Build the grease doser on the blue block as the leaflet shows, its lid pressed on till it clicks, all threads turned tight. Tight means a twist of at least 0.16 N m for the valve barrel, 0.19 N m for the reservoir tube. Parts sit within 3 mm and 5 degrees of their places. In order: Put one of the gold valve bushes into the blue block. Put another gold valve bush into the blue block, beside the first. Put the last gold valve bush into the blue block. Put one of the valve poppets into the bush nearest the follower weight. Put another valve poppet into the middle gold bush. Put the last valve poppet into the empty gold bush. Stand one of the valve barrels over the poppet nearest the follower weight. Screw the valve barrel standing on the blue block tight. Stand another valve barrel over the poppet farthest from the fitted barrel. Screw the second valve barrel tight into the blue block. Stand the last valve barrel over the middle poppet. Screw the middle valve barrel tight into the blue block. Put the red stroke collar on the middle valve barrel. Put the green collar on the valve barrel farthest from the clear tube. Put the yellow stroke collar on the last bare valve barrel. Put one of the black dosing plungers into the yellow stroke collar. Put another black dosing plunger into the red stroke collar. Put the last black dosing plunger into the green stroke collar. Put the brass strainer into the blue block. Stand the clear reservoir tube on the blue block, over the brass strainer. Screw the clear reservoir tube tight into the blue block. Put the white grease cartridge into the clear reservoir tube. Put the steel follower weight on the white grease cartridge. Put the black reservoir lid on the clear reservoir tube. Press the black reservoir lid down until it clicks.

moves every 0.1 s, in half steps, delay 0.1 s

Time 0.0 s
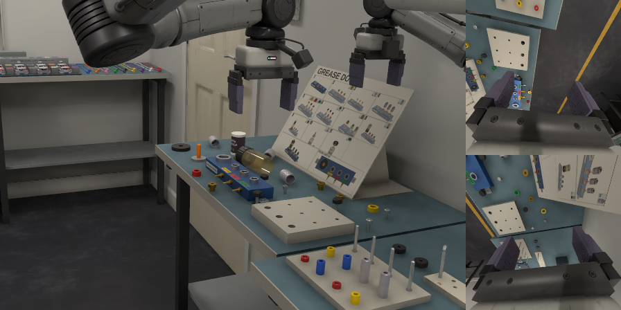C517 R582550561500600500591500541094e639532510 L515554499500600500409500459094e459513439

hold
R500496500 L500496500
R500484500e500484500 L500482500e500484500
R500466500e500466500 L500466500e500466500
R499450502e500454500 L499450502e500452500
R500446500e499452502 L499448502e499452502
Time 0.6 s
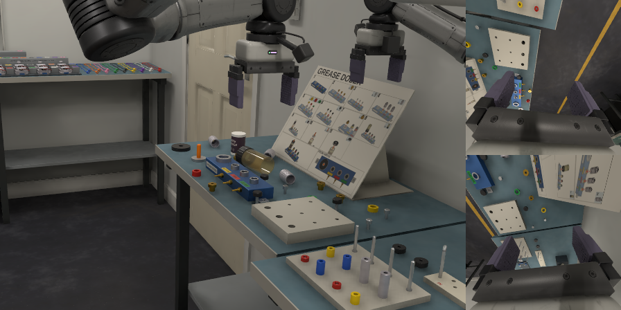C517 R582546561500600500591500541094e639528510 L515550499500600500409500459094e459509439

R500450500e499454502 L500448500e499452502
R500454500e500456500 L500454500e500456500
R500458500e500456500 L500458500e500458500
R500456500e500456500 L500458500e500456500
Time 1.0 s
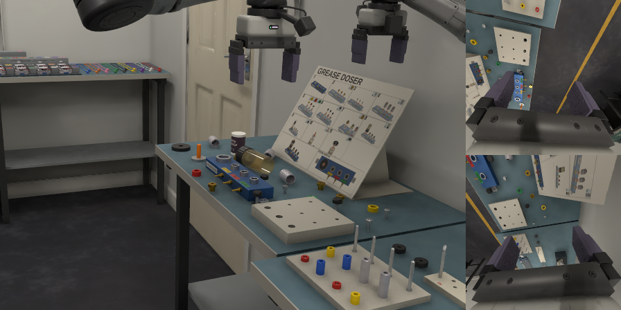C517 R582536561500600500591500541094e639519511 L515539499500600500409500459094e459500440

R500458500e500456500 L501458498e500456500
R500466500e503458497 L500466500e501460498
R500484500e503474497 L500484500e503476497
hold
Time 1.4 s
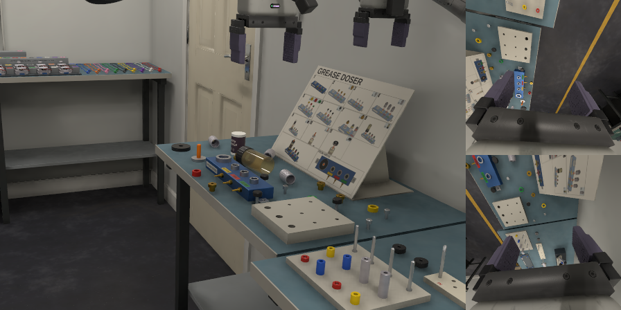C517 R582528561500600500591500541094e639510511 L515531499500600500409500459094e459491439

hold
hold
hold
L500498500
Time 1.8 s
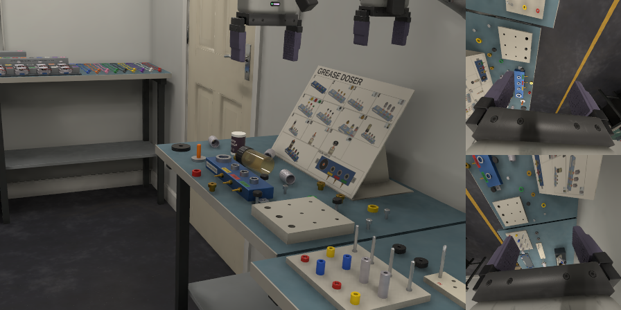C517 R582527561500600500591500541094e640509510 L515531499500600500409500459094e459490439

R500502497
R500512487
R500526474500498497500
R501542457e508530465
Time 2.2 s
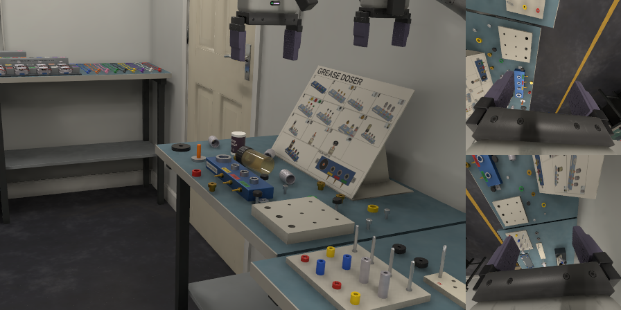C517 R582529559500600500591500541094e640509510 L515531499500600500409500459094e459490439

R500554443501498496500e509540451
R501566426501498496500e514548439
R502570412501498496500e520550428
R505572399e524552416
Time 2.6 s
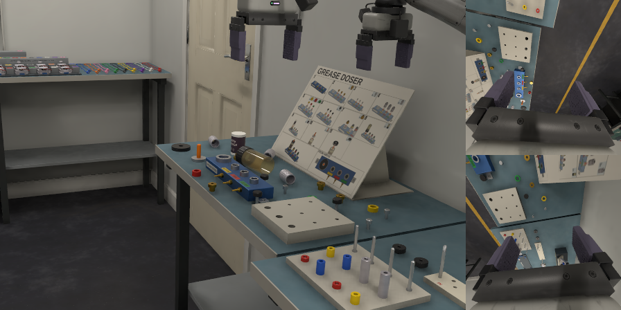C517 R582540547503600501590497543094e642517501 L515531499500600500409500459094e459490439

R508568388501498498500e527550406
R512564381e530546400
R513556376500498500500e530540396
R513546376e530532393
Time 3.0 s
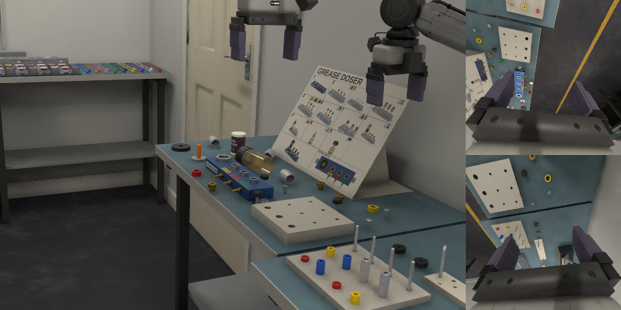C517 R584554524504600501590496544094e648527482 L515531499500600500409500459094e459490439

R515536380499500502500e529524395
R516524389499502504500e530516400
R515516399e528510409
R514508413497504503500e523504421
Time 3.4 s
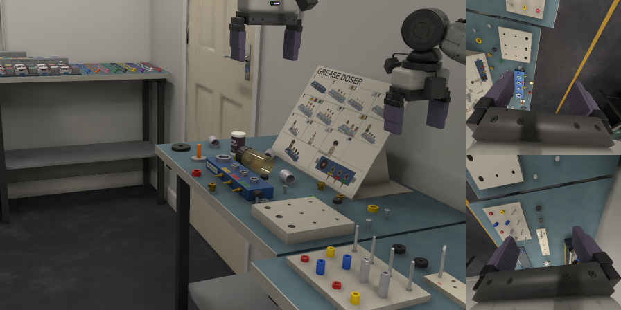C517 R587561500502600501590498543094e654532460 L515531499500600500409500459094e459490439

R511504429497504503500e517500434
R509502448e515500450
R507500467e509500466
R503500484e505500484
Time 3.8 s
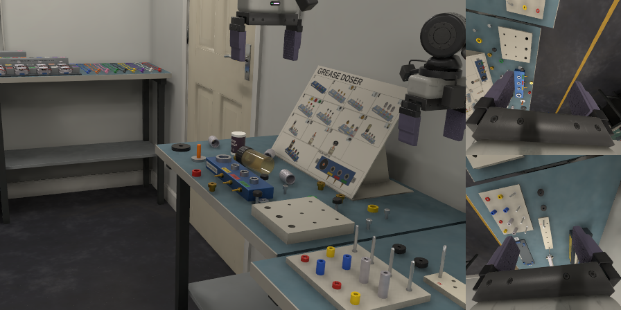C517 R590562486501600500591499542094e658533446 L515531499500600500409500459094e459490439

hold
R501500498
hold
R500500500
L498502499
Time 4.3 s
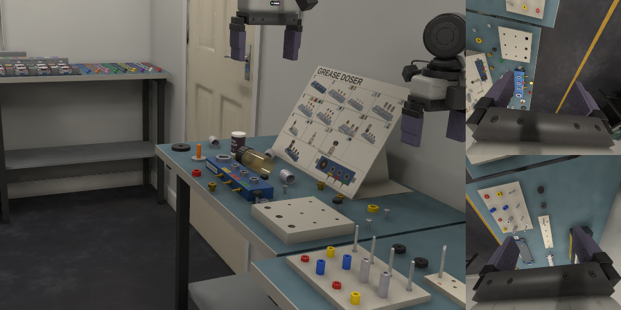C517 R590562485501600500591499542094e659533444 L515531499500600500409500459094e459490439

L495510491
L486526476500502500500
L475546454501506498500
L466564434501508498500e476524419
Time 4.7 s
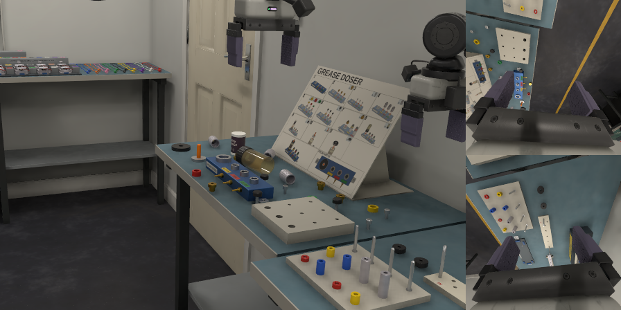C517 R590562485501600500591499542094e659533444 L513534495500600500408500460094e458490437

L459576410501512498500e472526398
L457580391502514501500e471518381
L456576374502518501500e470506372
L459568363502522501500e472492366
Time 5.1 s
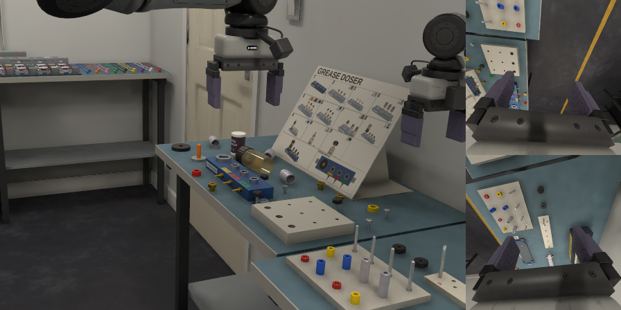C517 R590561485501600500591500542094e659533445 L505549476500600501405501468094e452495417

L464558357499524502500e475480369
L471542358499524502500e479466377
L476530365499526502500e481458390
L482516380499524502500e485454408
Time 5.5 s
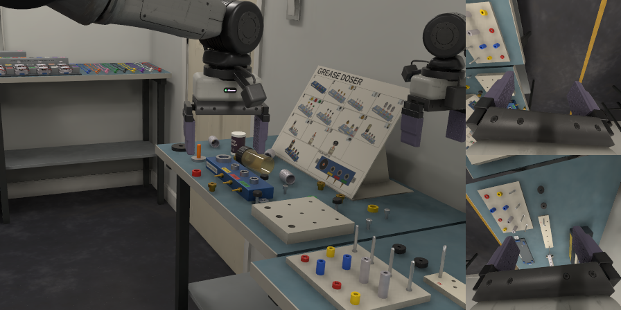C517 R590562485501600500591500542094e659532445 L498560447500600501401500485094e447491390

L488506400497522500500e488454429
L495500424498518499500e493462448
L496500448498512499500
L499500473500506500500
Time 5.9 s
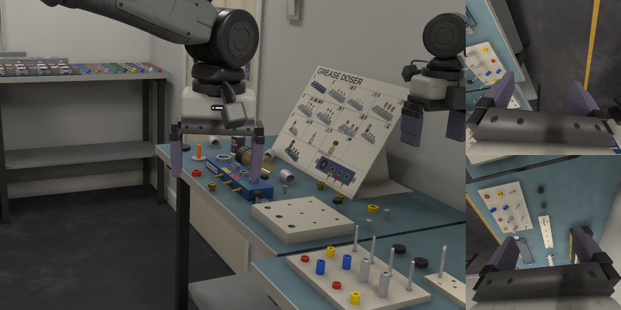C517 R590562485501600500591500542094e659532444 L496562428500600500400500500094e445482374

hold
hold
hold
hold
B502500497
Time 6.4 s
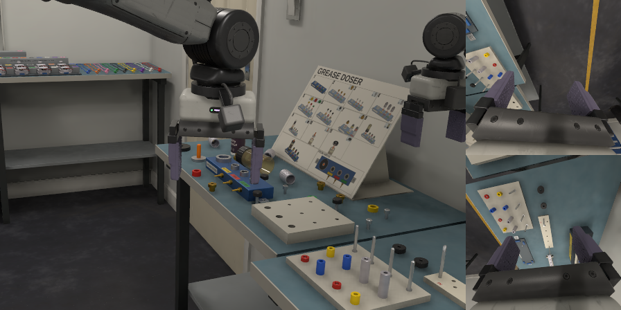C517 R590562485501600500591499542094e659533444 L496561426500600500400500501094e445480372

B505500492
B510500486
B515500479
B519500473
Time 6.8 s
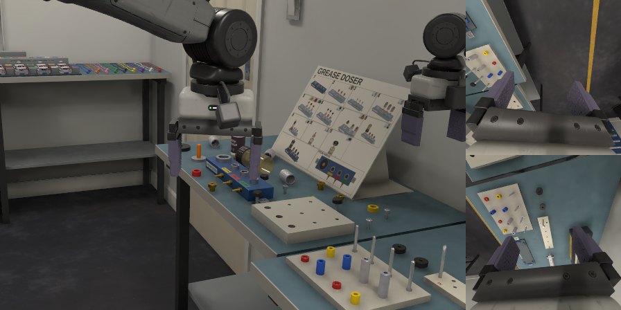C517 R591562487501600500592499539094e659533445 L495562430500600500400500504094e443480377

B524501466
B529502461
B534503455
B538504450
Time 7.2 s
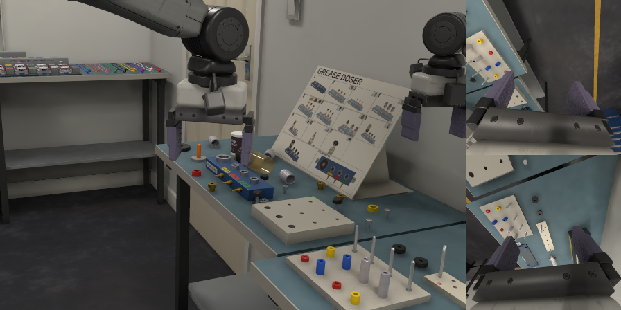C517 R594562495501600500595500530094e657533446 L493562449500600500401500514094e437480399

B543506444
B547509440
B552512435
B556515432
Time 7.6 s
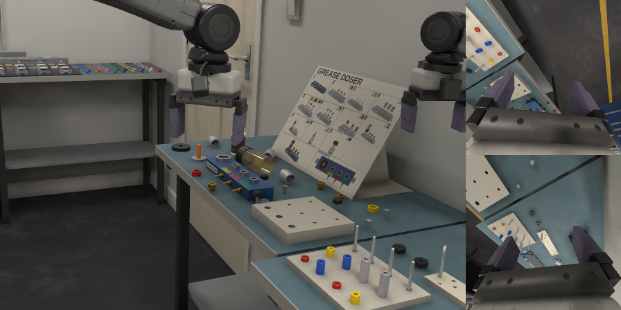C517 R598562509500600500599500514094e653533450 L491562479500600500405500530094e428480437

B559519428
R499500502502502501500 B562524425
B564529422
R500500500500500500500 B565533420
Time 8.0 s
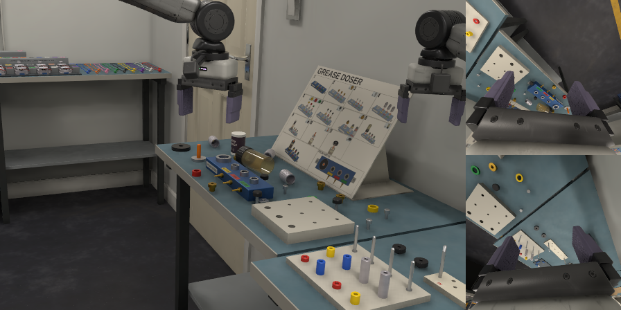C517 R601562526500600500600500492094e644533456 L490562519500600500413500549094e420480489

B565538418
B564543418
B562547417
B560550416
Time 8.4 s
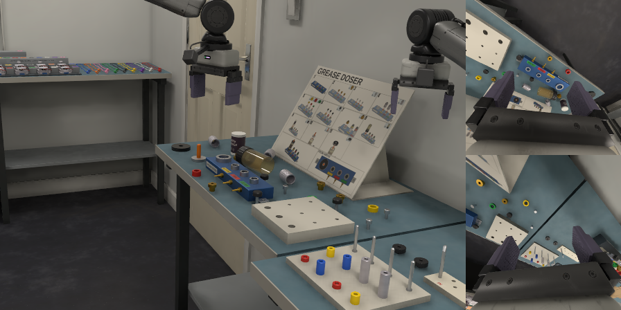C517 R601562543500600500595500469094e628533465 L492562562500600500427500568094e418480550

B556554416
B551557417
B547558419
B542558421
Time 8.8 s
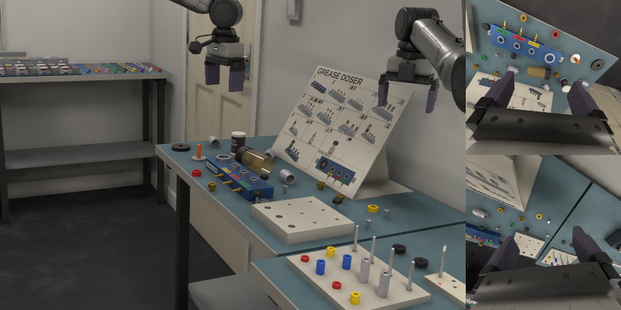C517 R598562558500600500585500448094e607533477 L497561603500600500445500583094e423480609

B537558423
B532556426
B527554429
B522552433
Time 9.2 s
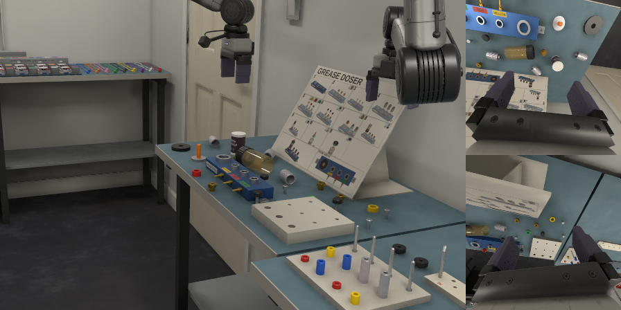C517 R594562569500600500572500430094e584533488 L505561635500600500464500593094e435480657

L498500499 B517549437
B514545442
B511540446
B508535452
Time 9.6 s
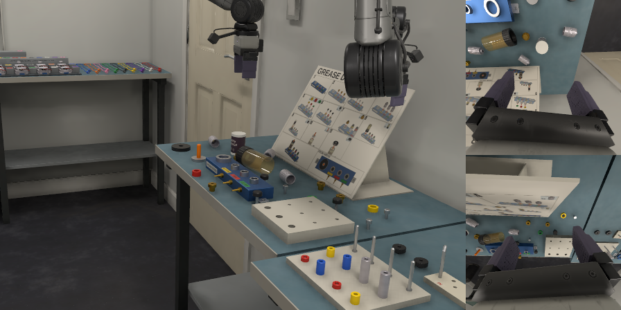C517 R588562575500600500558500419094e564533498 L512561656500600500481500598094e448480692

B505531457
B504527463
B503522469
B502517475
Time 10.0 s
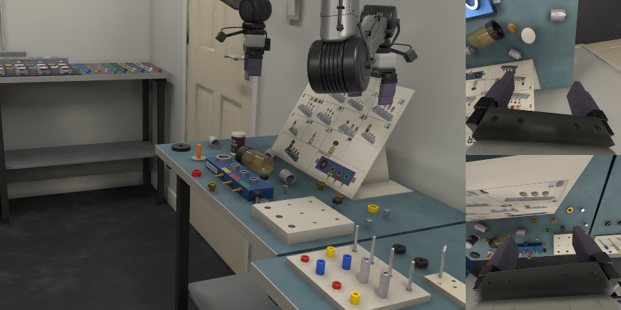C517 R583562578500600500548500412094e550533505 L517561667500600500493500600094e459480712

B501512481
B500508488
B500504495
hold
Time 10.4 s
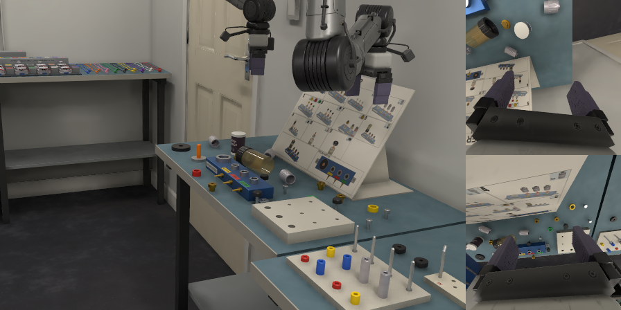C517 R582562578500600500544500410094e543533508 L520561671500600500498500600094e465480720

hold
hold
hold
hold
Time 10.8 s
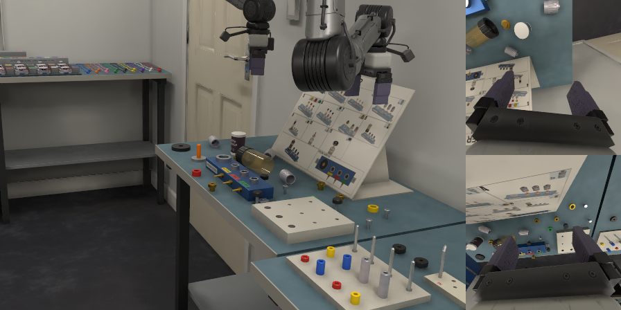C517 R582562578500600500544500410094e543533508 L520561671500600500498500600094e465480720

R497512495500496500460
R492530488500492500460
R483558476500484500460
R478582467500476500500
R472598459500470500500
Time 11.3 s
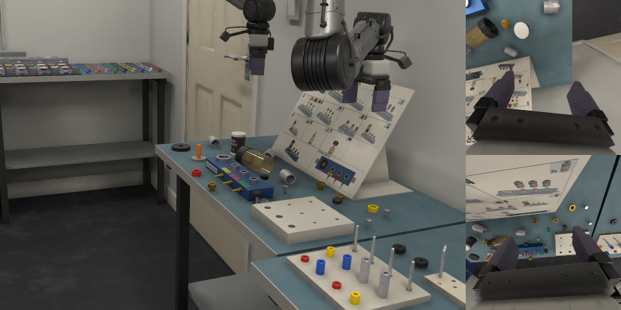C517 R580568576500600500549500413094e542531504 L520561671500600500498500600094e465480720

R470604458500470500460
R470606458500470500460
R471606456500468500466
R473600457502470501500
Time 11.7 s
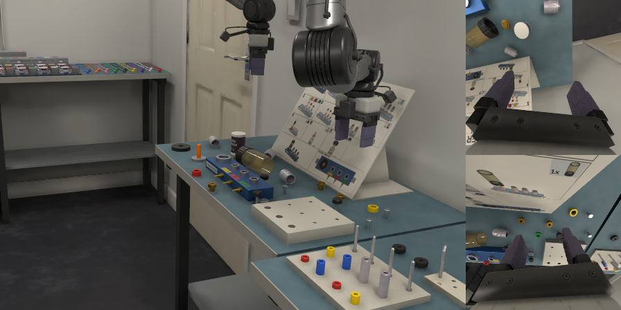C517 R574589568500600499566500425058e541528495 L520561671500600500498500600094e465480720

R475592461502472501500
R480568474501480498500
R488542483501488498500
R494520492500494500500
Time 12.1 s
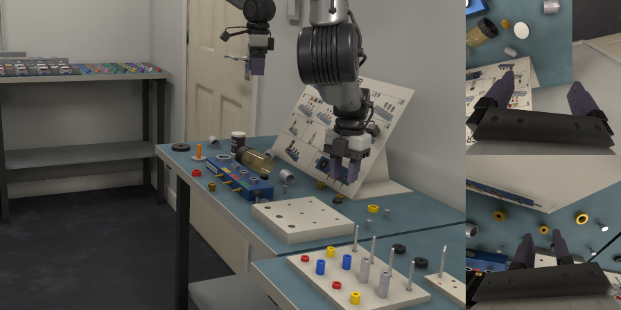C517 R569608560500600500580500440033e542526491 L520561671500600500498500600094e465480720

hold
hold
hold
hold
hold
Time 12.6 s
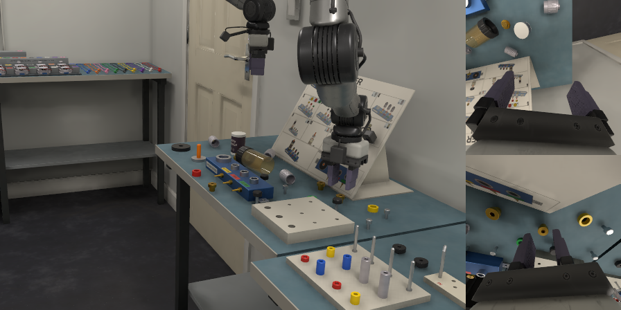C517 R568610559500600500581500442033e542526491 L520561671500600500498500600094e465480720

hold
R500514500
R499528502
R499536502
R499534502
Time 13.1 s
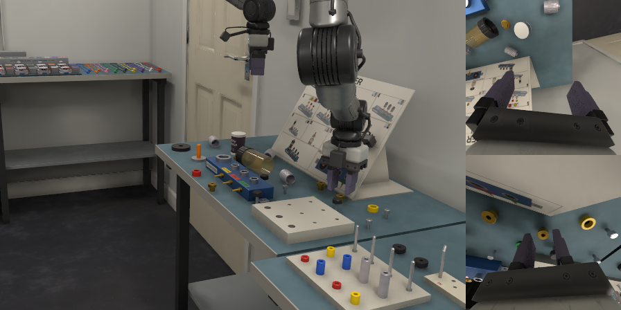C517 R568614559500600500581500442033e542527493 L520561671500600500498500600094e465480720

R500522500
hold
hold
R500500500500500500467
R500500500
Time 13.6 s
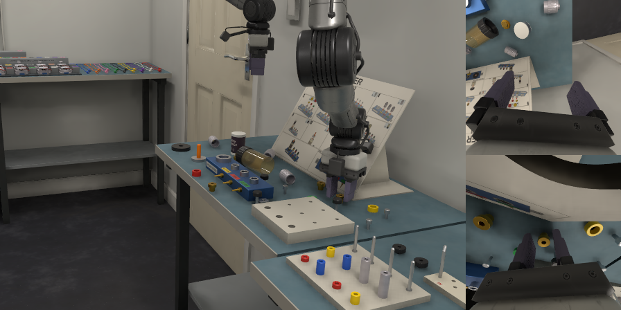C517 R568618559500600500581500442033e542528495 L520561671500600500498500600094e465480720

hold
hold
hold
hold
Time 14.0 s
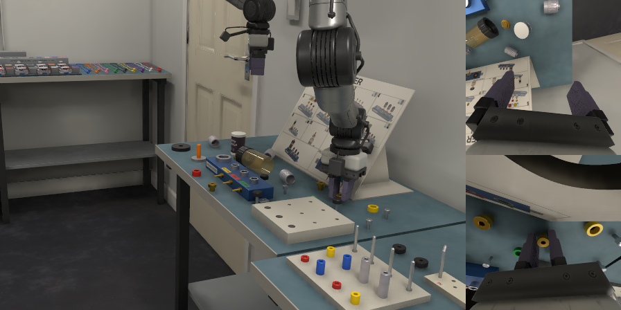C517 R568618559500600500581500442020e542528495 L520561671500600500498500600094e465480720

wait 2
R500486500
R495472503
R477470512502500501500
R454476525503500505500
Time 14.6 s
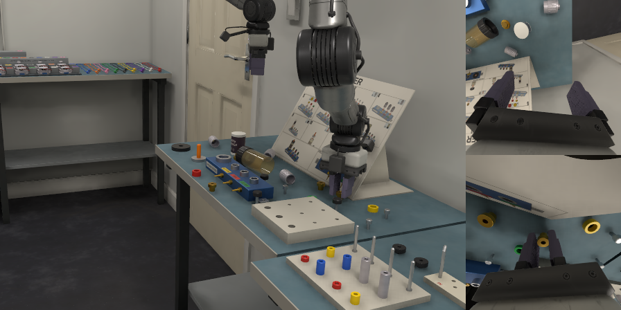C517 R568615559500600500581500442020e542527494 L520561671500600500498500600094e465480720

R424482539505500507500
R407484551506500508500
R393486555506500508500
R394486558505500509500
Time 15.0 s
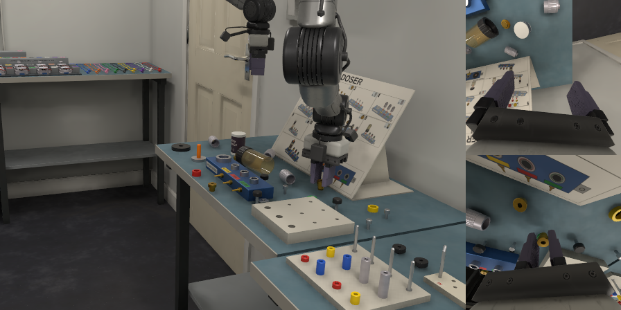C517 R554611566496600503581505442020e534528495 L520561671500600500498500600094e465480720

R395486556507500511500
R395486556507500511500
R395484556508500509500
R394484558508500509500
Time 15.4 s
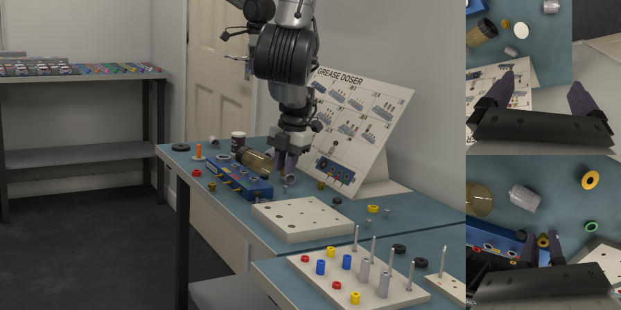C517 R533608578489599508580513442020e523528501 L520561671500600500498500600094e465480720

R400486553506500508500e454498535
R408488549505500507500
R431490537505500507500
R455492523503500505500
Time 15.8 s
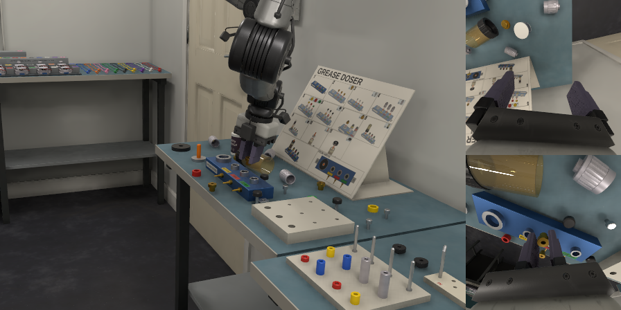C517 R512605589484598512580520443020e512528508 L520562671500600500498500600094e465480720

R482498509
R495500503
hold
hold
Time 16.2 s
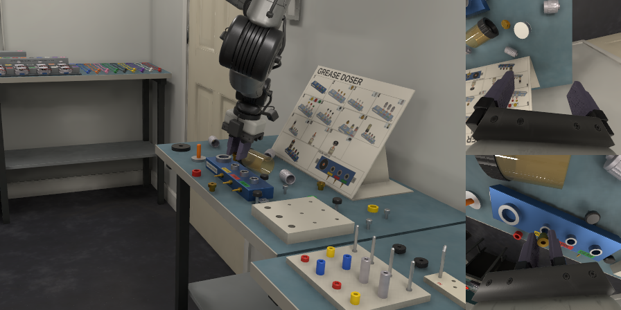C517 R506604592482597513579523443020e509527511 L520561671500600500498500600094e465480720

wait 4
R500504500502500501500
R500508500
R500510500
R500510500
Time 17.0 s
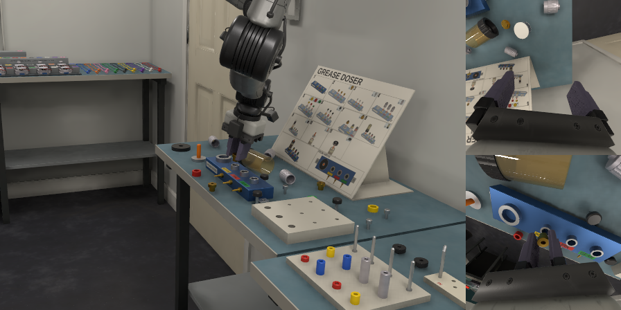C517 R506605592481597514579523443020e510527511 L520561671500600500498500600094e465480720

R500510500
R502508501
R503506500
R501506498
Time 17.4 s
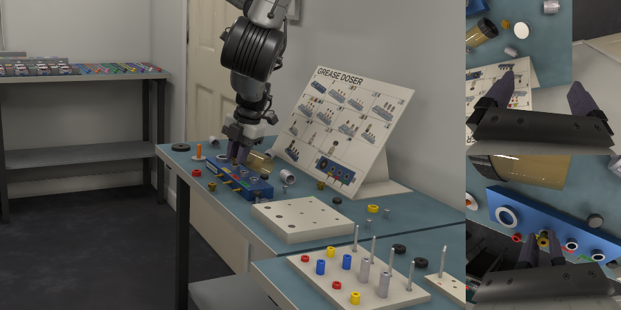C517 R506607592481597514579523443020e510528511 L520561671500600500498500600094e465480720

R501504496497500497500
R501506496492500491500
R500508500485500480500
R499506502483500476500
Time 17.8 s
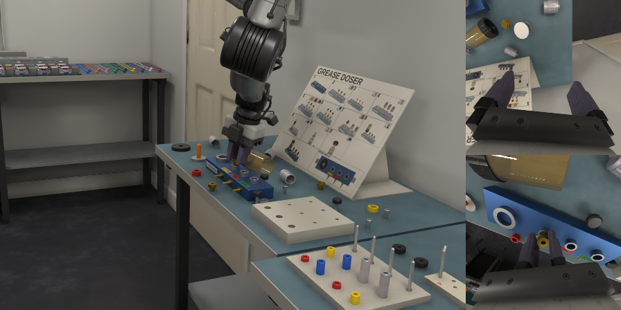C517 R506607592484598512579520443020e509527512 L520562671500600500498500600094e465480720

R499504502485500477500
R499506502489500486500
R499508502
R500506500498500499500
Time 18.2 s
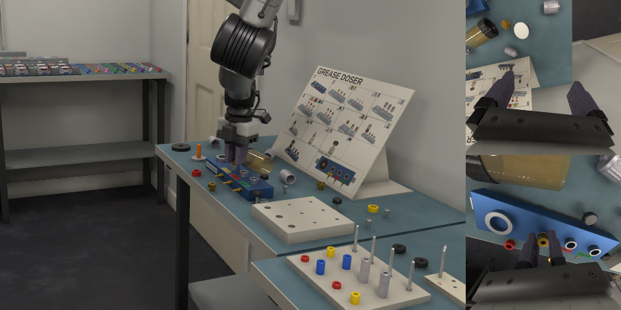C517 R506609592498600502581502442020e505527518 L520561671500600500498500600094e465480720

hold
hold
hold
R500500500500500500510
hold
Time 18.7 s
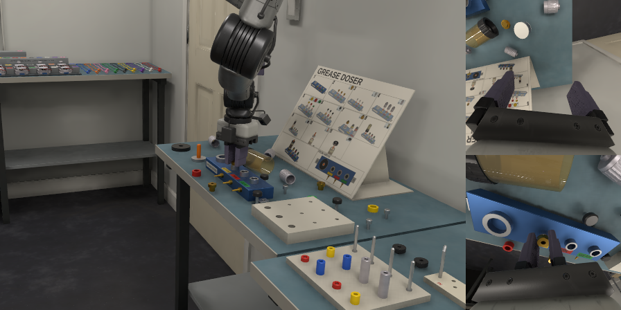C517 R506610592499600501581501442020e505527518 L520561671500600500498500600094e465480720

hold
hold
hold
hold
R500494500
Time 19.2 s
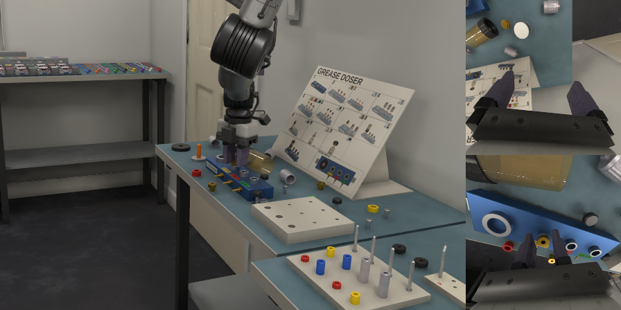C517 R506610592499600501581501442030e505527518 L520561671500600500498500600094e465480720

R500482500
R495476493500502500503
R488478483500504500500
R475492461500508500500
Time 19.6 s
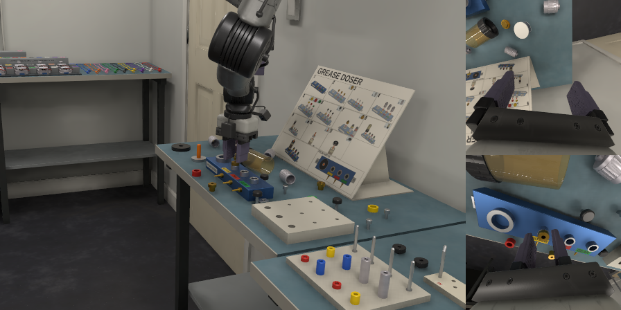C517 R505606591499600501581501441030e504526517 L520561671500600500498500600094e465480720

R461508440498514499500
R452518425498516499500
R449520423498518499500
R458518435500516500500e486478460
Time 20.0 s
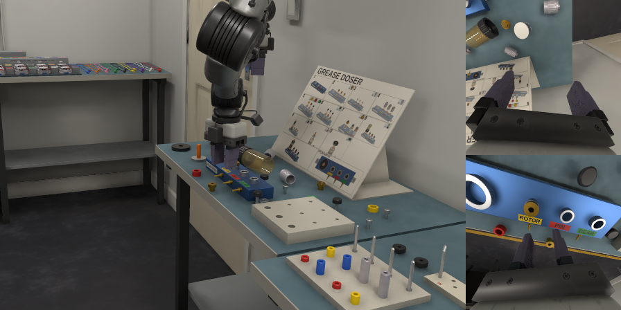C517 R497608579500600500575500434033e499522509 L520561671500600500498500600094e465480720

R470512455500510500500
R486506476500506500500
hold
R498502499
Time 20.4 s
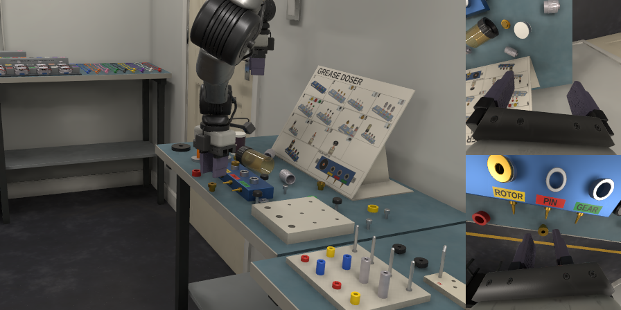C517 R492610571500600500570500428033e497518503 L520561671500600500498500600094e465480720

hold
hold
hold
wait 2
R500514500
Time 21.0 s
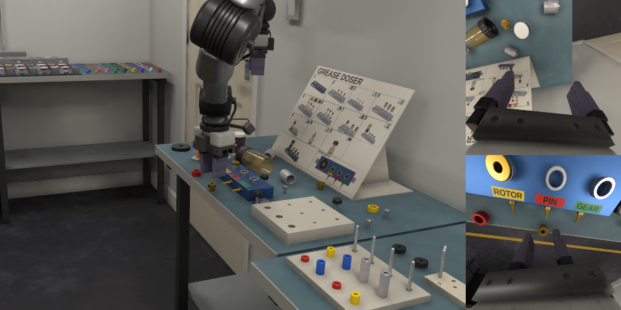C517 R492610571500600500570500428033e497518503 L520561671500600500498500600094e465480720

R497528500
R497536500
R499534502
R500522500
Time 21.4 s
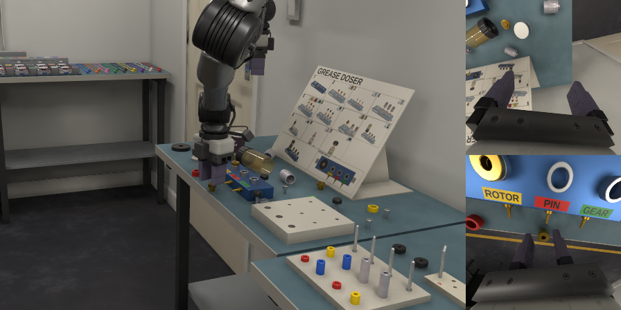C517 R491616571500600500570500428033e498520505 L520561671500600500498500600094e465480720

hold
R498500499
R498500499500498500467
R500500500
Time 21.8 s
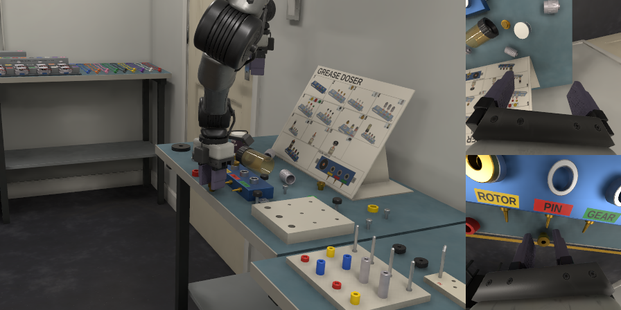C517 R492618571500600500570500428033e498521507 L520561671500600500498500600094e465480720

hold
hold
hold
hold
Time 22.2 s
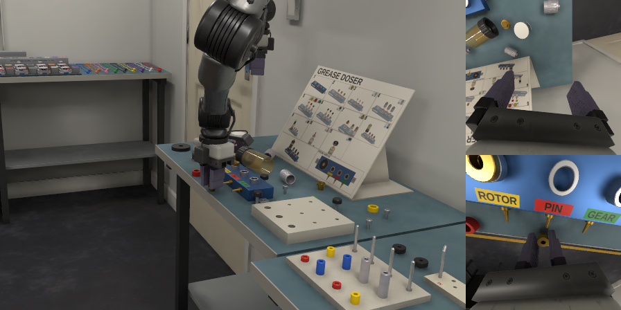C517 R492618571500600500570500429020e498521507 L520561671500600500498500600094e465480720

hold
hold
R500486500
R500470500
R504452501502500501500
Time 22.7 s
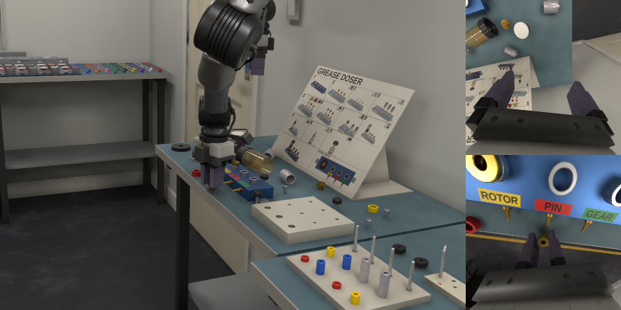C517 R492616571500600500570500429019e498520506 L520561671500600500498500600094e465480720

R515444507503500503500
R536448516508502506500
R556460523513502513500
R576480531517500517500e558524480
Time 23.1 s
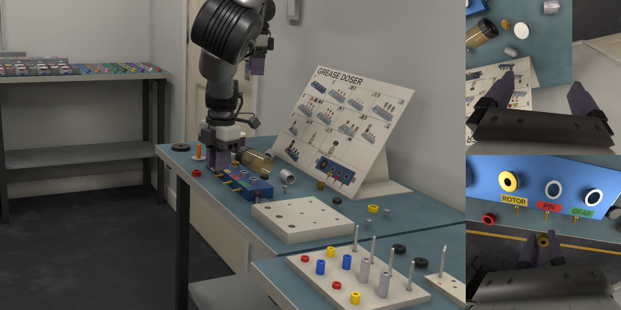C517 R496605573496600504570505428019e497518501 L520561671500600500498500600094e465480720

R582494533519500518500e571530488
R565502527516500513500
R540500517511500509500
R516502505
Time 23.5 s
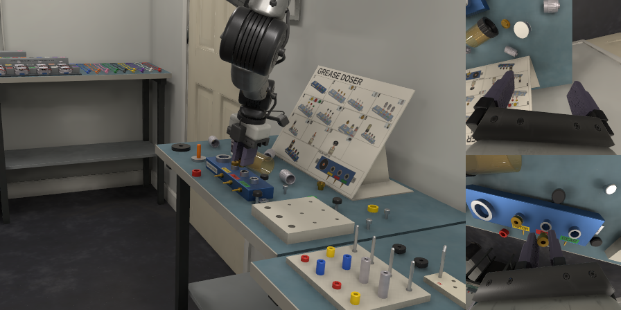C517 R511604579486598515568521430019e509523498 L520561671501600500498500600094e465480720

R506500502
R502500501
hold
hold
hold
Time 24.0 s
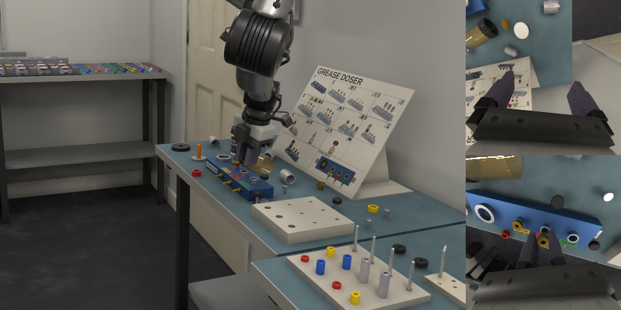C517 R512604579485597516568523430019e511523498 L520561671500600500498500600094e465480720

hold
R499502502
R499506502500500503500
R499508502
R500510500502500501500
R498510499
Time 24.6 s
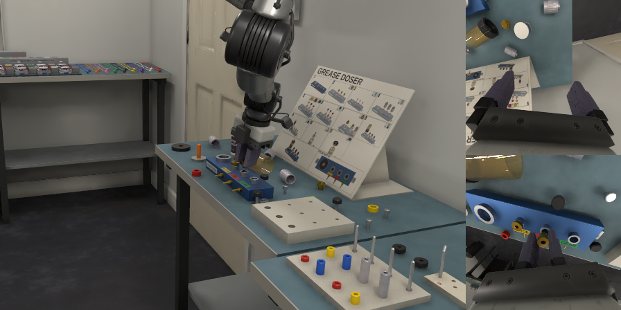C517 R512605579484597517568523430019e512524499 L520561671500600500498500600094e465480720

R498510499
R500508500
R502506501
R501504498
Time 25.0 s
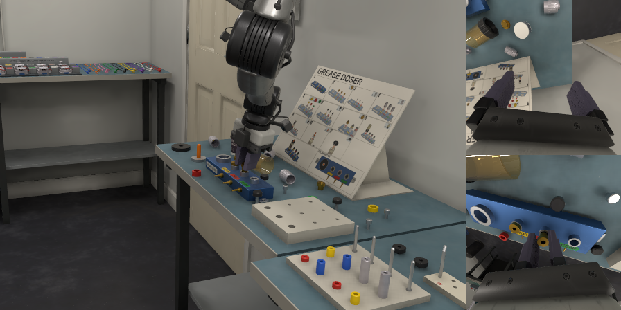C517 R512607579483597517568524430019e512524499 L520561671500600500498500600094e465480720

R503504497497500497500
R500506497491500492500
R499506502483500483500
R499504502479500478500
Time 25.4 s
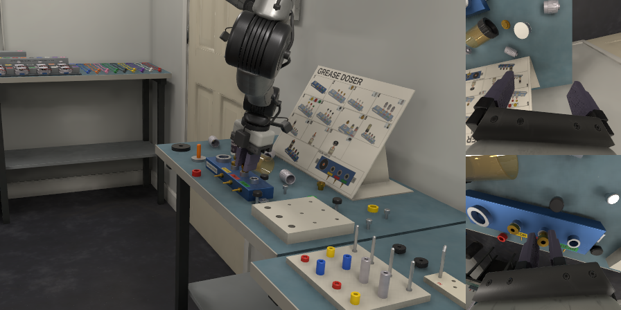C517 R512608579485598515568521430019e511524500 L520561671500600500498500600094e465480720

R499504502480500481500
R499506502487500487500
R502508501
R500506500498500499500
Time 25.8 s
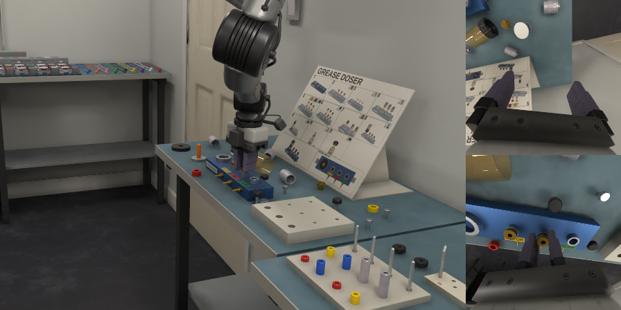C517 R511609580498600502570503428019e506524507 L520561671500600500498500600094e465480720

hold
hold
hold
R500500500500500500511
hold
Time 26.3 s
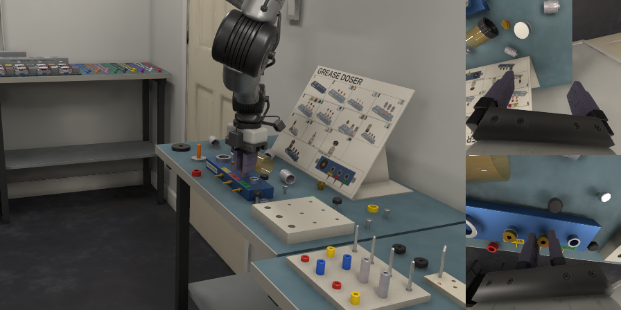C517 R511610580499600501570502428019e506525507 L520561671500600500498500600094e465480720

hold
hold
hold
hold
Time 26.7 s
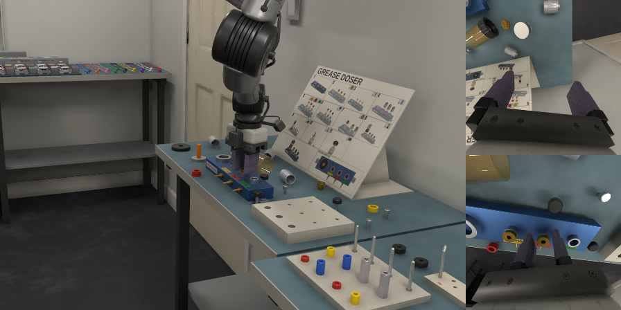C517 R511610580499600501570502428030e506525507 L520561671500600500498500600094e465480720

R500498500
R500488500
R503478500500500500503
R516476500
R534482499
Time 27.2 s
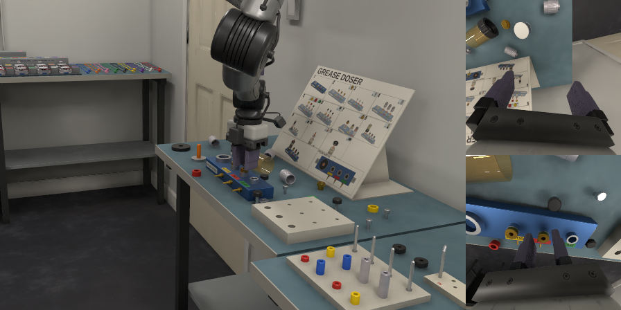C517 R512607580499600501570502428031e506524506 L520561671500600500498500600094e465480720

R561494501
R585506500498500499500
R602512501
R608512500
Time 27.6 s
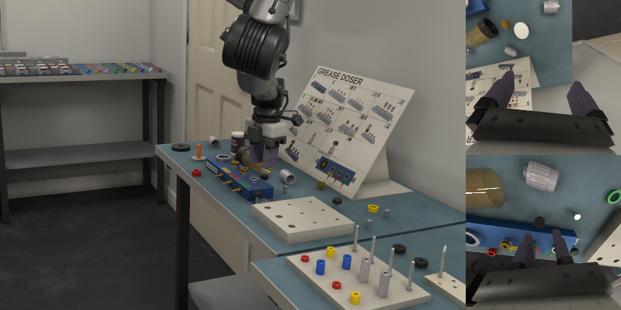C517 R525606580499600501570501428033e511526506 L520561671500600500498500600094e465480720

R608512500e570522506
R608514500
R602512501498500499500
R590510501
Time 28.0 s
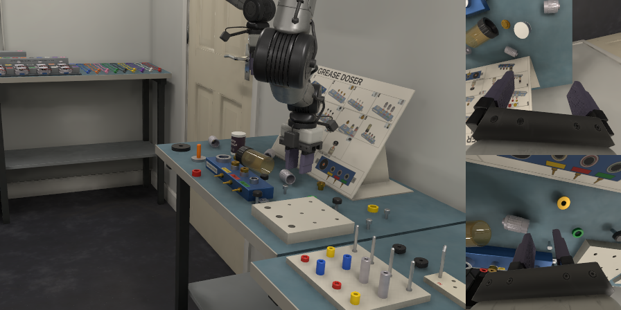C517 R548609580499600500570501428033e524530507 L520561671500600500498500600094e465480720

R567508500
R542506498
R518502500
hold
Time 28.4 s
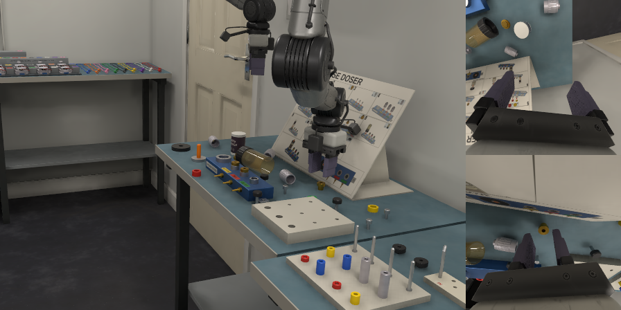C517 R560610580499600500570500428033e533532509 L520561671500600500498500600094e465480720

hold
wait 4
R499514502
R499530502
R499538502
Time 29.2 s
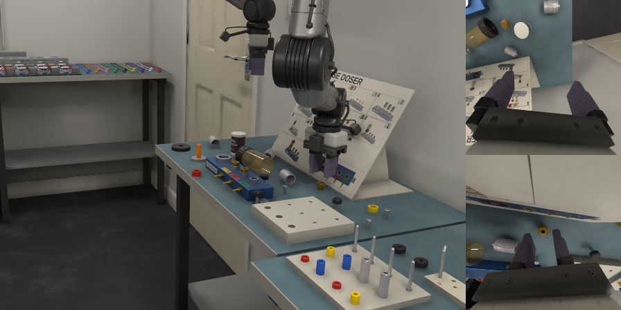C517 R560611580500600500570500428033e533533510 L520561671500600500498500600094e465480720

R500534500
R498520499
hold
R499500502
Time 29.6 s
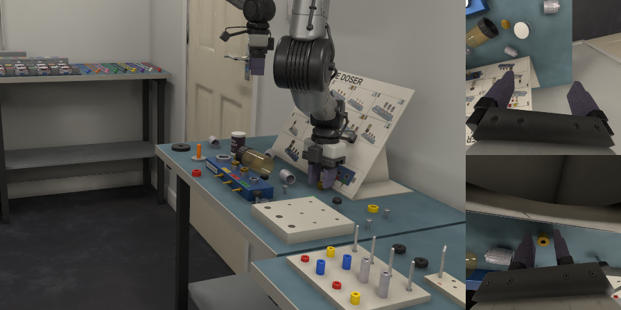C517 R560617580500600500570500428033e534533513 L520561671500600500498500600094e465480720

R500500500500500500467
hold
hold
hold
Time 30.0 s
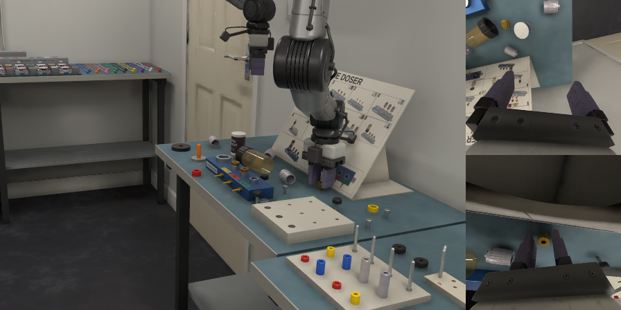C517 R560617580500600500570500428025e534533513 L520561671500600500498500600094e465480720

hold
hold
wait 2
R500484500
R497468500
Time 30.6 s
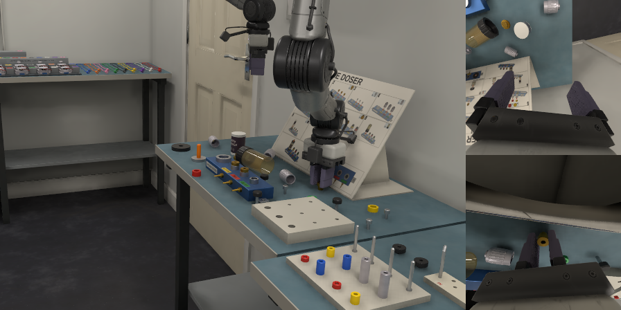C517 R560617580500600500570500428019e534533513 L520561671500600500498500600094e465480720

R483454496502500501500
R463452488505500504500
R431464477508500506500
R404480469510500510500
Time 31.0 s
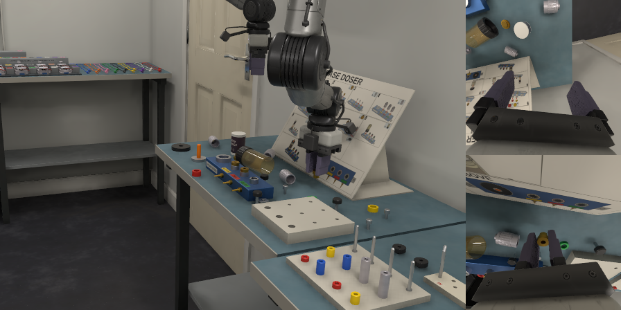C517 R555608579498600502570503428019e531532508 L520561671500600500498500600094e465480720

R384488465513500513500
R383488464513500513500
R388488463513500513500e455464445
R398490466511500512500
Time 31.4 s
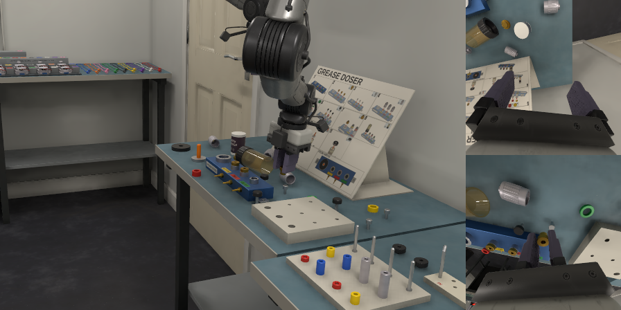C517 R532605571490599510569515429019e519525497 L520561671500600500498500600094e465480720

R422492475509500508500
R450494485506500505500
R477498494
hold
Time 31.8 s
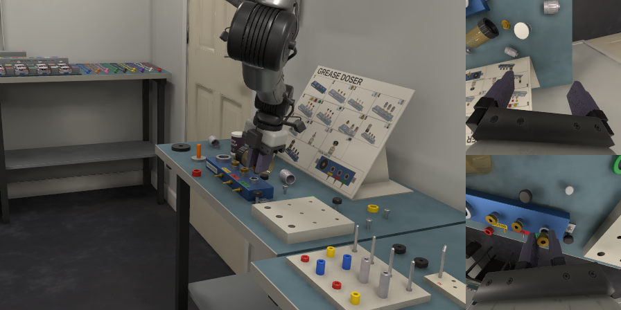C517 R518604567484597516568522430019e513520489 L520561671500600500498500600094e465480720

hold
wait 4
R500502500
R499506502502500501500
R499508502
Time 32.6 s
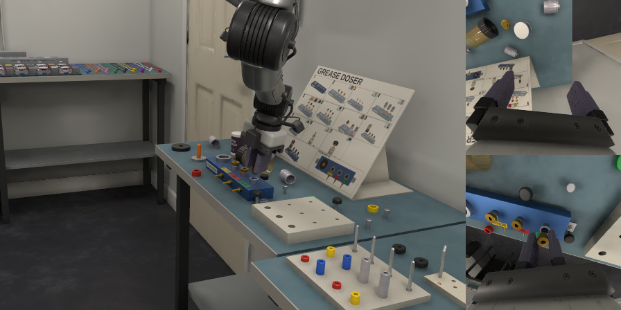C517 R517604566484597516568522430019e512519489 L520561671500600500498500600094e465480720

R499508502
R500508500
R500510500
R500510500
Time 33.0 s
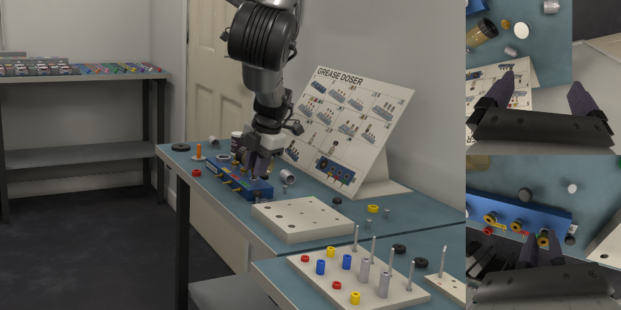C517 R517606567484597517568523430019e513520489 L520561671500600500498500600094e465480720

R502506501
R501504498498500499500
R503504497497500497500
R503506497491500492500
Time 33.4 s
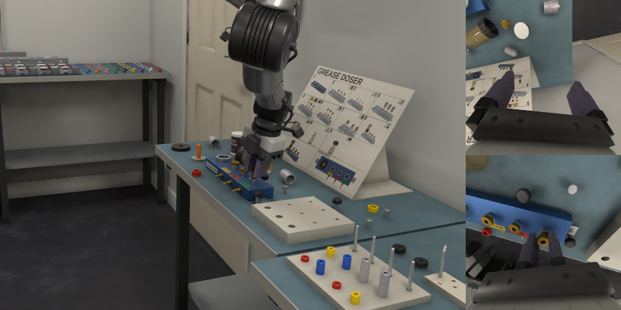C517 R517607567484597516568523430019e513520490 L520561671500600500498500600094e465480720

R499506502483500483500
R499506502479500478500
R499504502480500481500
R500506503487500487500
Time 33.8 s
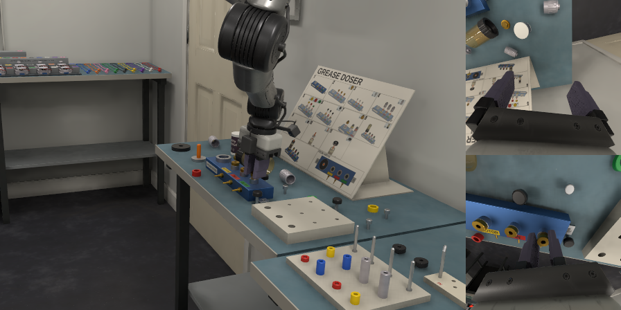C517 R517608567493600506570509429019e508520494 L520561671500600500498500600094e465480720

R500508503
R500506500498500499500
hold
hold
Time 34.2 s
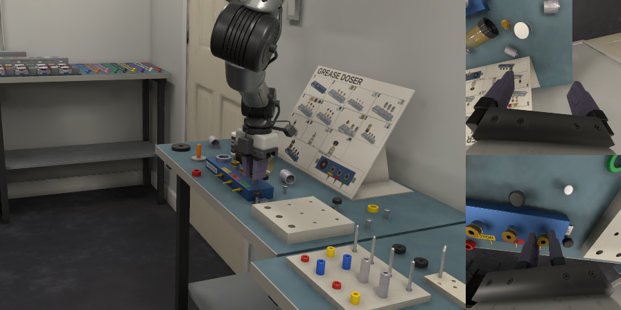C517 R517610567499600500570501428019e506521498 L520561671500600500498500600094e465480720

hold
R500500500500500500511
hold
hold
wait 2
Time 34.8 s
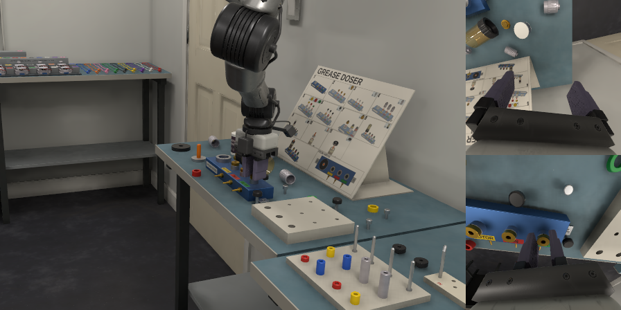C517 R517610567499600500570501428026e506521498 L520561671500600500498500600094e465480720

hold
R500498500
R500486500
R503474500500498500495
R514468501500490500500
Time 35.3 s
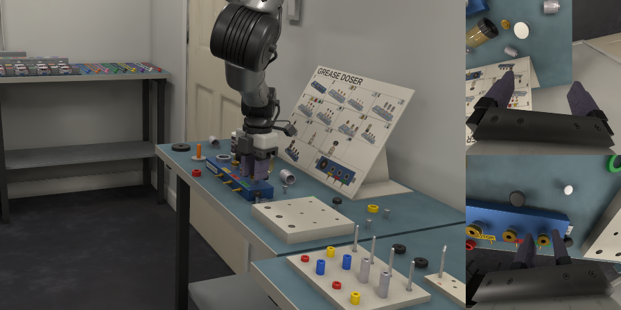C517 R517609567499600500570501428030e506521497 L520561671500600500498500600094e465480720

R529470503500478500500
R553488507500460500500
R572508510500446500500
R578518509500442497500
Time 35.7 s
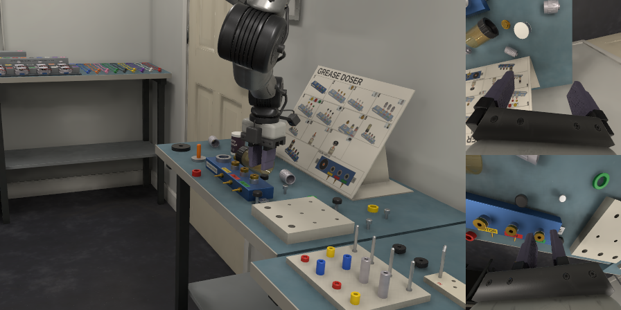C517 R522603568499600500580501440025e511522495 L520561671500600500498500600094e465480720

R566518507501450498500
R540522504500468500500
R522524502500484500500
R506516502500494500500
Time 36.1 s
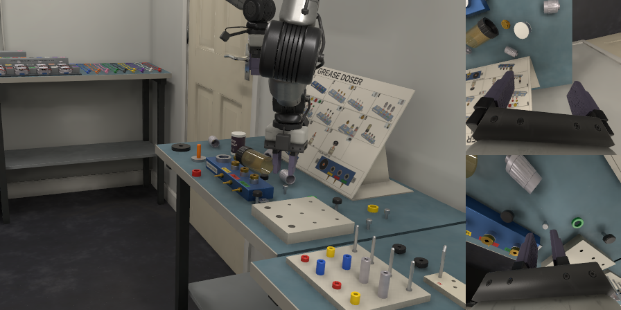C517 R536607569500600500596500471025e527527496 L520561671500600500498500600094e465480720

hold
hold
hold
hold
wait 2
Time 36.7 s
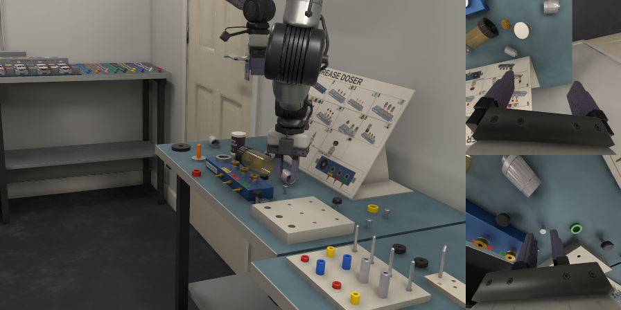C517 R537609570500600500596500473025e528527496 L520561671500600500498500600094e465480720

R499516502
R499530502
R499536502
R500532500
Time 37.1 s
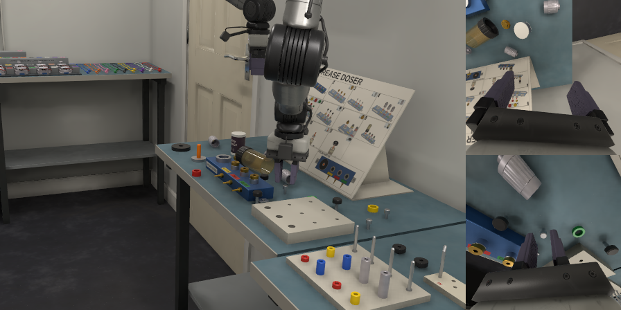C517 R536613570500600500596500473025e528528498 L520561671500600500498500600094e465480720

R498522499
hold
hold
R500500500500500500475
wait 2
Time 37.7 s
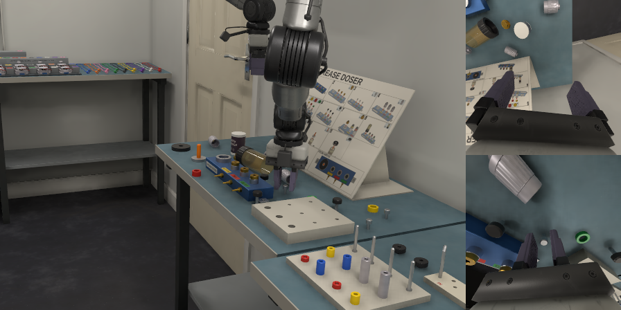C517 R536617570500600500596500473025e528529500 L520561671500600500498500600094e465480720

hold
hold
hold
hold
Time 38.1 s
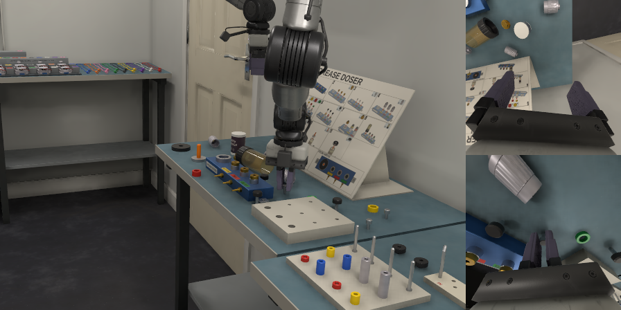C517 R536617570500600500596500473011e528529500 L520561671500600500498500600094e465480720

hold
R500486500
R499472502
R492456506
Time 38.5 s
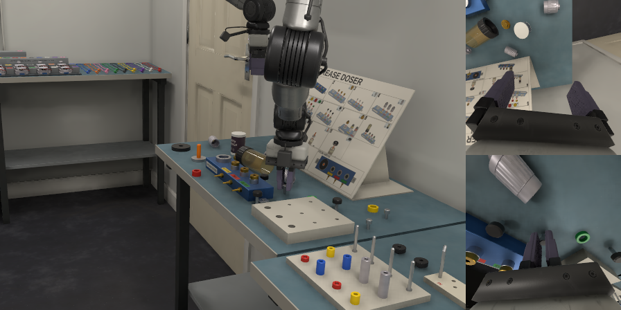C517 R536616570500600500596500473011e528529500 L520561671500600500498500600094e465480720

R477450515e491494492
R452458533
R431472550
R415480563
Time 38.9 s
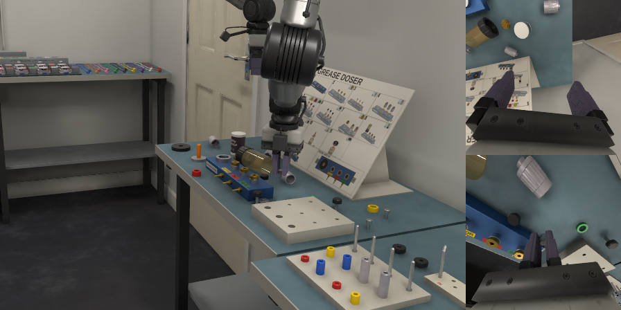C517 R532607573500600500596500473011e525528499 L520561671500600500498500600094e465480720

R411482565
R417484561
R426484556
R443488541
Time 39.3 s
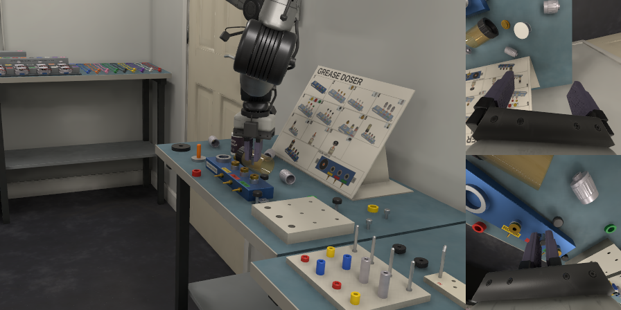C517 R514603586500600500596500473011e514528509 L520561671500600500498500600094e465480720

R463492527
hold
R495500503
hold
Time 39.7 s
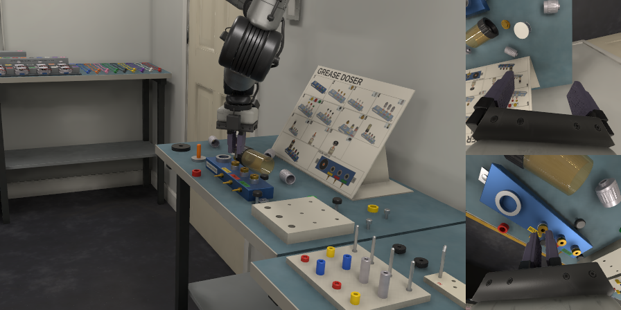C517 R506601592500600500596500473011e509528515 L520561671500600500498500600094e465480720

hold
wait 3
R502502501
R502506501
R502510501
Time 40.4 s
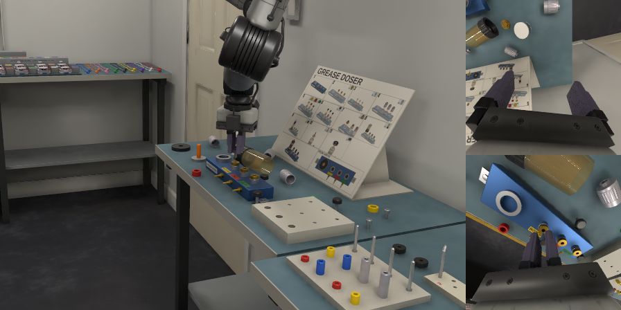C517 R506602592500600500596500473011e509528515 L520561671500600500498500600094e465480720

R500512500
R500514500
R500512500
R500512500
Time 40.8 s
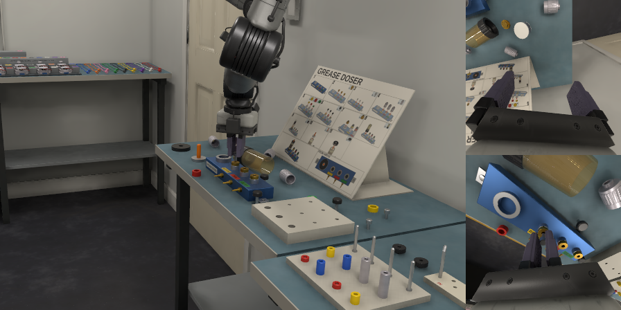C517 R506604592500600500596500473011e509528516 L520561671500600500498500600094e465480720

R500512500
R500512500
R500512500
R500510500
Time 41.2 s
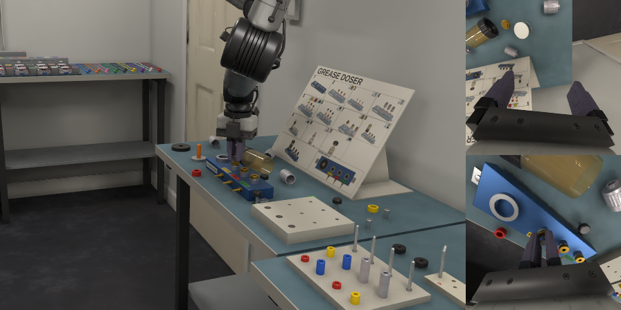C517 R506606592500600500596500473011e510528517 L520561671500600500498500600094e465480720

hold
hold
hold
R500500500500500500511
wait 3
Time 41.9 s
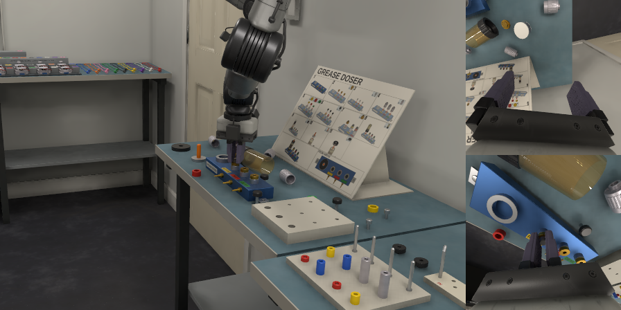C517 R506608592500600500596500473011e510529517 L520561671500600500498500600094e465480720

hold
hold
R500494500
R500482500
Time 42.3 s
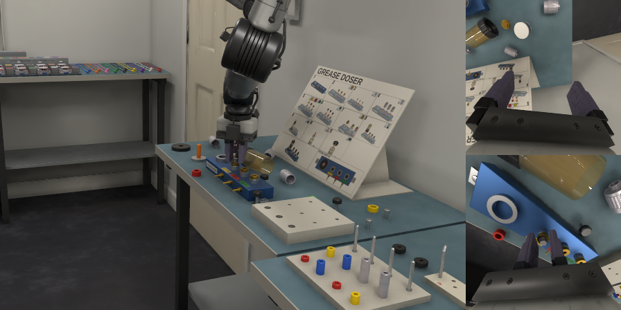C517 R506608592500600500596500473022e510529517 L520561671500600500498500600094e465480720

R505472494500500500503
R515474481
R535484464
R555498445
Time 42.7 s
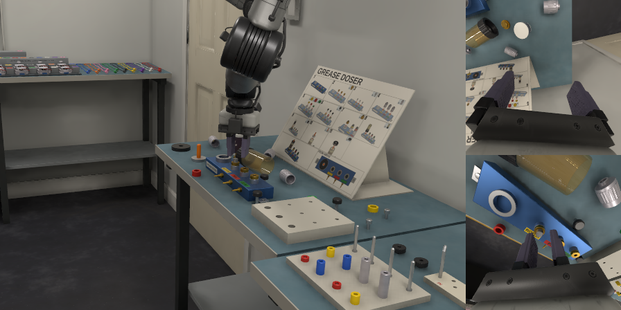C517 R508603590500600500596500473025e510528514 L520561671500600500498500600094e465480720

R571506429e550498432
R580508421
R581508419
R580510418
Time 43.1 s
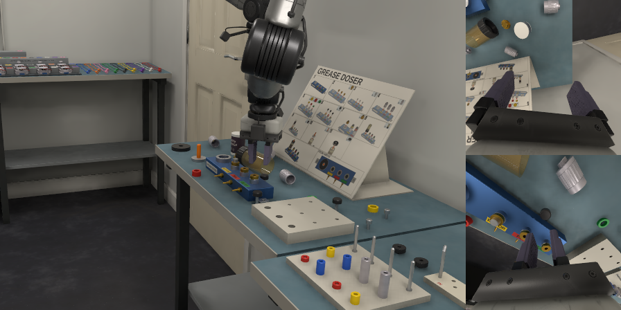C517 R523603576500600500596500473025e518527501 L520561671500600500498500600094e465480720

R580510418
R582508418
R581508419
R580510418
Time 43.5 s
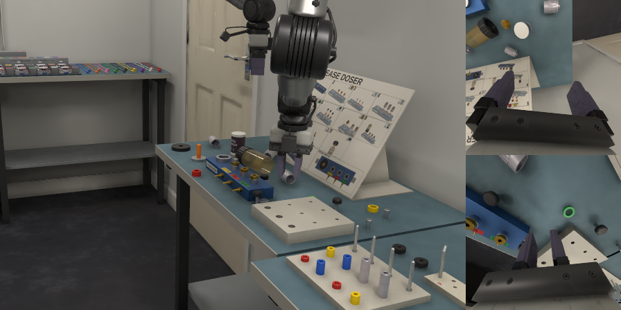C517 R539605559500600500596500473025e529523487 L520561671500600500498500600094e465480720

R581510419
R581508419
R581508419
R580508418
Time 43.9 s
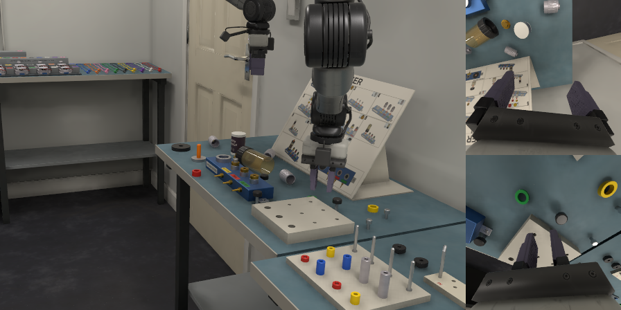C517 R556607542500600500596500473025e541517476 L520561671500600500498500600094e465480720

R578508419
R575508424
R563506438
R544504456
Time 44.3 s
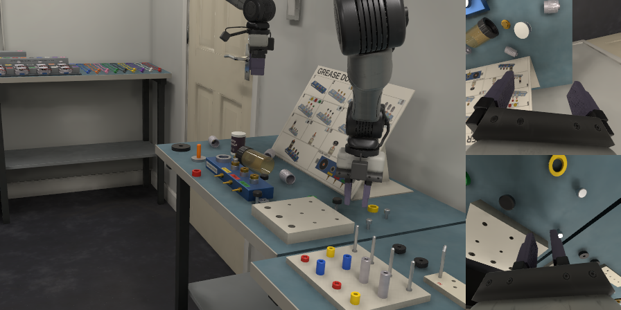C517 R572609526500600500596500473025e552509468 L520561671500600500498500600094e465480720

R524504473
R510502490
hold
R500500500
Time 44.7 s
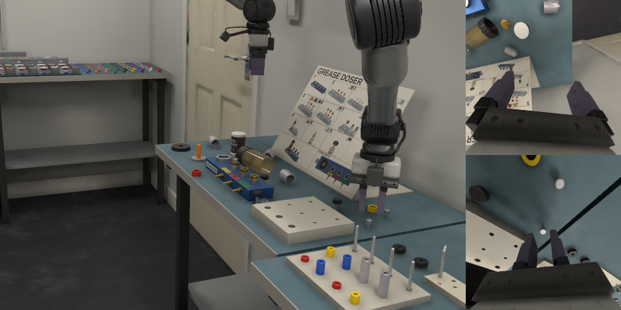C517 R577609521500600500596500473025e556507466 L520561671500600500498500600094e465480720

hold
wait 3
R500514500
R497528500
R497536500
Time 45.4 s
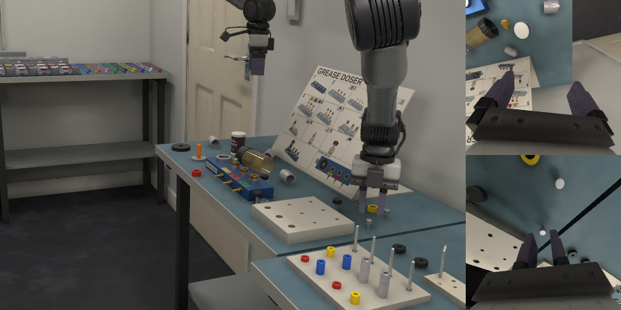C517 R577611521500600500596500473025e556507466 L520561671500600500498500600094e465480720

R497534500
R500522500
hold
hold
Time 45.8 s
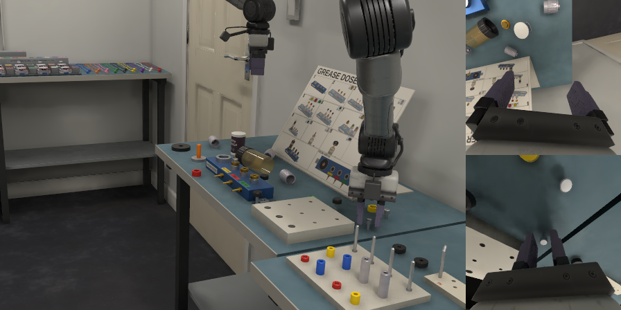C517 R576617521500600500596500473025e555511470 L520561671500600500498500600094e465480720

R500500500500500500475
hold
R500500500
hold
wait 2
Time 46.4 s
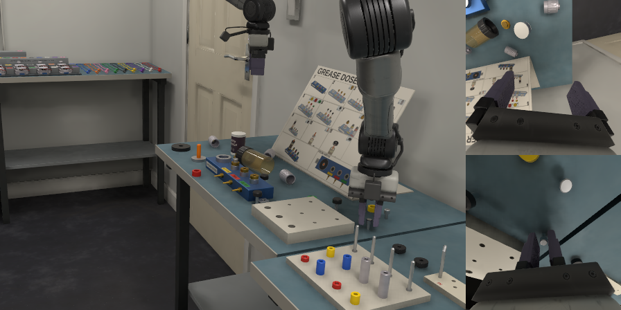C517 R576617521500600500596500473014e555511470 L520561671500600500498500600094e465480720

hold
hold
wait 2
R500486500
R499470502
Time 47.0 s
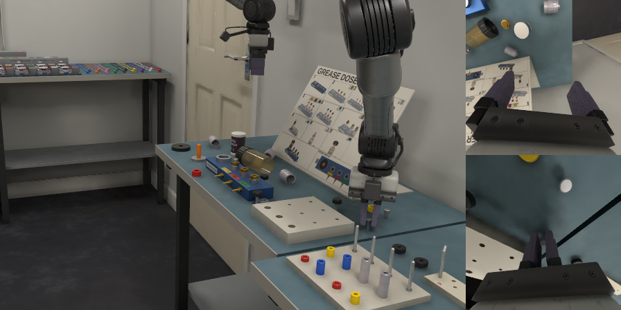C517 R576617521500600500596500473011e555511470 L520561671500600500498500600094e465480720

R491456508
R476452519
R453464542
R432480561
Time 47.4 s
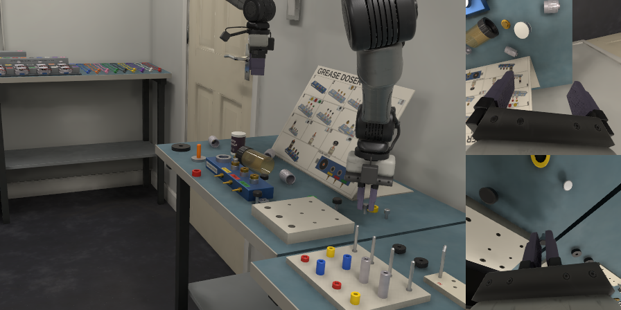C517 R573608524500600500596500473011e554507466 L520561671500600500498500600094e465480720

R419490574
R417492577
R416492578
R416492578
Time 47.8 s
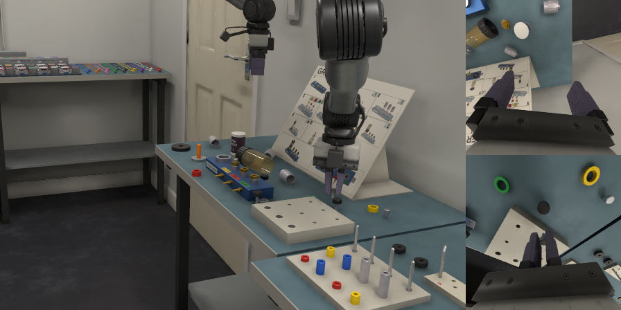C517 R557605539500600500596500473011e545513471 L520561671500600500498500600094e465480720

R414492577
R415492576
R414494577
R416494578
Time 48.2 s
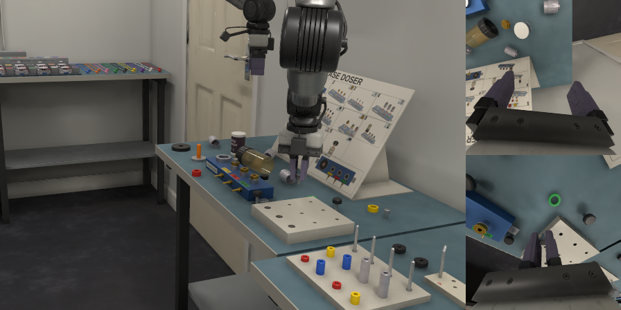C517 R539604554500600500596500473011e532519481 L520561671500600500498500600094e465480720

R416492578e448522561
R415492576
R421492572
R426492566
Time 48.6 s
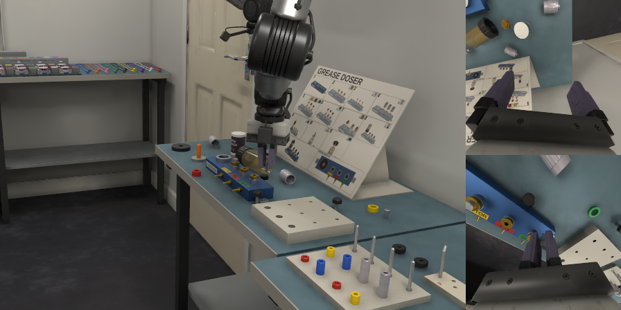C517 R522602570500600500596500473011e521524493 L520561671500600500498500600094e465480720

R445494548
R466496532
R484500513
hold
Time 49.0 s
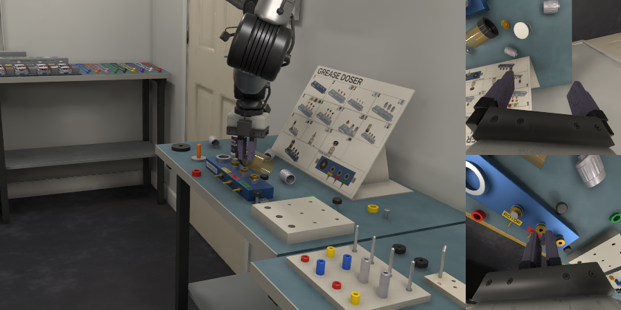C517 R512601579500600500596500473011e513526503 L520561671500600500498500600094e465480720

hold
hold
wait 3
R500502500500500503500
R500506500
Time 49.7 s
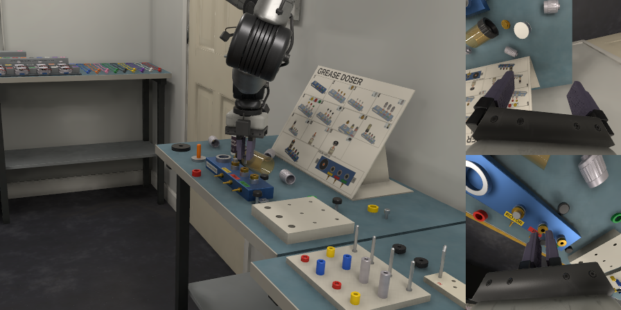C517 R511601579500600500596500473011e512526503 L520561671500600500498500600094e465480720

R500510500502500504500
R499512502
R500512500
R502512501
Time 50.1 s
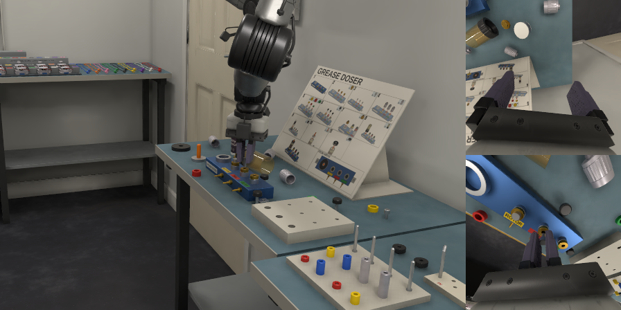C517 R511604579498600501596502473011e513526503 L520561671500600500498500600094e465480720

R500512500
R500512500
R500512500
R500512500
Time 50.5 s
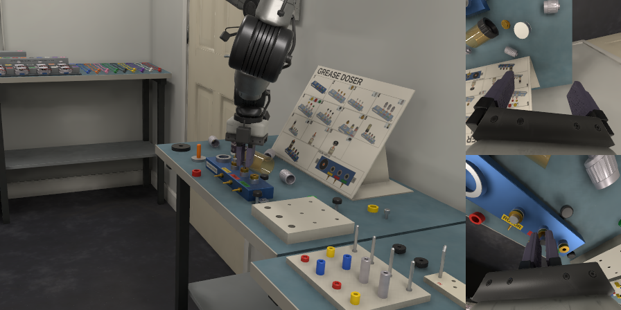C517 R511606579498600501596502473011e513526504 L520561671500600500498500600094e465480720

R500510500
R500506500
hold
hold
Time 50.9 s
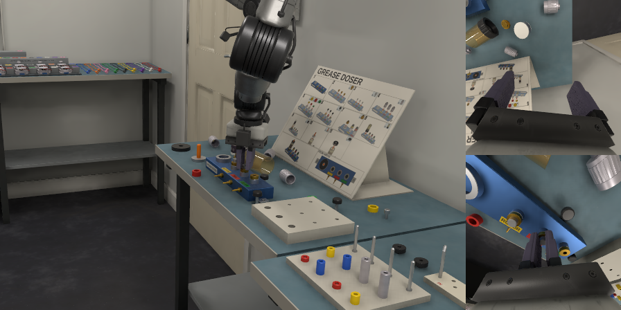C517 R511608580498600501596502473011e514527505 L520561671500600500498500600094e465480720

R500500500500500500511
hold
hold
hold
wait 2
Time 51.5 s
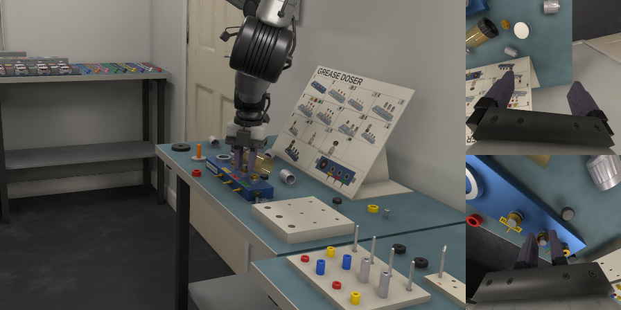C517 R511608580498600501596502473022e514527505 L520561671500600500498500600094e465480720

R500498500
R500488500
R501474498499500502503
R513472490
R532478482500500500500
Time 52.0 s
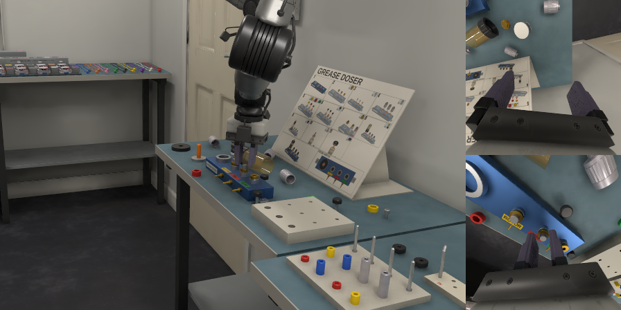C517 R512604579497600501596503473022e513526504 L520561671500600500498500600094e465480720

R559492468
R582504456500500497500
R597510447
R599510444
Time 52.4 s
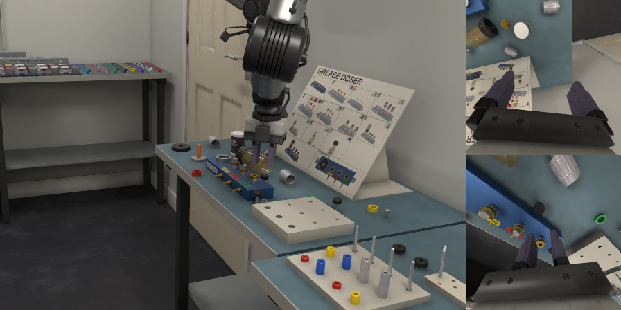C517 R525603572498600501596502473025e519526498 L520561671500600500498500600094e465480720

R602510444e571492454
R602510444
R604510442498500499500
R601508443
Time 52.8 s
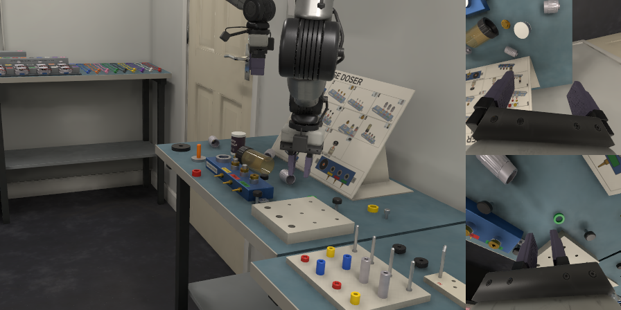C517 R546605561498600501596502473025e533524489 L520561671500600500498500600094e465480720

R601510443
R602510444
R602510444
R601508445500500497500
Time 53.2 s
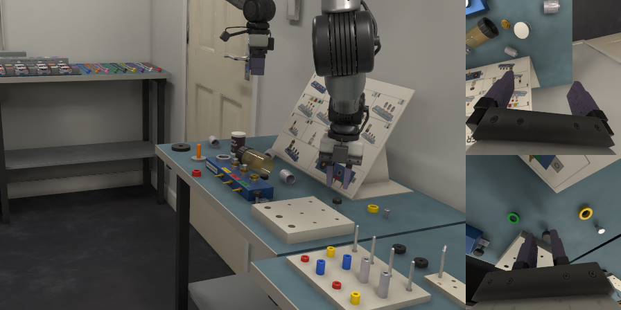C517 R567607549499600500596501473025e546521482 L520561671500600500498500600094e465480720

R598508446
R588508448
R570506461
R545504477
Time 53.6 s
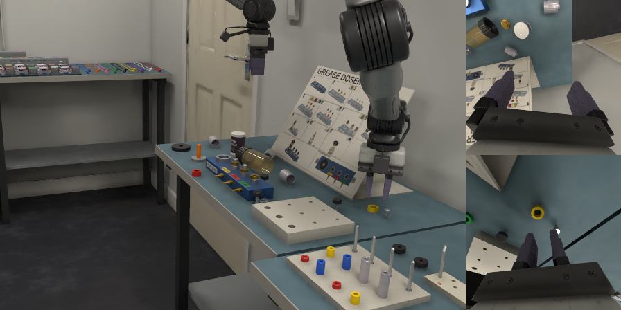C517 R586609538500600500596500473025e557517478 L520561671500600500498500600094e465480720

R519502490
hold
hold
hold
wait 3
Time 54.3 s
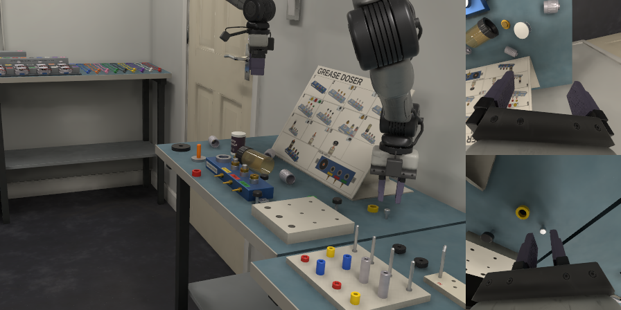C517 R590609536500600500596500473025e560515477 L520561671500600500498500600094e465480720

R499516502
R497530500
R497538500
R500534500
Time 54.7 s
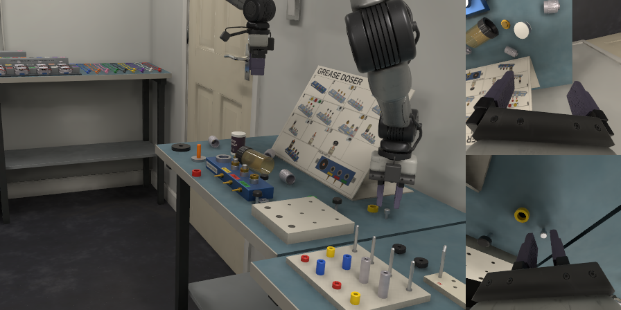C517 R590613537500600500596500473025e560517479 L520561671500600500498500600094e465480720

R500522500
hold
hold
R500498500500500500475
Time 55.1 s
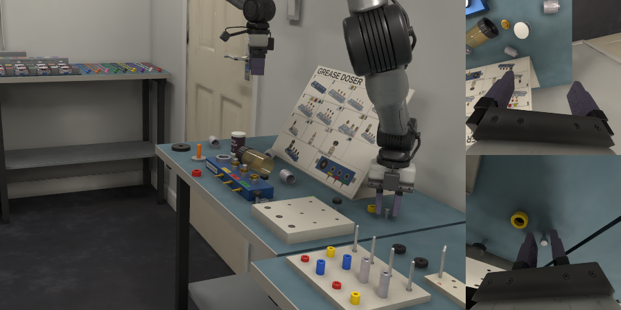C517 R590617537500600500596500473025e559519482 L520561671500600500498500600094e465480720

hold
R500500500
hold
hold
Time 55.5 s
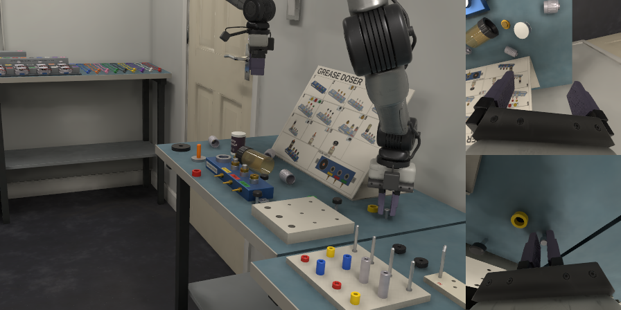C517 R590617537500600500596500473012e559519481 L520561671500600500498500600094e465480720

hold
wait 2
R500486500
R497470500
R486454504
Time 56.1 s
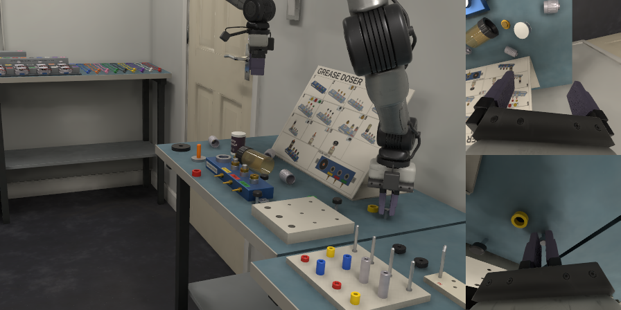C517 R590616537500600500596500473011e559518481 L520561671500600500498500600094e465480720

R467452512
R436464528
R412480539
R395490546
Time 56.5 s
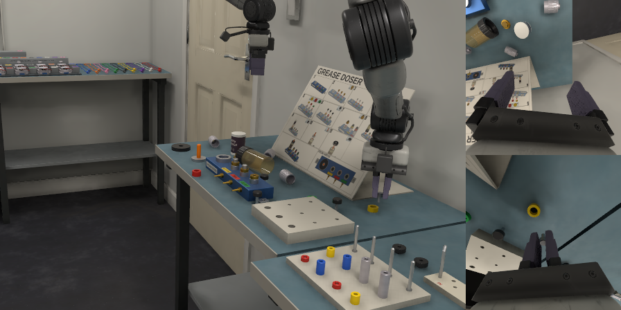C517 R584607539500600500596500473011e557516477 L520561671500600500498500600094e465480720

R393492547
R391492545
R390492547
R390490547
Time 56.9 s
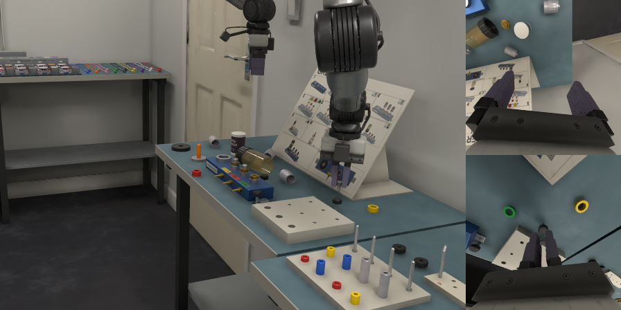C517 R562605548500600500596500473011e544519479 L520561671500600500498500600094e465480720

R391490545
R391490545
R393492547
R397492545
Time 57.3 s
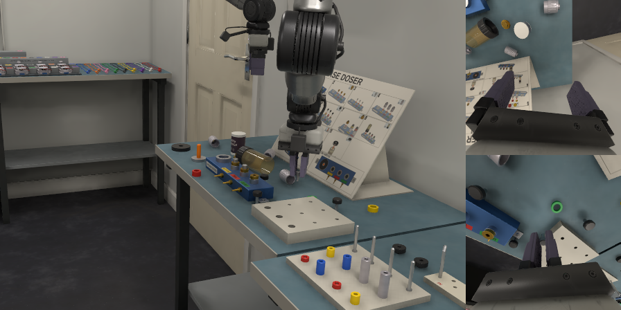C517 R539603558500600500596500473011e530521485 L520561671500600500498500600094e465480720

R405492541
R428494529
R454496519
R481498508
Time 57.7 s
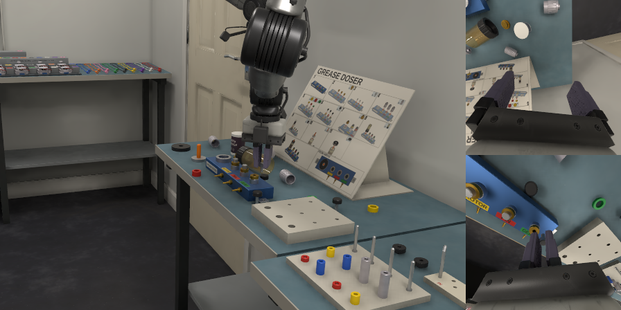C517 R520601566500600500596500473011e517522491 L520561671500600500498500600094e465480720

R493500502
hold
hold
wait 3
R502502501
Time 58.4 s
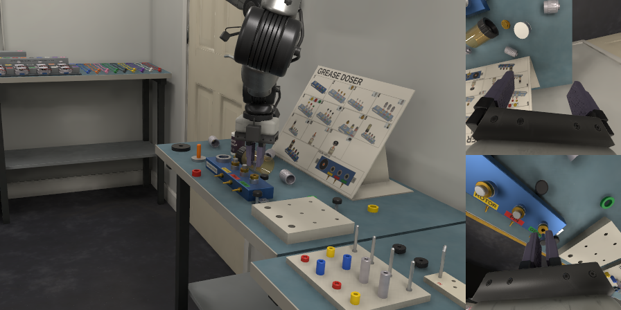C517 R517601567500600500596500473011e515522492 L520561671500600500498500600094e465480720

R502506501498500496500
R499510502
R497512500498500496500
R500514500
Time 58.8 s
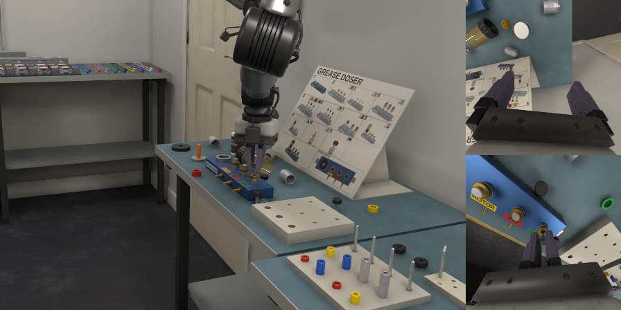C517 R517603567502600499596498473011e515522493 L520561671500600500498500600094e465480720

R502514501
R500512500
R500510500
R500512500
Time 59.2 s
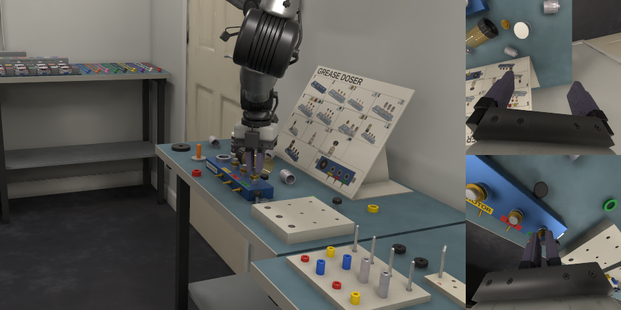C517 R517606567503600499596497473011e515523494 L520561671500600500498500600094e465480720

R500512500
R500510500
hold
hold
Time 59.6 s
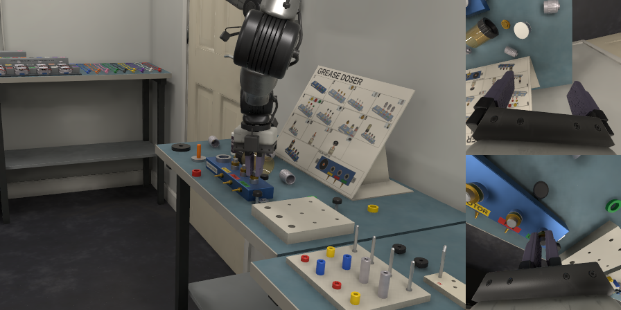C517 R517608567503600499596497473011e515523495 L520561671500600500498500600094e465480720

hold
R500500500500500500511
hold
hold
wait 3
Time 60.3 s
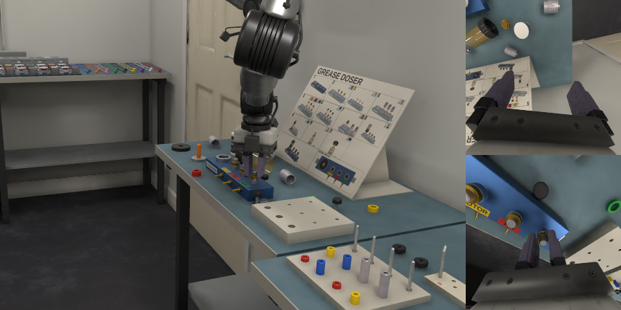C517 R517608567503600499596497473022e515523495 L520561671500600500498500600094e465480720

R500494500
R500480500
R502470501500492500520
R505466504497478500500
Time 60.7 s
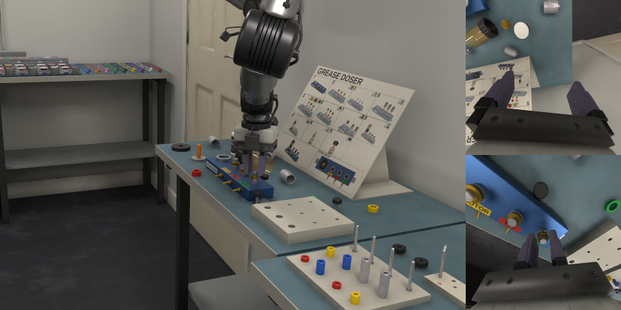C517 R517606567503600499596497473022e515523495 L520561671500600500498500600094e465480720

R510474510494458501500
R515488517492434501500e560522512
R518502520492418501500
R522506520490410502500
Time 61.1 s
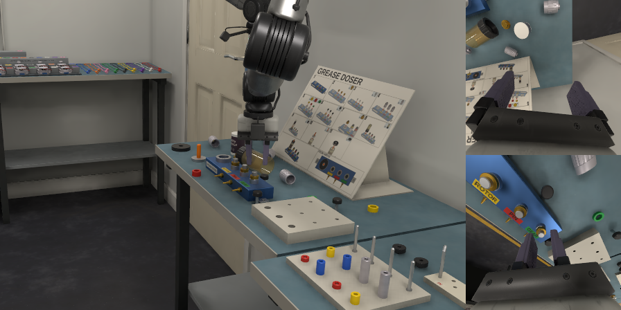C517 R519601569503600496600497501031e521525495 L520561671500600500498500600094e465480720

R519506521489408504500
R521506522488408506500
R519506521487408507500
R519506521485408509500
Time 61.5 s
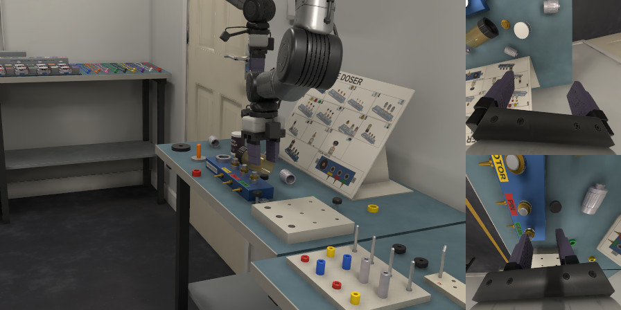C517 R523602573505600491579502561042e536530501 L520561671500600500498500600094e465480720

R519506521487408510500
R521506522488410511500
R521506522487410513500
R521506522486408514500
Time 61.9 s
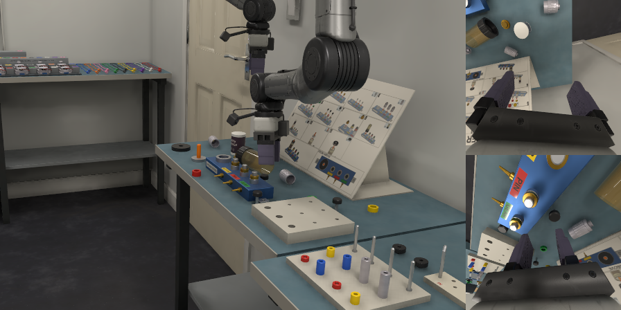C517 R527603578506599485525513596042e550533511 L520561671500600500498500600094e465480720

R521506522485408516500
R521504522486410517500
R519504521486410517500
R519504521485410519500
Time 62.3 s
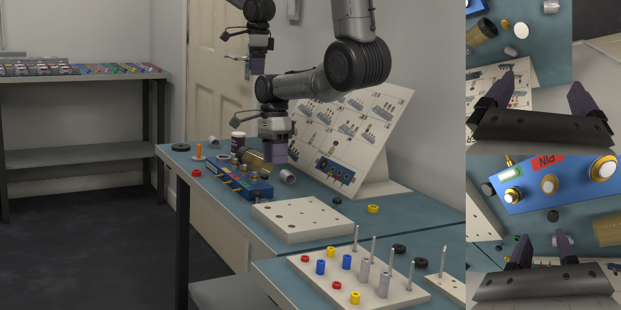C517 R531605582507598480460522589042e563533523 L520561671500600500498500600094e465480720

R519506521484410520500
R519506524484412523500
R521506522484412523500
R521504522484412523500
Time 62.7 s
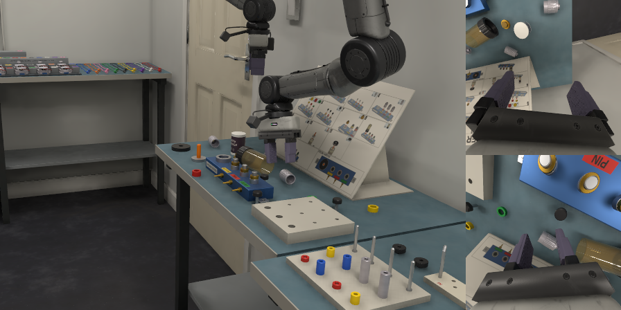C517 R535606586509596474413520544042e573531535 L520561671500600500498500600094e465480720

R519504521485416524500
R516506518485424524500
R513510513488442518500
R506518508494466511500
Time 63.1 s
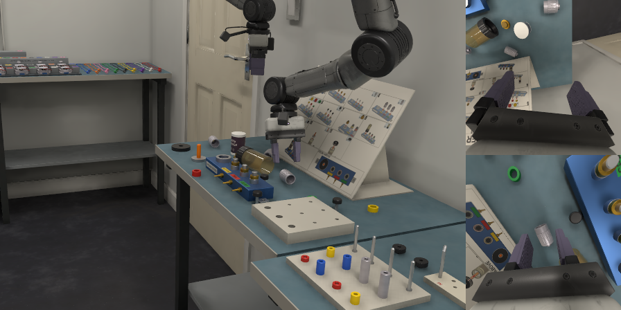C517 R539607591510595469401506485042e580527547 L520561671500600500498500600094e465480720

R502518504498486506500
R502510501499496502500
hold
R500500500500500500500
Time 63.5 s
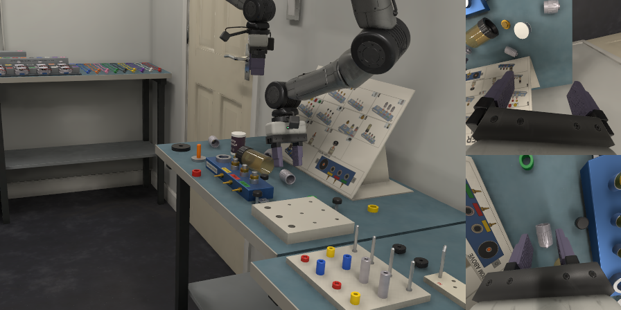C517 R540610592510594467405500470042e580526551 L520561671500600500498500600094e465480720

hold
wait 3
R499508502
R497518503
R497530503500498500500
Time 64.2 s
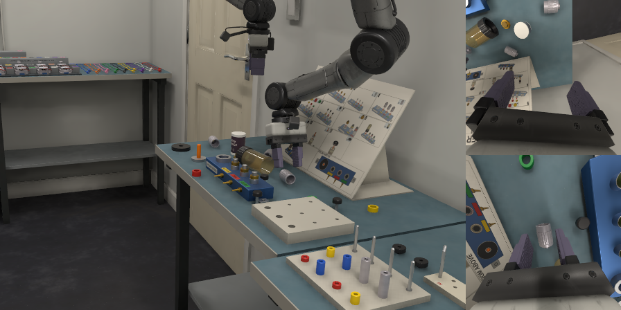C517 R540611592510594467405500470042e579526551 L520561671500600500498500600094e465480720

R499536502
R500532500
R502524501
R502512501
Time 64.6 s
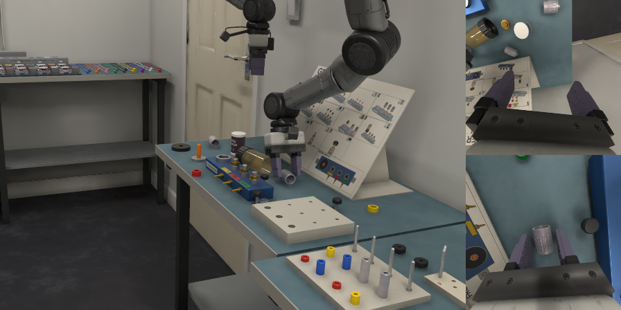C517 R540617592511594467405500469042e575528553 L520561671500600500498500600094e465480720

hold
hold
R500500500500500500460
R500500500500500500460
R500500500500500500460
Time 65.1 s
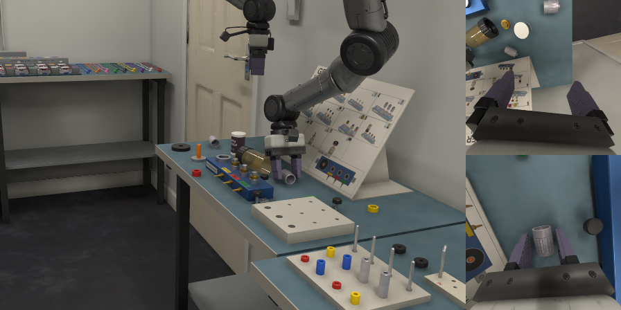C517 R540619592511594467405500469042e574528554 L520561671500600500498500600094e465480720

hold
R500500500500500500465
hold
hold
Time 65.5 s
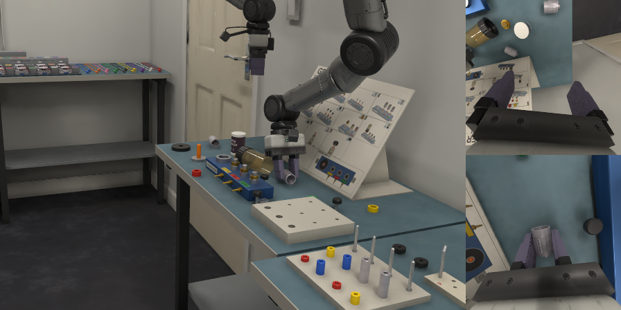C517 R540619592511594467405500469029e574528554 L520561671500600500498500600094e465480720

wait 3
R500488500
R500470500
R498446499503502497500
R494428501508504494500
R484426500520510485500
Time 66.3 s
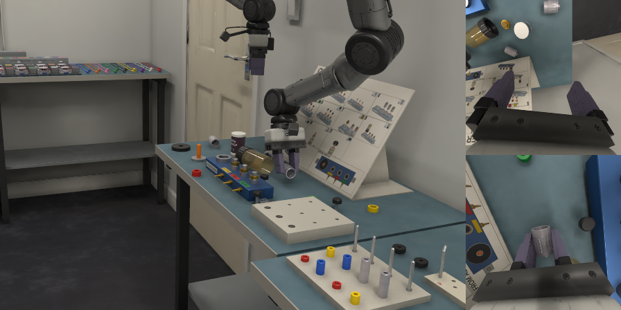C517 R540613592511594468405501469029e578527552 L520561671500600500498500600094e465480720

R473438501532518477500
R459462500551528469500
R449482502565534465500
R443494503573534467500
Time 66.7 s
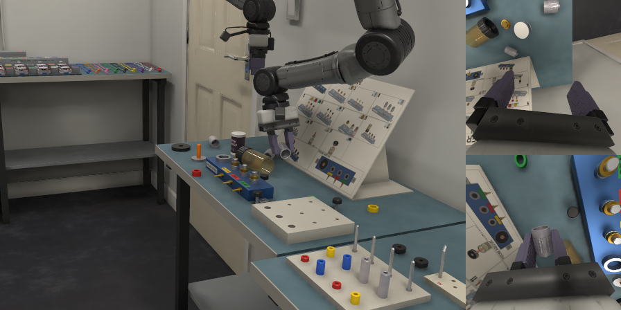C517 R535600593523597488404521483029e580527546 L520561671500600500498500600094e465480720

R443498503580534472500
R445500501583532477500
R443498500585528484500
R439496502586524490500e415520452
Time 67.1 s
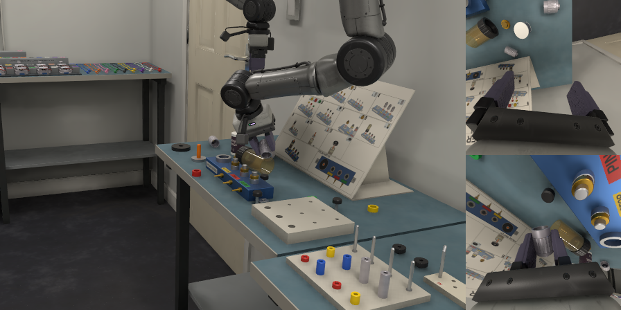C517 R524599593544585530411538524029e568532537 L520561671500600500498500600094e465480720

R441494503586520495500e409516454
R444494499581514499500e411510461
R452492499572508500500e424504482
R464494499553504502500e446502497
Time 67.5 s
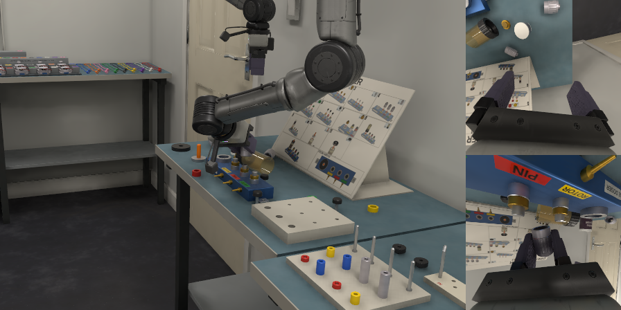C517 R512598593554553565418517554029e550535528 L520561671500600500498500600094e465480720

R477496500533502504500e466500498
R492498501516500503500e483500496
hold
hold
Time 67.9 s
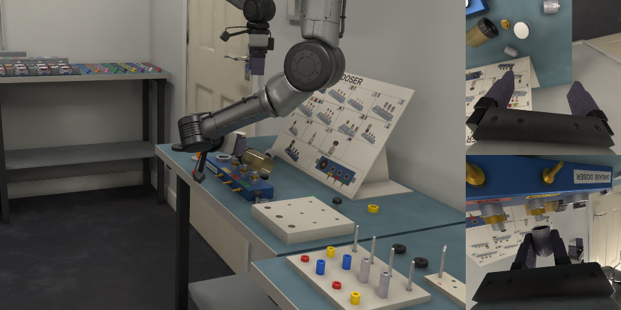C517 R506597593555535576419500558029e542536527 L520561671500600500498500600094e465480720

hold
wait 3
R500504500
R500508500
R500510503
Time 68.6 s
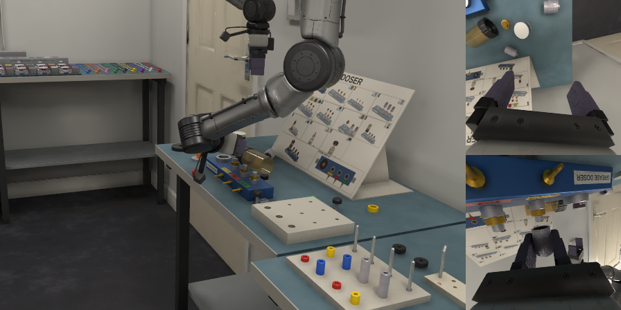C517 R507598593555534576419500558029e542536527 L520561671500600500498500600094e465480720

R500510503
R500512500
R500512497
R498512499
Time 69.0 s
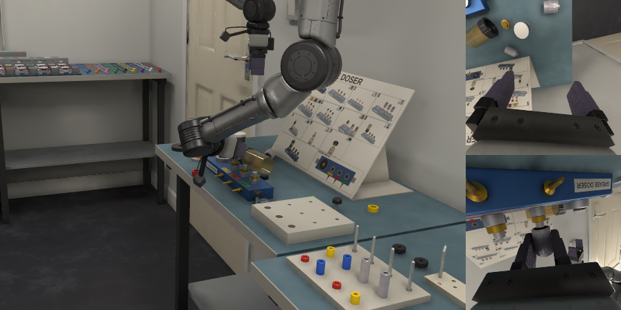C517 R507600593555534576419500558029e540536528 L520561671500600500498500600094e465480720

R500512500
R500512500
R500512500
R500512500
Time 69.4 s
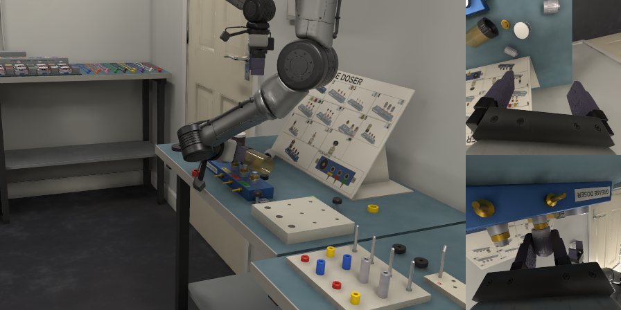C517 R507603593555534576419500558029e539536529 L520561671500600500498500600094e465480720

R502512501
R500512500
R500512500
R500510500
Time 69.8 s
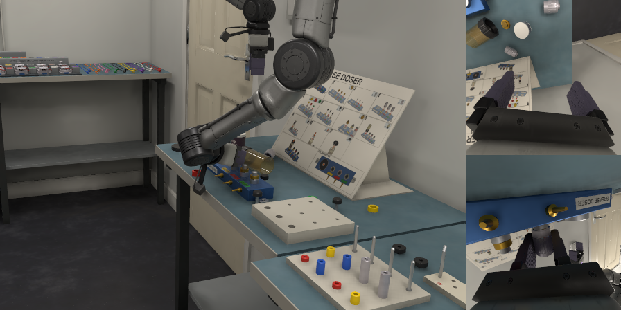C517 R507605593555534576419500558029e537536530 L520561671500600500498500600094e465480720

hold
hold
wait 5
R503502500501500498510
hold
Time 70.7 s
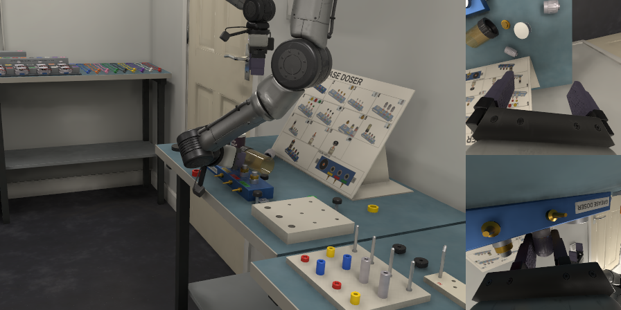C517 R507606593555534576419500558029e536536531 L520561671500600500498500600094e465480720

hold
hold
hold
hold
R500500500493500505500
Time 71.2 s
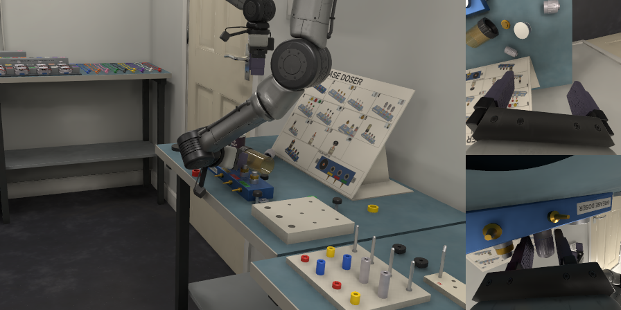C517 R507606593555534577419500558039e536536531 L520561671500600500498500600094e465480720

R500502500484500513500
R503506500467502525500
R501508498447502537500e554500472
R500506500432500548500e560498477
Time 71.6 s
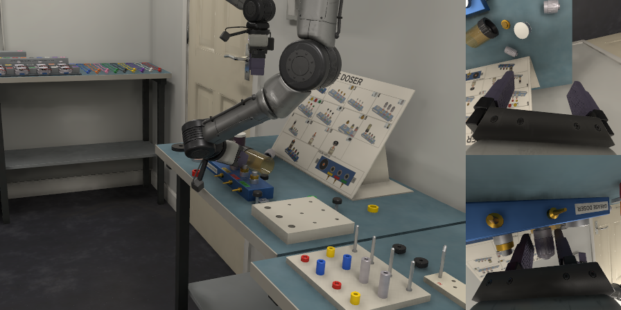C517 R507607593550552569419500559039e540536528 L520561671500600500498500600094e465480720

R498506499427500554500
R497504497426500556500
R494502495425500555500
R493498497435498548500e531500538
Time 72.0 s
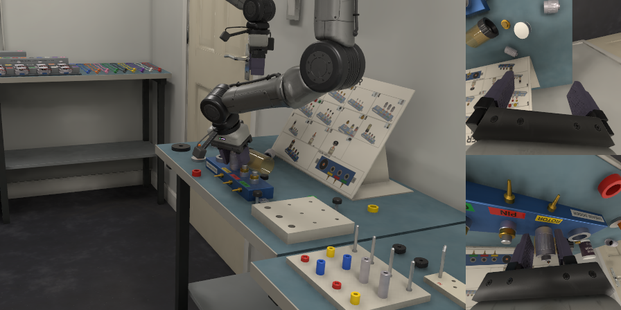C517 R507608593522593530419500559039e550535525 L520561671500600500498500600094e465480720

R494498498453498536500
R497498495471500523500
hold
R497500497496500502500
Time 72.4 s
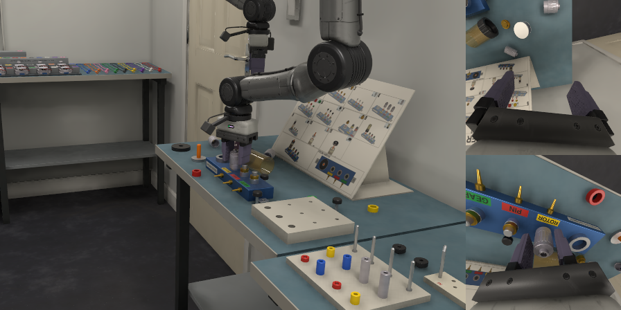C517 R506608592500600501419499558039e555535532 L520561671500600500498500600094e465480720

hold
hold
hold
R501502498500456500500
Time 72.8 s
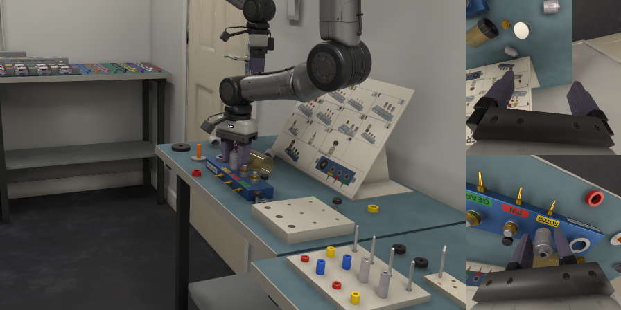C517 R506608592500600500419500558039e555535532 L520561671500600500498500600094e465480720

R501502498500418500486
R506500502500434500500
R502500501500472500500
hold
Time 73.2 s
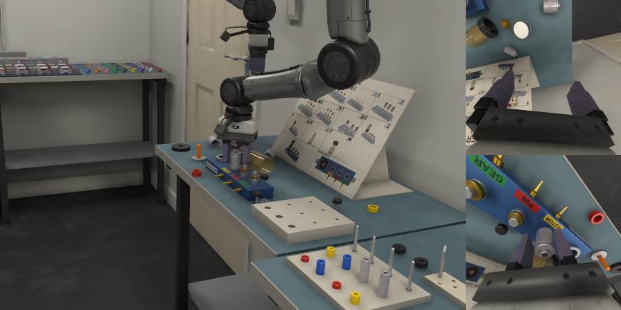C517 R506608592500600500403500523037e560534537 L520561671500600500498500600094e465480720

hold
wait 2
R502500501500502500494
hold
hold
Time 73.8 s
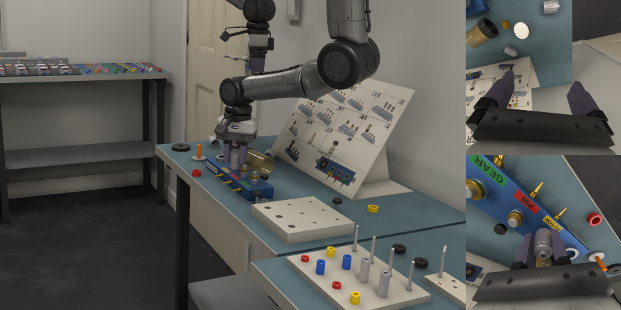C517 R506608592500600500402500522029e561534538 L520561671500600500498500600094e465480720

R502500501500550500500
R502502501500600500500
R500502500500624500500
R500502500500626500500
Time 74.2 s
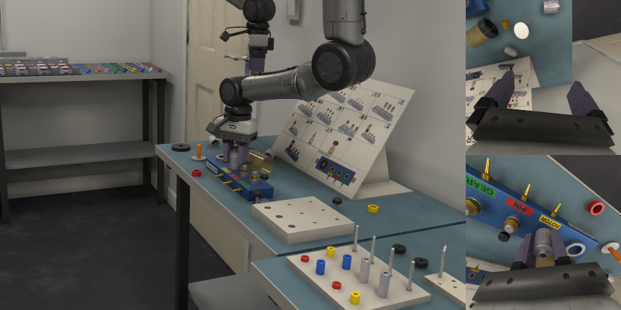C517 R506608592500600500415500553029e556535533 L520561671500600500498500600094e465480720

R500502500500626500500
R500502500500626500500
R500502500500626500500
R500502500500626500500
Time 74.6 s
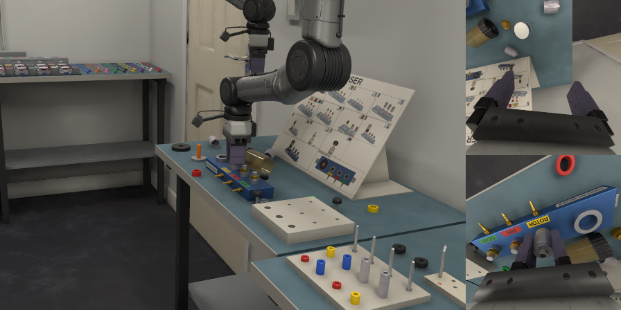C517 R506608592500600500488500599029e541536523 L520561671500600500498500600094e465480720

R500502500500626500500
R500502500500626500500
R500502500502626501500
R500502500502626501500
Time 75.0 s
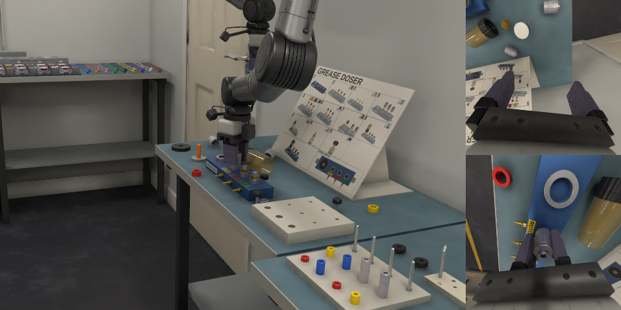C517 R506608592500600500570500571029e524533518 L520561671500600500498500600094e465480720

R500502500500626500500
R502502501500626500500
R502502501500626500500
R502502501500626500500
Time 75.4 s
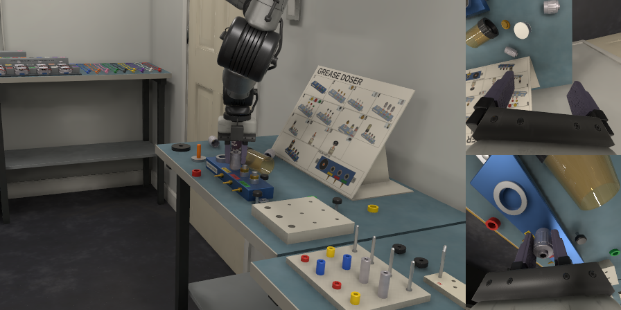C517 R506608592500600500599500490029e506527518 L520561671500600500498500600094e465480720

R502502501502624501500
R500502500500620500500e442468530
R500502500500620500500e471482517
R500502500500620500500e492494506
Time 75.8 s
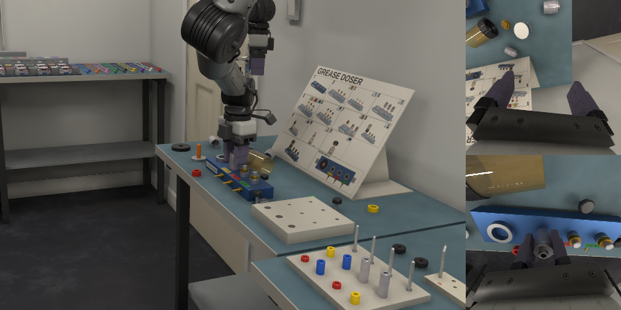C517 R506608592500600500555500417029e491520524 L520561671500600500498500600094e465480720

R500502500500620500500e497498503
R500502500500620500500e499500502
R500502500500620500500e499500502
R500502500500620500500e500500500
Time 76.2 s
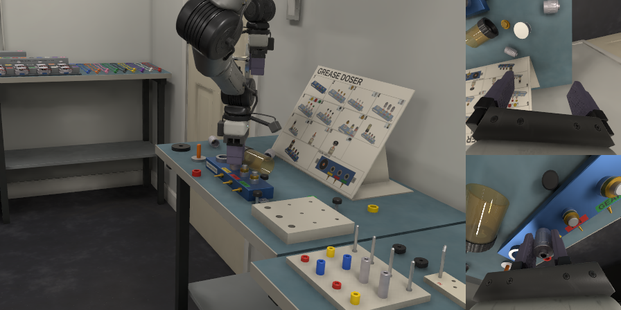C517 R506608592500600500474500404029e489519525 L520561671500600500498500600094e465480720

R500502500500620500500e502500501
R500502500500620500500e503500500
R500502500500620500500e504502498
R500502500500620500500e503502500
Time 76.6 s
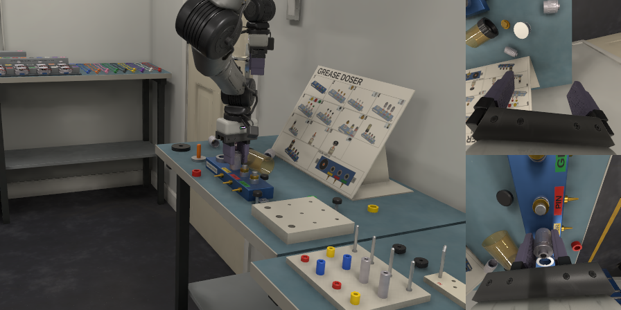C517 R506608592500600500410500457029e489519525 L520561671500600500498500600094e465480720

R500502500500592500500e499500502
R500502500500544500500
R500502500500512500510
hold
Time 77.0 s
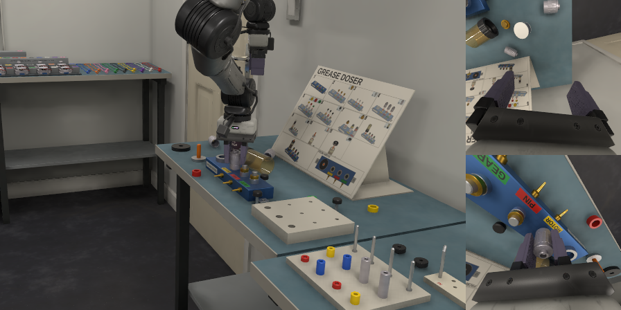C517 R506608592500600500402500517029e488518525 L520561671500600500498500600094e465480720

hold
hold
hold
R500498503
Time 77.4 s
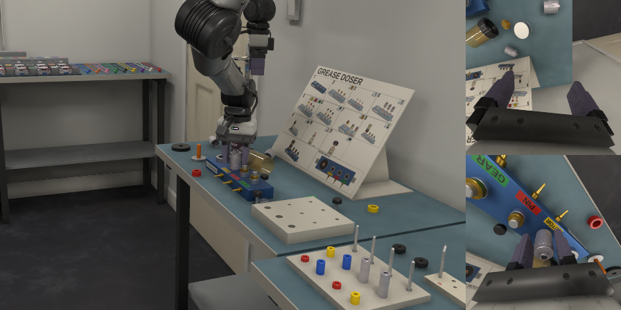C517 R506609592500600500402500518039e488518525 L520561671500600500498500600094e465480720

hold
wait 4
R499500502
hold
hold
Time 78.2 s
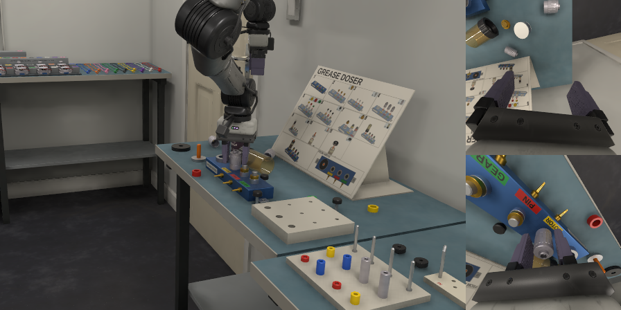C517 R506609592500600500402500518039e488518525 L520561671500600500498500600094e465480720

hold
R500500500500450500500
R500500500500400500500e561534467
R501500498500374500500
R501500498500374500500e585540468
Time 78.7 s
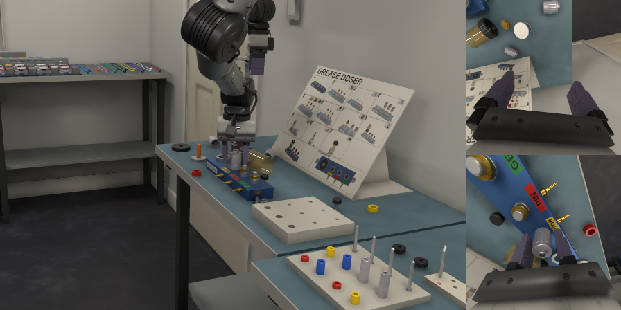C517 R505608592500600500401500485039e494522522 L520561671500600500498500600094e465480720

R500500500500374500500
R501500498500374500500
R500500500499374502500e588530494
R500500500499374502500
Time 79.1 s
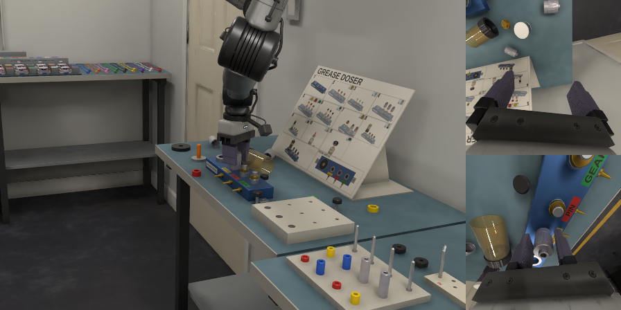C517 R506608592501600500451500413039e510529517 L520561671500600500498500600094e465480720

R503502500500374500500
R500500500500376503500e587518514
R499500502500376503500
R502500501500374500500
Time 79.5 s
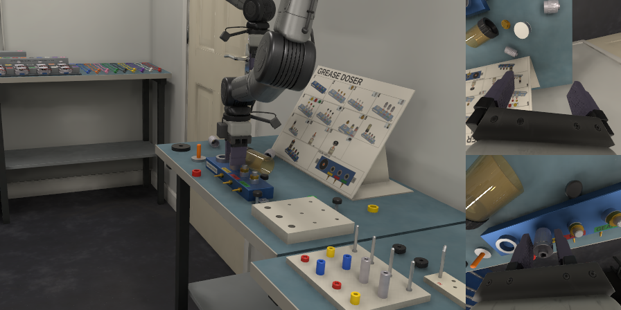C517 R505608592500600500537500407039e528534519 L520561671500600500498500600094e465480720

R500500500500374500500e580508534
R500500500500374500500
R504500501500374500500e580502547
R499500502499374502500
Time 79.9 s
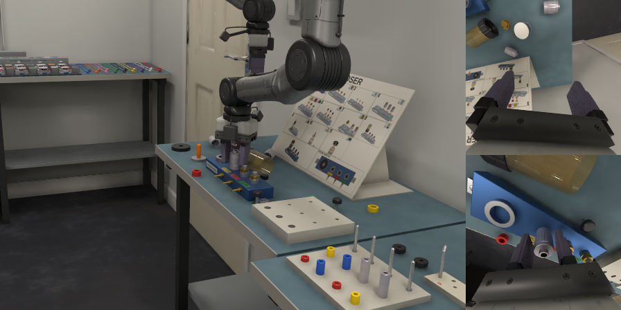C517 R506608592500600500596500471039e545535525 L520561671500600500498500600094e465480720

R499500502499376502500
R499500502500374500500e563490562
R500500500500374500500
R502498501500374500500
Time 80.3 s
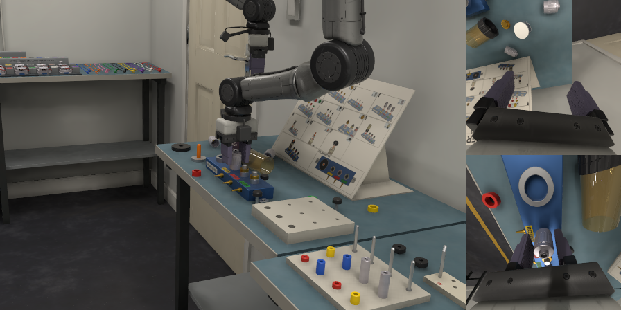C517 R505608592500600500582500557039e559535536 L520561671500600500498500600094e465480720

R500498500499376502500e551478577
R499500502499376502500
R500500503500376500500
R500500500500378500500e522478562
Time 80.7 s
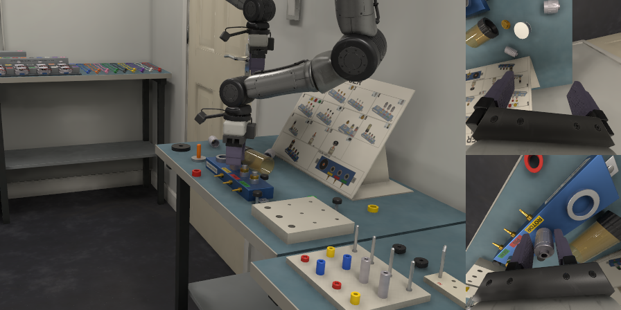C517 R506608592500600500507500600039e569530552 L520561671500600500498500600094e465480720

R500500500500380500500e510488532
R500500500500382500500e502496510
R498498499500380500500e500498503
R500498500500380500500e500500503
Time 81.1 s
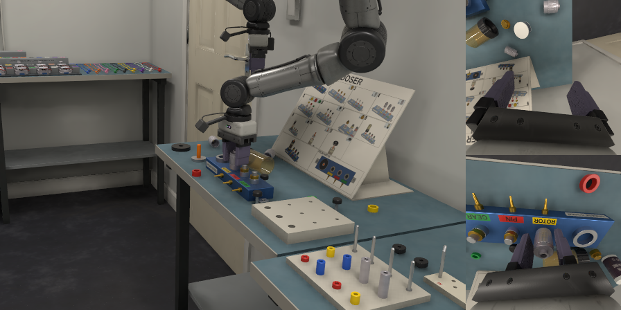C517 R506608592500600500429500571039e572527560 L520561671500600500498500600094e465480720

R499500502500380500500e499500502
R500500500500380500486e500500500
R500500500500396500500e498504493
R500500500500424500500e497506485
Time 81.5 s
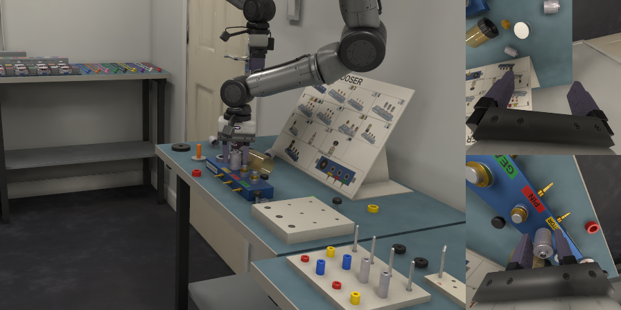C517 R506608592500600500400500493039e572527560 L520561671500600500498500600094e465480720

R500500500500454500500e494506485
hold
R500500500
hold
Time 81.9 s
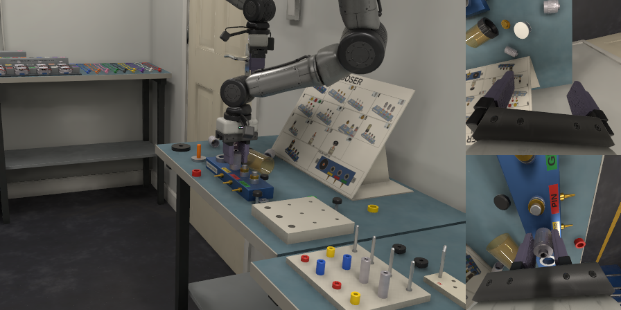C517 R506608592500600500410500456029e572528558 L520561671500600500498500600094e465480720

R500500500500500500494
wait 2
R500500500500550500500
R500500500500600500500
R500500500500626500500
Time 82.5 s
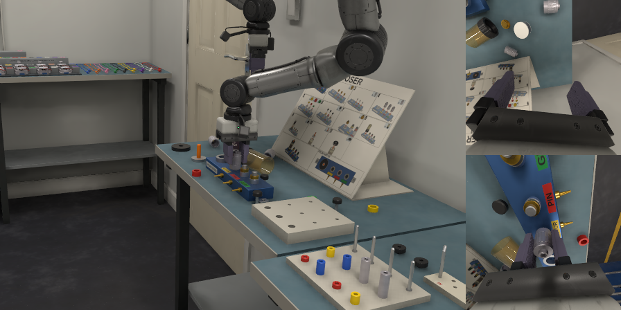C517 R506608592500600500403500477029e571529556 L520561671500600500498500600094e465480720

R500500500500626500500
R500500500500626500500
R500500500500626500500
R500500500500626500500
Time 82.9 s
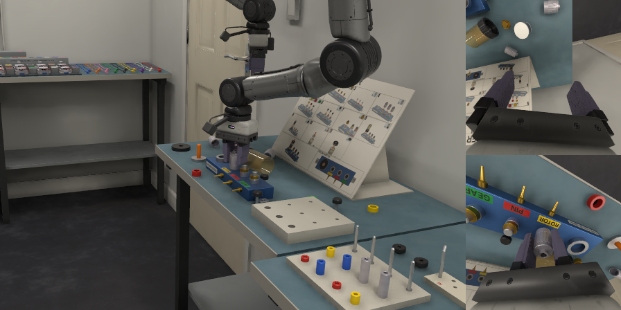C517 R506608592500600500421500562029e562534540 L520561671500600500498500600094e465480720

R500500500500626500500
R500500500499626502500
R500500500499626502500
R500500500500626500500
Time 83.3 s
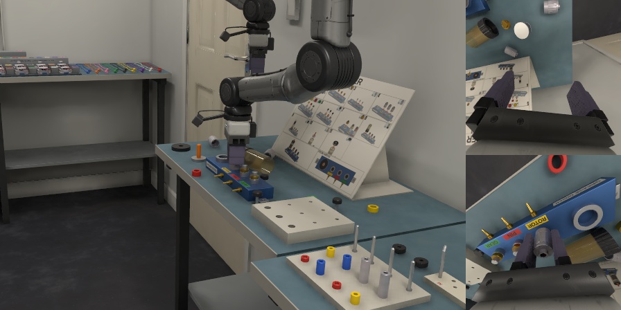C517 R506608592500600500499500600029e549536528 L520561671500600500498500600094e465480720

R499500502500626500500
R499500502500626500500
R499500502500626500500
R499500502500626500500
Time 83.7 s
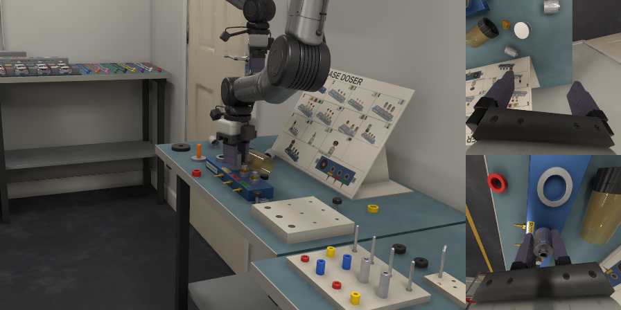C517 R506608592500600500578500563029e532534520 L520561671500600500498500600094e465480720

R499500502500626500500
R499500502500626500500
R499500502500626500500e421476503
R499500502500626500500
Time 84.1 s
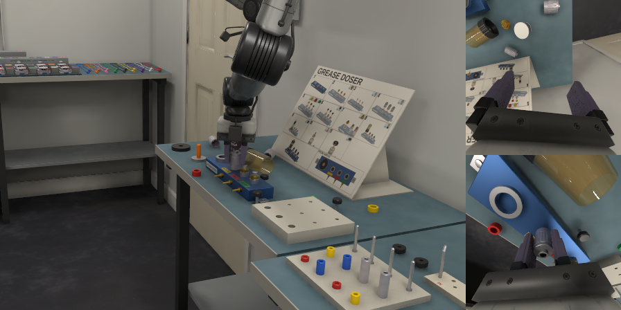C517 R506608592500600500598500478029e514530517 L520561671500600500498500600094e465480720

R499500502500626500500
R499500502500626500500
R499500502500626500500
R500500500500624500500e439466530
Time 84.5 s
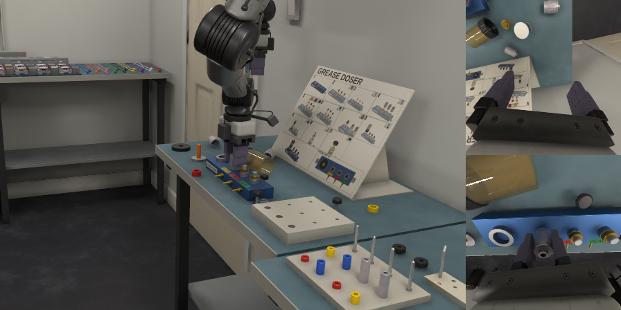C517 R506608592500600500544500410029e498524520 L520561671500600500498500600094e465480720

R500500500500620500500e468480518
R500500500500620500500e489494507
R500500500500620500500e497498503
R500500500500620500500e499498502
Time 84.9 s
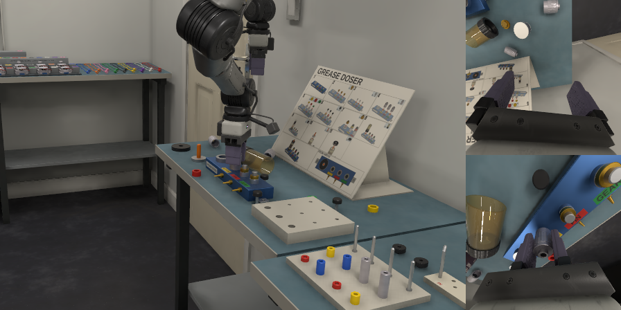C517 R506608592500600500460500408029e489519525 L520561671500600500498500600094e465480720

R500500500500620500500e499498502
R500500500500620500500e504502498
R500500500500620500500e504502498
R500500500500602500500e503502497
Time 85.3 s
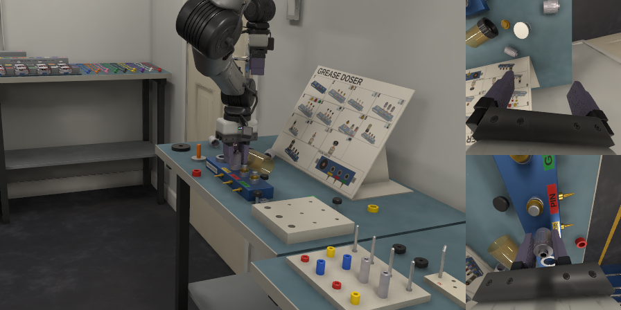C517 R506609592500600500405500470029e489519525 L520561671500600500498500600094e465480720

R500500500500576500510e500500500
R500500500500546500500
hold
R500500500500504500500
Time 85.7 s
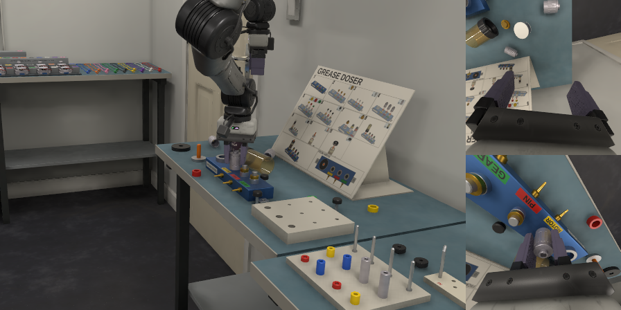C517 R506609592500600500402500517029e489518525 L520561671500600500498500600094e465480720

R500500500
hold
hold
hold
R500500503500450500500e531520481
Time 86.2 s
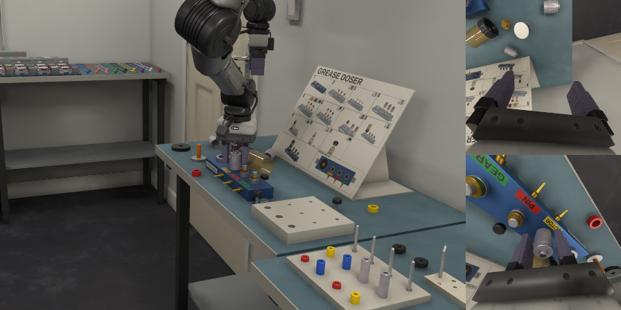C517 R506609592500600500402500518039e488518525 L520561671500600500498500600094e465480720

R500500503500400500500
R503500497501374498500e580542462
R500500497500374500500
R501502498500374500500e586536477
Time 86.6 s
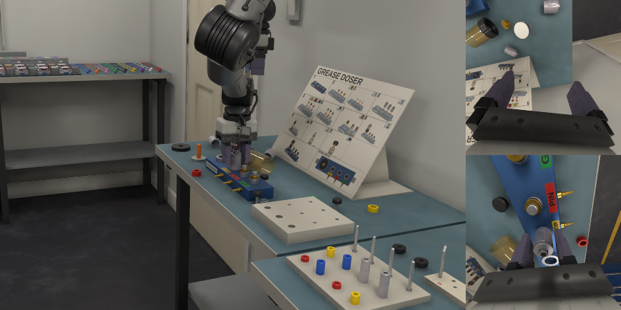C517 R505608592500600500412501453039e498524521 L520561671500600500498500600094e465480720

R502502501499374502500
R500500500499374502500e589530492
R497500500500374500500
R500500500500374500500e589522505
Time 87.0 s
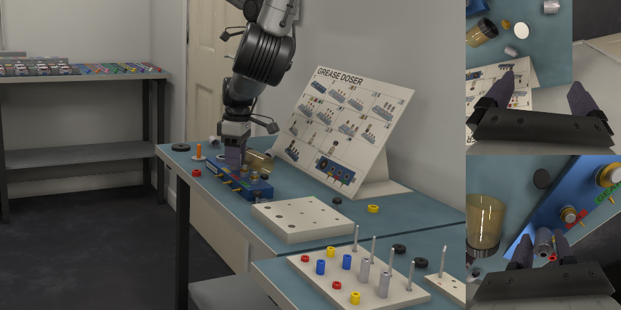C517 R505609592500600500482500402039e515530518 L520561671500600500498500600094e465480720

R501500498499374502500
R502500501499374502500
R500500500499374502500e584512527
R499500502502376501500
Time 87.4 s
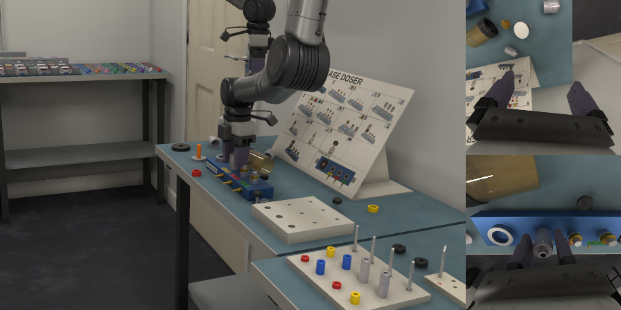C517 R505609592500600500566500425039e532534520 L520561671500600500498500600094e465480720

R502500501502376501500
R500500500499374502500e576500546
R500500500499374502500
R503500503500374500500
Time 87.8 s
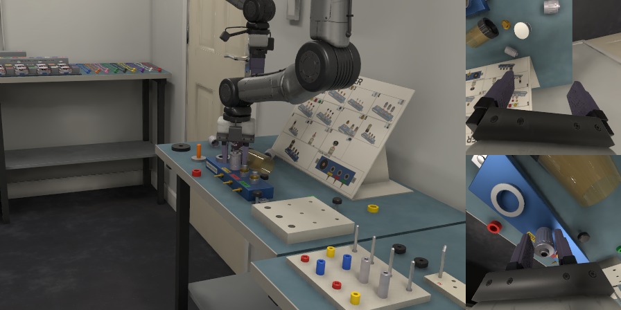C517 R505609592500600500600500504039e548536528 L520561671500600500498500600094e465480720

R499500502500374500500e565490563
R499500502500374500500
R500500503500376500500
R500500500500376500500e550478574
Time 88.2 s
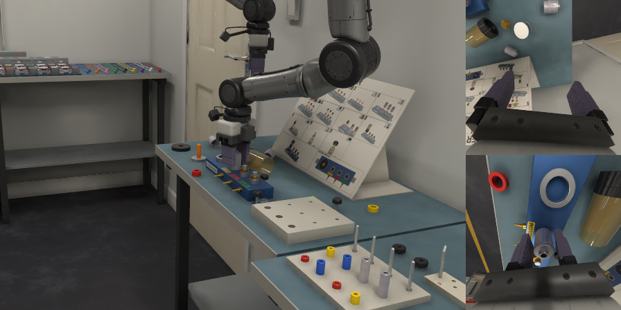C517 R506609592500600500559500581039e562534540 L520561671500600500498500600094e465480720

R497498500499374502500
R502498501500376500500
R502500501500380500500e523478560
R500500500498380499500e510488532
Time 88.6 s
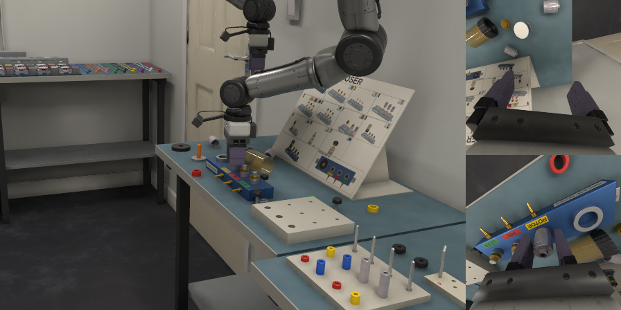C517 R506609592500600501475499597039e571529556 L520561671500600500498500600094e465480720

R500500500498380499500e503496513
R497500500499380502500e500498503
R499500502499380502500e502500501
R500500500500380500500e500500500
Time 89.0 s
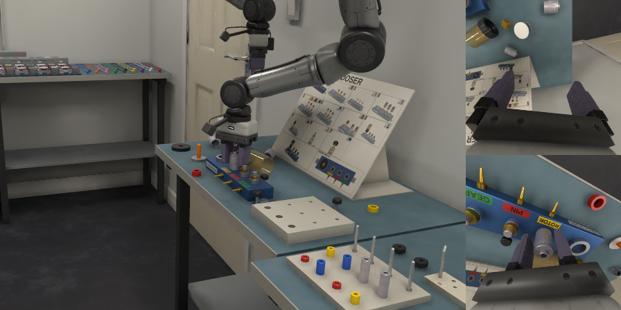C517 R506609592500600500410500544039e572527560 L520561671500600500498500600094e465480720

R500500500500380500486e500500500
R500498500500398500500e499502492
R500500500500424500500e497506485
R498500499500454500500e497506485
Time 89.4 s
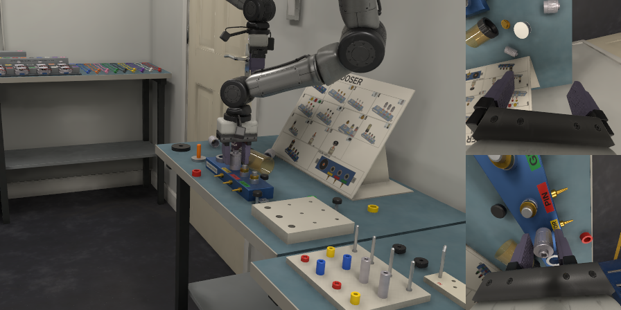C517 R506609592500600500405500470039e572527560 L520561671500600500498500600094e465480720

hold
hold
R500500500500500500500
R500500500500500500494
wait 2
R499500502500550500500
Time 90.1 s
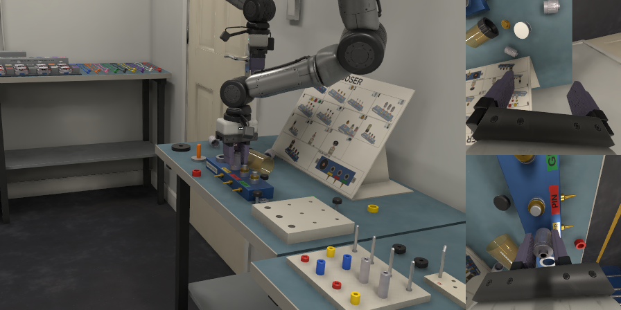C517 R506609592500600500410500456029e571528558 L520561671500600500498500600094e465480720

R499500502500600500500
R499500502502626501500
R499500502500626500500
R499500502500626500500
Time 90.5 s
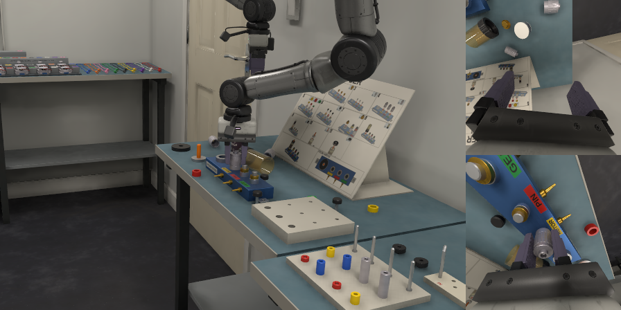C517 R506609592500600500401500510029e567532548 L520561671500600500498500600094e465480720

R500500500500628500500
R500500500500628500500
R500500500500628500500
R500500500500626500500
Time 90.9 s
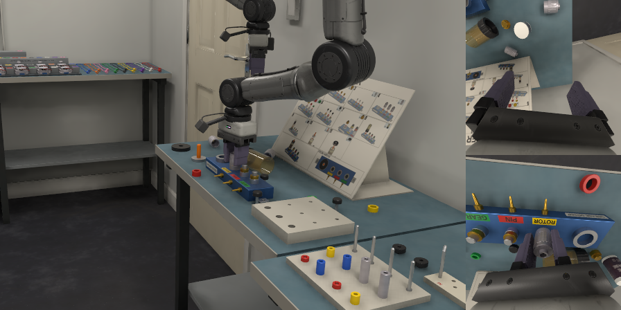C517 R506609592500600500446500584029e556535534 L520561671500600500498500600094e465480720

R499500502500626500500
R499500502500626500500
R499500502500626500500
R499500502500626500500
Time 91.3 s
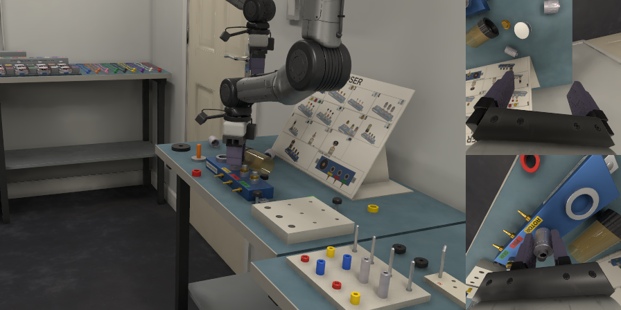C517 R506609592500600500532500595029e541536524 L520561671500600500498500600094e465480720

R499500502500626500500
R499500502500626500500
R499500502502626501500
R499500502502626501500
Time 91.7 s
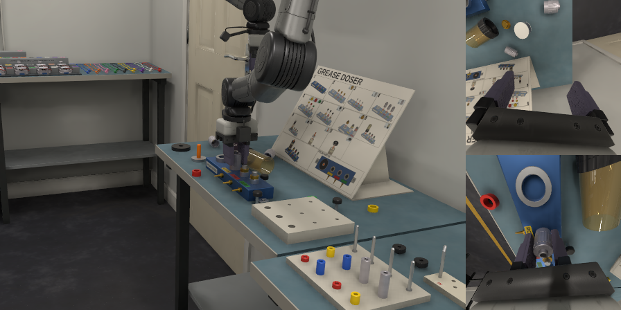C517 R506609592500600500594500534029e524533518 L520561671500600500498500600094e465480720

R499500502500626500500
R499500502500628500500e419470511
R499500502500628500500
R499500502500626500500
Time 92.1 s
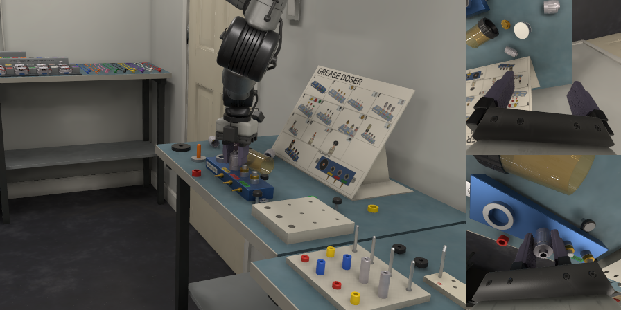C517 R506609592500600500585500448029e506527518 L520561671500600500498500600094e465480720

R499500502500626500500
R500500500500624500500e436466531
R500500500500622500500e466480519
R500500500500620500500e489494507
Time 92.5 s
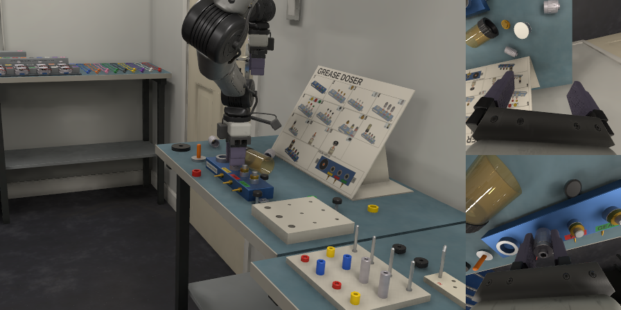C517 R506609592500600500512500401029e491520524 L520562671500600500498500600094e465480720

R500500500500618500500e499498502
R500500500500610500500e500500500
R500500500500596500500e499498502
R500500500500500500500e500500500
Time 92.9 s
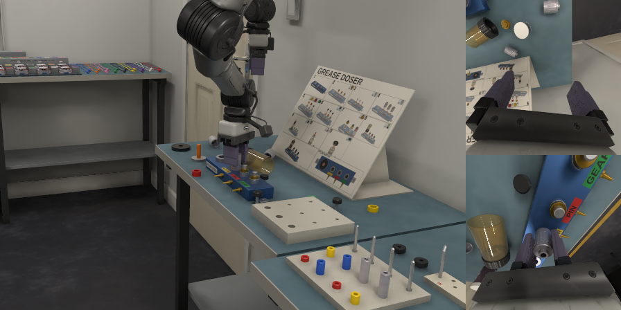C517 R506609592500600500436500423029e489519525 L520561671500600500498500600094e465480720

hold
hold
hold
hold
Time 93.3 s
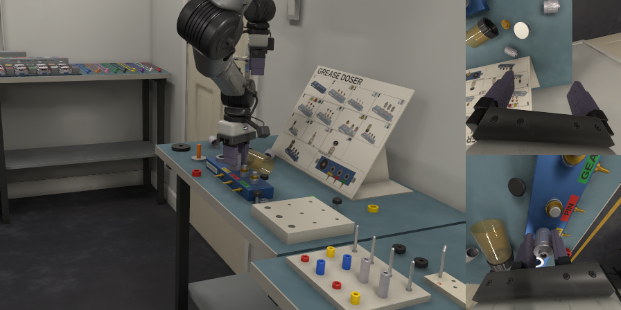C517 R506609592500600500435500424029e489519525 L520561671500600500498500600094e465480720

R500500500500506500500e504502498
R500500500500546500500e505502497
R500500500500588500500e500500500
R500500500500588500500e492496504
R500500500500562500500e493496502
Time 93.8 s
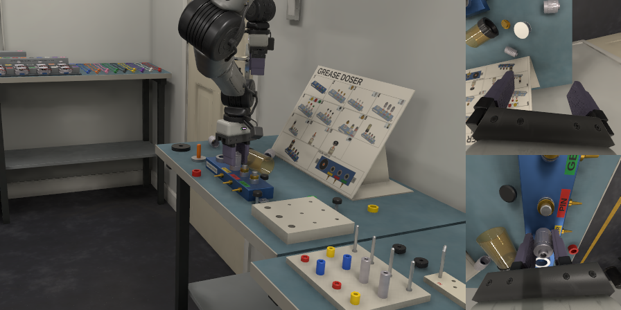C517 R506609592500600500416500446030e490519525 L520561671500600500498500600094e465480720

R500500500500540500500e501500498
R500500500500532500493
R500500500500520500500
hold
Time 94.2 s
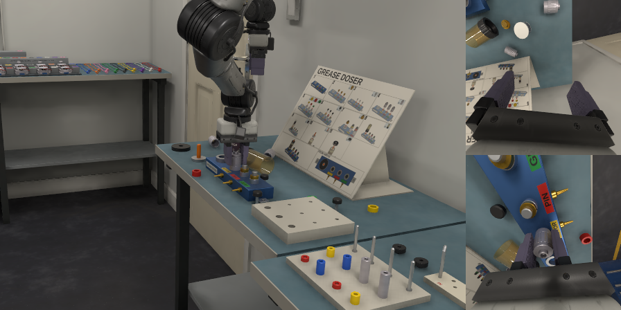C517 R506609592500600500403500478029e489519525 L520561671500600500498500600094e465480720

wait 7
R499500502500502500510
hold
hold
hold
hold
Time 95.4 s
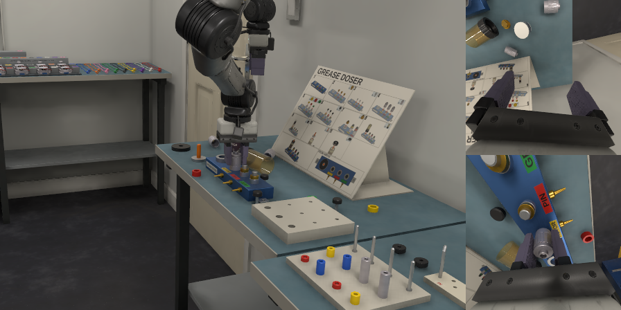C517 R506609592500600500402500480030e489518526 L520561671500600500498500600094e465480720

R500500500
R500494500 L497504500500504500460
R500480500e495496491 L492512501498510499460
R501462498e490490484 L482528500494522498460
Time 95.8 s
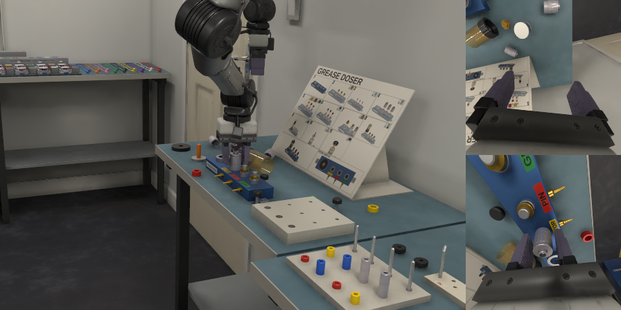C517 R505609592500600500402500481039e488518526 L520562671500600500499500600094e465480720

R503446497e482484480 L470548499490538497500
R509444492500496500500e485486475 L458566497487552494500
R526458475500488500500e500496462 L449584500485566490460
R546472453500478500500e521506445 L443592500484574487467
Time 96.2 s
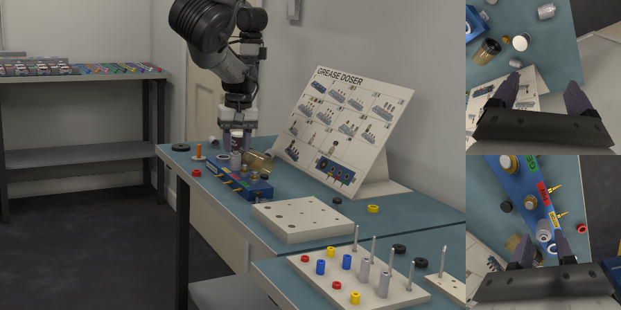C517 R506599592500600500402500480039e485516522 L514571671502600494524506597075e463480720

R567478433500468500500e541512428 L440596498483576486500
R579478422500462500500e555514416 L440596498484576482500
R584478419498460499500e566512412 L442596499485576480500
R582478418498460499500e572508412 L443588500486572479500
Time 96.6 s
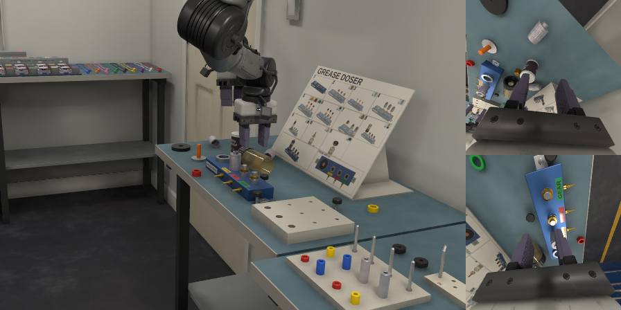C517 R518593580500600500408500461039e493518508 L502591670505598480570511570043e463483718

R582480418500462500500e578502411 L450578501489564478500
R582478418500462500500e585496412 L462562500491550482500
R584478419500460500500 L476542498494532488500
R584478419500460500500 L487522500496518492500
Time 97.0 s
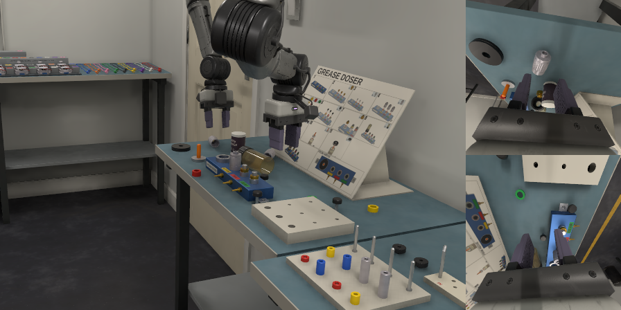C517 R535589563500600500423500437039e509518489 L491607670508595469595503532042e468490716

R582478418500462500500 L492508501
R582478418500462500500e600460419 L500502500500502500500
R584478419500460500500e606452421
R584478419500460500500e603442427
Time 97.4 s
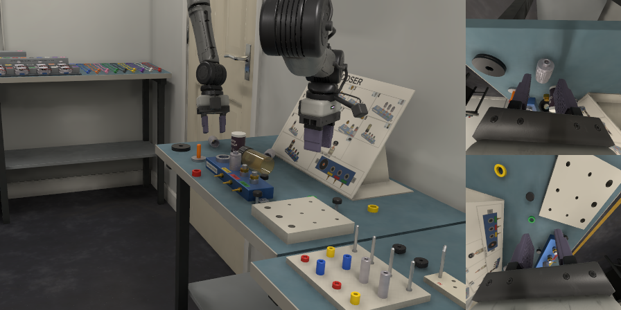C517 R552584546500600500443500418039e528512472 L489610670509594467597500524042e470492715

R580478418500462500500e598432433
R580478421500462500500
R577478424500464500500 L500500500
R563482438500470500500
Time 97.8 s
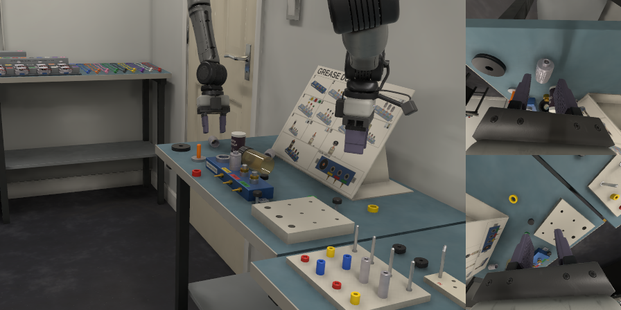C517 R570579529500600500469500405039e548499458 L490610670508594467597500524042e470492715

R542488457500480500500
R523494475500488500500
R509498489
hold
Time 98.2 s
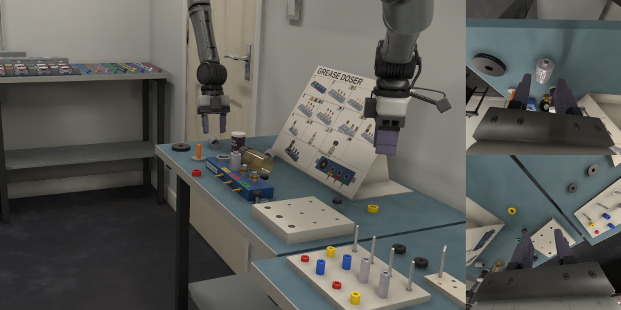C517 R580576520500600501485501401039e559488453 L490610670508594467597500524042e470492715

hold
L497506503
L495516503
L495530503
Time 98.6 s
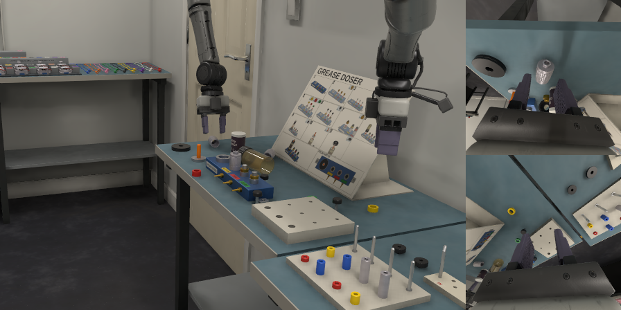C517 R580576519500600500485500401039e560487453 L489611671508594467597500524042e470492715

L496536502
L500534500
L502524501
L502514501
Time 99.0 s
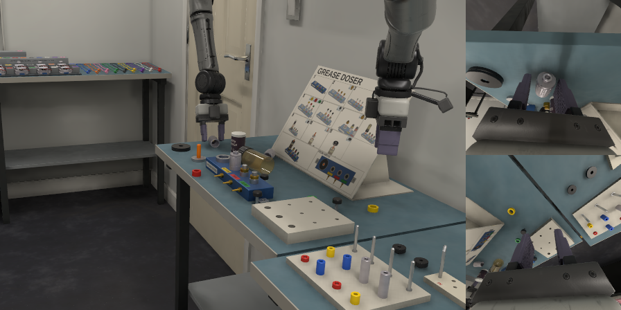C517 R580576519500600500485500401039e560487453 L489617671508594467597500524042e473497712

hold
L500500500
L500498500500500500460
L500500500500500500460
L500500500500500500460
hold
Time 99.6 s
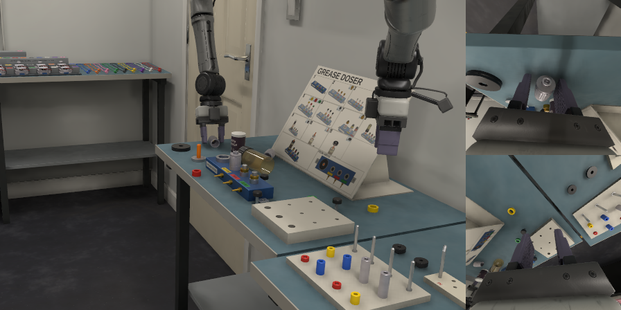C517 R580576519500600500485500401039e560487453 L489619671508594467597500524042e474498712

hold
L500500500500500500464
hold
hold
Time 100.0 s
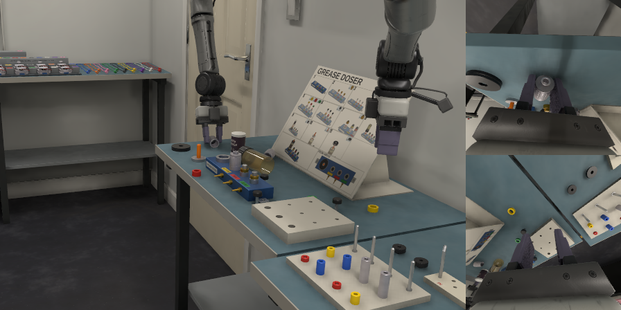C517 R580576519500600500485500401039e560487453 L489618671508594467597500524029e474498712

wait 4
L500486500
L500468500
L500442500
L500424497
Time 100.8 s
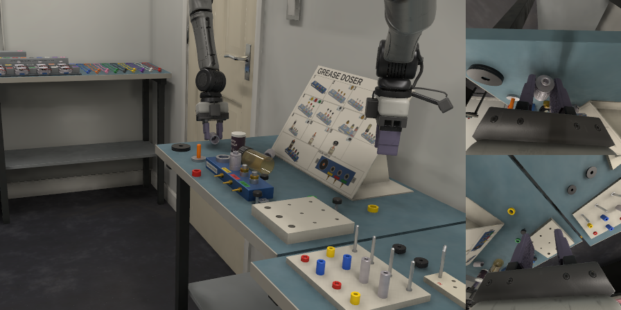C517 R580576519500600500485500401039e560487453 L489614671508594467597500524029e472496713

L502414491501504496500
L504412480500508490500
L509418461504514483500
L514430445507520475500
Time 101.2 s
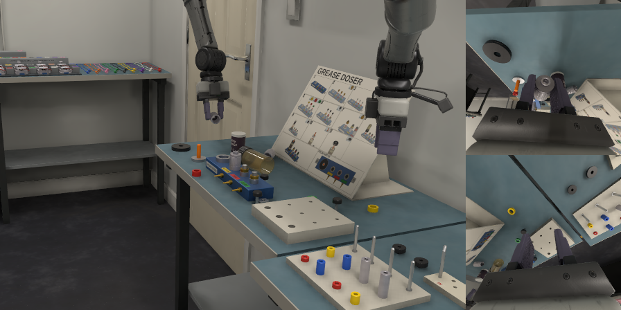C517 R580576519500600501485501401039e560487453 L490597668511594468598496520029e464484718

L522448422512530463500
L529464405515538456500
L531482392521542452500
L533498390526540452500
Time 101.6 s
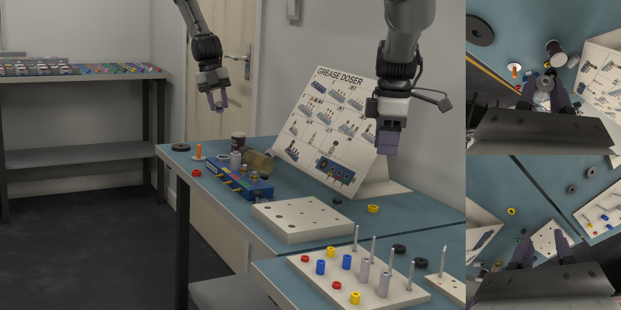C517 R580576519500600500485500401039e560487453 L494587652528592472595469496029e454483714

L533508390530540450500
L533510390533540452500
L531510392537538455500e490580414
L533510390539536455500e496578409
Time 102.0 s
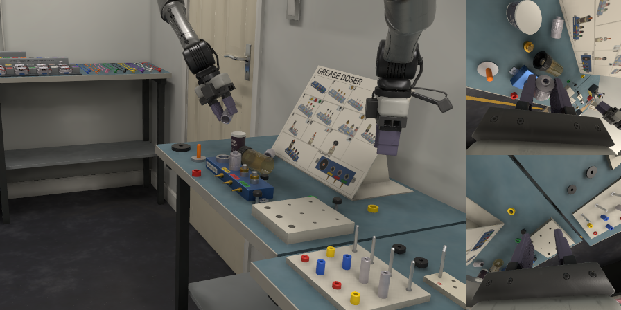C517 R580576519500600500485500401039e560487453 L501588629551584480574445462029e448499699

L531510389542534457500e500576402
L530508390544532458500e506572397
L529508392547530461500
L530508393550528461500
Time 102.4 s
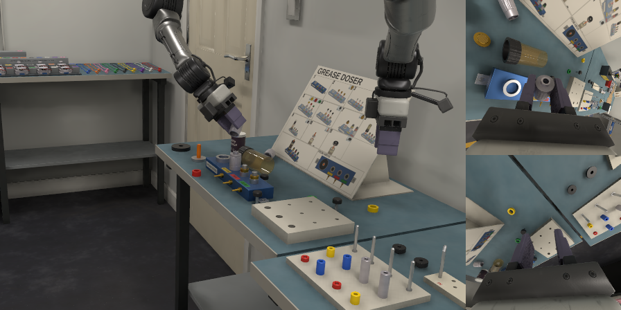C517 R580576519500600500485500401039e560487453 L508590607571570489544444430029e448515679

L530508390553526463500
L530508390555522464500
L529508392556518469500
L526508398555516470500
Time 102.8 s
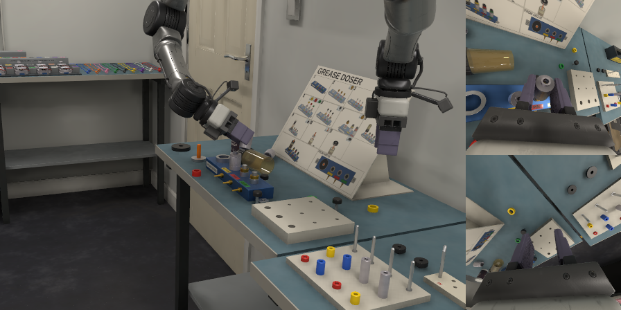C517 R580576519500600500485500401039e560487453 L514592584586551499518469407029e452526655

L522510412549512475500
L516516433538508482500
L510524462522504489500
L504526485509502495500
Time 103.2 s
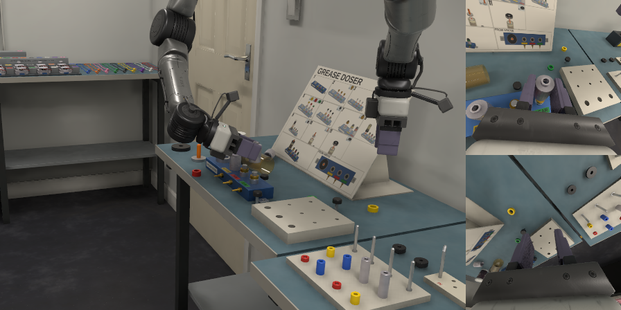C517 R580576519500600500485500401039e560487453 L518594567593535507508498400029e460530631

L501518498503500500500
hold
hold
hold
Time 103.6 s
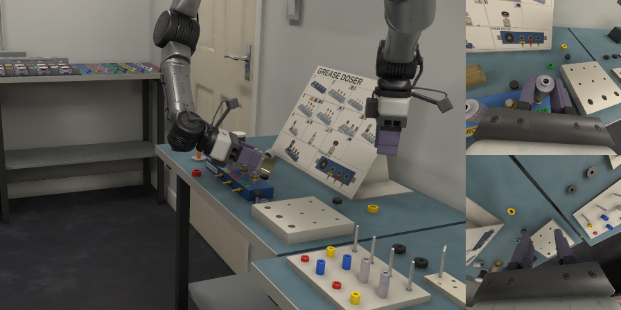C517 R580576519500600500485500401039e560487453 L519597566594534507508500400029e463531626

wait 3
L499504502
L499506504497500497500
L499508504497500495500
L500510503
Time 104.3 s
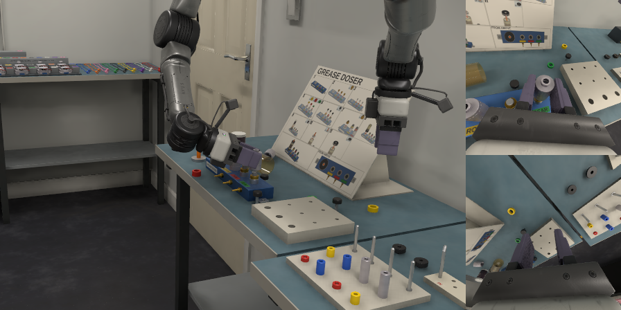C517 R580576519500600500485500401039e560487453 L518598567594534507508499400029e464531626

L500512500
L500512500
L500512500
L500512500
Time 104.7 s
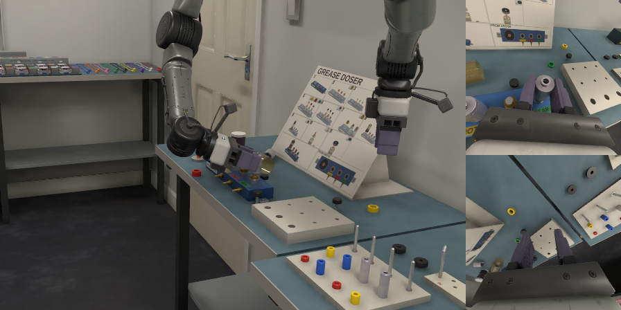C517 R580576519500600500485500401039e560487453 L518600567594532507508498400029e465531625

L500512500
L500512500
L500500500
hold
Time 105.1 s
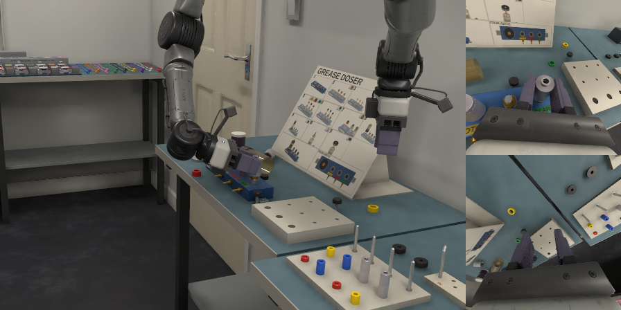C517 R580576520500600500485500401039e560487453 L518602567595532507508498400029e467531623

hold
hold
hold
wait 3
L498500499
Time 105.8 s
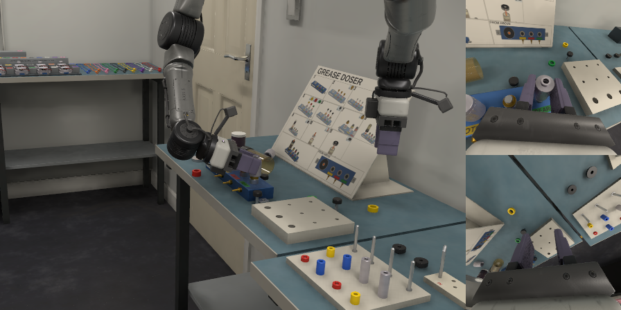C517 R580576519500600500485500401039e560487453 L518602567594532507508498400029e467531623

hold
L498500499
hold
L498502499
hold
L497500497
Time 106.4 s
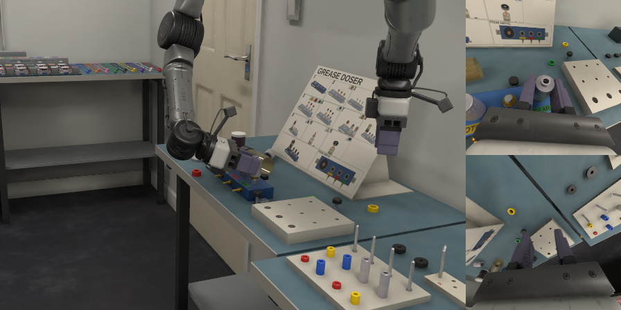C517 R580576519500600500485500401039e560487453 L518602567594532507508498400029e467531623

L499502502
L502504501
L502508501
L502510501
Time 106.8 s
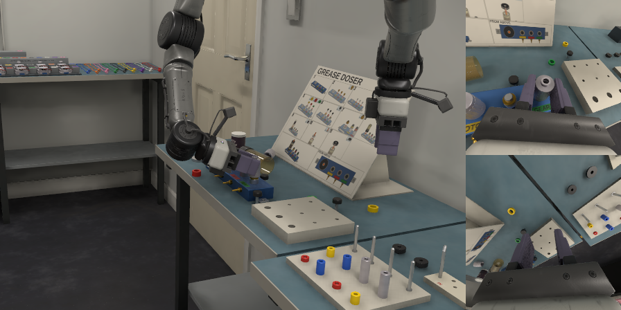C517 R580576519500600500485500401039e560487453 L518603567594532507508498400029e467531623

L502510501
L501510498
L501510498
L500510500
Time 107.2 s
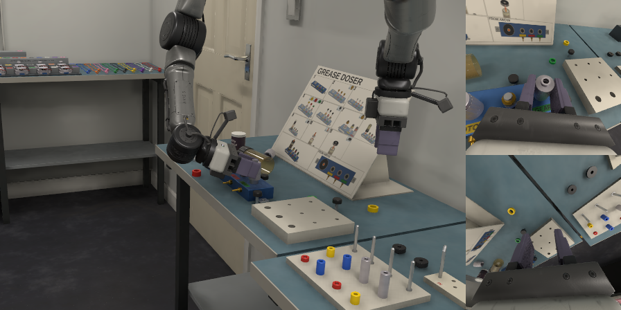C517 R580576519500600500485500401039e560487453 L518605567594532507508498400029e468531621

hold
L500502500499500502500
L500502500
hold
L500502500499500502510
hold
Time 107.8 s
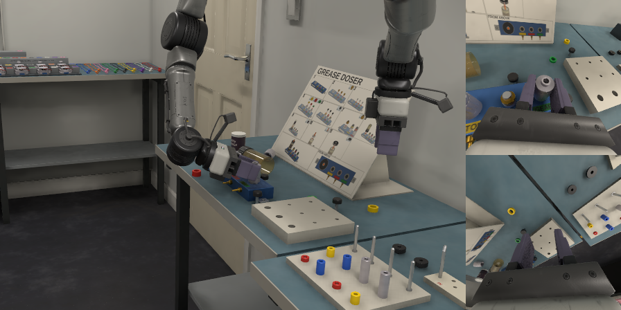C517 R580576519500600500485500401039e560487453 L518606567594532507508499400029e469531620

hold
hold
hold
R495502503500494500500 L500490500
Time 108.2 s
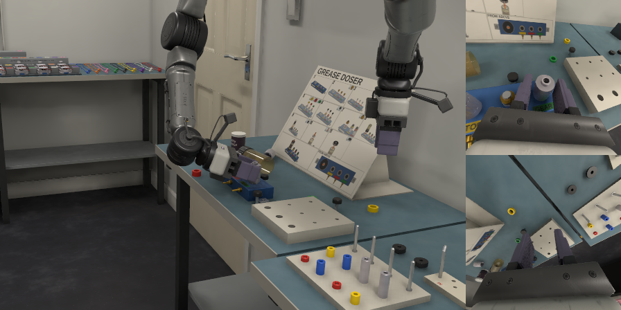C517 R580576519500600500485500401039e560487453 L518606567594533507508499400039e469531620

R487504510500484500500 L500474500
R470510524500464500500 L499454502
R453514539500442500500 L499440502
R437520549500424500500 L498442509496498502500
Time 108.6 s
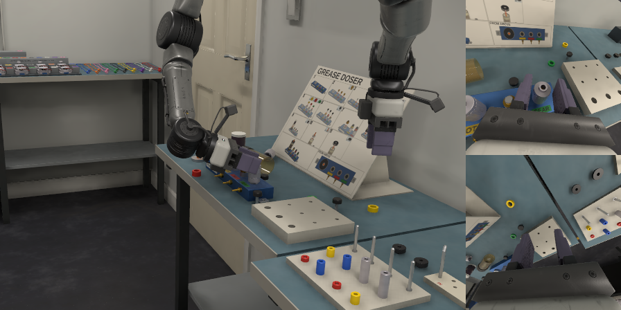C517 R576578522500600500503500400039e559489454 L518599567594533507508498400039e466531624

R426522556500410500500 L497454523488496506500
R420524561500404500500 L495468550474490513500
R420524564500402500500 L491480578462484521500
R420526564500402500500 L489486599452478528500
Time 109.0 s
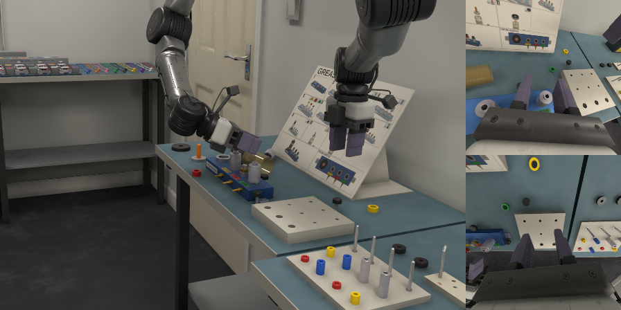C517 R560582534500600500562500421039e558499460 L518591574591540507513487402039e458530636

R420526564500400500500 L487488611446472531500
R418524562500402500500 L488486616445466533500e463462609
R420524561499402502500 L485486617449462534500e468458606
R421524559499402502500 L487486618452460533500e473452599
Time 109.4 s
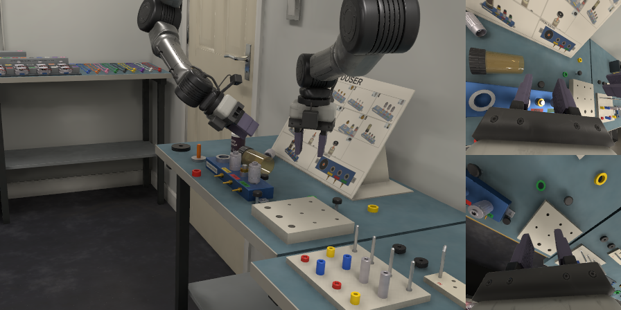C517 R543588547500600500598500480039e556510470 L515588597578562505539458418039e448523657

R421524562500402500500 L485486617454456535500e477448595
R420524561500402500500 L485484617457452534500e485446591
R422524561500404500500 L483484615461450535500
R433524554499416502500 L485484617464448535500
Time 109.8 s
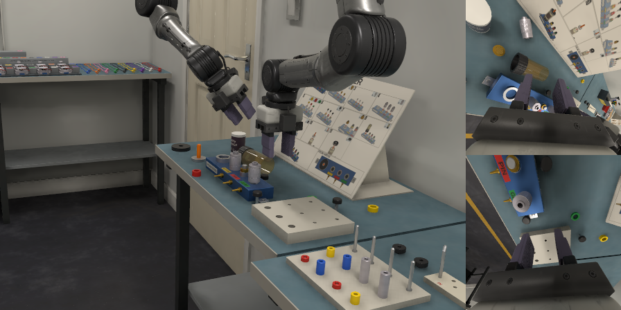C517 R527593559500600500587500549039e556521485 L511585621559581504572450452039e444513677

R445524543499430502500e507532570 L485484617467446535500
R463536527502454501500 L483484615471444536500
R483552512502478501500 L485484614475444537500
R493556502 L485484614480442538500
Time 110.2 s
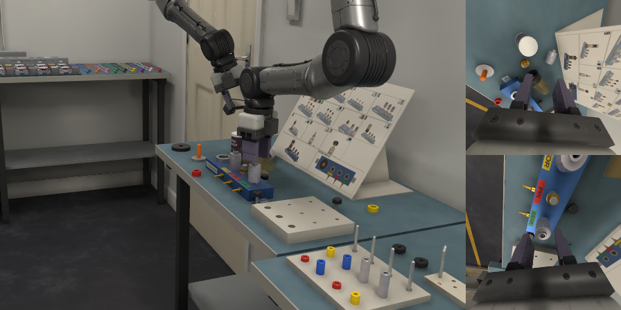C517 R517599567500600500559500581039e557528499 L508581645536593502593464495039e444500695

R499546502 L483482615483440537500
R500528500500500500500 L481482609487442536500
R501512498 L484484595490448531500
L490490569494462523500
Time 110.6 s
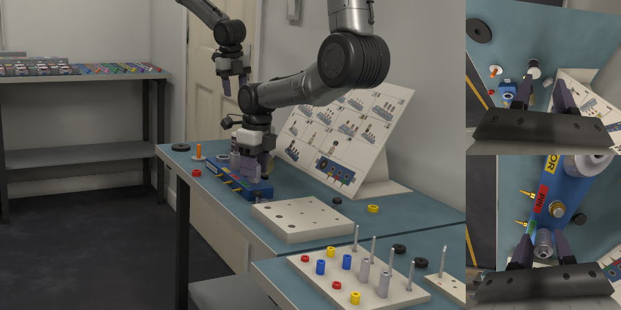C517 R517608567500600500558500582039e555530502 L504578668510599501592490537039e447486709

L493494546497476516500
L495496522500488510500
R500500500 L497498507
L499500502500498500500
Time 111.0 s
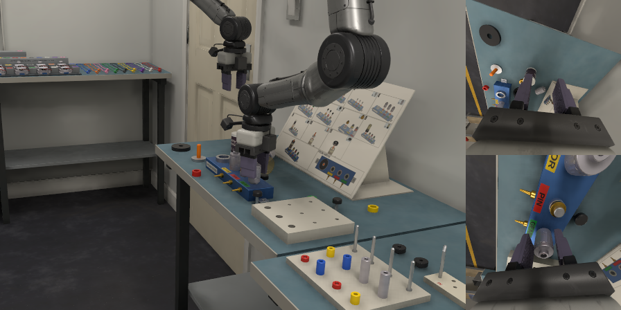C517 R517608567500600500558500582039e555530502 L503576676500600500586500551039e450480713

hold
hold
R500500500500450500500
R500500500500400500500
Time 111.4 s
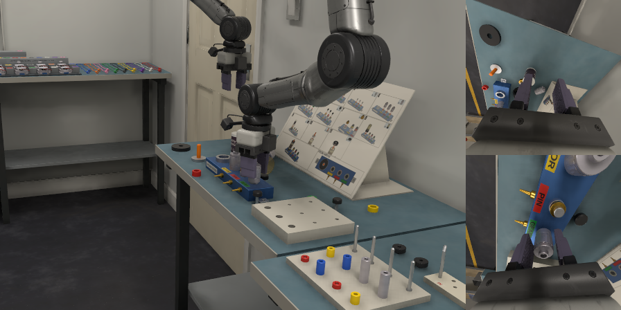C517 R517608567500600500556500583039e555530502 L503576676500600500585500552039e450480713

R503500503500376500500
R500500500500374500500e572498564
R498500499500374500500
R502500501500376500486
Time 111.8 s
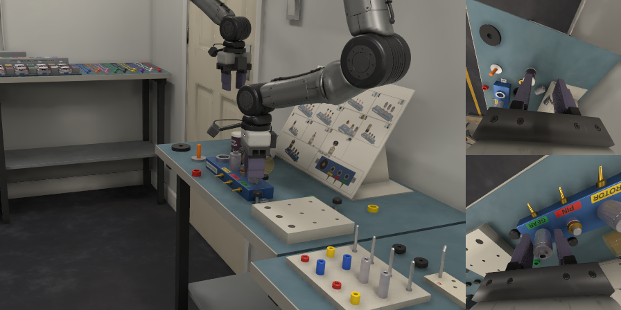C517 R516608567500600500472500596039e568530512 L503576676500600500585500552039e450480713

R500500500497390500500
R500500500497410500500
R500500500500446500500
hold
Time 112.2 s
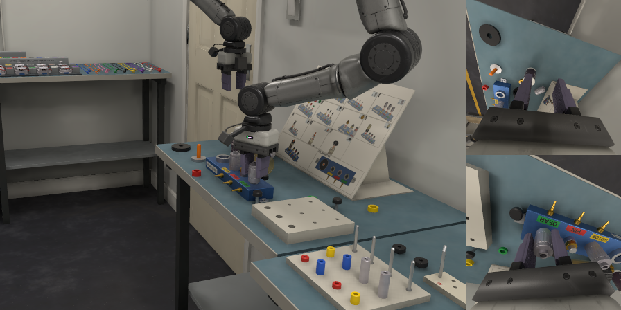C517 R517608567501600500416501554030e578528525 L503576676501600500586500552039e450480713

hold
R497500500499500502493
R497500500499500502504
hold
R497500500500500500500
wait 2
R497500500500550500500
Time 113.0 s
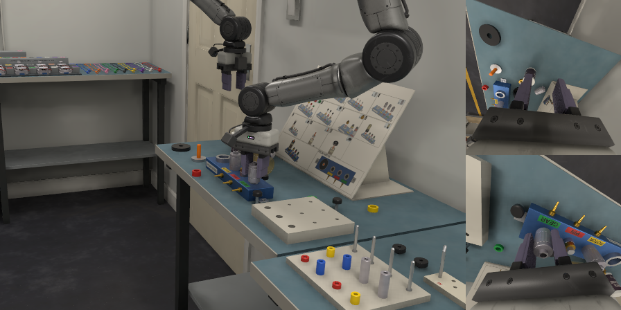C517 R517608567500600500414500550029e580528527 L503576676501600500586500552039e450480713

R496500502500600500500
R496502502500626500500
R496502502500628500500
R496502502500628500500e437504438
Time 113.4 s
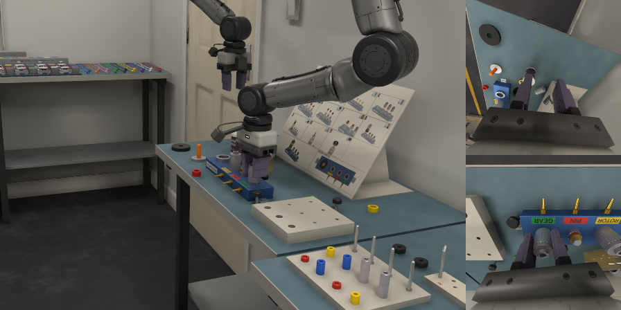C517 R517608567500600500452500588029e572530517 L503576676501600500586500552039e450480713

R496502502500628500500
R496502502500628500500
R496502502502628501500
R496502502502628501500
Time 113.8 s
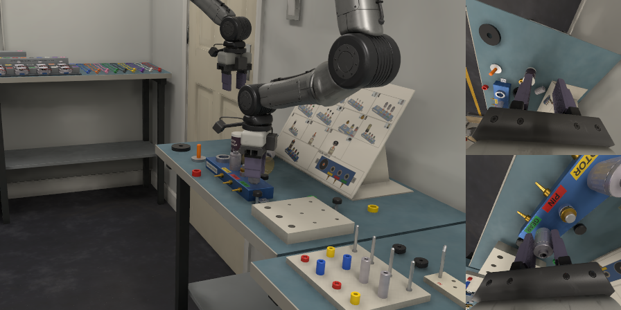C517 R517608567500600499539500592029e559530505 L503576676501600499586500552039e450480713

R496500502500630500500
R497500503500630500500e419492473
R497500503502630501500
R497500503502628501500
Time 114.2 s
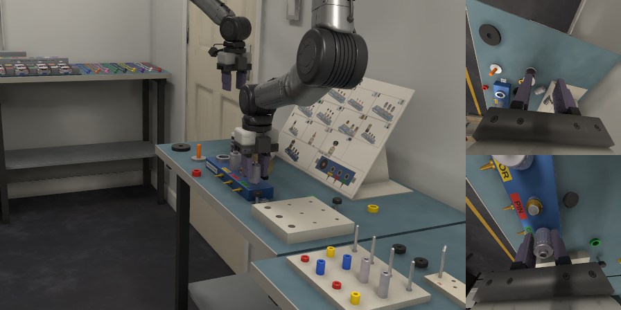C517 R517608567500600500596500527029e542529497 L503576676500600500586500552039e450480713

R497500503502628501500
R497500503502628501500
R497502503502628501500e407480504
R497502503502628501500
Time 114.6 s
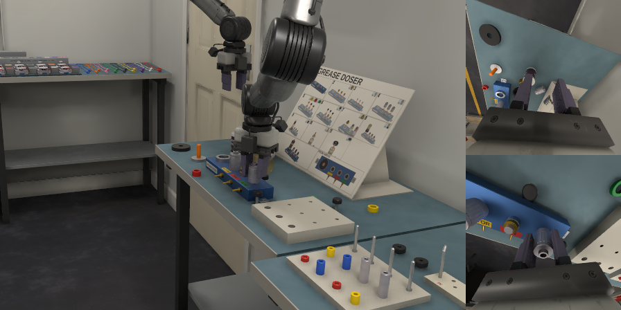C517 R517608567500600500581500442029e524525494 L503576676500600500586500552039e450480713

R497500503502630501500
R497500503502630501500e401470530
R497500503502628501500
R497500503502628501500
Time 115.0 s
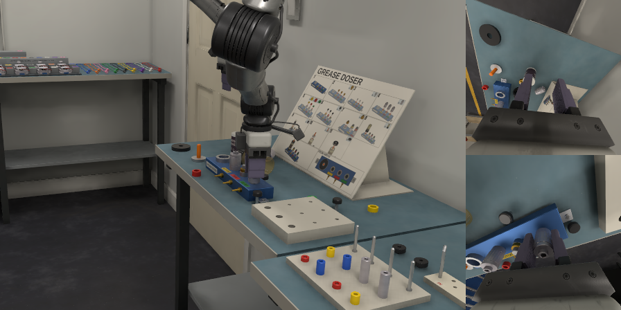C517 R517608567500600500505500400029e504520498 L503576676500600500586500552039e450480713

R497500503502628501500e406462562
R499500502500628500500
R499500502500628500500e420458582
R499502502500630500500e443466570
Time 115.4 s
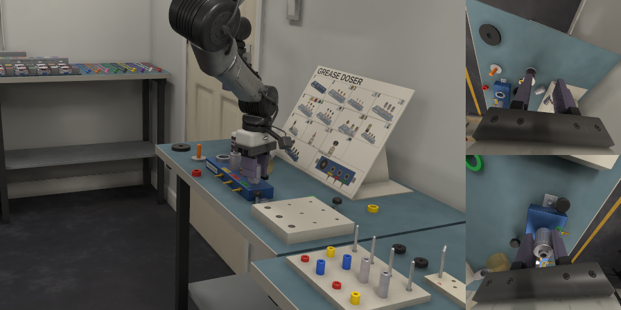C517 R517608567500600500425500434029e485513510 L503576676500600500586500552039e450480713

R497502500500630500500e476484532
R497502500500628500500e492496509
R497500500500620500500e501502496
R497500500500580500500e502502494
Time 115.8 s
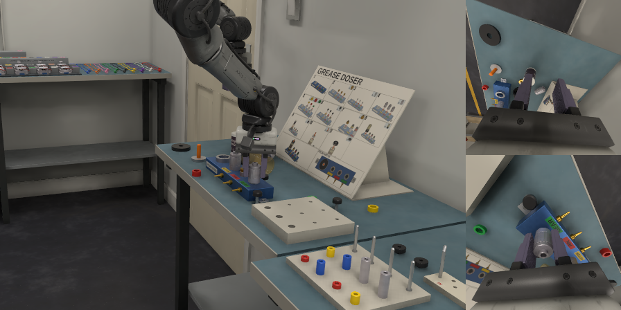C517 R517608567500600500402500517029e478509519 L503576676501600500586500552039e449480713

R497500500500534500510
hold
hold
hold
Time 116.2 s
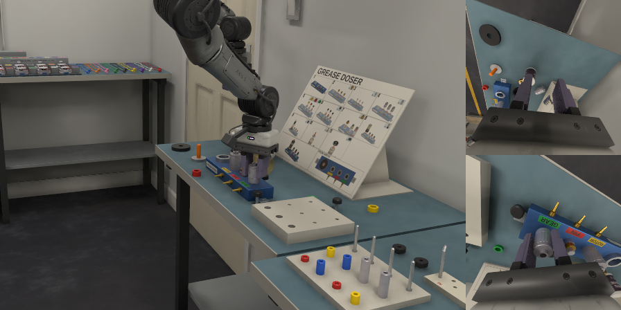C517 R517608567500600500414500550032e478509518 L503576676500600500586500552039e450480713

hold
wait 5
R501500498
hold
hold
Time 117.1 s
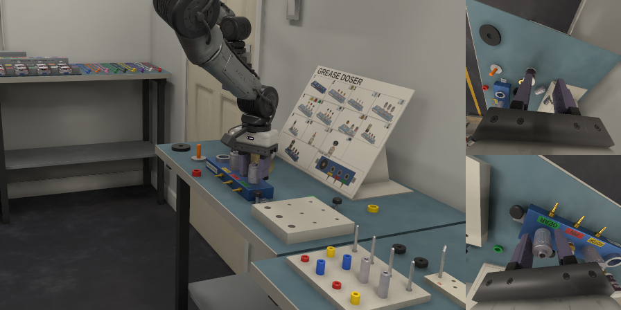C517 R517608567500600500414500551039e478509518 L503576676500600500586500552039e450480713

hold
R500500500500450500500e511506483
R500500500500400500500
R500500500500376500500
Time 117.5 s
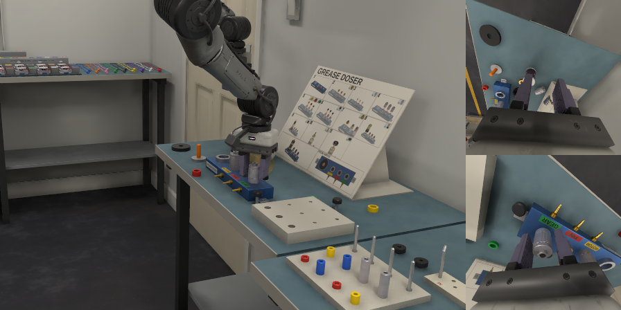C517 R517608567500600500405500530039e479509517 L503576677500600500586500552039e450480713

R501502498500374500500e584540422
R500502500500374500500
R501500498500374500500e599538439
R500500500502374501500
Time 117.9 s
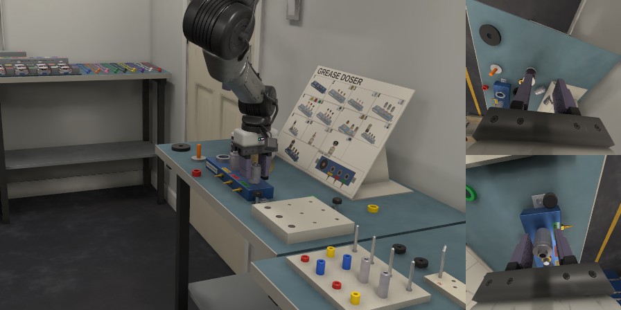C517 R517608567501600500417501444039e494516503 L503576676501600500586500552039e449480713

R500500500500374500500e604532461
R500500500500374500500
R500500500499374502500
R500500500499376502500e599524493
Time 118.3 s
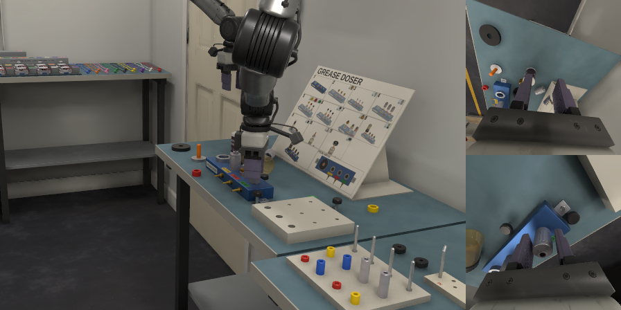C517 R517608567501600500492500400039e515523495 L503576676500600500586500552039e449480713

R502500501499376502500
R502500501502374501500
R499500502502374501500
R499500502500374500500e589514523
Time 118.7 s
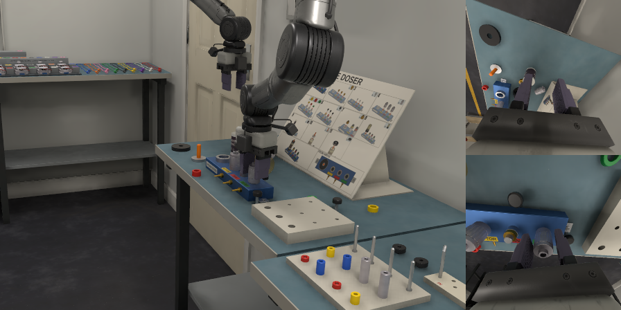C517 R517608567500600501573501431039e534527495 L503576676501600500586500552039e449480713

R502500501499374502500
R502500501499376502500
R500500500500376500500
R497500500500374500500e579504546
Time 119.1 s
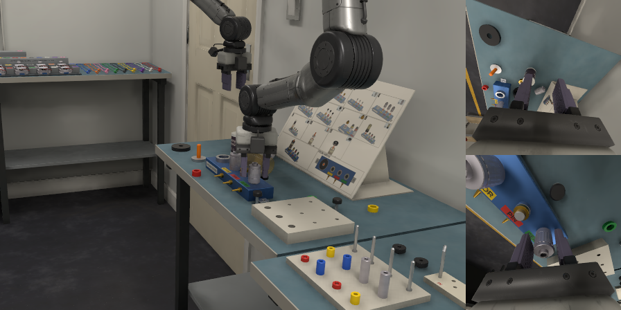C517 R517608567500600500599500514039e551530500 L503576676501600500586500552039e449480713

R502500501500374500500
R503500503500374500500
R499500502499374502500
R497500500499374502500e566494571
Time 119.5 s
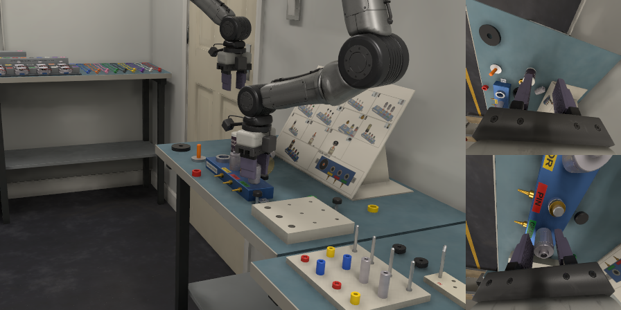C517 R517608567500600500551500586039e566530510 L503576676500600500586500552039e449480713

R500498503500374500500
R502498501500374500500
R500500500500376500500
R500500500500378500500e526492547
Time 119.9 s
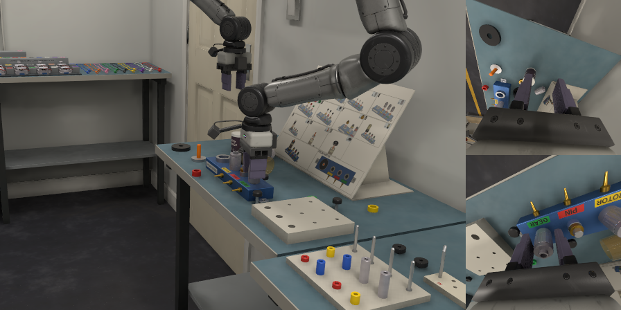C517 R517608567500600500464500593039e578528525 L503576676500600500586500552039e449480713

R500500500500380500500e509496518
R497500497499380502500e502500504
R500500500500382500485e500500500
R502500501500402500500e496502489
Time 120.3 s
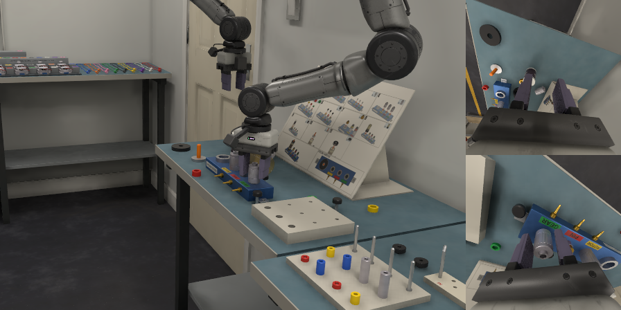C517 R517608567500600500406500534039e582527532 L503576676500600500586500552039e450480713

R498500499500428500500e491502482
R498500499500460500500
Re497502495
hold
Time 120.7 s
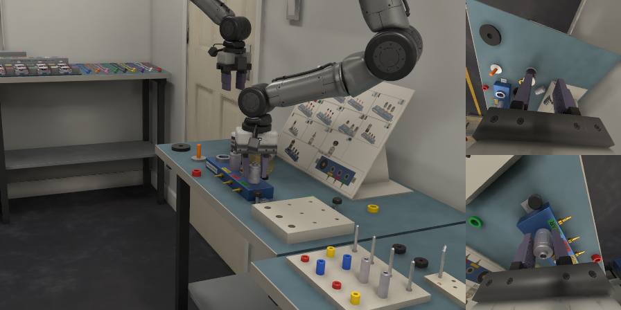C517 R517608567501600500400501490029e581527530 L503576676501600500586500552039e450480713

R499500502500500500500
hold
R499500502500500500494 L500500500
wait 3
R497500503500550500500
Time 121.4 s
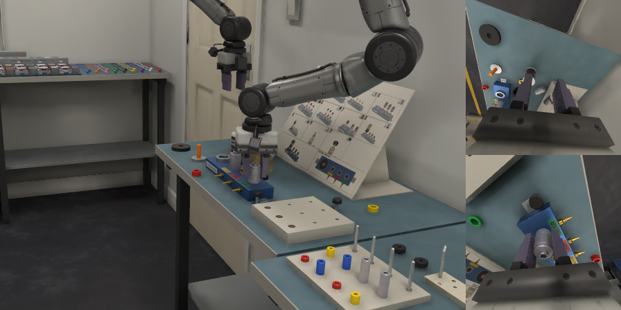C517 R517608567501600500401501490029e581528530 L503576676500600500586500552039e450480713

R497500503500600500500
R497500503500626500500
R499500502500628500500
R499500502500628500500
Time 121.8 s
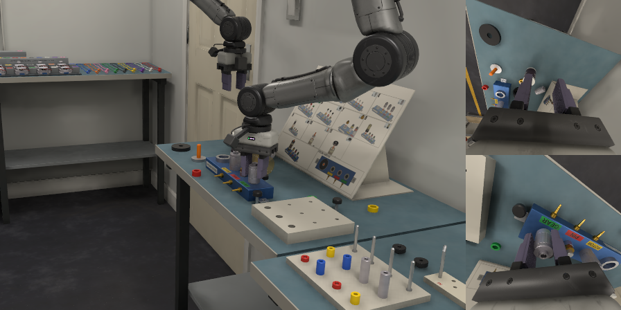C517 R517608567500600500415501553029e574529519 L503576676500600500586500552039e450480713

R499500502500628500500
R500500503500626500500
R500500500500626500500
R500500500500626500500
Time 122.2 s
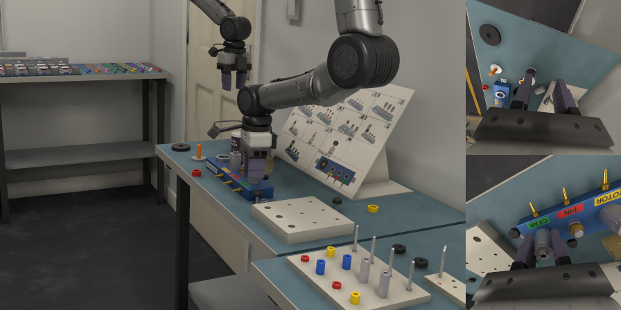C517 R517608567500600499489501599029e560530506 L503576676500600500586500552039e450480713

R500500500500626500500
R501500498500626500500
R501500498500626500500
R500500497500626500500
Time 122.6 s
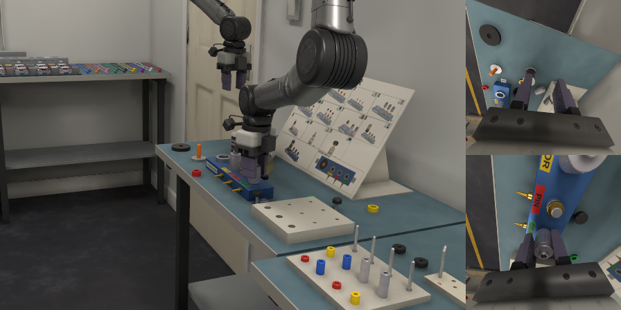C517 R517608567500600500571500570029e544529498 L503576676500600500586500552039e450480713

R500500497500626500500
R500500497500626500500e414482492
R498500496500626500500
R497500497500626500500
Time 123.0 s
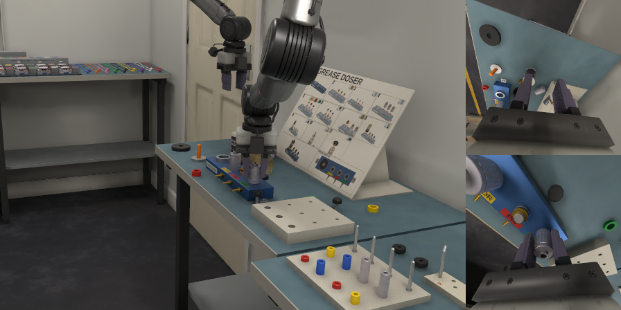C517 R517608567500600500599500488029e526526494 L503576677500600500585500552039e450480713

R497500497499626502500
R497500497500626503500
R497500497502626501500e404470533
R496500499500626500500
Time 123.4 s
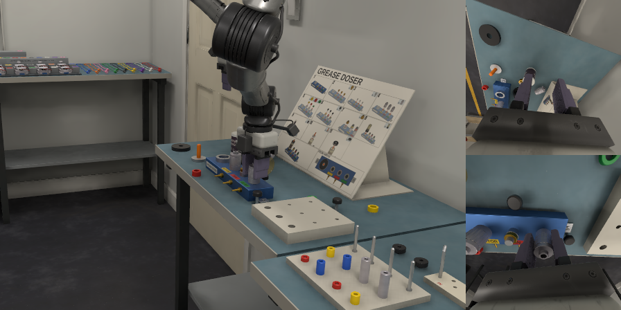C517 R517609567500600500553500415029e506521497 L503576676500600500586500552039e450480713

R496500499502626501500
R496500499502626501500e411462565
R494500501502626501500
R494500501502626501500e433464577
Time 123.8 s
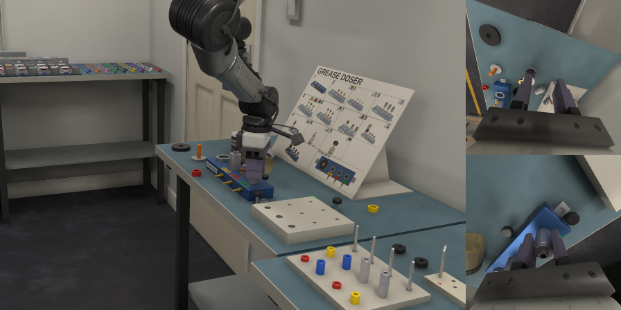C517 R517609567501600500466501406029e487514508 L503576676500600500586500552039e450480713

R494500501502626501500e459474554
R496500502502626501500e483488525
R496500502500626500500e496498505
R496500502500626500500e500500500
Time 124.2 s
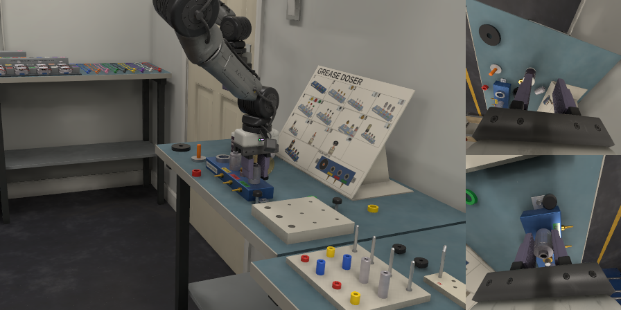C517 R517609567501600500405501467029e478508519 L503576676501600500586500552039e450480713

R497500503502622501500e503502497
R497500503500598500500e499500502
R499500502500566500510e497498503
R499500502500534500500
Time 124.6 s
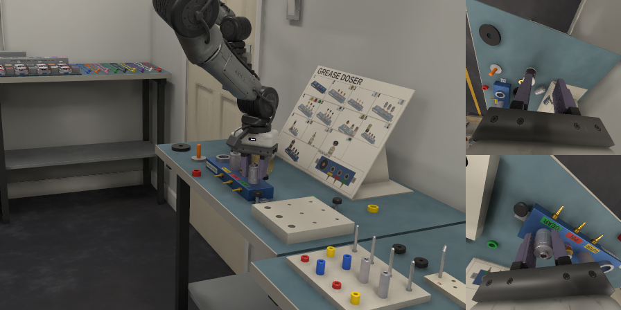C517 R517609567500600499409501542029e478509519 L503576676501600500586500552039e450480713

hold
hold
hold
hold
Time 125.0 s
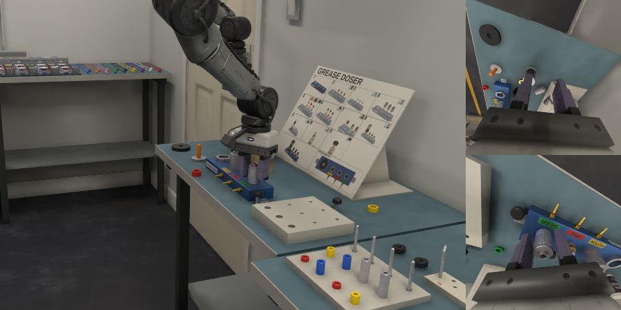C517 R517609567500600499414501550039e477508520 L503576676500600500586500552039e450480713

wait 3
R502498501500450500500e513508477
R502498501500400500500
R501500498500376500500
R501502498500376500500e581540419
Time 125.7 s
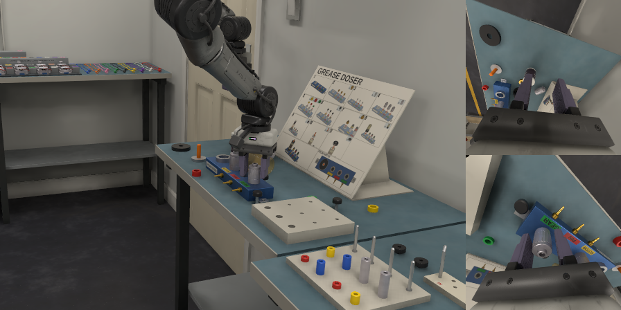C517 R517608567501600500402501519039e480510515 L503576676500600500586500552039e450480713

R500502500502374501500
R500500500502374501500e597538435
R500500500500374500500
R500500500500374500500e601532461
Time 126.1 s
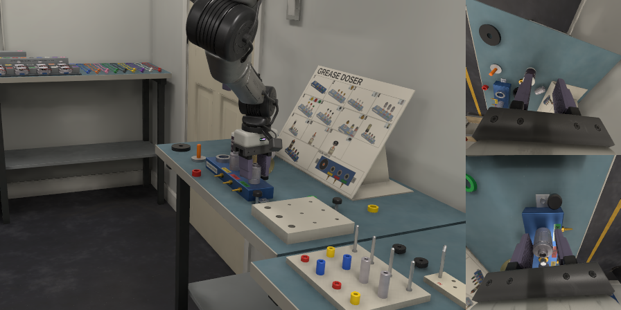C517 R517609567500600500424501435039e498518501 L503576676501600500586500552039e450480713

R500500500499376502500
R501500498499376502500
R500500500500374500500e600526491
R502500501502374501500
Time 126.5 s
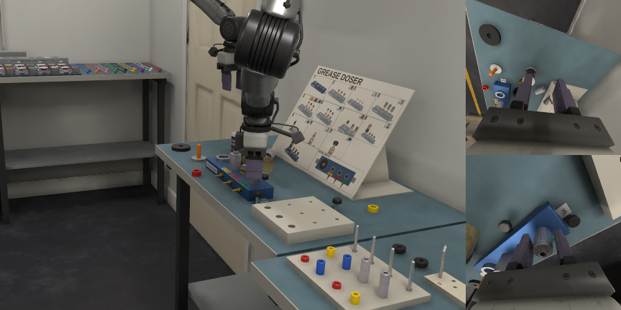C517 R517608567500600500503500400039e518524495 L503576676501600500586500552039e450480713

R502500501499374502500
R499500502499376502500e591516515
R499500502500374500500
R503500500502374501500
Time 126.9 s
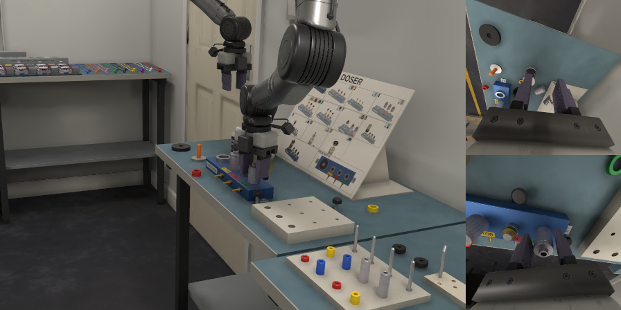C517 R516608567500600500580500440039e537528496 L503576676500600500586500552039e450480713

R500500500499374502500
R499500502499376502500e581508540
R500500503500376500500
R502500501500374500500
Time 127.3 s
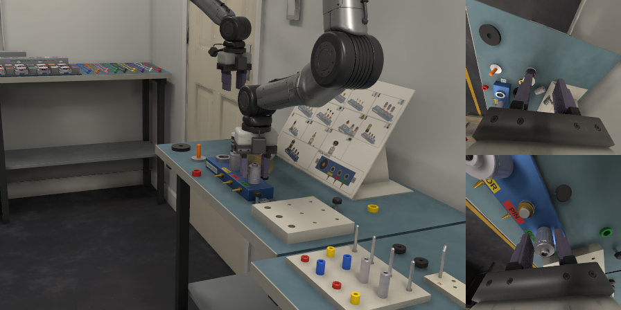C517 R516608567500600500597500525039e554530502 L503576676500600500586500552039e450480713

R499500502499374502500
R499500502499374502500e570496562
R502500501500374500500
R500500500500376500500
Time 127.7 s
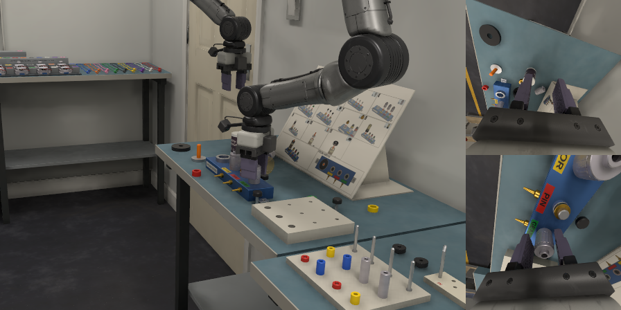C517 R517608567500600499541501591039e568530513 L503576676500600500586500552039e450480713

R498500499500376500500e558490581
R500500500499376502500
R503500503499376502500e533490558
R502500501499378502500e509496520
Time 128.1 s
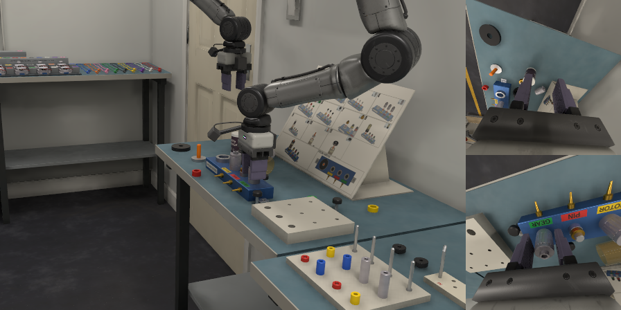C517 R517609567501600500455500589039e580528529 L503576676500600500586500552039e450480713

R497500497500380500500e502500504
R498500499500382500486e502500504
R500500503500402500500e498502496
R499500502500430500500e493502487
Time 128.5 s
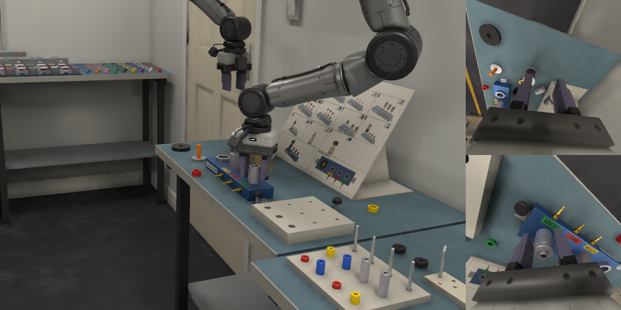C517 R517609567501600500403501524039e582527532 L503576676500600500586500552039e450480713

R498500499500462500500
R500500500500484500500e498500493
hold
hold
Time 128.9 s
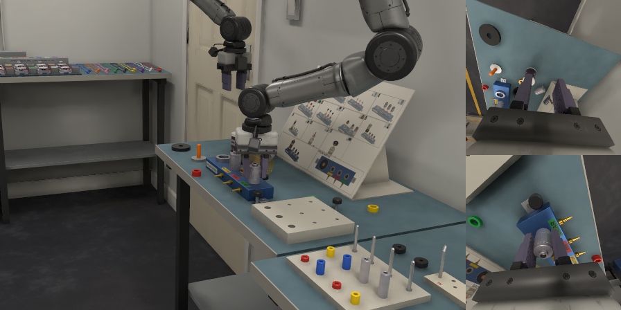C517 R517609567501600500400501490029e581528531 L503576676501600500586500552039e450480713

R497500500500502500494
hold
hold
R497500500500550500500
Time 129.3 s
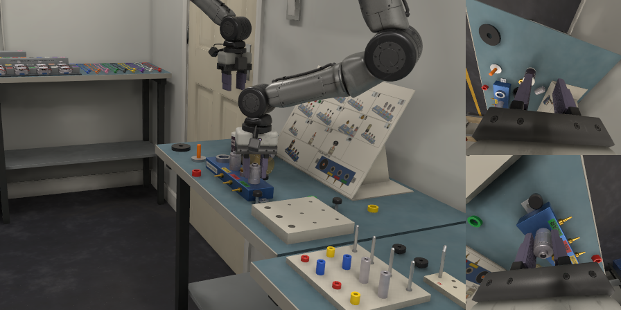C517 R517609567501600500400501491029e581528530 L503576676501600500586500552039e450480713

R497500500500600500500
R497500500500624500500
R499500502500626500500
R499500502500628500500
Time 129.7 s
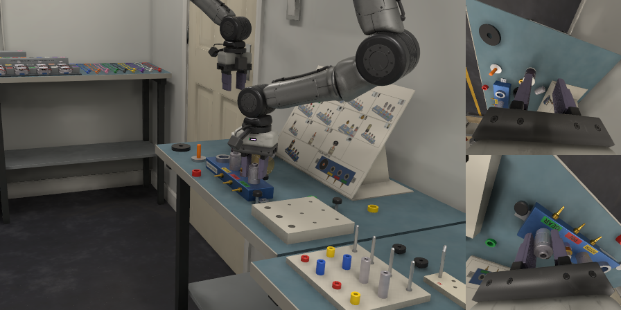C517 R517609567501600500410501544029e574529520 L503576676501600500586500552039e450480713

R499500502500630500500
R499500502500630500500
R500500500500628500500
R500500500500628500500
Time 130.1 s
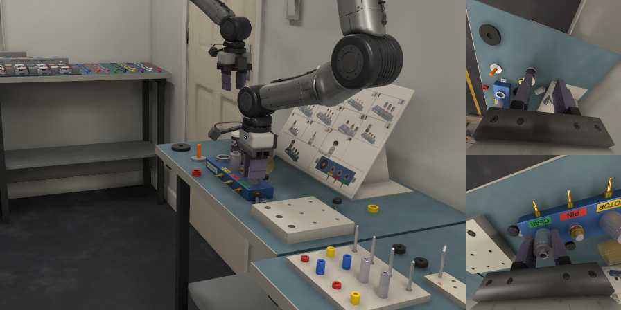C517 R517609567500600499478501598029e561530506 L503576676500600500586500552039e450480713

R500500500500628500500
R500500500500628500500
R498500499500628500500
R498500499500628500500e418488477
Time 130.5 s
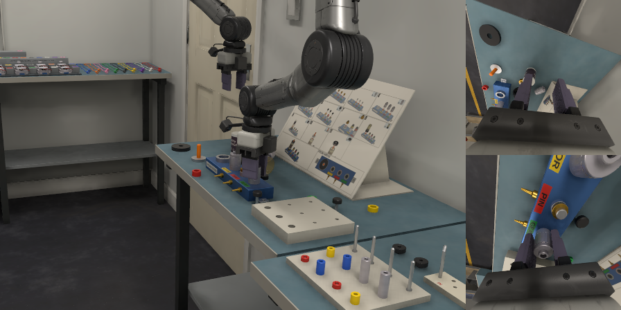C517 R517609567500600500563501578029e545529498 L503576676500600500586500552039e450480713

R498500499500628500500
R498500499500626500500
R498500499500626500500
R498500499500628500500
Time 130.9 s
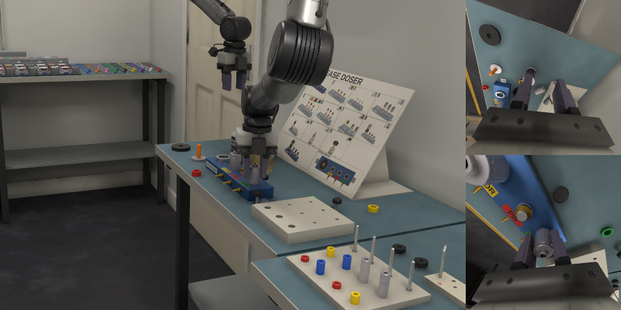C517 R517609567500600500600500499029e527526495 L503576676500600500586500552039e450480713

R498500499500628500500
R498498499500628500500e404472523
R497498500500628500500
R497498500502628501500
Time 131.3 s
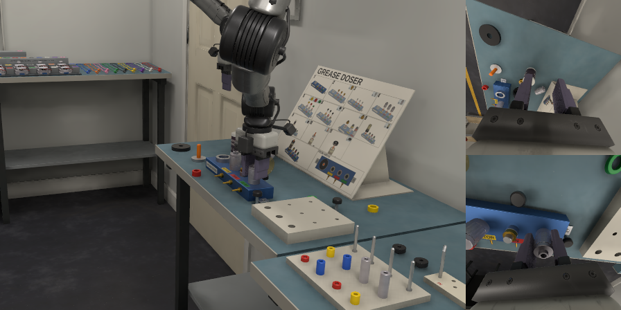C517 R517609567500600500562500421029e507521497 L503576676500600500586500552039e450480713

R497498500502626501500
R497498500502626501500e411462565
R497498500502628501500
R497500500502628501500e426460582
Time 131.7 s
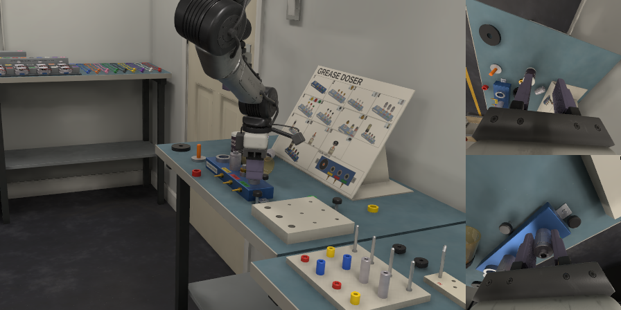C517 R517609567501600500478500403029e488514508 L503576676500600500586500552039e450480713

R497500500502620501500e456474554
R497498500502588501500e485490519
R497498500500556500500e495496506
R501500498498474499500e501500498
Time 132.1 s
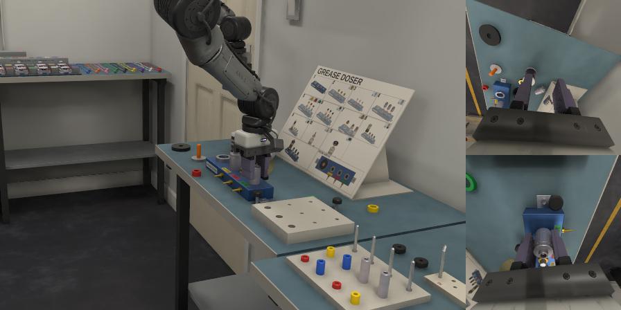C517 R517609567500600500415500447030e478509519 L503576676500600500586500552039e450480713

hold
hold
hold
hold
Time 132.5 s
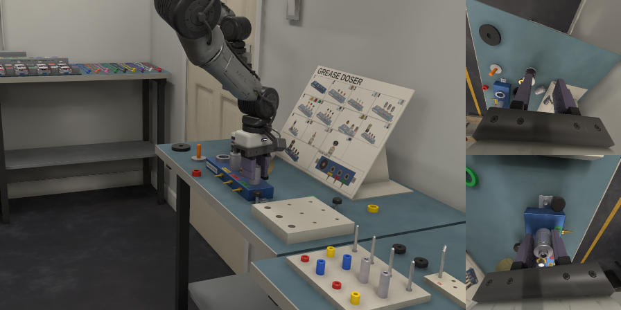C517 R517609567500600499422500437029e479509519 L503576676500600500586500552039e450480713

R500500500501550498500e496498505
R500500500501594498500e496498502
R500500500501598498500e495498506
R500500500501570498500e499498502
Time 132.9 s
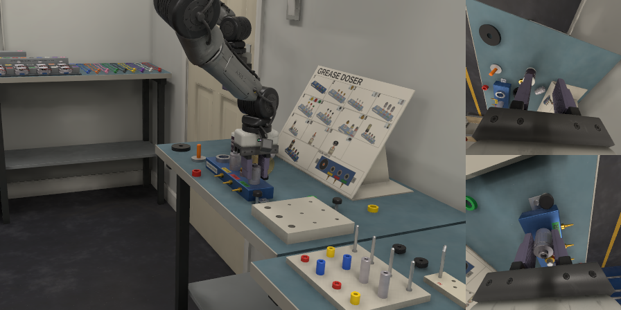C517 R517609567500600499404500473030e478509519 L503576676500600500586500552039e450480713

R500500500501548498500e502500494
R500500500501536498500e505502491
R501500498501522498500
hold
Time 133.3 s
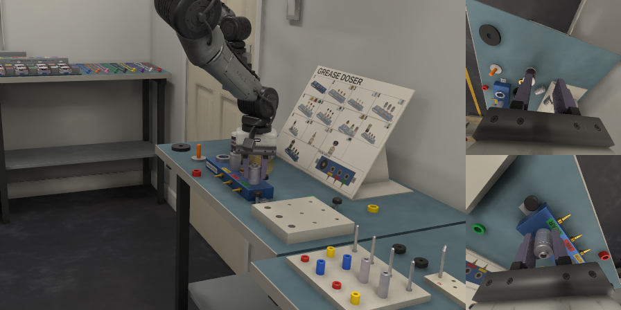C517 R517609567501600499400501505030e479509518 L503576676500600500586500552039e450480713

hold
R502500501500500500510
hold
hold
hold
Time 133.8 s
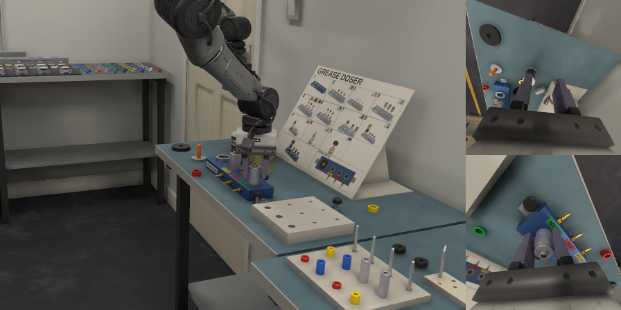C517 R517609567500600500400500506037e479509518 L503576676500600500586500552039e450480713

R500498500 L501502498
R498486499 L506506492500504500500
R500470500 L513514484497512500500
R501452498 L524530468494522501500
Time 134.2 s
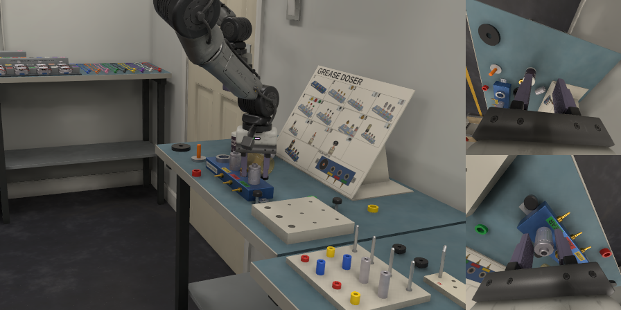C517 R517607567501600500400501506039e478509518 L504577675500600500587500550039e450481713

R505442497500498500500e482476480 L536544452493532502500
R522448482500486500500e502490460 L546554437490540502500
R543464466500472500500e525508441 L552560429489544501500
R567472449500456500500e551522418 L555564429487546500500
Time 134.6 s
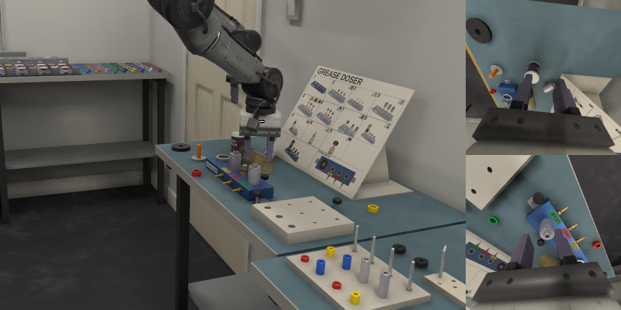C517 R520597565501600500400501500039e476505514 L511587665498600494596503528039e455494708

R582472438500444500500e575528401 L554564428487548500500
R591472429500438500500e593526392 L554564428487548497500
R594472429500438500500e603518393 L554562428487546497500
R594470429500438500500e611508395 L550558435488542496500
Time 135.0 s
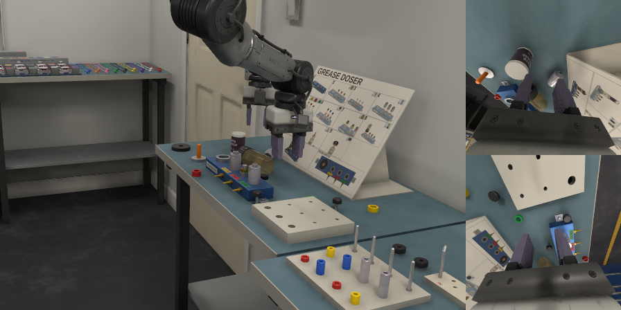C517 R537591552501600500408501461039e489510495 L523600650496599485600503494039e467509699

R592470431500438500500e619496398 L543550444490536497500
R591470429500438500500e624484402 L529536461493526497500
R591470429499438502500e626470409 L517520475496516499500
R591470429499438502500e628458416 L508508491
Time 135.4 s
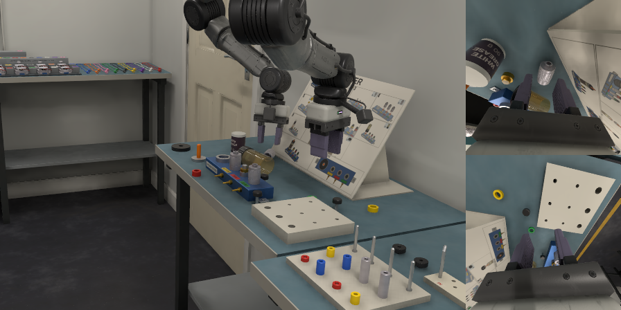C517 R556584537501600500434501425039e514509474 L531609640494598480596500471039e479519691

R592472431500440500500e627446423 L504502498500502500500
R584474434500444500500 L500502500
R574476444502450501500
R553482460502462501500
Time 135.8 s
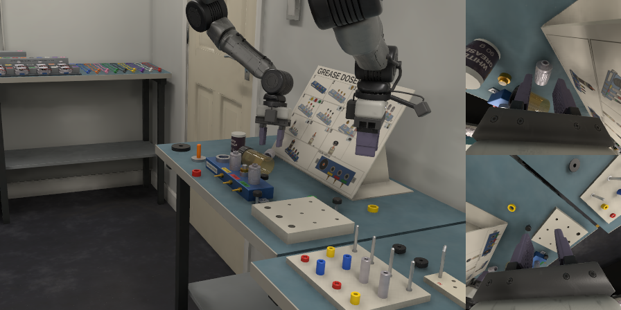C517 R574579524500600500470500405039e539499458 L531610639494598480595500469039e480520690

R534488474500478500500
R513496487500490500500
hold
hold
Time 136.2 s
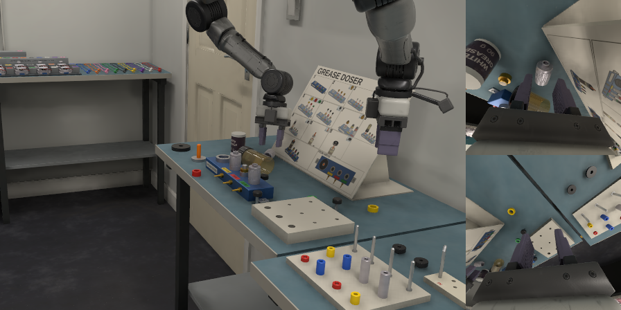C517 R580576519500600501485501401039e550491453 L531610639494598480595500469039e480520690

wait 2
L499508502
L496518505500498500500
L496530505
L497538503
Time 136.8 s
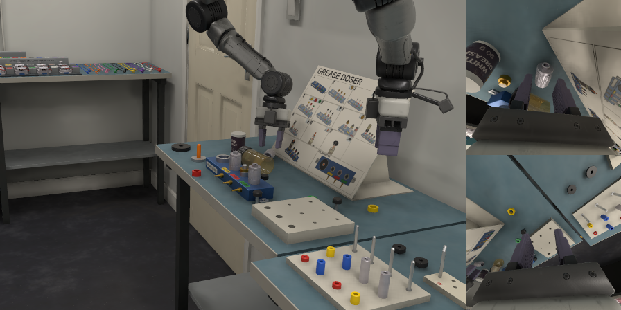C517 R580577519500600501485501401039e550491453 L531612640494598480595500470039e480520690

L500534500
L501526498
L500514500
hold
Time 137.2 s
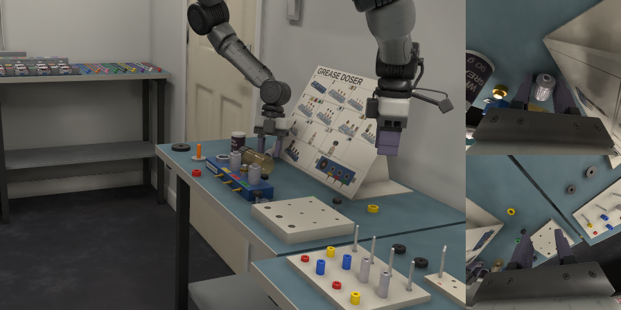C517 R580577519500600501484501401039e550491453 L531618640494598480595500470039e482522687

hold
L500500500500500500462
hold
hold
hold
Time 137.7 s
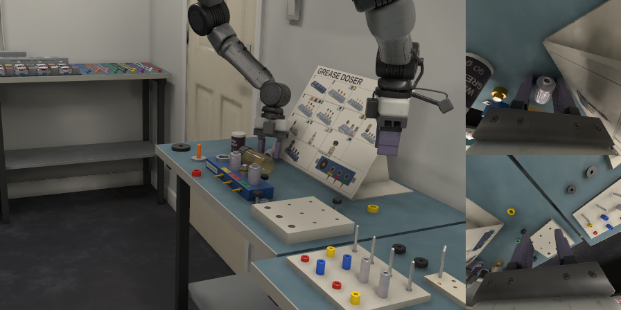C517 R580577519500600501484501401039e550491453 L531619640494598480595500470033e482522686

hold
hold
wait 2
L500484500
L498464499
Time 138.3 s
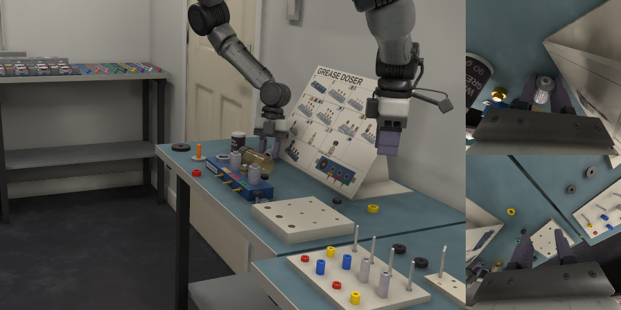C517 R580577519500600501484501401039e550491453 L531619640494598480595500470029e482522686

L497438500498500499500
L498418496500502497500
L497406487500506490500
L495408475502512481500
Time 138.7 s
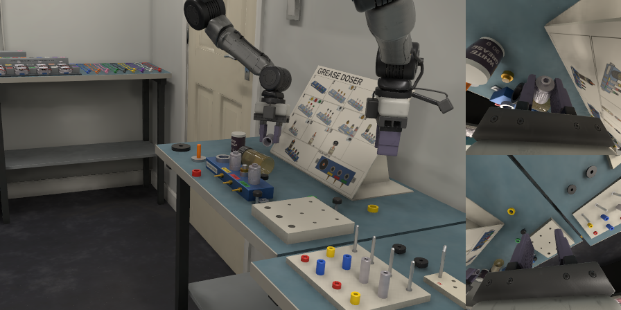C517 R580577519500600501484501401039e550491453 L531605639495598480595498469029e479518692

R500500500 L487422456505522465500
L483436435509532451500
L478458415514540439500
L476480409520542434500e425518439
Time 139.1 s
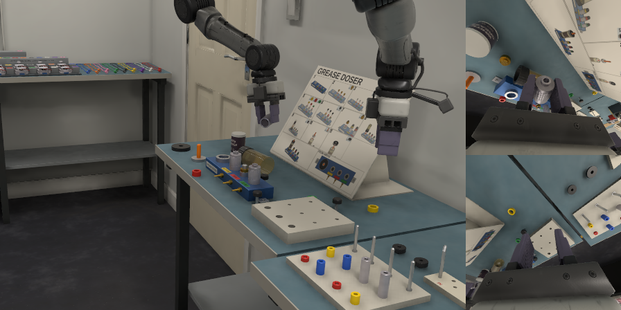C517 R580577519500600501484501401039e550491453 L528590629519597484585476452029e471514694

L478496410526540433500e423524420
L477506414532536436500
L477510417535534438500
L476512416539532442500e481528422
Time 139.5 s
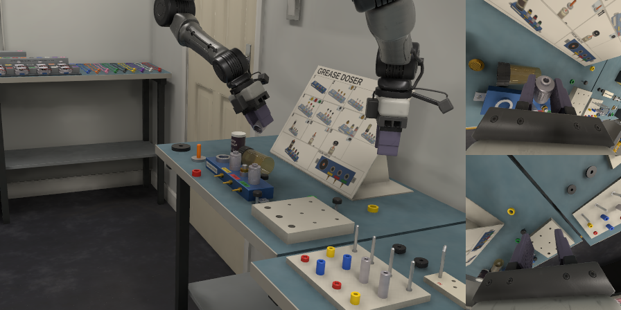C517 R580577519500600501484501401039e550491454 L524589612557582491551456426029e457519680

L474512417543528444500e513534430
L478510415549524439500e521538417
L473510406557522436500e511538385
L469510405558518441500e511532370
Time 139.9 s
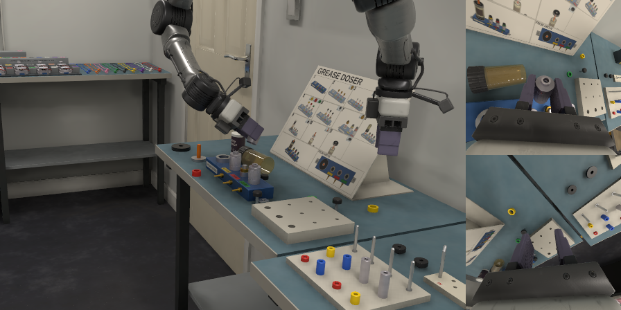C517 R580577519500600501484501401039e550491454 L519592595585553500519470407029e456525664

L473510419550510451500e518524376
L483516448536504465500
L491526472521502481500
L496524492511502493500
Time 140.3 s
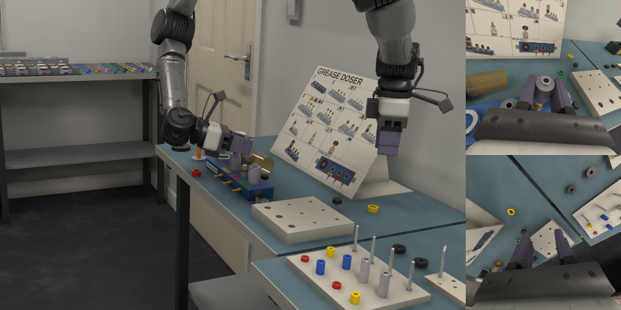C517 R580577519500600501484501401039e550491454 L514595580597523507508497400029e460530640

L500514500
hold
hold
hold
hold
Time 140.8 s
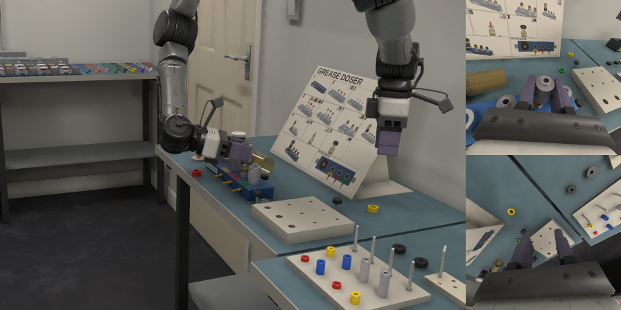C517 R580577519500600501484501401039e550491454 L514597579597522507507500400029e462531635

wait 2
L499502502
L497506503
L497510503498500499500
L499512502
L500512500
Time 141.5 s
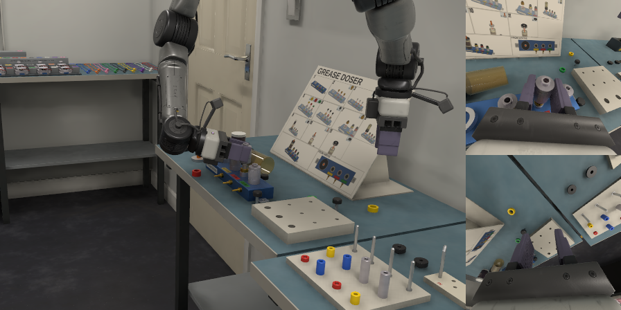C517 R580577519500600501484501401039e550491454 L513598580597521507507500400029e462531635

L500512500
L500512500
L500512500
L500512500
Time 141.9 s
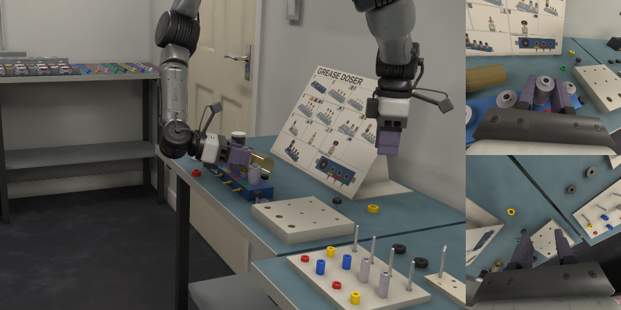C517 R580577519500600501484501401039e550491454 L513601580598521507507499400029e464532632

L500512500
L500512500
L500512500
L500512500
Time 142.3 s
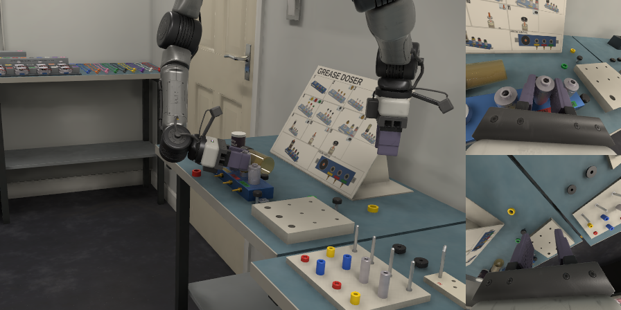C517 R580577519500600501484501401039e550491454 L513603580598521507507499400029e465532630

L500510500
L500510500
hold
hold
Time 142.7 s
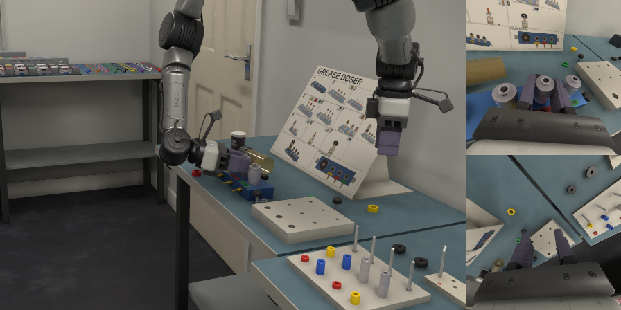C517 R580577519500600501484501401039e550491454 L513605580598521507507499400029e467532628

hold
L499500502500498500510
hold
hold
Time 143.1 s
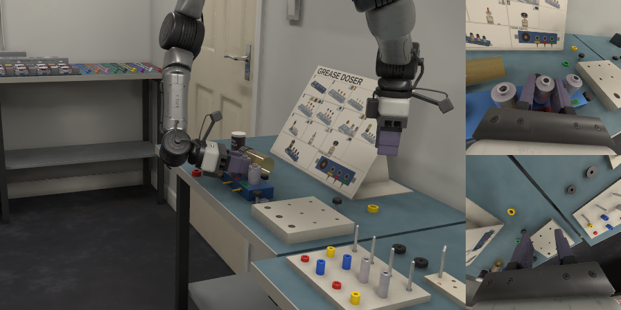C517 R580577519500600501484501401039e550491454 L513606580597521508508500400029e467532627

hold
hold
hold
L501500498499500504500
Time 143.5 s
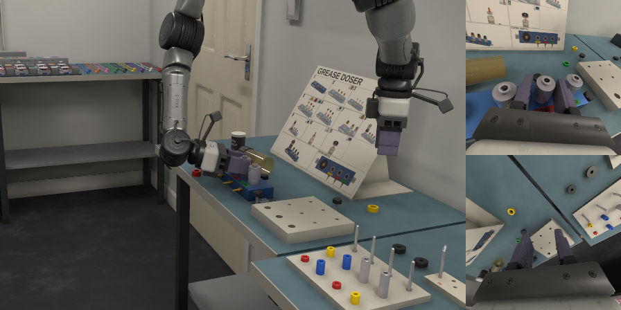C517 R580577519500600501484501401039e550491454 L513606580597521508508500400039e467532627

L501502498500500513500
L502504501497500529500
L502506501497500552500
L500508503496500569500
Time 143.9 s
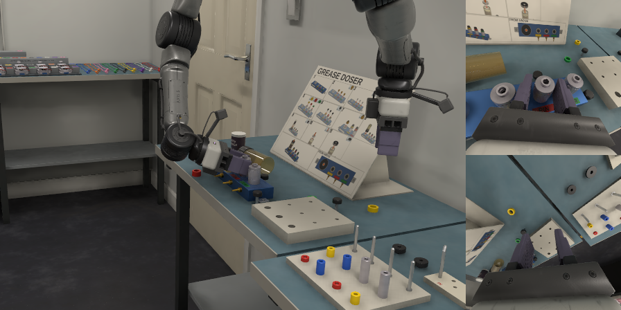C517 R580577519500600501484501401039e550491454 L513607580593535508508500400039e464532631

L497508500495500579500e449482541
L497506497493500582500e455482515
L498502496494500580500e459482484
L495500496494500577500e469484459
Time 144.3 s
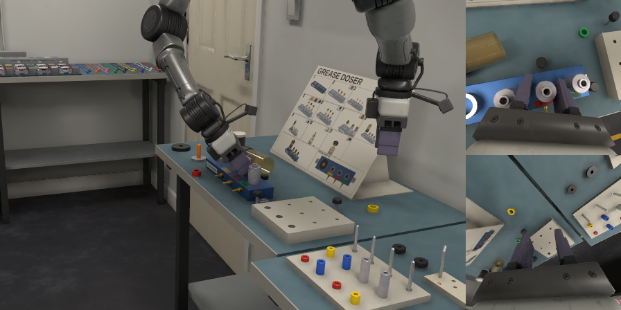C517 R580577519500600501484501401039e550491453 L513608580561579506509500400039e454528639

L493502497494500577500e497496459
L491500498493502575500e527510470
L494498498493502559500
L494498498497502539500
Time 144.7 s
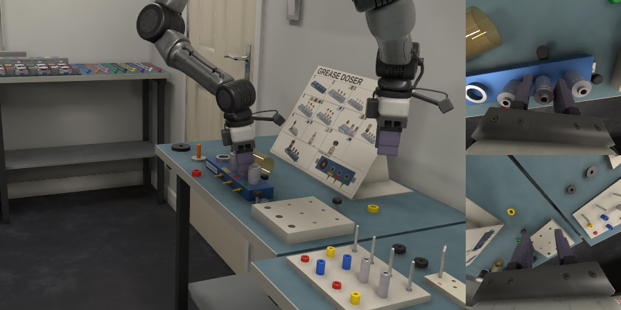C517 R580577519500600501484501401039e550491454 L512608580513599501508500400039e452527632

L496500499499502520500
L497500500
hold
hold
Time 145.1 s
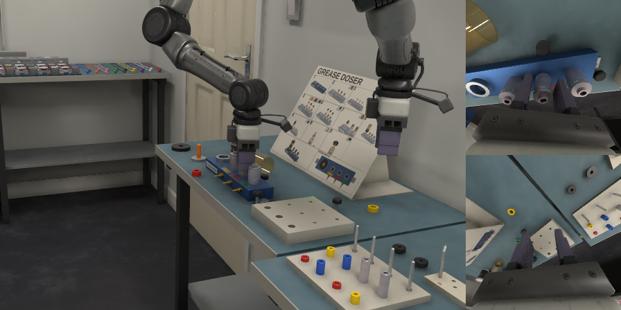C517 R580577519500600501484501401039e550491454 L511608579500600500507500400039e456529630

L501500498500450500500
L500500500500404500500
L497500497500400500500e465474433
L500500500500426500486
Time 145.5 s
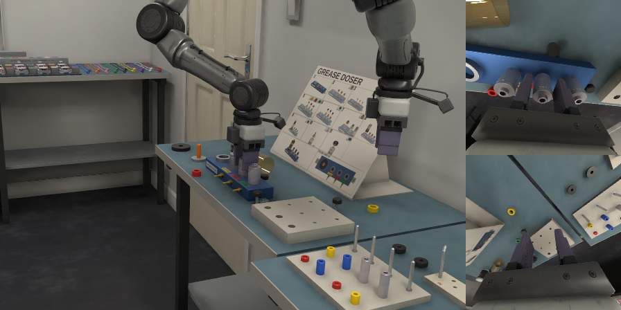C517 R580577519500600501484501401039e550491454 L511608579500600500548500412039e453527625

L502500501500460500500
hold
hold
hold
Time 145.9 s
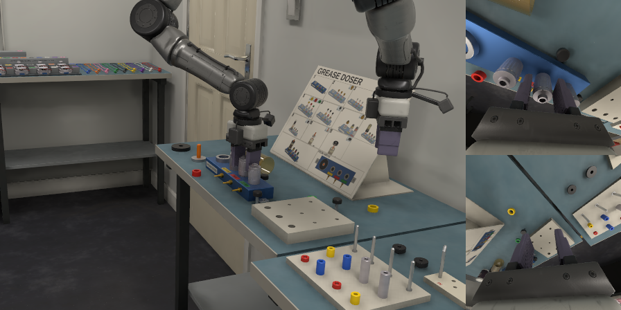C517 R580577519500600501484501401039e550491453 L511608579500600500568500427035e450524618

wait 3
L501500498500500500494
hold
hold
L501502498500550500500
L501502498500600500500e532526562
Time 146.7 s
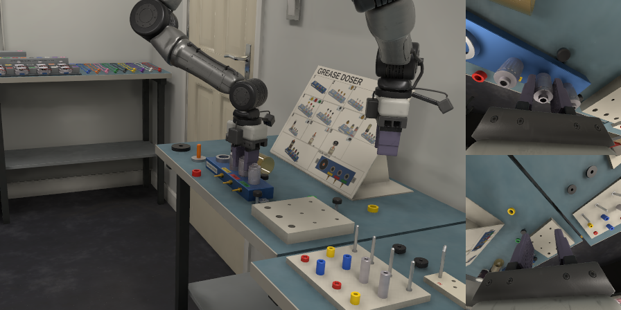C517 R580577519500600501484501401039e550491453 L511608580500600500568500426029e450524618

L501502498500626500500
L501502498500626500500
L501502498500618500500
L501502498498602499510
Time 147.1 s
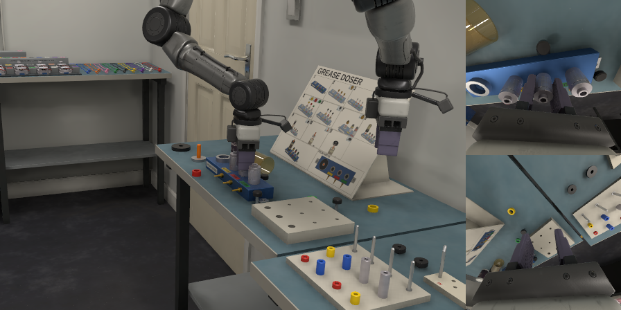C517 R580577519500600501484501401039e550491454 L511608579499600500497500400029e458530632

L500502500498564499500
hold
hold
hold
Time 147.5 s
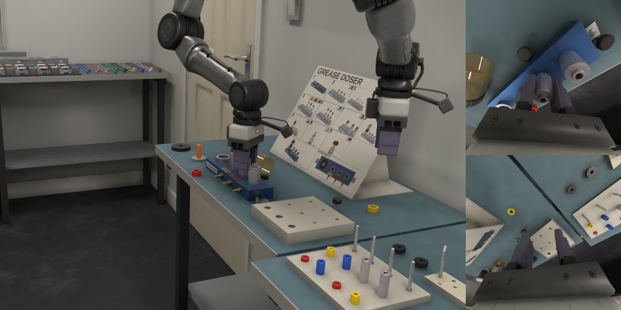C517 R580577519500600501484501401039e550491454 L511608579500600500451500413029e465532640

hold
hold
hold
L500500500500452500500
L501500498500402500500
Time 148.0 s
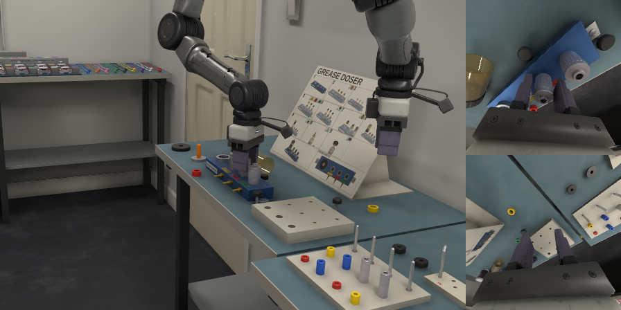C517 R580577519500600501484501401039e550491454 L511608579500600500451500413039e465532640

L497500497500376500500
L500500500502374501500
L502500501500374500500e451470421
L500500500500374500500
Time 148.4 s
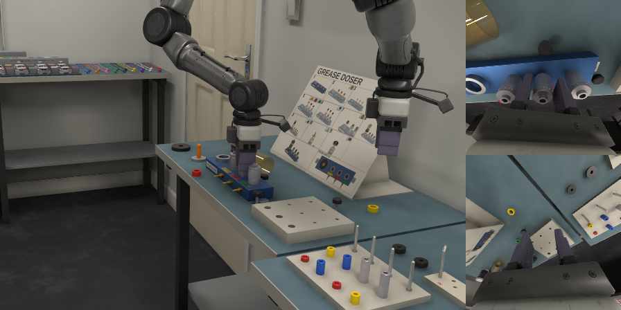C517 R580577519500600501484501401039e550491454 L511608579500600500526500403039e456528629

L497500500500374500500
L500498500501374498500
L501498498501374498500e480456404
L498500499500374500500
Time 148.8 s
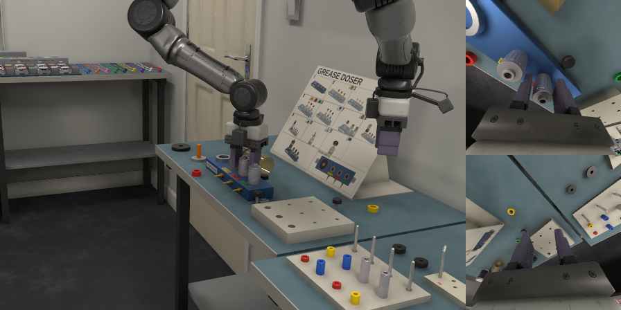C517 R580577519500600501484501401039e550491454 L512608580500600499592500461039e448521612

L500500500500376500500e498476449
L502500501502380501500e502494488
L500500503502380501500e502500501
L500500500500380500500e500502503
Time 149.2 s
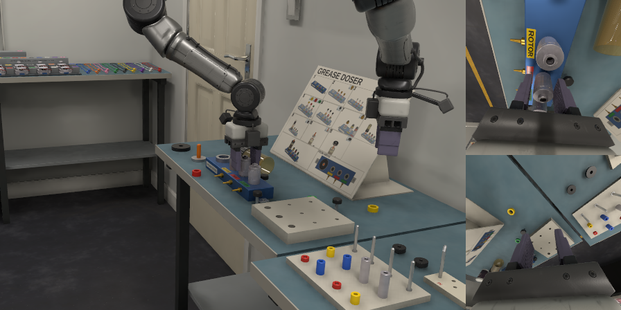C517 R580577519500600501484501401039e550491453 L511608580500600500589500546039e447516600

L500500497500380500500e499502504
L502500501500380500500e500502500
L500498500500380500500e500498497
L498500499500380500500e499500502
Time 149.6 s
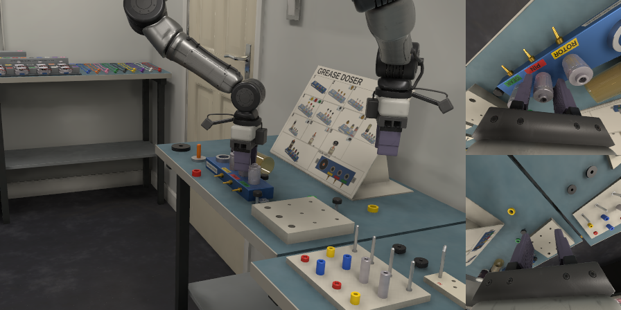C517 R580577519500600501484501401039e550491453 L512608579500600500524500597039e447516600

L500500500500380500500e499500502
L502500501500380500500e500500500
L500498500500380500500e500498497
L498500499500380500500e499500502
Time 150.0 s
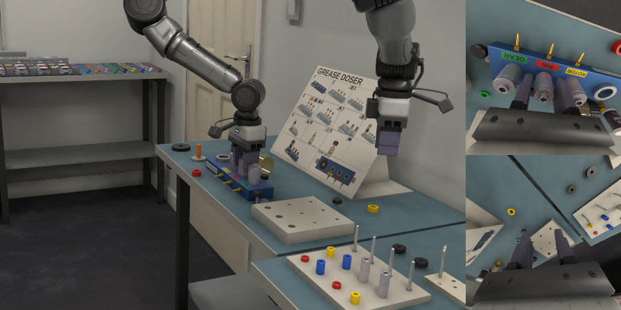C517 R580577519500600501484501401039e550491453 L511608580500600500443500582039e447516600

L500500500500380500500e499500502
L502500501500380500500e501498498
L500500500500378500500e499502504
L498500499500380500500e499502504
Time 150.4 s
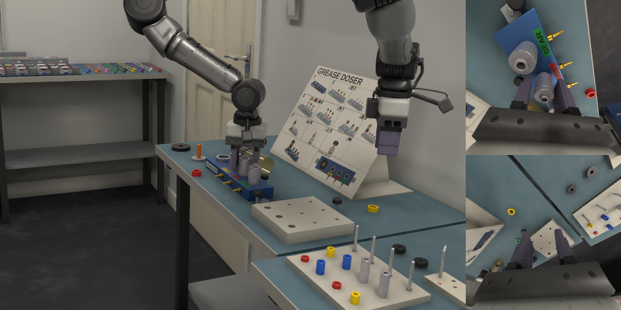C517 R580576519500600501484501401039e550491453 L511608580499600500401499511039e447516600

L500500500501390498486e499500502
L500500500501418498500e500498497
L500500500500450500500
L500500500500476500500
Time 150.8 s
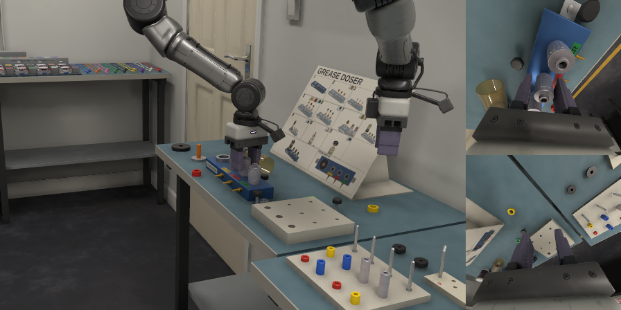C517 R580577519500600501484501401039e550491453 L511608579500600500420500440039e447516600

hold
hold
hold
L503500500500502500493
L503500500500502500504
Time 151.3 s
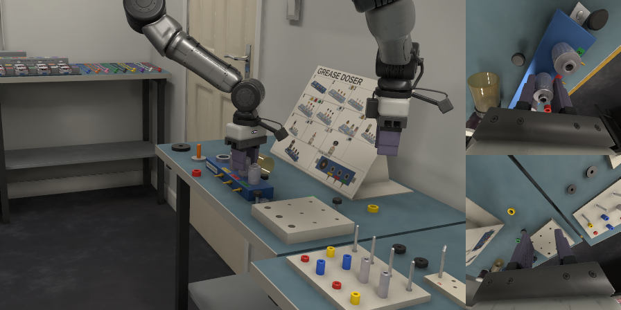C517 R580577519500600501484501401039e550491453 L511608579500600500427500432029e447515598

hold
hold
L503500500498550499500e500520541
L503500500498600499500
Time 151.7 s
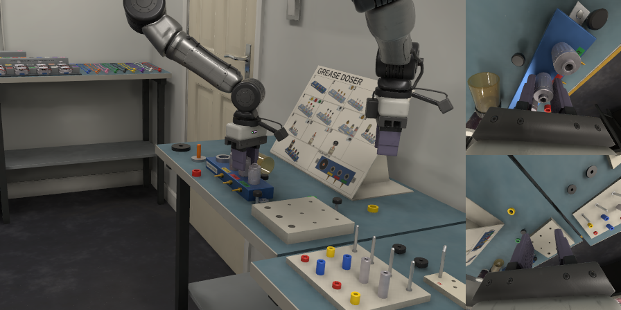C517 R580577519500600501484501401039e550491453 L511608579499600500425500434029e447515599

L503500500500624500500e513544595
L503500500500626500500
L503500500500628500500
L503500500500628500500e537538587
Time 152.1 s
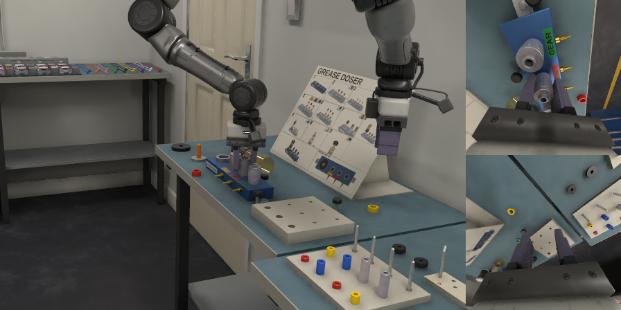C517 R580577519500600501484501401039e550491453 L511608579500600500401500514029e449523615

L503500500500630500500
L503500500500630500500
L503500500500628500500e559526574
L503500500500628500500
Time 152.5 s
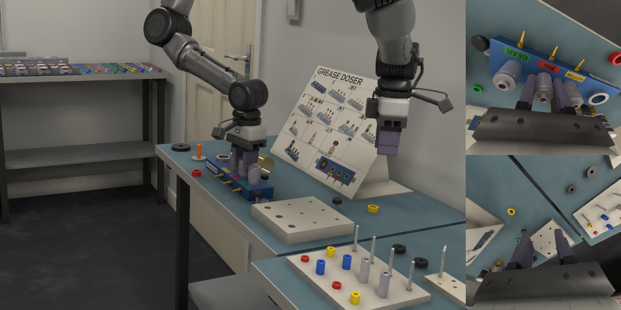C517 R580577519500600501484501401039e550491453 L511608579500600500449500586029e457530631

L503500500500628500500
L501500498498628499500e573514556
L501500498498628499500
L501500498500628500500
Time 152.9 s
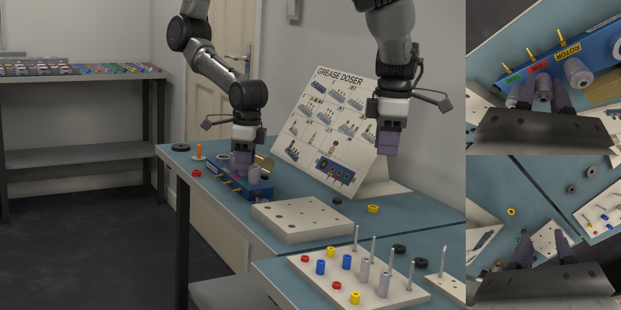C517 R580577519500600501484501401039e550491453 L511608579500600500535500593029e471533644

L501500498500628500500e584506540
L501500498500628500500
L501500498500628500500
L501500498500628500500
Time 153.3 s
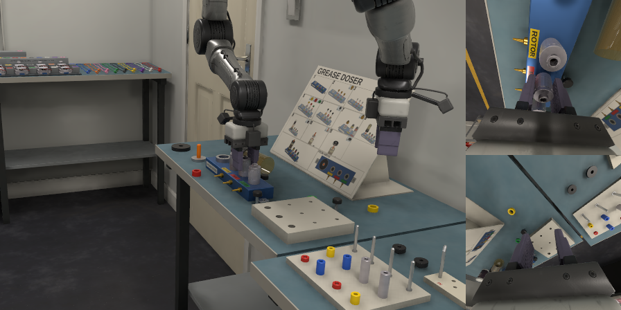C517 R580577519500600501484501401039e550491454 L511608579500600500595500531029e487535653

L501500498500630500500e595492516
L501500498500630500500
L501500498500628500500
L501500498500628500500e599478493
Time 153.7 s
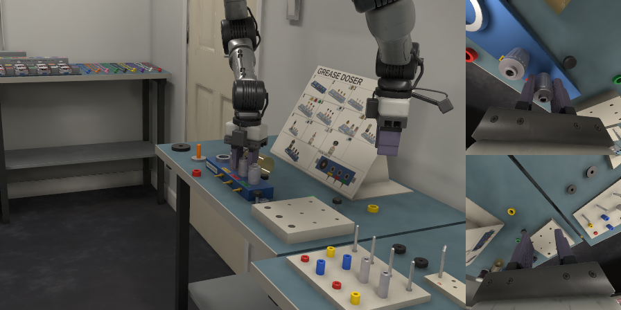C517 R580577519500600501484501401039e550491453 L511608579500600500583500444029e505533656

L501500498500628500500
L503500500500628500500
L503500500500626500500e555482486
L503500500500624500500e521492494
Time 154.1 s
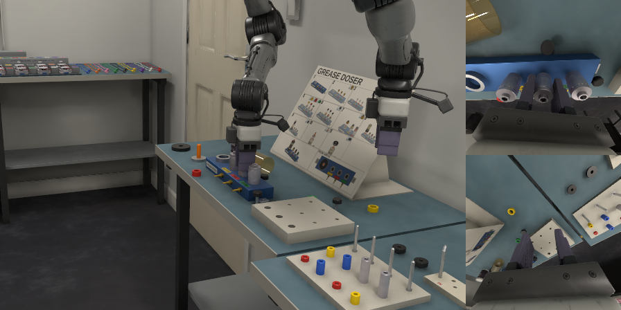C517 R580577519500600501484501401039e550491453 L511608579500600500509500400029e524529653

L503500500500622500500e504498498
L503500500500622500500e500500500
L503500500500620500500e504498498
L501500498500620500500
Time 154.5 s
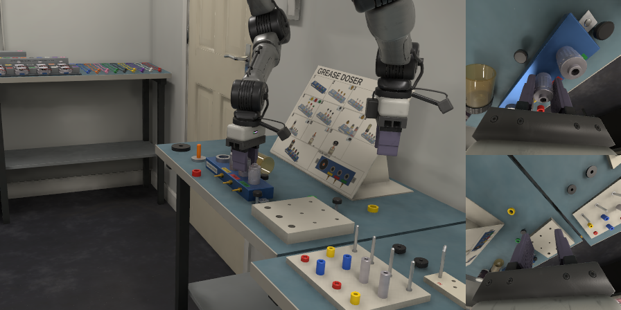C517 R580577519500600501484501401039e550491453 L511608579500600500430500429029e527528652

L503500500500602500500e537486483
L503500500500574500510e519492492
L503500500500542500500
hold
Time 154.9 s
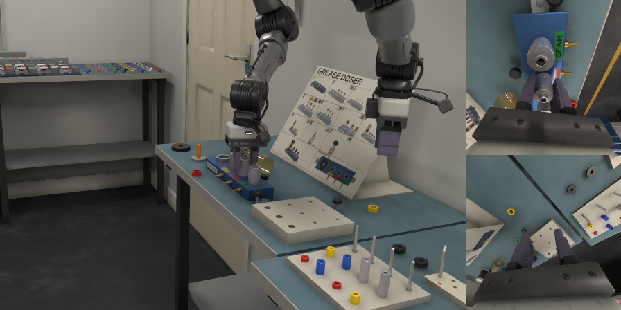C517 R580577519500600501484501401039e550491454 L511608579500600500401500485029e532526650

hold
L497500500
hold
hold
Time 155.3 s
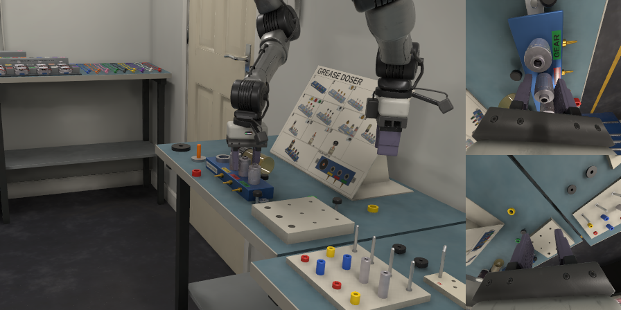C517 R580577519500600501484501401039e550491454 L511608579500600500401500488039e533525649

L500500500500450500500
L500500500500400500500
L496500502500376500500
L499500502500374500500
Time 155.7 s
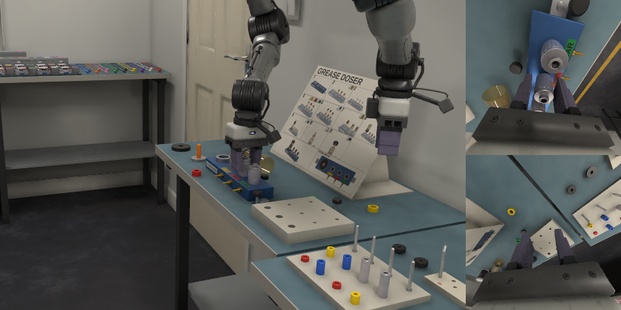C517 R580577519500600501484501401039e550491454 L511608579499600500415500447039e526528652

L500500500500374500500
L500502500501374498500
L500502500501374498500
L500500500501374498500
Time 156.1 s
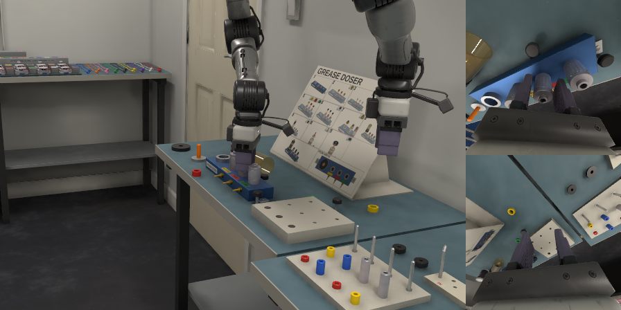C517 R580577519500600501484501401039e550491454 L511608579499600500489500401039e508533656

L500500500498374499500
L498500499498374499500
L500500500500374500500
L500500500501374498500
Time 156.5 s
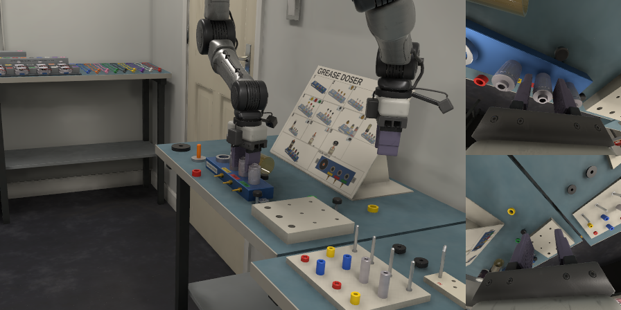C517 R580577519500600501484501401039e550491454 L511608579499600499571500429039e489535653

L500500500501376498500
L498500499500376500500
L501500498500374500500
L501500498500374500500
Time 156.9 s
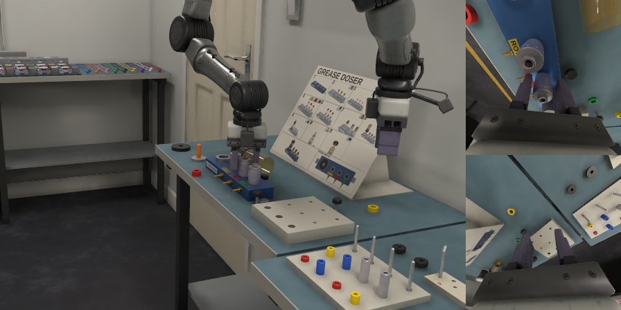C517 R580577519500600501484501401039e550491454 L511608579500600499599501511039e472534645

L500500500501374498500
L501498498501374498500
L498498499500374500500
L501500498500374500500
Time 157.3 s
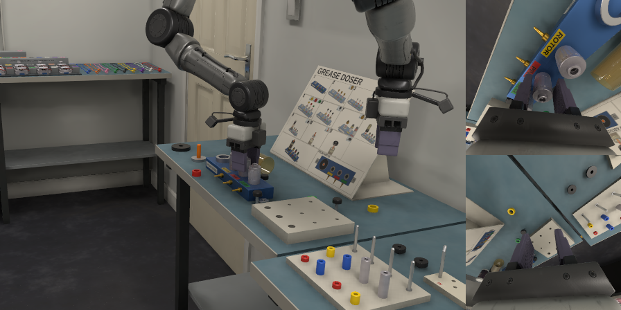C517 R580577519500600501484501401039e550491454 L512608579500600500553500585039e458530633

L500500500500376500500
L501500498501376498500e466468421
L500498500501374498500
L500500500501374498500
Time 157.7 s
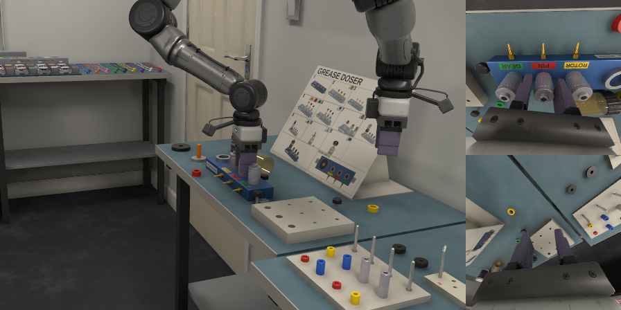C517 R580577519500600501484501401039e550491453 L511608579500600500467500595039e450523616

L500500500500378500500e491458413
L501500498500380500500e498476452
L502498501500380500500e501492486
L499500502500380500500e500498497
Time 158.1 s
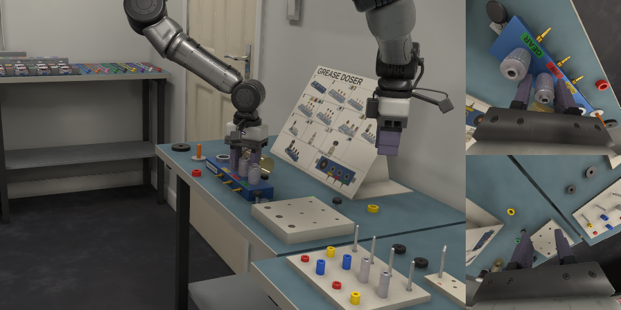C517 R580576519500600501484501401039e550491453 L512608579500600500406500535039e447516601

L498500499500380500500e499498494
L500500497500382500486e500500500
L503498500500408500500e500502503
L502500501500446500500e501502506
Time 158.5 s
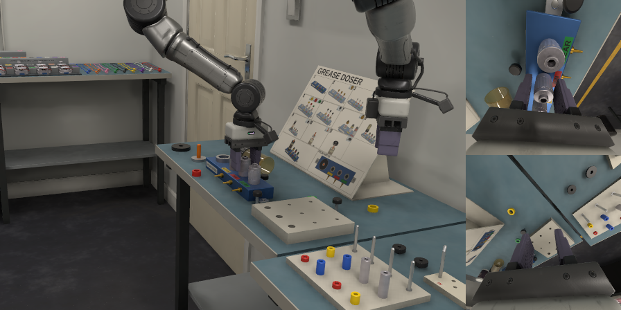C517 R580576519500600501484501401039e550491453 L511608579500600500411500454039e447516600

L500500500500476500500
Le499502504
L502500501
hold
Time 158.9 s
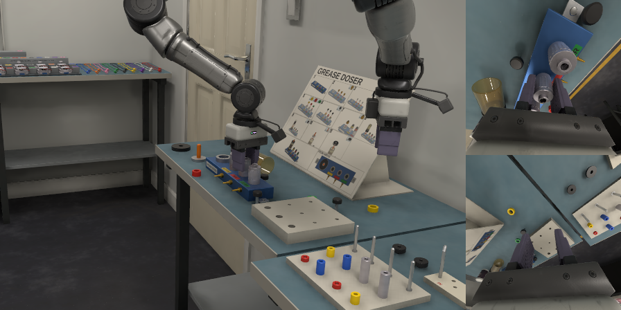C517 R580577519500600501484501401039e550491453 L511608579500600500420500440029e447516601

L502500501500500500494
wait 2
L502500501500550500500
L502500501501600498500e508536576
L502500501501626498500
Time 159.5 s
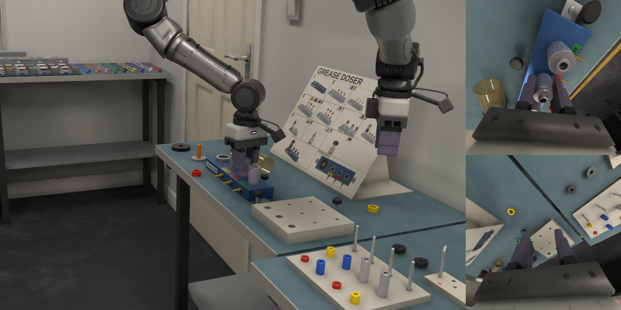C517 R580577519500600501484501401039e550491453 L511608579499600500414500450029e447517603

L503500500500628500500
L503500500500628500500e533538589
L503500500500628500500
L504500501500628500500
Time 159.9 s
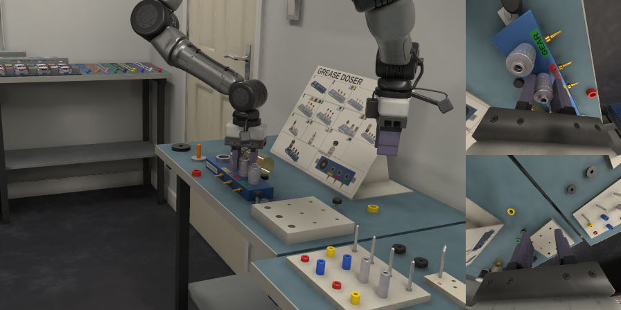C517 R580577519500600501484501401039e550491453 L511608579500600500406500535029e452525621

L503500500500628500500e555528575
L503500500500628500500
L503500500498628499500
L503500500500628500500e572518561
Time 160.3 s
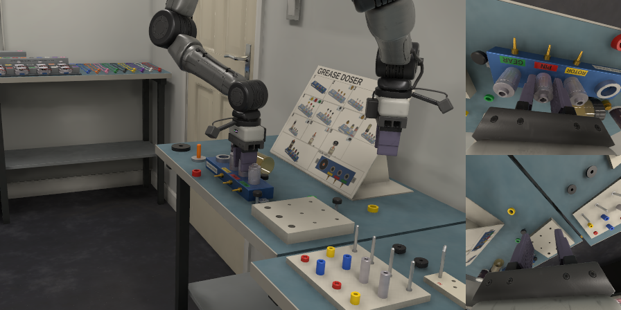C517 R580577519500600501484501401039e550491453 L511608579500600500469500595029e462531637

L504500498500628500500
L504500498498628499500
L504500498498628499500
L504500498498628499500e586504537
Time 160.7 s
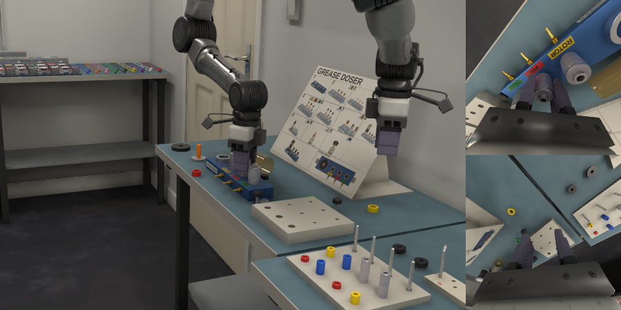C517 R580577519500600501484501401039e550491453 L511608580500600500555500584029e476534648

L503500497500628500500
L503500497500628500500
L503500497498628499500e593494519
L503500497498628499500
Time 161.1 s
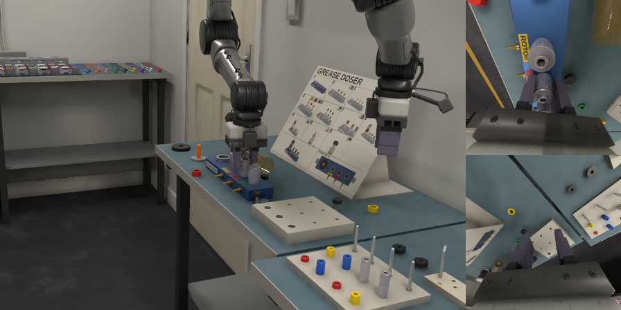C517 R580577519500600501484501401039e550491454 L511608580500600500600500509029e493534654

L501500498500628500500
L501500498500628500500
L501500498500628500500e598478487
L501500498500626500500
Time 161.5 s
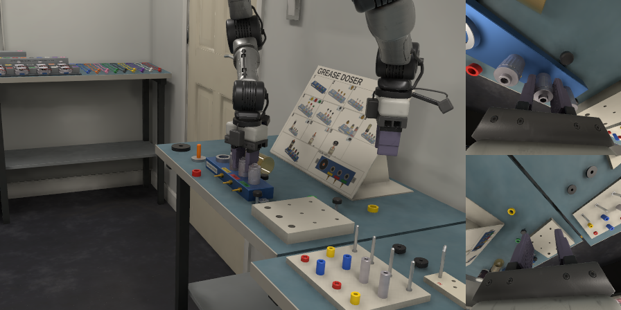C517 R580577519500600501484501401039e550491454 L511608580500600500569500428029e512532656

L501500498500624500500e579476479
L500500500500622500500e539488487
L500500500500622500500e511496496
L500500500500620500500e501500498
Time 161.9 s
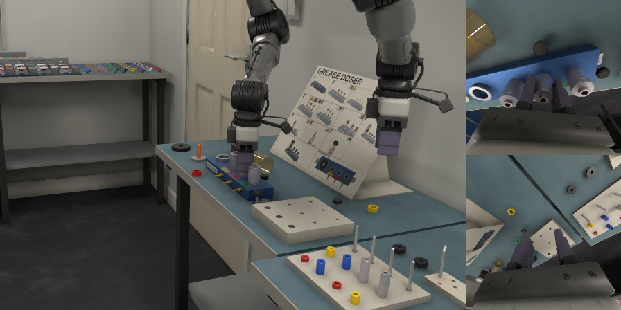C517 R580577519500600501484501401039e550491454 L511609579500600500489500401029e526528652

L500500500500620500500e504498498
L500500500500622500500e515494494
L500500500500622500500
L502500501500604500500e545482480
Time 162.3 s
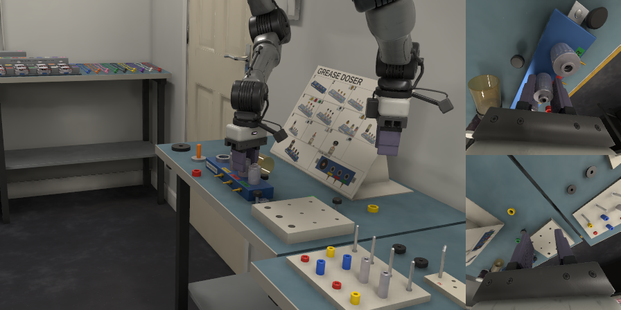C517 R580576519500600501484501401039e550491453 L511609579500600500418500443029e528527651

L502500501500576500510e524490489
L502500501500544500500
L502500501500520500500
hold
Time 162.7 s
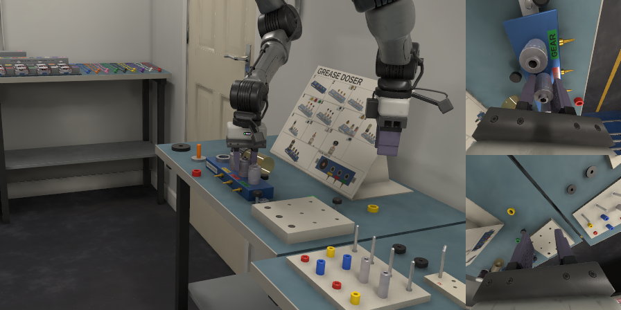C517 R580577519500600501484501401039e550491453 L511609579500600500400500497029e534525648

hold
hold
hold
hold
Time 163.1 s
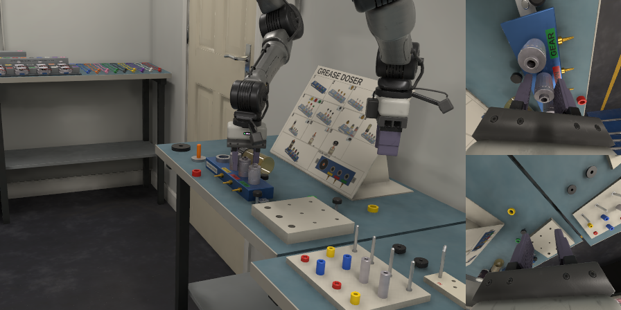C517 R580577519500600501484501401039e550491453 L511609579500600500400500500039e535525648

L498500499500450500500
L498500499500400500500
L496502502500374500500
L502500501500372500500
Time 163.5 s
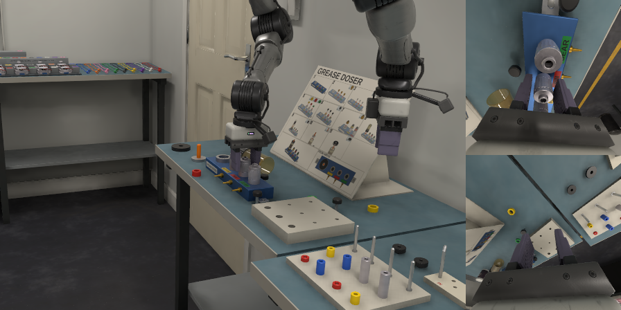C517 R580577519500600501484501401039e550491453 L511609579500600500410500457039e528527651

L503500500500374500500e400526522
L500500500500374500500
L496502502501374498500
L500500500501374498500
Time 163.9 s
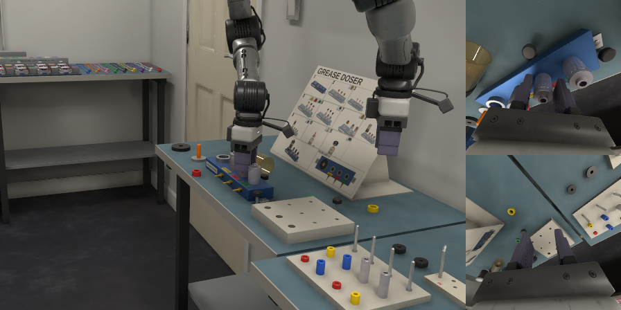C517 R580577519500600501484501401039e550491453 L511609579499600500479500402039e509533656

L500500500501374498500
L500500500500374500500
L498500499498374499500
L501500498500376497500
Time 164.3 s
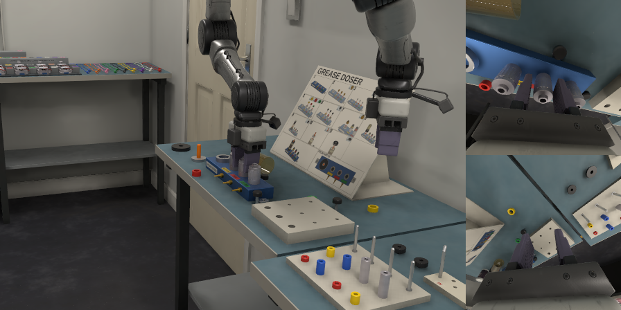C517 R580577519500600501484501401039e550491453 L511609580499600500563500422039e490535653

L500500500501376498500
L500500500500374500500
L500500497500374500500
L500500497500374500500
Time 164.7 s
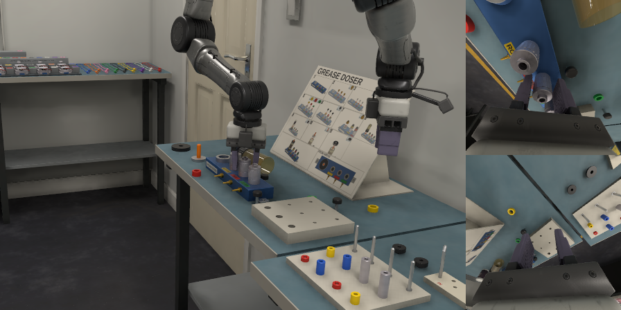C517 R580577519500600501484501401039e550491453 L512609580500600499600500501039e473534646

L500500500500374500500
L500500500501374498500e443480441
L500500500501376498500
L501498498500376500486
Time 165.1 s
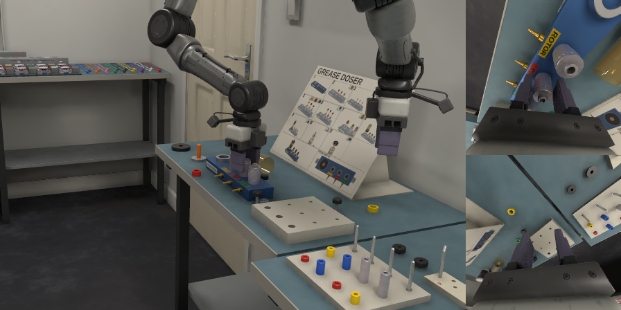C517 R580577519500600501484501401039e550491453 L511609579500600500562500579039e459530634

L500498500500382500500
L500500500500396500500
L500500500500436500500
L500500500
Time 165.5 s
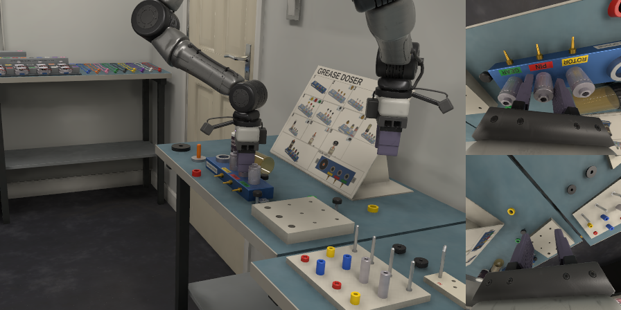C517 R580577519500600501484501401039e550491453 L511609579500600500488500599032e451525619

hold
hold
L500500500501500498493
L500500500501500498504
hold
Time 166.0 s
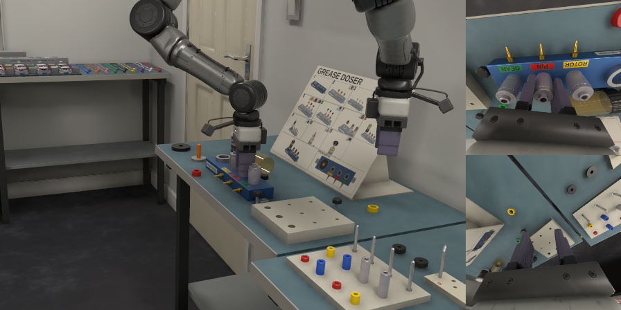C517 R580577519500600501484501401039e550491453 L511609579500600500484500599029e450524617

hold
L501500498500550500500
L501500498500600500500
L501500498500626500500e546534583
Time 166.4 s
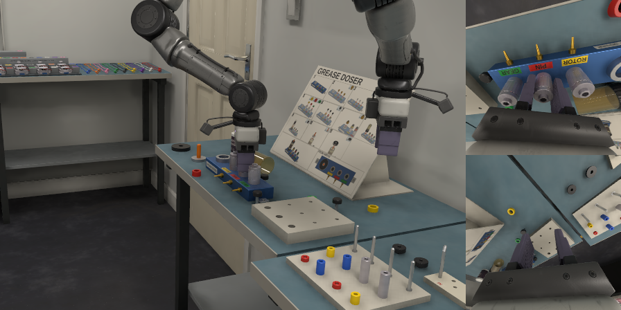C517 R580577519500600501484501401039e550491453 L511609579500600500506500600029e451525619

L501500498500628500500
L503500500500628500500
L503500500501628498500
L503500500501628498500
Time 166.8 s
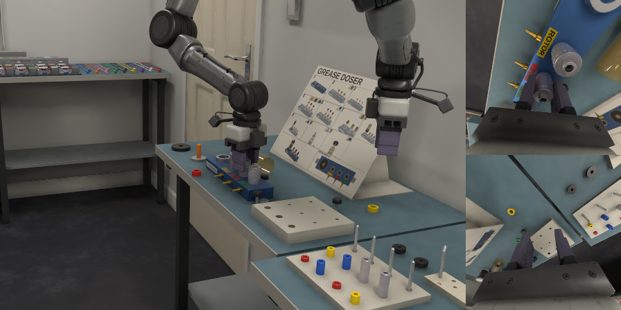C517 R580577519500600501484501401039e550491453 L511609579500600500581500558029e461531635

L503500500500628500500
L503500500500628500500
L503500500500628500500
L503500500500626500500e587506542
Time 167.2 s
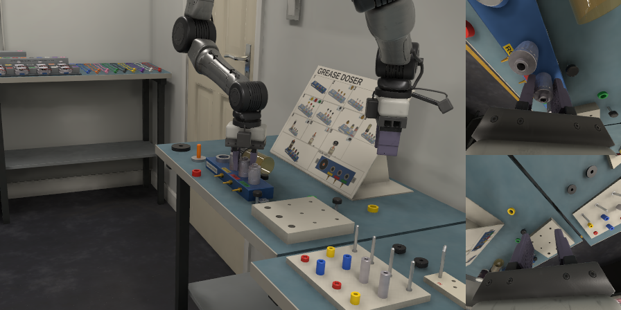C517 R580577519500600501484501401039e550491453 L511609579500600500596500473029e474534646

L503500500500628500500
L503500500500628500500
L503500500500628500500
L503500500500628500500
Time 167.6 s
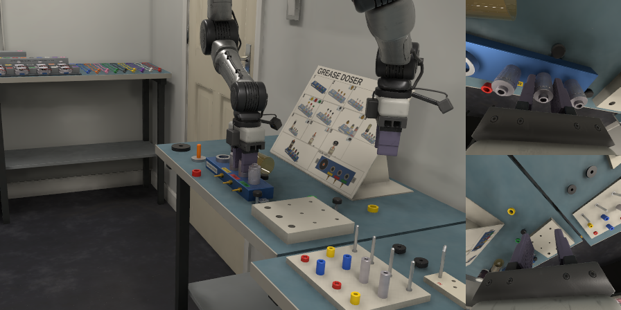C517 R580577519500600501484501401039e550491453 L511609579499600500539500408029e491535654

L503500500500626500500
L503500500498618499500
L503500500498608499500
L501500498500598500500
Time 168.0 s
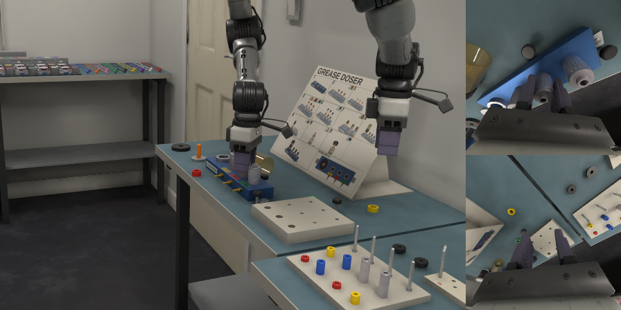C517 R580577519500600501484501401039e550491453 L511609579500600500456500410029e509533656

L500500500500590500500e554486490
L500500500500568500500e525492495
L500500500500496500500e500500500
Le493502502
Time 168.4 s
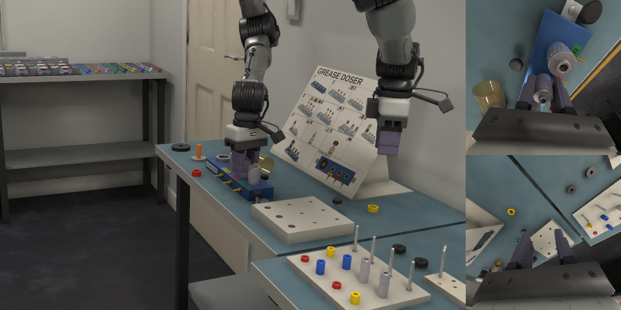C517 R580576519500600501484501401039e550491453 L511609579500600500417500444030e519530654

hold
hold
hold
L500500500500540500500
L500500500500576500500
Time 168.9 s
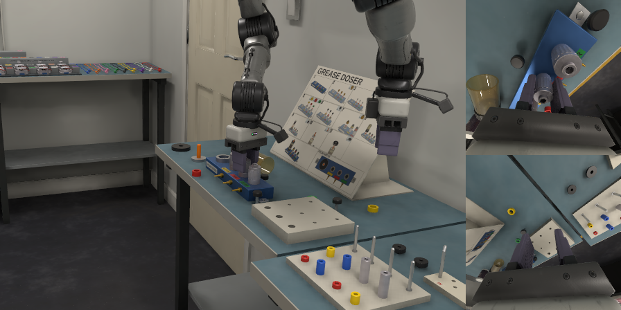C517 R580577519500600501484501401039e550491453 L511609579500600500426500433029e519530654

L501500498500574500500
L500500500500548500500
L500500503500522500500
L500500503500508500500
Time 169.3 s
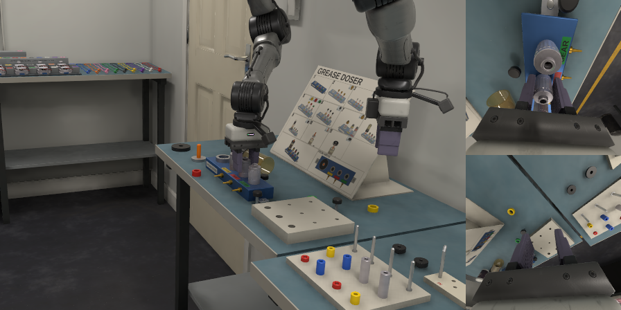C517 R580577519500600501484501401039e550491453 L511609579500600500404500470029e528528651

hold
hold
L500500503502502501510
hold
hold
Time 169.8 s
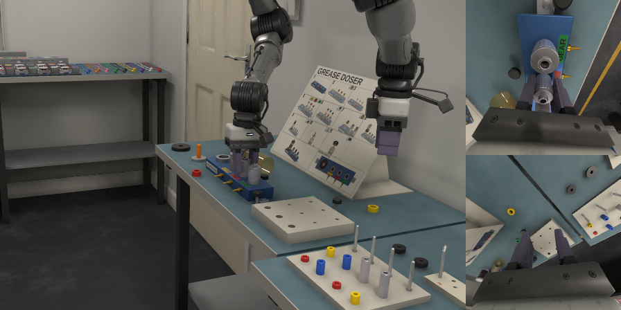C517 R580577519500600501484501401039e550491453 L511609579500600500404500473029e528527651

L500500500500500500500
hold
hold
L500492500
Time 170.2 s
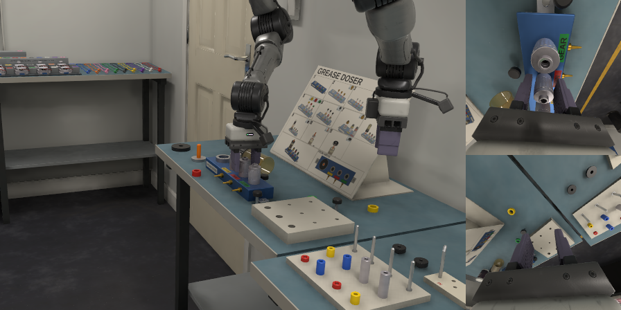C517 R580577519500600501484501401039e550491453 L511609579500600500404500474039e528527651

L500478500
L500460500
L499438502500498500500
L491434505500490500497
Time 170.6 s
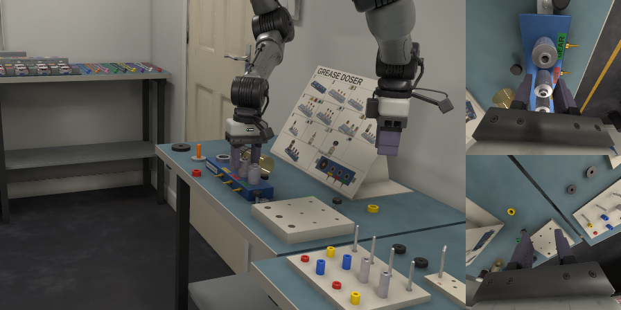C517 R580577519500600501484501401039e550491453 L511605579500600500404500474039e530526652

L479448514500476500500
L460476524500456500500e427520546
L441500535500436500500e382530556
L425518545500420500500e365526558
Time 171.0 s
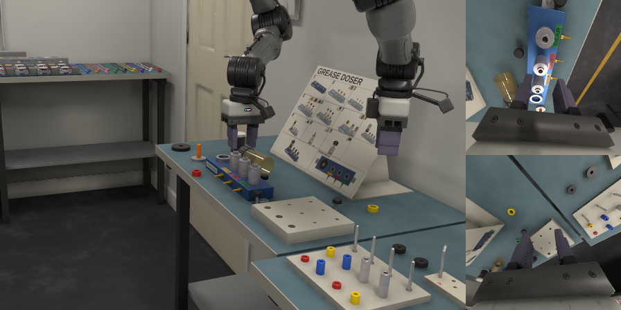C517 R580576519500600501484501401039e550491453 L508594582500600500409500458036e526527659

L421524549501412498500
L421528549501412498500
L421532549500414500500
L432540543500424500500
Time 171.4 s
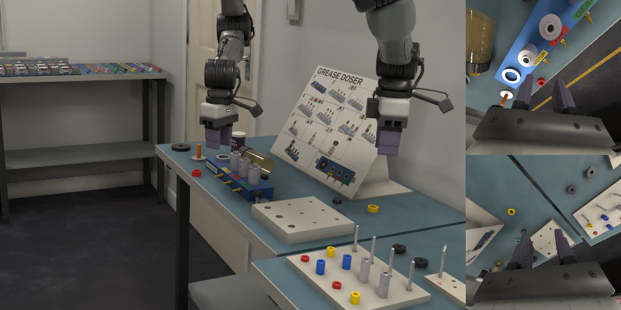C517 R580576519500600501484501401039e550491453 L492599591500600500448500414036e499530670

L451552532500444500500
L472556516500466500500
L489546507500484500500
L499528502
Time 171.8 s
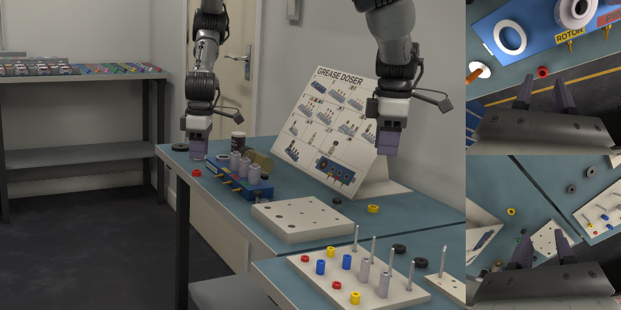C517 R580577519500600501484501401039e550491453 L481608598500600500488500401036e483529673

L500512500
hold
hold
hold
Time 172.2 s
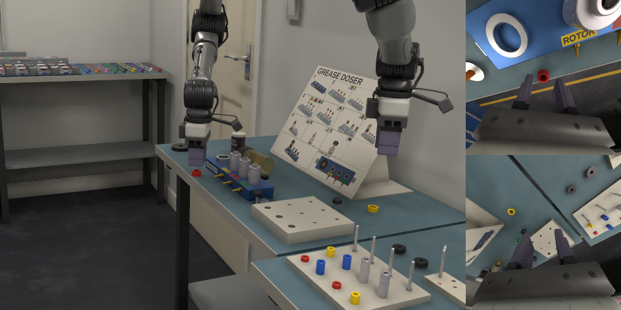C517 R580577519500600501484501401039e550491453 L481612598500600500490500400036e483530671

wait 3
L500514500
L499530502
L499538502
L500534503
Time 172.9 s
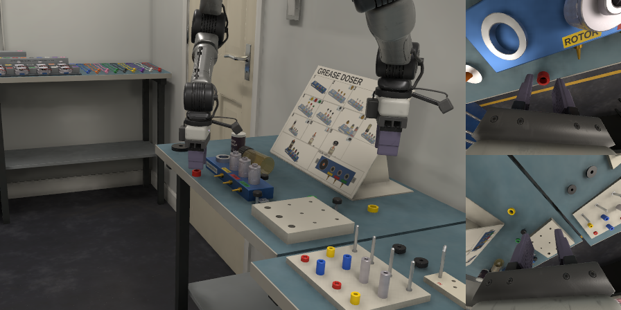C517 R580577519500600501484501401039e550491453 L481615598500600500490500401036e483530670

L500520500
hold
hold
L500500500500500500464
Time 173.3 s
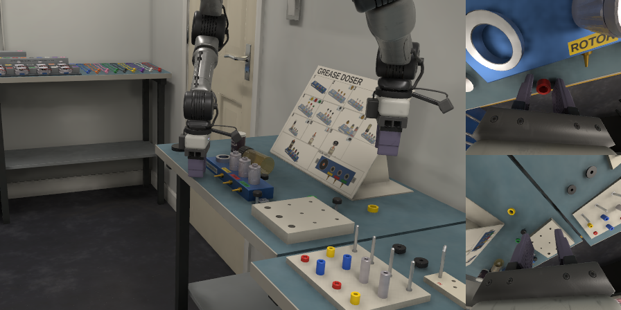C517 R580577519500600501484501401039e550491453 L481620598500600500490500401036e483531668

hold
hold
hold
hold
hold
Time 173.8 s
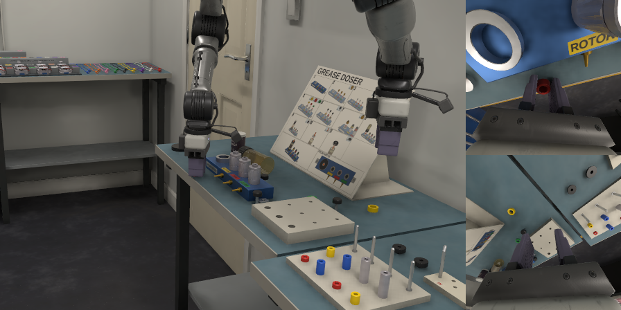C517 R580577519500600501484501401039e550491453 L481620598500600500490500401023e483531668

hold
hold
L499486502
L500466500
L504440498
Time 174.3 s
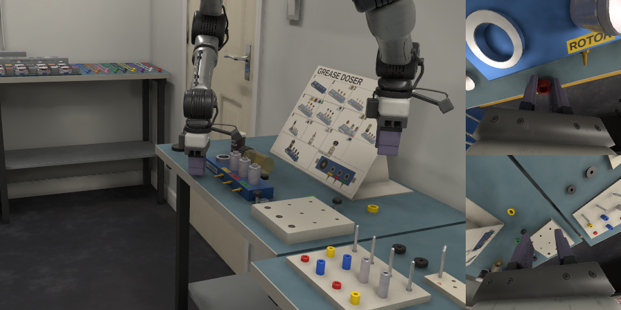C517 R580577519500600501484501401039e550491453 L480618598500600500490500401023e483531668

L515424491501498498500
L535422479501494498500
L557432464500490500500
L580454449500488500500
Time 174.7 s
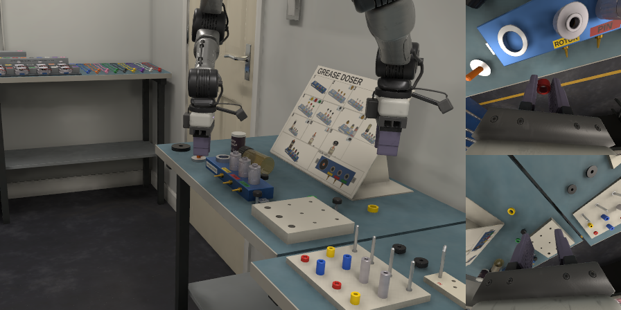C517 R580577519500600501484501401039e550491453 L485603596500600500493500400023e483529673

L594474442500486500500
L596488439500484500500
L589492444500484500500
L567494459500488500500
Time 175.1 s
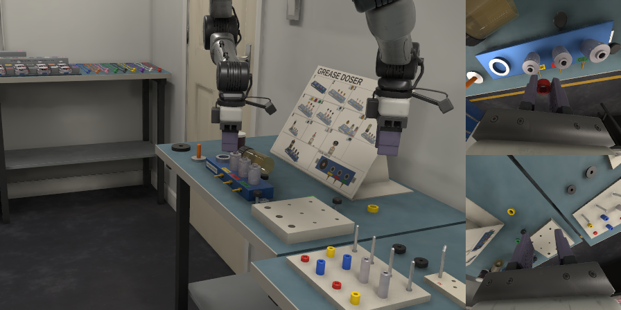C517 R580577519500600501484501401039e550491453 L504598584500600500503500400023e492532664

L543496473
L519498490500498500500
hold
hold
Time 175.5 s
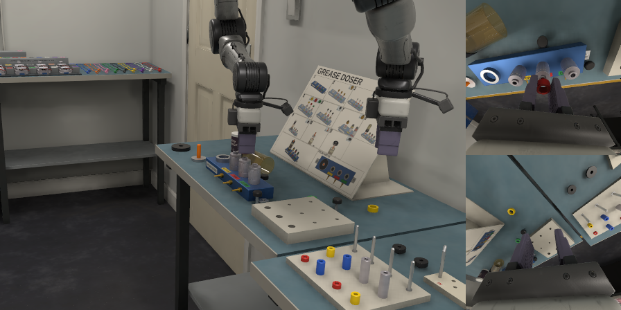C517 R580577519500600501484501401039e550491453 L512597579500600500507500400023e497534658

hold
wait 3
L500502500
L500506500
L500510500
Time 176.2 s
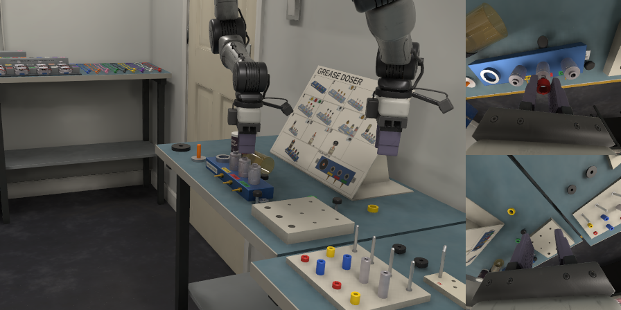C517 R580577519500600501484501401039e550491453 L512597579500600500507500400023e497534658

L499512502498498499500
L499512502
L499510502
L501510498
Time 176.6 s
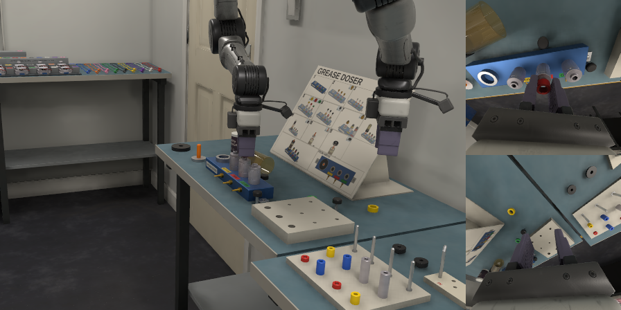C517 R580577519500600501484501401039e550491453 L511599580500600500508500400023e496534658

L500510497
L500508500
L500504500
hold
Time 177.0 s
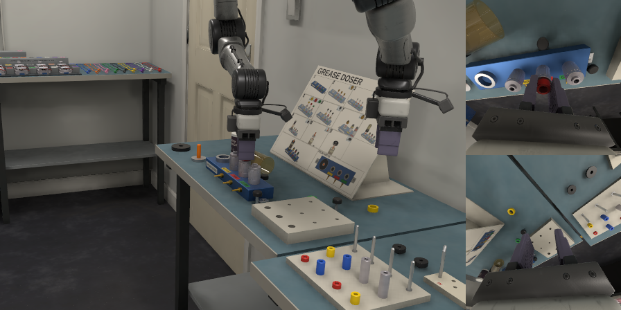C517 R580577519500600501484501401039e550491453 L511601579500600500508500400023e496534657

L500500500
hold
L499500502500500500511
L500500500
hold
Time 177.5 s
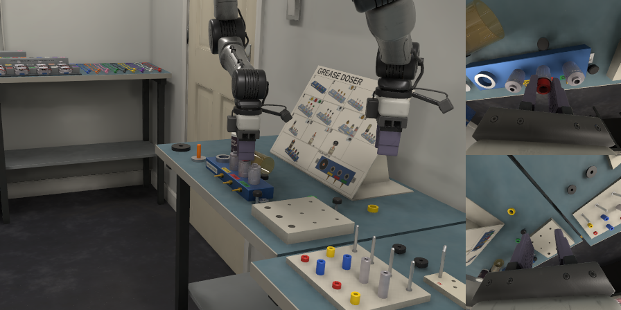C517 R580577519500600501484501401039e550491453 L511602579500600500508500400023e496534657

hold
hold
hold
R496504505500498500497 L500492500
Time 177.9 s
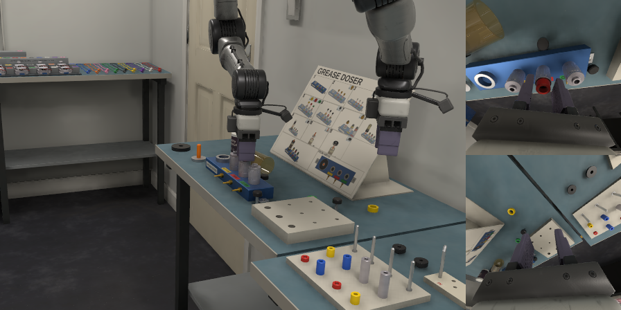C517 R580577519500600501484501401039e550491453 L511602579500600500508500400034e497534657

R491510514500492500500 L500478500
R482524529500482500500 L498468509500496500500
R469540547500470500500 L498466524500488500500
R458556564500460500500 L497470549502472501500
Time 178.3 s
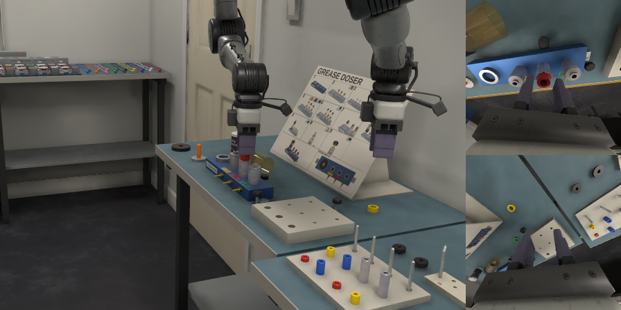C517 R577580523500600500493500400036e549494455 L511597580500600499510499401034e496534659

R449564575500454500500 L492476576502456501500
R448566579500450500500 L490480598500442500500
R447566581500450500500 L490480610500434500500
R448568579500450500500 L492480615500430500500
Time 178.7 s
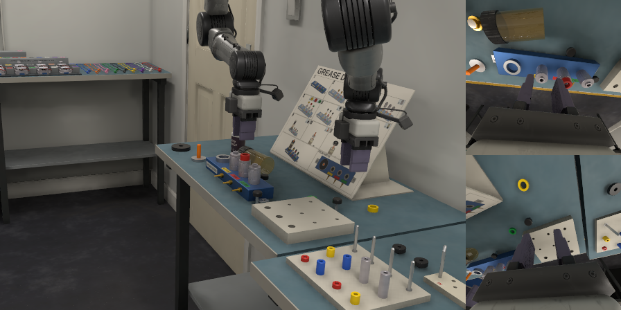C517 R567593538500600500526500403036e546508466 L510592597500600500542500409034e488530671

R447568578500450500500 L492480615500430500500
R449564575500452500500 L492478615500432500500
R453558570500456500500 L492478615500432500500
R463546555502464501500 L492478615501432498500
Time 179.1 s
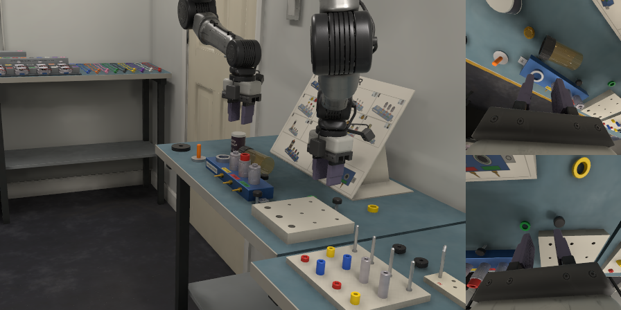C517 R557607554500600500558500418036e545520481 L508587620500600499580500440034e473520688

R474532538502476501500 L489480615503430500500
R488518518500486500500 L490480613502430501500
R495508506 L492478615500432500500
L492478615500432500500
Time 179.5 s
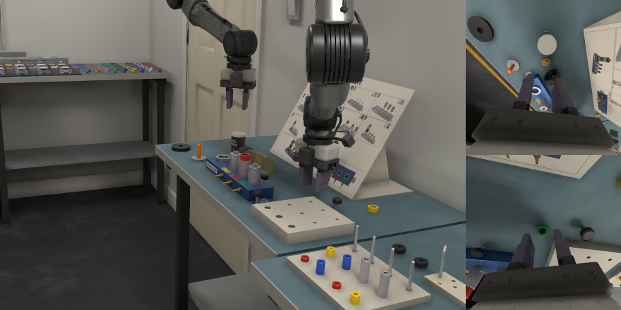C517 R552613561500600500570500429036e544526490 L506583644500600500599500486034e462505702

L490478613500432500500
L491480606500434500500
L493482597501440498500
L494486577500454500500
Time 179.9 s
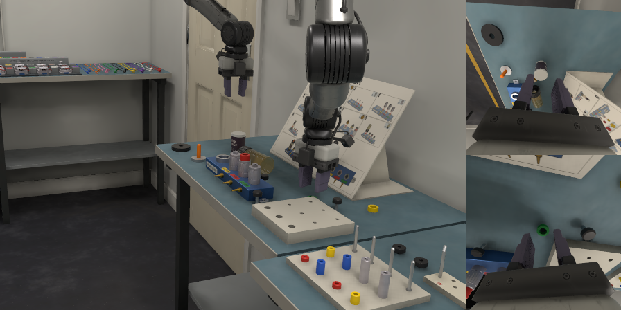C517 R552613561499600500570501429036e544526490 L504578667500600500594500533034e455488712

L497490552500470500500
L499494527500484500500
L498498509
L500500503500498500500
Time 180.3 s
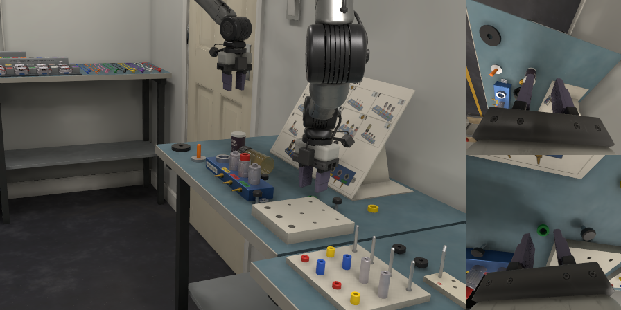C517 R552613561499600500570501429036e544526490 L503576676500600500586500551034e453479716

hold
hold
R499514502
R499528502
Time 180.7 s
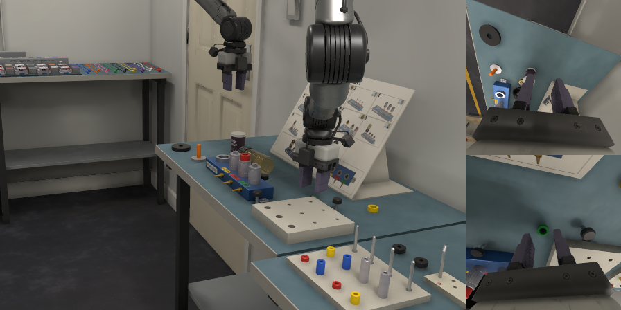C517 R552613561499600500570501429036e544526490 L503576676500600500586500552034e453479716

R499536502
R500534500
R498522499
hold
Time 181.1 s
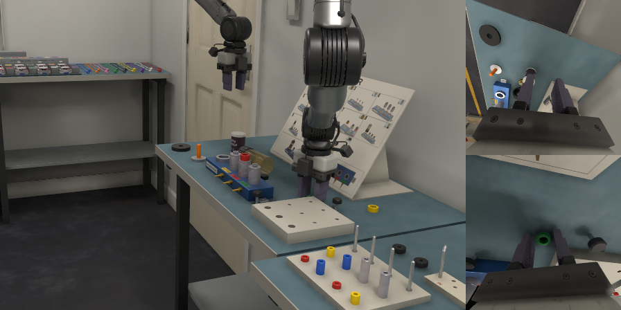C517 R552620561499600500570501429036e544527494 L503576676500600500586500552034e453479716

hold
R501500498500500500464
hold
hold
hold
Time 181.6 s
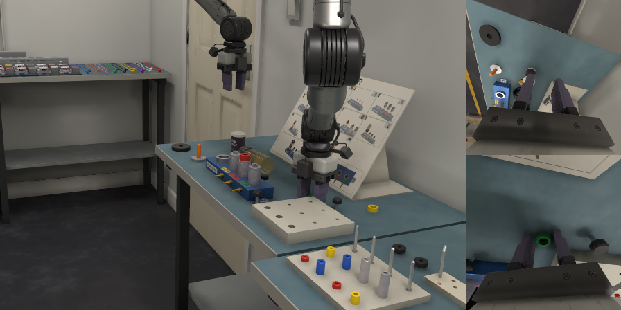C517 R552620561499600500570501429034e544527494 L503576676500600500586500552034e453479716

hold
hold
hold
hold
R500484500e508496494
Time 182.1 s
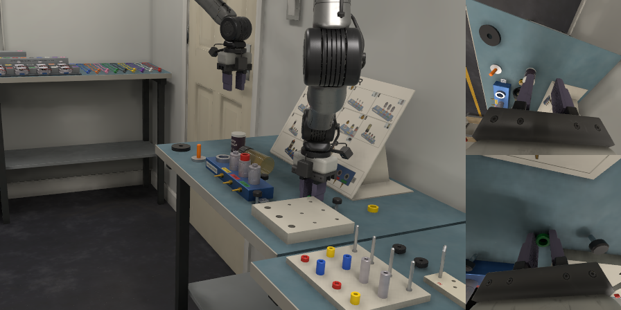C517 R552620561499600500570501429023e544527494 L503576676500600500586500552034e453479716

R499466502
R496442502
R485426503
R463422504
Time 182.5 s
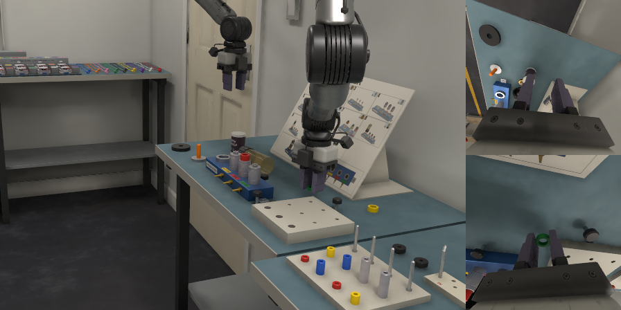C517 R551612561499600500570501429023e544526491 L503576676500600500586500552034e453479716

R440432510
R411454515
R394474519
R390486519e440502513
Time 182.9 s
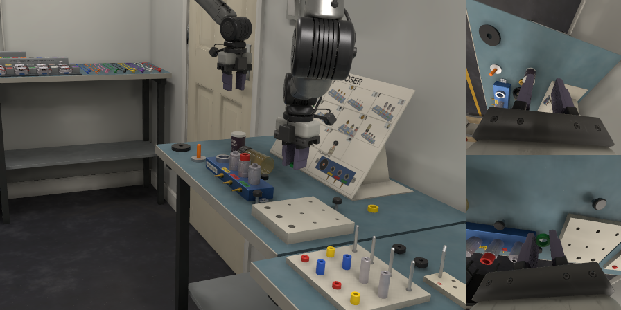C517 R537600563499600500570501429023e538523487 L503576676500600500586500552034e453479716

R400490519
R425494513500500503500 L500500500
R450498508500500503500
R477500502
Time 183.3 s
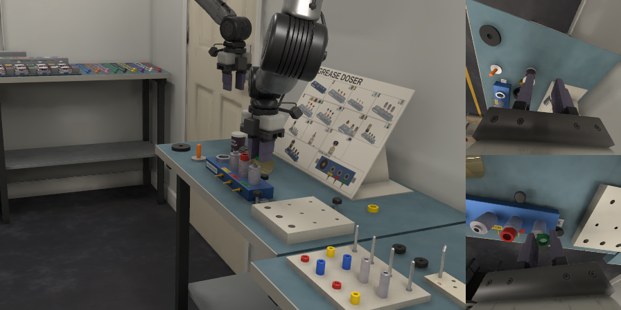C517 R519598566499600500570501428023e526524489 L503576677500600500586500552034e453479716

hold
hold
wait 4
R500502500
R500506503500500497500
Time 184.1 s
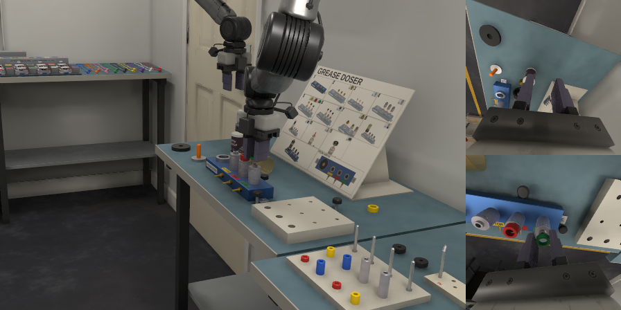C517 R517598567498600500570501429023e524523490 L503576676500600500586500552034e453479716

R500510503
R499510502 L500500500
R500510500
R500510500
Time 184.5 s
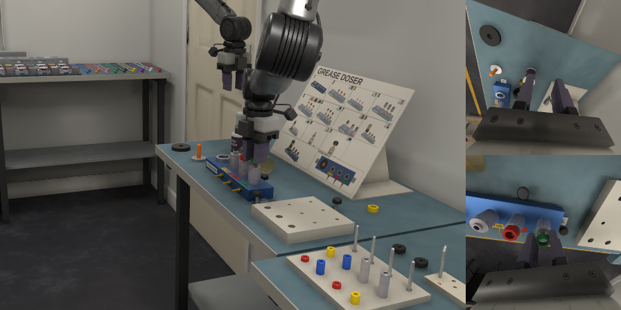C517 R517599567500600500570500429023e524524491 L503576677500600500586500552034e453479716

R500512500
R500512500
hold
R500500500
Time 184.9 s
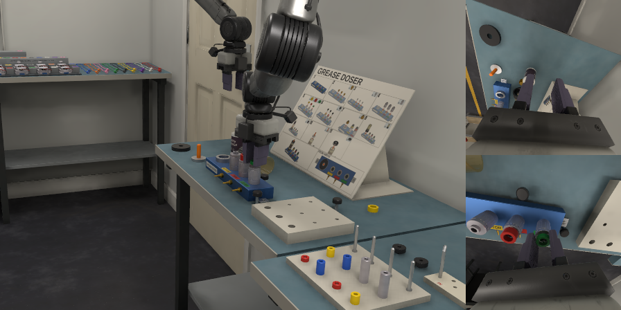C517 R517601567500600500570500429023e524524491 L503576676500600500586500552034e453479716

hold
hold
hold
hold
hold
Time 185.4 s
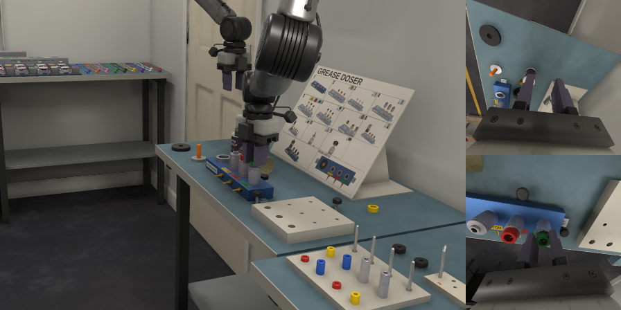C517 R517601567500600500570500429023e524524491 L503576676500600500586500552034e453479716

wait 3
R500500497
R500502497
R500502497
hold
R500502497
hold
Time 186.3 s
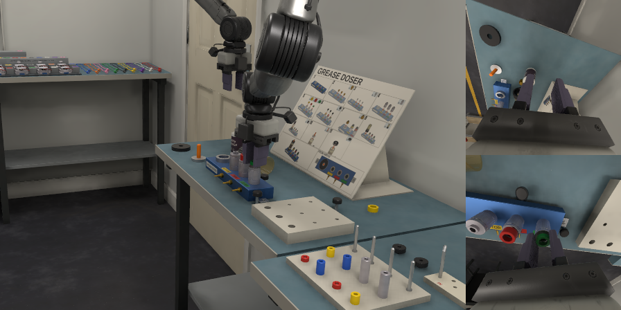C517 R517601567500600501570501429023e524524491 L503576677500600500586500552034e453479716

R500504497497500500500
R500504500
R500506500
hold
R500502500
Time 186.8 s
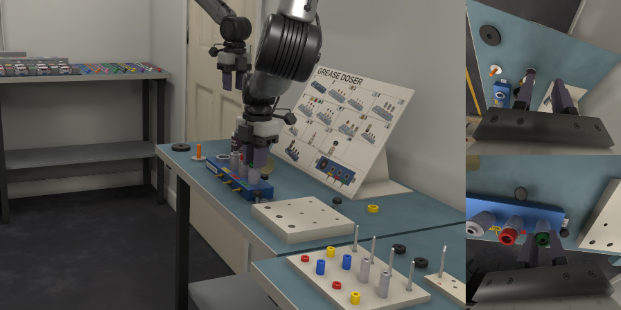C517 R517602567500600499570500429023e524524492 L503576676500600500586500552034e453479716

hold
hold
R500500500500500500510
hold
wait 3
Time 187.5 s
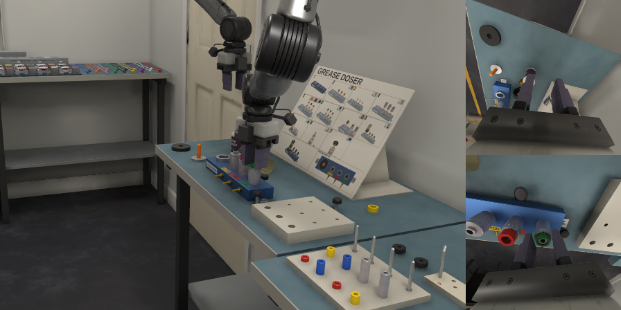C517 R517602567500600499570500429033e524524492 L503576676500600500586500552034e453479716

hold
R500494500
R500482500
R507472498500500500503
R522472495
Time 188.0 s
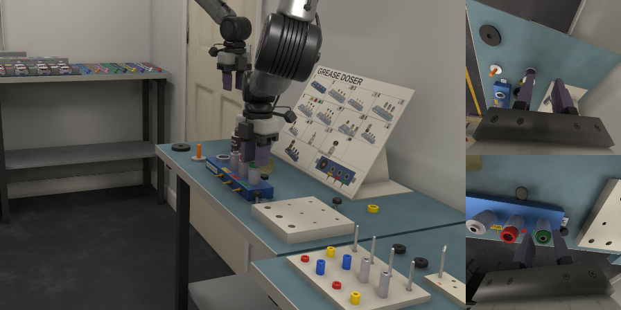C517 R517600567499600499570500429033e524524491 L503576676500600500586500552034e453479716

R546482488
R572500481
R592514472
R605522469
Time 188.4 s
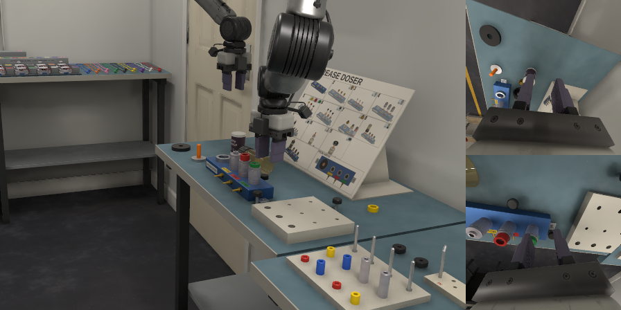C517 R528597564500600499570500429036e528523488 L503576676500600500586500552034e453479716

R608522469e573494480
R611522469
R611522469
R609524470
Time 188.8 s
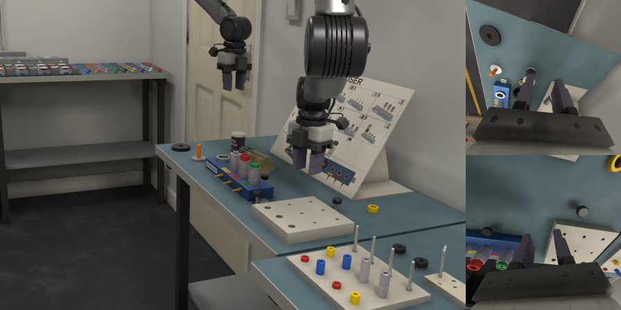C517 R550602557500600499570500429036e543522484 L503576676500600500586500552034e453479716

R608524469
R611522469
R605520469
R593520475
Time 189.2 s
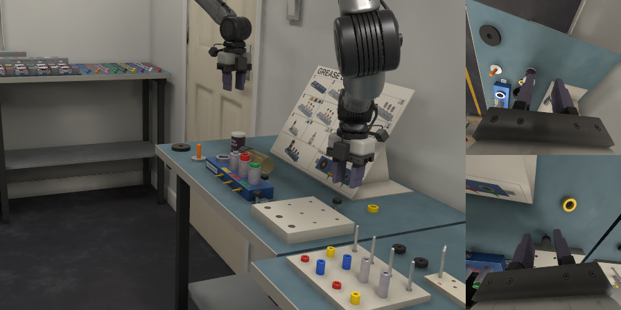C517 R573607551499600499570500429036e555520482 L503576676500600500586500552034e453479716

R570522480
R541524487
R518522494
hold
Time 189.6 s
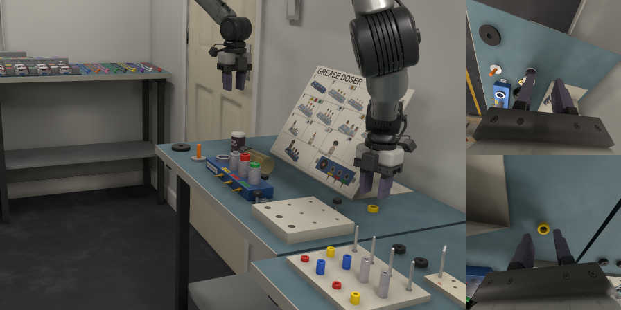C517 R585611548499600499570500429036e563519484 L503576676500600500586500552034e453479716

R500504500
R500500500
hold
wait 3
R499514502501500498500
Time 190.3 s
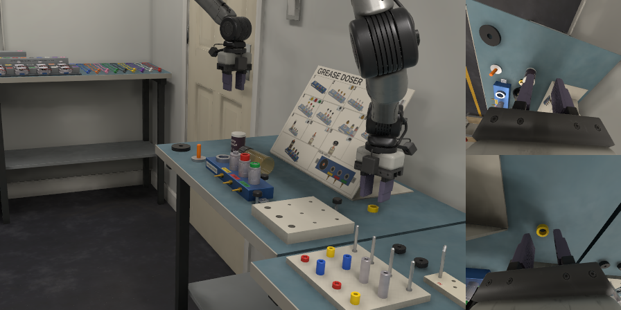C517 R586612548500600499570500429036e563520484 L503576676500600500586500552034e453479716

R497530503
R497538503
R499534502
R500520500
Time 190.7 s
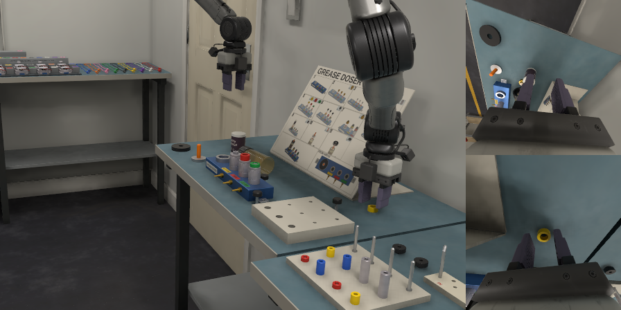C517 R585617548500600500570500429036e562522487 L503576676500600500586500552034e453479716

hold
hold
R500500500500500500464
R500500500
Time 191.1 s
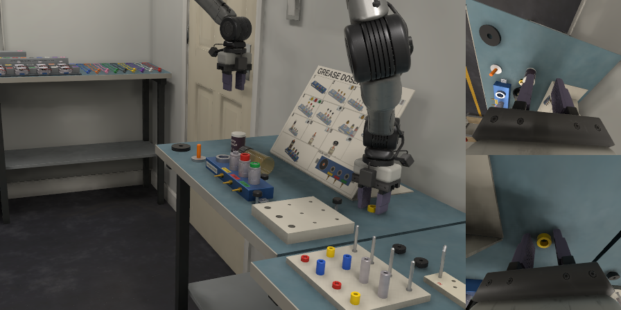C517 R585620548500600500570500429036e562523489 L503576676500600500586500552034e453479716

hold
hold
hold
hold
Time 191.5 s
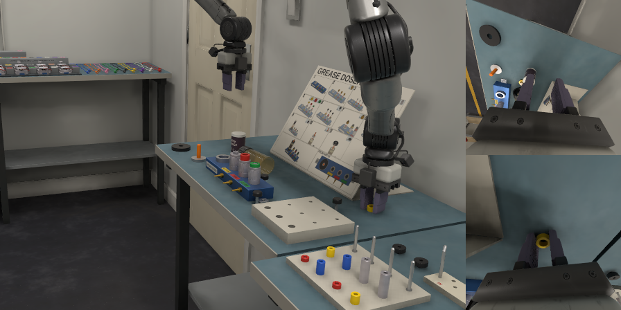C517 R585620548500600500570500429022e562523489 L503576676500600500586500552034e453479716

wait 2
R500486500
R500470500
R500446500
R499426502e513474462
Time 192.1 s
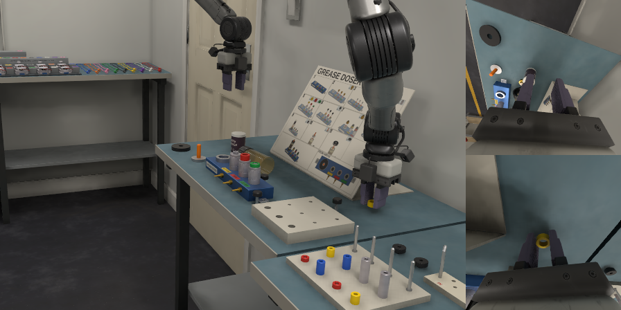C517 R585616548500600500570500429022e562522487 L503576676500600500586500552034e453479716

R492414504
R482414509
R468420518
R452430528
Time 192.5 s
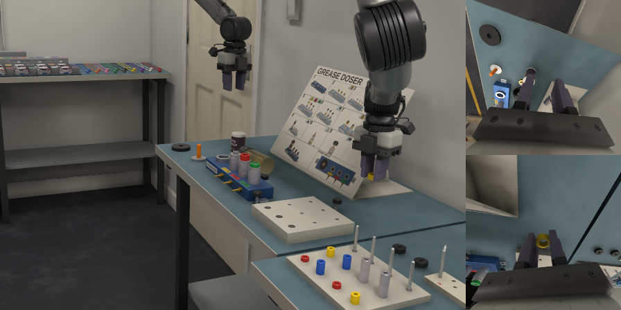C517 R583599549500600500570500429022e563516479 L503576676500600500586500552034e453479716

R432446540
R414464549
R403486555
R401502556
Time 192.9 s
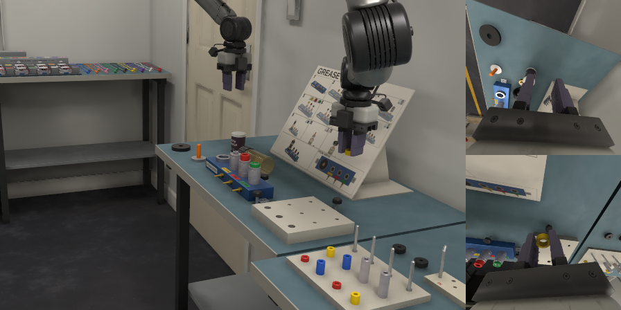C517 R568588557500600500570500429022e558518479 L503576676500600500586500552034e453479716

R401512556
R402514554
R402516554
R402516554e443524551
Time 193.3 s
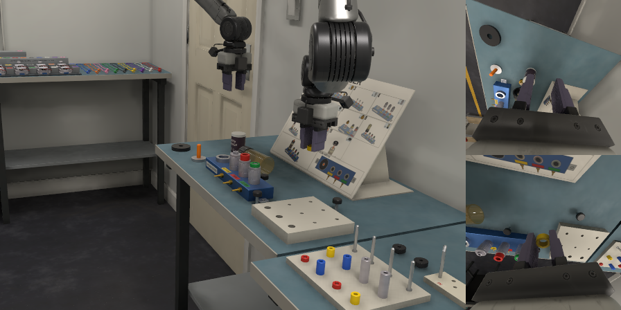C517 R548591569500600500570500429022e546525488 L503576676500600500586500552034e453479716

R402516554e444520553
R402514554e442518556
R401514556e439514556
R403514555e441512557
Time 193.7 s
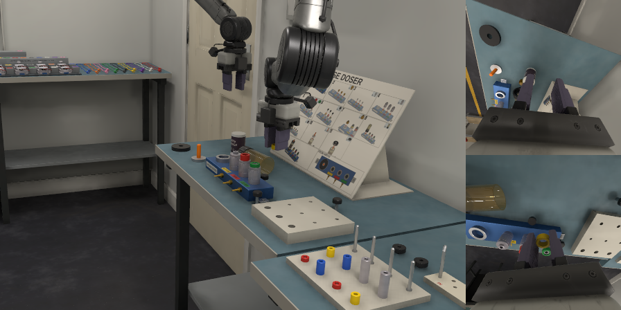C517 R527594580500600500570500429022e533529499 L503577676500600500586500552034e453479716

R409514552e445506555
R417512546e450504552
R438508535
R461506523
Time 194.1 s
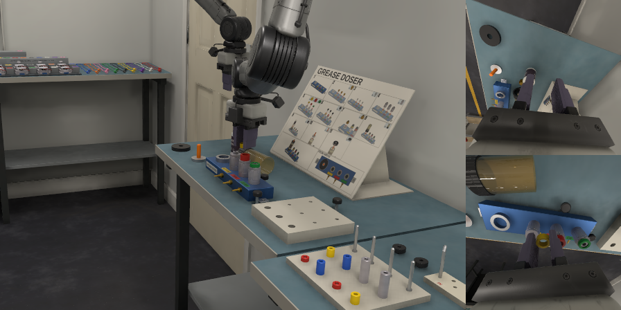C517 R509597590500600500570500429022e522531510 L503576676500600500586500552034e453479716

R484504510
R495502503
hold
hold
hold
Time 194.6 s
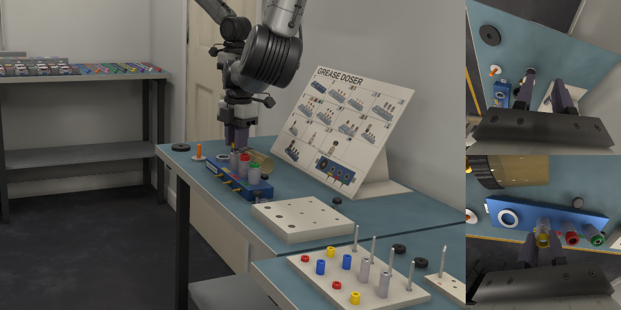C517 R506597592500600500570500429022e518531514 L503576676500600500586500552034e453479716

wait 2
R500502500
R500506500
R499510502
R500510500
R500510500
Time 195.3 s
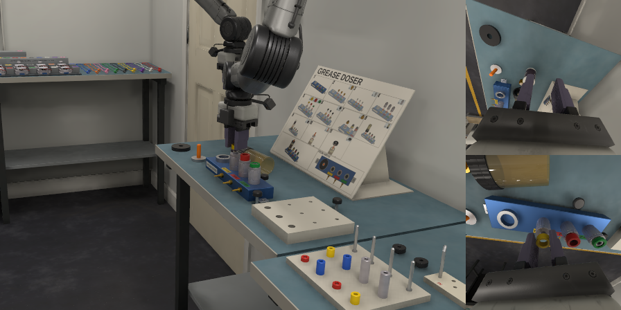C517 R506599592500600500570500429022e518531514 L503576676500600500586500552034e453479716

R500510500
R500510500
R500510500
R500508500
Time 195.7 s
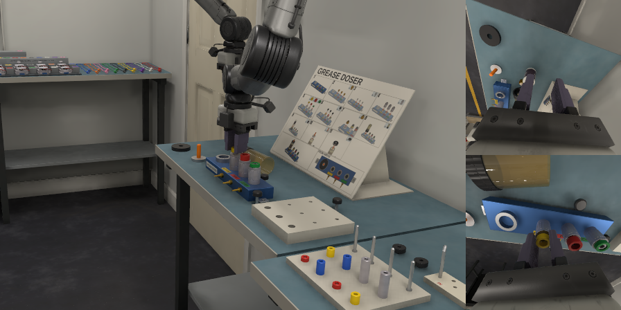C517 R506601592500600500570500429022e519531515 L503576676500600500586500552034e453479716

R500504500
hold
hold
R500500500500500500511
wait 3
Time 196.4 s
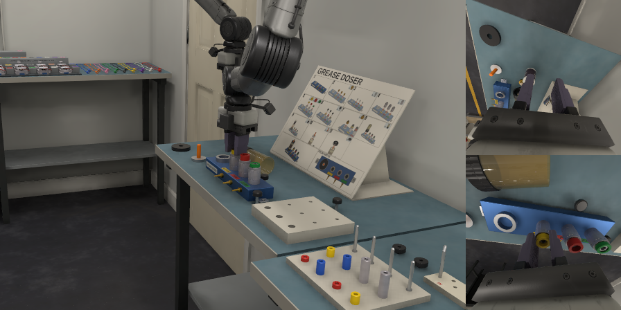C517 R506602592500600500570500429022e519531515 L503576676500600500586500552034e453479716

hold
hold
R500494500
R500482500
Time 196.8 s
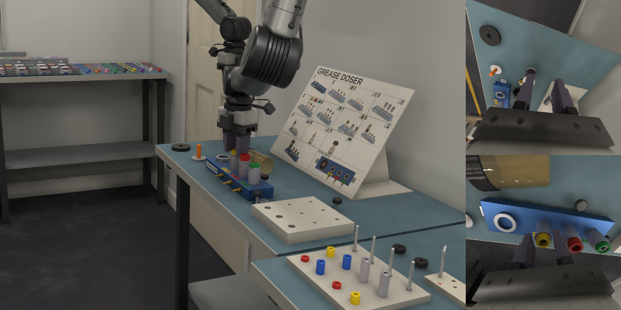C517 R506602592500600500570500429033e519531515 L503576676500600500586500552034e453479716

R501466496500498500500
R502452488500492500500
R509454474500478500500
R515470453500462500500e545498454
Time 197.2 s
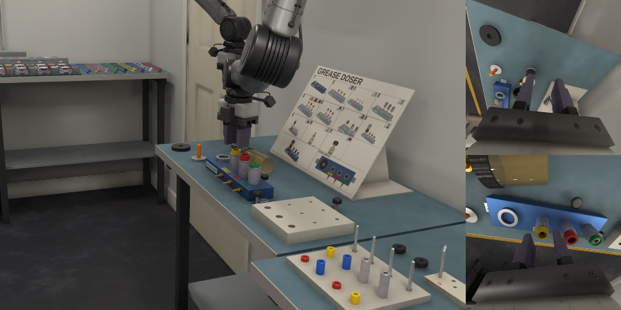C517 R506595591500600500572500430033e518530512 L503576676500600500586500552034e453479716

R524492429498444499500
R531510412498428499500
R533518403500418500500
R534520398499416502500
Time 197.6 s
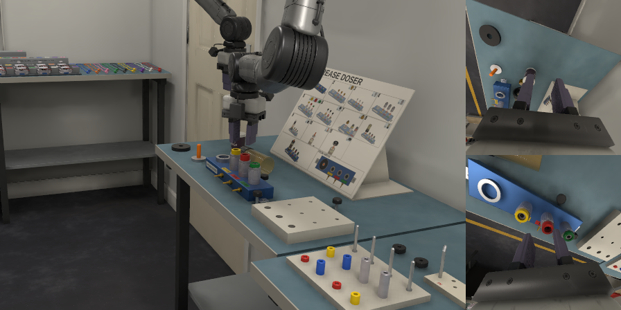C517 R510592578501600500592499461033e531529501 L503576676500600500586500552034e453479716

R534520401499418502500
R530524406500422500500e591470448
R525534422500436500500
R520548444500454500500
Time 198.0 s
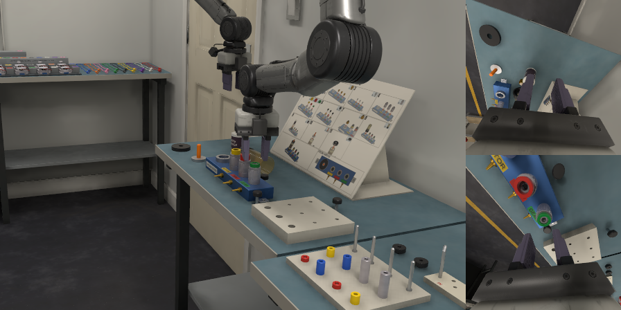C517 R517597558500600500598500519033e550524488 L503576676500600500586500552034e453479716

R510552469500472500500
R503544487
R500528497
hold
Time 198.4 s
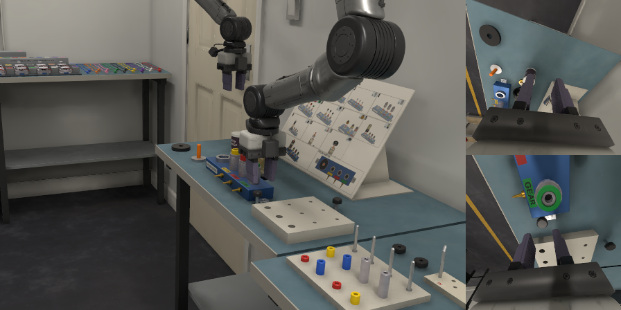C517 R520606550501600500591499541033e556523487 L503576676500600500586500552034e453479716

R500502500499500502500
R500500500
hold
hold
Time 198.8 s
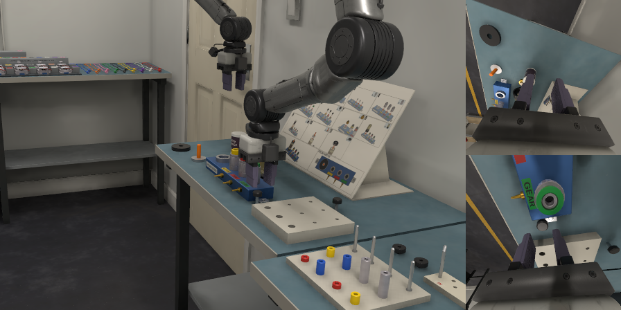C517 R520608550500600500591500541033e556523487 L503576676500600500586500552034e453479716

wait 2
R500514500
R500528500
R499536502
R499534502
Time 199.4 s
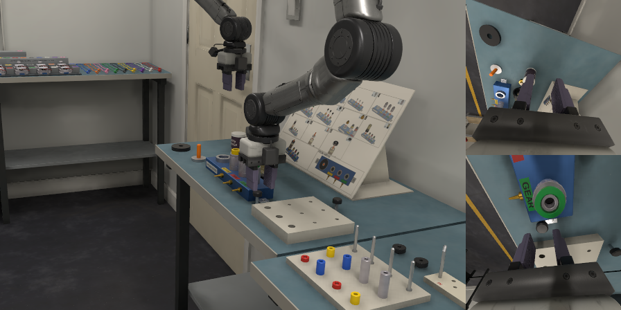C517 R520611550500600500591500541033e555524488 L503576676500600500586500552034e453479716

R500522500
hold
hold
R500500500501500498467
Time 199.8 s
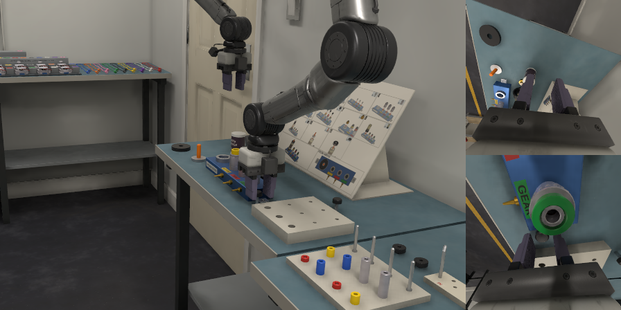C517 R520615550500600500591500541033e554525490 L503576676500600500586500552034e453479716

R500500500
R500500500500500500500
hold
hold
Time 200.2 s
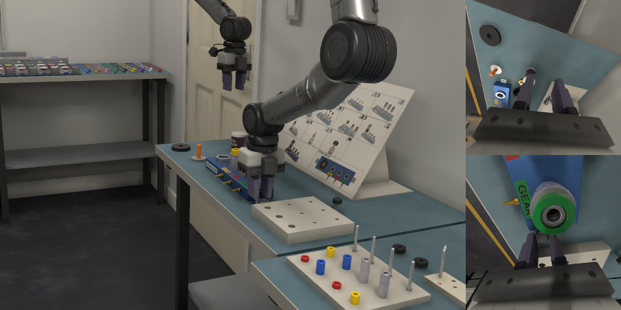C517 R520615550500600500591500541021e554525490 L503576676500600500586500552034e453479716

hold
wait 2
R500486500
R500468500
R499442502
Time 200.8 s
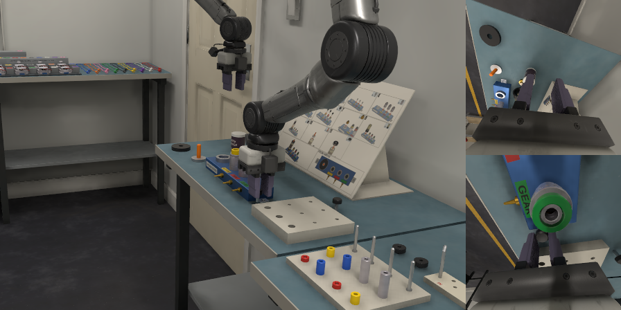C517 R520613550500600500591500541020e554525490 L503576676500600500586500552034e453479716

R498424506
R493414518e510492488
R488418534
R481434562
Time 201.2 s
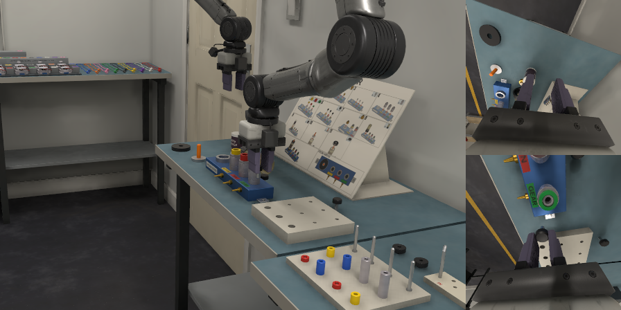C517 R519598552500600500591500541020e556522486 L503577676500600500586500552034e453479716

R473452587
R467476604
R466496609
R467508607
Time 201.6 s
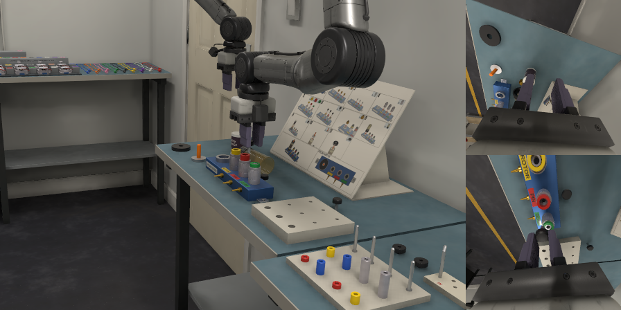C517 R513590570500600500591500541020e551528496 L503576676500600500586500552034e453479716

R470508597e468528593
R478506572
R486504545
R494502521
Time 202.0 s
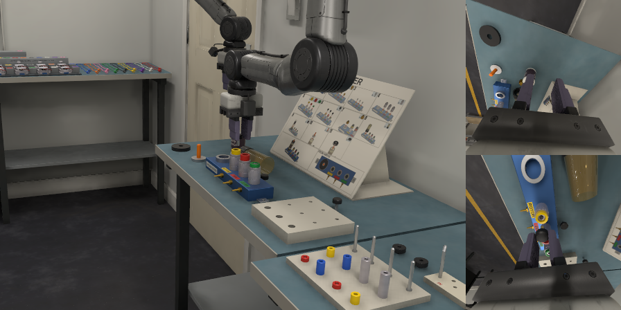C517 R507591588500600500591500541020e544534514 L503576677500600500586500552034e453479716

hold
hold
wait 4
R500502500
R498508499
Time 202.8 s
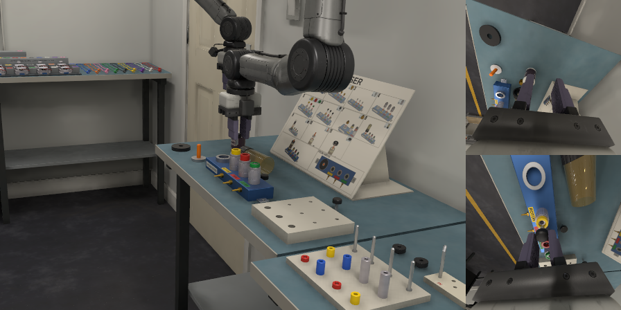C517 R507591589500600500591500541020e543535517 L503576676500600500586500552034e453479716

R498512499
R500512500
R500510500
R500512500
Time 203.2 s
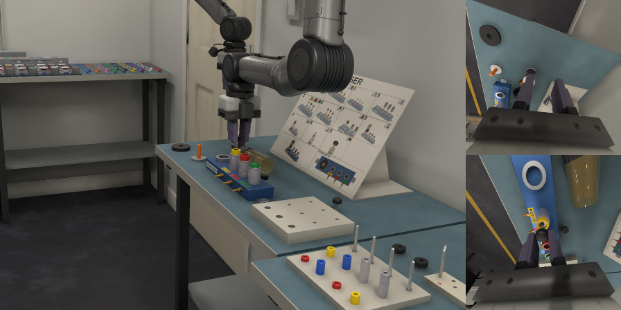C517 R507593589500600500591500541020e543535517 L503576676500600500586500552034e453479716

R500512500
R500512500
R500512500
R500512500
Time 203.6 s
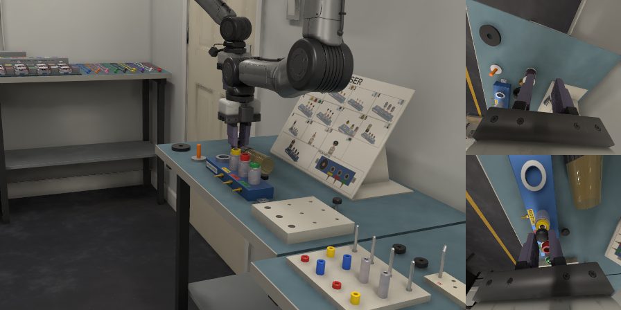C517 R507596589500600500591500541020e542535517 L503576676500600500586500552034e453479716

R500514500
R500516500499500502500
R501520498
R501520498
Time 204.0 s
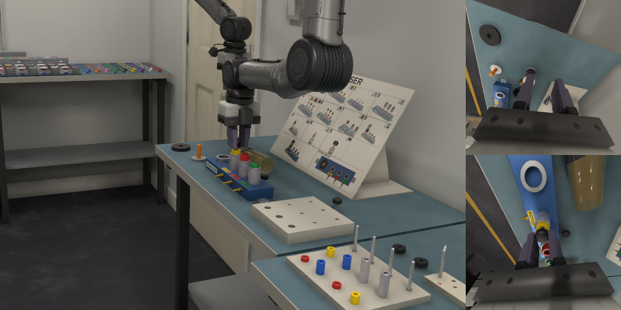C517 R507597589500600500591500541020e542535517 L503577676500600500586500552034e453479716

R501522498
R500522500
hold
R500500500500500500500
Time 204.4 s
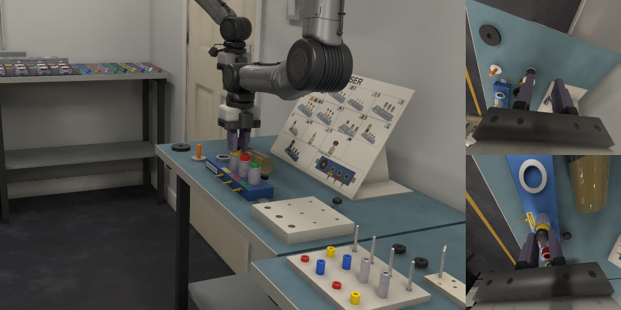C517 R507599589499600500591500541020e542535518 L503577676500600500586500552034e453479716

hold
hold
hold
hold
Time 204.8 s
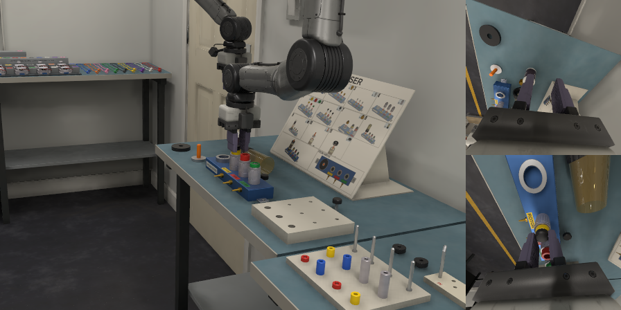C517 R507599589499600500591500541020e542535518 L503576676500600500586500552034e453479716

hold
R500500500500500500511
hold
hold
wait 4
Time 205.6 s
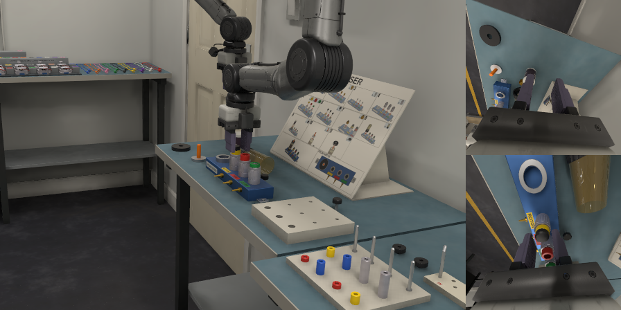C517 R507599589499600500591500541031e542535518 L503576676500600500586500552034e453479716

R500488500
R501474498498500499503
R510468490
R524470481
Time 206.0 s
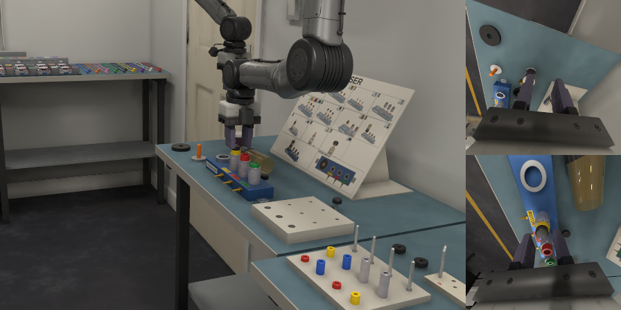C517 R507596589500600500591500541034e542535517 L503576676500600500586500552034e453479716

R547486464
R567504449
R583518436
R591522429
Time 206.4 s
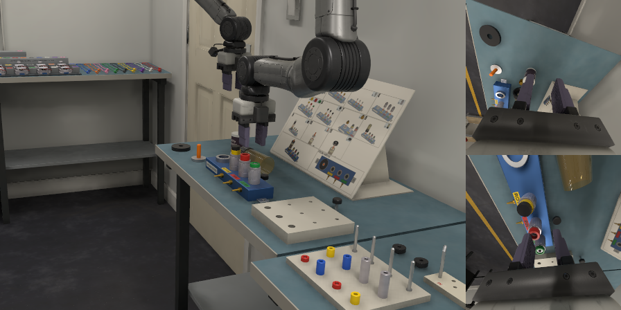C517 R518594581500600500591500541034e549533510 L503576676500600500586500552034e453479716

R592522428
R592520431
R591520429e564460444
R591520429
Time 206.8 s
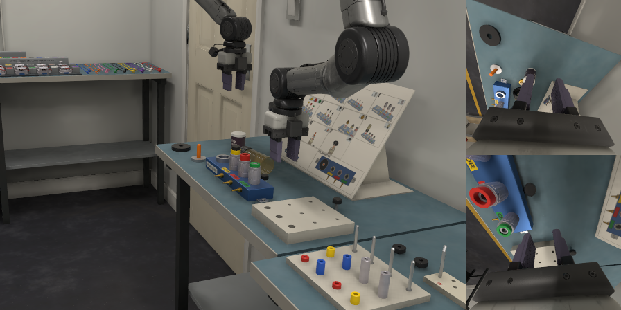C517 R536598567500600500591500541034e561526496 L503576676500600500586500552034e453479716

R592520428
R590522431
R582520438
R573518446
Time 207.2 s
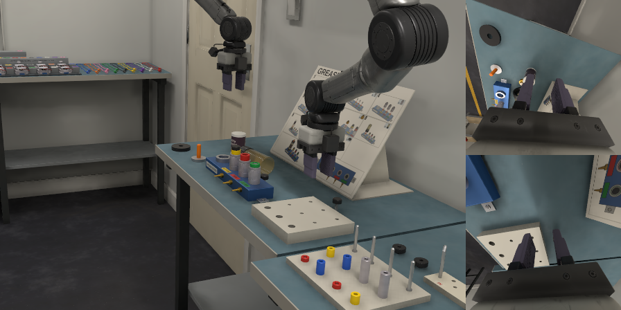C517 R555603553500600500591500541034e573517485 L503576676500600500586500552034e453479716

R549520462
R524524481
R505520494498498499500
hold
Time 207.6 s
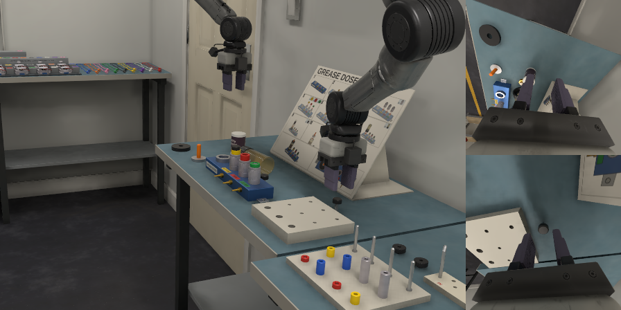C517 R564607546500600500591500541034e577512481 L503576676500600500586500552034e453479716

hold
hold
hold
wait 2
R499514502
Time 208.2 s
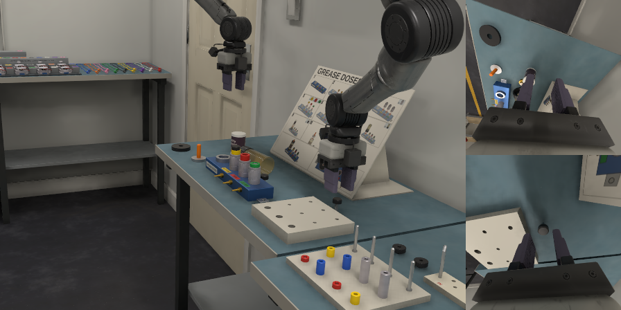C517 R564608546500600499591500542034e577513482 L503576676500600500586500552034e453479716

R499530502
R499538502502500501500
R499534502
R500520500
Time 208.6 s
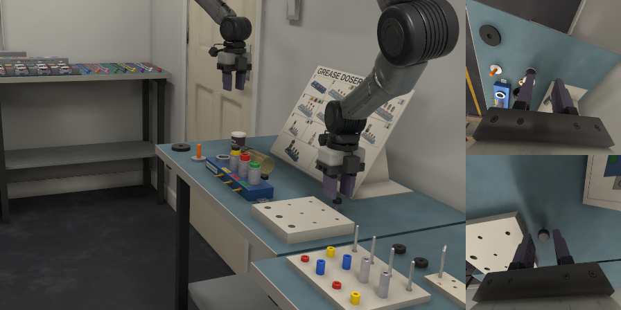C517 R564613546500600500591500542034e576515484 L503576676500600500586500552034e453479716

hold
hold
R501500498500500500466
hold
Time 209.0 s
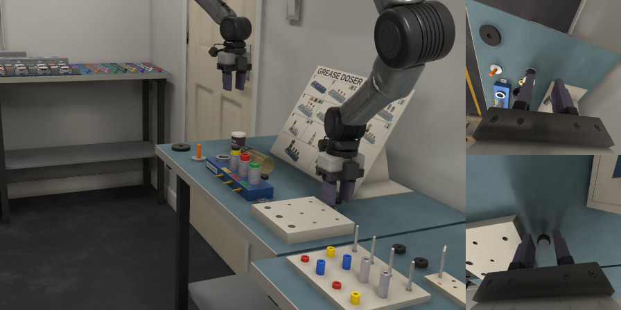C517 R564615546500600500591500542034e575516485 L503576676500600500586500552034e453479716

hold
hold
hold
hold
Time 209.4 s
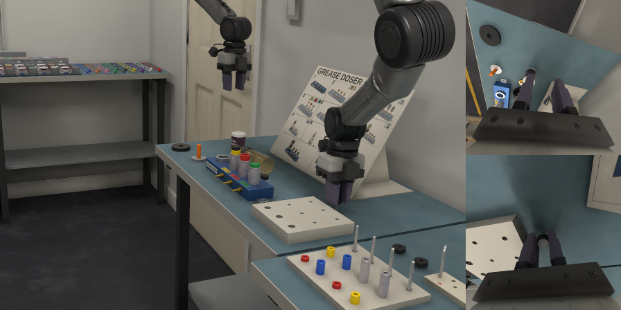C517 R564615546500600500591500542020e575516485 L503576676500600500586500552034e453479716

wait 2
R500484500
R499466502
R495440503
R485424509
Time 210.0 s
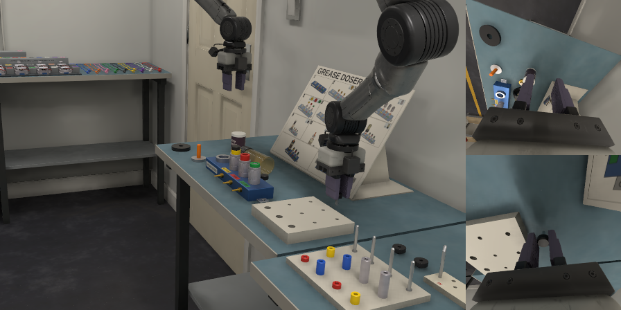C517 R564611546500600500591500542020e576515483 L503576676500600500586500552034e453479716

R465422521
R444432537e489506504
R419454555e473530527
R404474564e456548542
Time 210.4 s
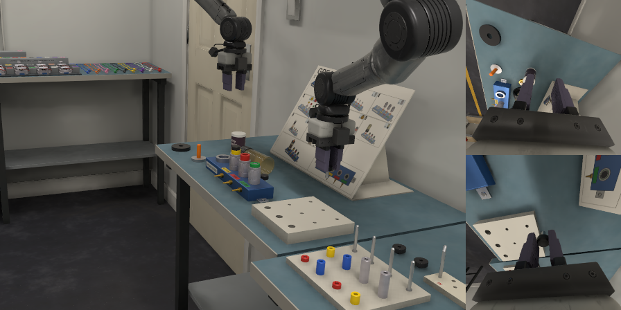C517 R555595551500600500591500542020e576512480 L503576676500600500586500552034e453479716

R397488566e443554551
R396490565e439552556
R399492565e435548561
R399492565e433546564
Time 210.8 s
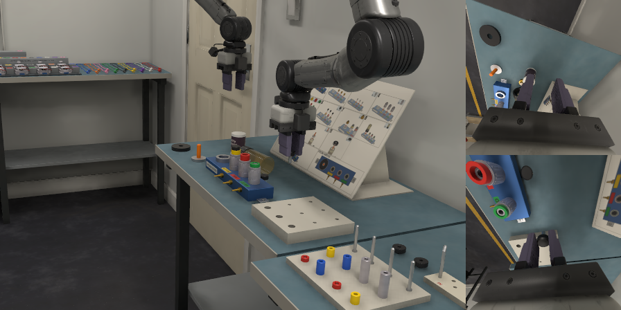C517 R535593565500600500591500542020e565522490 L503576676500600500586500552034e453479716

R403492563e433538564
R412492557e436530559
R433494544e451520545
R456496529e468512530
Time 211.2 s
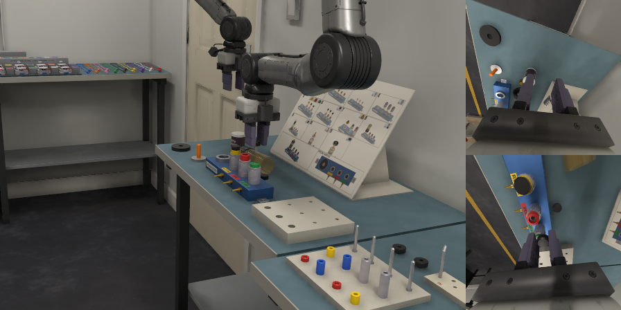C517 R515591577500600500591500542020e551530503 L503576676500600500586500552034e453479716

R480498512
hold
hold
hold
hold
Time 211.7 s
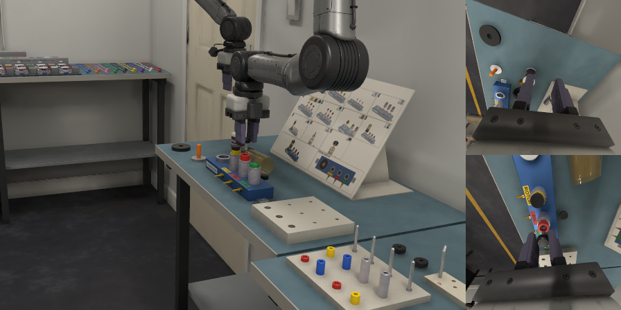C517 R511591579500600500591500542020e547532507 L503576676500600500586500552034e453479716

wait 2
R500502500
R499506502499502502500
R500510503
R500512503
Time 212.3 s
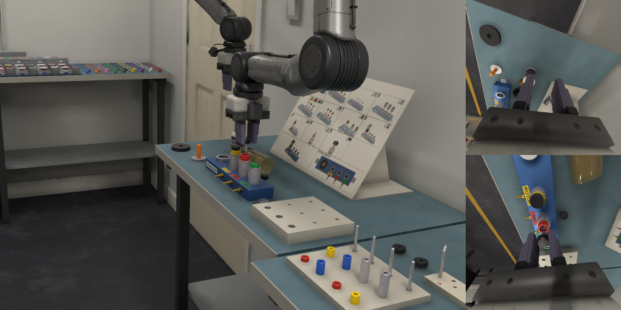C517 R511592579499600499591501541020e547532507 L503576676500600500586500552034e453479716

R500512500
R498512499
R500512500
R500512500
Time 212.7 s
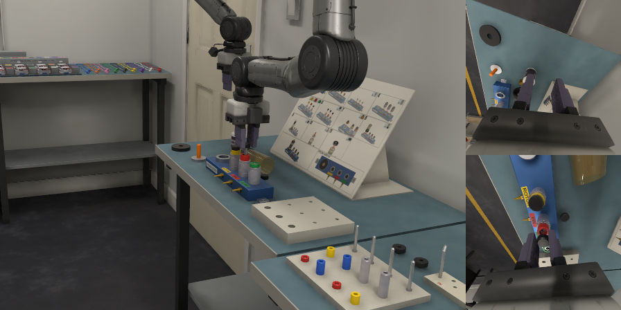C517 R511594579499600499591501541020e547532507 L503576676500600500586500552034e453479716

R500512500
R500512500
R500510500
R500512500
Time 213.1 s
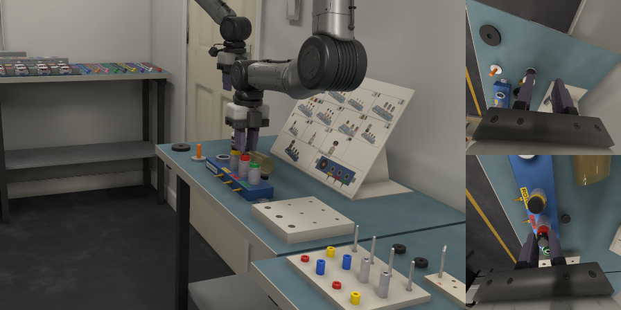C517 R511596580499600499591501541020e546532508 L503576676500600500586500552034e453479716

R500516500
R500518500
R500518500
R500518500
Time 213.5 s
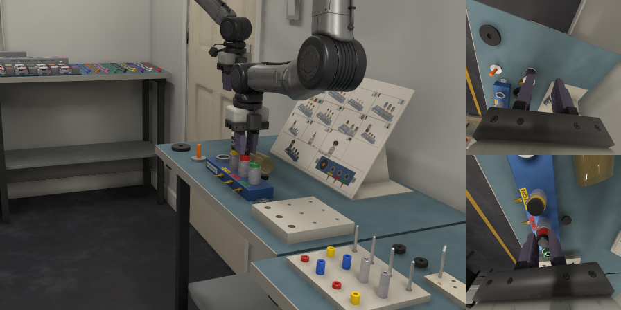C517 R511598580499600499591501541020e546532508 L503577676500600500586500552034e453479716

R500516500
R501510498
R500500500
hold
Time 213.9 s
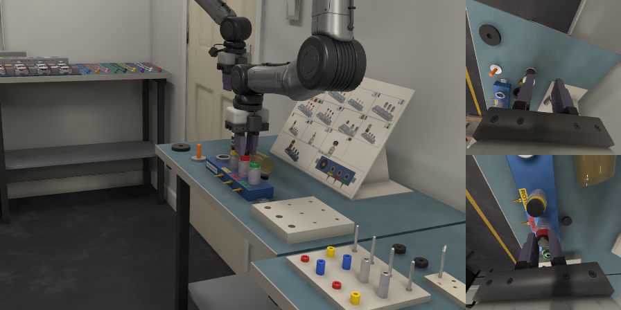C517 R511599580499600499591501541020e546532508 L503577676500600500586500552034e453479716

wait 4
R500500500500500500511
hold
hold
hold
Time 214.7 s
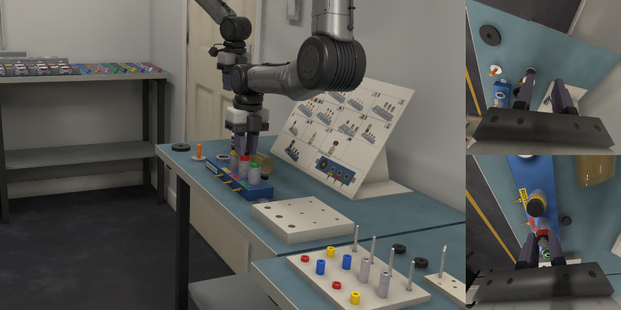C517 R511599580499600499591501541020e546532508 L503576676500600500586500552034e453479716

hold
hold
R500496500
R500482500
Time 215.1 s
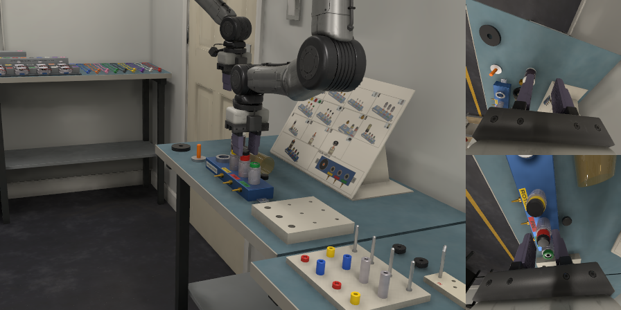C517 R511599580499600499591501541031e546532508 L503576676500600500586500552034e453479716

R503468500500496500503
R506456499500488500500
R510456503500474500500
R519470505500450500500
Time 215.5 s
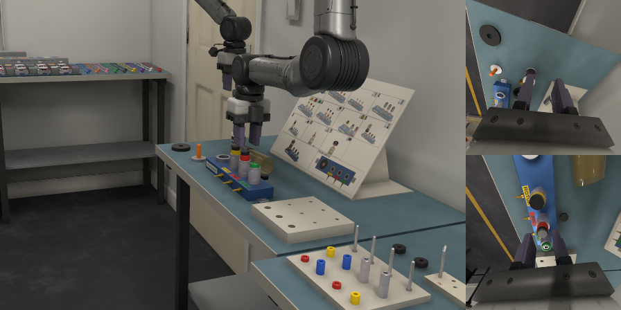C517 R512591580499600500589501546031e547532507 L503576676500600500586500552034e453479716

R529488508500430500500
R535502508500418500500
R535510508502412501500
R535514508502410501500
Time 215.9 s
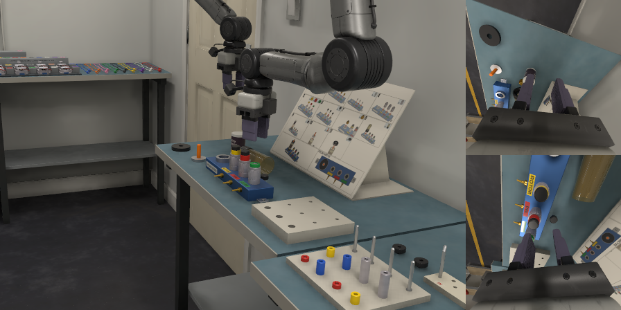C517 R518589581499600499555501583034e559532512 L503576676500600500586500552034e453479716

R536520509501412498500e579486549
R534532509501414498500
R529548508500424500500
R522562505500444500500
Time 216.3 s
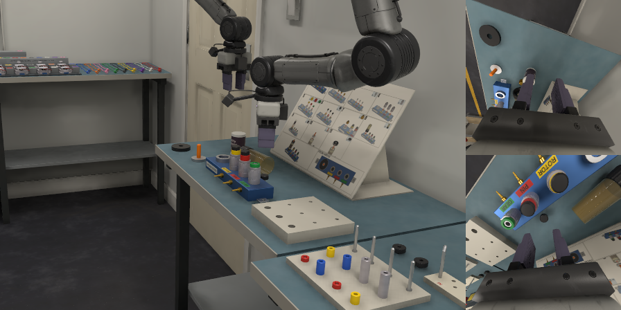C517 R525595583500600500496500600034e575529521 L503576676500600500586500552034e453479716

R512564504500466500500
R504554501500484500500
R500534500
hold
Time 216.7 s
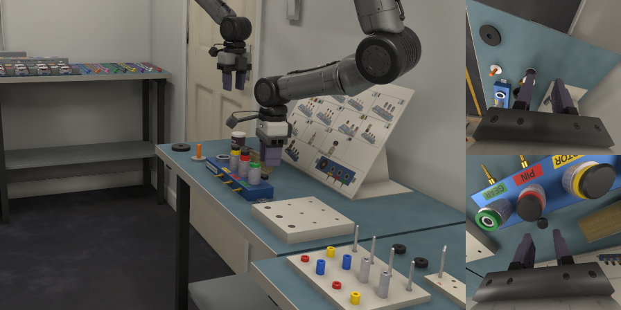C517 R527607584500600500474500597034e578529527 L503576676500600500586500552034e453479716

R500504500
hold
hold
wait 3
R500514500
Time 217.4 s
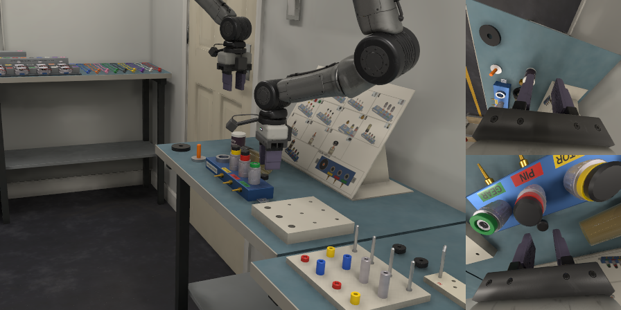C517 R527608584500600500475500597034e577529528 L503576676500600500586500552034e453479716

R499528502
R499536502
R499534502
R502522501
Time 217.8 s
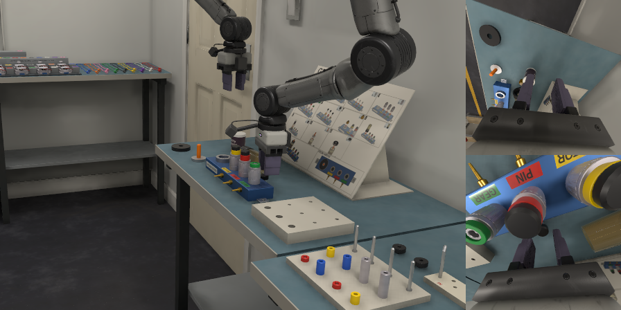C517 R527612584500600500475500597034e575530529 L503576676500600500586500552034e453479716

hold
hold
R500500500500500500466
hold
hold
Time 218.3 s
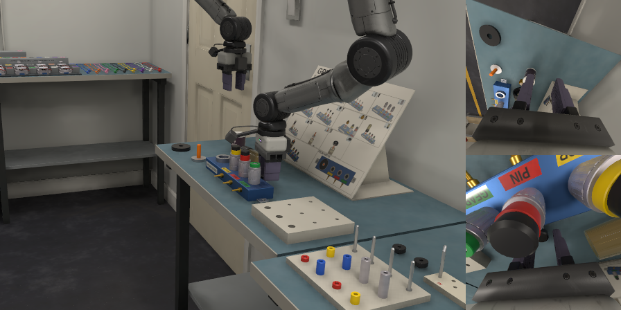C517 R527615584500600500475500597034e574530530 L503576676500600500586500552034e453479716

hold
hold
hold
hold
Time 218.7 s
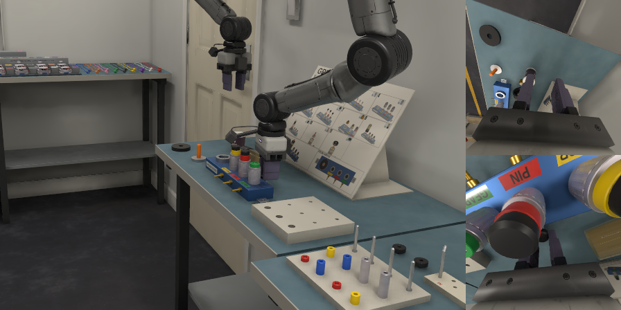C517 R527615584500600500475500597020e574530530 L503576676500600500586500552034e453479716

hold
R500486500
R500468500
R500444497
R498428493
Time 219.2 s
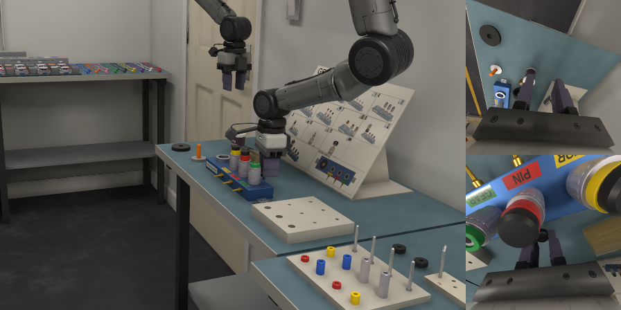C517 R527612584500600500475500597020e575530529 L503576676500600500586500552034e453479716

R492422481
R483426463
R473442442
R467462429
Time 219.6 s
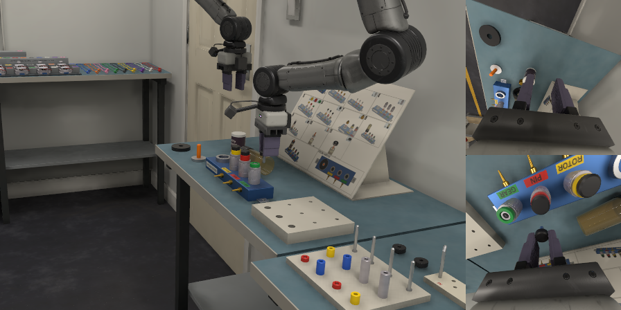C517 R525597580500600500475500597020e579528523 L503576676500600500586500552034e453479716

R471482438
R482494459
R492500481
R498502493
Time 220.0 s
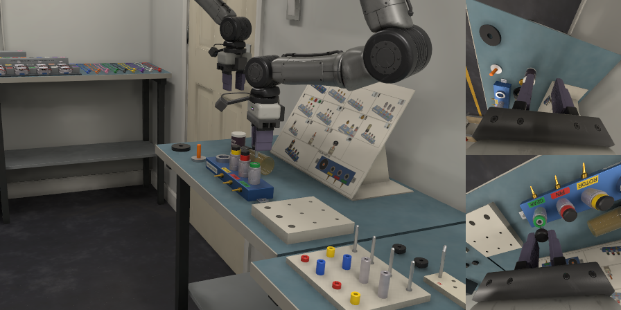C517 R520592568500600500475500597020e578527514 L503576676500600500586500552034e453479716

hold
hold
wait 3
R499502502
R500506503503500503500
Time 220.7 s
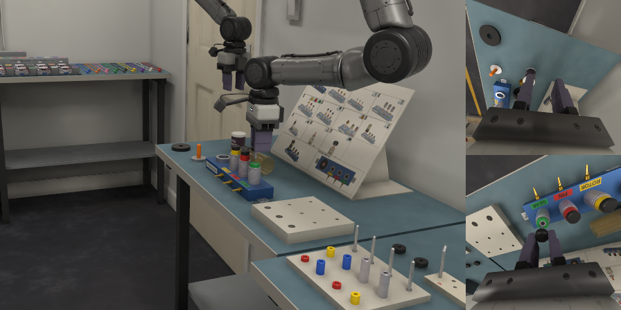C517 R520592568500600500475500597020e578527514 L503576676500600500586500552034e453479716

R500510503
R503512500
R500512500
R497512500
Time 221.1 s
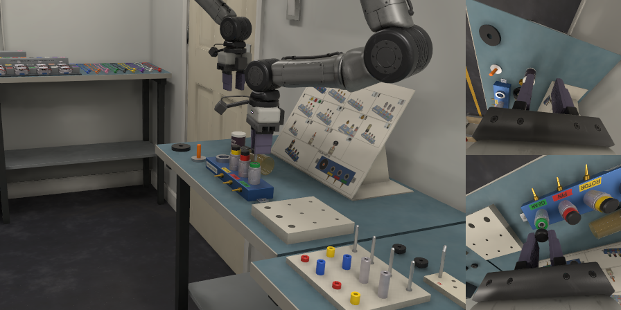C517 R520594568499600501475499597020e578527514 L503576676500600500586500552034e453479716

R499512502
R500512500
R501512498
R500516500
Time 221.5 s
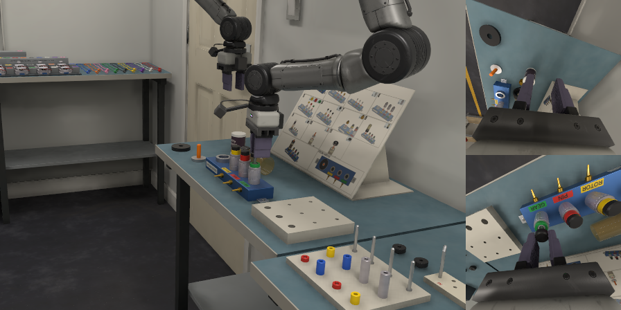C517 R520596568499600501475499597020e578527514 L503576676500600500586500552034e453479716

R500520500
R500518500
R500520500
R500520500
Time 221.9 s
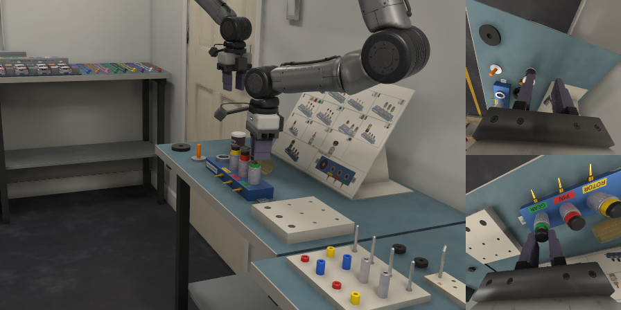C517 R520598568499600501475499597020e577527514 L503577676500600500586500552034e453479716

R500520500
R500520500
hold
R500508500
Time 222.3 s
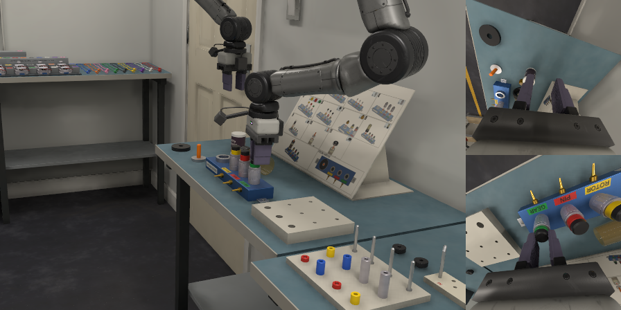C517 R520600568499600501475499597020e577527515 L503577676500600500586500552034e453479716

R500500500
hold
hold
hold
hold
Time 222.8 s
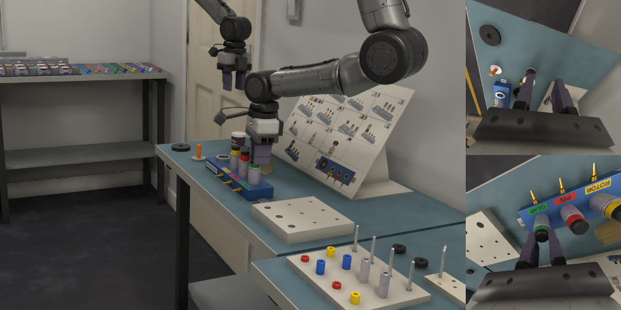C517 R520600568499600501475499597020e577527514 L503576676500600500586500552034e453479716

hold
R500500500501500498511
hold
hold
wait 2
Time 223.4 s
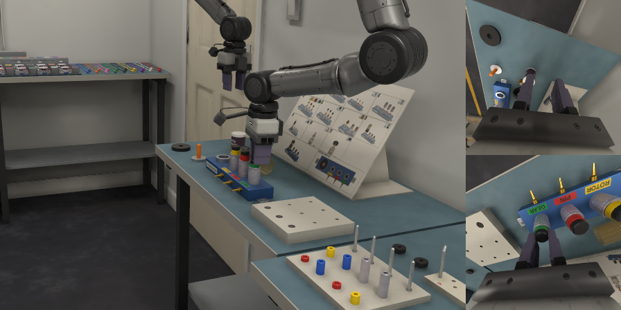C517 R520600568500600501475498597023e576527514 L503576676500600500586500552034e453479716

hold
R500494500 L501504493500500500497
R500480500 L502512481
R508468494500506500500 L504526460500498500500
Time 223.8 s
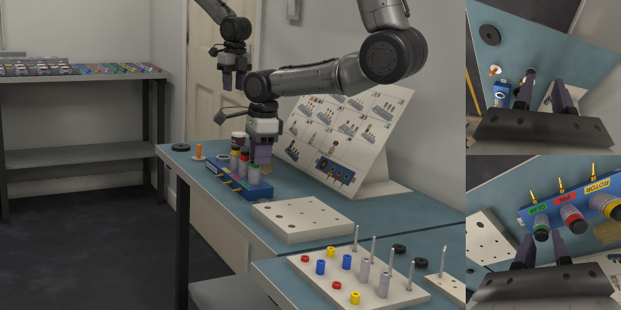C517 R520599568500600502475498597031e576527514 L503577676500600500586500552034e453479716

R521466484500514500500 L507544434
R541468466500528500500 L511556411500496500500
R564472446499544502500 L514564400500496500500
R581474432497556500500 L514566398500496500500
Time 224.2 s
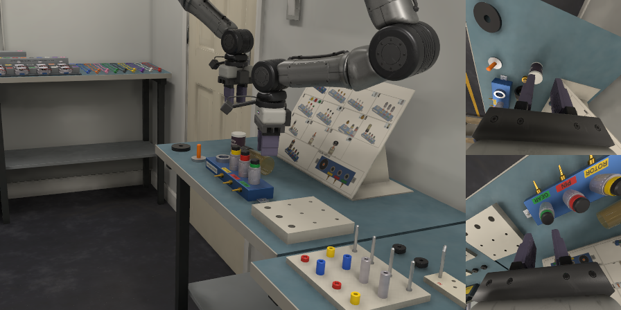C517 R525592564499600502489498599031e579525508 L505586662500600500585500553031e454492709

R588476427498562499500 L514566398500496500500
R589474425500562500500 L511566404500496500500
R590474424500564500500 L510568415500496500500
R593474426500564500500 L509564438
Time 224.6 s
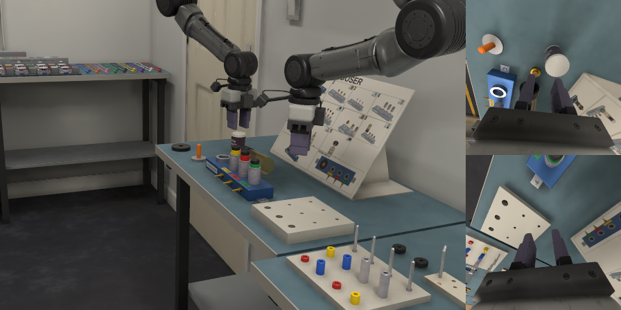C517 R543587549500600501532499595031e585512487 L508600641500600500583500556031e457511693

R591474427500564500500 L504552467
R591474427498562499500 L499534492
R591474427498562499500 L500516500
R586476429500560500500
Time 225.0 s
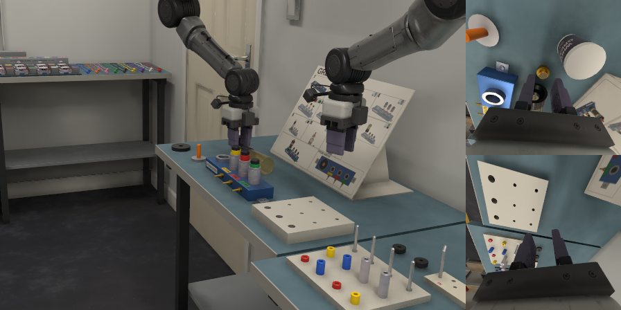C517 R563582533500600500570500571031e588495470 L508610635500600500583500556031e460518683

R580478433500556500500
R565482445500546500500
R545486464500532500500
R525492479498518499500
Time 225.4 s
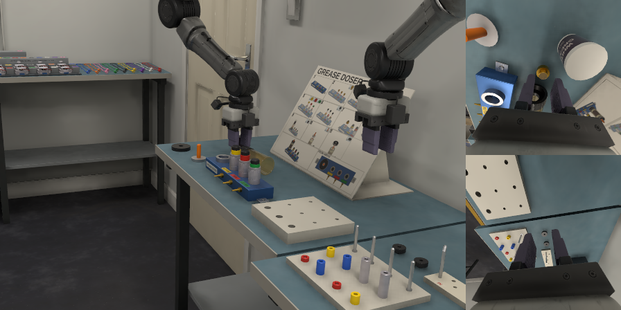C517 R578577521500600500591500541031e589479460 L509610635500600500583500556031e460519683

R511498493
R501500498500502500500
R500500500
hold
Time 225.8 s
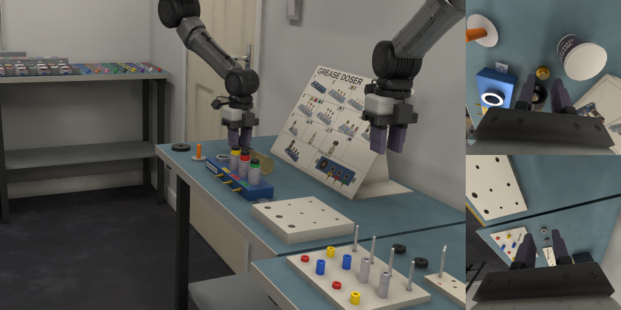C517 R580576519500600500594500535031e589476459 L509610635500600500583500556031e460519683

L499506502
L495520503
L495532503
L496536502
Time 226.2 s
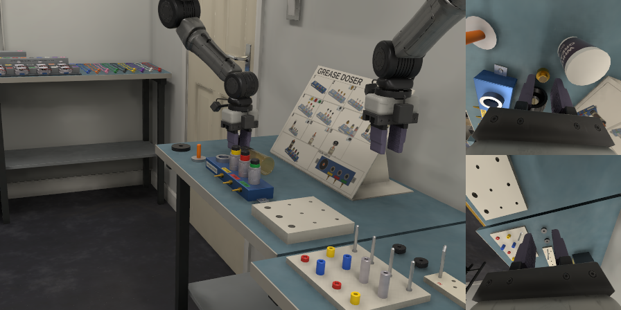C517 R580576519500600500594500535031e589476459 L508612635500600500583500556031e460519682

L500530500
hold
L500504500
hold
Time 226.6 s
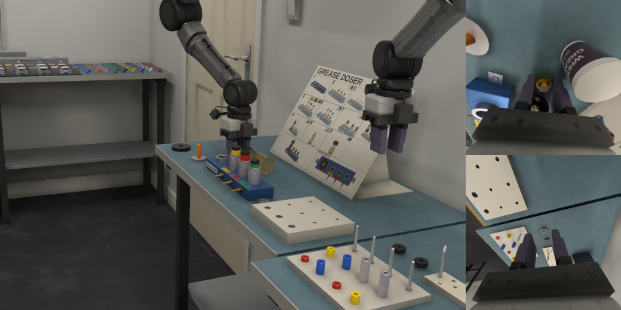C517 R580576519500600500593500536031e589476459 L508617635500600500583500556031e461521680

L499500502500500500470
hold
hold
hold
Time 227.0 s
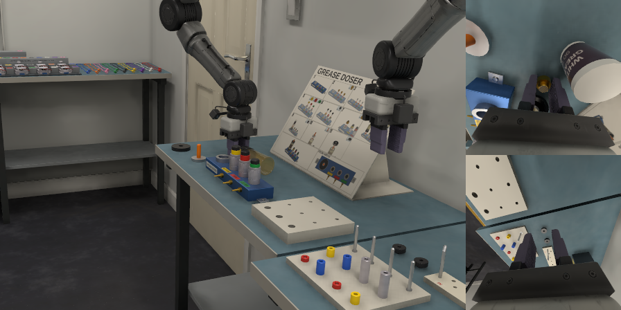C517 R580576519500600500593500536031e589476459 L508617635500600500583500556020e461521680

hold
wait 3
L500488500
L500476500
L500458497
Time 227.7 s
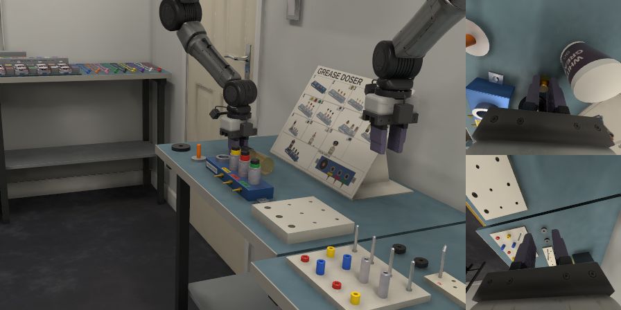C517 R580576519500600500593500536031e589476459 L508617635500600500583500556016e461520680

L498448490
L492448475
L483456458
L475474433
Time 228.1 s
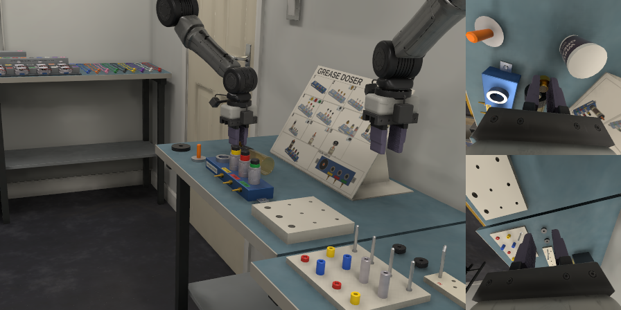C517 R580576519500600500593500536031e589476459 L507607633500600500583500556016e458518683

L468490415
L469498411
R500500500 L472500420
L480502442
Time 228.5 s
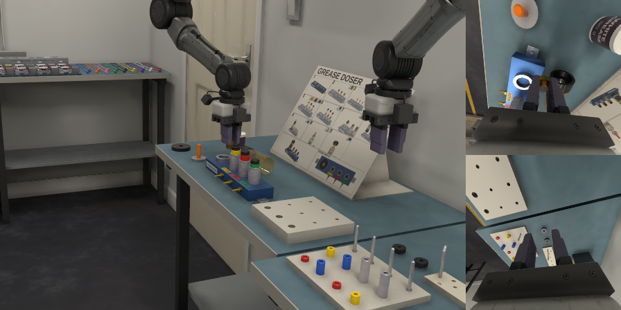C517 R580576519500600500593500536031e589476459 L501604618500600500583500556016e454521674

L485502465
L493502484
hold
hold
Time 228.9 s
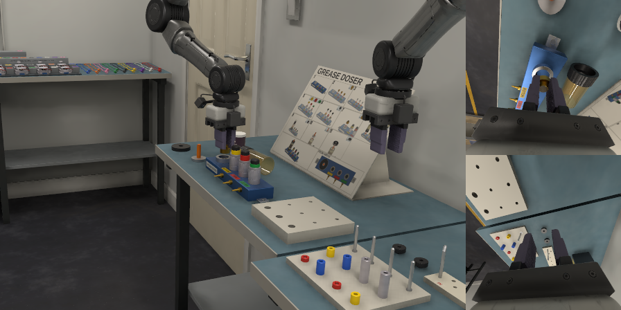C517 R580576519500600500593500536031e589476459 L498604609500600500583500556016e453522668

hold
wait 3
L499502502
L497506503
L496508505
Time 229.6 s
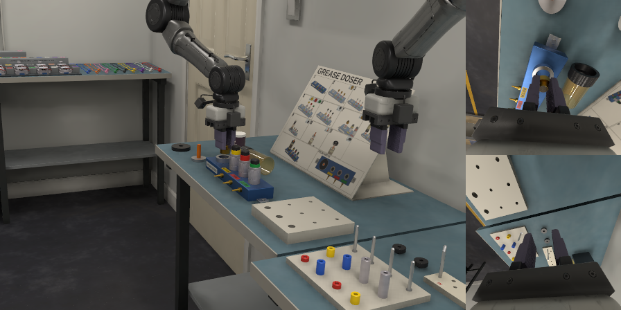C517 R580576519500600500593500536031e589476459 L498604609500600500583500556016e453523668

L497510503
L499510502
L500512500e509502502
L500512500
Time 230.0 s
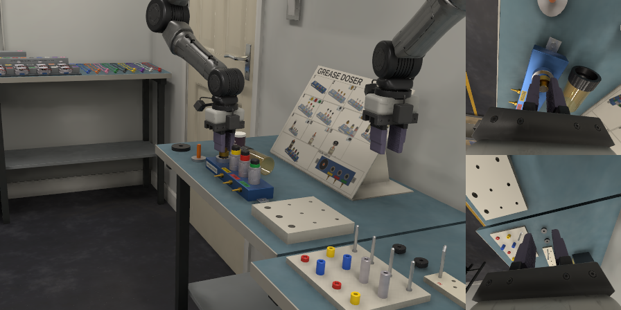C517 R580576519500600500593500536031e589476459 L498606610500600500583500556016e453523668

L500512500
L500512500
L500510500
L500508500
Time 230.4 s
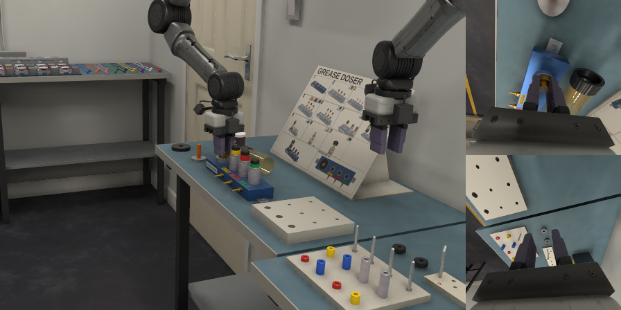C517 R580576519500600500593500536031e589476459 L498609610500600500583500556016e454523667

L500506500
hold
hold
L500500500500500500511
hold
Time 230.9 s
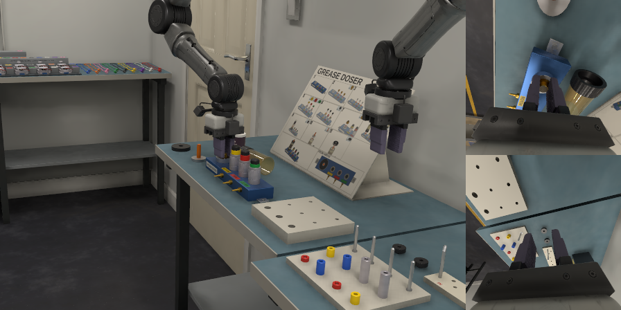C517 R580576519500600500593500536031e589476459 L497610610500600500583500556016e455523667

hold
hold
hold
L500490500
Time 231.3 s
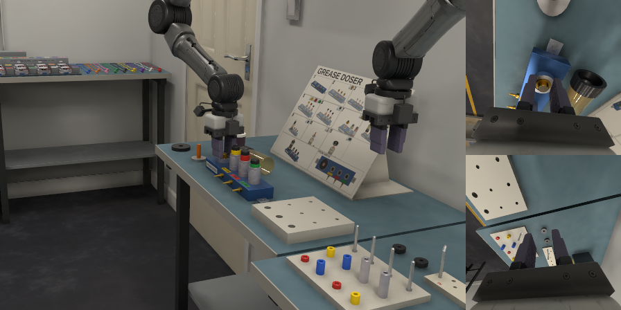C517 R580576519500600500593500536031e589476459 L497610610500600500583500556027e455523667

L500478500500500500537
L502472501500510500500
L506474502502524501500
L512482504505546504500
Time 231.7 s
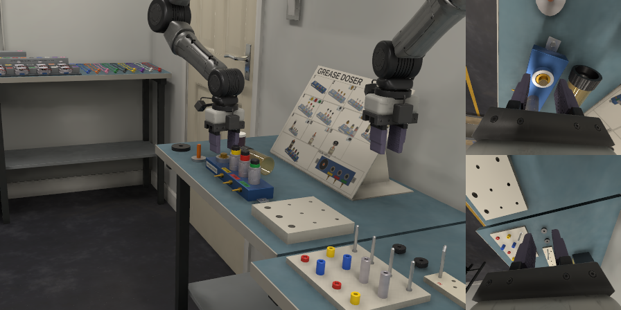C517 R580576519500600500593500536031e589476459 L498605610500600500585500552049e454523668

L517492504506568505500
L522498505506584508500
L525500505504588511500
L523500506503590513500
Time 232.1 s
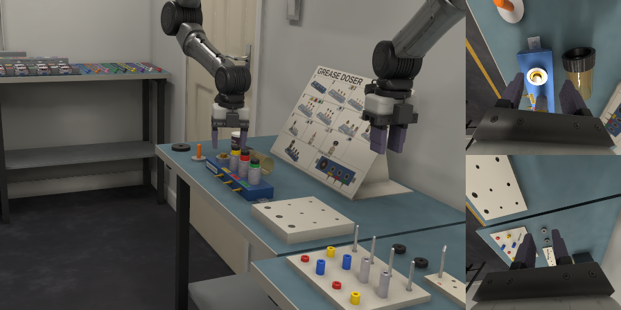C517 R580576519500600500593500536031e589476459 L501604611497600505600503505064e463524672

L522500505503590513500
L521500506504590514500
L523500506503590515500
L523500506499590517500
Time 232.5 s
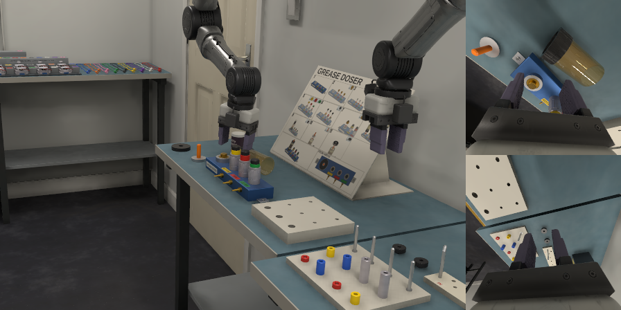C517 R580576519500600500593500536031e589476459 L506604612492599511582513445064e478527676

L523500506498590519500
L522500505499590520500
L522498505498590522500
L523498503495588522500
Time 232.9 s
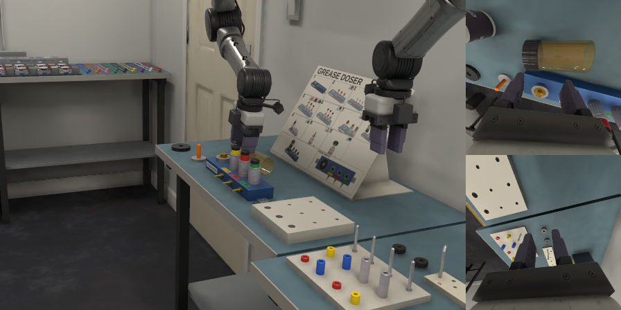C517 R580576519500600500593500536031e589476459 L511604613488598517530520407064e494527678

L523500506494588523500
L523500506495588525500
L523498506494588526500
L522498505493584528500
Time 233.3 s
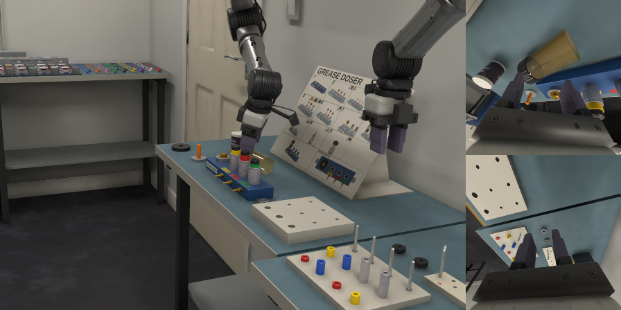C517 R580576519500600500593500536031e589476459 L515604614484596522466516407064e510525678

L521498506491578526500
L516498503494562521500
L512500502496542515500
L504500501498524509500
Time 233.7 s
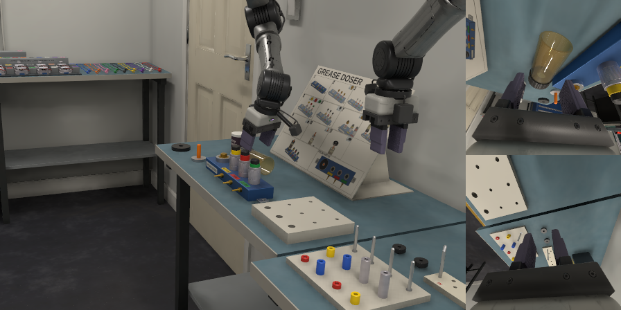C517 R580576519500600500593500536031e589476459 L519603615480594527424503435064e523522675

L502500501
hold
hold
hold
hold
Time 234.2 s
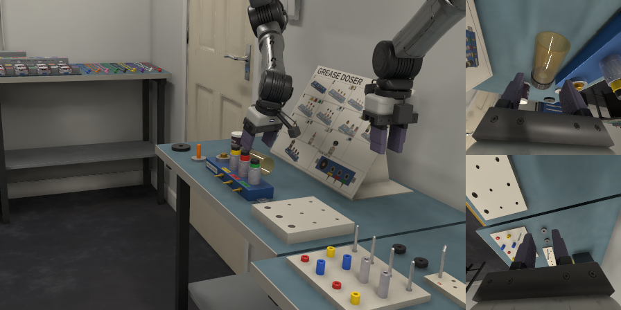C517 R580576519500600500593500536031e589476459 L520603615480594528420500440064e526521674

hold
L498510499
L498522499
L498534496
L498542499
L500548500
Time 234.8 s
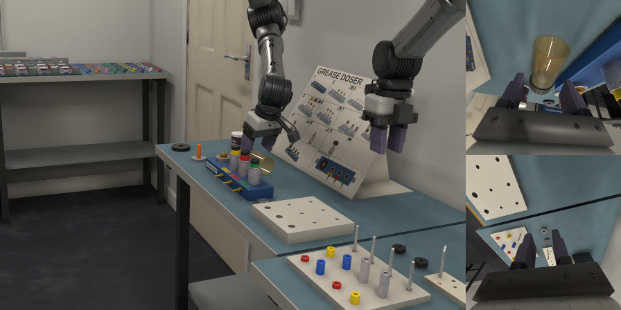C517 R580576519500600500593500536031e589476459 L519607615480594528420500440064e525522672

L502546501
L500538500
L500528500
L500516500
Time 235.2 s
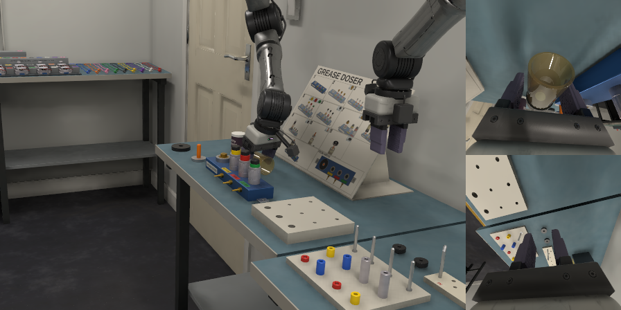C517 R580576519500600500593500536031e589476459 L519616615480594528420500440064e524525668

hold
hold
L499500502500500500494
hold
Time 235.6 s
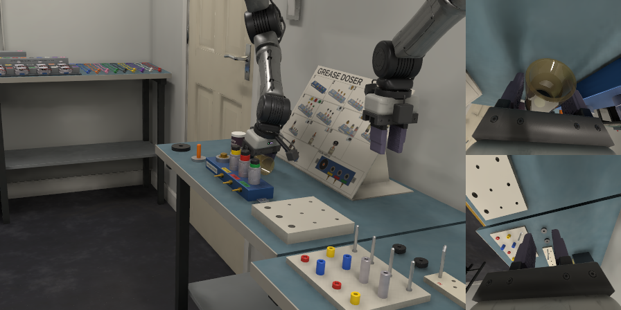C517 R580576519500600500593500536031e589476459 L519619615480594528420500440064e523525667

L500500500
hold
L500498500500500500494
L500500500500500500494
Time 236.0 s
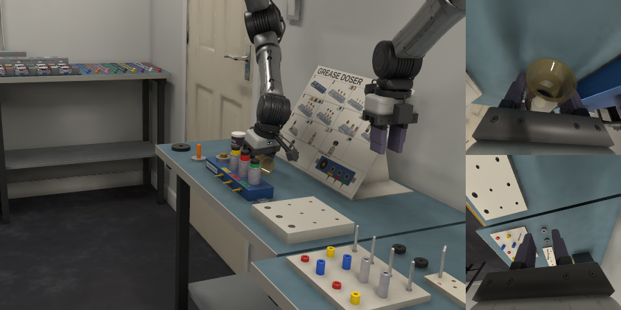C517 R580576519500600500593500536031e589476459 L519619615480594528420500440055e523525667

L500500500500500500494
hold
L500500500500500500494
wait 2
L500486500
L500468500
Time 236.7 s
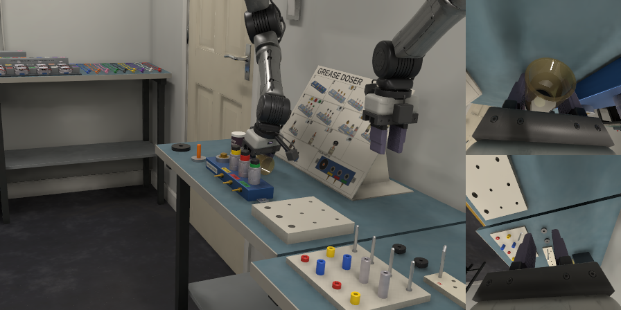C517 R580576519500600500593500536031e589476459 L519618615480594528420500440052e523525667

L500442500
L500420500500498500500
L500408500502492501500
L497406500503484500500
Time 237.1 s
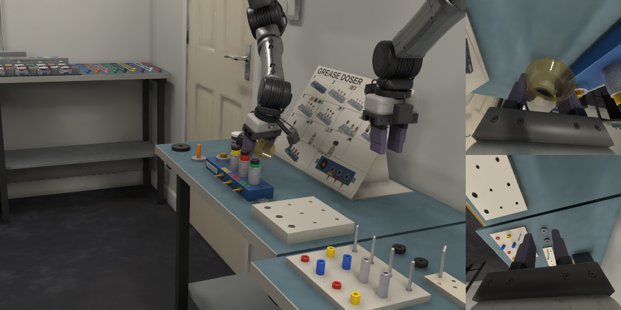C517 R580576519500600500593500536031e589476459 L519605615480594527420500440052e525522672

L491408498506464499500
L486414499510444500500
L483434496514424501500
L479458494519412502500
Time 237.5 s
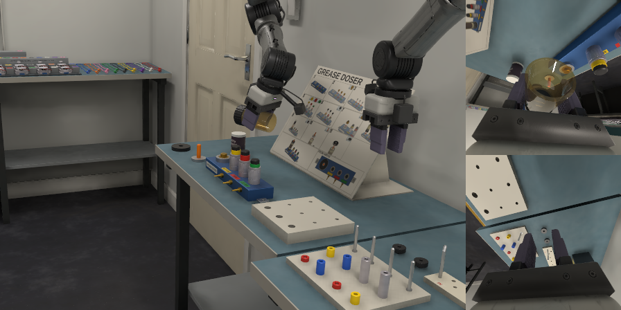C517 R580576519500600500593500536031e589476459 L517587615472593524441504419052e524519680

L477480494523408503500
L478494495527410504500
L478500495532410505500
L479502494533412507500
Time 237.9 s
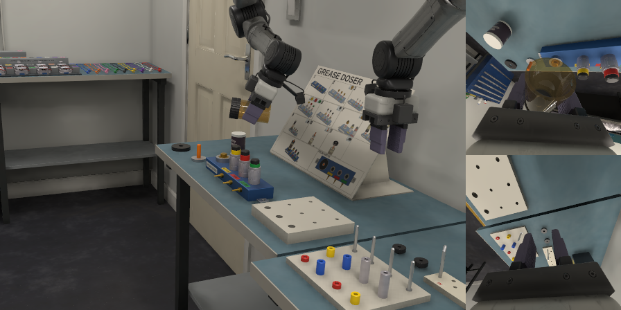C517 R580576519500600500593500536031e589476459 L513583613456588517501519402052e512522682

L478504495536414509500
L480506496540416512500
L481504495544416513500
L479502494547418515500
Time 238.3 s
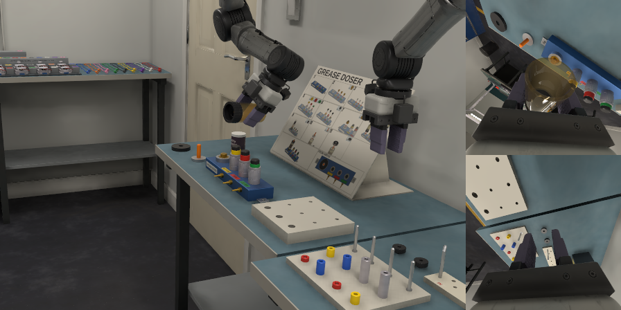C517 R580576519500600500593500536031e589476459 L509584612442581508553545428052e501525680

L479502494550422518500
L478504495553424520500e474508487
L479504494555426521500e497502497
L484502495558428521500e497502497
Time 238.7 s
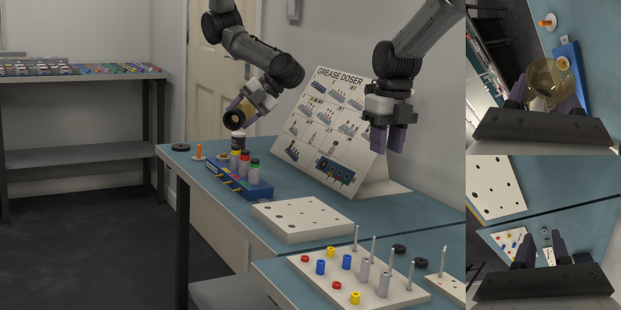C517 R580577519500600500593500536031e589476459 L504585611430571500571570487052e493528676

L483502496561432524500e497502497
L479502494563434528500e497502497
L481502495564436529500e504500501
L482500493566440530500e494502495
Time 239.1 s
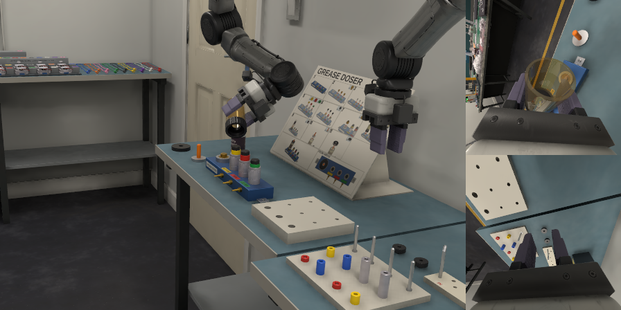C517 R580576519500600500593500536031e589476459 L501585610420559491548573549052e492528676

L481500495569444533500e498502496
L479502494570446534500e495502493
L483502496572450535500e499502494
L484504495571454537500e503500497
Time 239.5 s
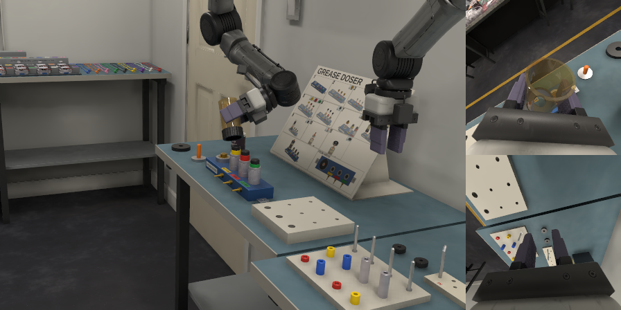C517 R580576519500600500593500536031e589476459 L497585609412545483506544590052e492529675

L485514496562462532500e503504490
L490526497548472526500e500506482
L491532498529484516500
L497532497513494506500
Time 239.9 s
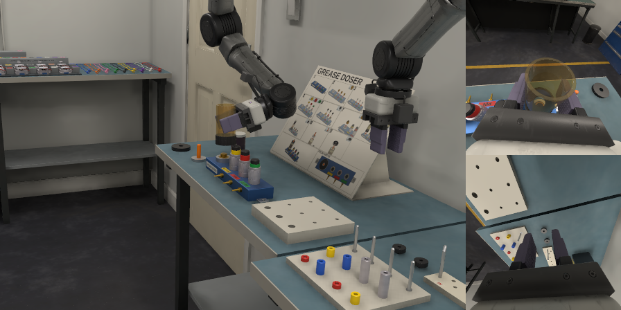C517 R580576519500600500593500536031e589476459 L494589608408533477477503597052e492529672

L500522500504498501500
hold
hold
hold
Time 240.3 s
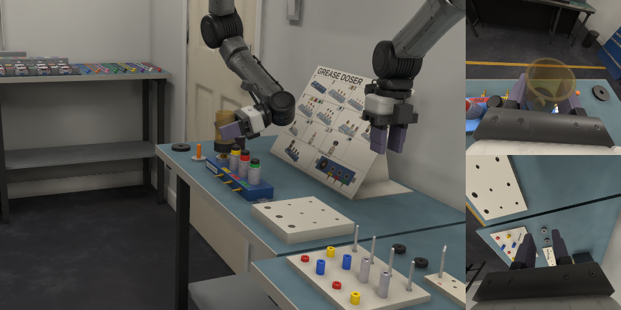C517 R580576519500600500593500536031e589476459 L494593608408533476475500597052e493530670

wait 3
L500502500
L499506502
L499510502
L500510500
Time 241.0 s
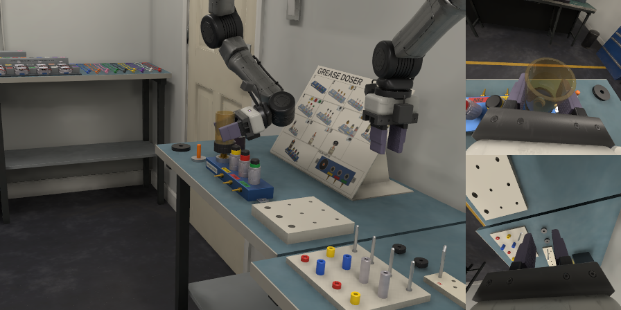C517 R580576519500600500593500536031e589476459 L493593608408533477475500597052e493530669

L500510500
L500510500
L500510500
L500510500
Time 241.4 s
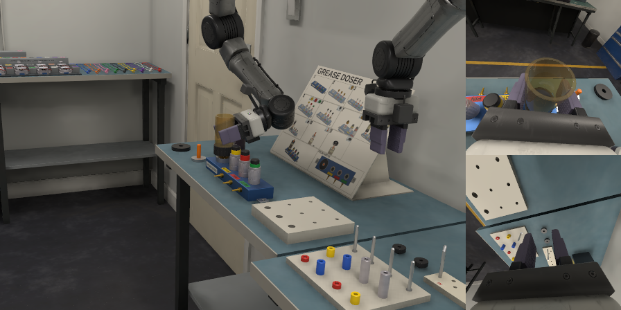C517 R580576519500600500593500536031e589476459 L493595608408533477475500597052e493531668

L500510500
L500510500
L500510500
L500510500
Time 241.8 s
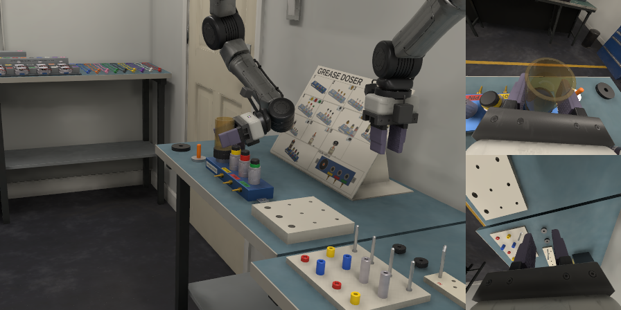C517 R580576519500600500593500536031e589476459 L493598608408533477475500597052e494531667

L500508500
hold
L500502500
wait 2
L500500500
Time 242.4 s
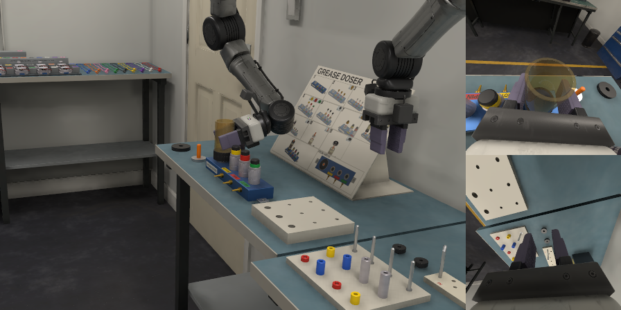C517 R580577519500600500593500536031e589476459 L493599608408533477475500597052e494531666

hold
hold
hold
hold
hold
L500500500500500500510
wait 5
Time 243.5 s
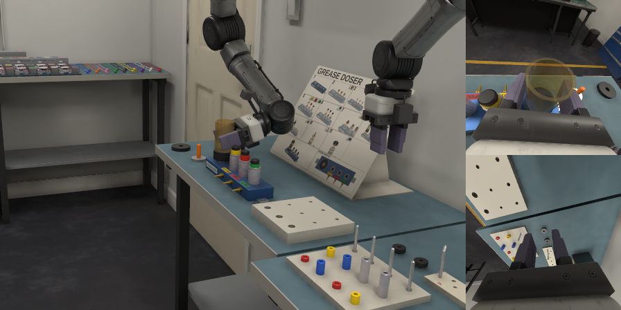C517 R580576519500600500593500536031e589476459 L493599608408533477475500597061e494531666

L500496500500500497500
L500492500502500488500
L502484501506500474500
L502472501511500458500
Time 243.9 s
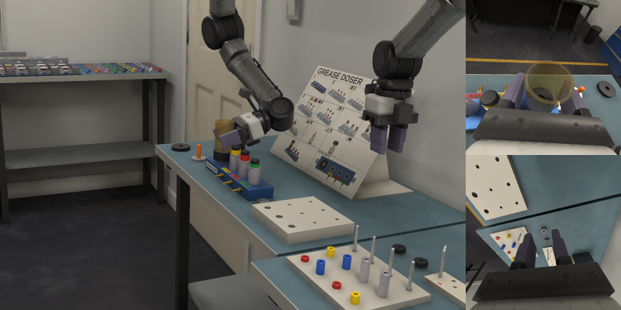C517 R580576519500600500593500536031e589476459 L494598608410538477475500597062e493531668

L503468503517500441500
L503470503520500428500
L507482503519500420500
L510496503518500417500
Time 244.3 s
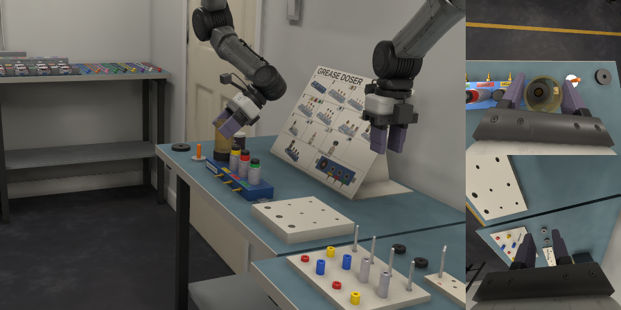C517 R580576519500600500593500536031e589476459 L494592609436575484475499597062e485526679

L512508502519500420500
L512512502519500425500
L512510502516500439500
L509506502510500456500
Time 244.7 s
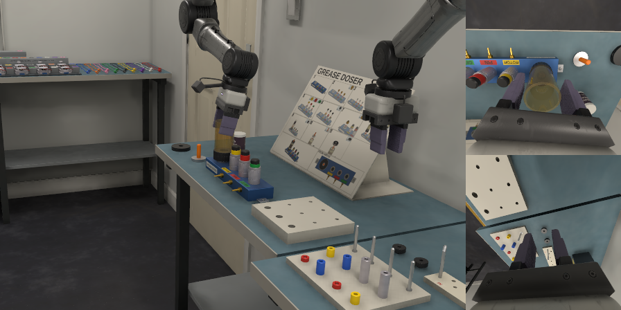C517 R580576519500600500593500536031e589476459 L497593609484599496475500597062e474523683

L506504502505500475500
hold
hold
hold
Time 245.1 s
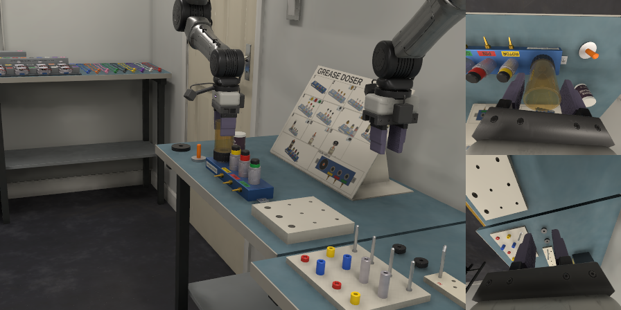C517 R580576519500600500593500536031e589476459 L498593609500600499475500597062e469522682

L500502500500452500500e476500488
L500502500500402500500
L497500500502376501500e429494463
L498500499502376501487
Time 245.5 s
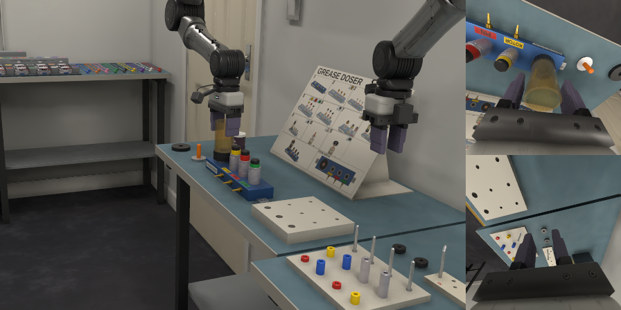C517 R580576519500600500593500536031e589476459 L498594609500600499436500577062e464522680

L503500500501386498500e439492458
L498500499500402500500
L499500502500440500500
hold
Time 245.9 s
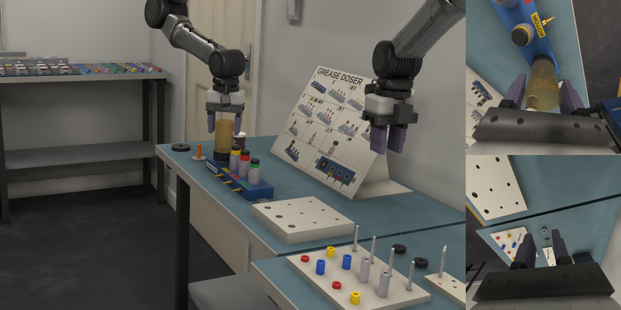C517 R580576519500600500593500536031e589476459 L498594609499600499401499512054e451520671

hold
hold
L499500502501502498495
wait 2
L499502502500550500500e531506525
L499502502500600500500
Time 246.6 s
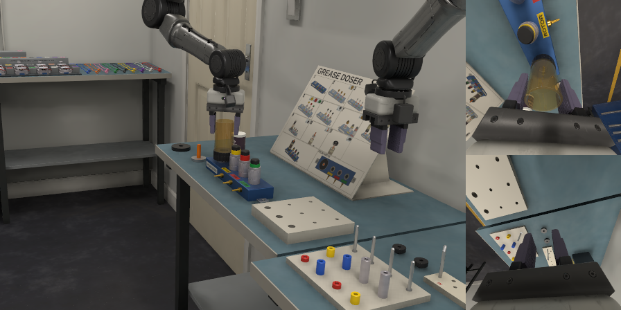C517 R580576519500600500593500536031e589476459 L498594609500600499401500510052e450520670

L499502502501626498500e573510549
L497502500501628498500
L497502500500628500500
L497502500500628500500e578504535
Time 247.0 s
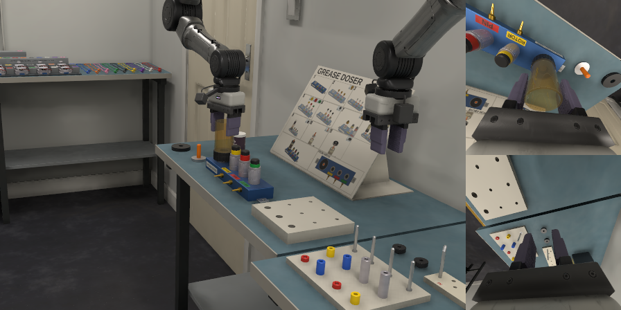C517 R580576519500600500593500536031e589476459 L498594609500600500443500582052e462522678

L497502500500628500500
L497502500500626500500e584502527
L496502502500626500500
L496502502500626500500e590498516
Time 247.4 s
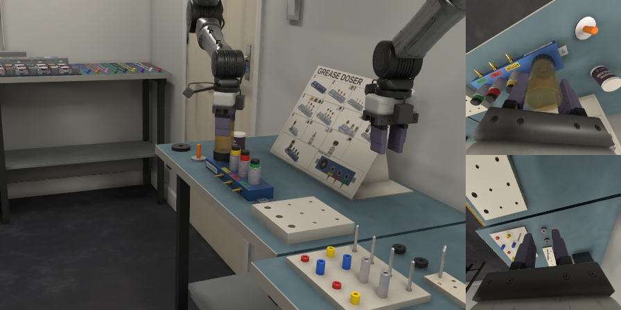C517 R580576519500600500593500536031e589476459 L498594609500600500529500596052e478523684

L496502502500626500500
L497502503500626500500e597494504
L497502503500624500500
L497502503500622500500
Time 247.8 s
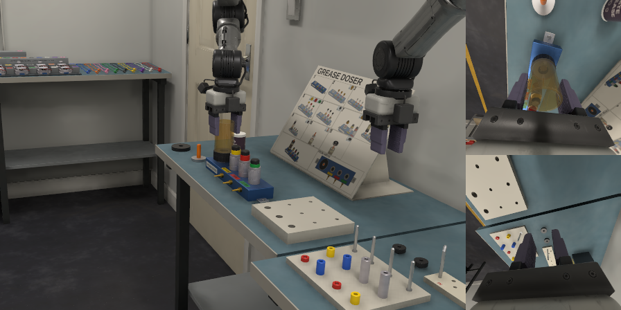C517 R580576519500600500593500536031e589476459 L498594609500600500593500537052e497522687

L497502503500620500500e555494493
L497502503500620500500e520498498
L497502503500620500500e499500502
L497502503500620500500e500500500
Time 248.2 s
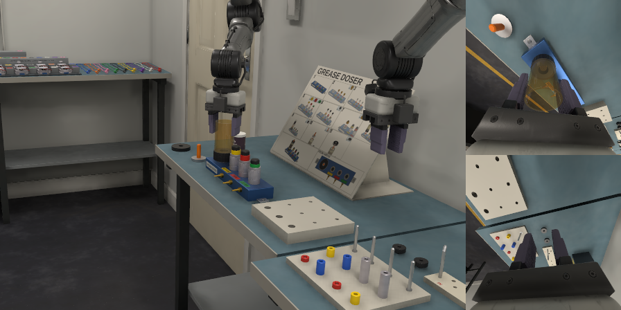C517 R580576519500600500593500536031e589476459 L498594609500600500589500454052e509521686

L499502504500620500500e503498500
L499502504500620500500e497500500
L499502504500620500500e497500500
L499502502500620500500e501500498
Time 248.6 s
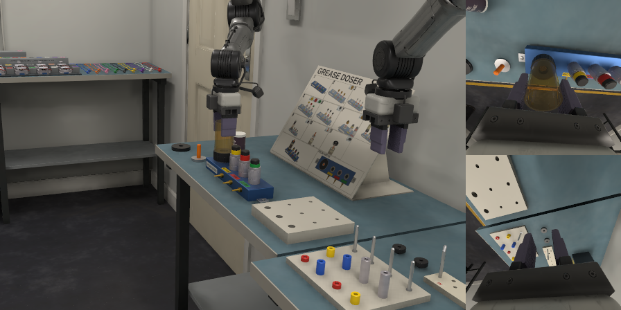C517 R580576519500600500593500536031e589476459 L498594609500600500523500403052e510521686

L499502502500620500500e497500500
L499502502500620500500e497500500
L499502502500620500500e503500500
L499502502500620500500e533496491
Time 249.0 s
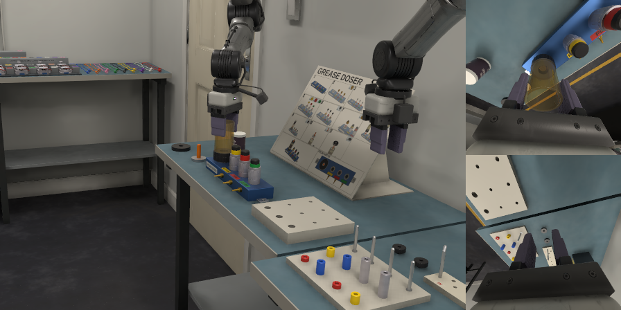C517 R580576519500600500593500536031e589476459 L498594609500600499442500419052e510521686

L499502502500622500500
L499502502500624500500
L499502502500606500500
L499502502500562500500
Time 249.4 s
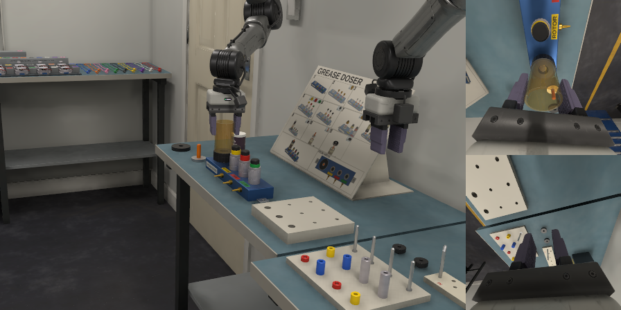C517 R580576519500600500593500536031e589476459 L498594609500600499400500491052e523519682

L497502500500522500510
hold
hold
hold
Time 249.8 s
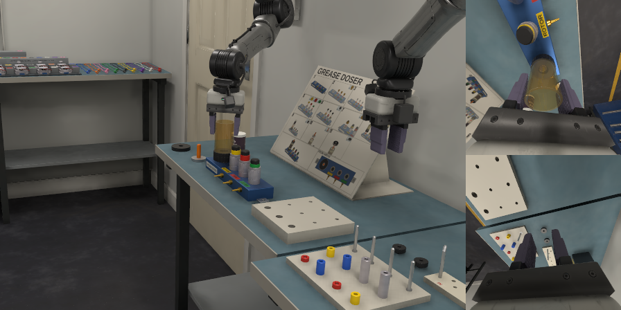C517 R580576519500600500593500536031e589476459 L498594609500600500400500509056e531517678

hold
hold
hold
hold
L501500498500450500500e449510525
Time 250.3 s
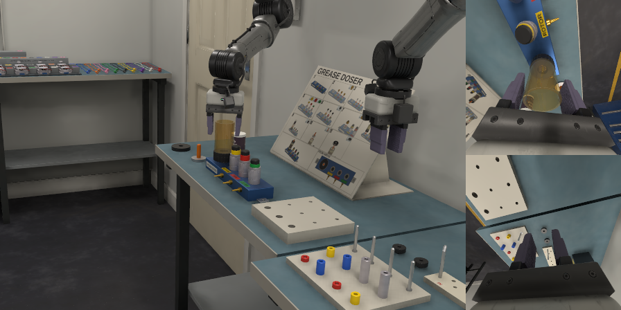C517 R580576519500600500593500536031e589476459 L497594609500600500400500509062e531517678

L501500498500400500500
L495500503500374500500
L499500502500372500500
L503500500500374500500
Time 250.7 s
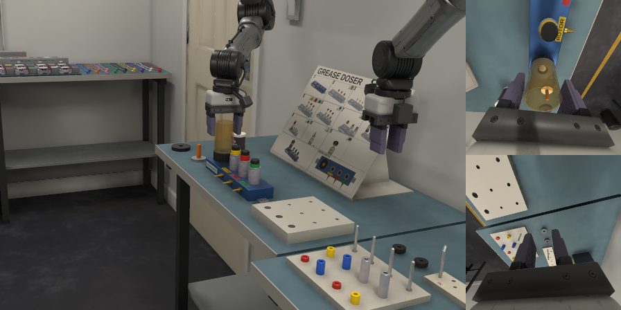C517 R580576519500600500593500536031e589476459 L497594609500600500411499455062e515520684

L500500500501374498500
L500500500501374498500
L500500500500374497500
L500500500500374497500
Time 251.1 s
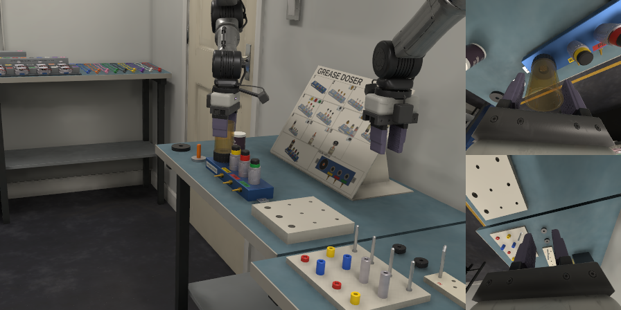C517 R580576519500600500593500536031e589476459 L498594609500600500480500402062e494522687

L498500499500374500500
L498500499500374500500
L500500500500376500500
L500500500500376500500
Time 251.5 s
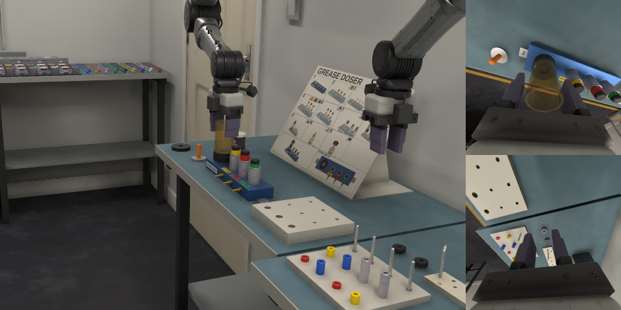C517 R580576519500600500593500536031e589476459 L498594609500600500565500424062e475522683

L500500500501374498500
L501500498501374498500
L500500500500374500500
L500500500500374500500
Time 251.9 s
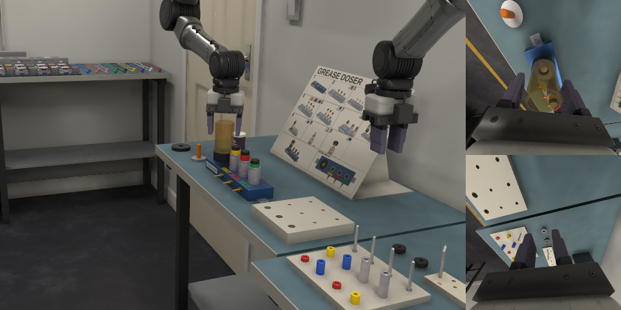C517 R580576519500600500593500536031e589476459 L498594609500600501600500503062e459521676

L500500500501376498500e438490450
L500500497501374498500
L501498498501374498500
L500498500500374500500
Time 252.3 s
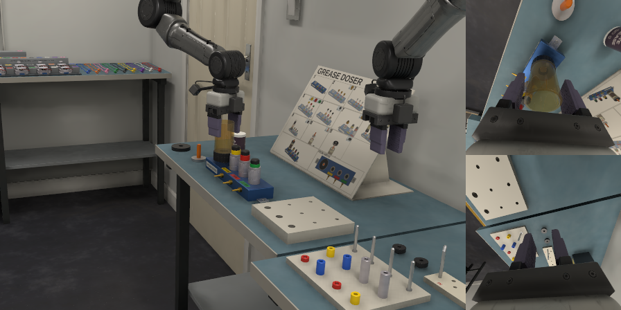C517 R580576519500600500593500536031e589476459 L498594609500600500560500580062e446519665

L500500500500376500500
L500500500500376500500
L498500499501374498500e453476405
L501500498501374498500
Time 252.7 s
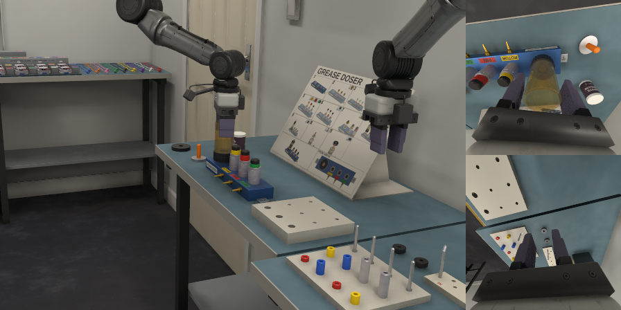C517 R580576519500600500593500536031e589476459 L498594609499600500476500597062e434515648

L503500500500374500500
L501500498500374500500
L498500499501376498500e490466376
L500500500501376498500
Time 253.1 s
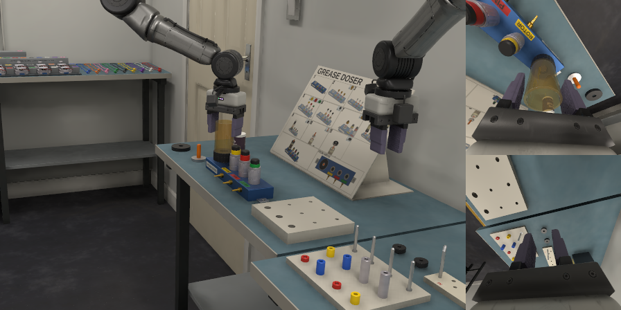C517 R580576519500600500593500536031e589476459 L498594609499600499409500541062e428510625

L502498501500380500487
L501498498500404500500e522470400
L501500498500434500500
L500500503503466500500
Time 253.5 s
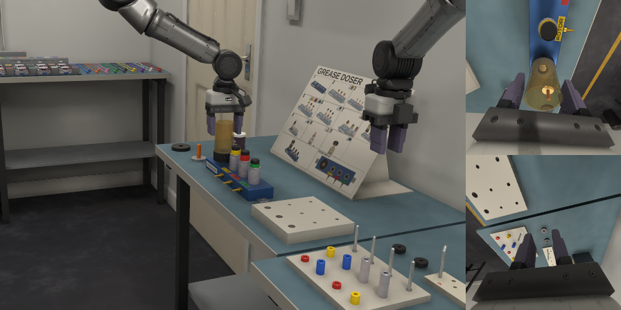C517 R580576519500600500593500536031e589476459 L498594609500600499408500461062e430503601

hold
L500500500500500500500
hold
L500500500500502500496
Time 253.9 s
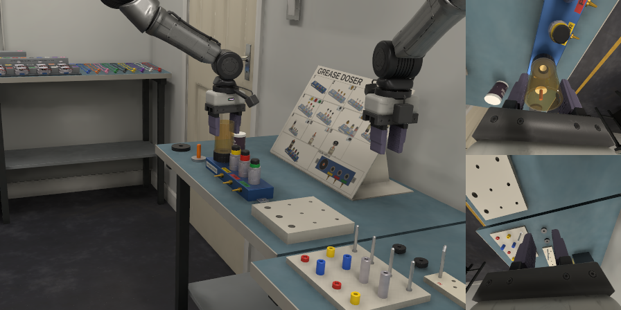C517 R580576519500600500593500536031e589476459 L498594609500600500415500448051e432501596

hold
L500500500500500500500
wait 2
L500500500500550500500
L501500498500600500500e471532608
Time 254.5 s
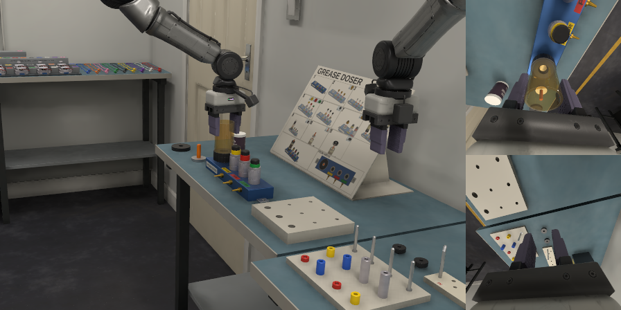C517 R580576519500600500593500536031e589476459 L498594609500600500414500450051e432501596

L501500498500626500500
L500500500500626500500
L498500499500626500500e504534632
L498500499500626500500
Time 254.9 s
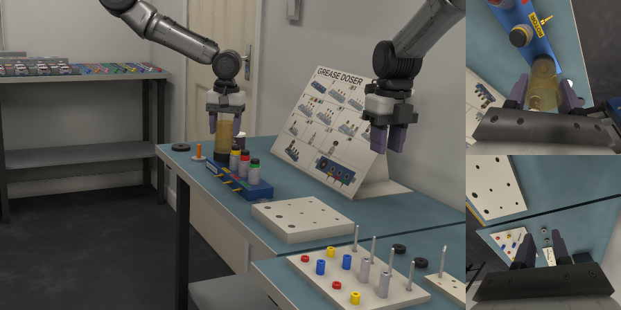C517 R580576519500600500593500536031e589476459 L498594609500600500406500534051e427508620

L498500499500626500500
L497500500500624500500
L497500500500624500500e544526605
L497500500500626500500
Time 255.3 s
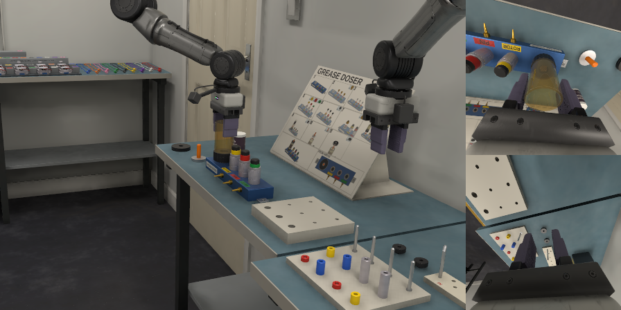C517 R580576519500600500593500536031e589476459 L498594609499600500468500595051e432515644

L496500502500626500500
L496500502500626500500
L496500502500624500500
L496500502500626500500
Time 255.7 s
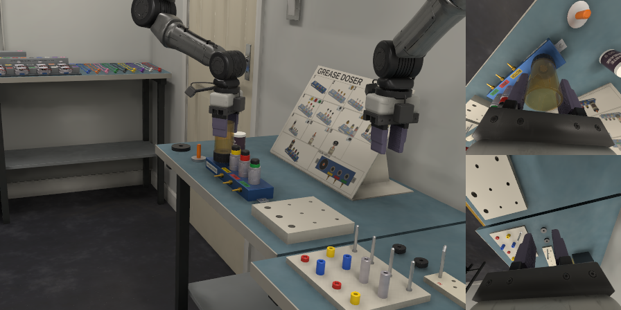C517 R580576519501600500593500536031e589476459 L498594609500600500554500584051e443519662

L496500505500626500500
L496500505500626500500e571508555
L496500505500626500500
L499500504500626500500
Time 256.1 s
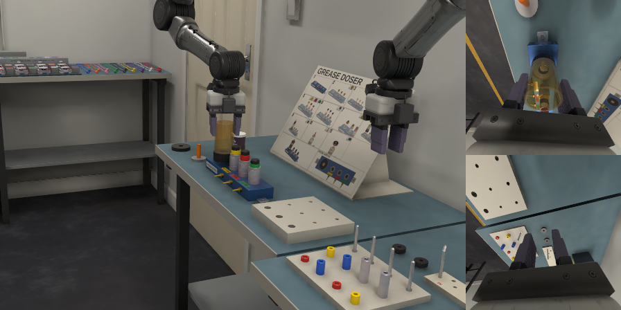C517 R580576519501600500593500536031e589476459 L498594609500600500600500510051e457521674

L499500504500624500500
L499500504500624500500
L499500504500626500500
L500500503500626500500
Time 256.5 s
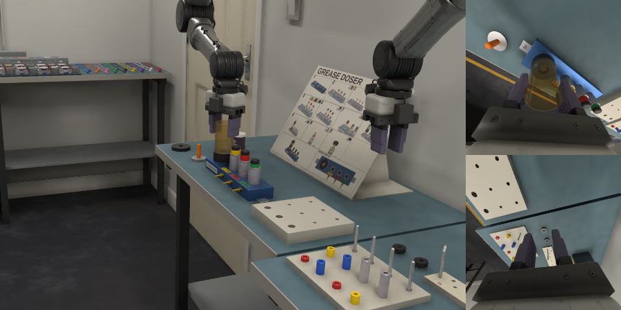C517 R580576519500600500593500536031e589476459 L498595609500600500570500429051e471522682

L500500503500626500500e592498520
L500500503500626500500
L502500501500626500500
L502500501500626500500
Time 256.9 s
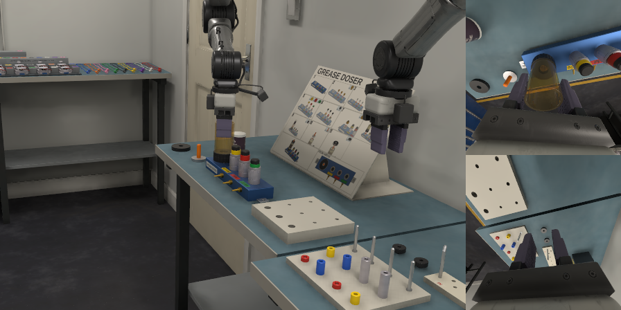C517 R580576519501600500593500536031e589476459 L497595609500600500488500401051e489522687

L500500500500626500500
L500500500500626500500
L500500500500626500500
L500500500500622500500
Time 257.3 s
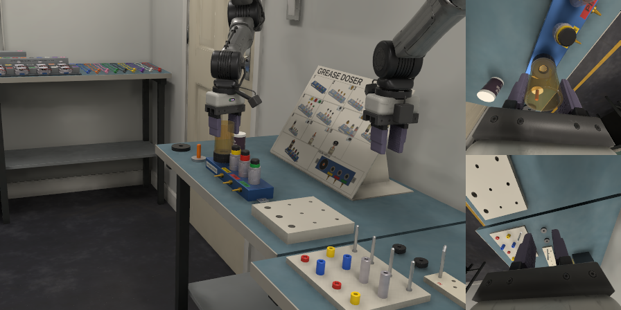C517 R580576519500600500593500536031e589476459 L498595609500600500415500447051e510520686

L498500499500598500500
L498500499500566500510
L498500499500534500500
hold
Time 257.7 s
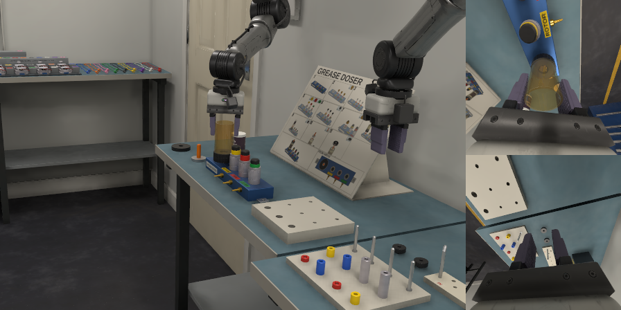C517 R580576519500600500593500536031e589476459 L498595609500600500400500506051e528518679

hold
hold
hold
hold
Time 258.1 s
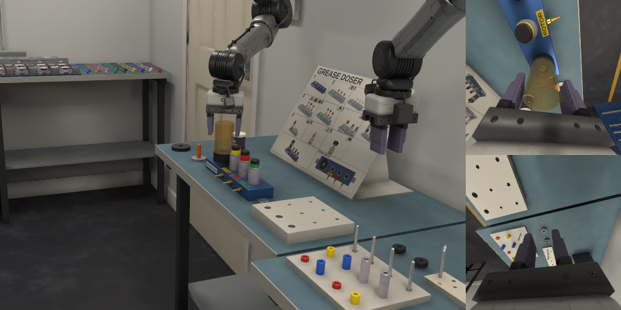C517 R580576519500600500593500536031e589476459 L498595610500600500400500508061e530517678

hold
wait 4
L500500497500450500500
L500500497500400500500
L496500502500376500500
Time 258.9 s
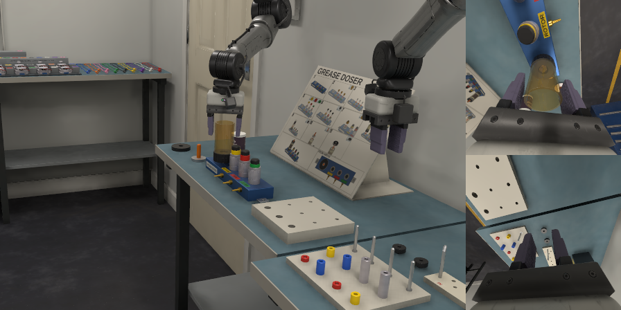C517 R580576519500600500593500536031e589476459 L498595609500600500400500497061e527518679

L499500502500374500500
L502500501498374499500
L500500500498374499500
L500500500501374498500
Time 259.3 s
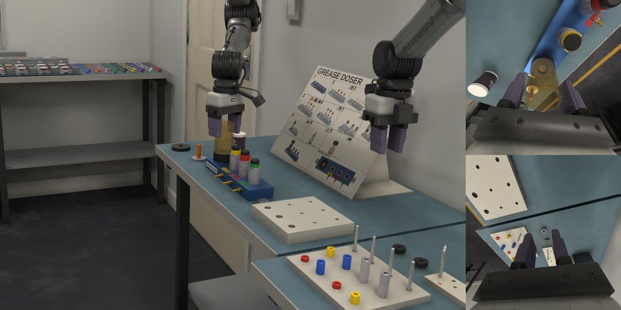C517 R580576519500600500593500536031e589476459 L498595609500600499440499420061e505521686

L500500500501374498500
L500500500500376500500
L499500502500374500500
L500500500500374500500
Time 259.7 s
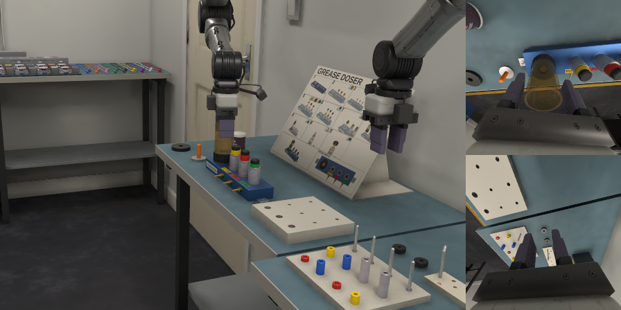C517 R580576519500600500593500536031e589476459 L498595609500600500525500403061e484522686

L498500499501374498500
L501500498501376498500
L500500500500376500500
L500500500498374499500
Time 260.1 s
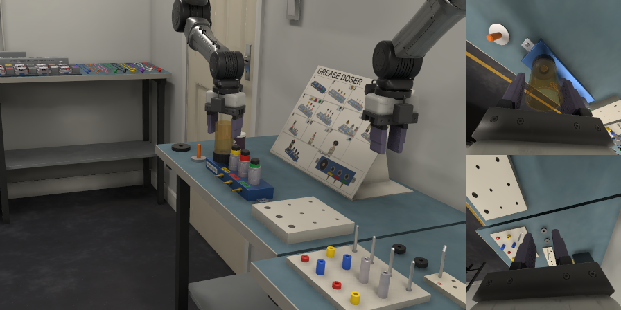C517 R580576519500600500593500536031e589476459 L498595609500600501591500459061e467522680

L500500500501374498500
L498500499501374498500
L501500498500376500500
L501500498500374500500e440490444
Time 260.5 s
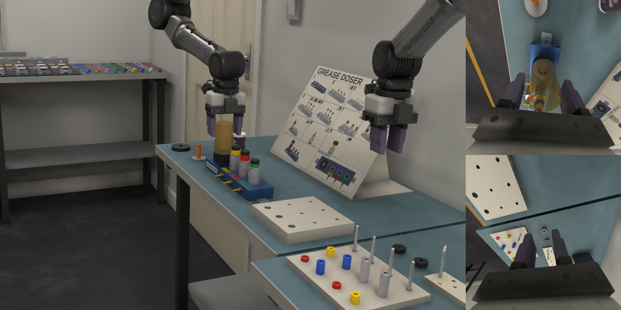C517 R580576519500600500593500536031e589476459 L498595609500600501589500546061e452521671

L501500498500374500500
L501500498500374500500
L500498500500376500500
L500500500501374498500
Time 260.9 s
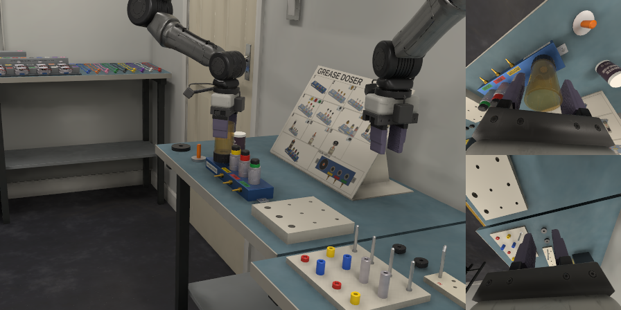C517 R580576519500600500593500536031e589476459 L498595609499600500520500598061e440518658

L500500500501374498500
L498500499500376500500e461474396
L500498500500376500500
L501500498500374500500
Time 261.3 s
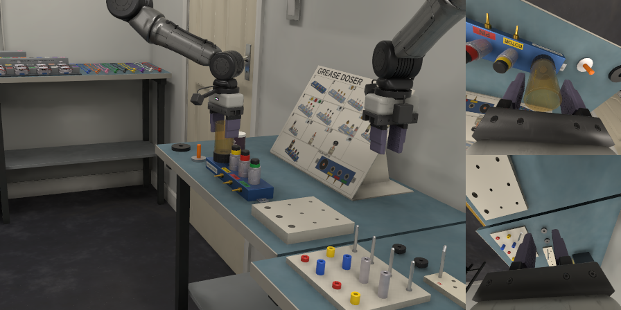C517 R580576519500600500593500536031e589476459 L498595609499600499436500577061e430513637

L501500498500374500500e491466374
L501500498500376500500
L502500501503380500487e518464376
L498500499502406501500
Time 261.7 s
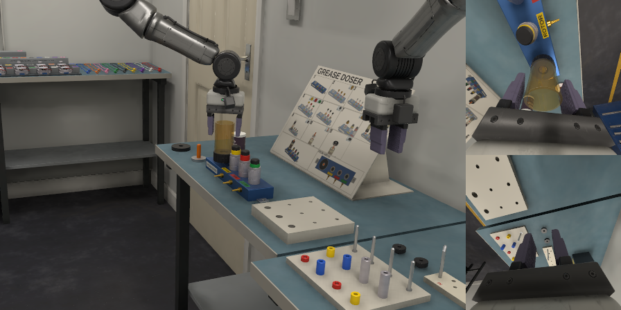C517 R580576519500600500593500536031e589476459 L498595609500600499400500498061e428506612

L500500500500440500500
L502500501501470498500
hold
hold
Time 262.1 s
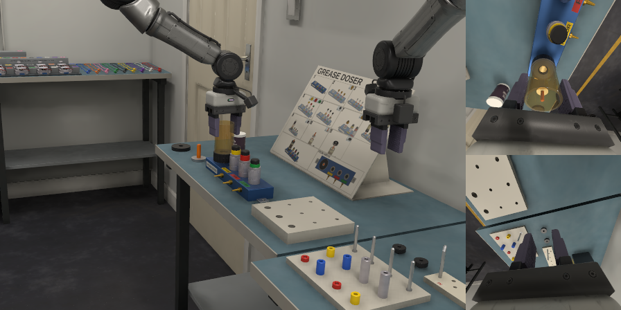C517 R580576519500600500593500536031e589476459 L498595609500600499413500450052e432502597

L500500500500502500495
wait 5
L499500502
hold
hold
L499500502500550500500
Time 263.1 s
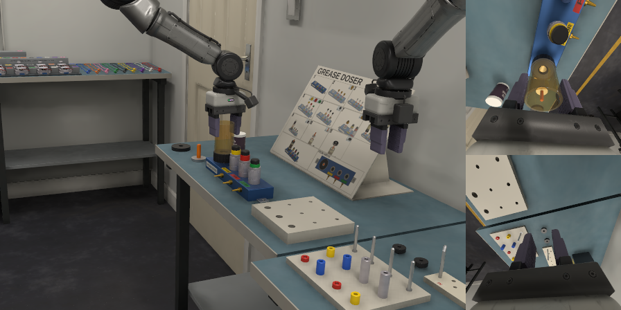C517 R580576519500600500593500536031e589476459 L498595609500600499413500450052e432502597

L500500500500600500500e471532608
L500500500500626500500
L500500500500626500500
L499500502500626500500e505534633
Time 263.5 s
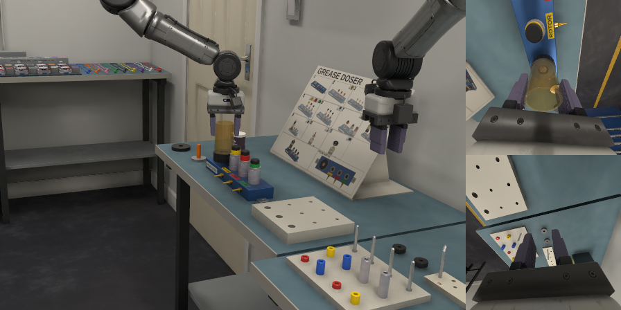C517 R580576519500600500593500536031e589476459 L498595609500600499400500503052e428507614

L499500502500626500500
L499500502500626500500
L499500502500622500500
L499500502500594500500
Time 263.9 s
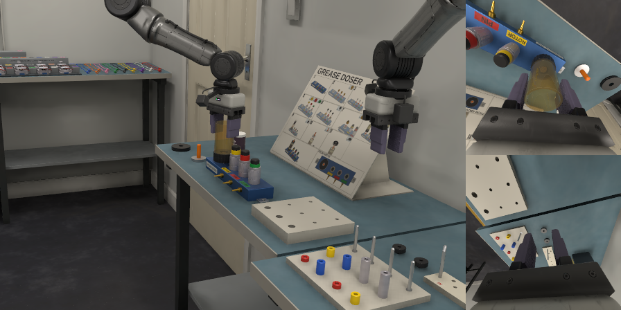C517 R580576519500600500593500536031e589476459 L498595609499600500440500580052e431513639

L499500502500562500500e524514556
L499500502500544500500
L499500502500542500500
L499500502500542500500
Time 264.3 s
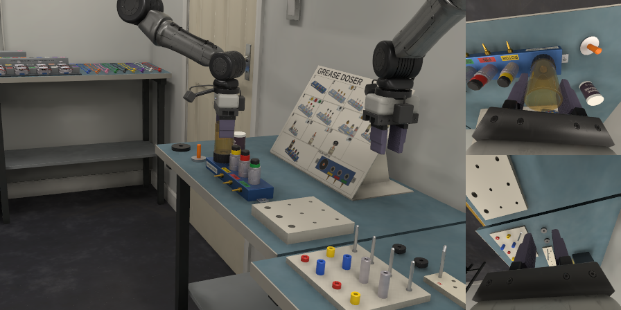C517 R580576519500600500593500536031e589476459 L498595609499600500489500599052e436517652

L499500502500546500500
L499500502500574500500
L499500502500606500500
L499500502500622500500
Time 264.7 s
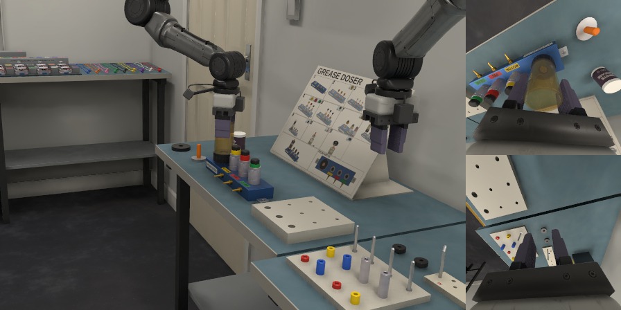C517 R580576519500600500593500536031e589476459 L498595609499600500527500596052e441518659

L499500502500626500500
L499500502500626500500
L499500502500626500500e573508556
L499500502500626500500
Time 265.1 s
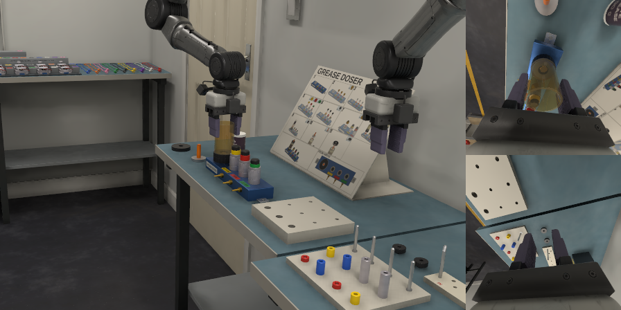C517 R580576519500600500593500536031e589476459 L498595609500600501591500541052e453521672

L499500502500626500500
L499500502500626500500
L499500502500628500500
L499500502500628500500
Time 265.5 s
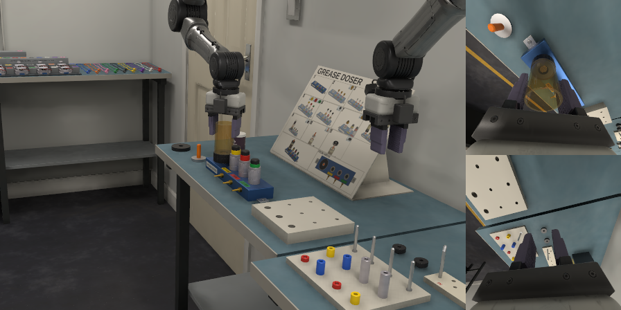C517 R580576519500600500593500536031e589476459 L498595609500600500589500454052e468522681

L499500502500626500500
L499500502500626500500
L499500502500622500500
L499500502500592500500
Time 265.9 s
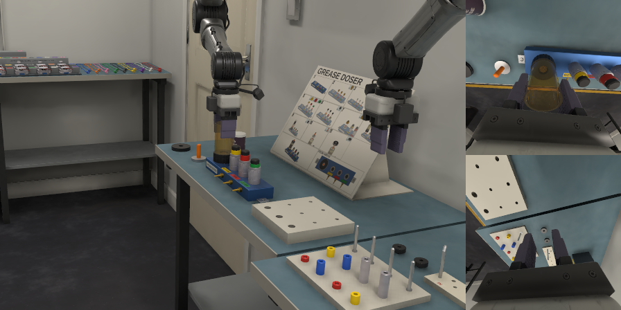C517 R580576519500600500593500536031e589476459 L498595609501600500519500402052e485522686

L499500502500560500500e554498503
L499500502500544500500
L499500502500542500500
L499500502500540500500
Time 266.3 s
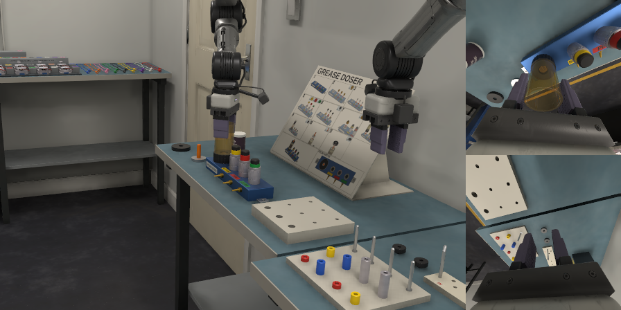C517 R580576519500600500593500536031e589476459 L498595609501600500469500405052e497522687

L499500502500544500500
L499500502500560500500e528498497
L499500502500574500500e528498497
L499500502500564500500e521498496
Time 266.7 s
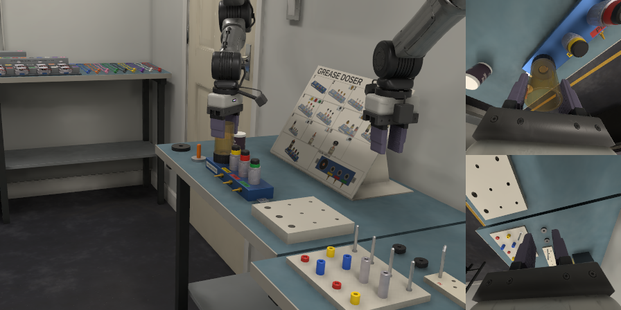C517 R580576519500600500593500536031e589476459 L498595609500600500440500420052e503522686

L500500500500488500500e494500501
hold
hold
hold
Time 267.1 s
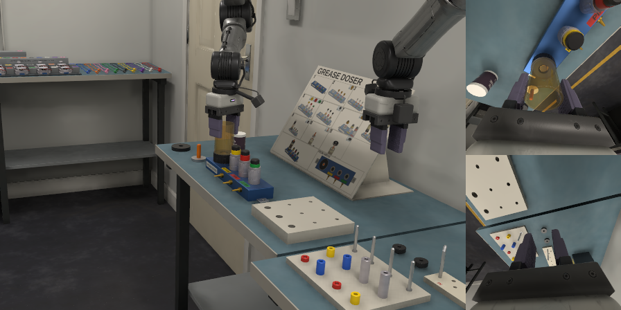C517 R580576519500600500593500536031e589476459 L497595610500600500433500426052e503521687

hold
L503500500500536500500e503500500
L503500500500568500500
L501500498500568500500
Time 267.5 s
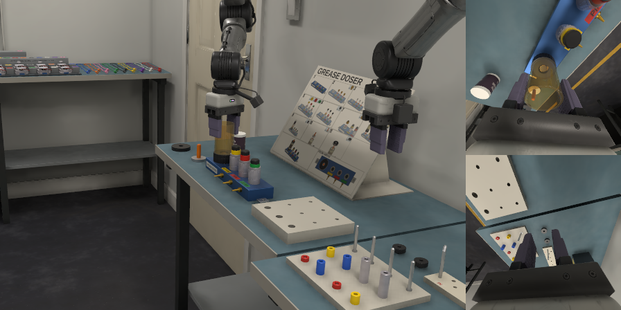C517 R580577519500600500593500536031e589476459 L497595610500600500423500437052e503521687

L500500500500546500500
L499500502500524500500
hold
hold
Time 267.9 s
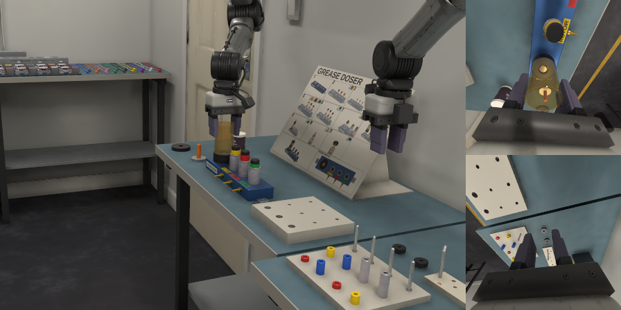C517 R580576519500600500593500536031e589476459 L498595609500600499409500459051e510521686

L500500500500506500510
hold
hold
hold
hold
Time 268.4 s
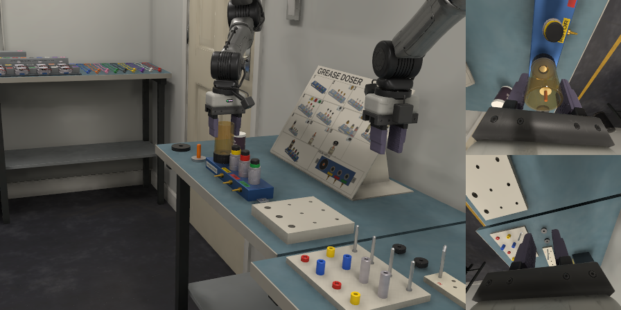C517 R580576519500600500593500536031e589476459 L498595609500600499409500460051e510521686

hold
L500498500
L500486500500500500500
L499470502
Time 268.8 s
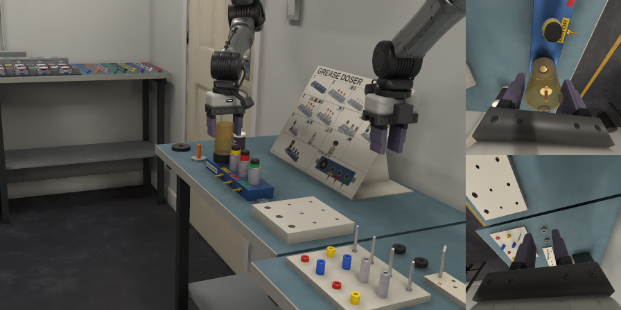C517 R580576519500600500593500536031e589476459 L498595609500600499408500461061e511521685

L499446502
L501430506500496500494e495488522
L506436521500486500500
L513458541500474500500
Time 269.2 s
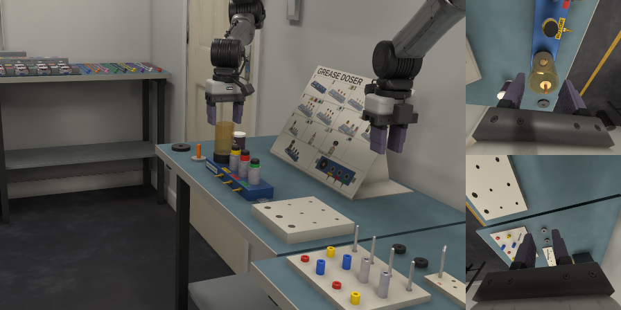C517 R580576519500600500593500536031e589476459 L498585610500600499408500460061e511519688

L520488568502458501500
L523512589502446501500
L526524604500438500500
L528526608500434500500
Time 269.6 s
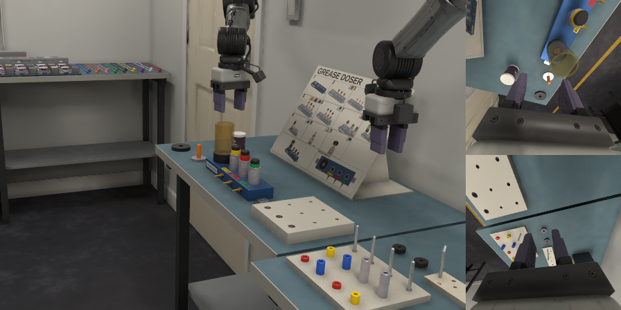C517 R580576519500600500593500536031e589476459 L501581622500600500422500437055e504511701

L529528606500434500500
L527532600501438498500
L521546579501450498500
L514556553500466500500
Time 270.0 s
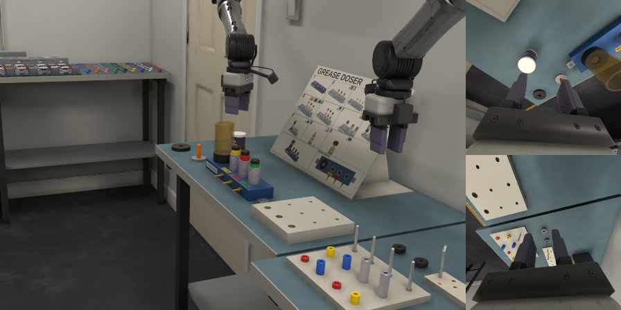C517 R580576519500600500593500536031e589476459 L507587644500600500459500409055e492499713

L508554525500482500500
L504540508
L500522500
hold
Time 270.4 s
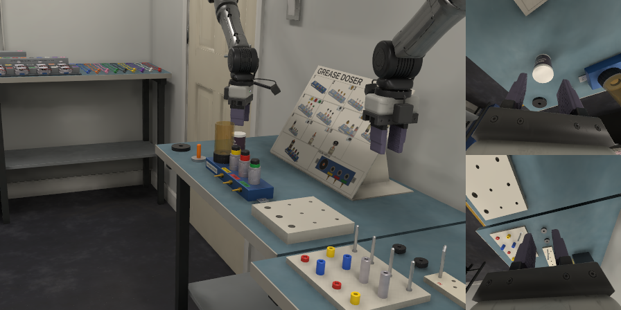C517 R580576519500600500593500536031e589476459 L509597651500600500474500403055e490500712

hold
hold
hold
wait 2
L500514500
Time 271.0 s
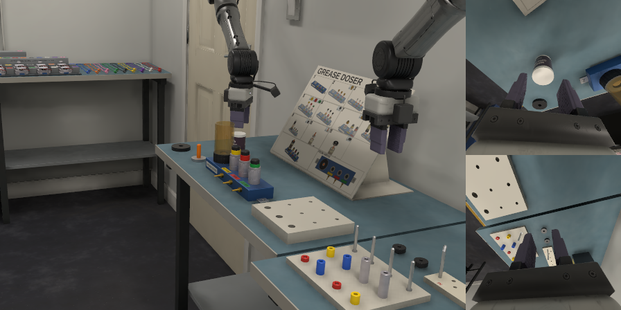C517 R580576519500600500593500536031e589476459 L509598651500600500474500403055e490500712

L499528502
L499536502
L499534502
L500522500
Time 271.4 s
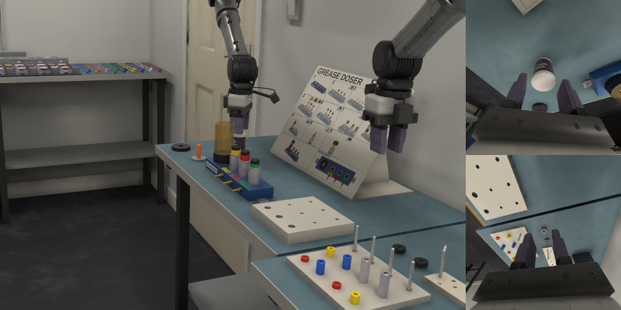C517 R580576519500600500593500536031e589476459 L508604652500600500474500403055e491502710

hold
L500500500
L499500502500500500497
L500500500
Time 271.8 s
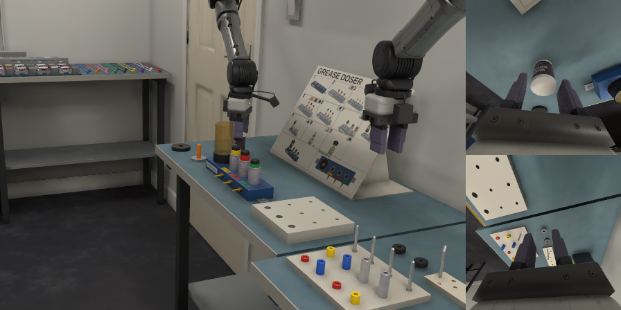C517 R580576519500600500593500536031e589476459 L508606652500600500474500403055e492504709

hold
hold
hold
L500500500500500500497
hold
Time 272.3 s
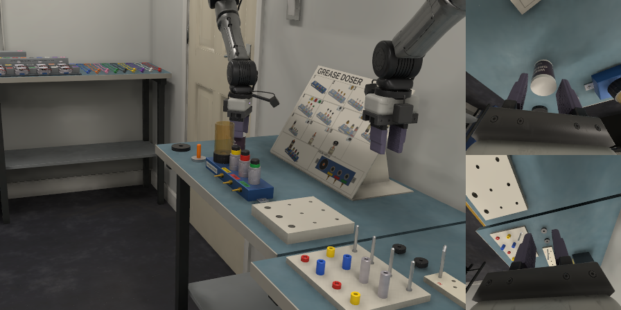C517 R580576519500600500593500536031e589476459 L508606651500600500474500403052e492504709

L500500500500500500497
hold
L500500500500500500497
hold
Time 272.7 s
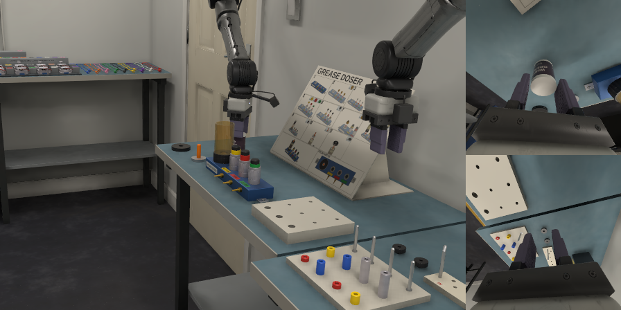C517 R580576519500600500593500536031e589476459 L508606651500600500474500403046e492504709

L500500500500500500497
hold
L500500500500500500497
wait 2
L500486500
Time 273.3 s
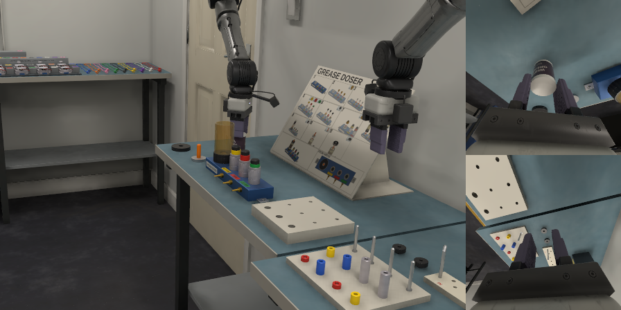C517 R580576519500600500593500536031e589476459 L508606651500600500474500403042e492504709

L500468500
L500440500
L498420499
L496410492500496500500
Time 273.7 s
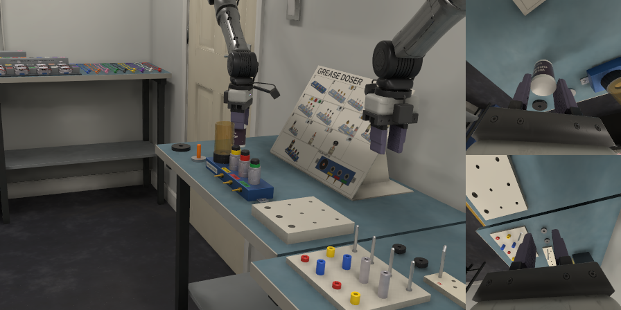C517 R580576519500600500593500536031e589476459 L508597651500600500474500403041e491501712

L495412481500490500500
L492418465500484500500
L488424449500476500500
L482436426500466500500
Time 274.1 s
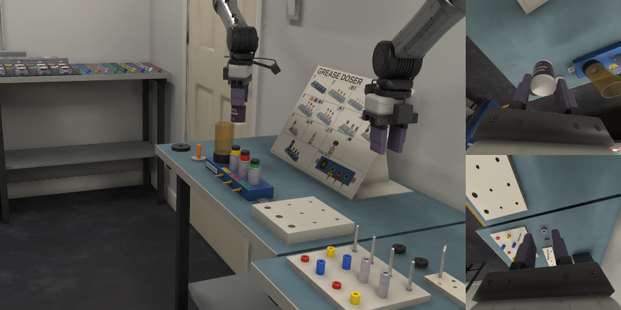C517 R580576519500600500593500536031e589476459 L507579646500600500482500402041e487495716

L478448407500458500500
L475466395500452500500
L473480390500448500500
L474492396500450500500
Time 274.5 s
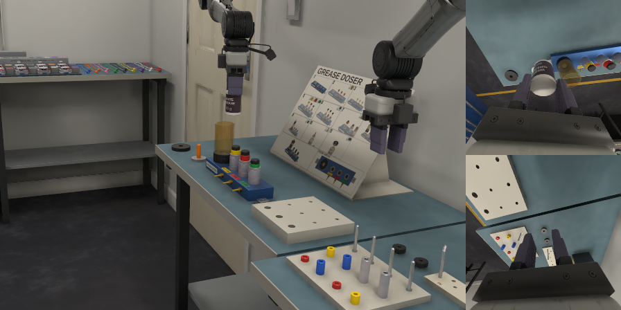C517 R580576519500600500593500536031e589476459 L503570627500600500513500401041e485505708

L478496407500456500500
L483498432500470500500
L490498458500480500500
L495498483
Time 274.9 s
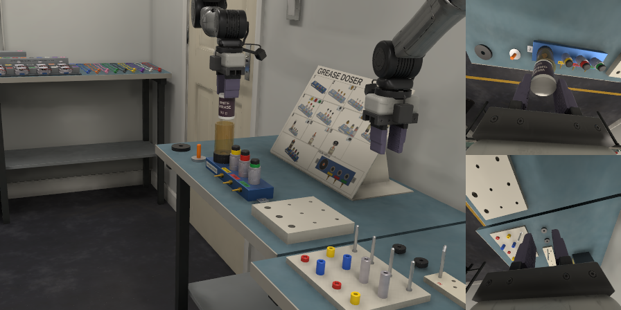C517 R580576519500600500593500536031e589476459 L499569610500600501539501408041e481519691

hold
L500500500
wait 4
L500502500
L499506502
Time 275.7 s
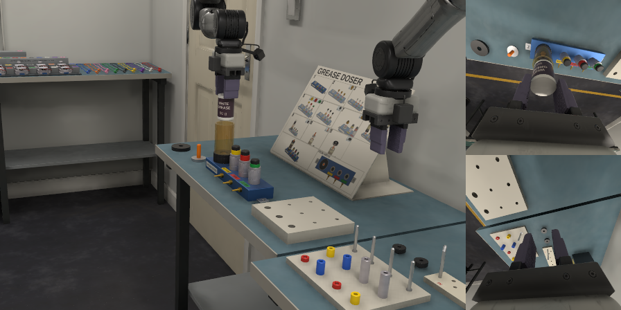C517 R580576519500600500593500536031e589476459 L498569609500600501541500409041e481520689

L499510502
L499510502
L500512500
L500512500
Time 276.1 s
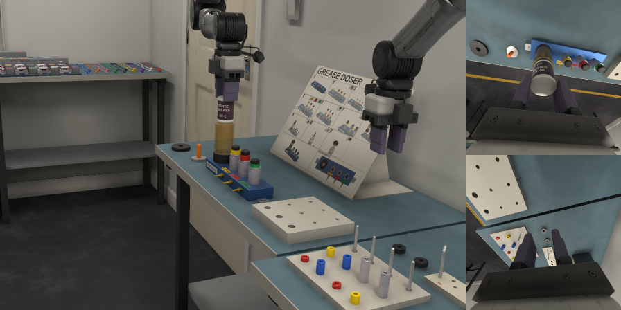C517 R580576519500600500593500536031e589476459 L498571609500600500541500409041e481520689

L500510500
L500510500
L500510500
L500512500
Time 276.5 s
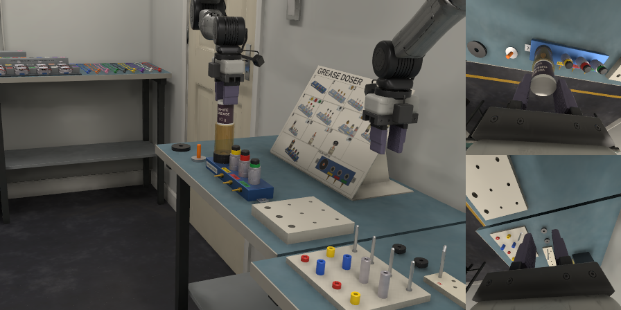C517 R580576519500600500593500536031e589476459 L498573609500600501541500409041e481520689

L500510500
L500510500
L500510500
L500512500
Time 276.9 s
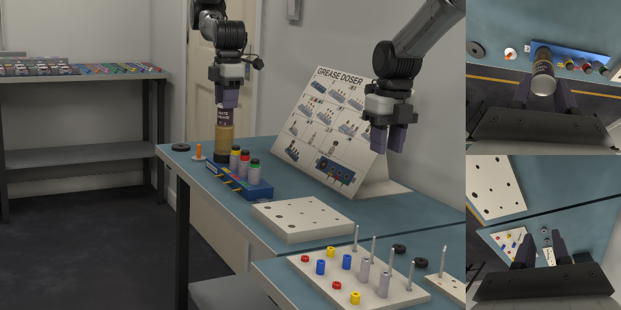C517 R580576519500600500593500536031e589476459 L498576609500600501541500409041e481521688

L500512500
L500510500
L500510500
L500510500
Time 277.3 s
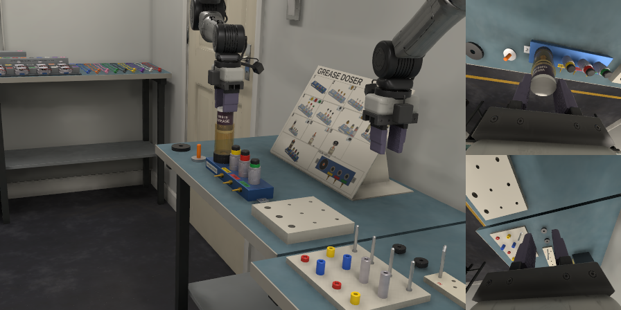C517 R580576519500600500593500536031e589476459 L498578609500600501541500409041e481521688

L500512500
L500510500
L500510500
L500510500
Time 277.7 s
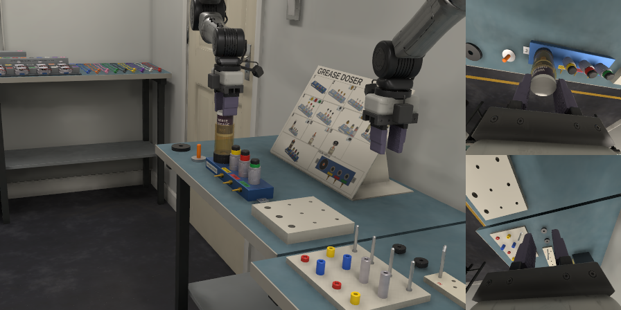C517 R580576519500600500593500536031e589476459 L498580609500600501541500409041e481521688

L500512500
L500510500
L500510500
L500510500
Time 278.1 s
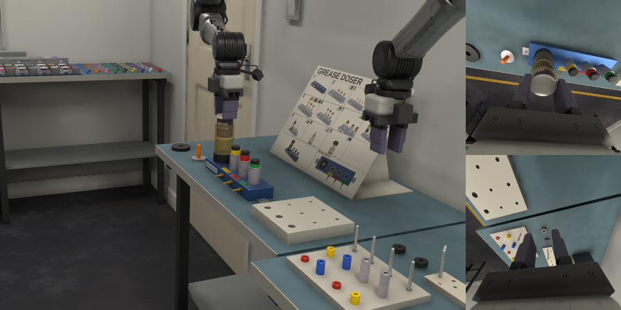C517 R580576519500600500593500536031e589476459 L498583609500600501541500409041e481521688

L500512500
L500512500
L500510500
L500510500
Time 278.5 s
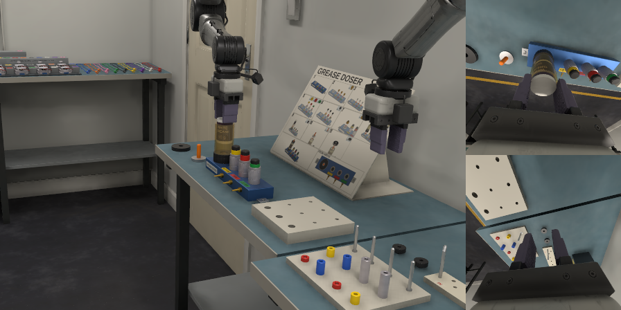C517 R580576519500600500593500536031e589476459 L498585609500600501541500409041e481521687

L500508500
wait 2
L500500500
hold
L500500500502500501511
hold
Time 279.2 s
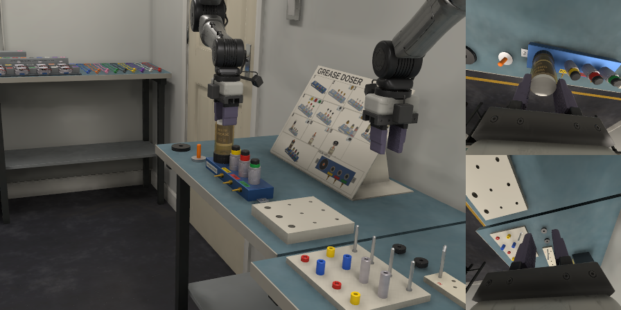C517 R580576519500600500593500536031e589476459 L498587609500600501541500409041e481522687

L500500500500500500500
hold
hold
hold
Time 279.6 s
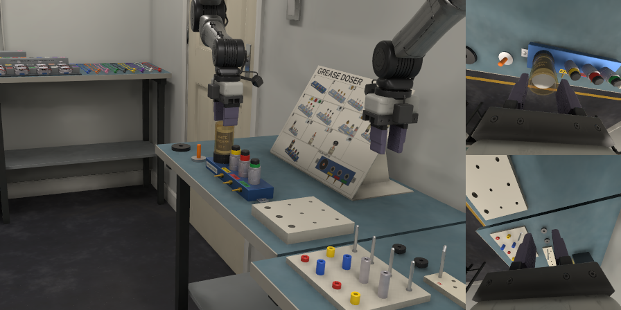C517 R580576519500600500593500536031e589476459 L498587609500600501541501409052e481522687

L500492500
L500480500
L495470506500496500497
L489462517500490500500
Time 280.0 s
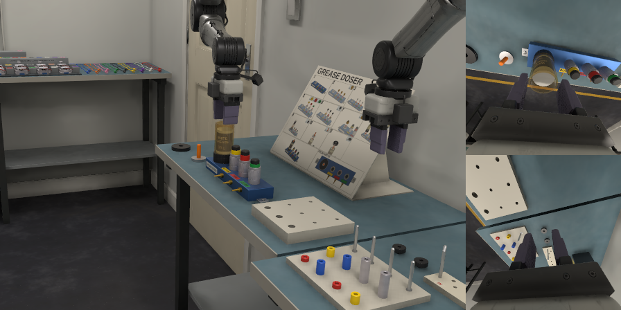C517 R580576519500600500593500536031e589476459 L498585609500600501541501409052e481522687

L475474531500480500500
L462498547500468500500
L451526561498460499500
L445542571498454499500
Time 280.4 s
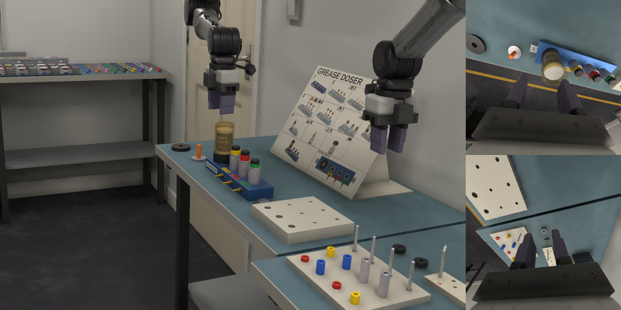C517 R580576519500600500593500536031e589476459 L493580615500600501554501416052e474517692

L446554570500456500500
L456564557500462500497
L467570540500474500497
L481572526498484499497
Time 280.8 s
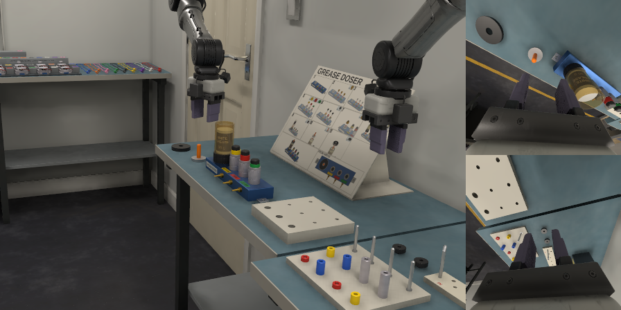C517 R580577519500600500593500536031e589476459 L483591628500600500576500436048e463508699

L489564514500490500497
L496550505500496500497
L500530500500500500497
L500512500500500500497
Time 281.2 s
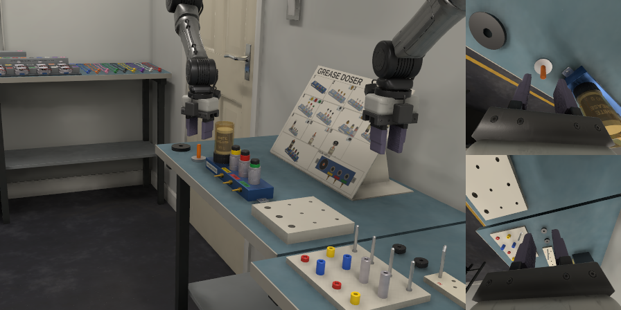C517 R580576519500600500593500536031e589476459 L480604632500600500582500442042e463510696

L500502500500500500497
L500498500500500500497
L500500500500500500497
L500500500500500500497
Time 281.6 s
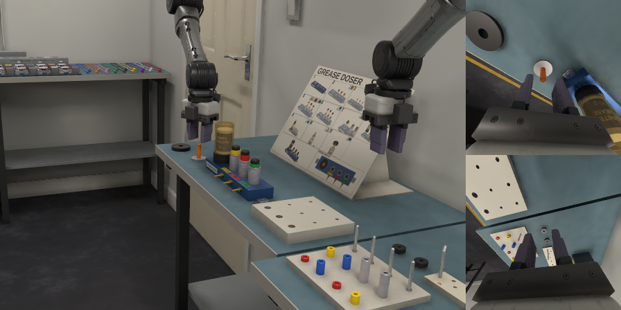C517 R580576519500600500593500536031e589476459 L480606632500600500582500442036e463511696

L500500500500500500497
L500500500500500500497
L500500500500500500497
L500500500500500500497
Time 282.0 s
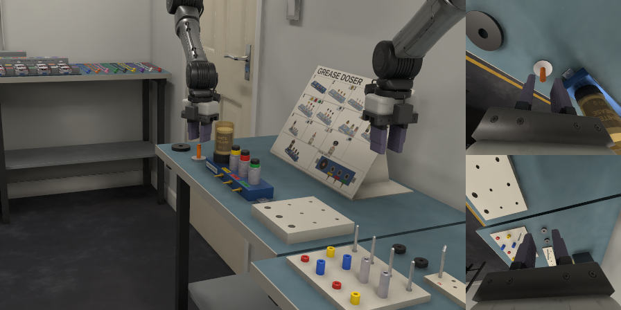C517 R580576519500600500593500536031e589476459 L480606632500600500582500442030e463511696

L500500500500500500497
L499508502500500500497
L497522503
L497534503
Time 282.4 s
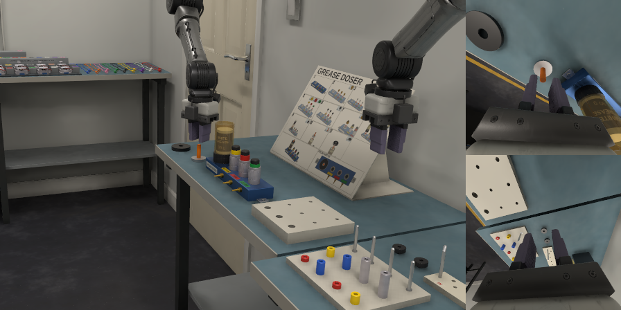C517 R580576519500600500593500536031e589476459 L480606632500600500582500442024e463511695

L500538500
L500530500
L500516500
hold
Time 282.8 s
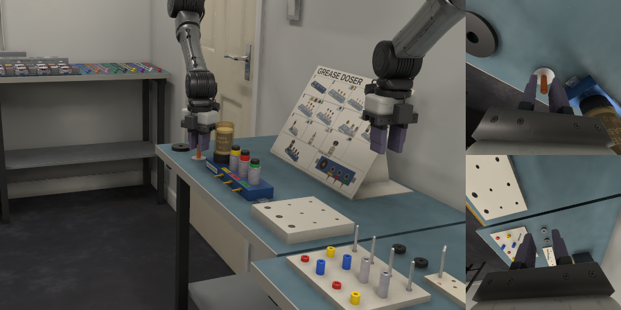C517 R580576519500600500593500536031e589476459 L480613632500600500582500442024e464513693

hold
L500498500500500500476
hold
hold
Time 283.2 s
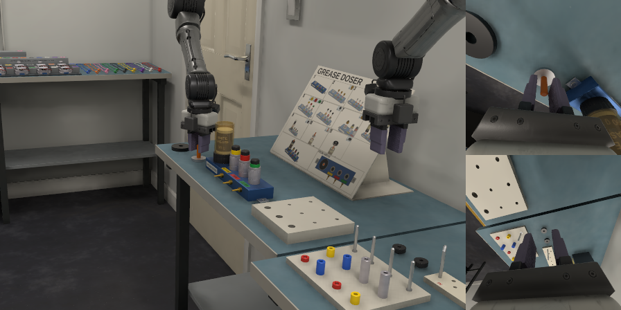C517 R580576519500600500593500536031e589476459 L480614632500600500582500442024e464514692

hold
hold
hold
hold
hold
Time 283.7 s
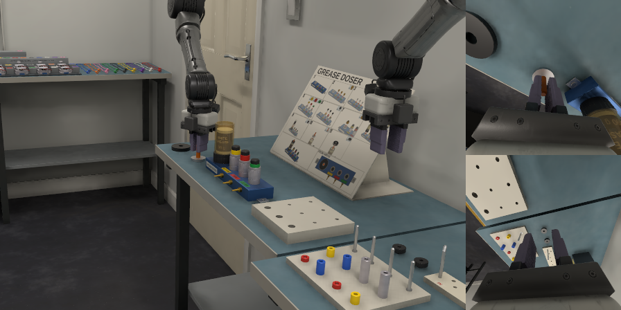C517 R580576519500600500593500536031e589476459 L480614633500600500582500442011e464514692

L500486500
L500468500e502488517
L500442500
L502420501
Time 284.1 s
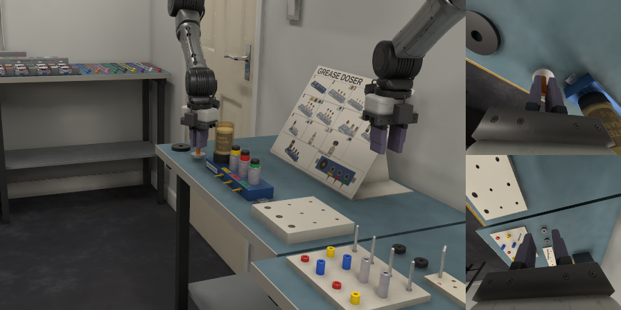C517 R580576519500600500593500536031e589476459 L480609632500600500582500442011e464513694

L503408497
L506408492
L515412481
L524418468
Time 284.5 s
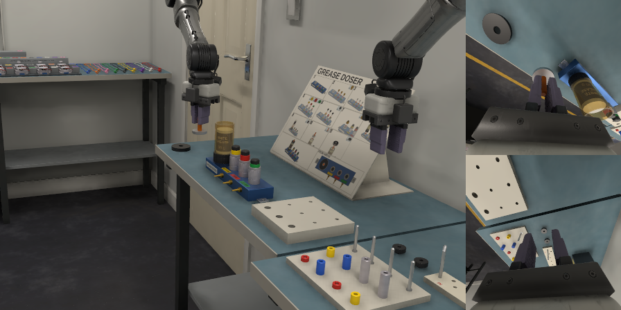C517 R580576519500600500593500536031e589476459 L481591631500600500582500442011e461506700

L540430448
L553444432
L562466421
L560484423
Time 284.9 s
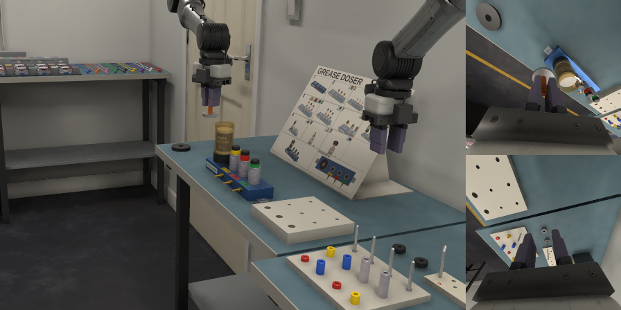C517 R580576519500600500593500536031e589476459 L489577620500600500582500442011e463510697

L546498437
L530502460
L513502484
hold
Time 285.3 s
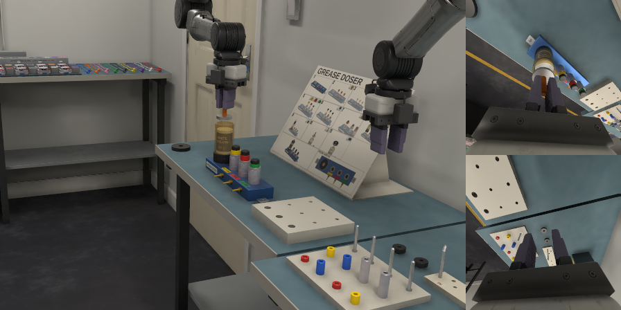C517 R580576519500600500593500536031e589476459 L498577609500600500582500442011e470520686

hold
hold
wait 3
L500502500
L502506501502502501500
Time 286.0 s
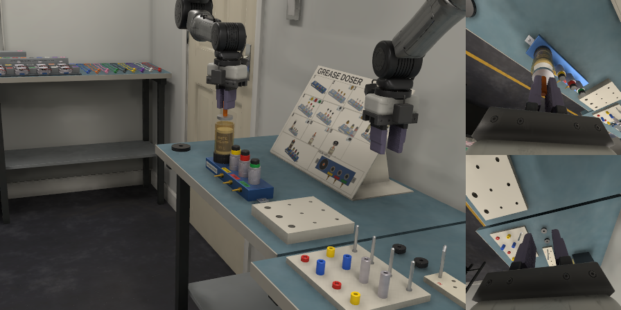C517 R580576519500600500593500536031e589476459 L498577609500600500582500442011e470520686

L502510501
L502510501
L500512500
L500512500
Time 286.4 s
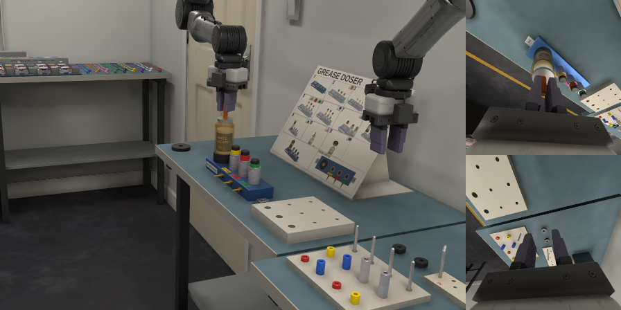C517 R580576519500600500593500536031e589476459 L498579609500600500581500441011e471521685

L500510500
L500510500
L500510500
L500510500
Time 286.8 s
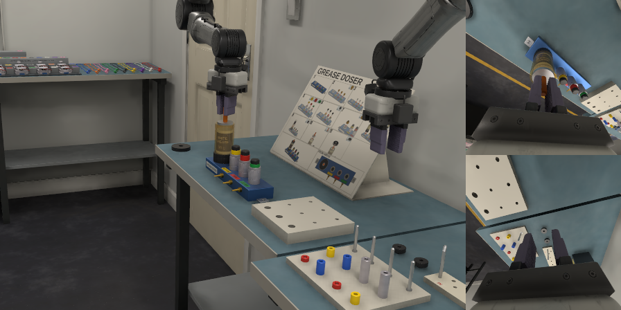C517 R580576519500600500593500536031e589476459 L498581609500600500581500442011e471521685

L500510500
L499512502e506500499
L500508500e506500499
L500504500e504500501
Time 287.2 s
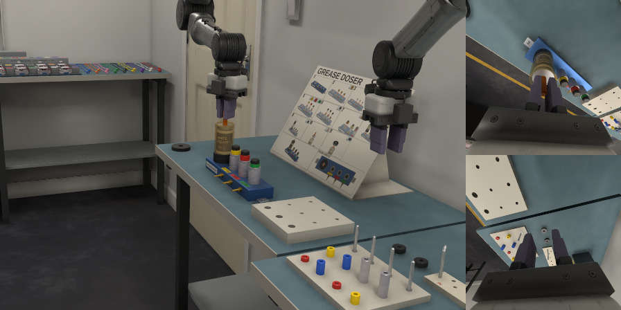C517 R580576519500600500593500536031e589476459 L498584609500600500581501442011e472521685

hold
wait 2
L500500500501500498510
hold
hold
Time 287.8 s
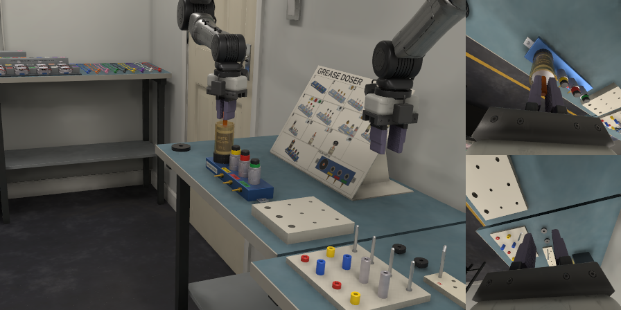C517 R580576519500600500593500536031e589476459 L498584609500600501581500442011e472521685

hold
hold
hold
hold
hold
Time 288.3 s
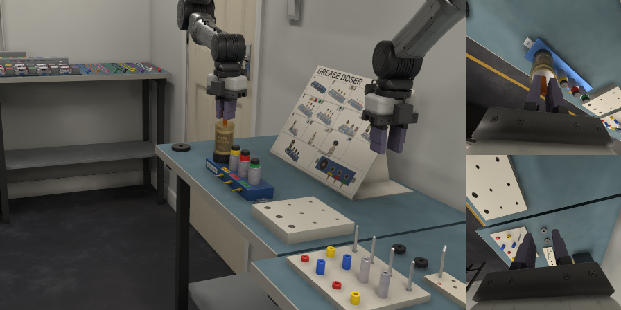C517 R580576519500600500593500536031e589476459 L498584609500600501581500442018e472521685

hold
hold
L500492500
L500478500
L497458503
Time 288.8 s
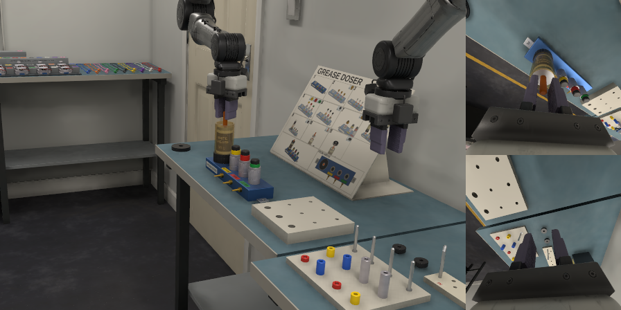C517 R580576519500600500593500536031e589476459 L498583609500600501581500442021e472521685

L497440507
L488442518500500500540
L477466535500500500540
L462500557500500500540
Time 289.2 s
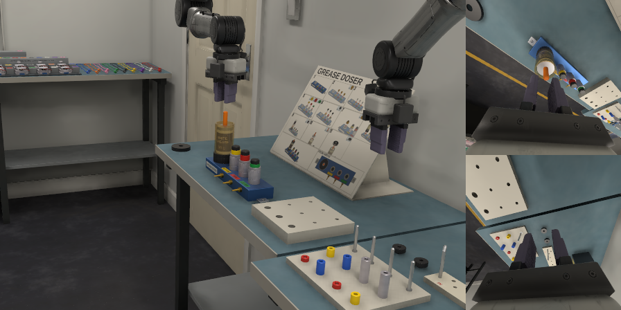C517 R580576519500600500593500536031e589476459 L497572612501600501581500442022e470519688

L451530573499500502540
L444546581499500502535
L443552585
L443552585
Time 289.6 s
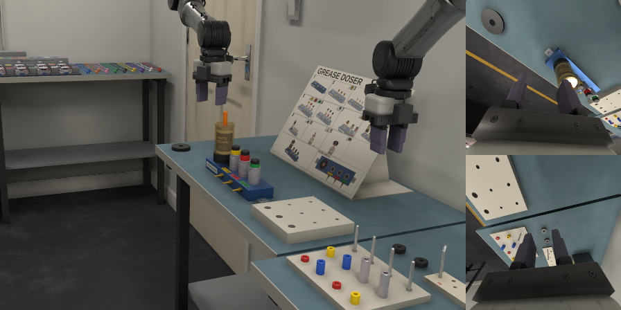C517 R580576519500600500593500536031e589476459 L486578627500600500581500442058e463508699

L442552587
L442552584
L442552584
L448556579
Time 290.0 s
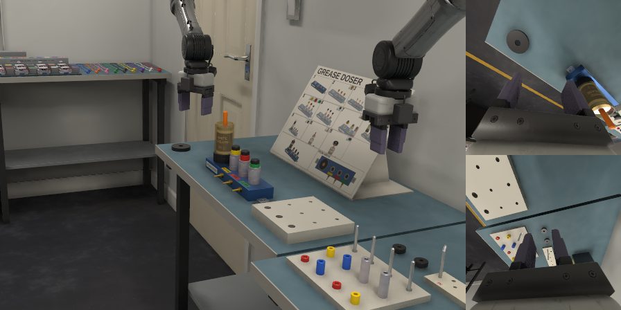C517 R580576519500600500593500536031e589476459 L474589644500600500581500442070e458496707

L456566567
L468574549
L480576530e511528483
L489566517e515534481
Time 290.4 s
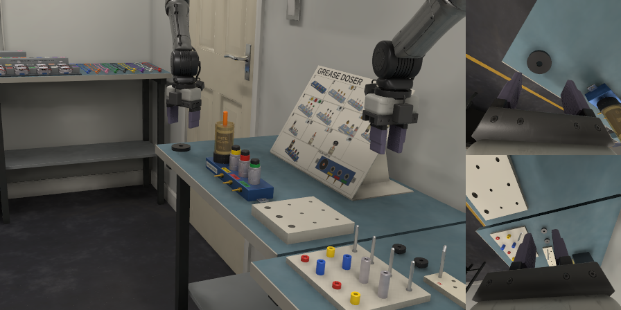C517 R580576519500600500593500536031e589476459 L466603657500600500581500442070e456493709

L497552507
L499532502
hold
L500502500
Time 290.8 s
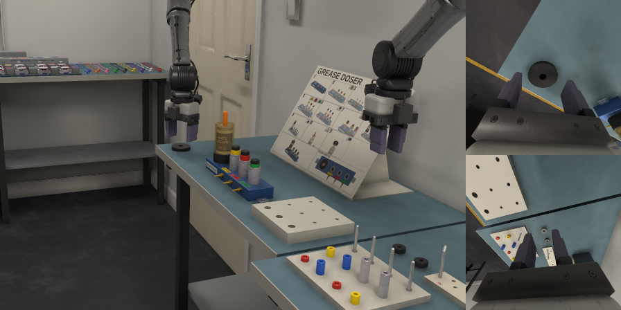C517 R580576519500600500593500536031e589476459 L465613658500600500581500442070e458499705

hold
hold
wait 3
L499514502
L497528503
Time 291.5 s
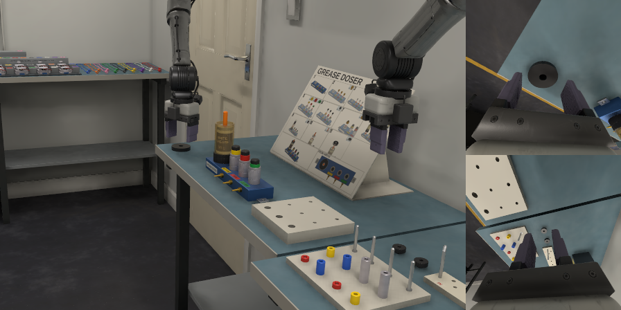C517 R580576519500600500593500536031e589476459 L465613658500600500581500442070e458499705

L499536502
L500534500
L500522500
hold
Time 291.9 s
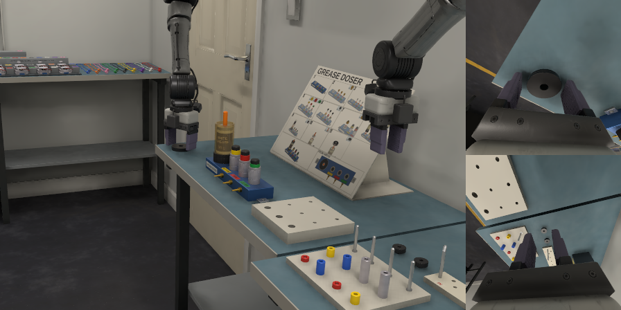C517 R580576519500600500593500536031e589476459 L465620659500600500581500442070e459503702

hold
L500500500500500500460
L500500500500500500460
L500500500500500500460
L500500500500500500460
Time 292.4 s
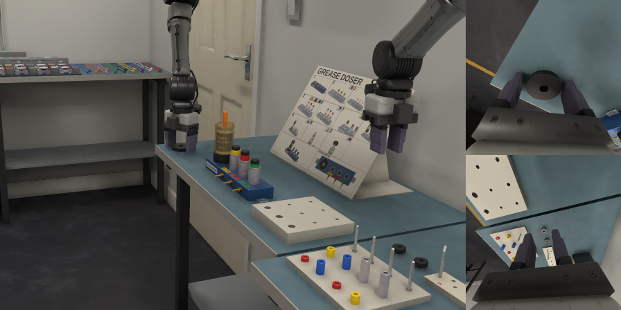C517 R580576519500600500593500536031e589476459 L465620659500600500581500442067e459504701

L500500500500500500460
L500500500500500500490
L500500500500500500490
L500500500500500500490
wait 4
L500486500
L500468500
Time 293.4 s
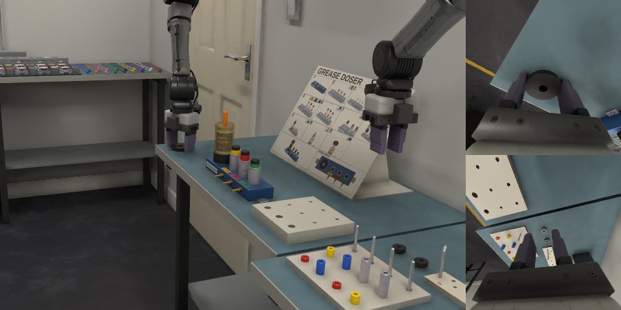C517 R580576519500600500593500536031e589476459 L465620659500600500581500442058e459504701

L499442502
L500422500
L503410497
L508410491
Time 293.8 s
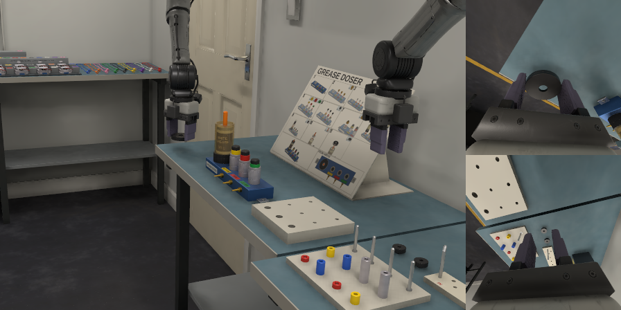C517 R580576519500600500593500536031e589476459 L465609659500600500581500442058e457497706

L512410482
L516412474
L523420462
L532428451
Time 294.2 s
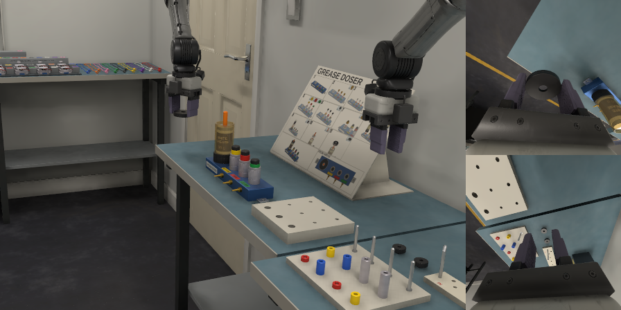C517 R580576519500600500593500536031e589476459 L467591655500600500581500442058e454487712

L544438433
L554448418
L562464408e530572463
L563480404e539586452
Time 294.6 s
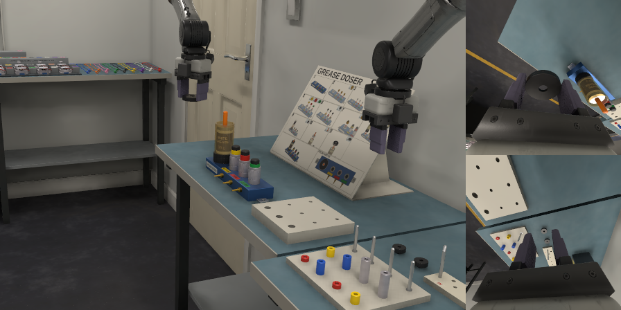C517 R580577519500600500593500536031e589476459 L475577643500600500581500442058e455490711

L565492404
L564500402
L563502407
L557502415
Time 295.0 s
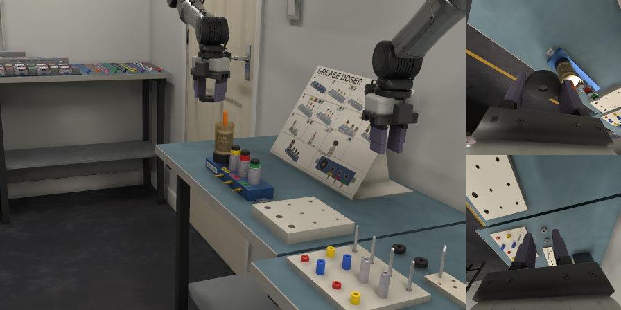C517 R580576519500600500593500536031e589476459 L488575623500600500581500441058e464508699

L540502438
L524502461
L512500482
hold
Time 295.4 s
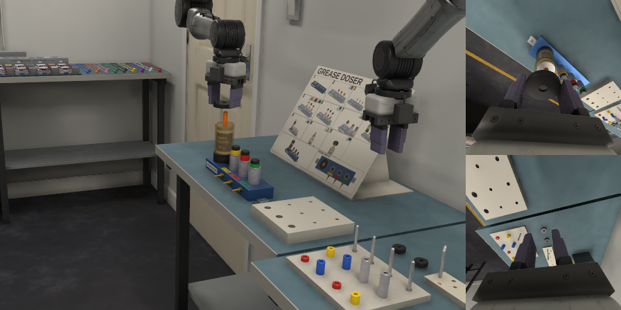C517 R580576519500600500593500536031e589476459 L497575610500600500581500442058e471520686

hold
hold
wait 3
L500502500
L500508503499500502500
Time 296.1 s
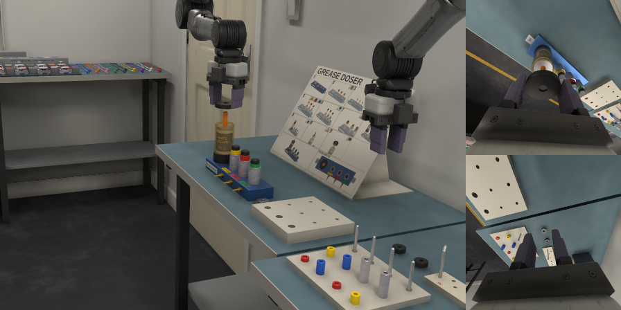C517 R580576519500600500593500536031e589476459 L498575609500600500581500442058e471520686

L500510503
L500512503
L500512500
L501512498
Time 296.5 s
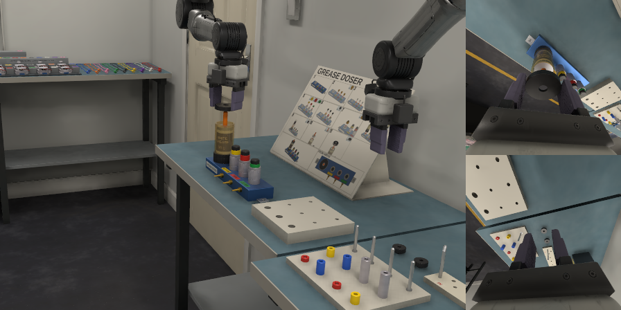C517 R580576519500600500593500536031e589476459 L498577609499600500581500442058e471520686

L500512500
L500512500
L500512500
L500510500
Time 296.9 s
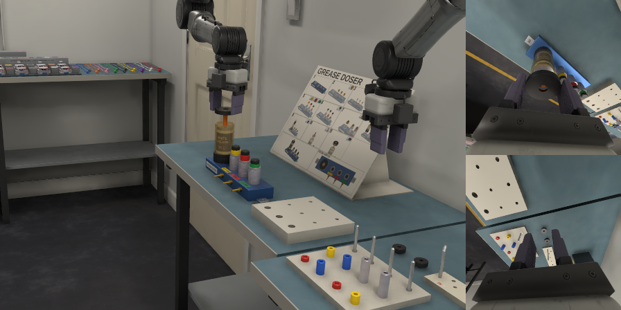C517 R580576519500600500593500536031e589476459 L498580609499600500581500442058e471520686

L500512500
L500512500
L500512500
L500512500
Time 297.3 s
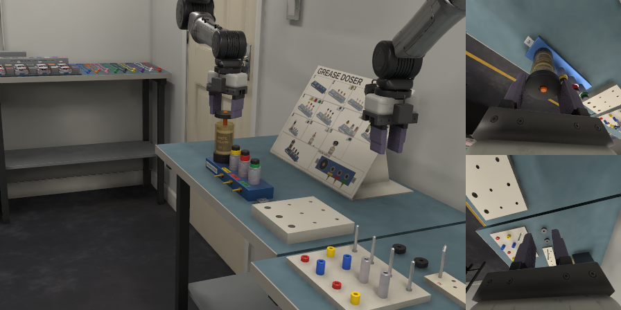C517 R580576519500600500593500536031e589476459 L498582609499600499581500442058e471521685

L500512500
L500510500
L500510500
L500512500
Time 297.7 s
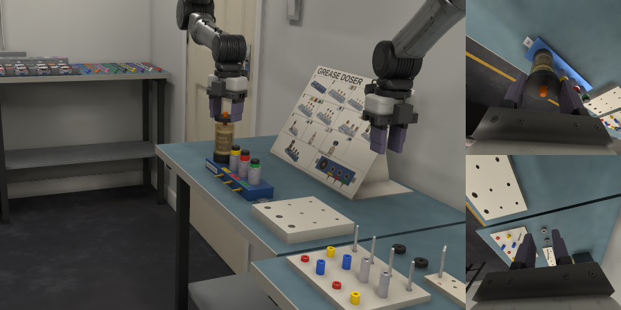C517 R580576519500600500593500536031e589476459 L498584609499600499581500442058e472521685

L500512500
L500512500
L500500500
hold
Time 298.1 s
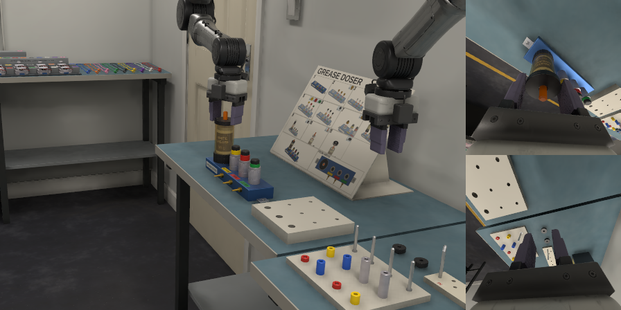C517 R580576519500600500593500536031e589476459 L498586609499600500581501442058e472521684

hold
hold
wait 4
L500500500500498500500
hold
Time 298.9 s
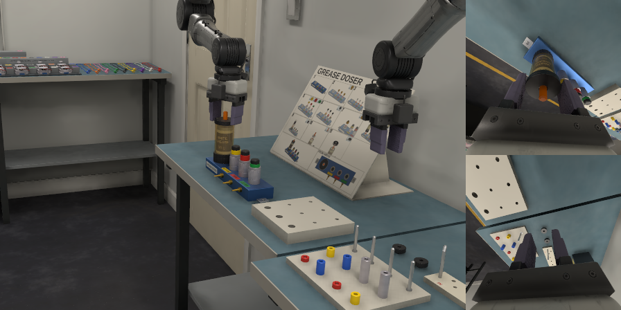C517 R580576519500600500593500536031e589476459 L498586609499600499581500442058e472521684

hold
L497502500
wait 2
L496502502
L499502502
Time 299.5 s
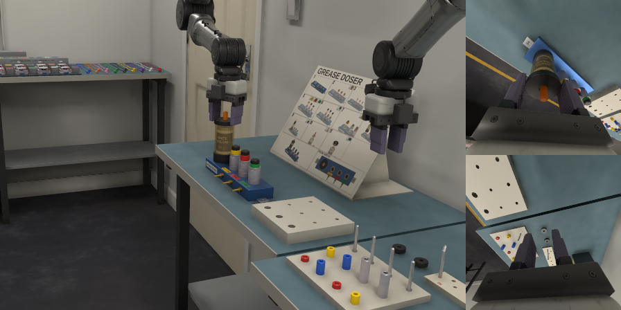C517 R580576519500600500593500536031e589476459 L498586609499600499582500442058e471521684

L500504500
L501504498
L501504498
hold
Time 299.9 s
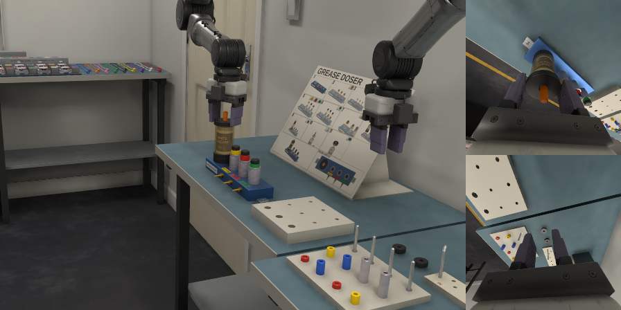C517 R580576519500600500593500536031e589476459 L498587609499600499582500442058e471521684

L502502501
hold
hold
L500502500500500500510
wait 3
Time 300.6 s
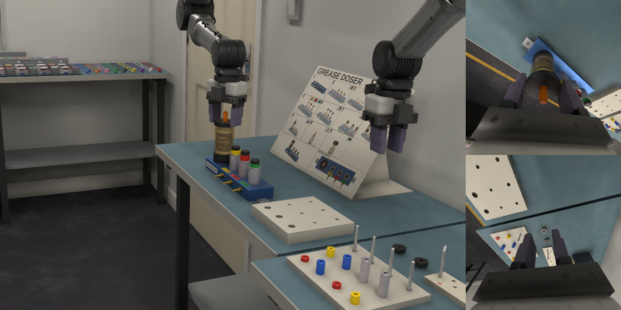C517 R580576519500600500593500536031e589476459 L498587609499600499582500442058e472521684

hold
hold
hold
L500494500
L500488500
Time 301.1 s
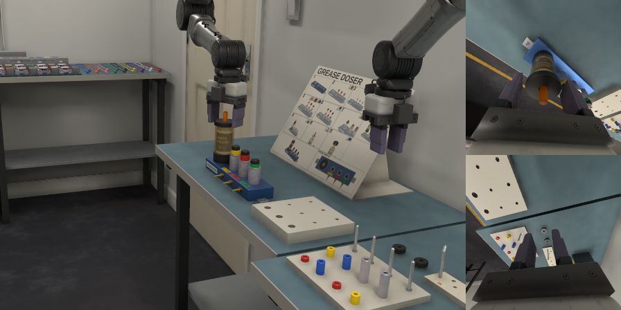C517 R580576519500600500593500536031e589476459 L498588609499600499582500442068e472521684

L499486502
L499486502501500498500
L499488502
hold
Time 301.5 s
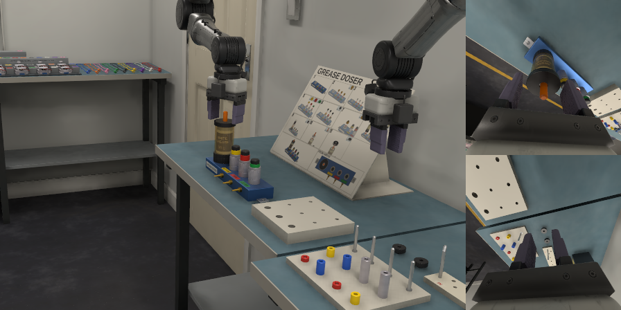C517 R580576519500600500593500536031e589476459 L498585609500600500582500442068e471521685

hold
L500500500500500500463
hold
hold
hold
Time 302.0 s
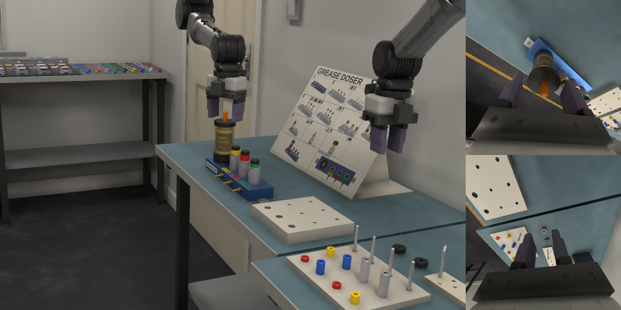C517 R580576519500600500593500536031e589476459 L498584610500600500582500442068e471521685

hold
hold
hold
hold
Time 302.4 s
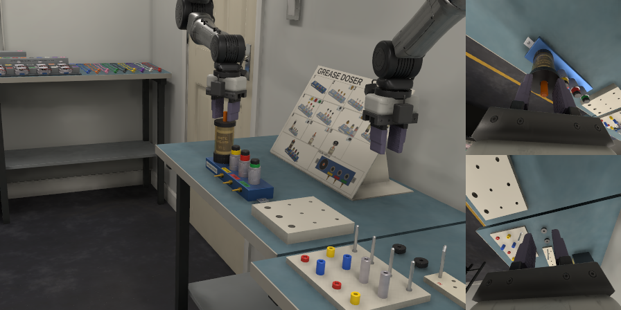C517 R580576519500600500593500536031e589476459 L498584610500600500582500442033e471521685

hold
L500504500
L500508500
L500510500
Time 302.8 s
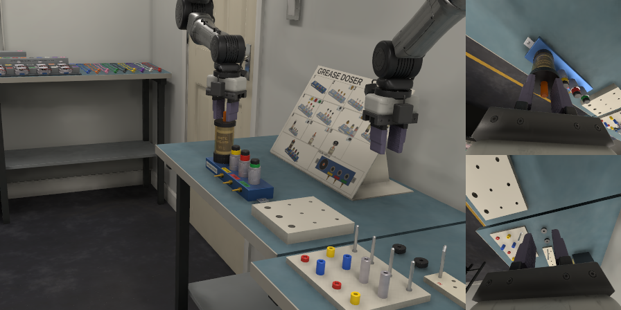C517 R580576519500600500593500536031e589476459 L498585610500600500582500442031e471521685

L500510500
L500512500
L500516500
L500520500
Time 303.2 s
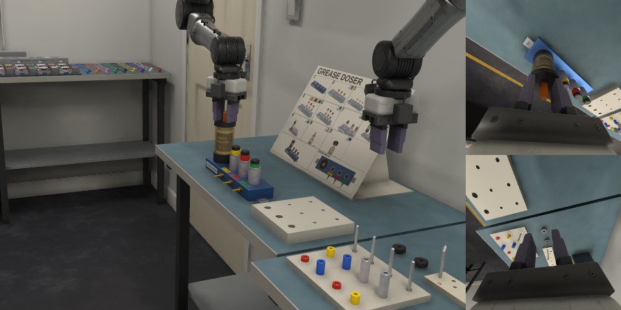C517 R580577519500600500593500536031e589476459 L498586610500600500582500442031e471521685

L500524500
L500528500
L501500498
hold
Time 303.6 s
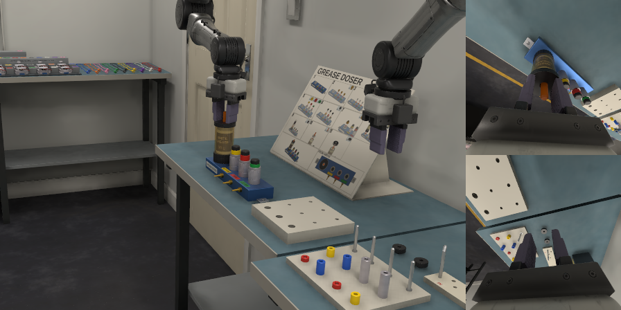C517 R580577520500600500593500536031e589476459 L498586610500600500582500442031e471521684

hold
hold
L499500502
hold
L499498502
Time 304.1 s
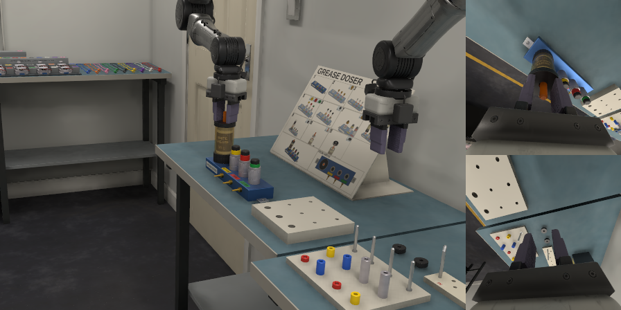C517 R580576519500600500593500536031e589476459 L498586609500600500582500442030e471521684

L499486502
L500470500
L500452500
L501442506500500500540
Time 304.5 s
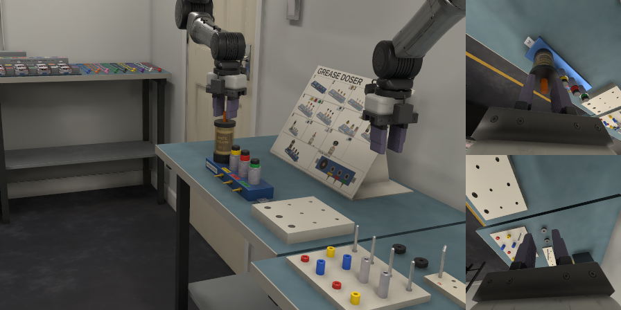C517 R580576519500600500593500536031e589476459 L498582610500600500582500442031e471520685

L503446525500500500540
L505456551500500500540
L507460578500500500540
L510460593500500500540
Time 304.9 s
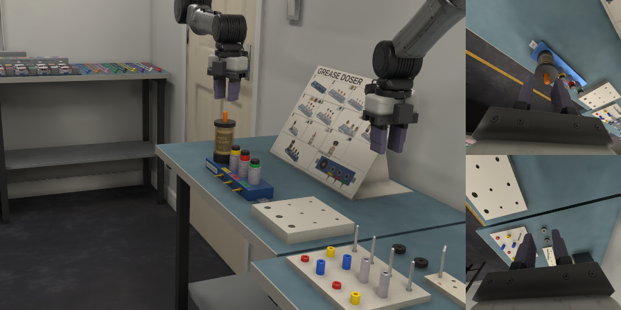C517 R580576519500600500593500536031e589476459 L498571616500600499582500442037e469517691

L509460597500500500539
L509464587
L507474565
L504484539
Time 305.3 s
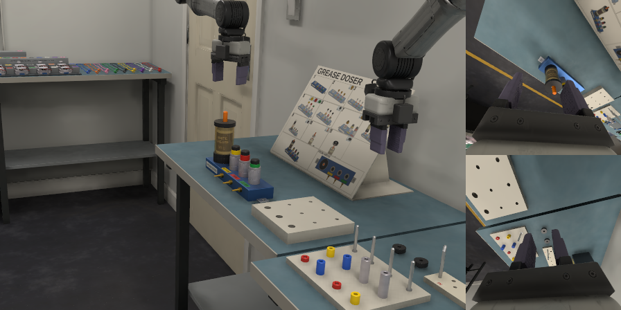C517 R580576519500600500593500536031e589476459 L500563635500600499582500442073e467502706

L502494517
hold
L500500500
hold
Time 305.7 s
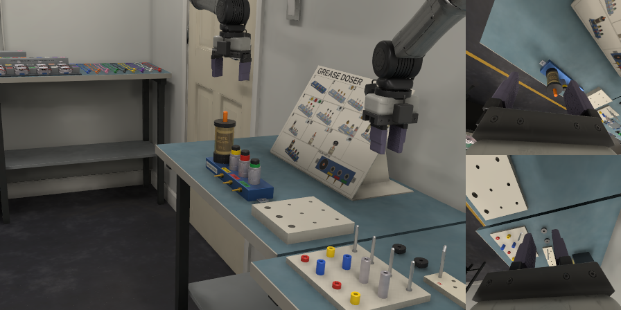C517 R580576519500600500593500536031e589476459 L500562638500600499582500442080e466496710

hold
hold
hold
hold
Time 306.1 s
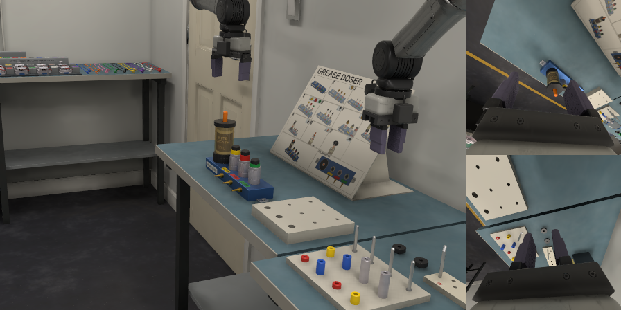C517 R580576519500600500593500536031e589476459 L500562638500600500582500442080e466496710

hold
hold
hold
hold
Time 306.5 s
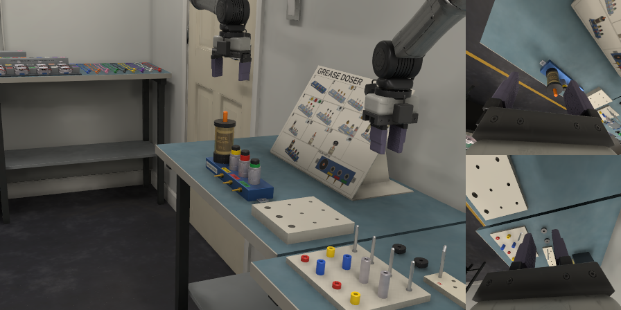C517 R580576519500600500593500536031e589476459 L500562638500600500582500442080e466496710

done
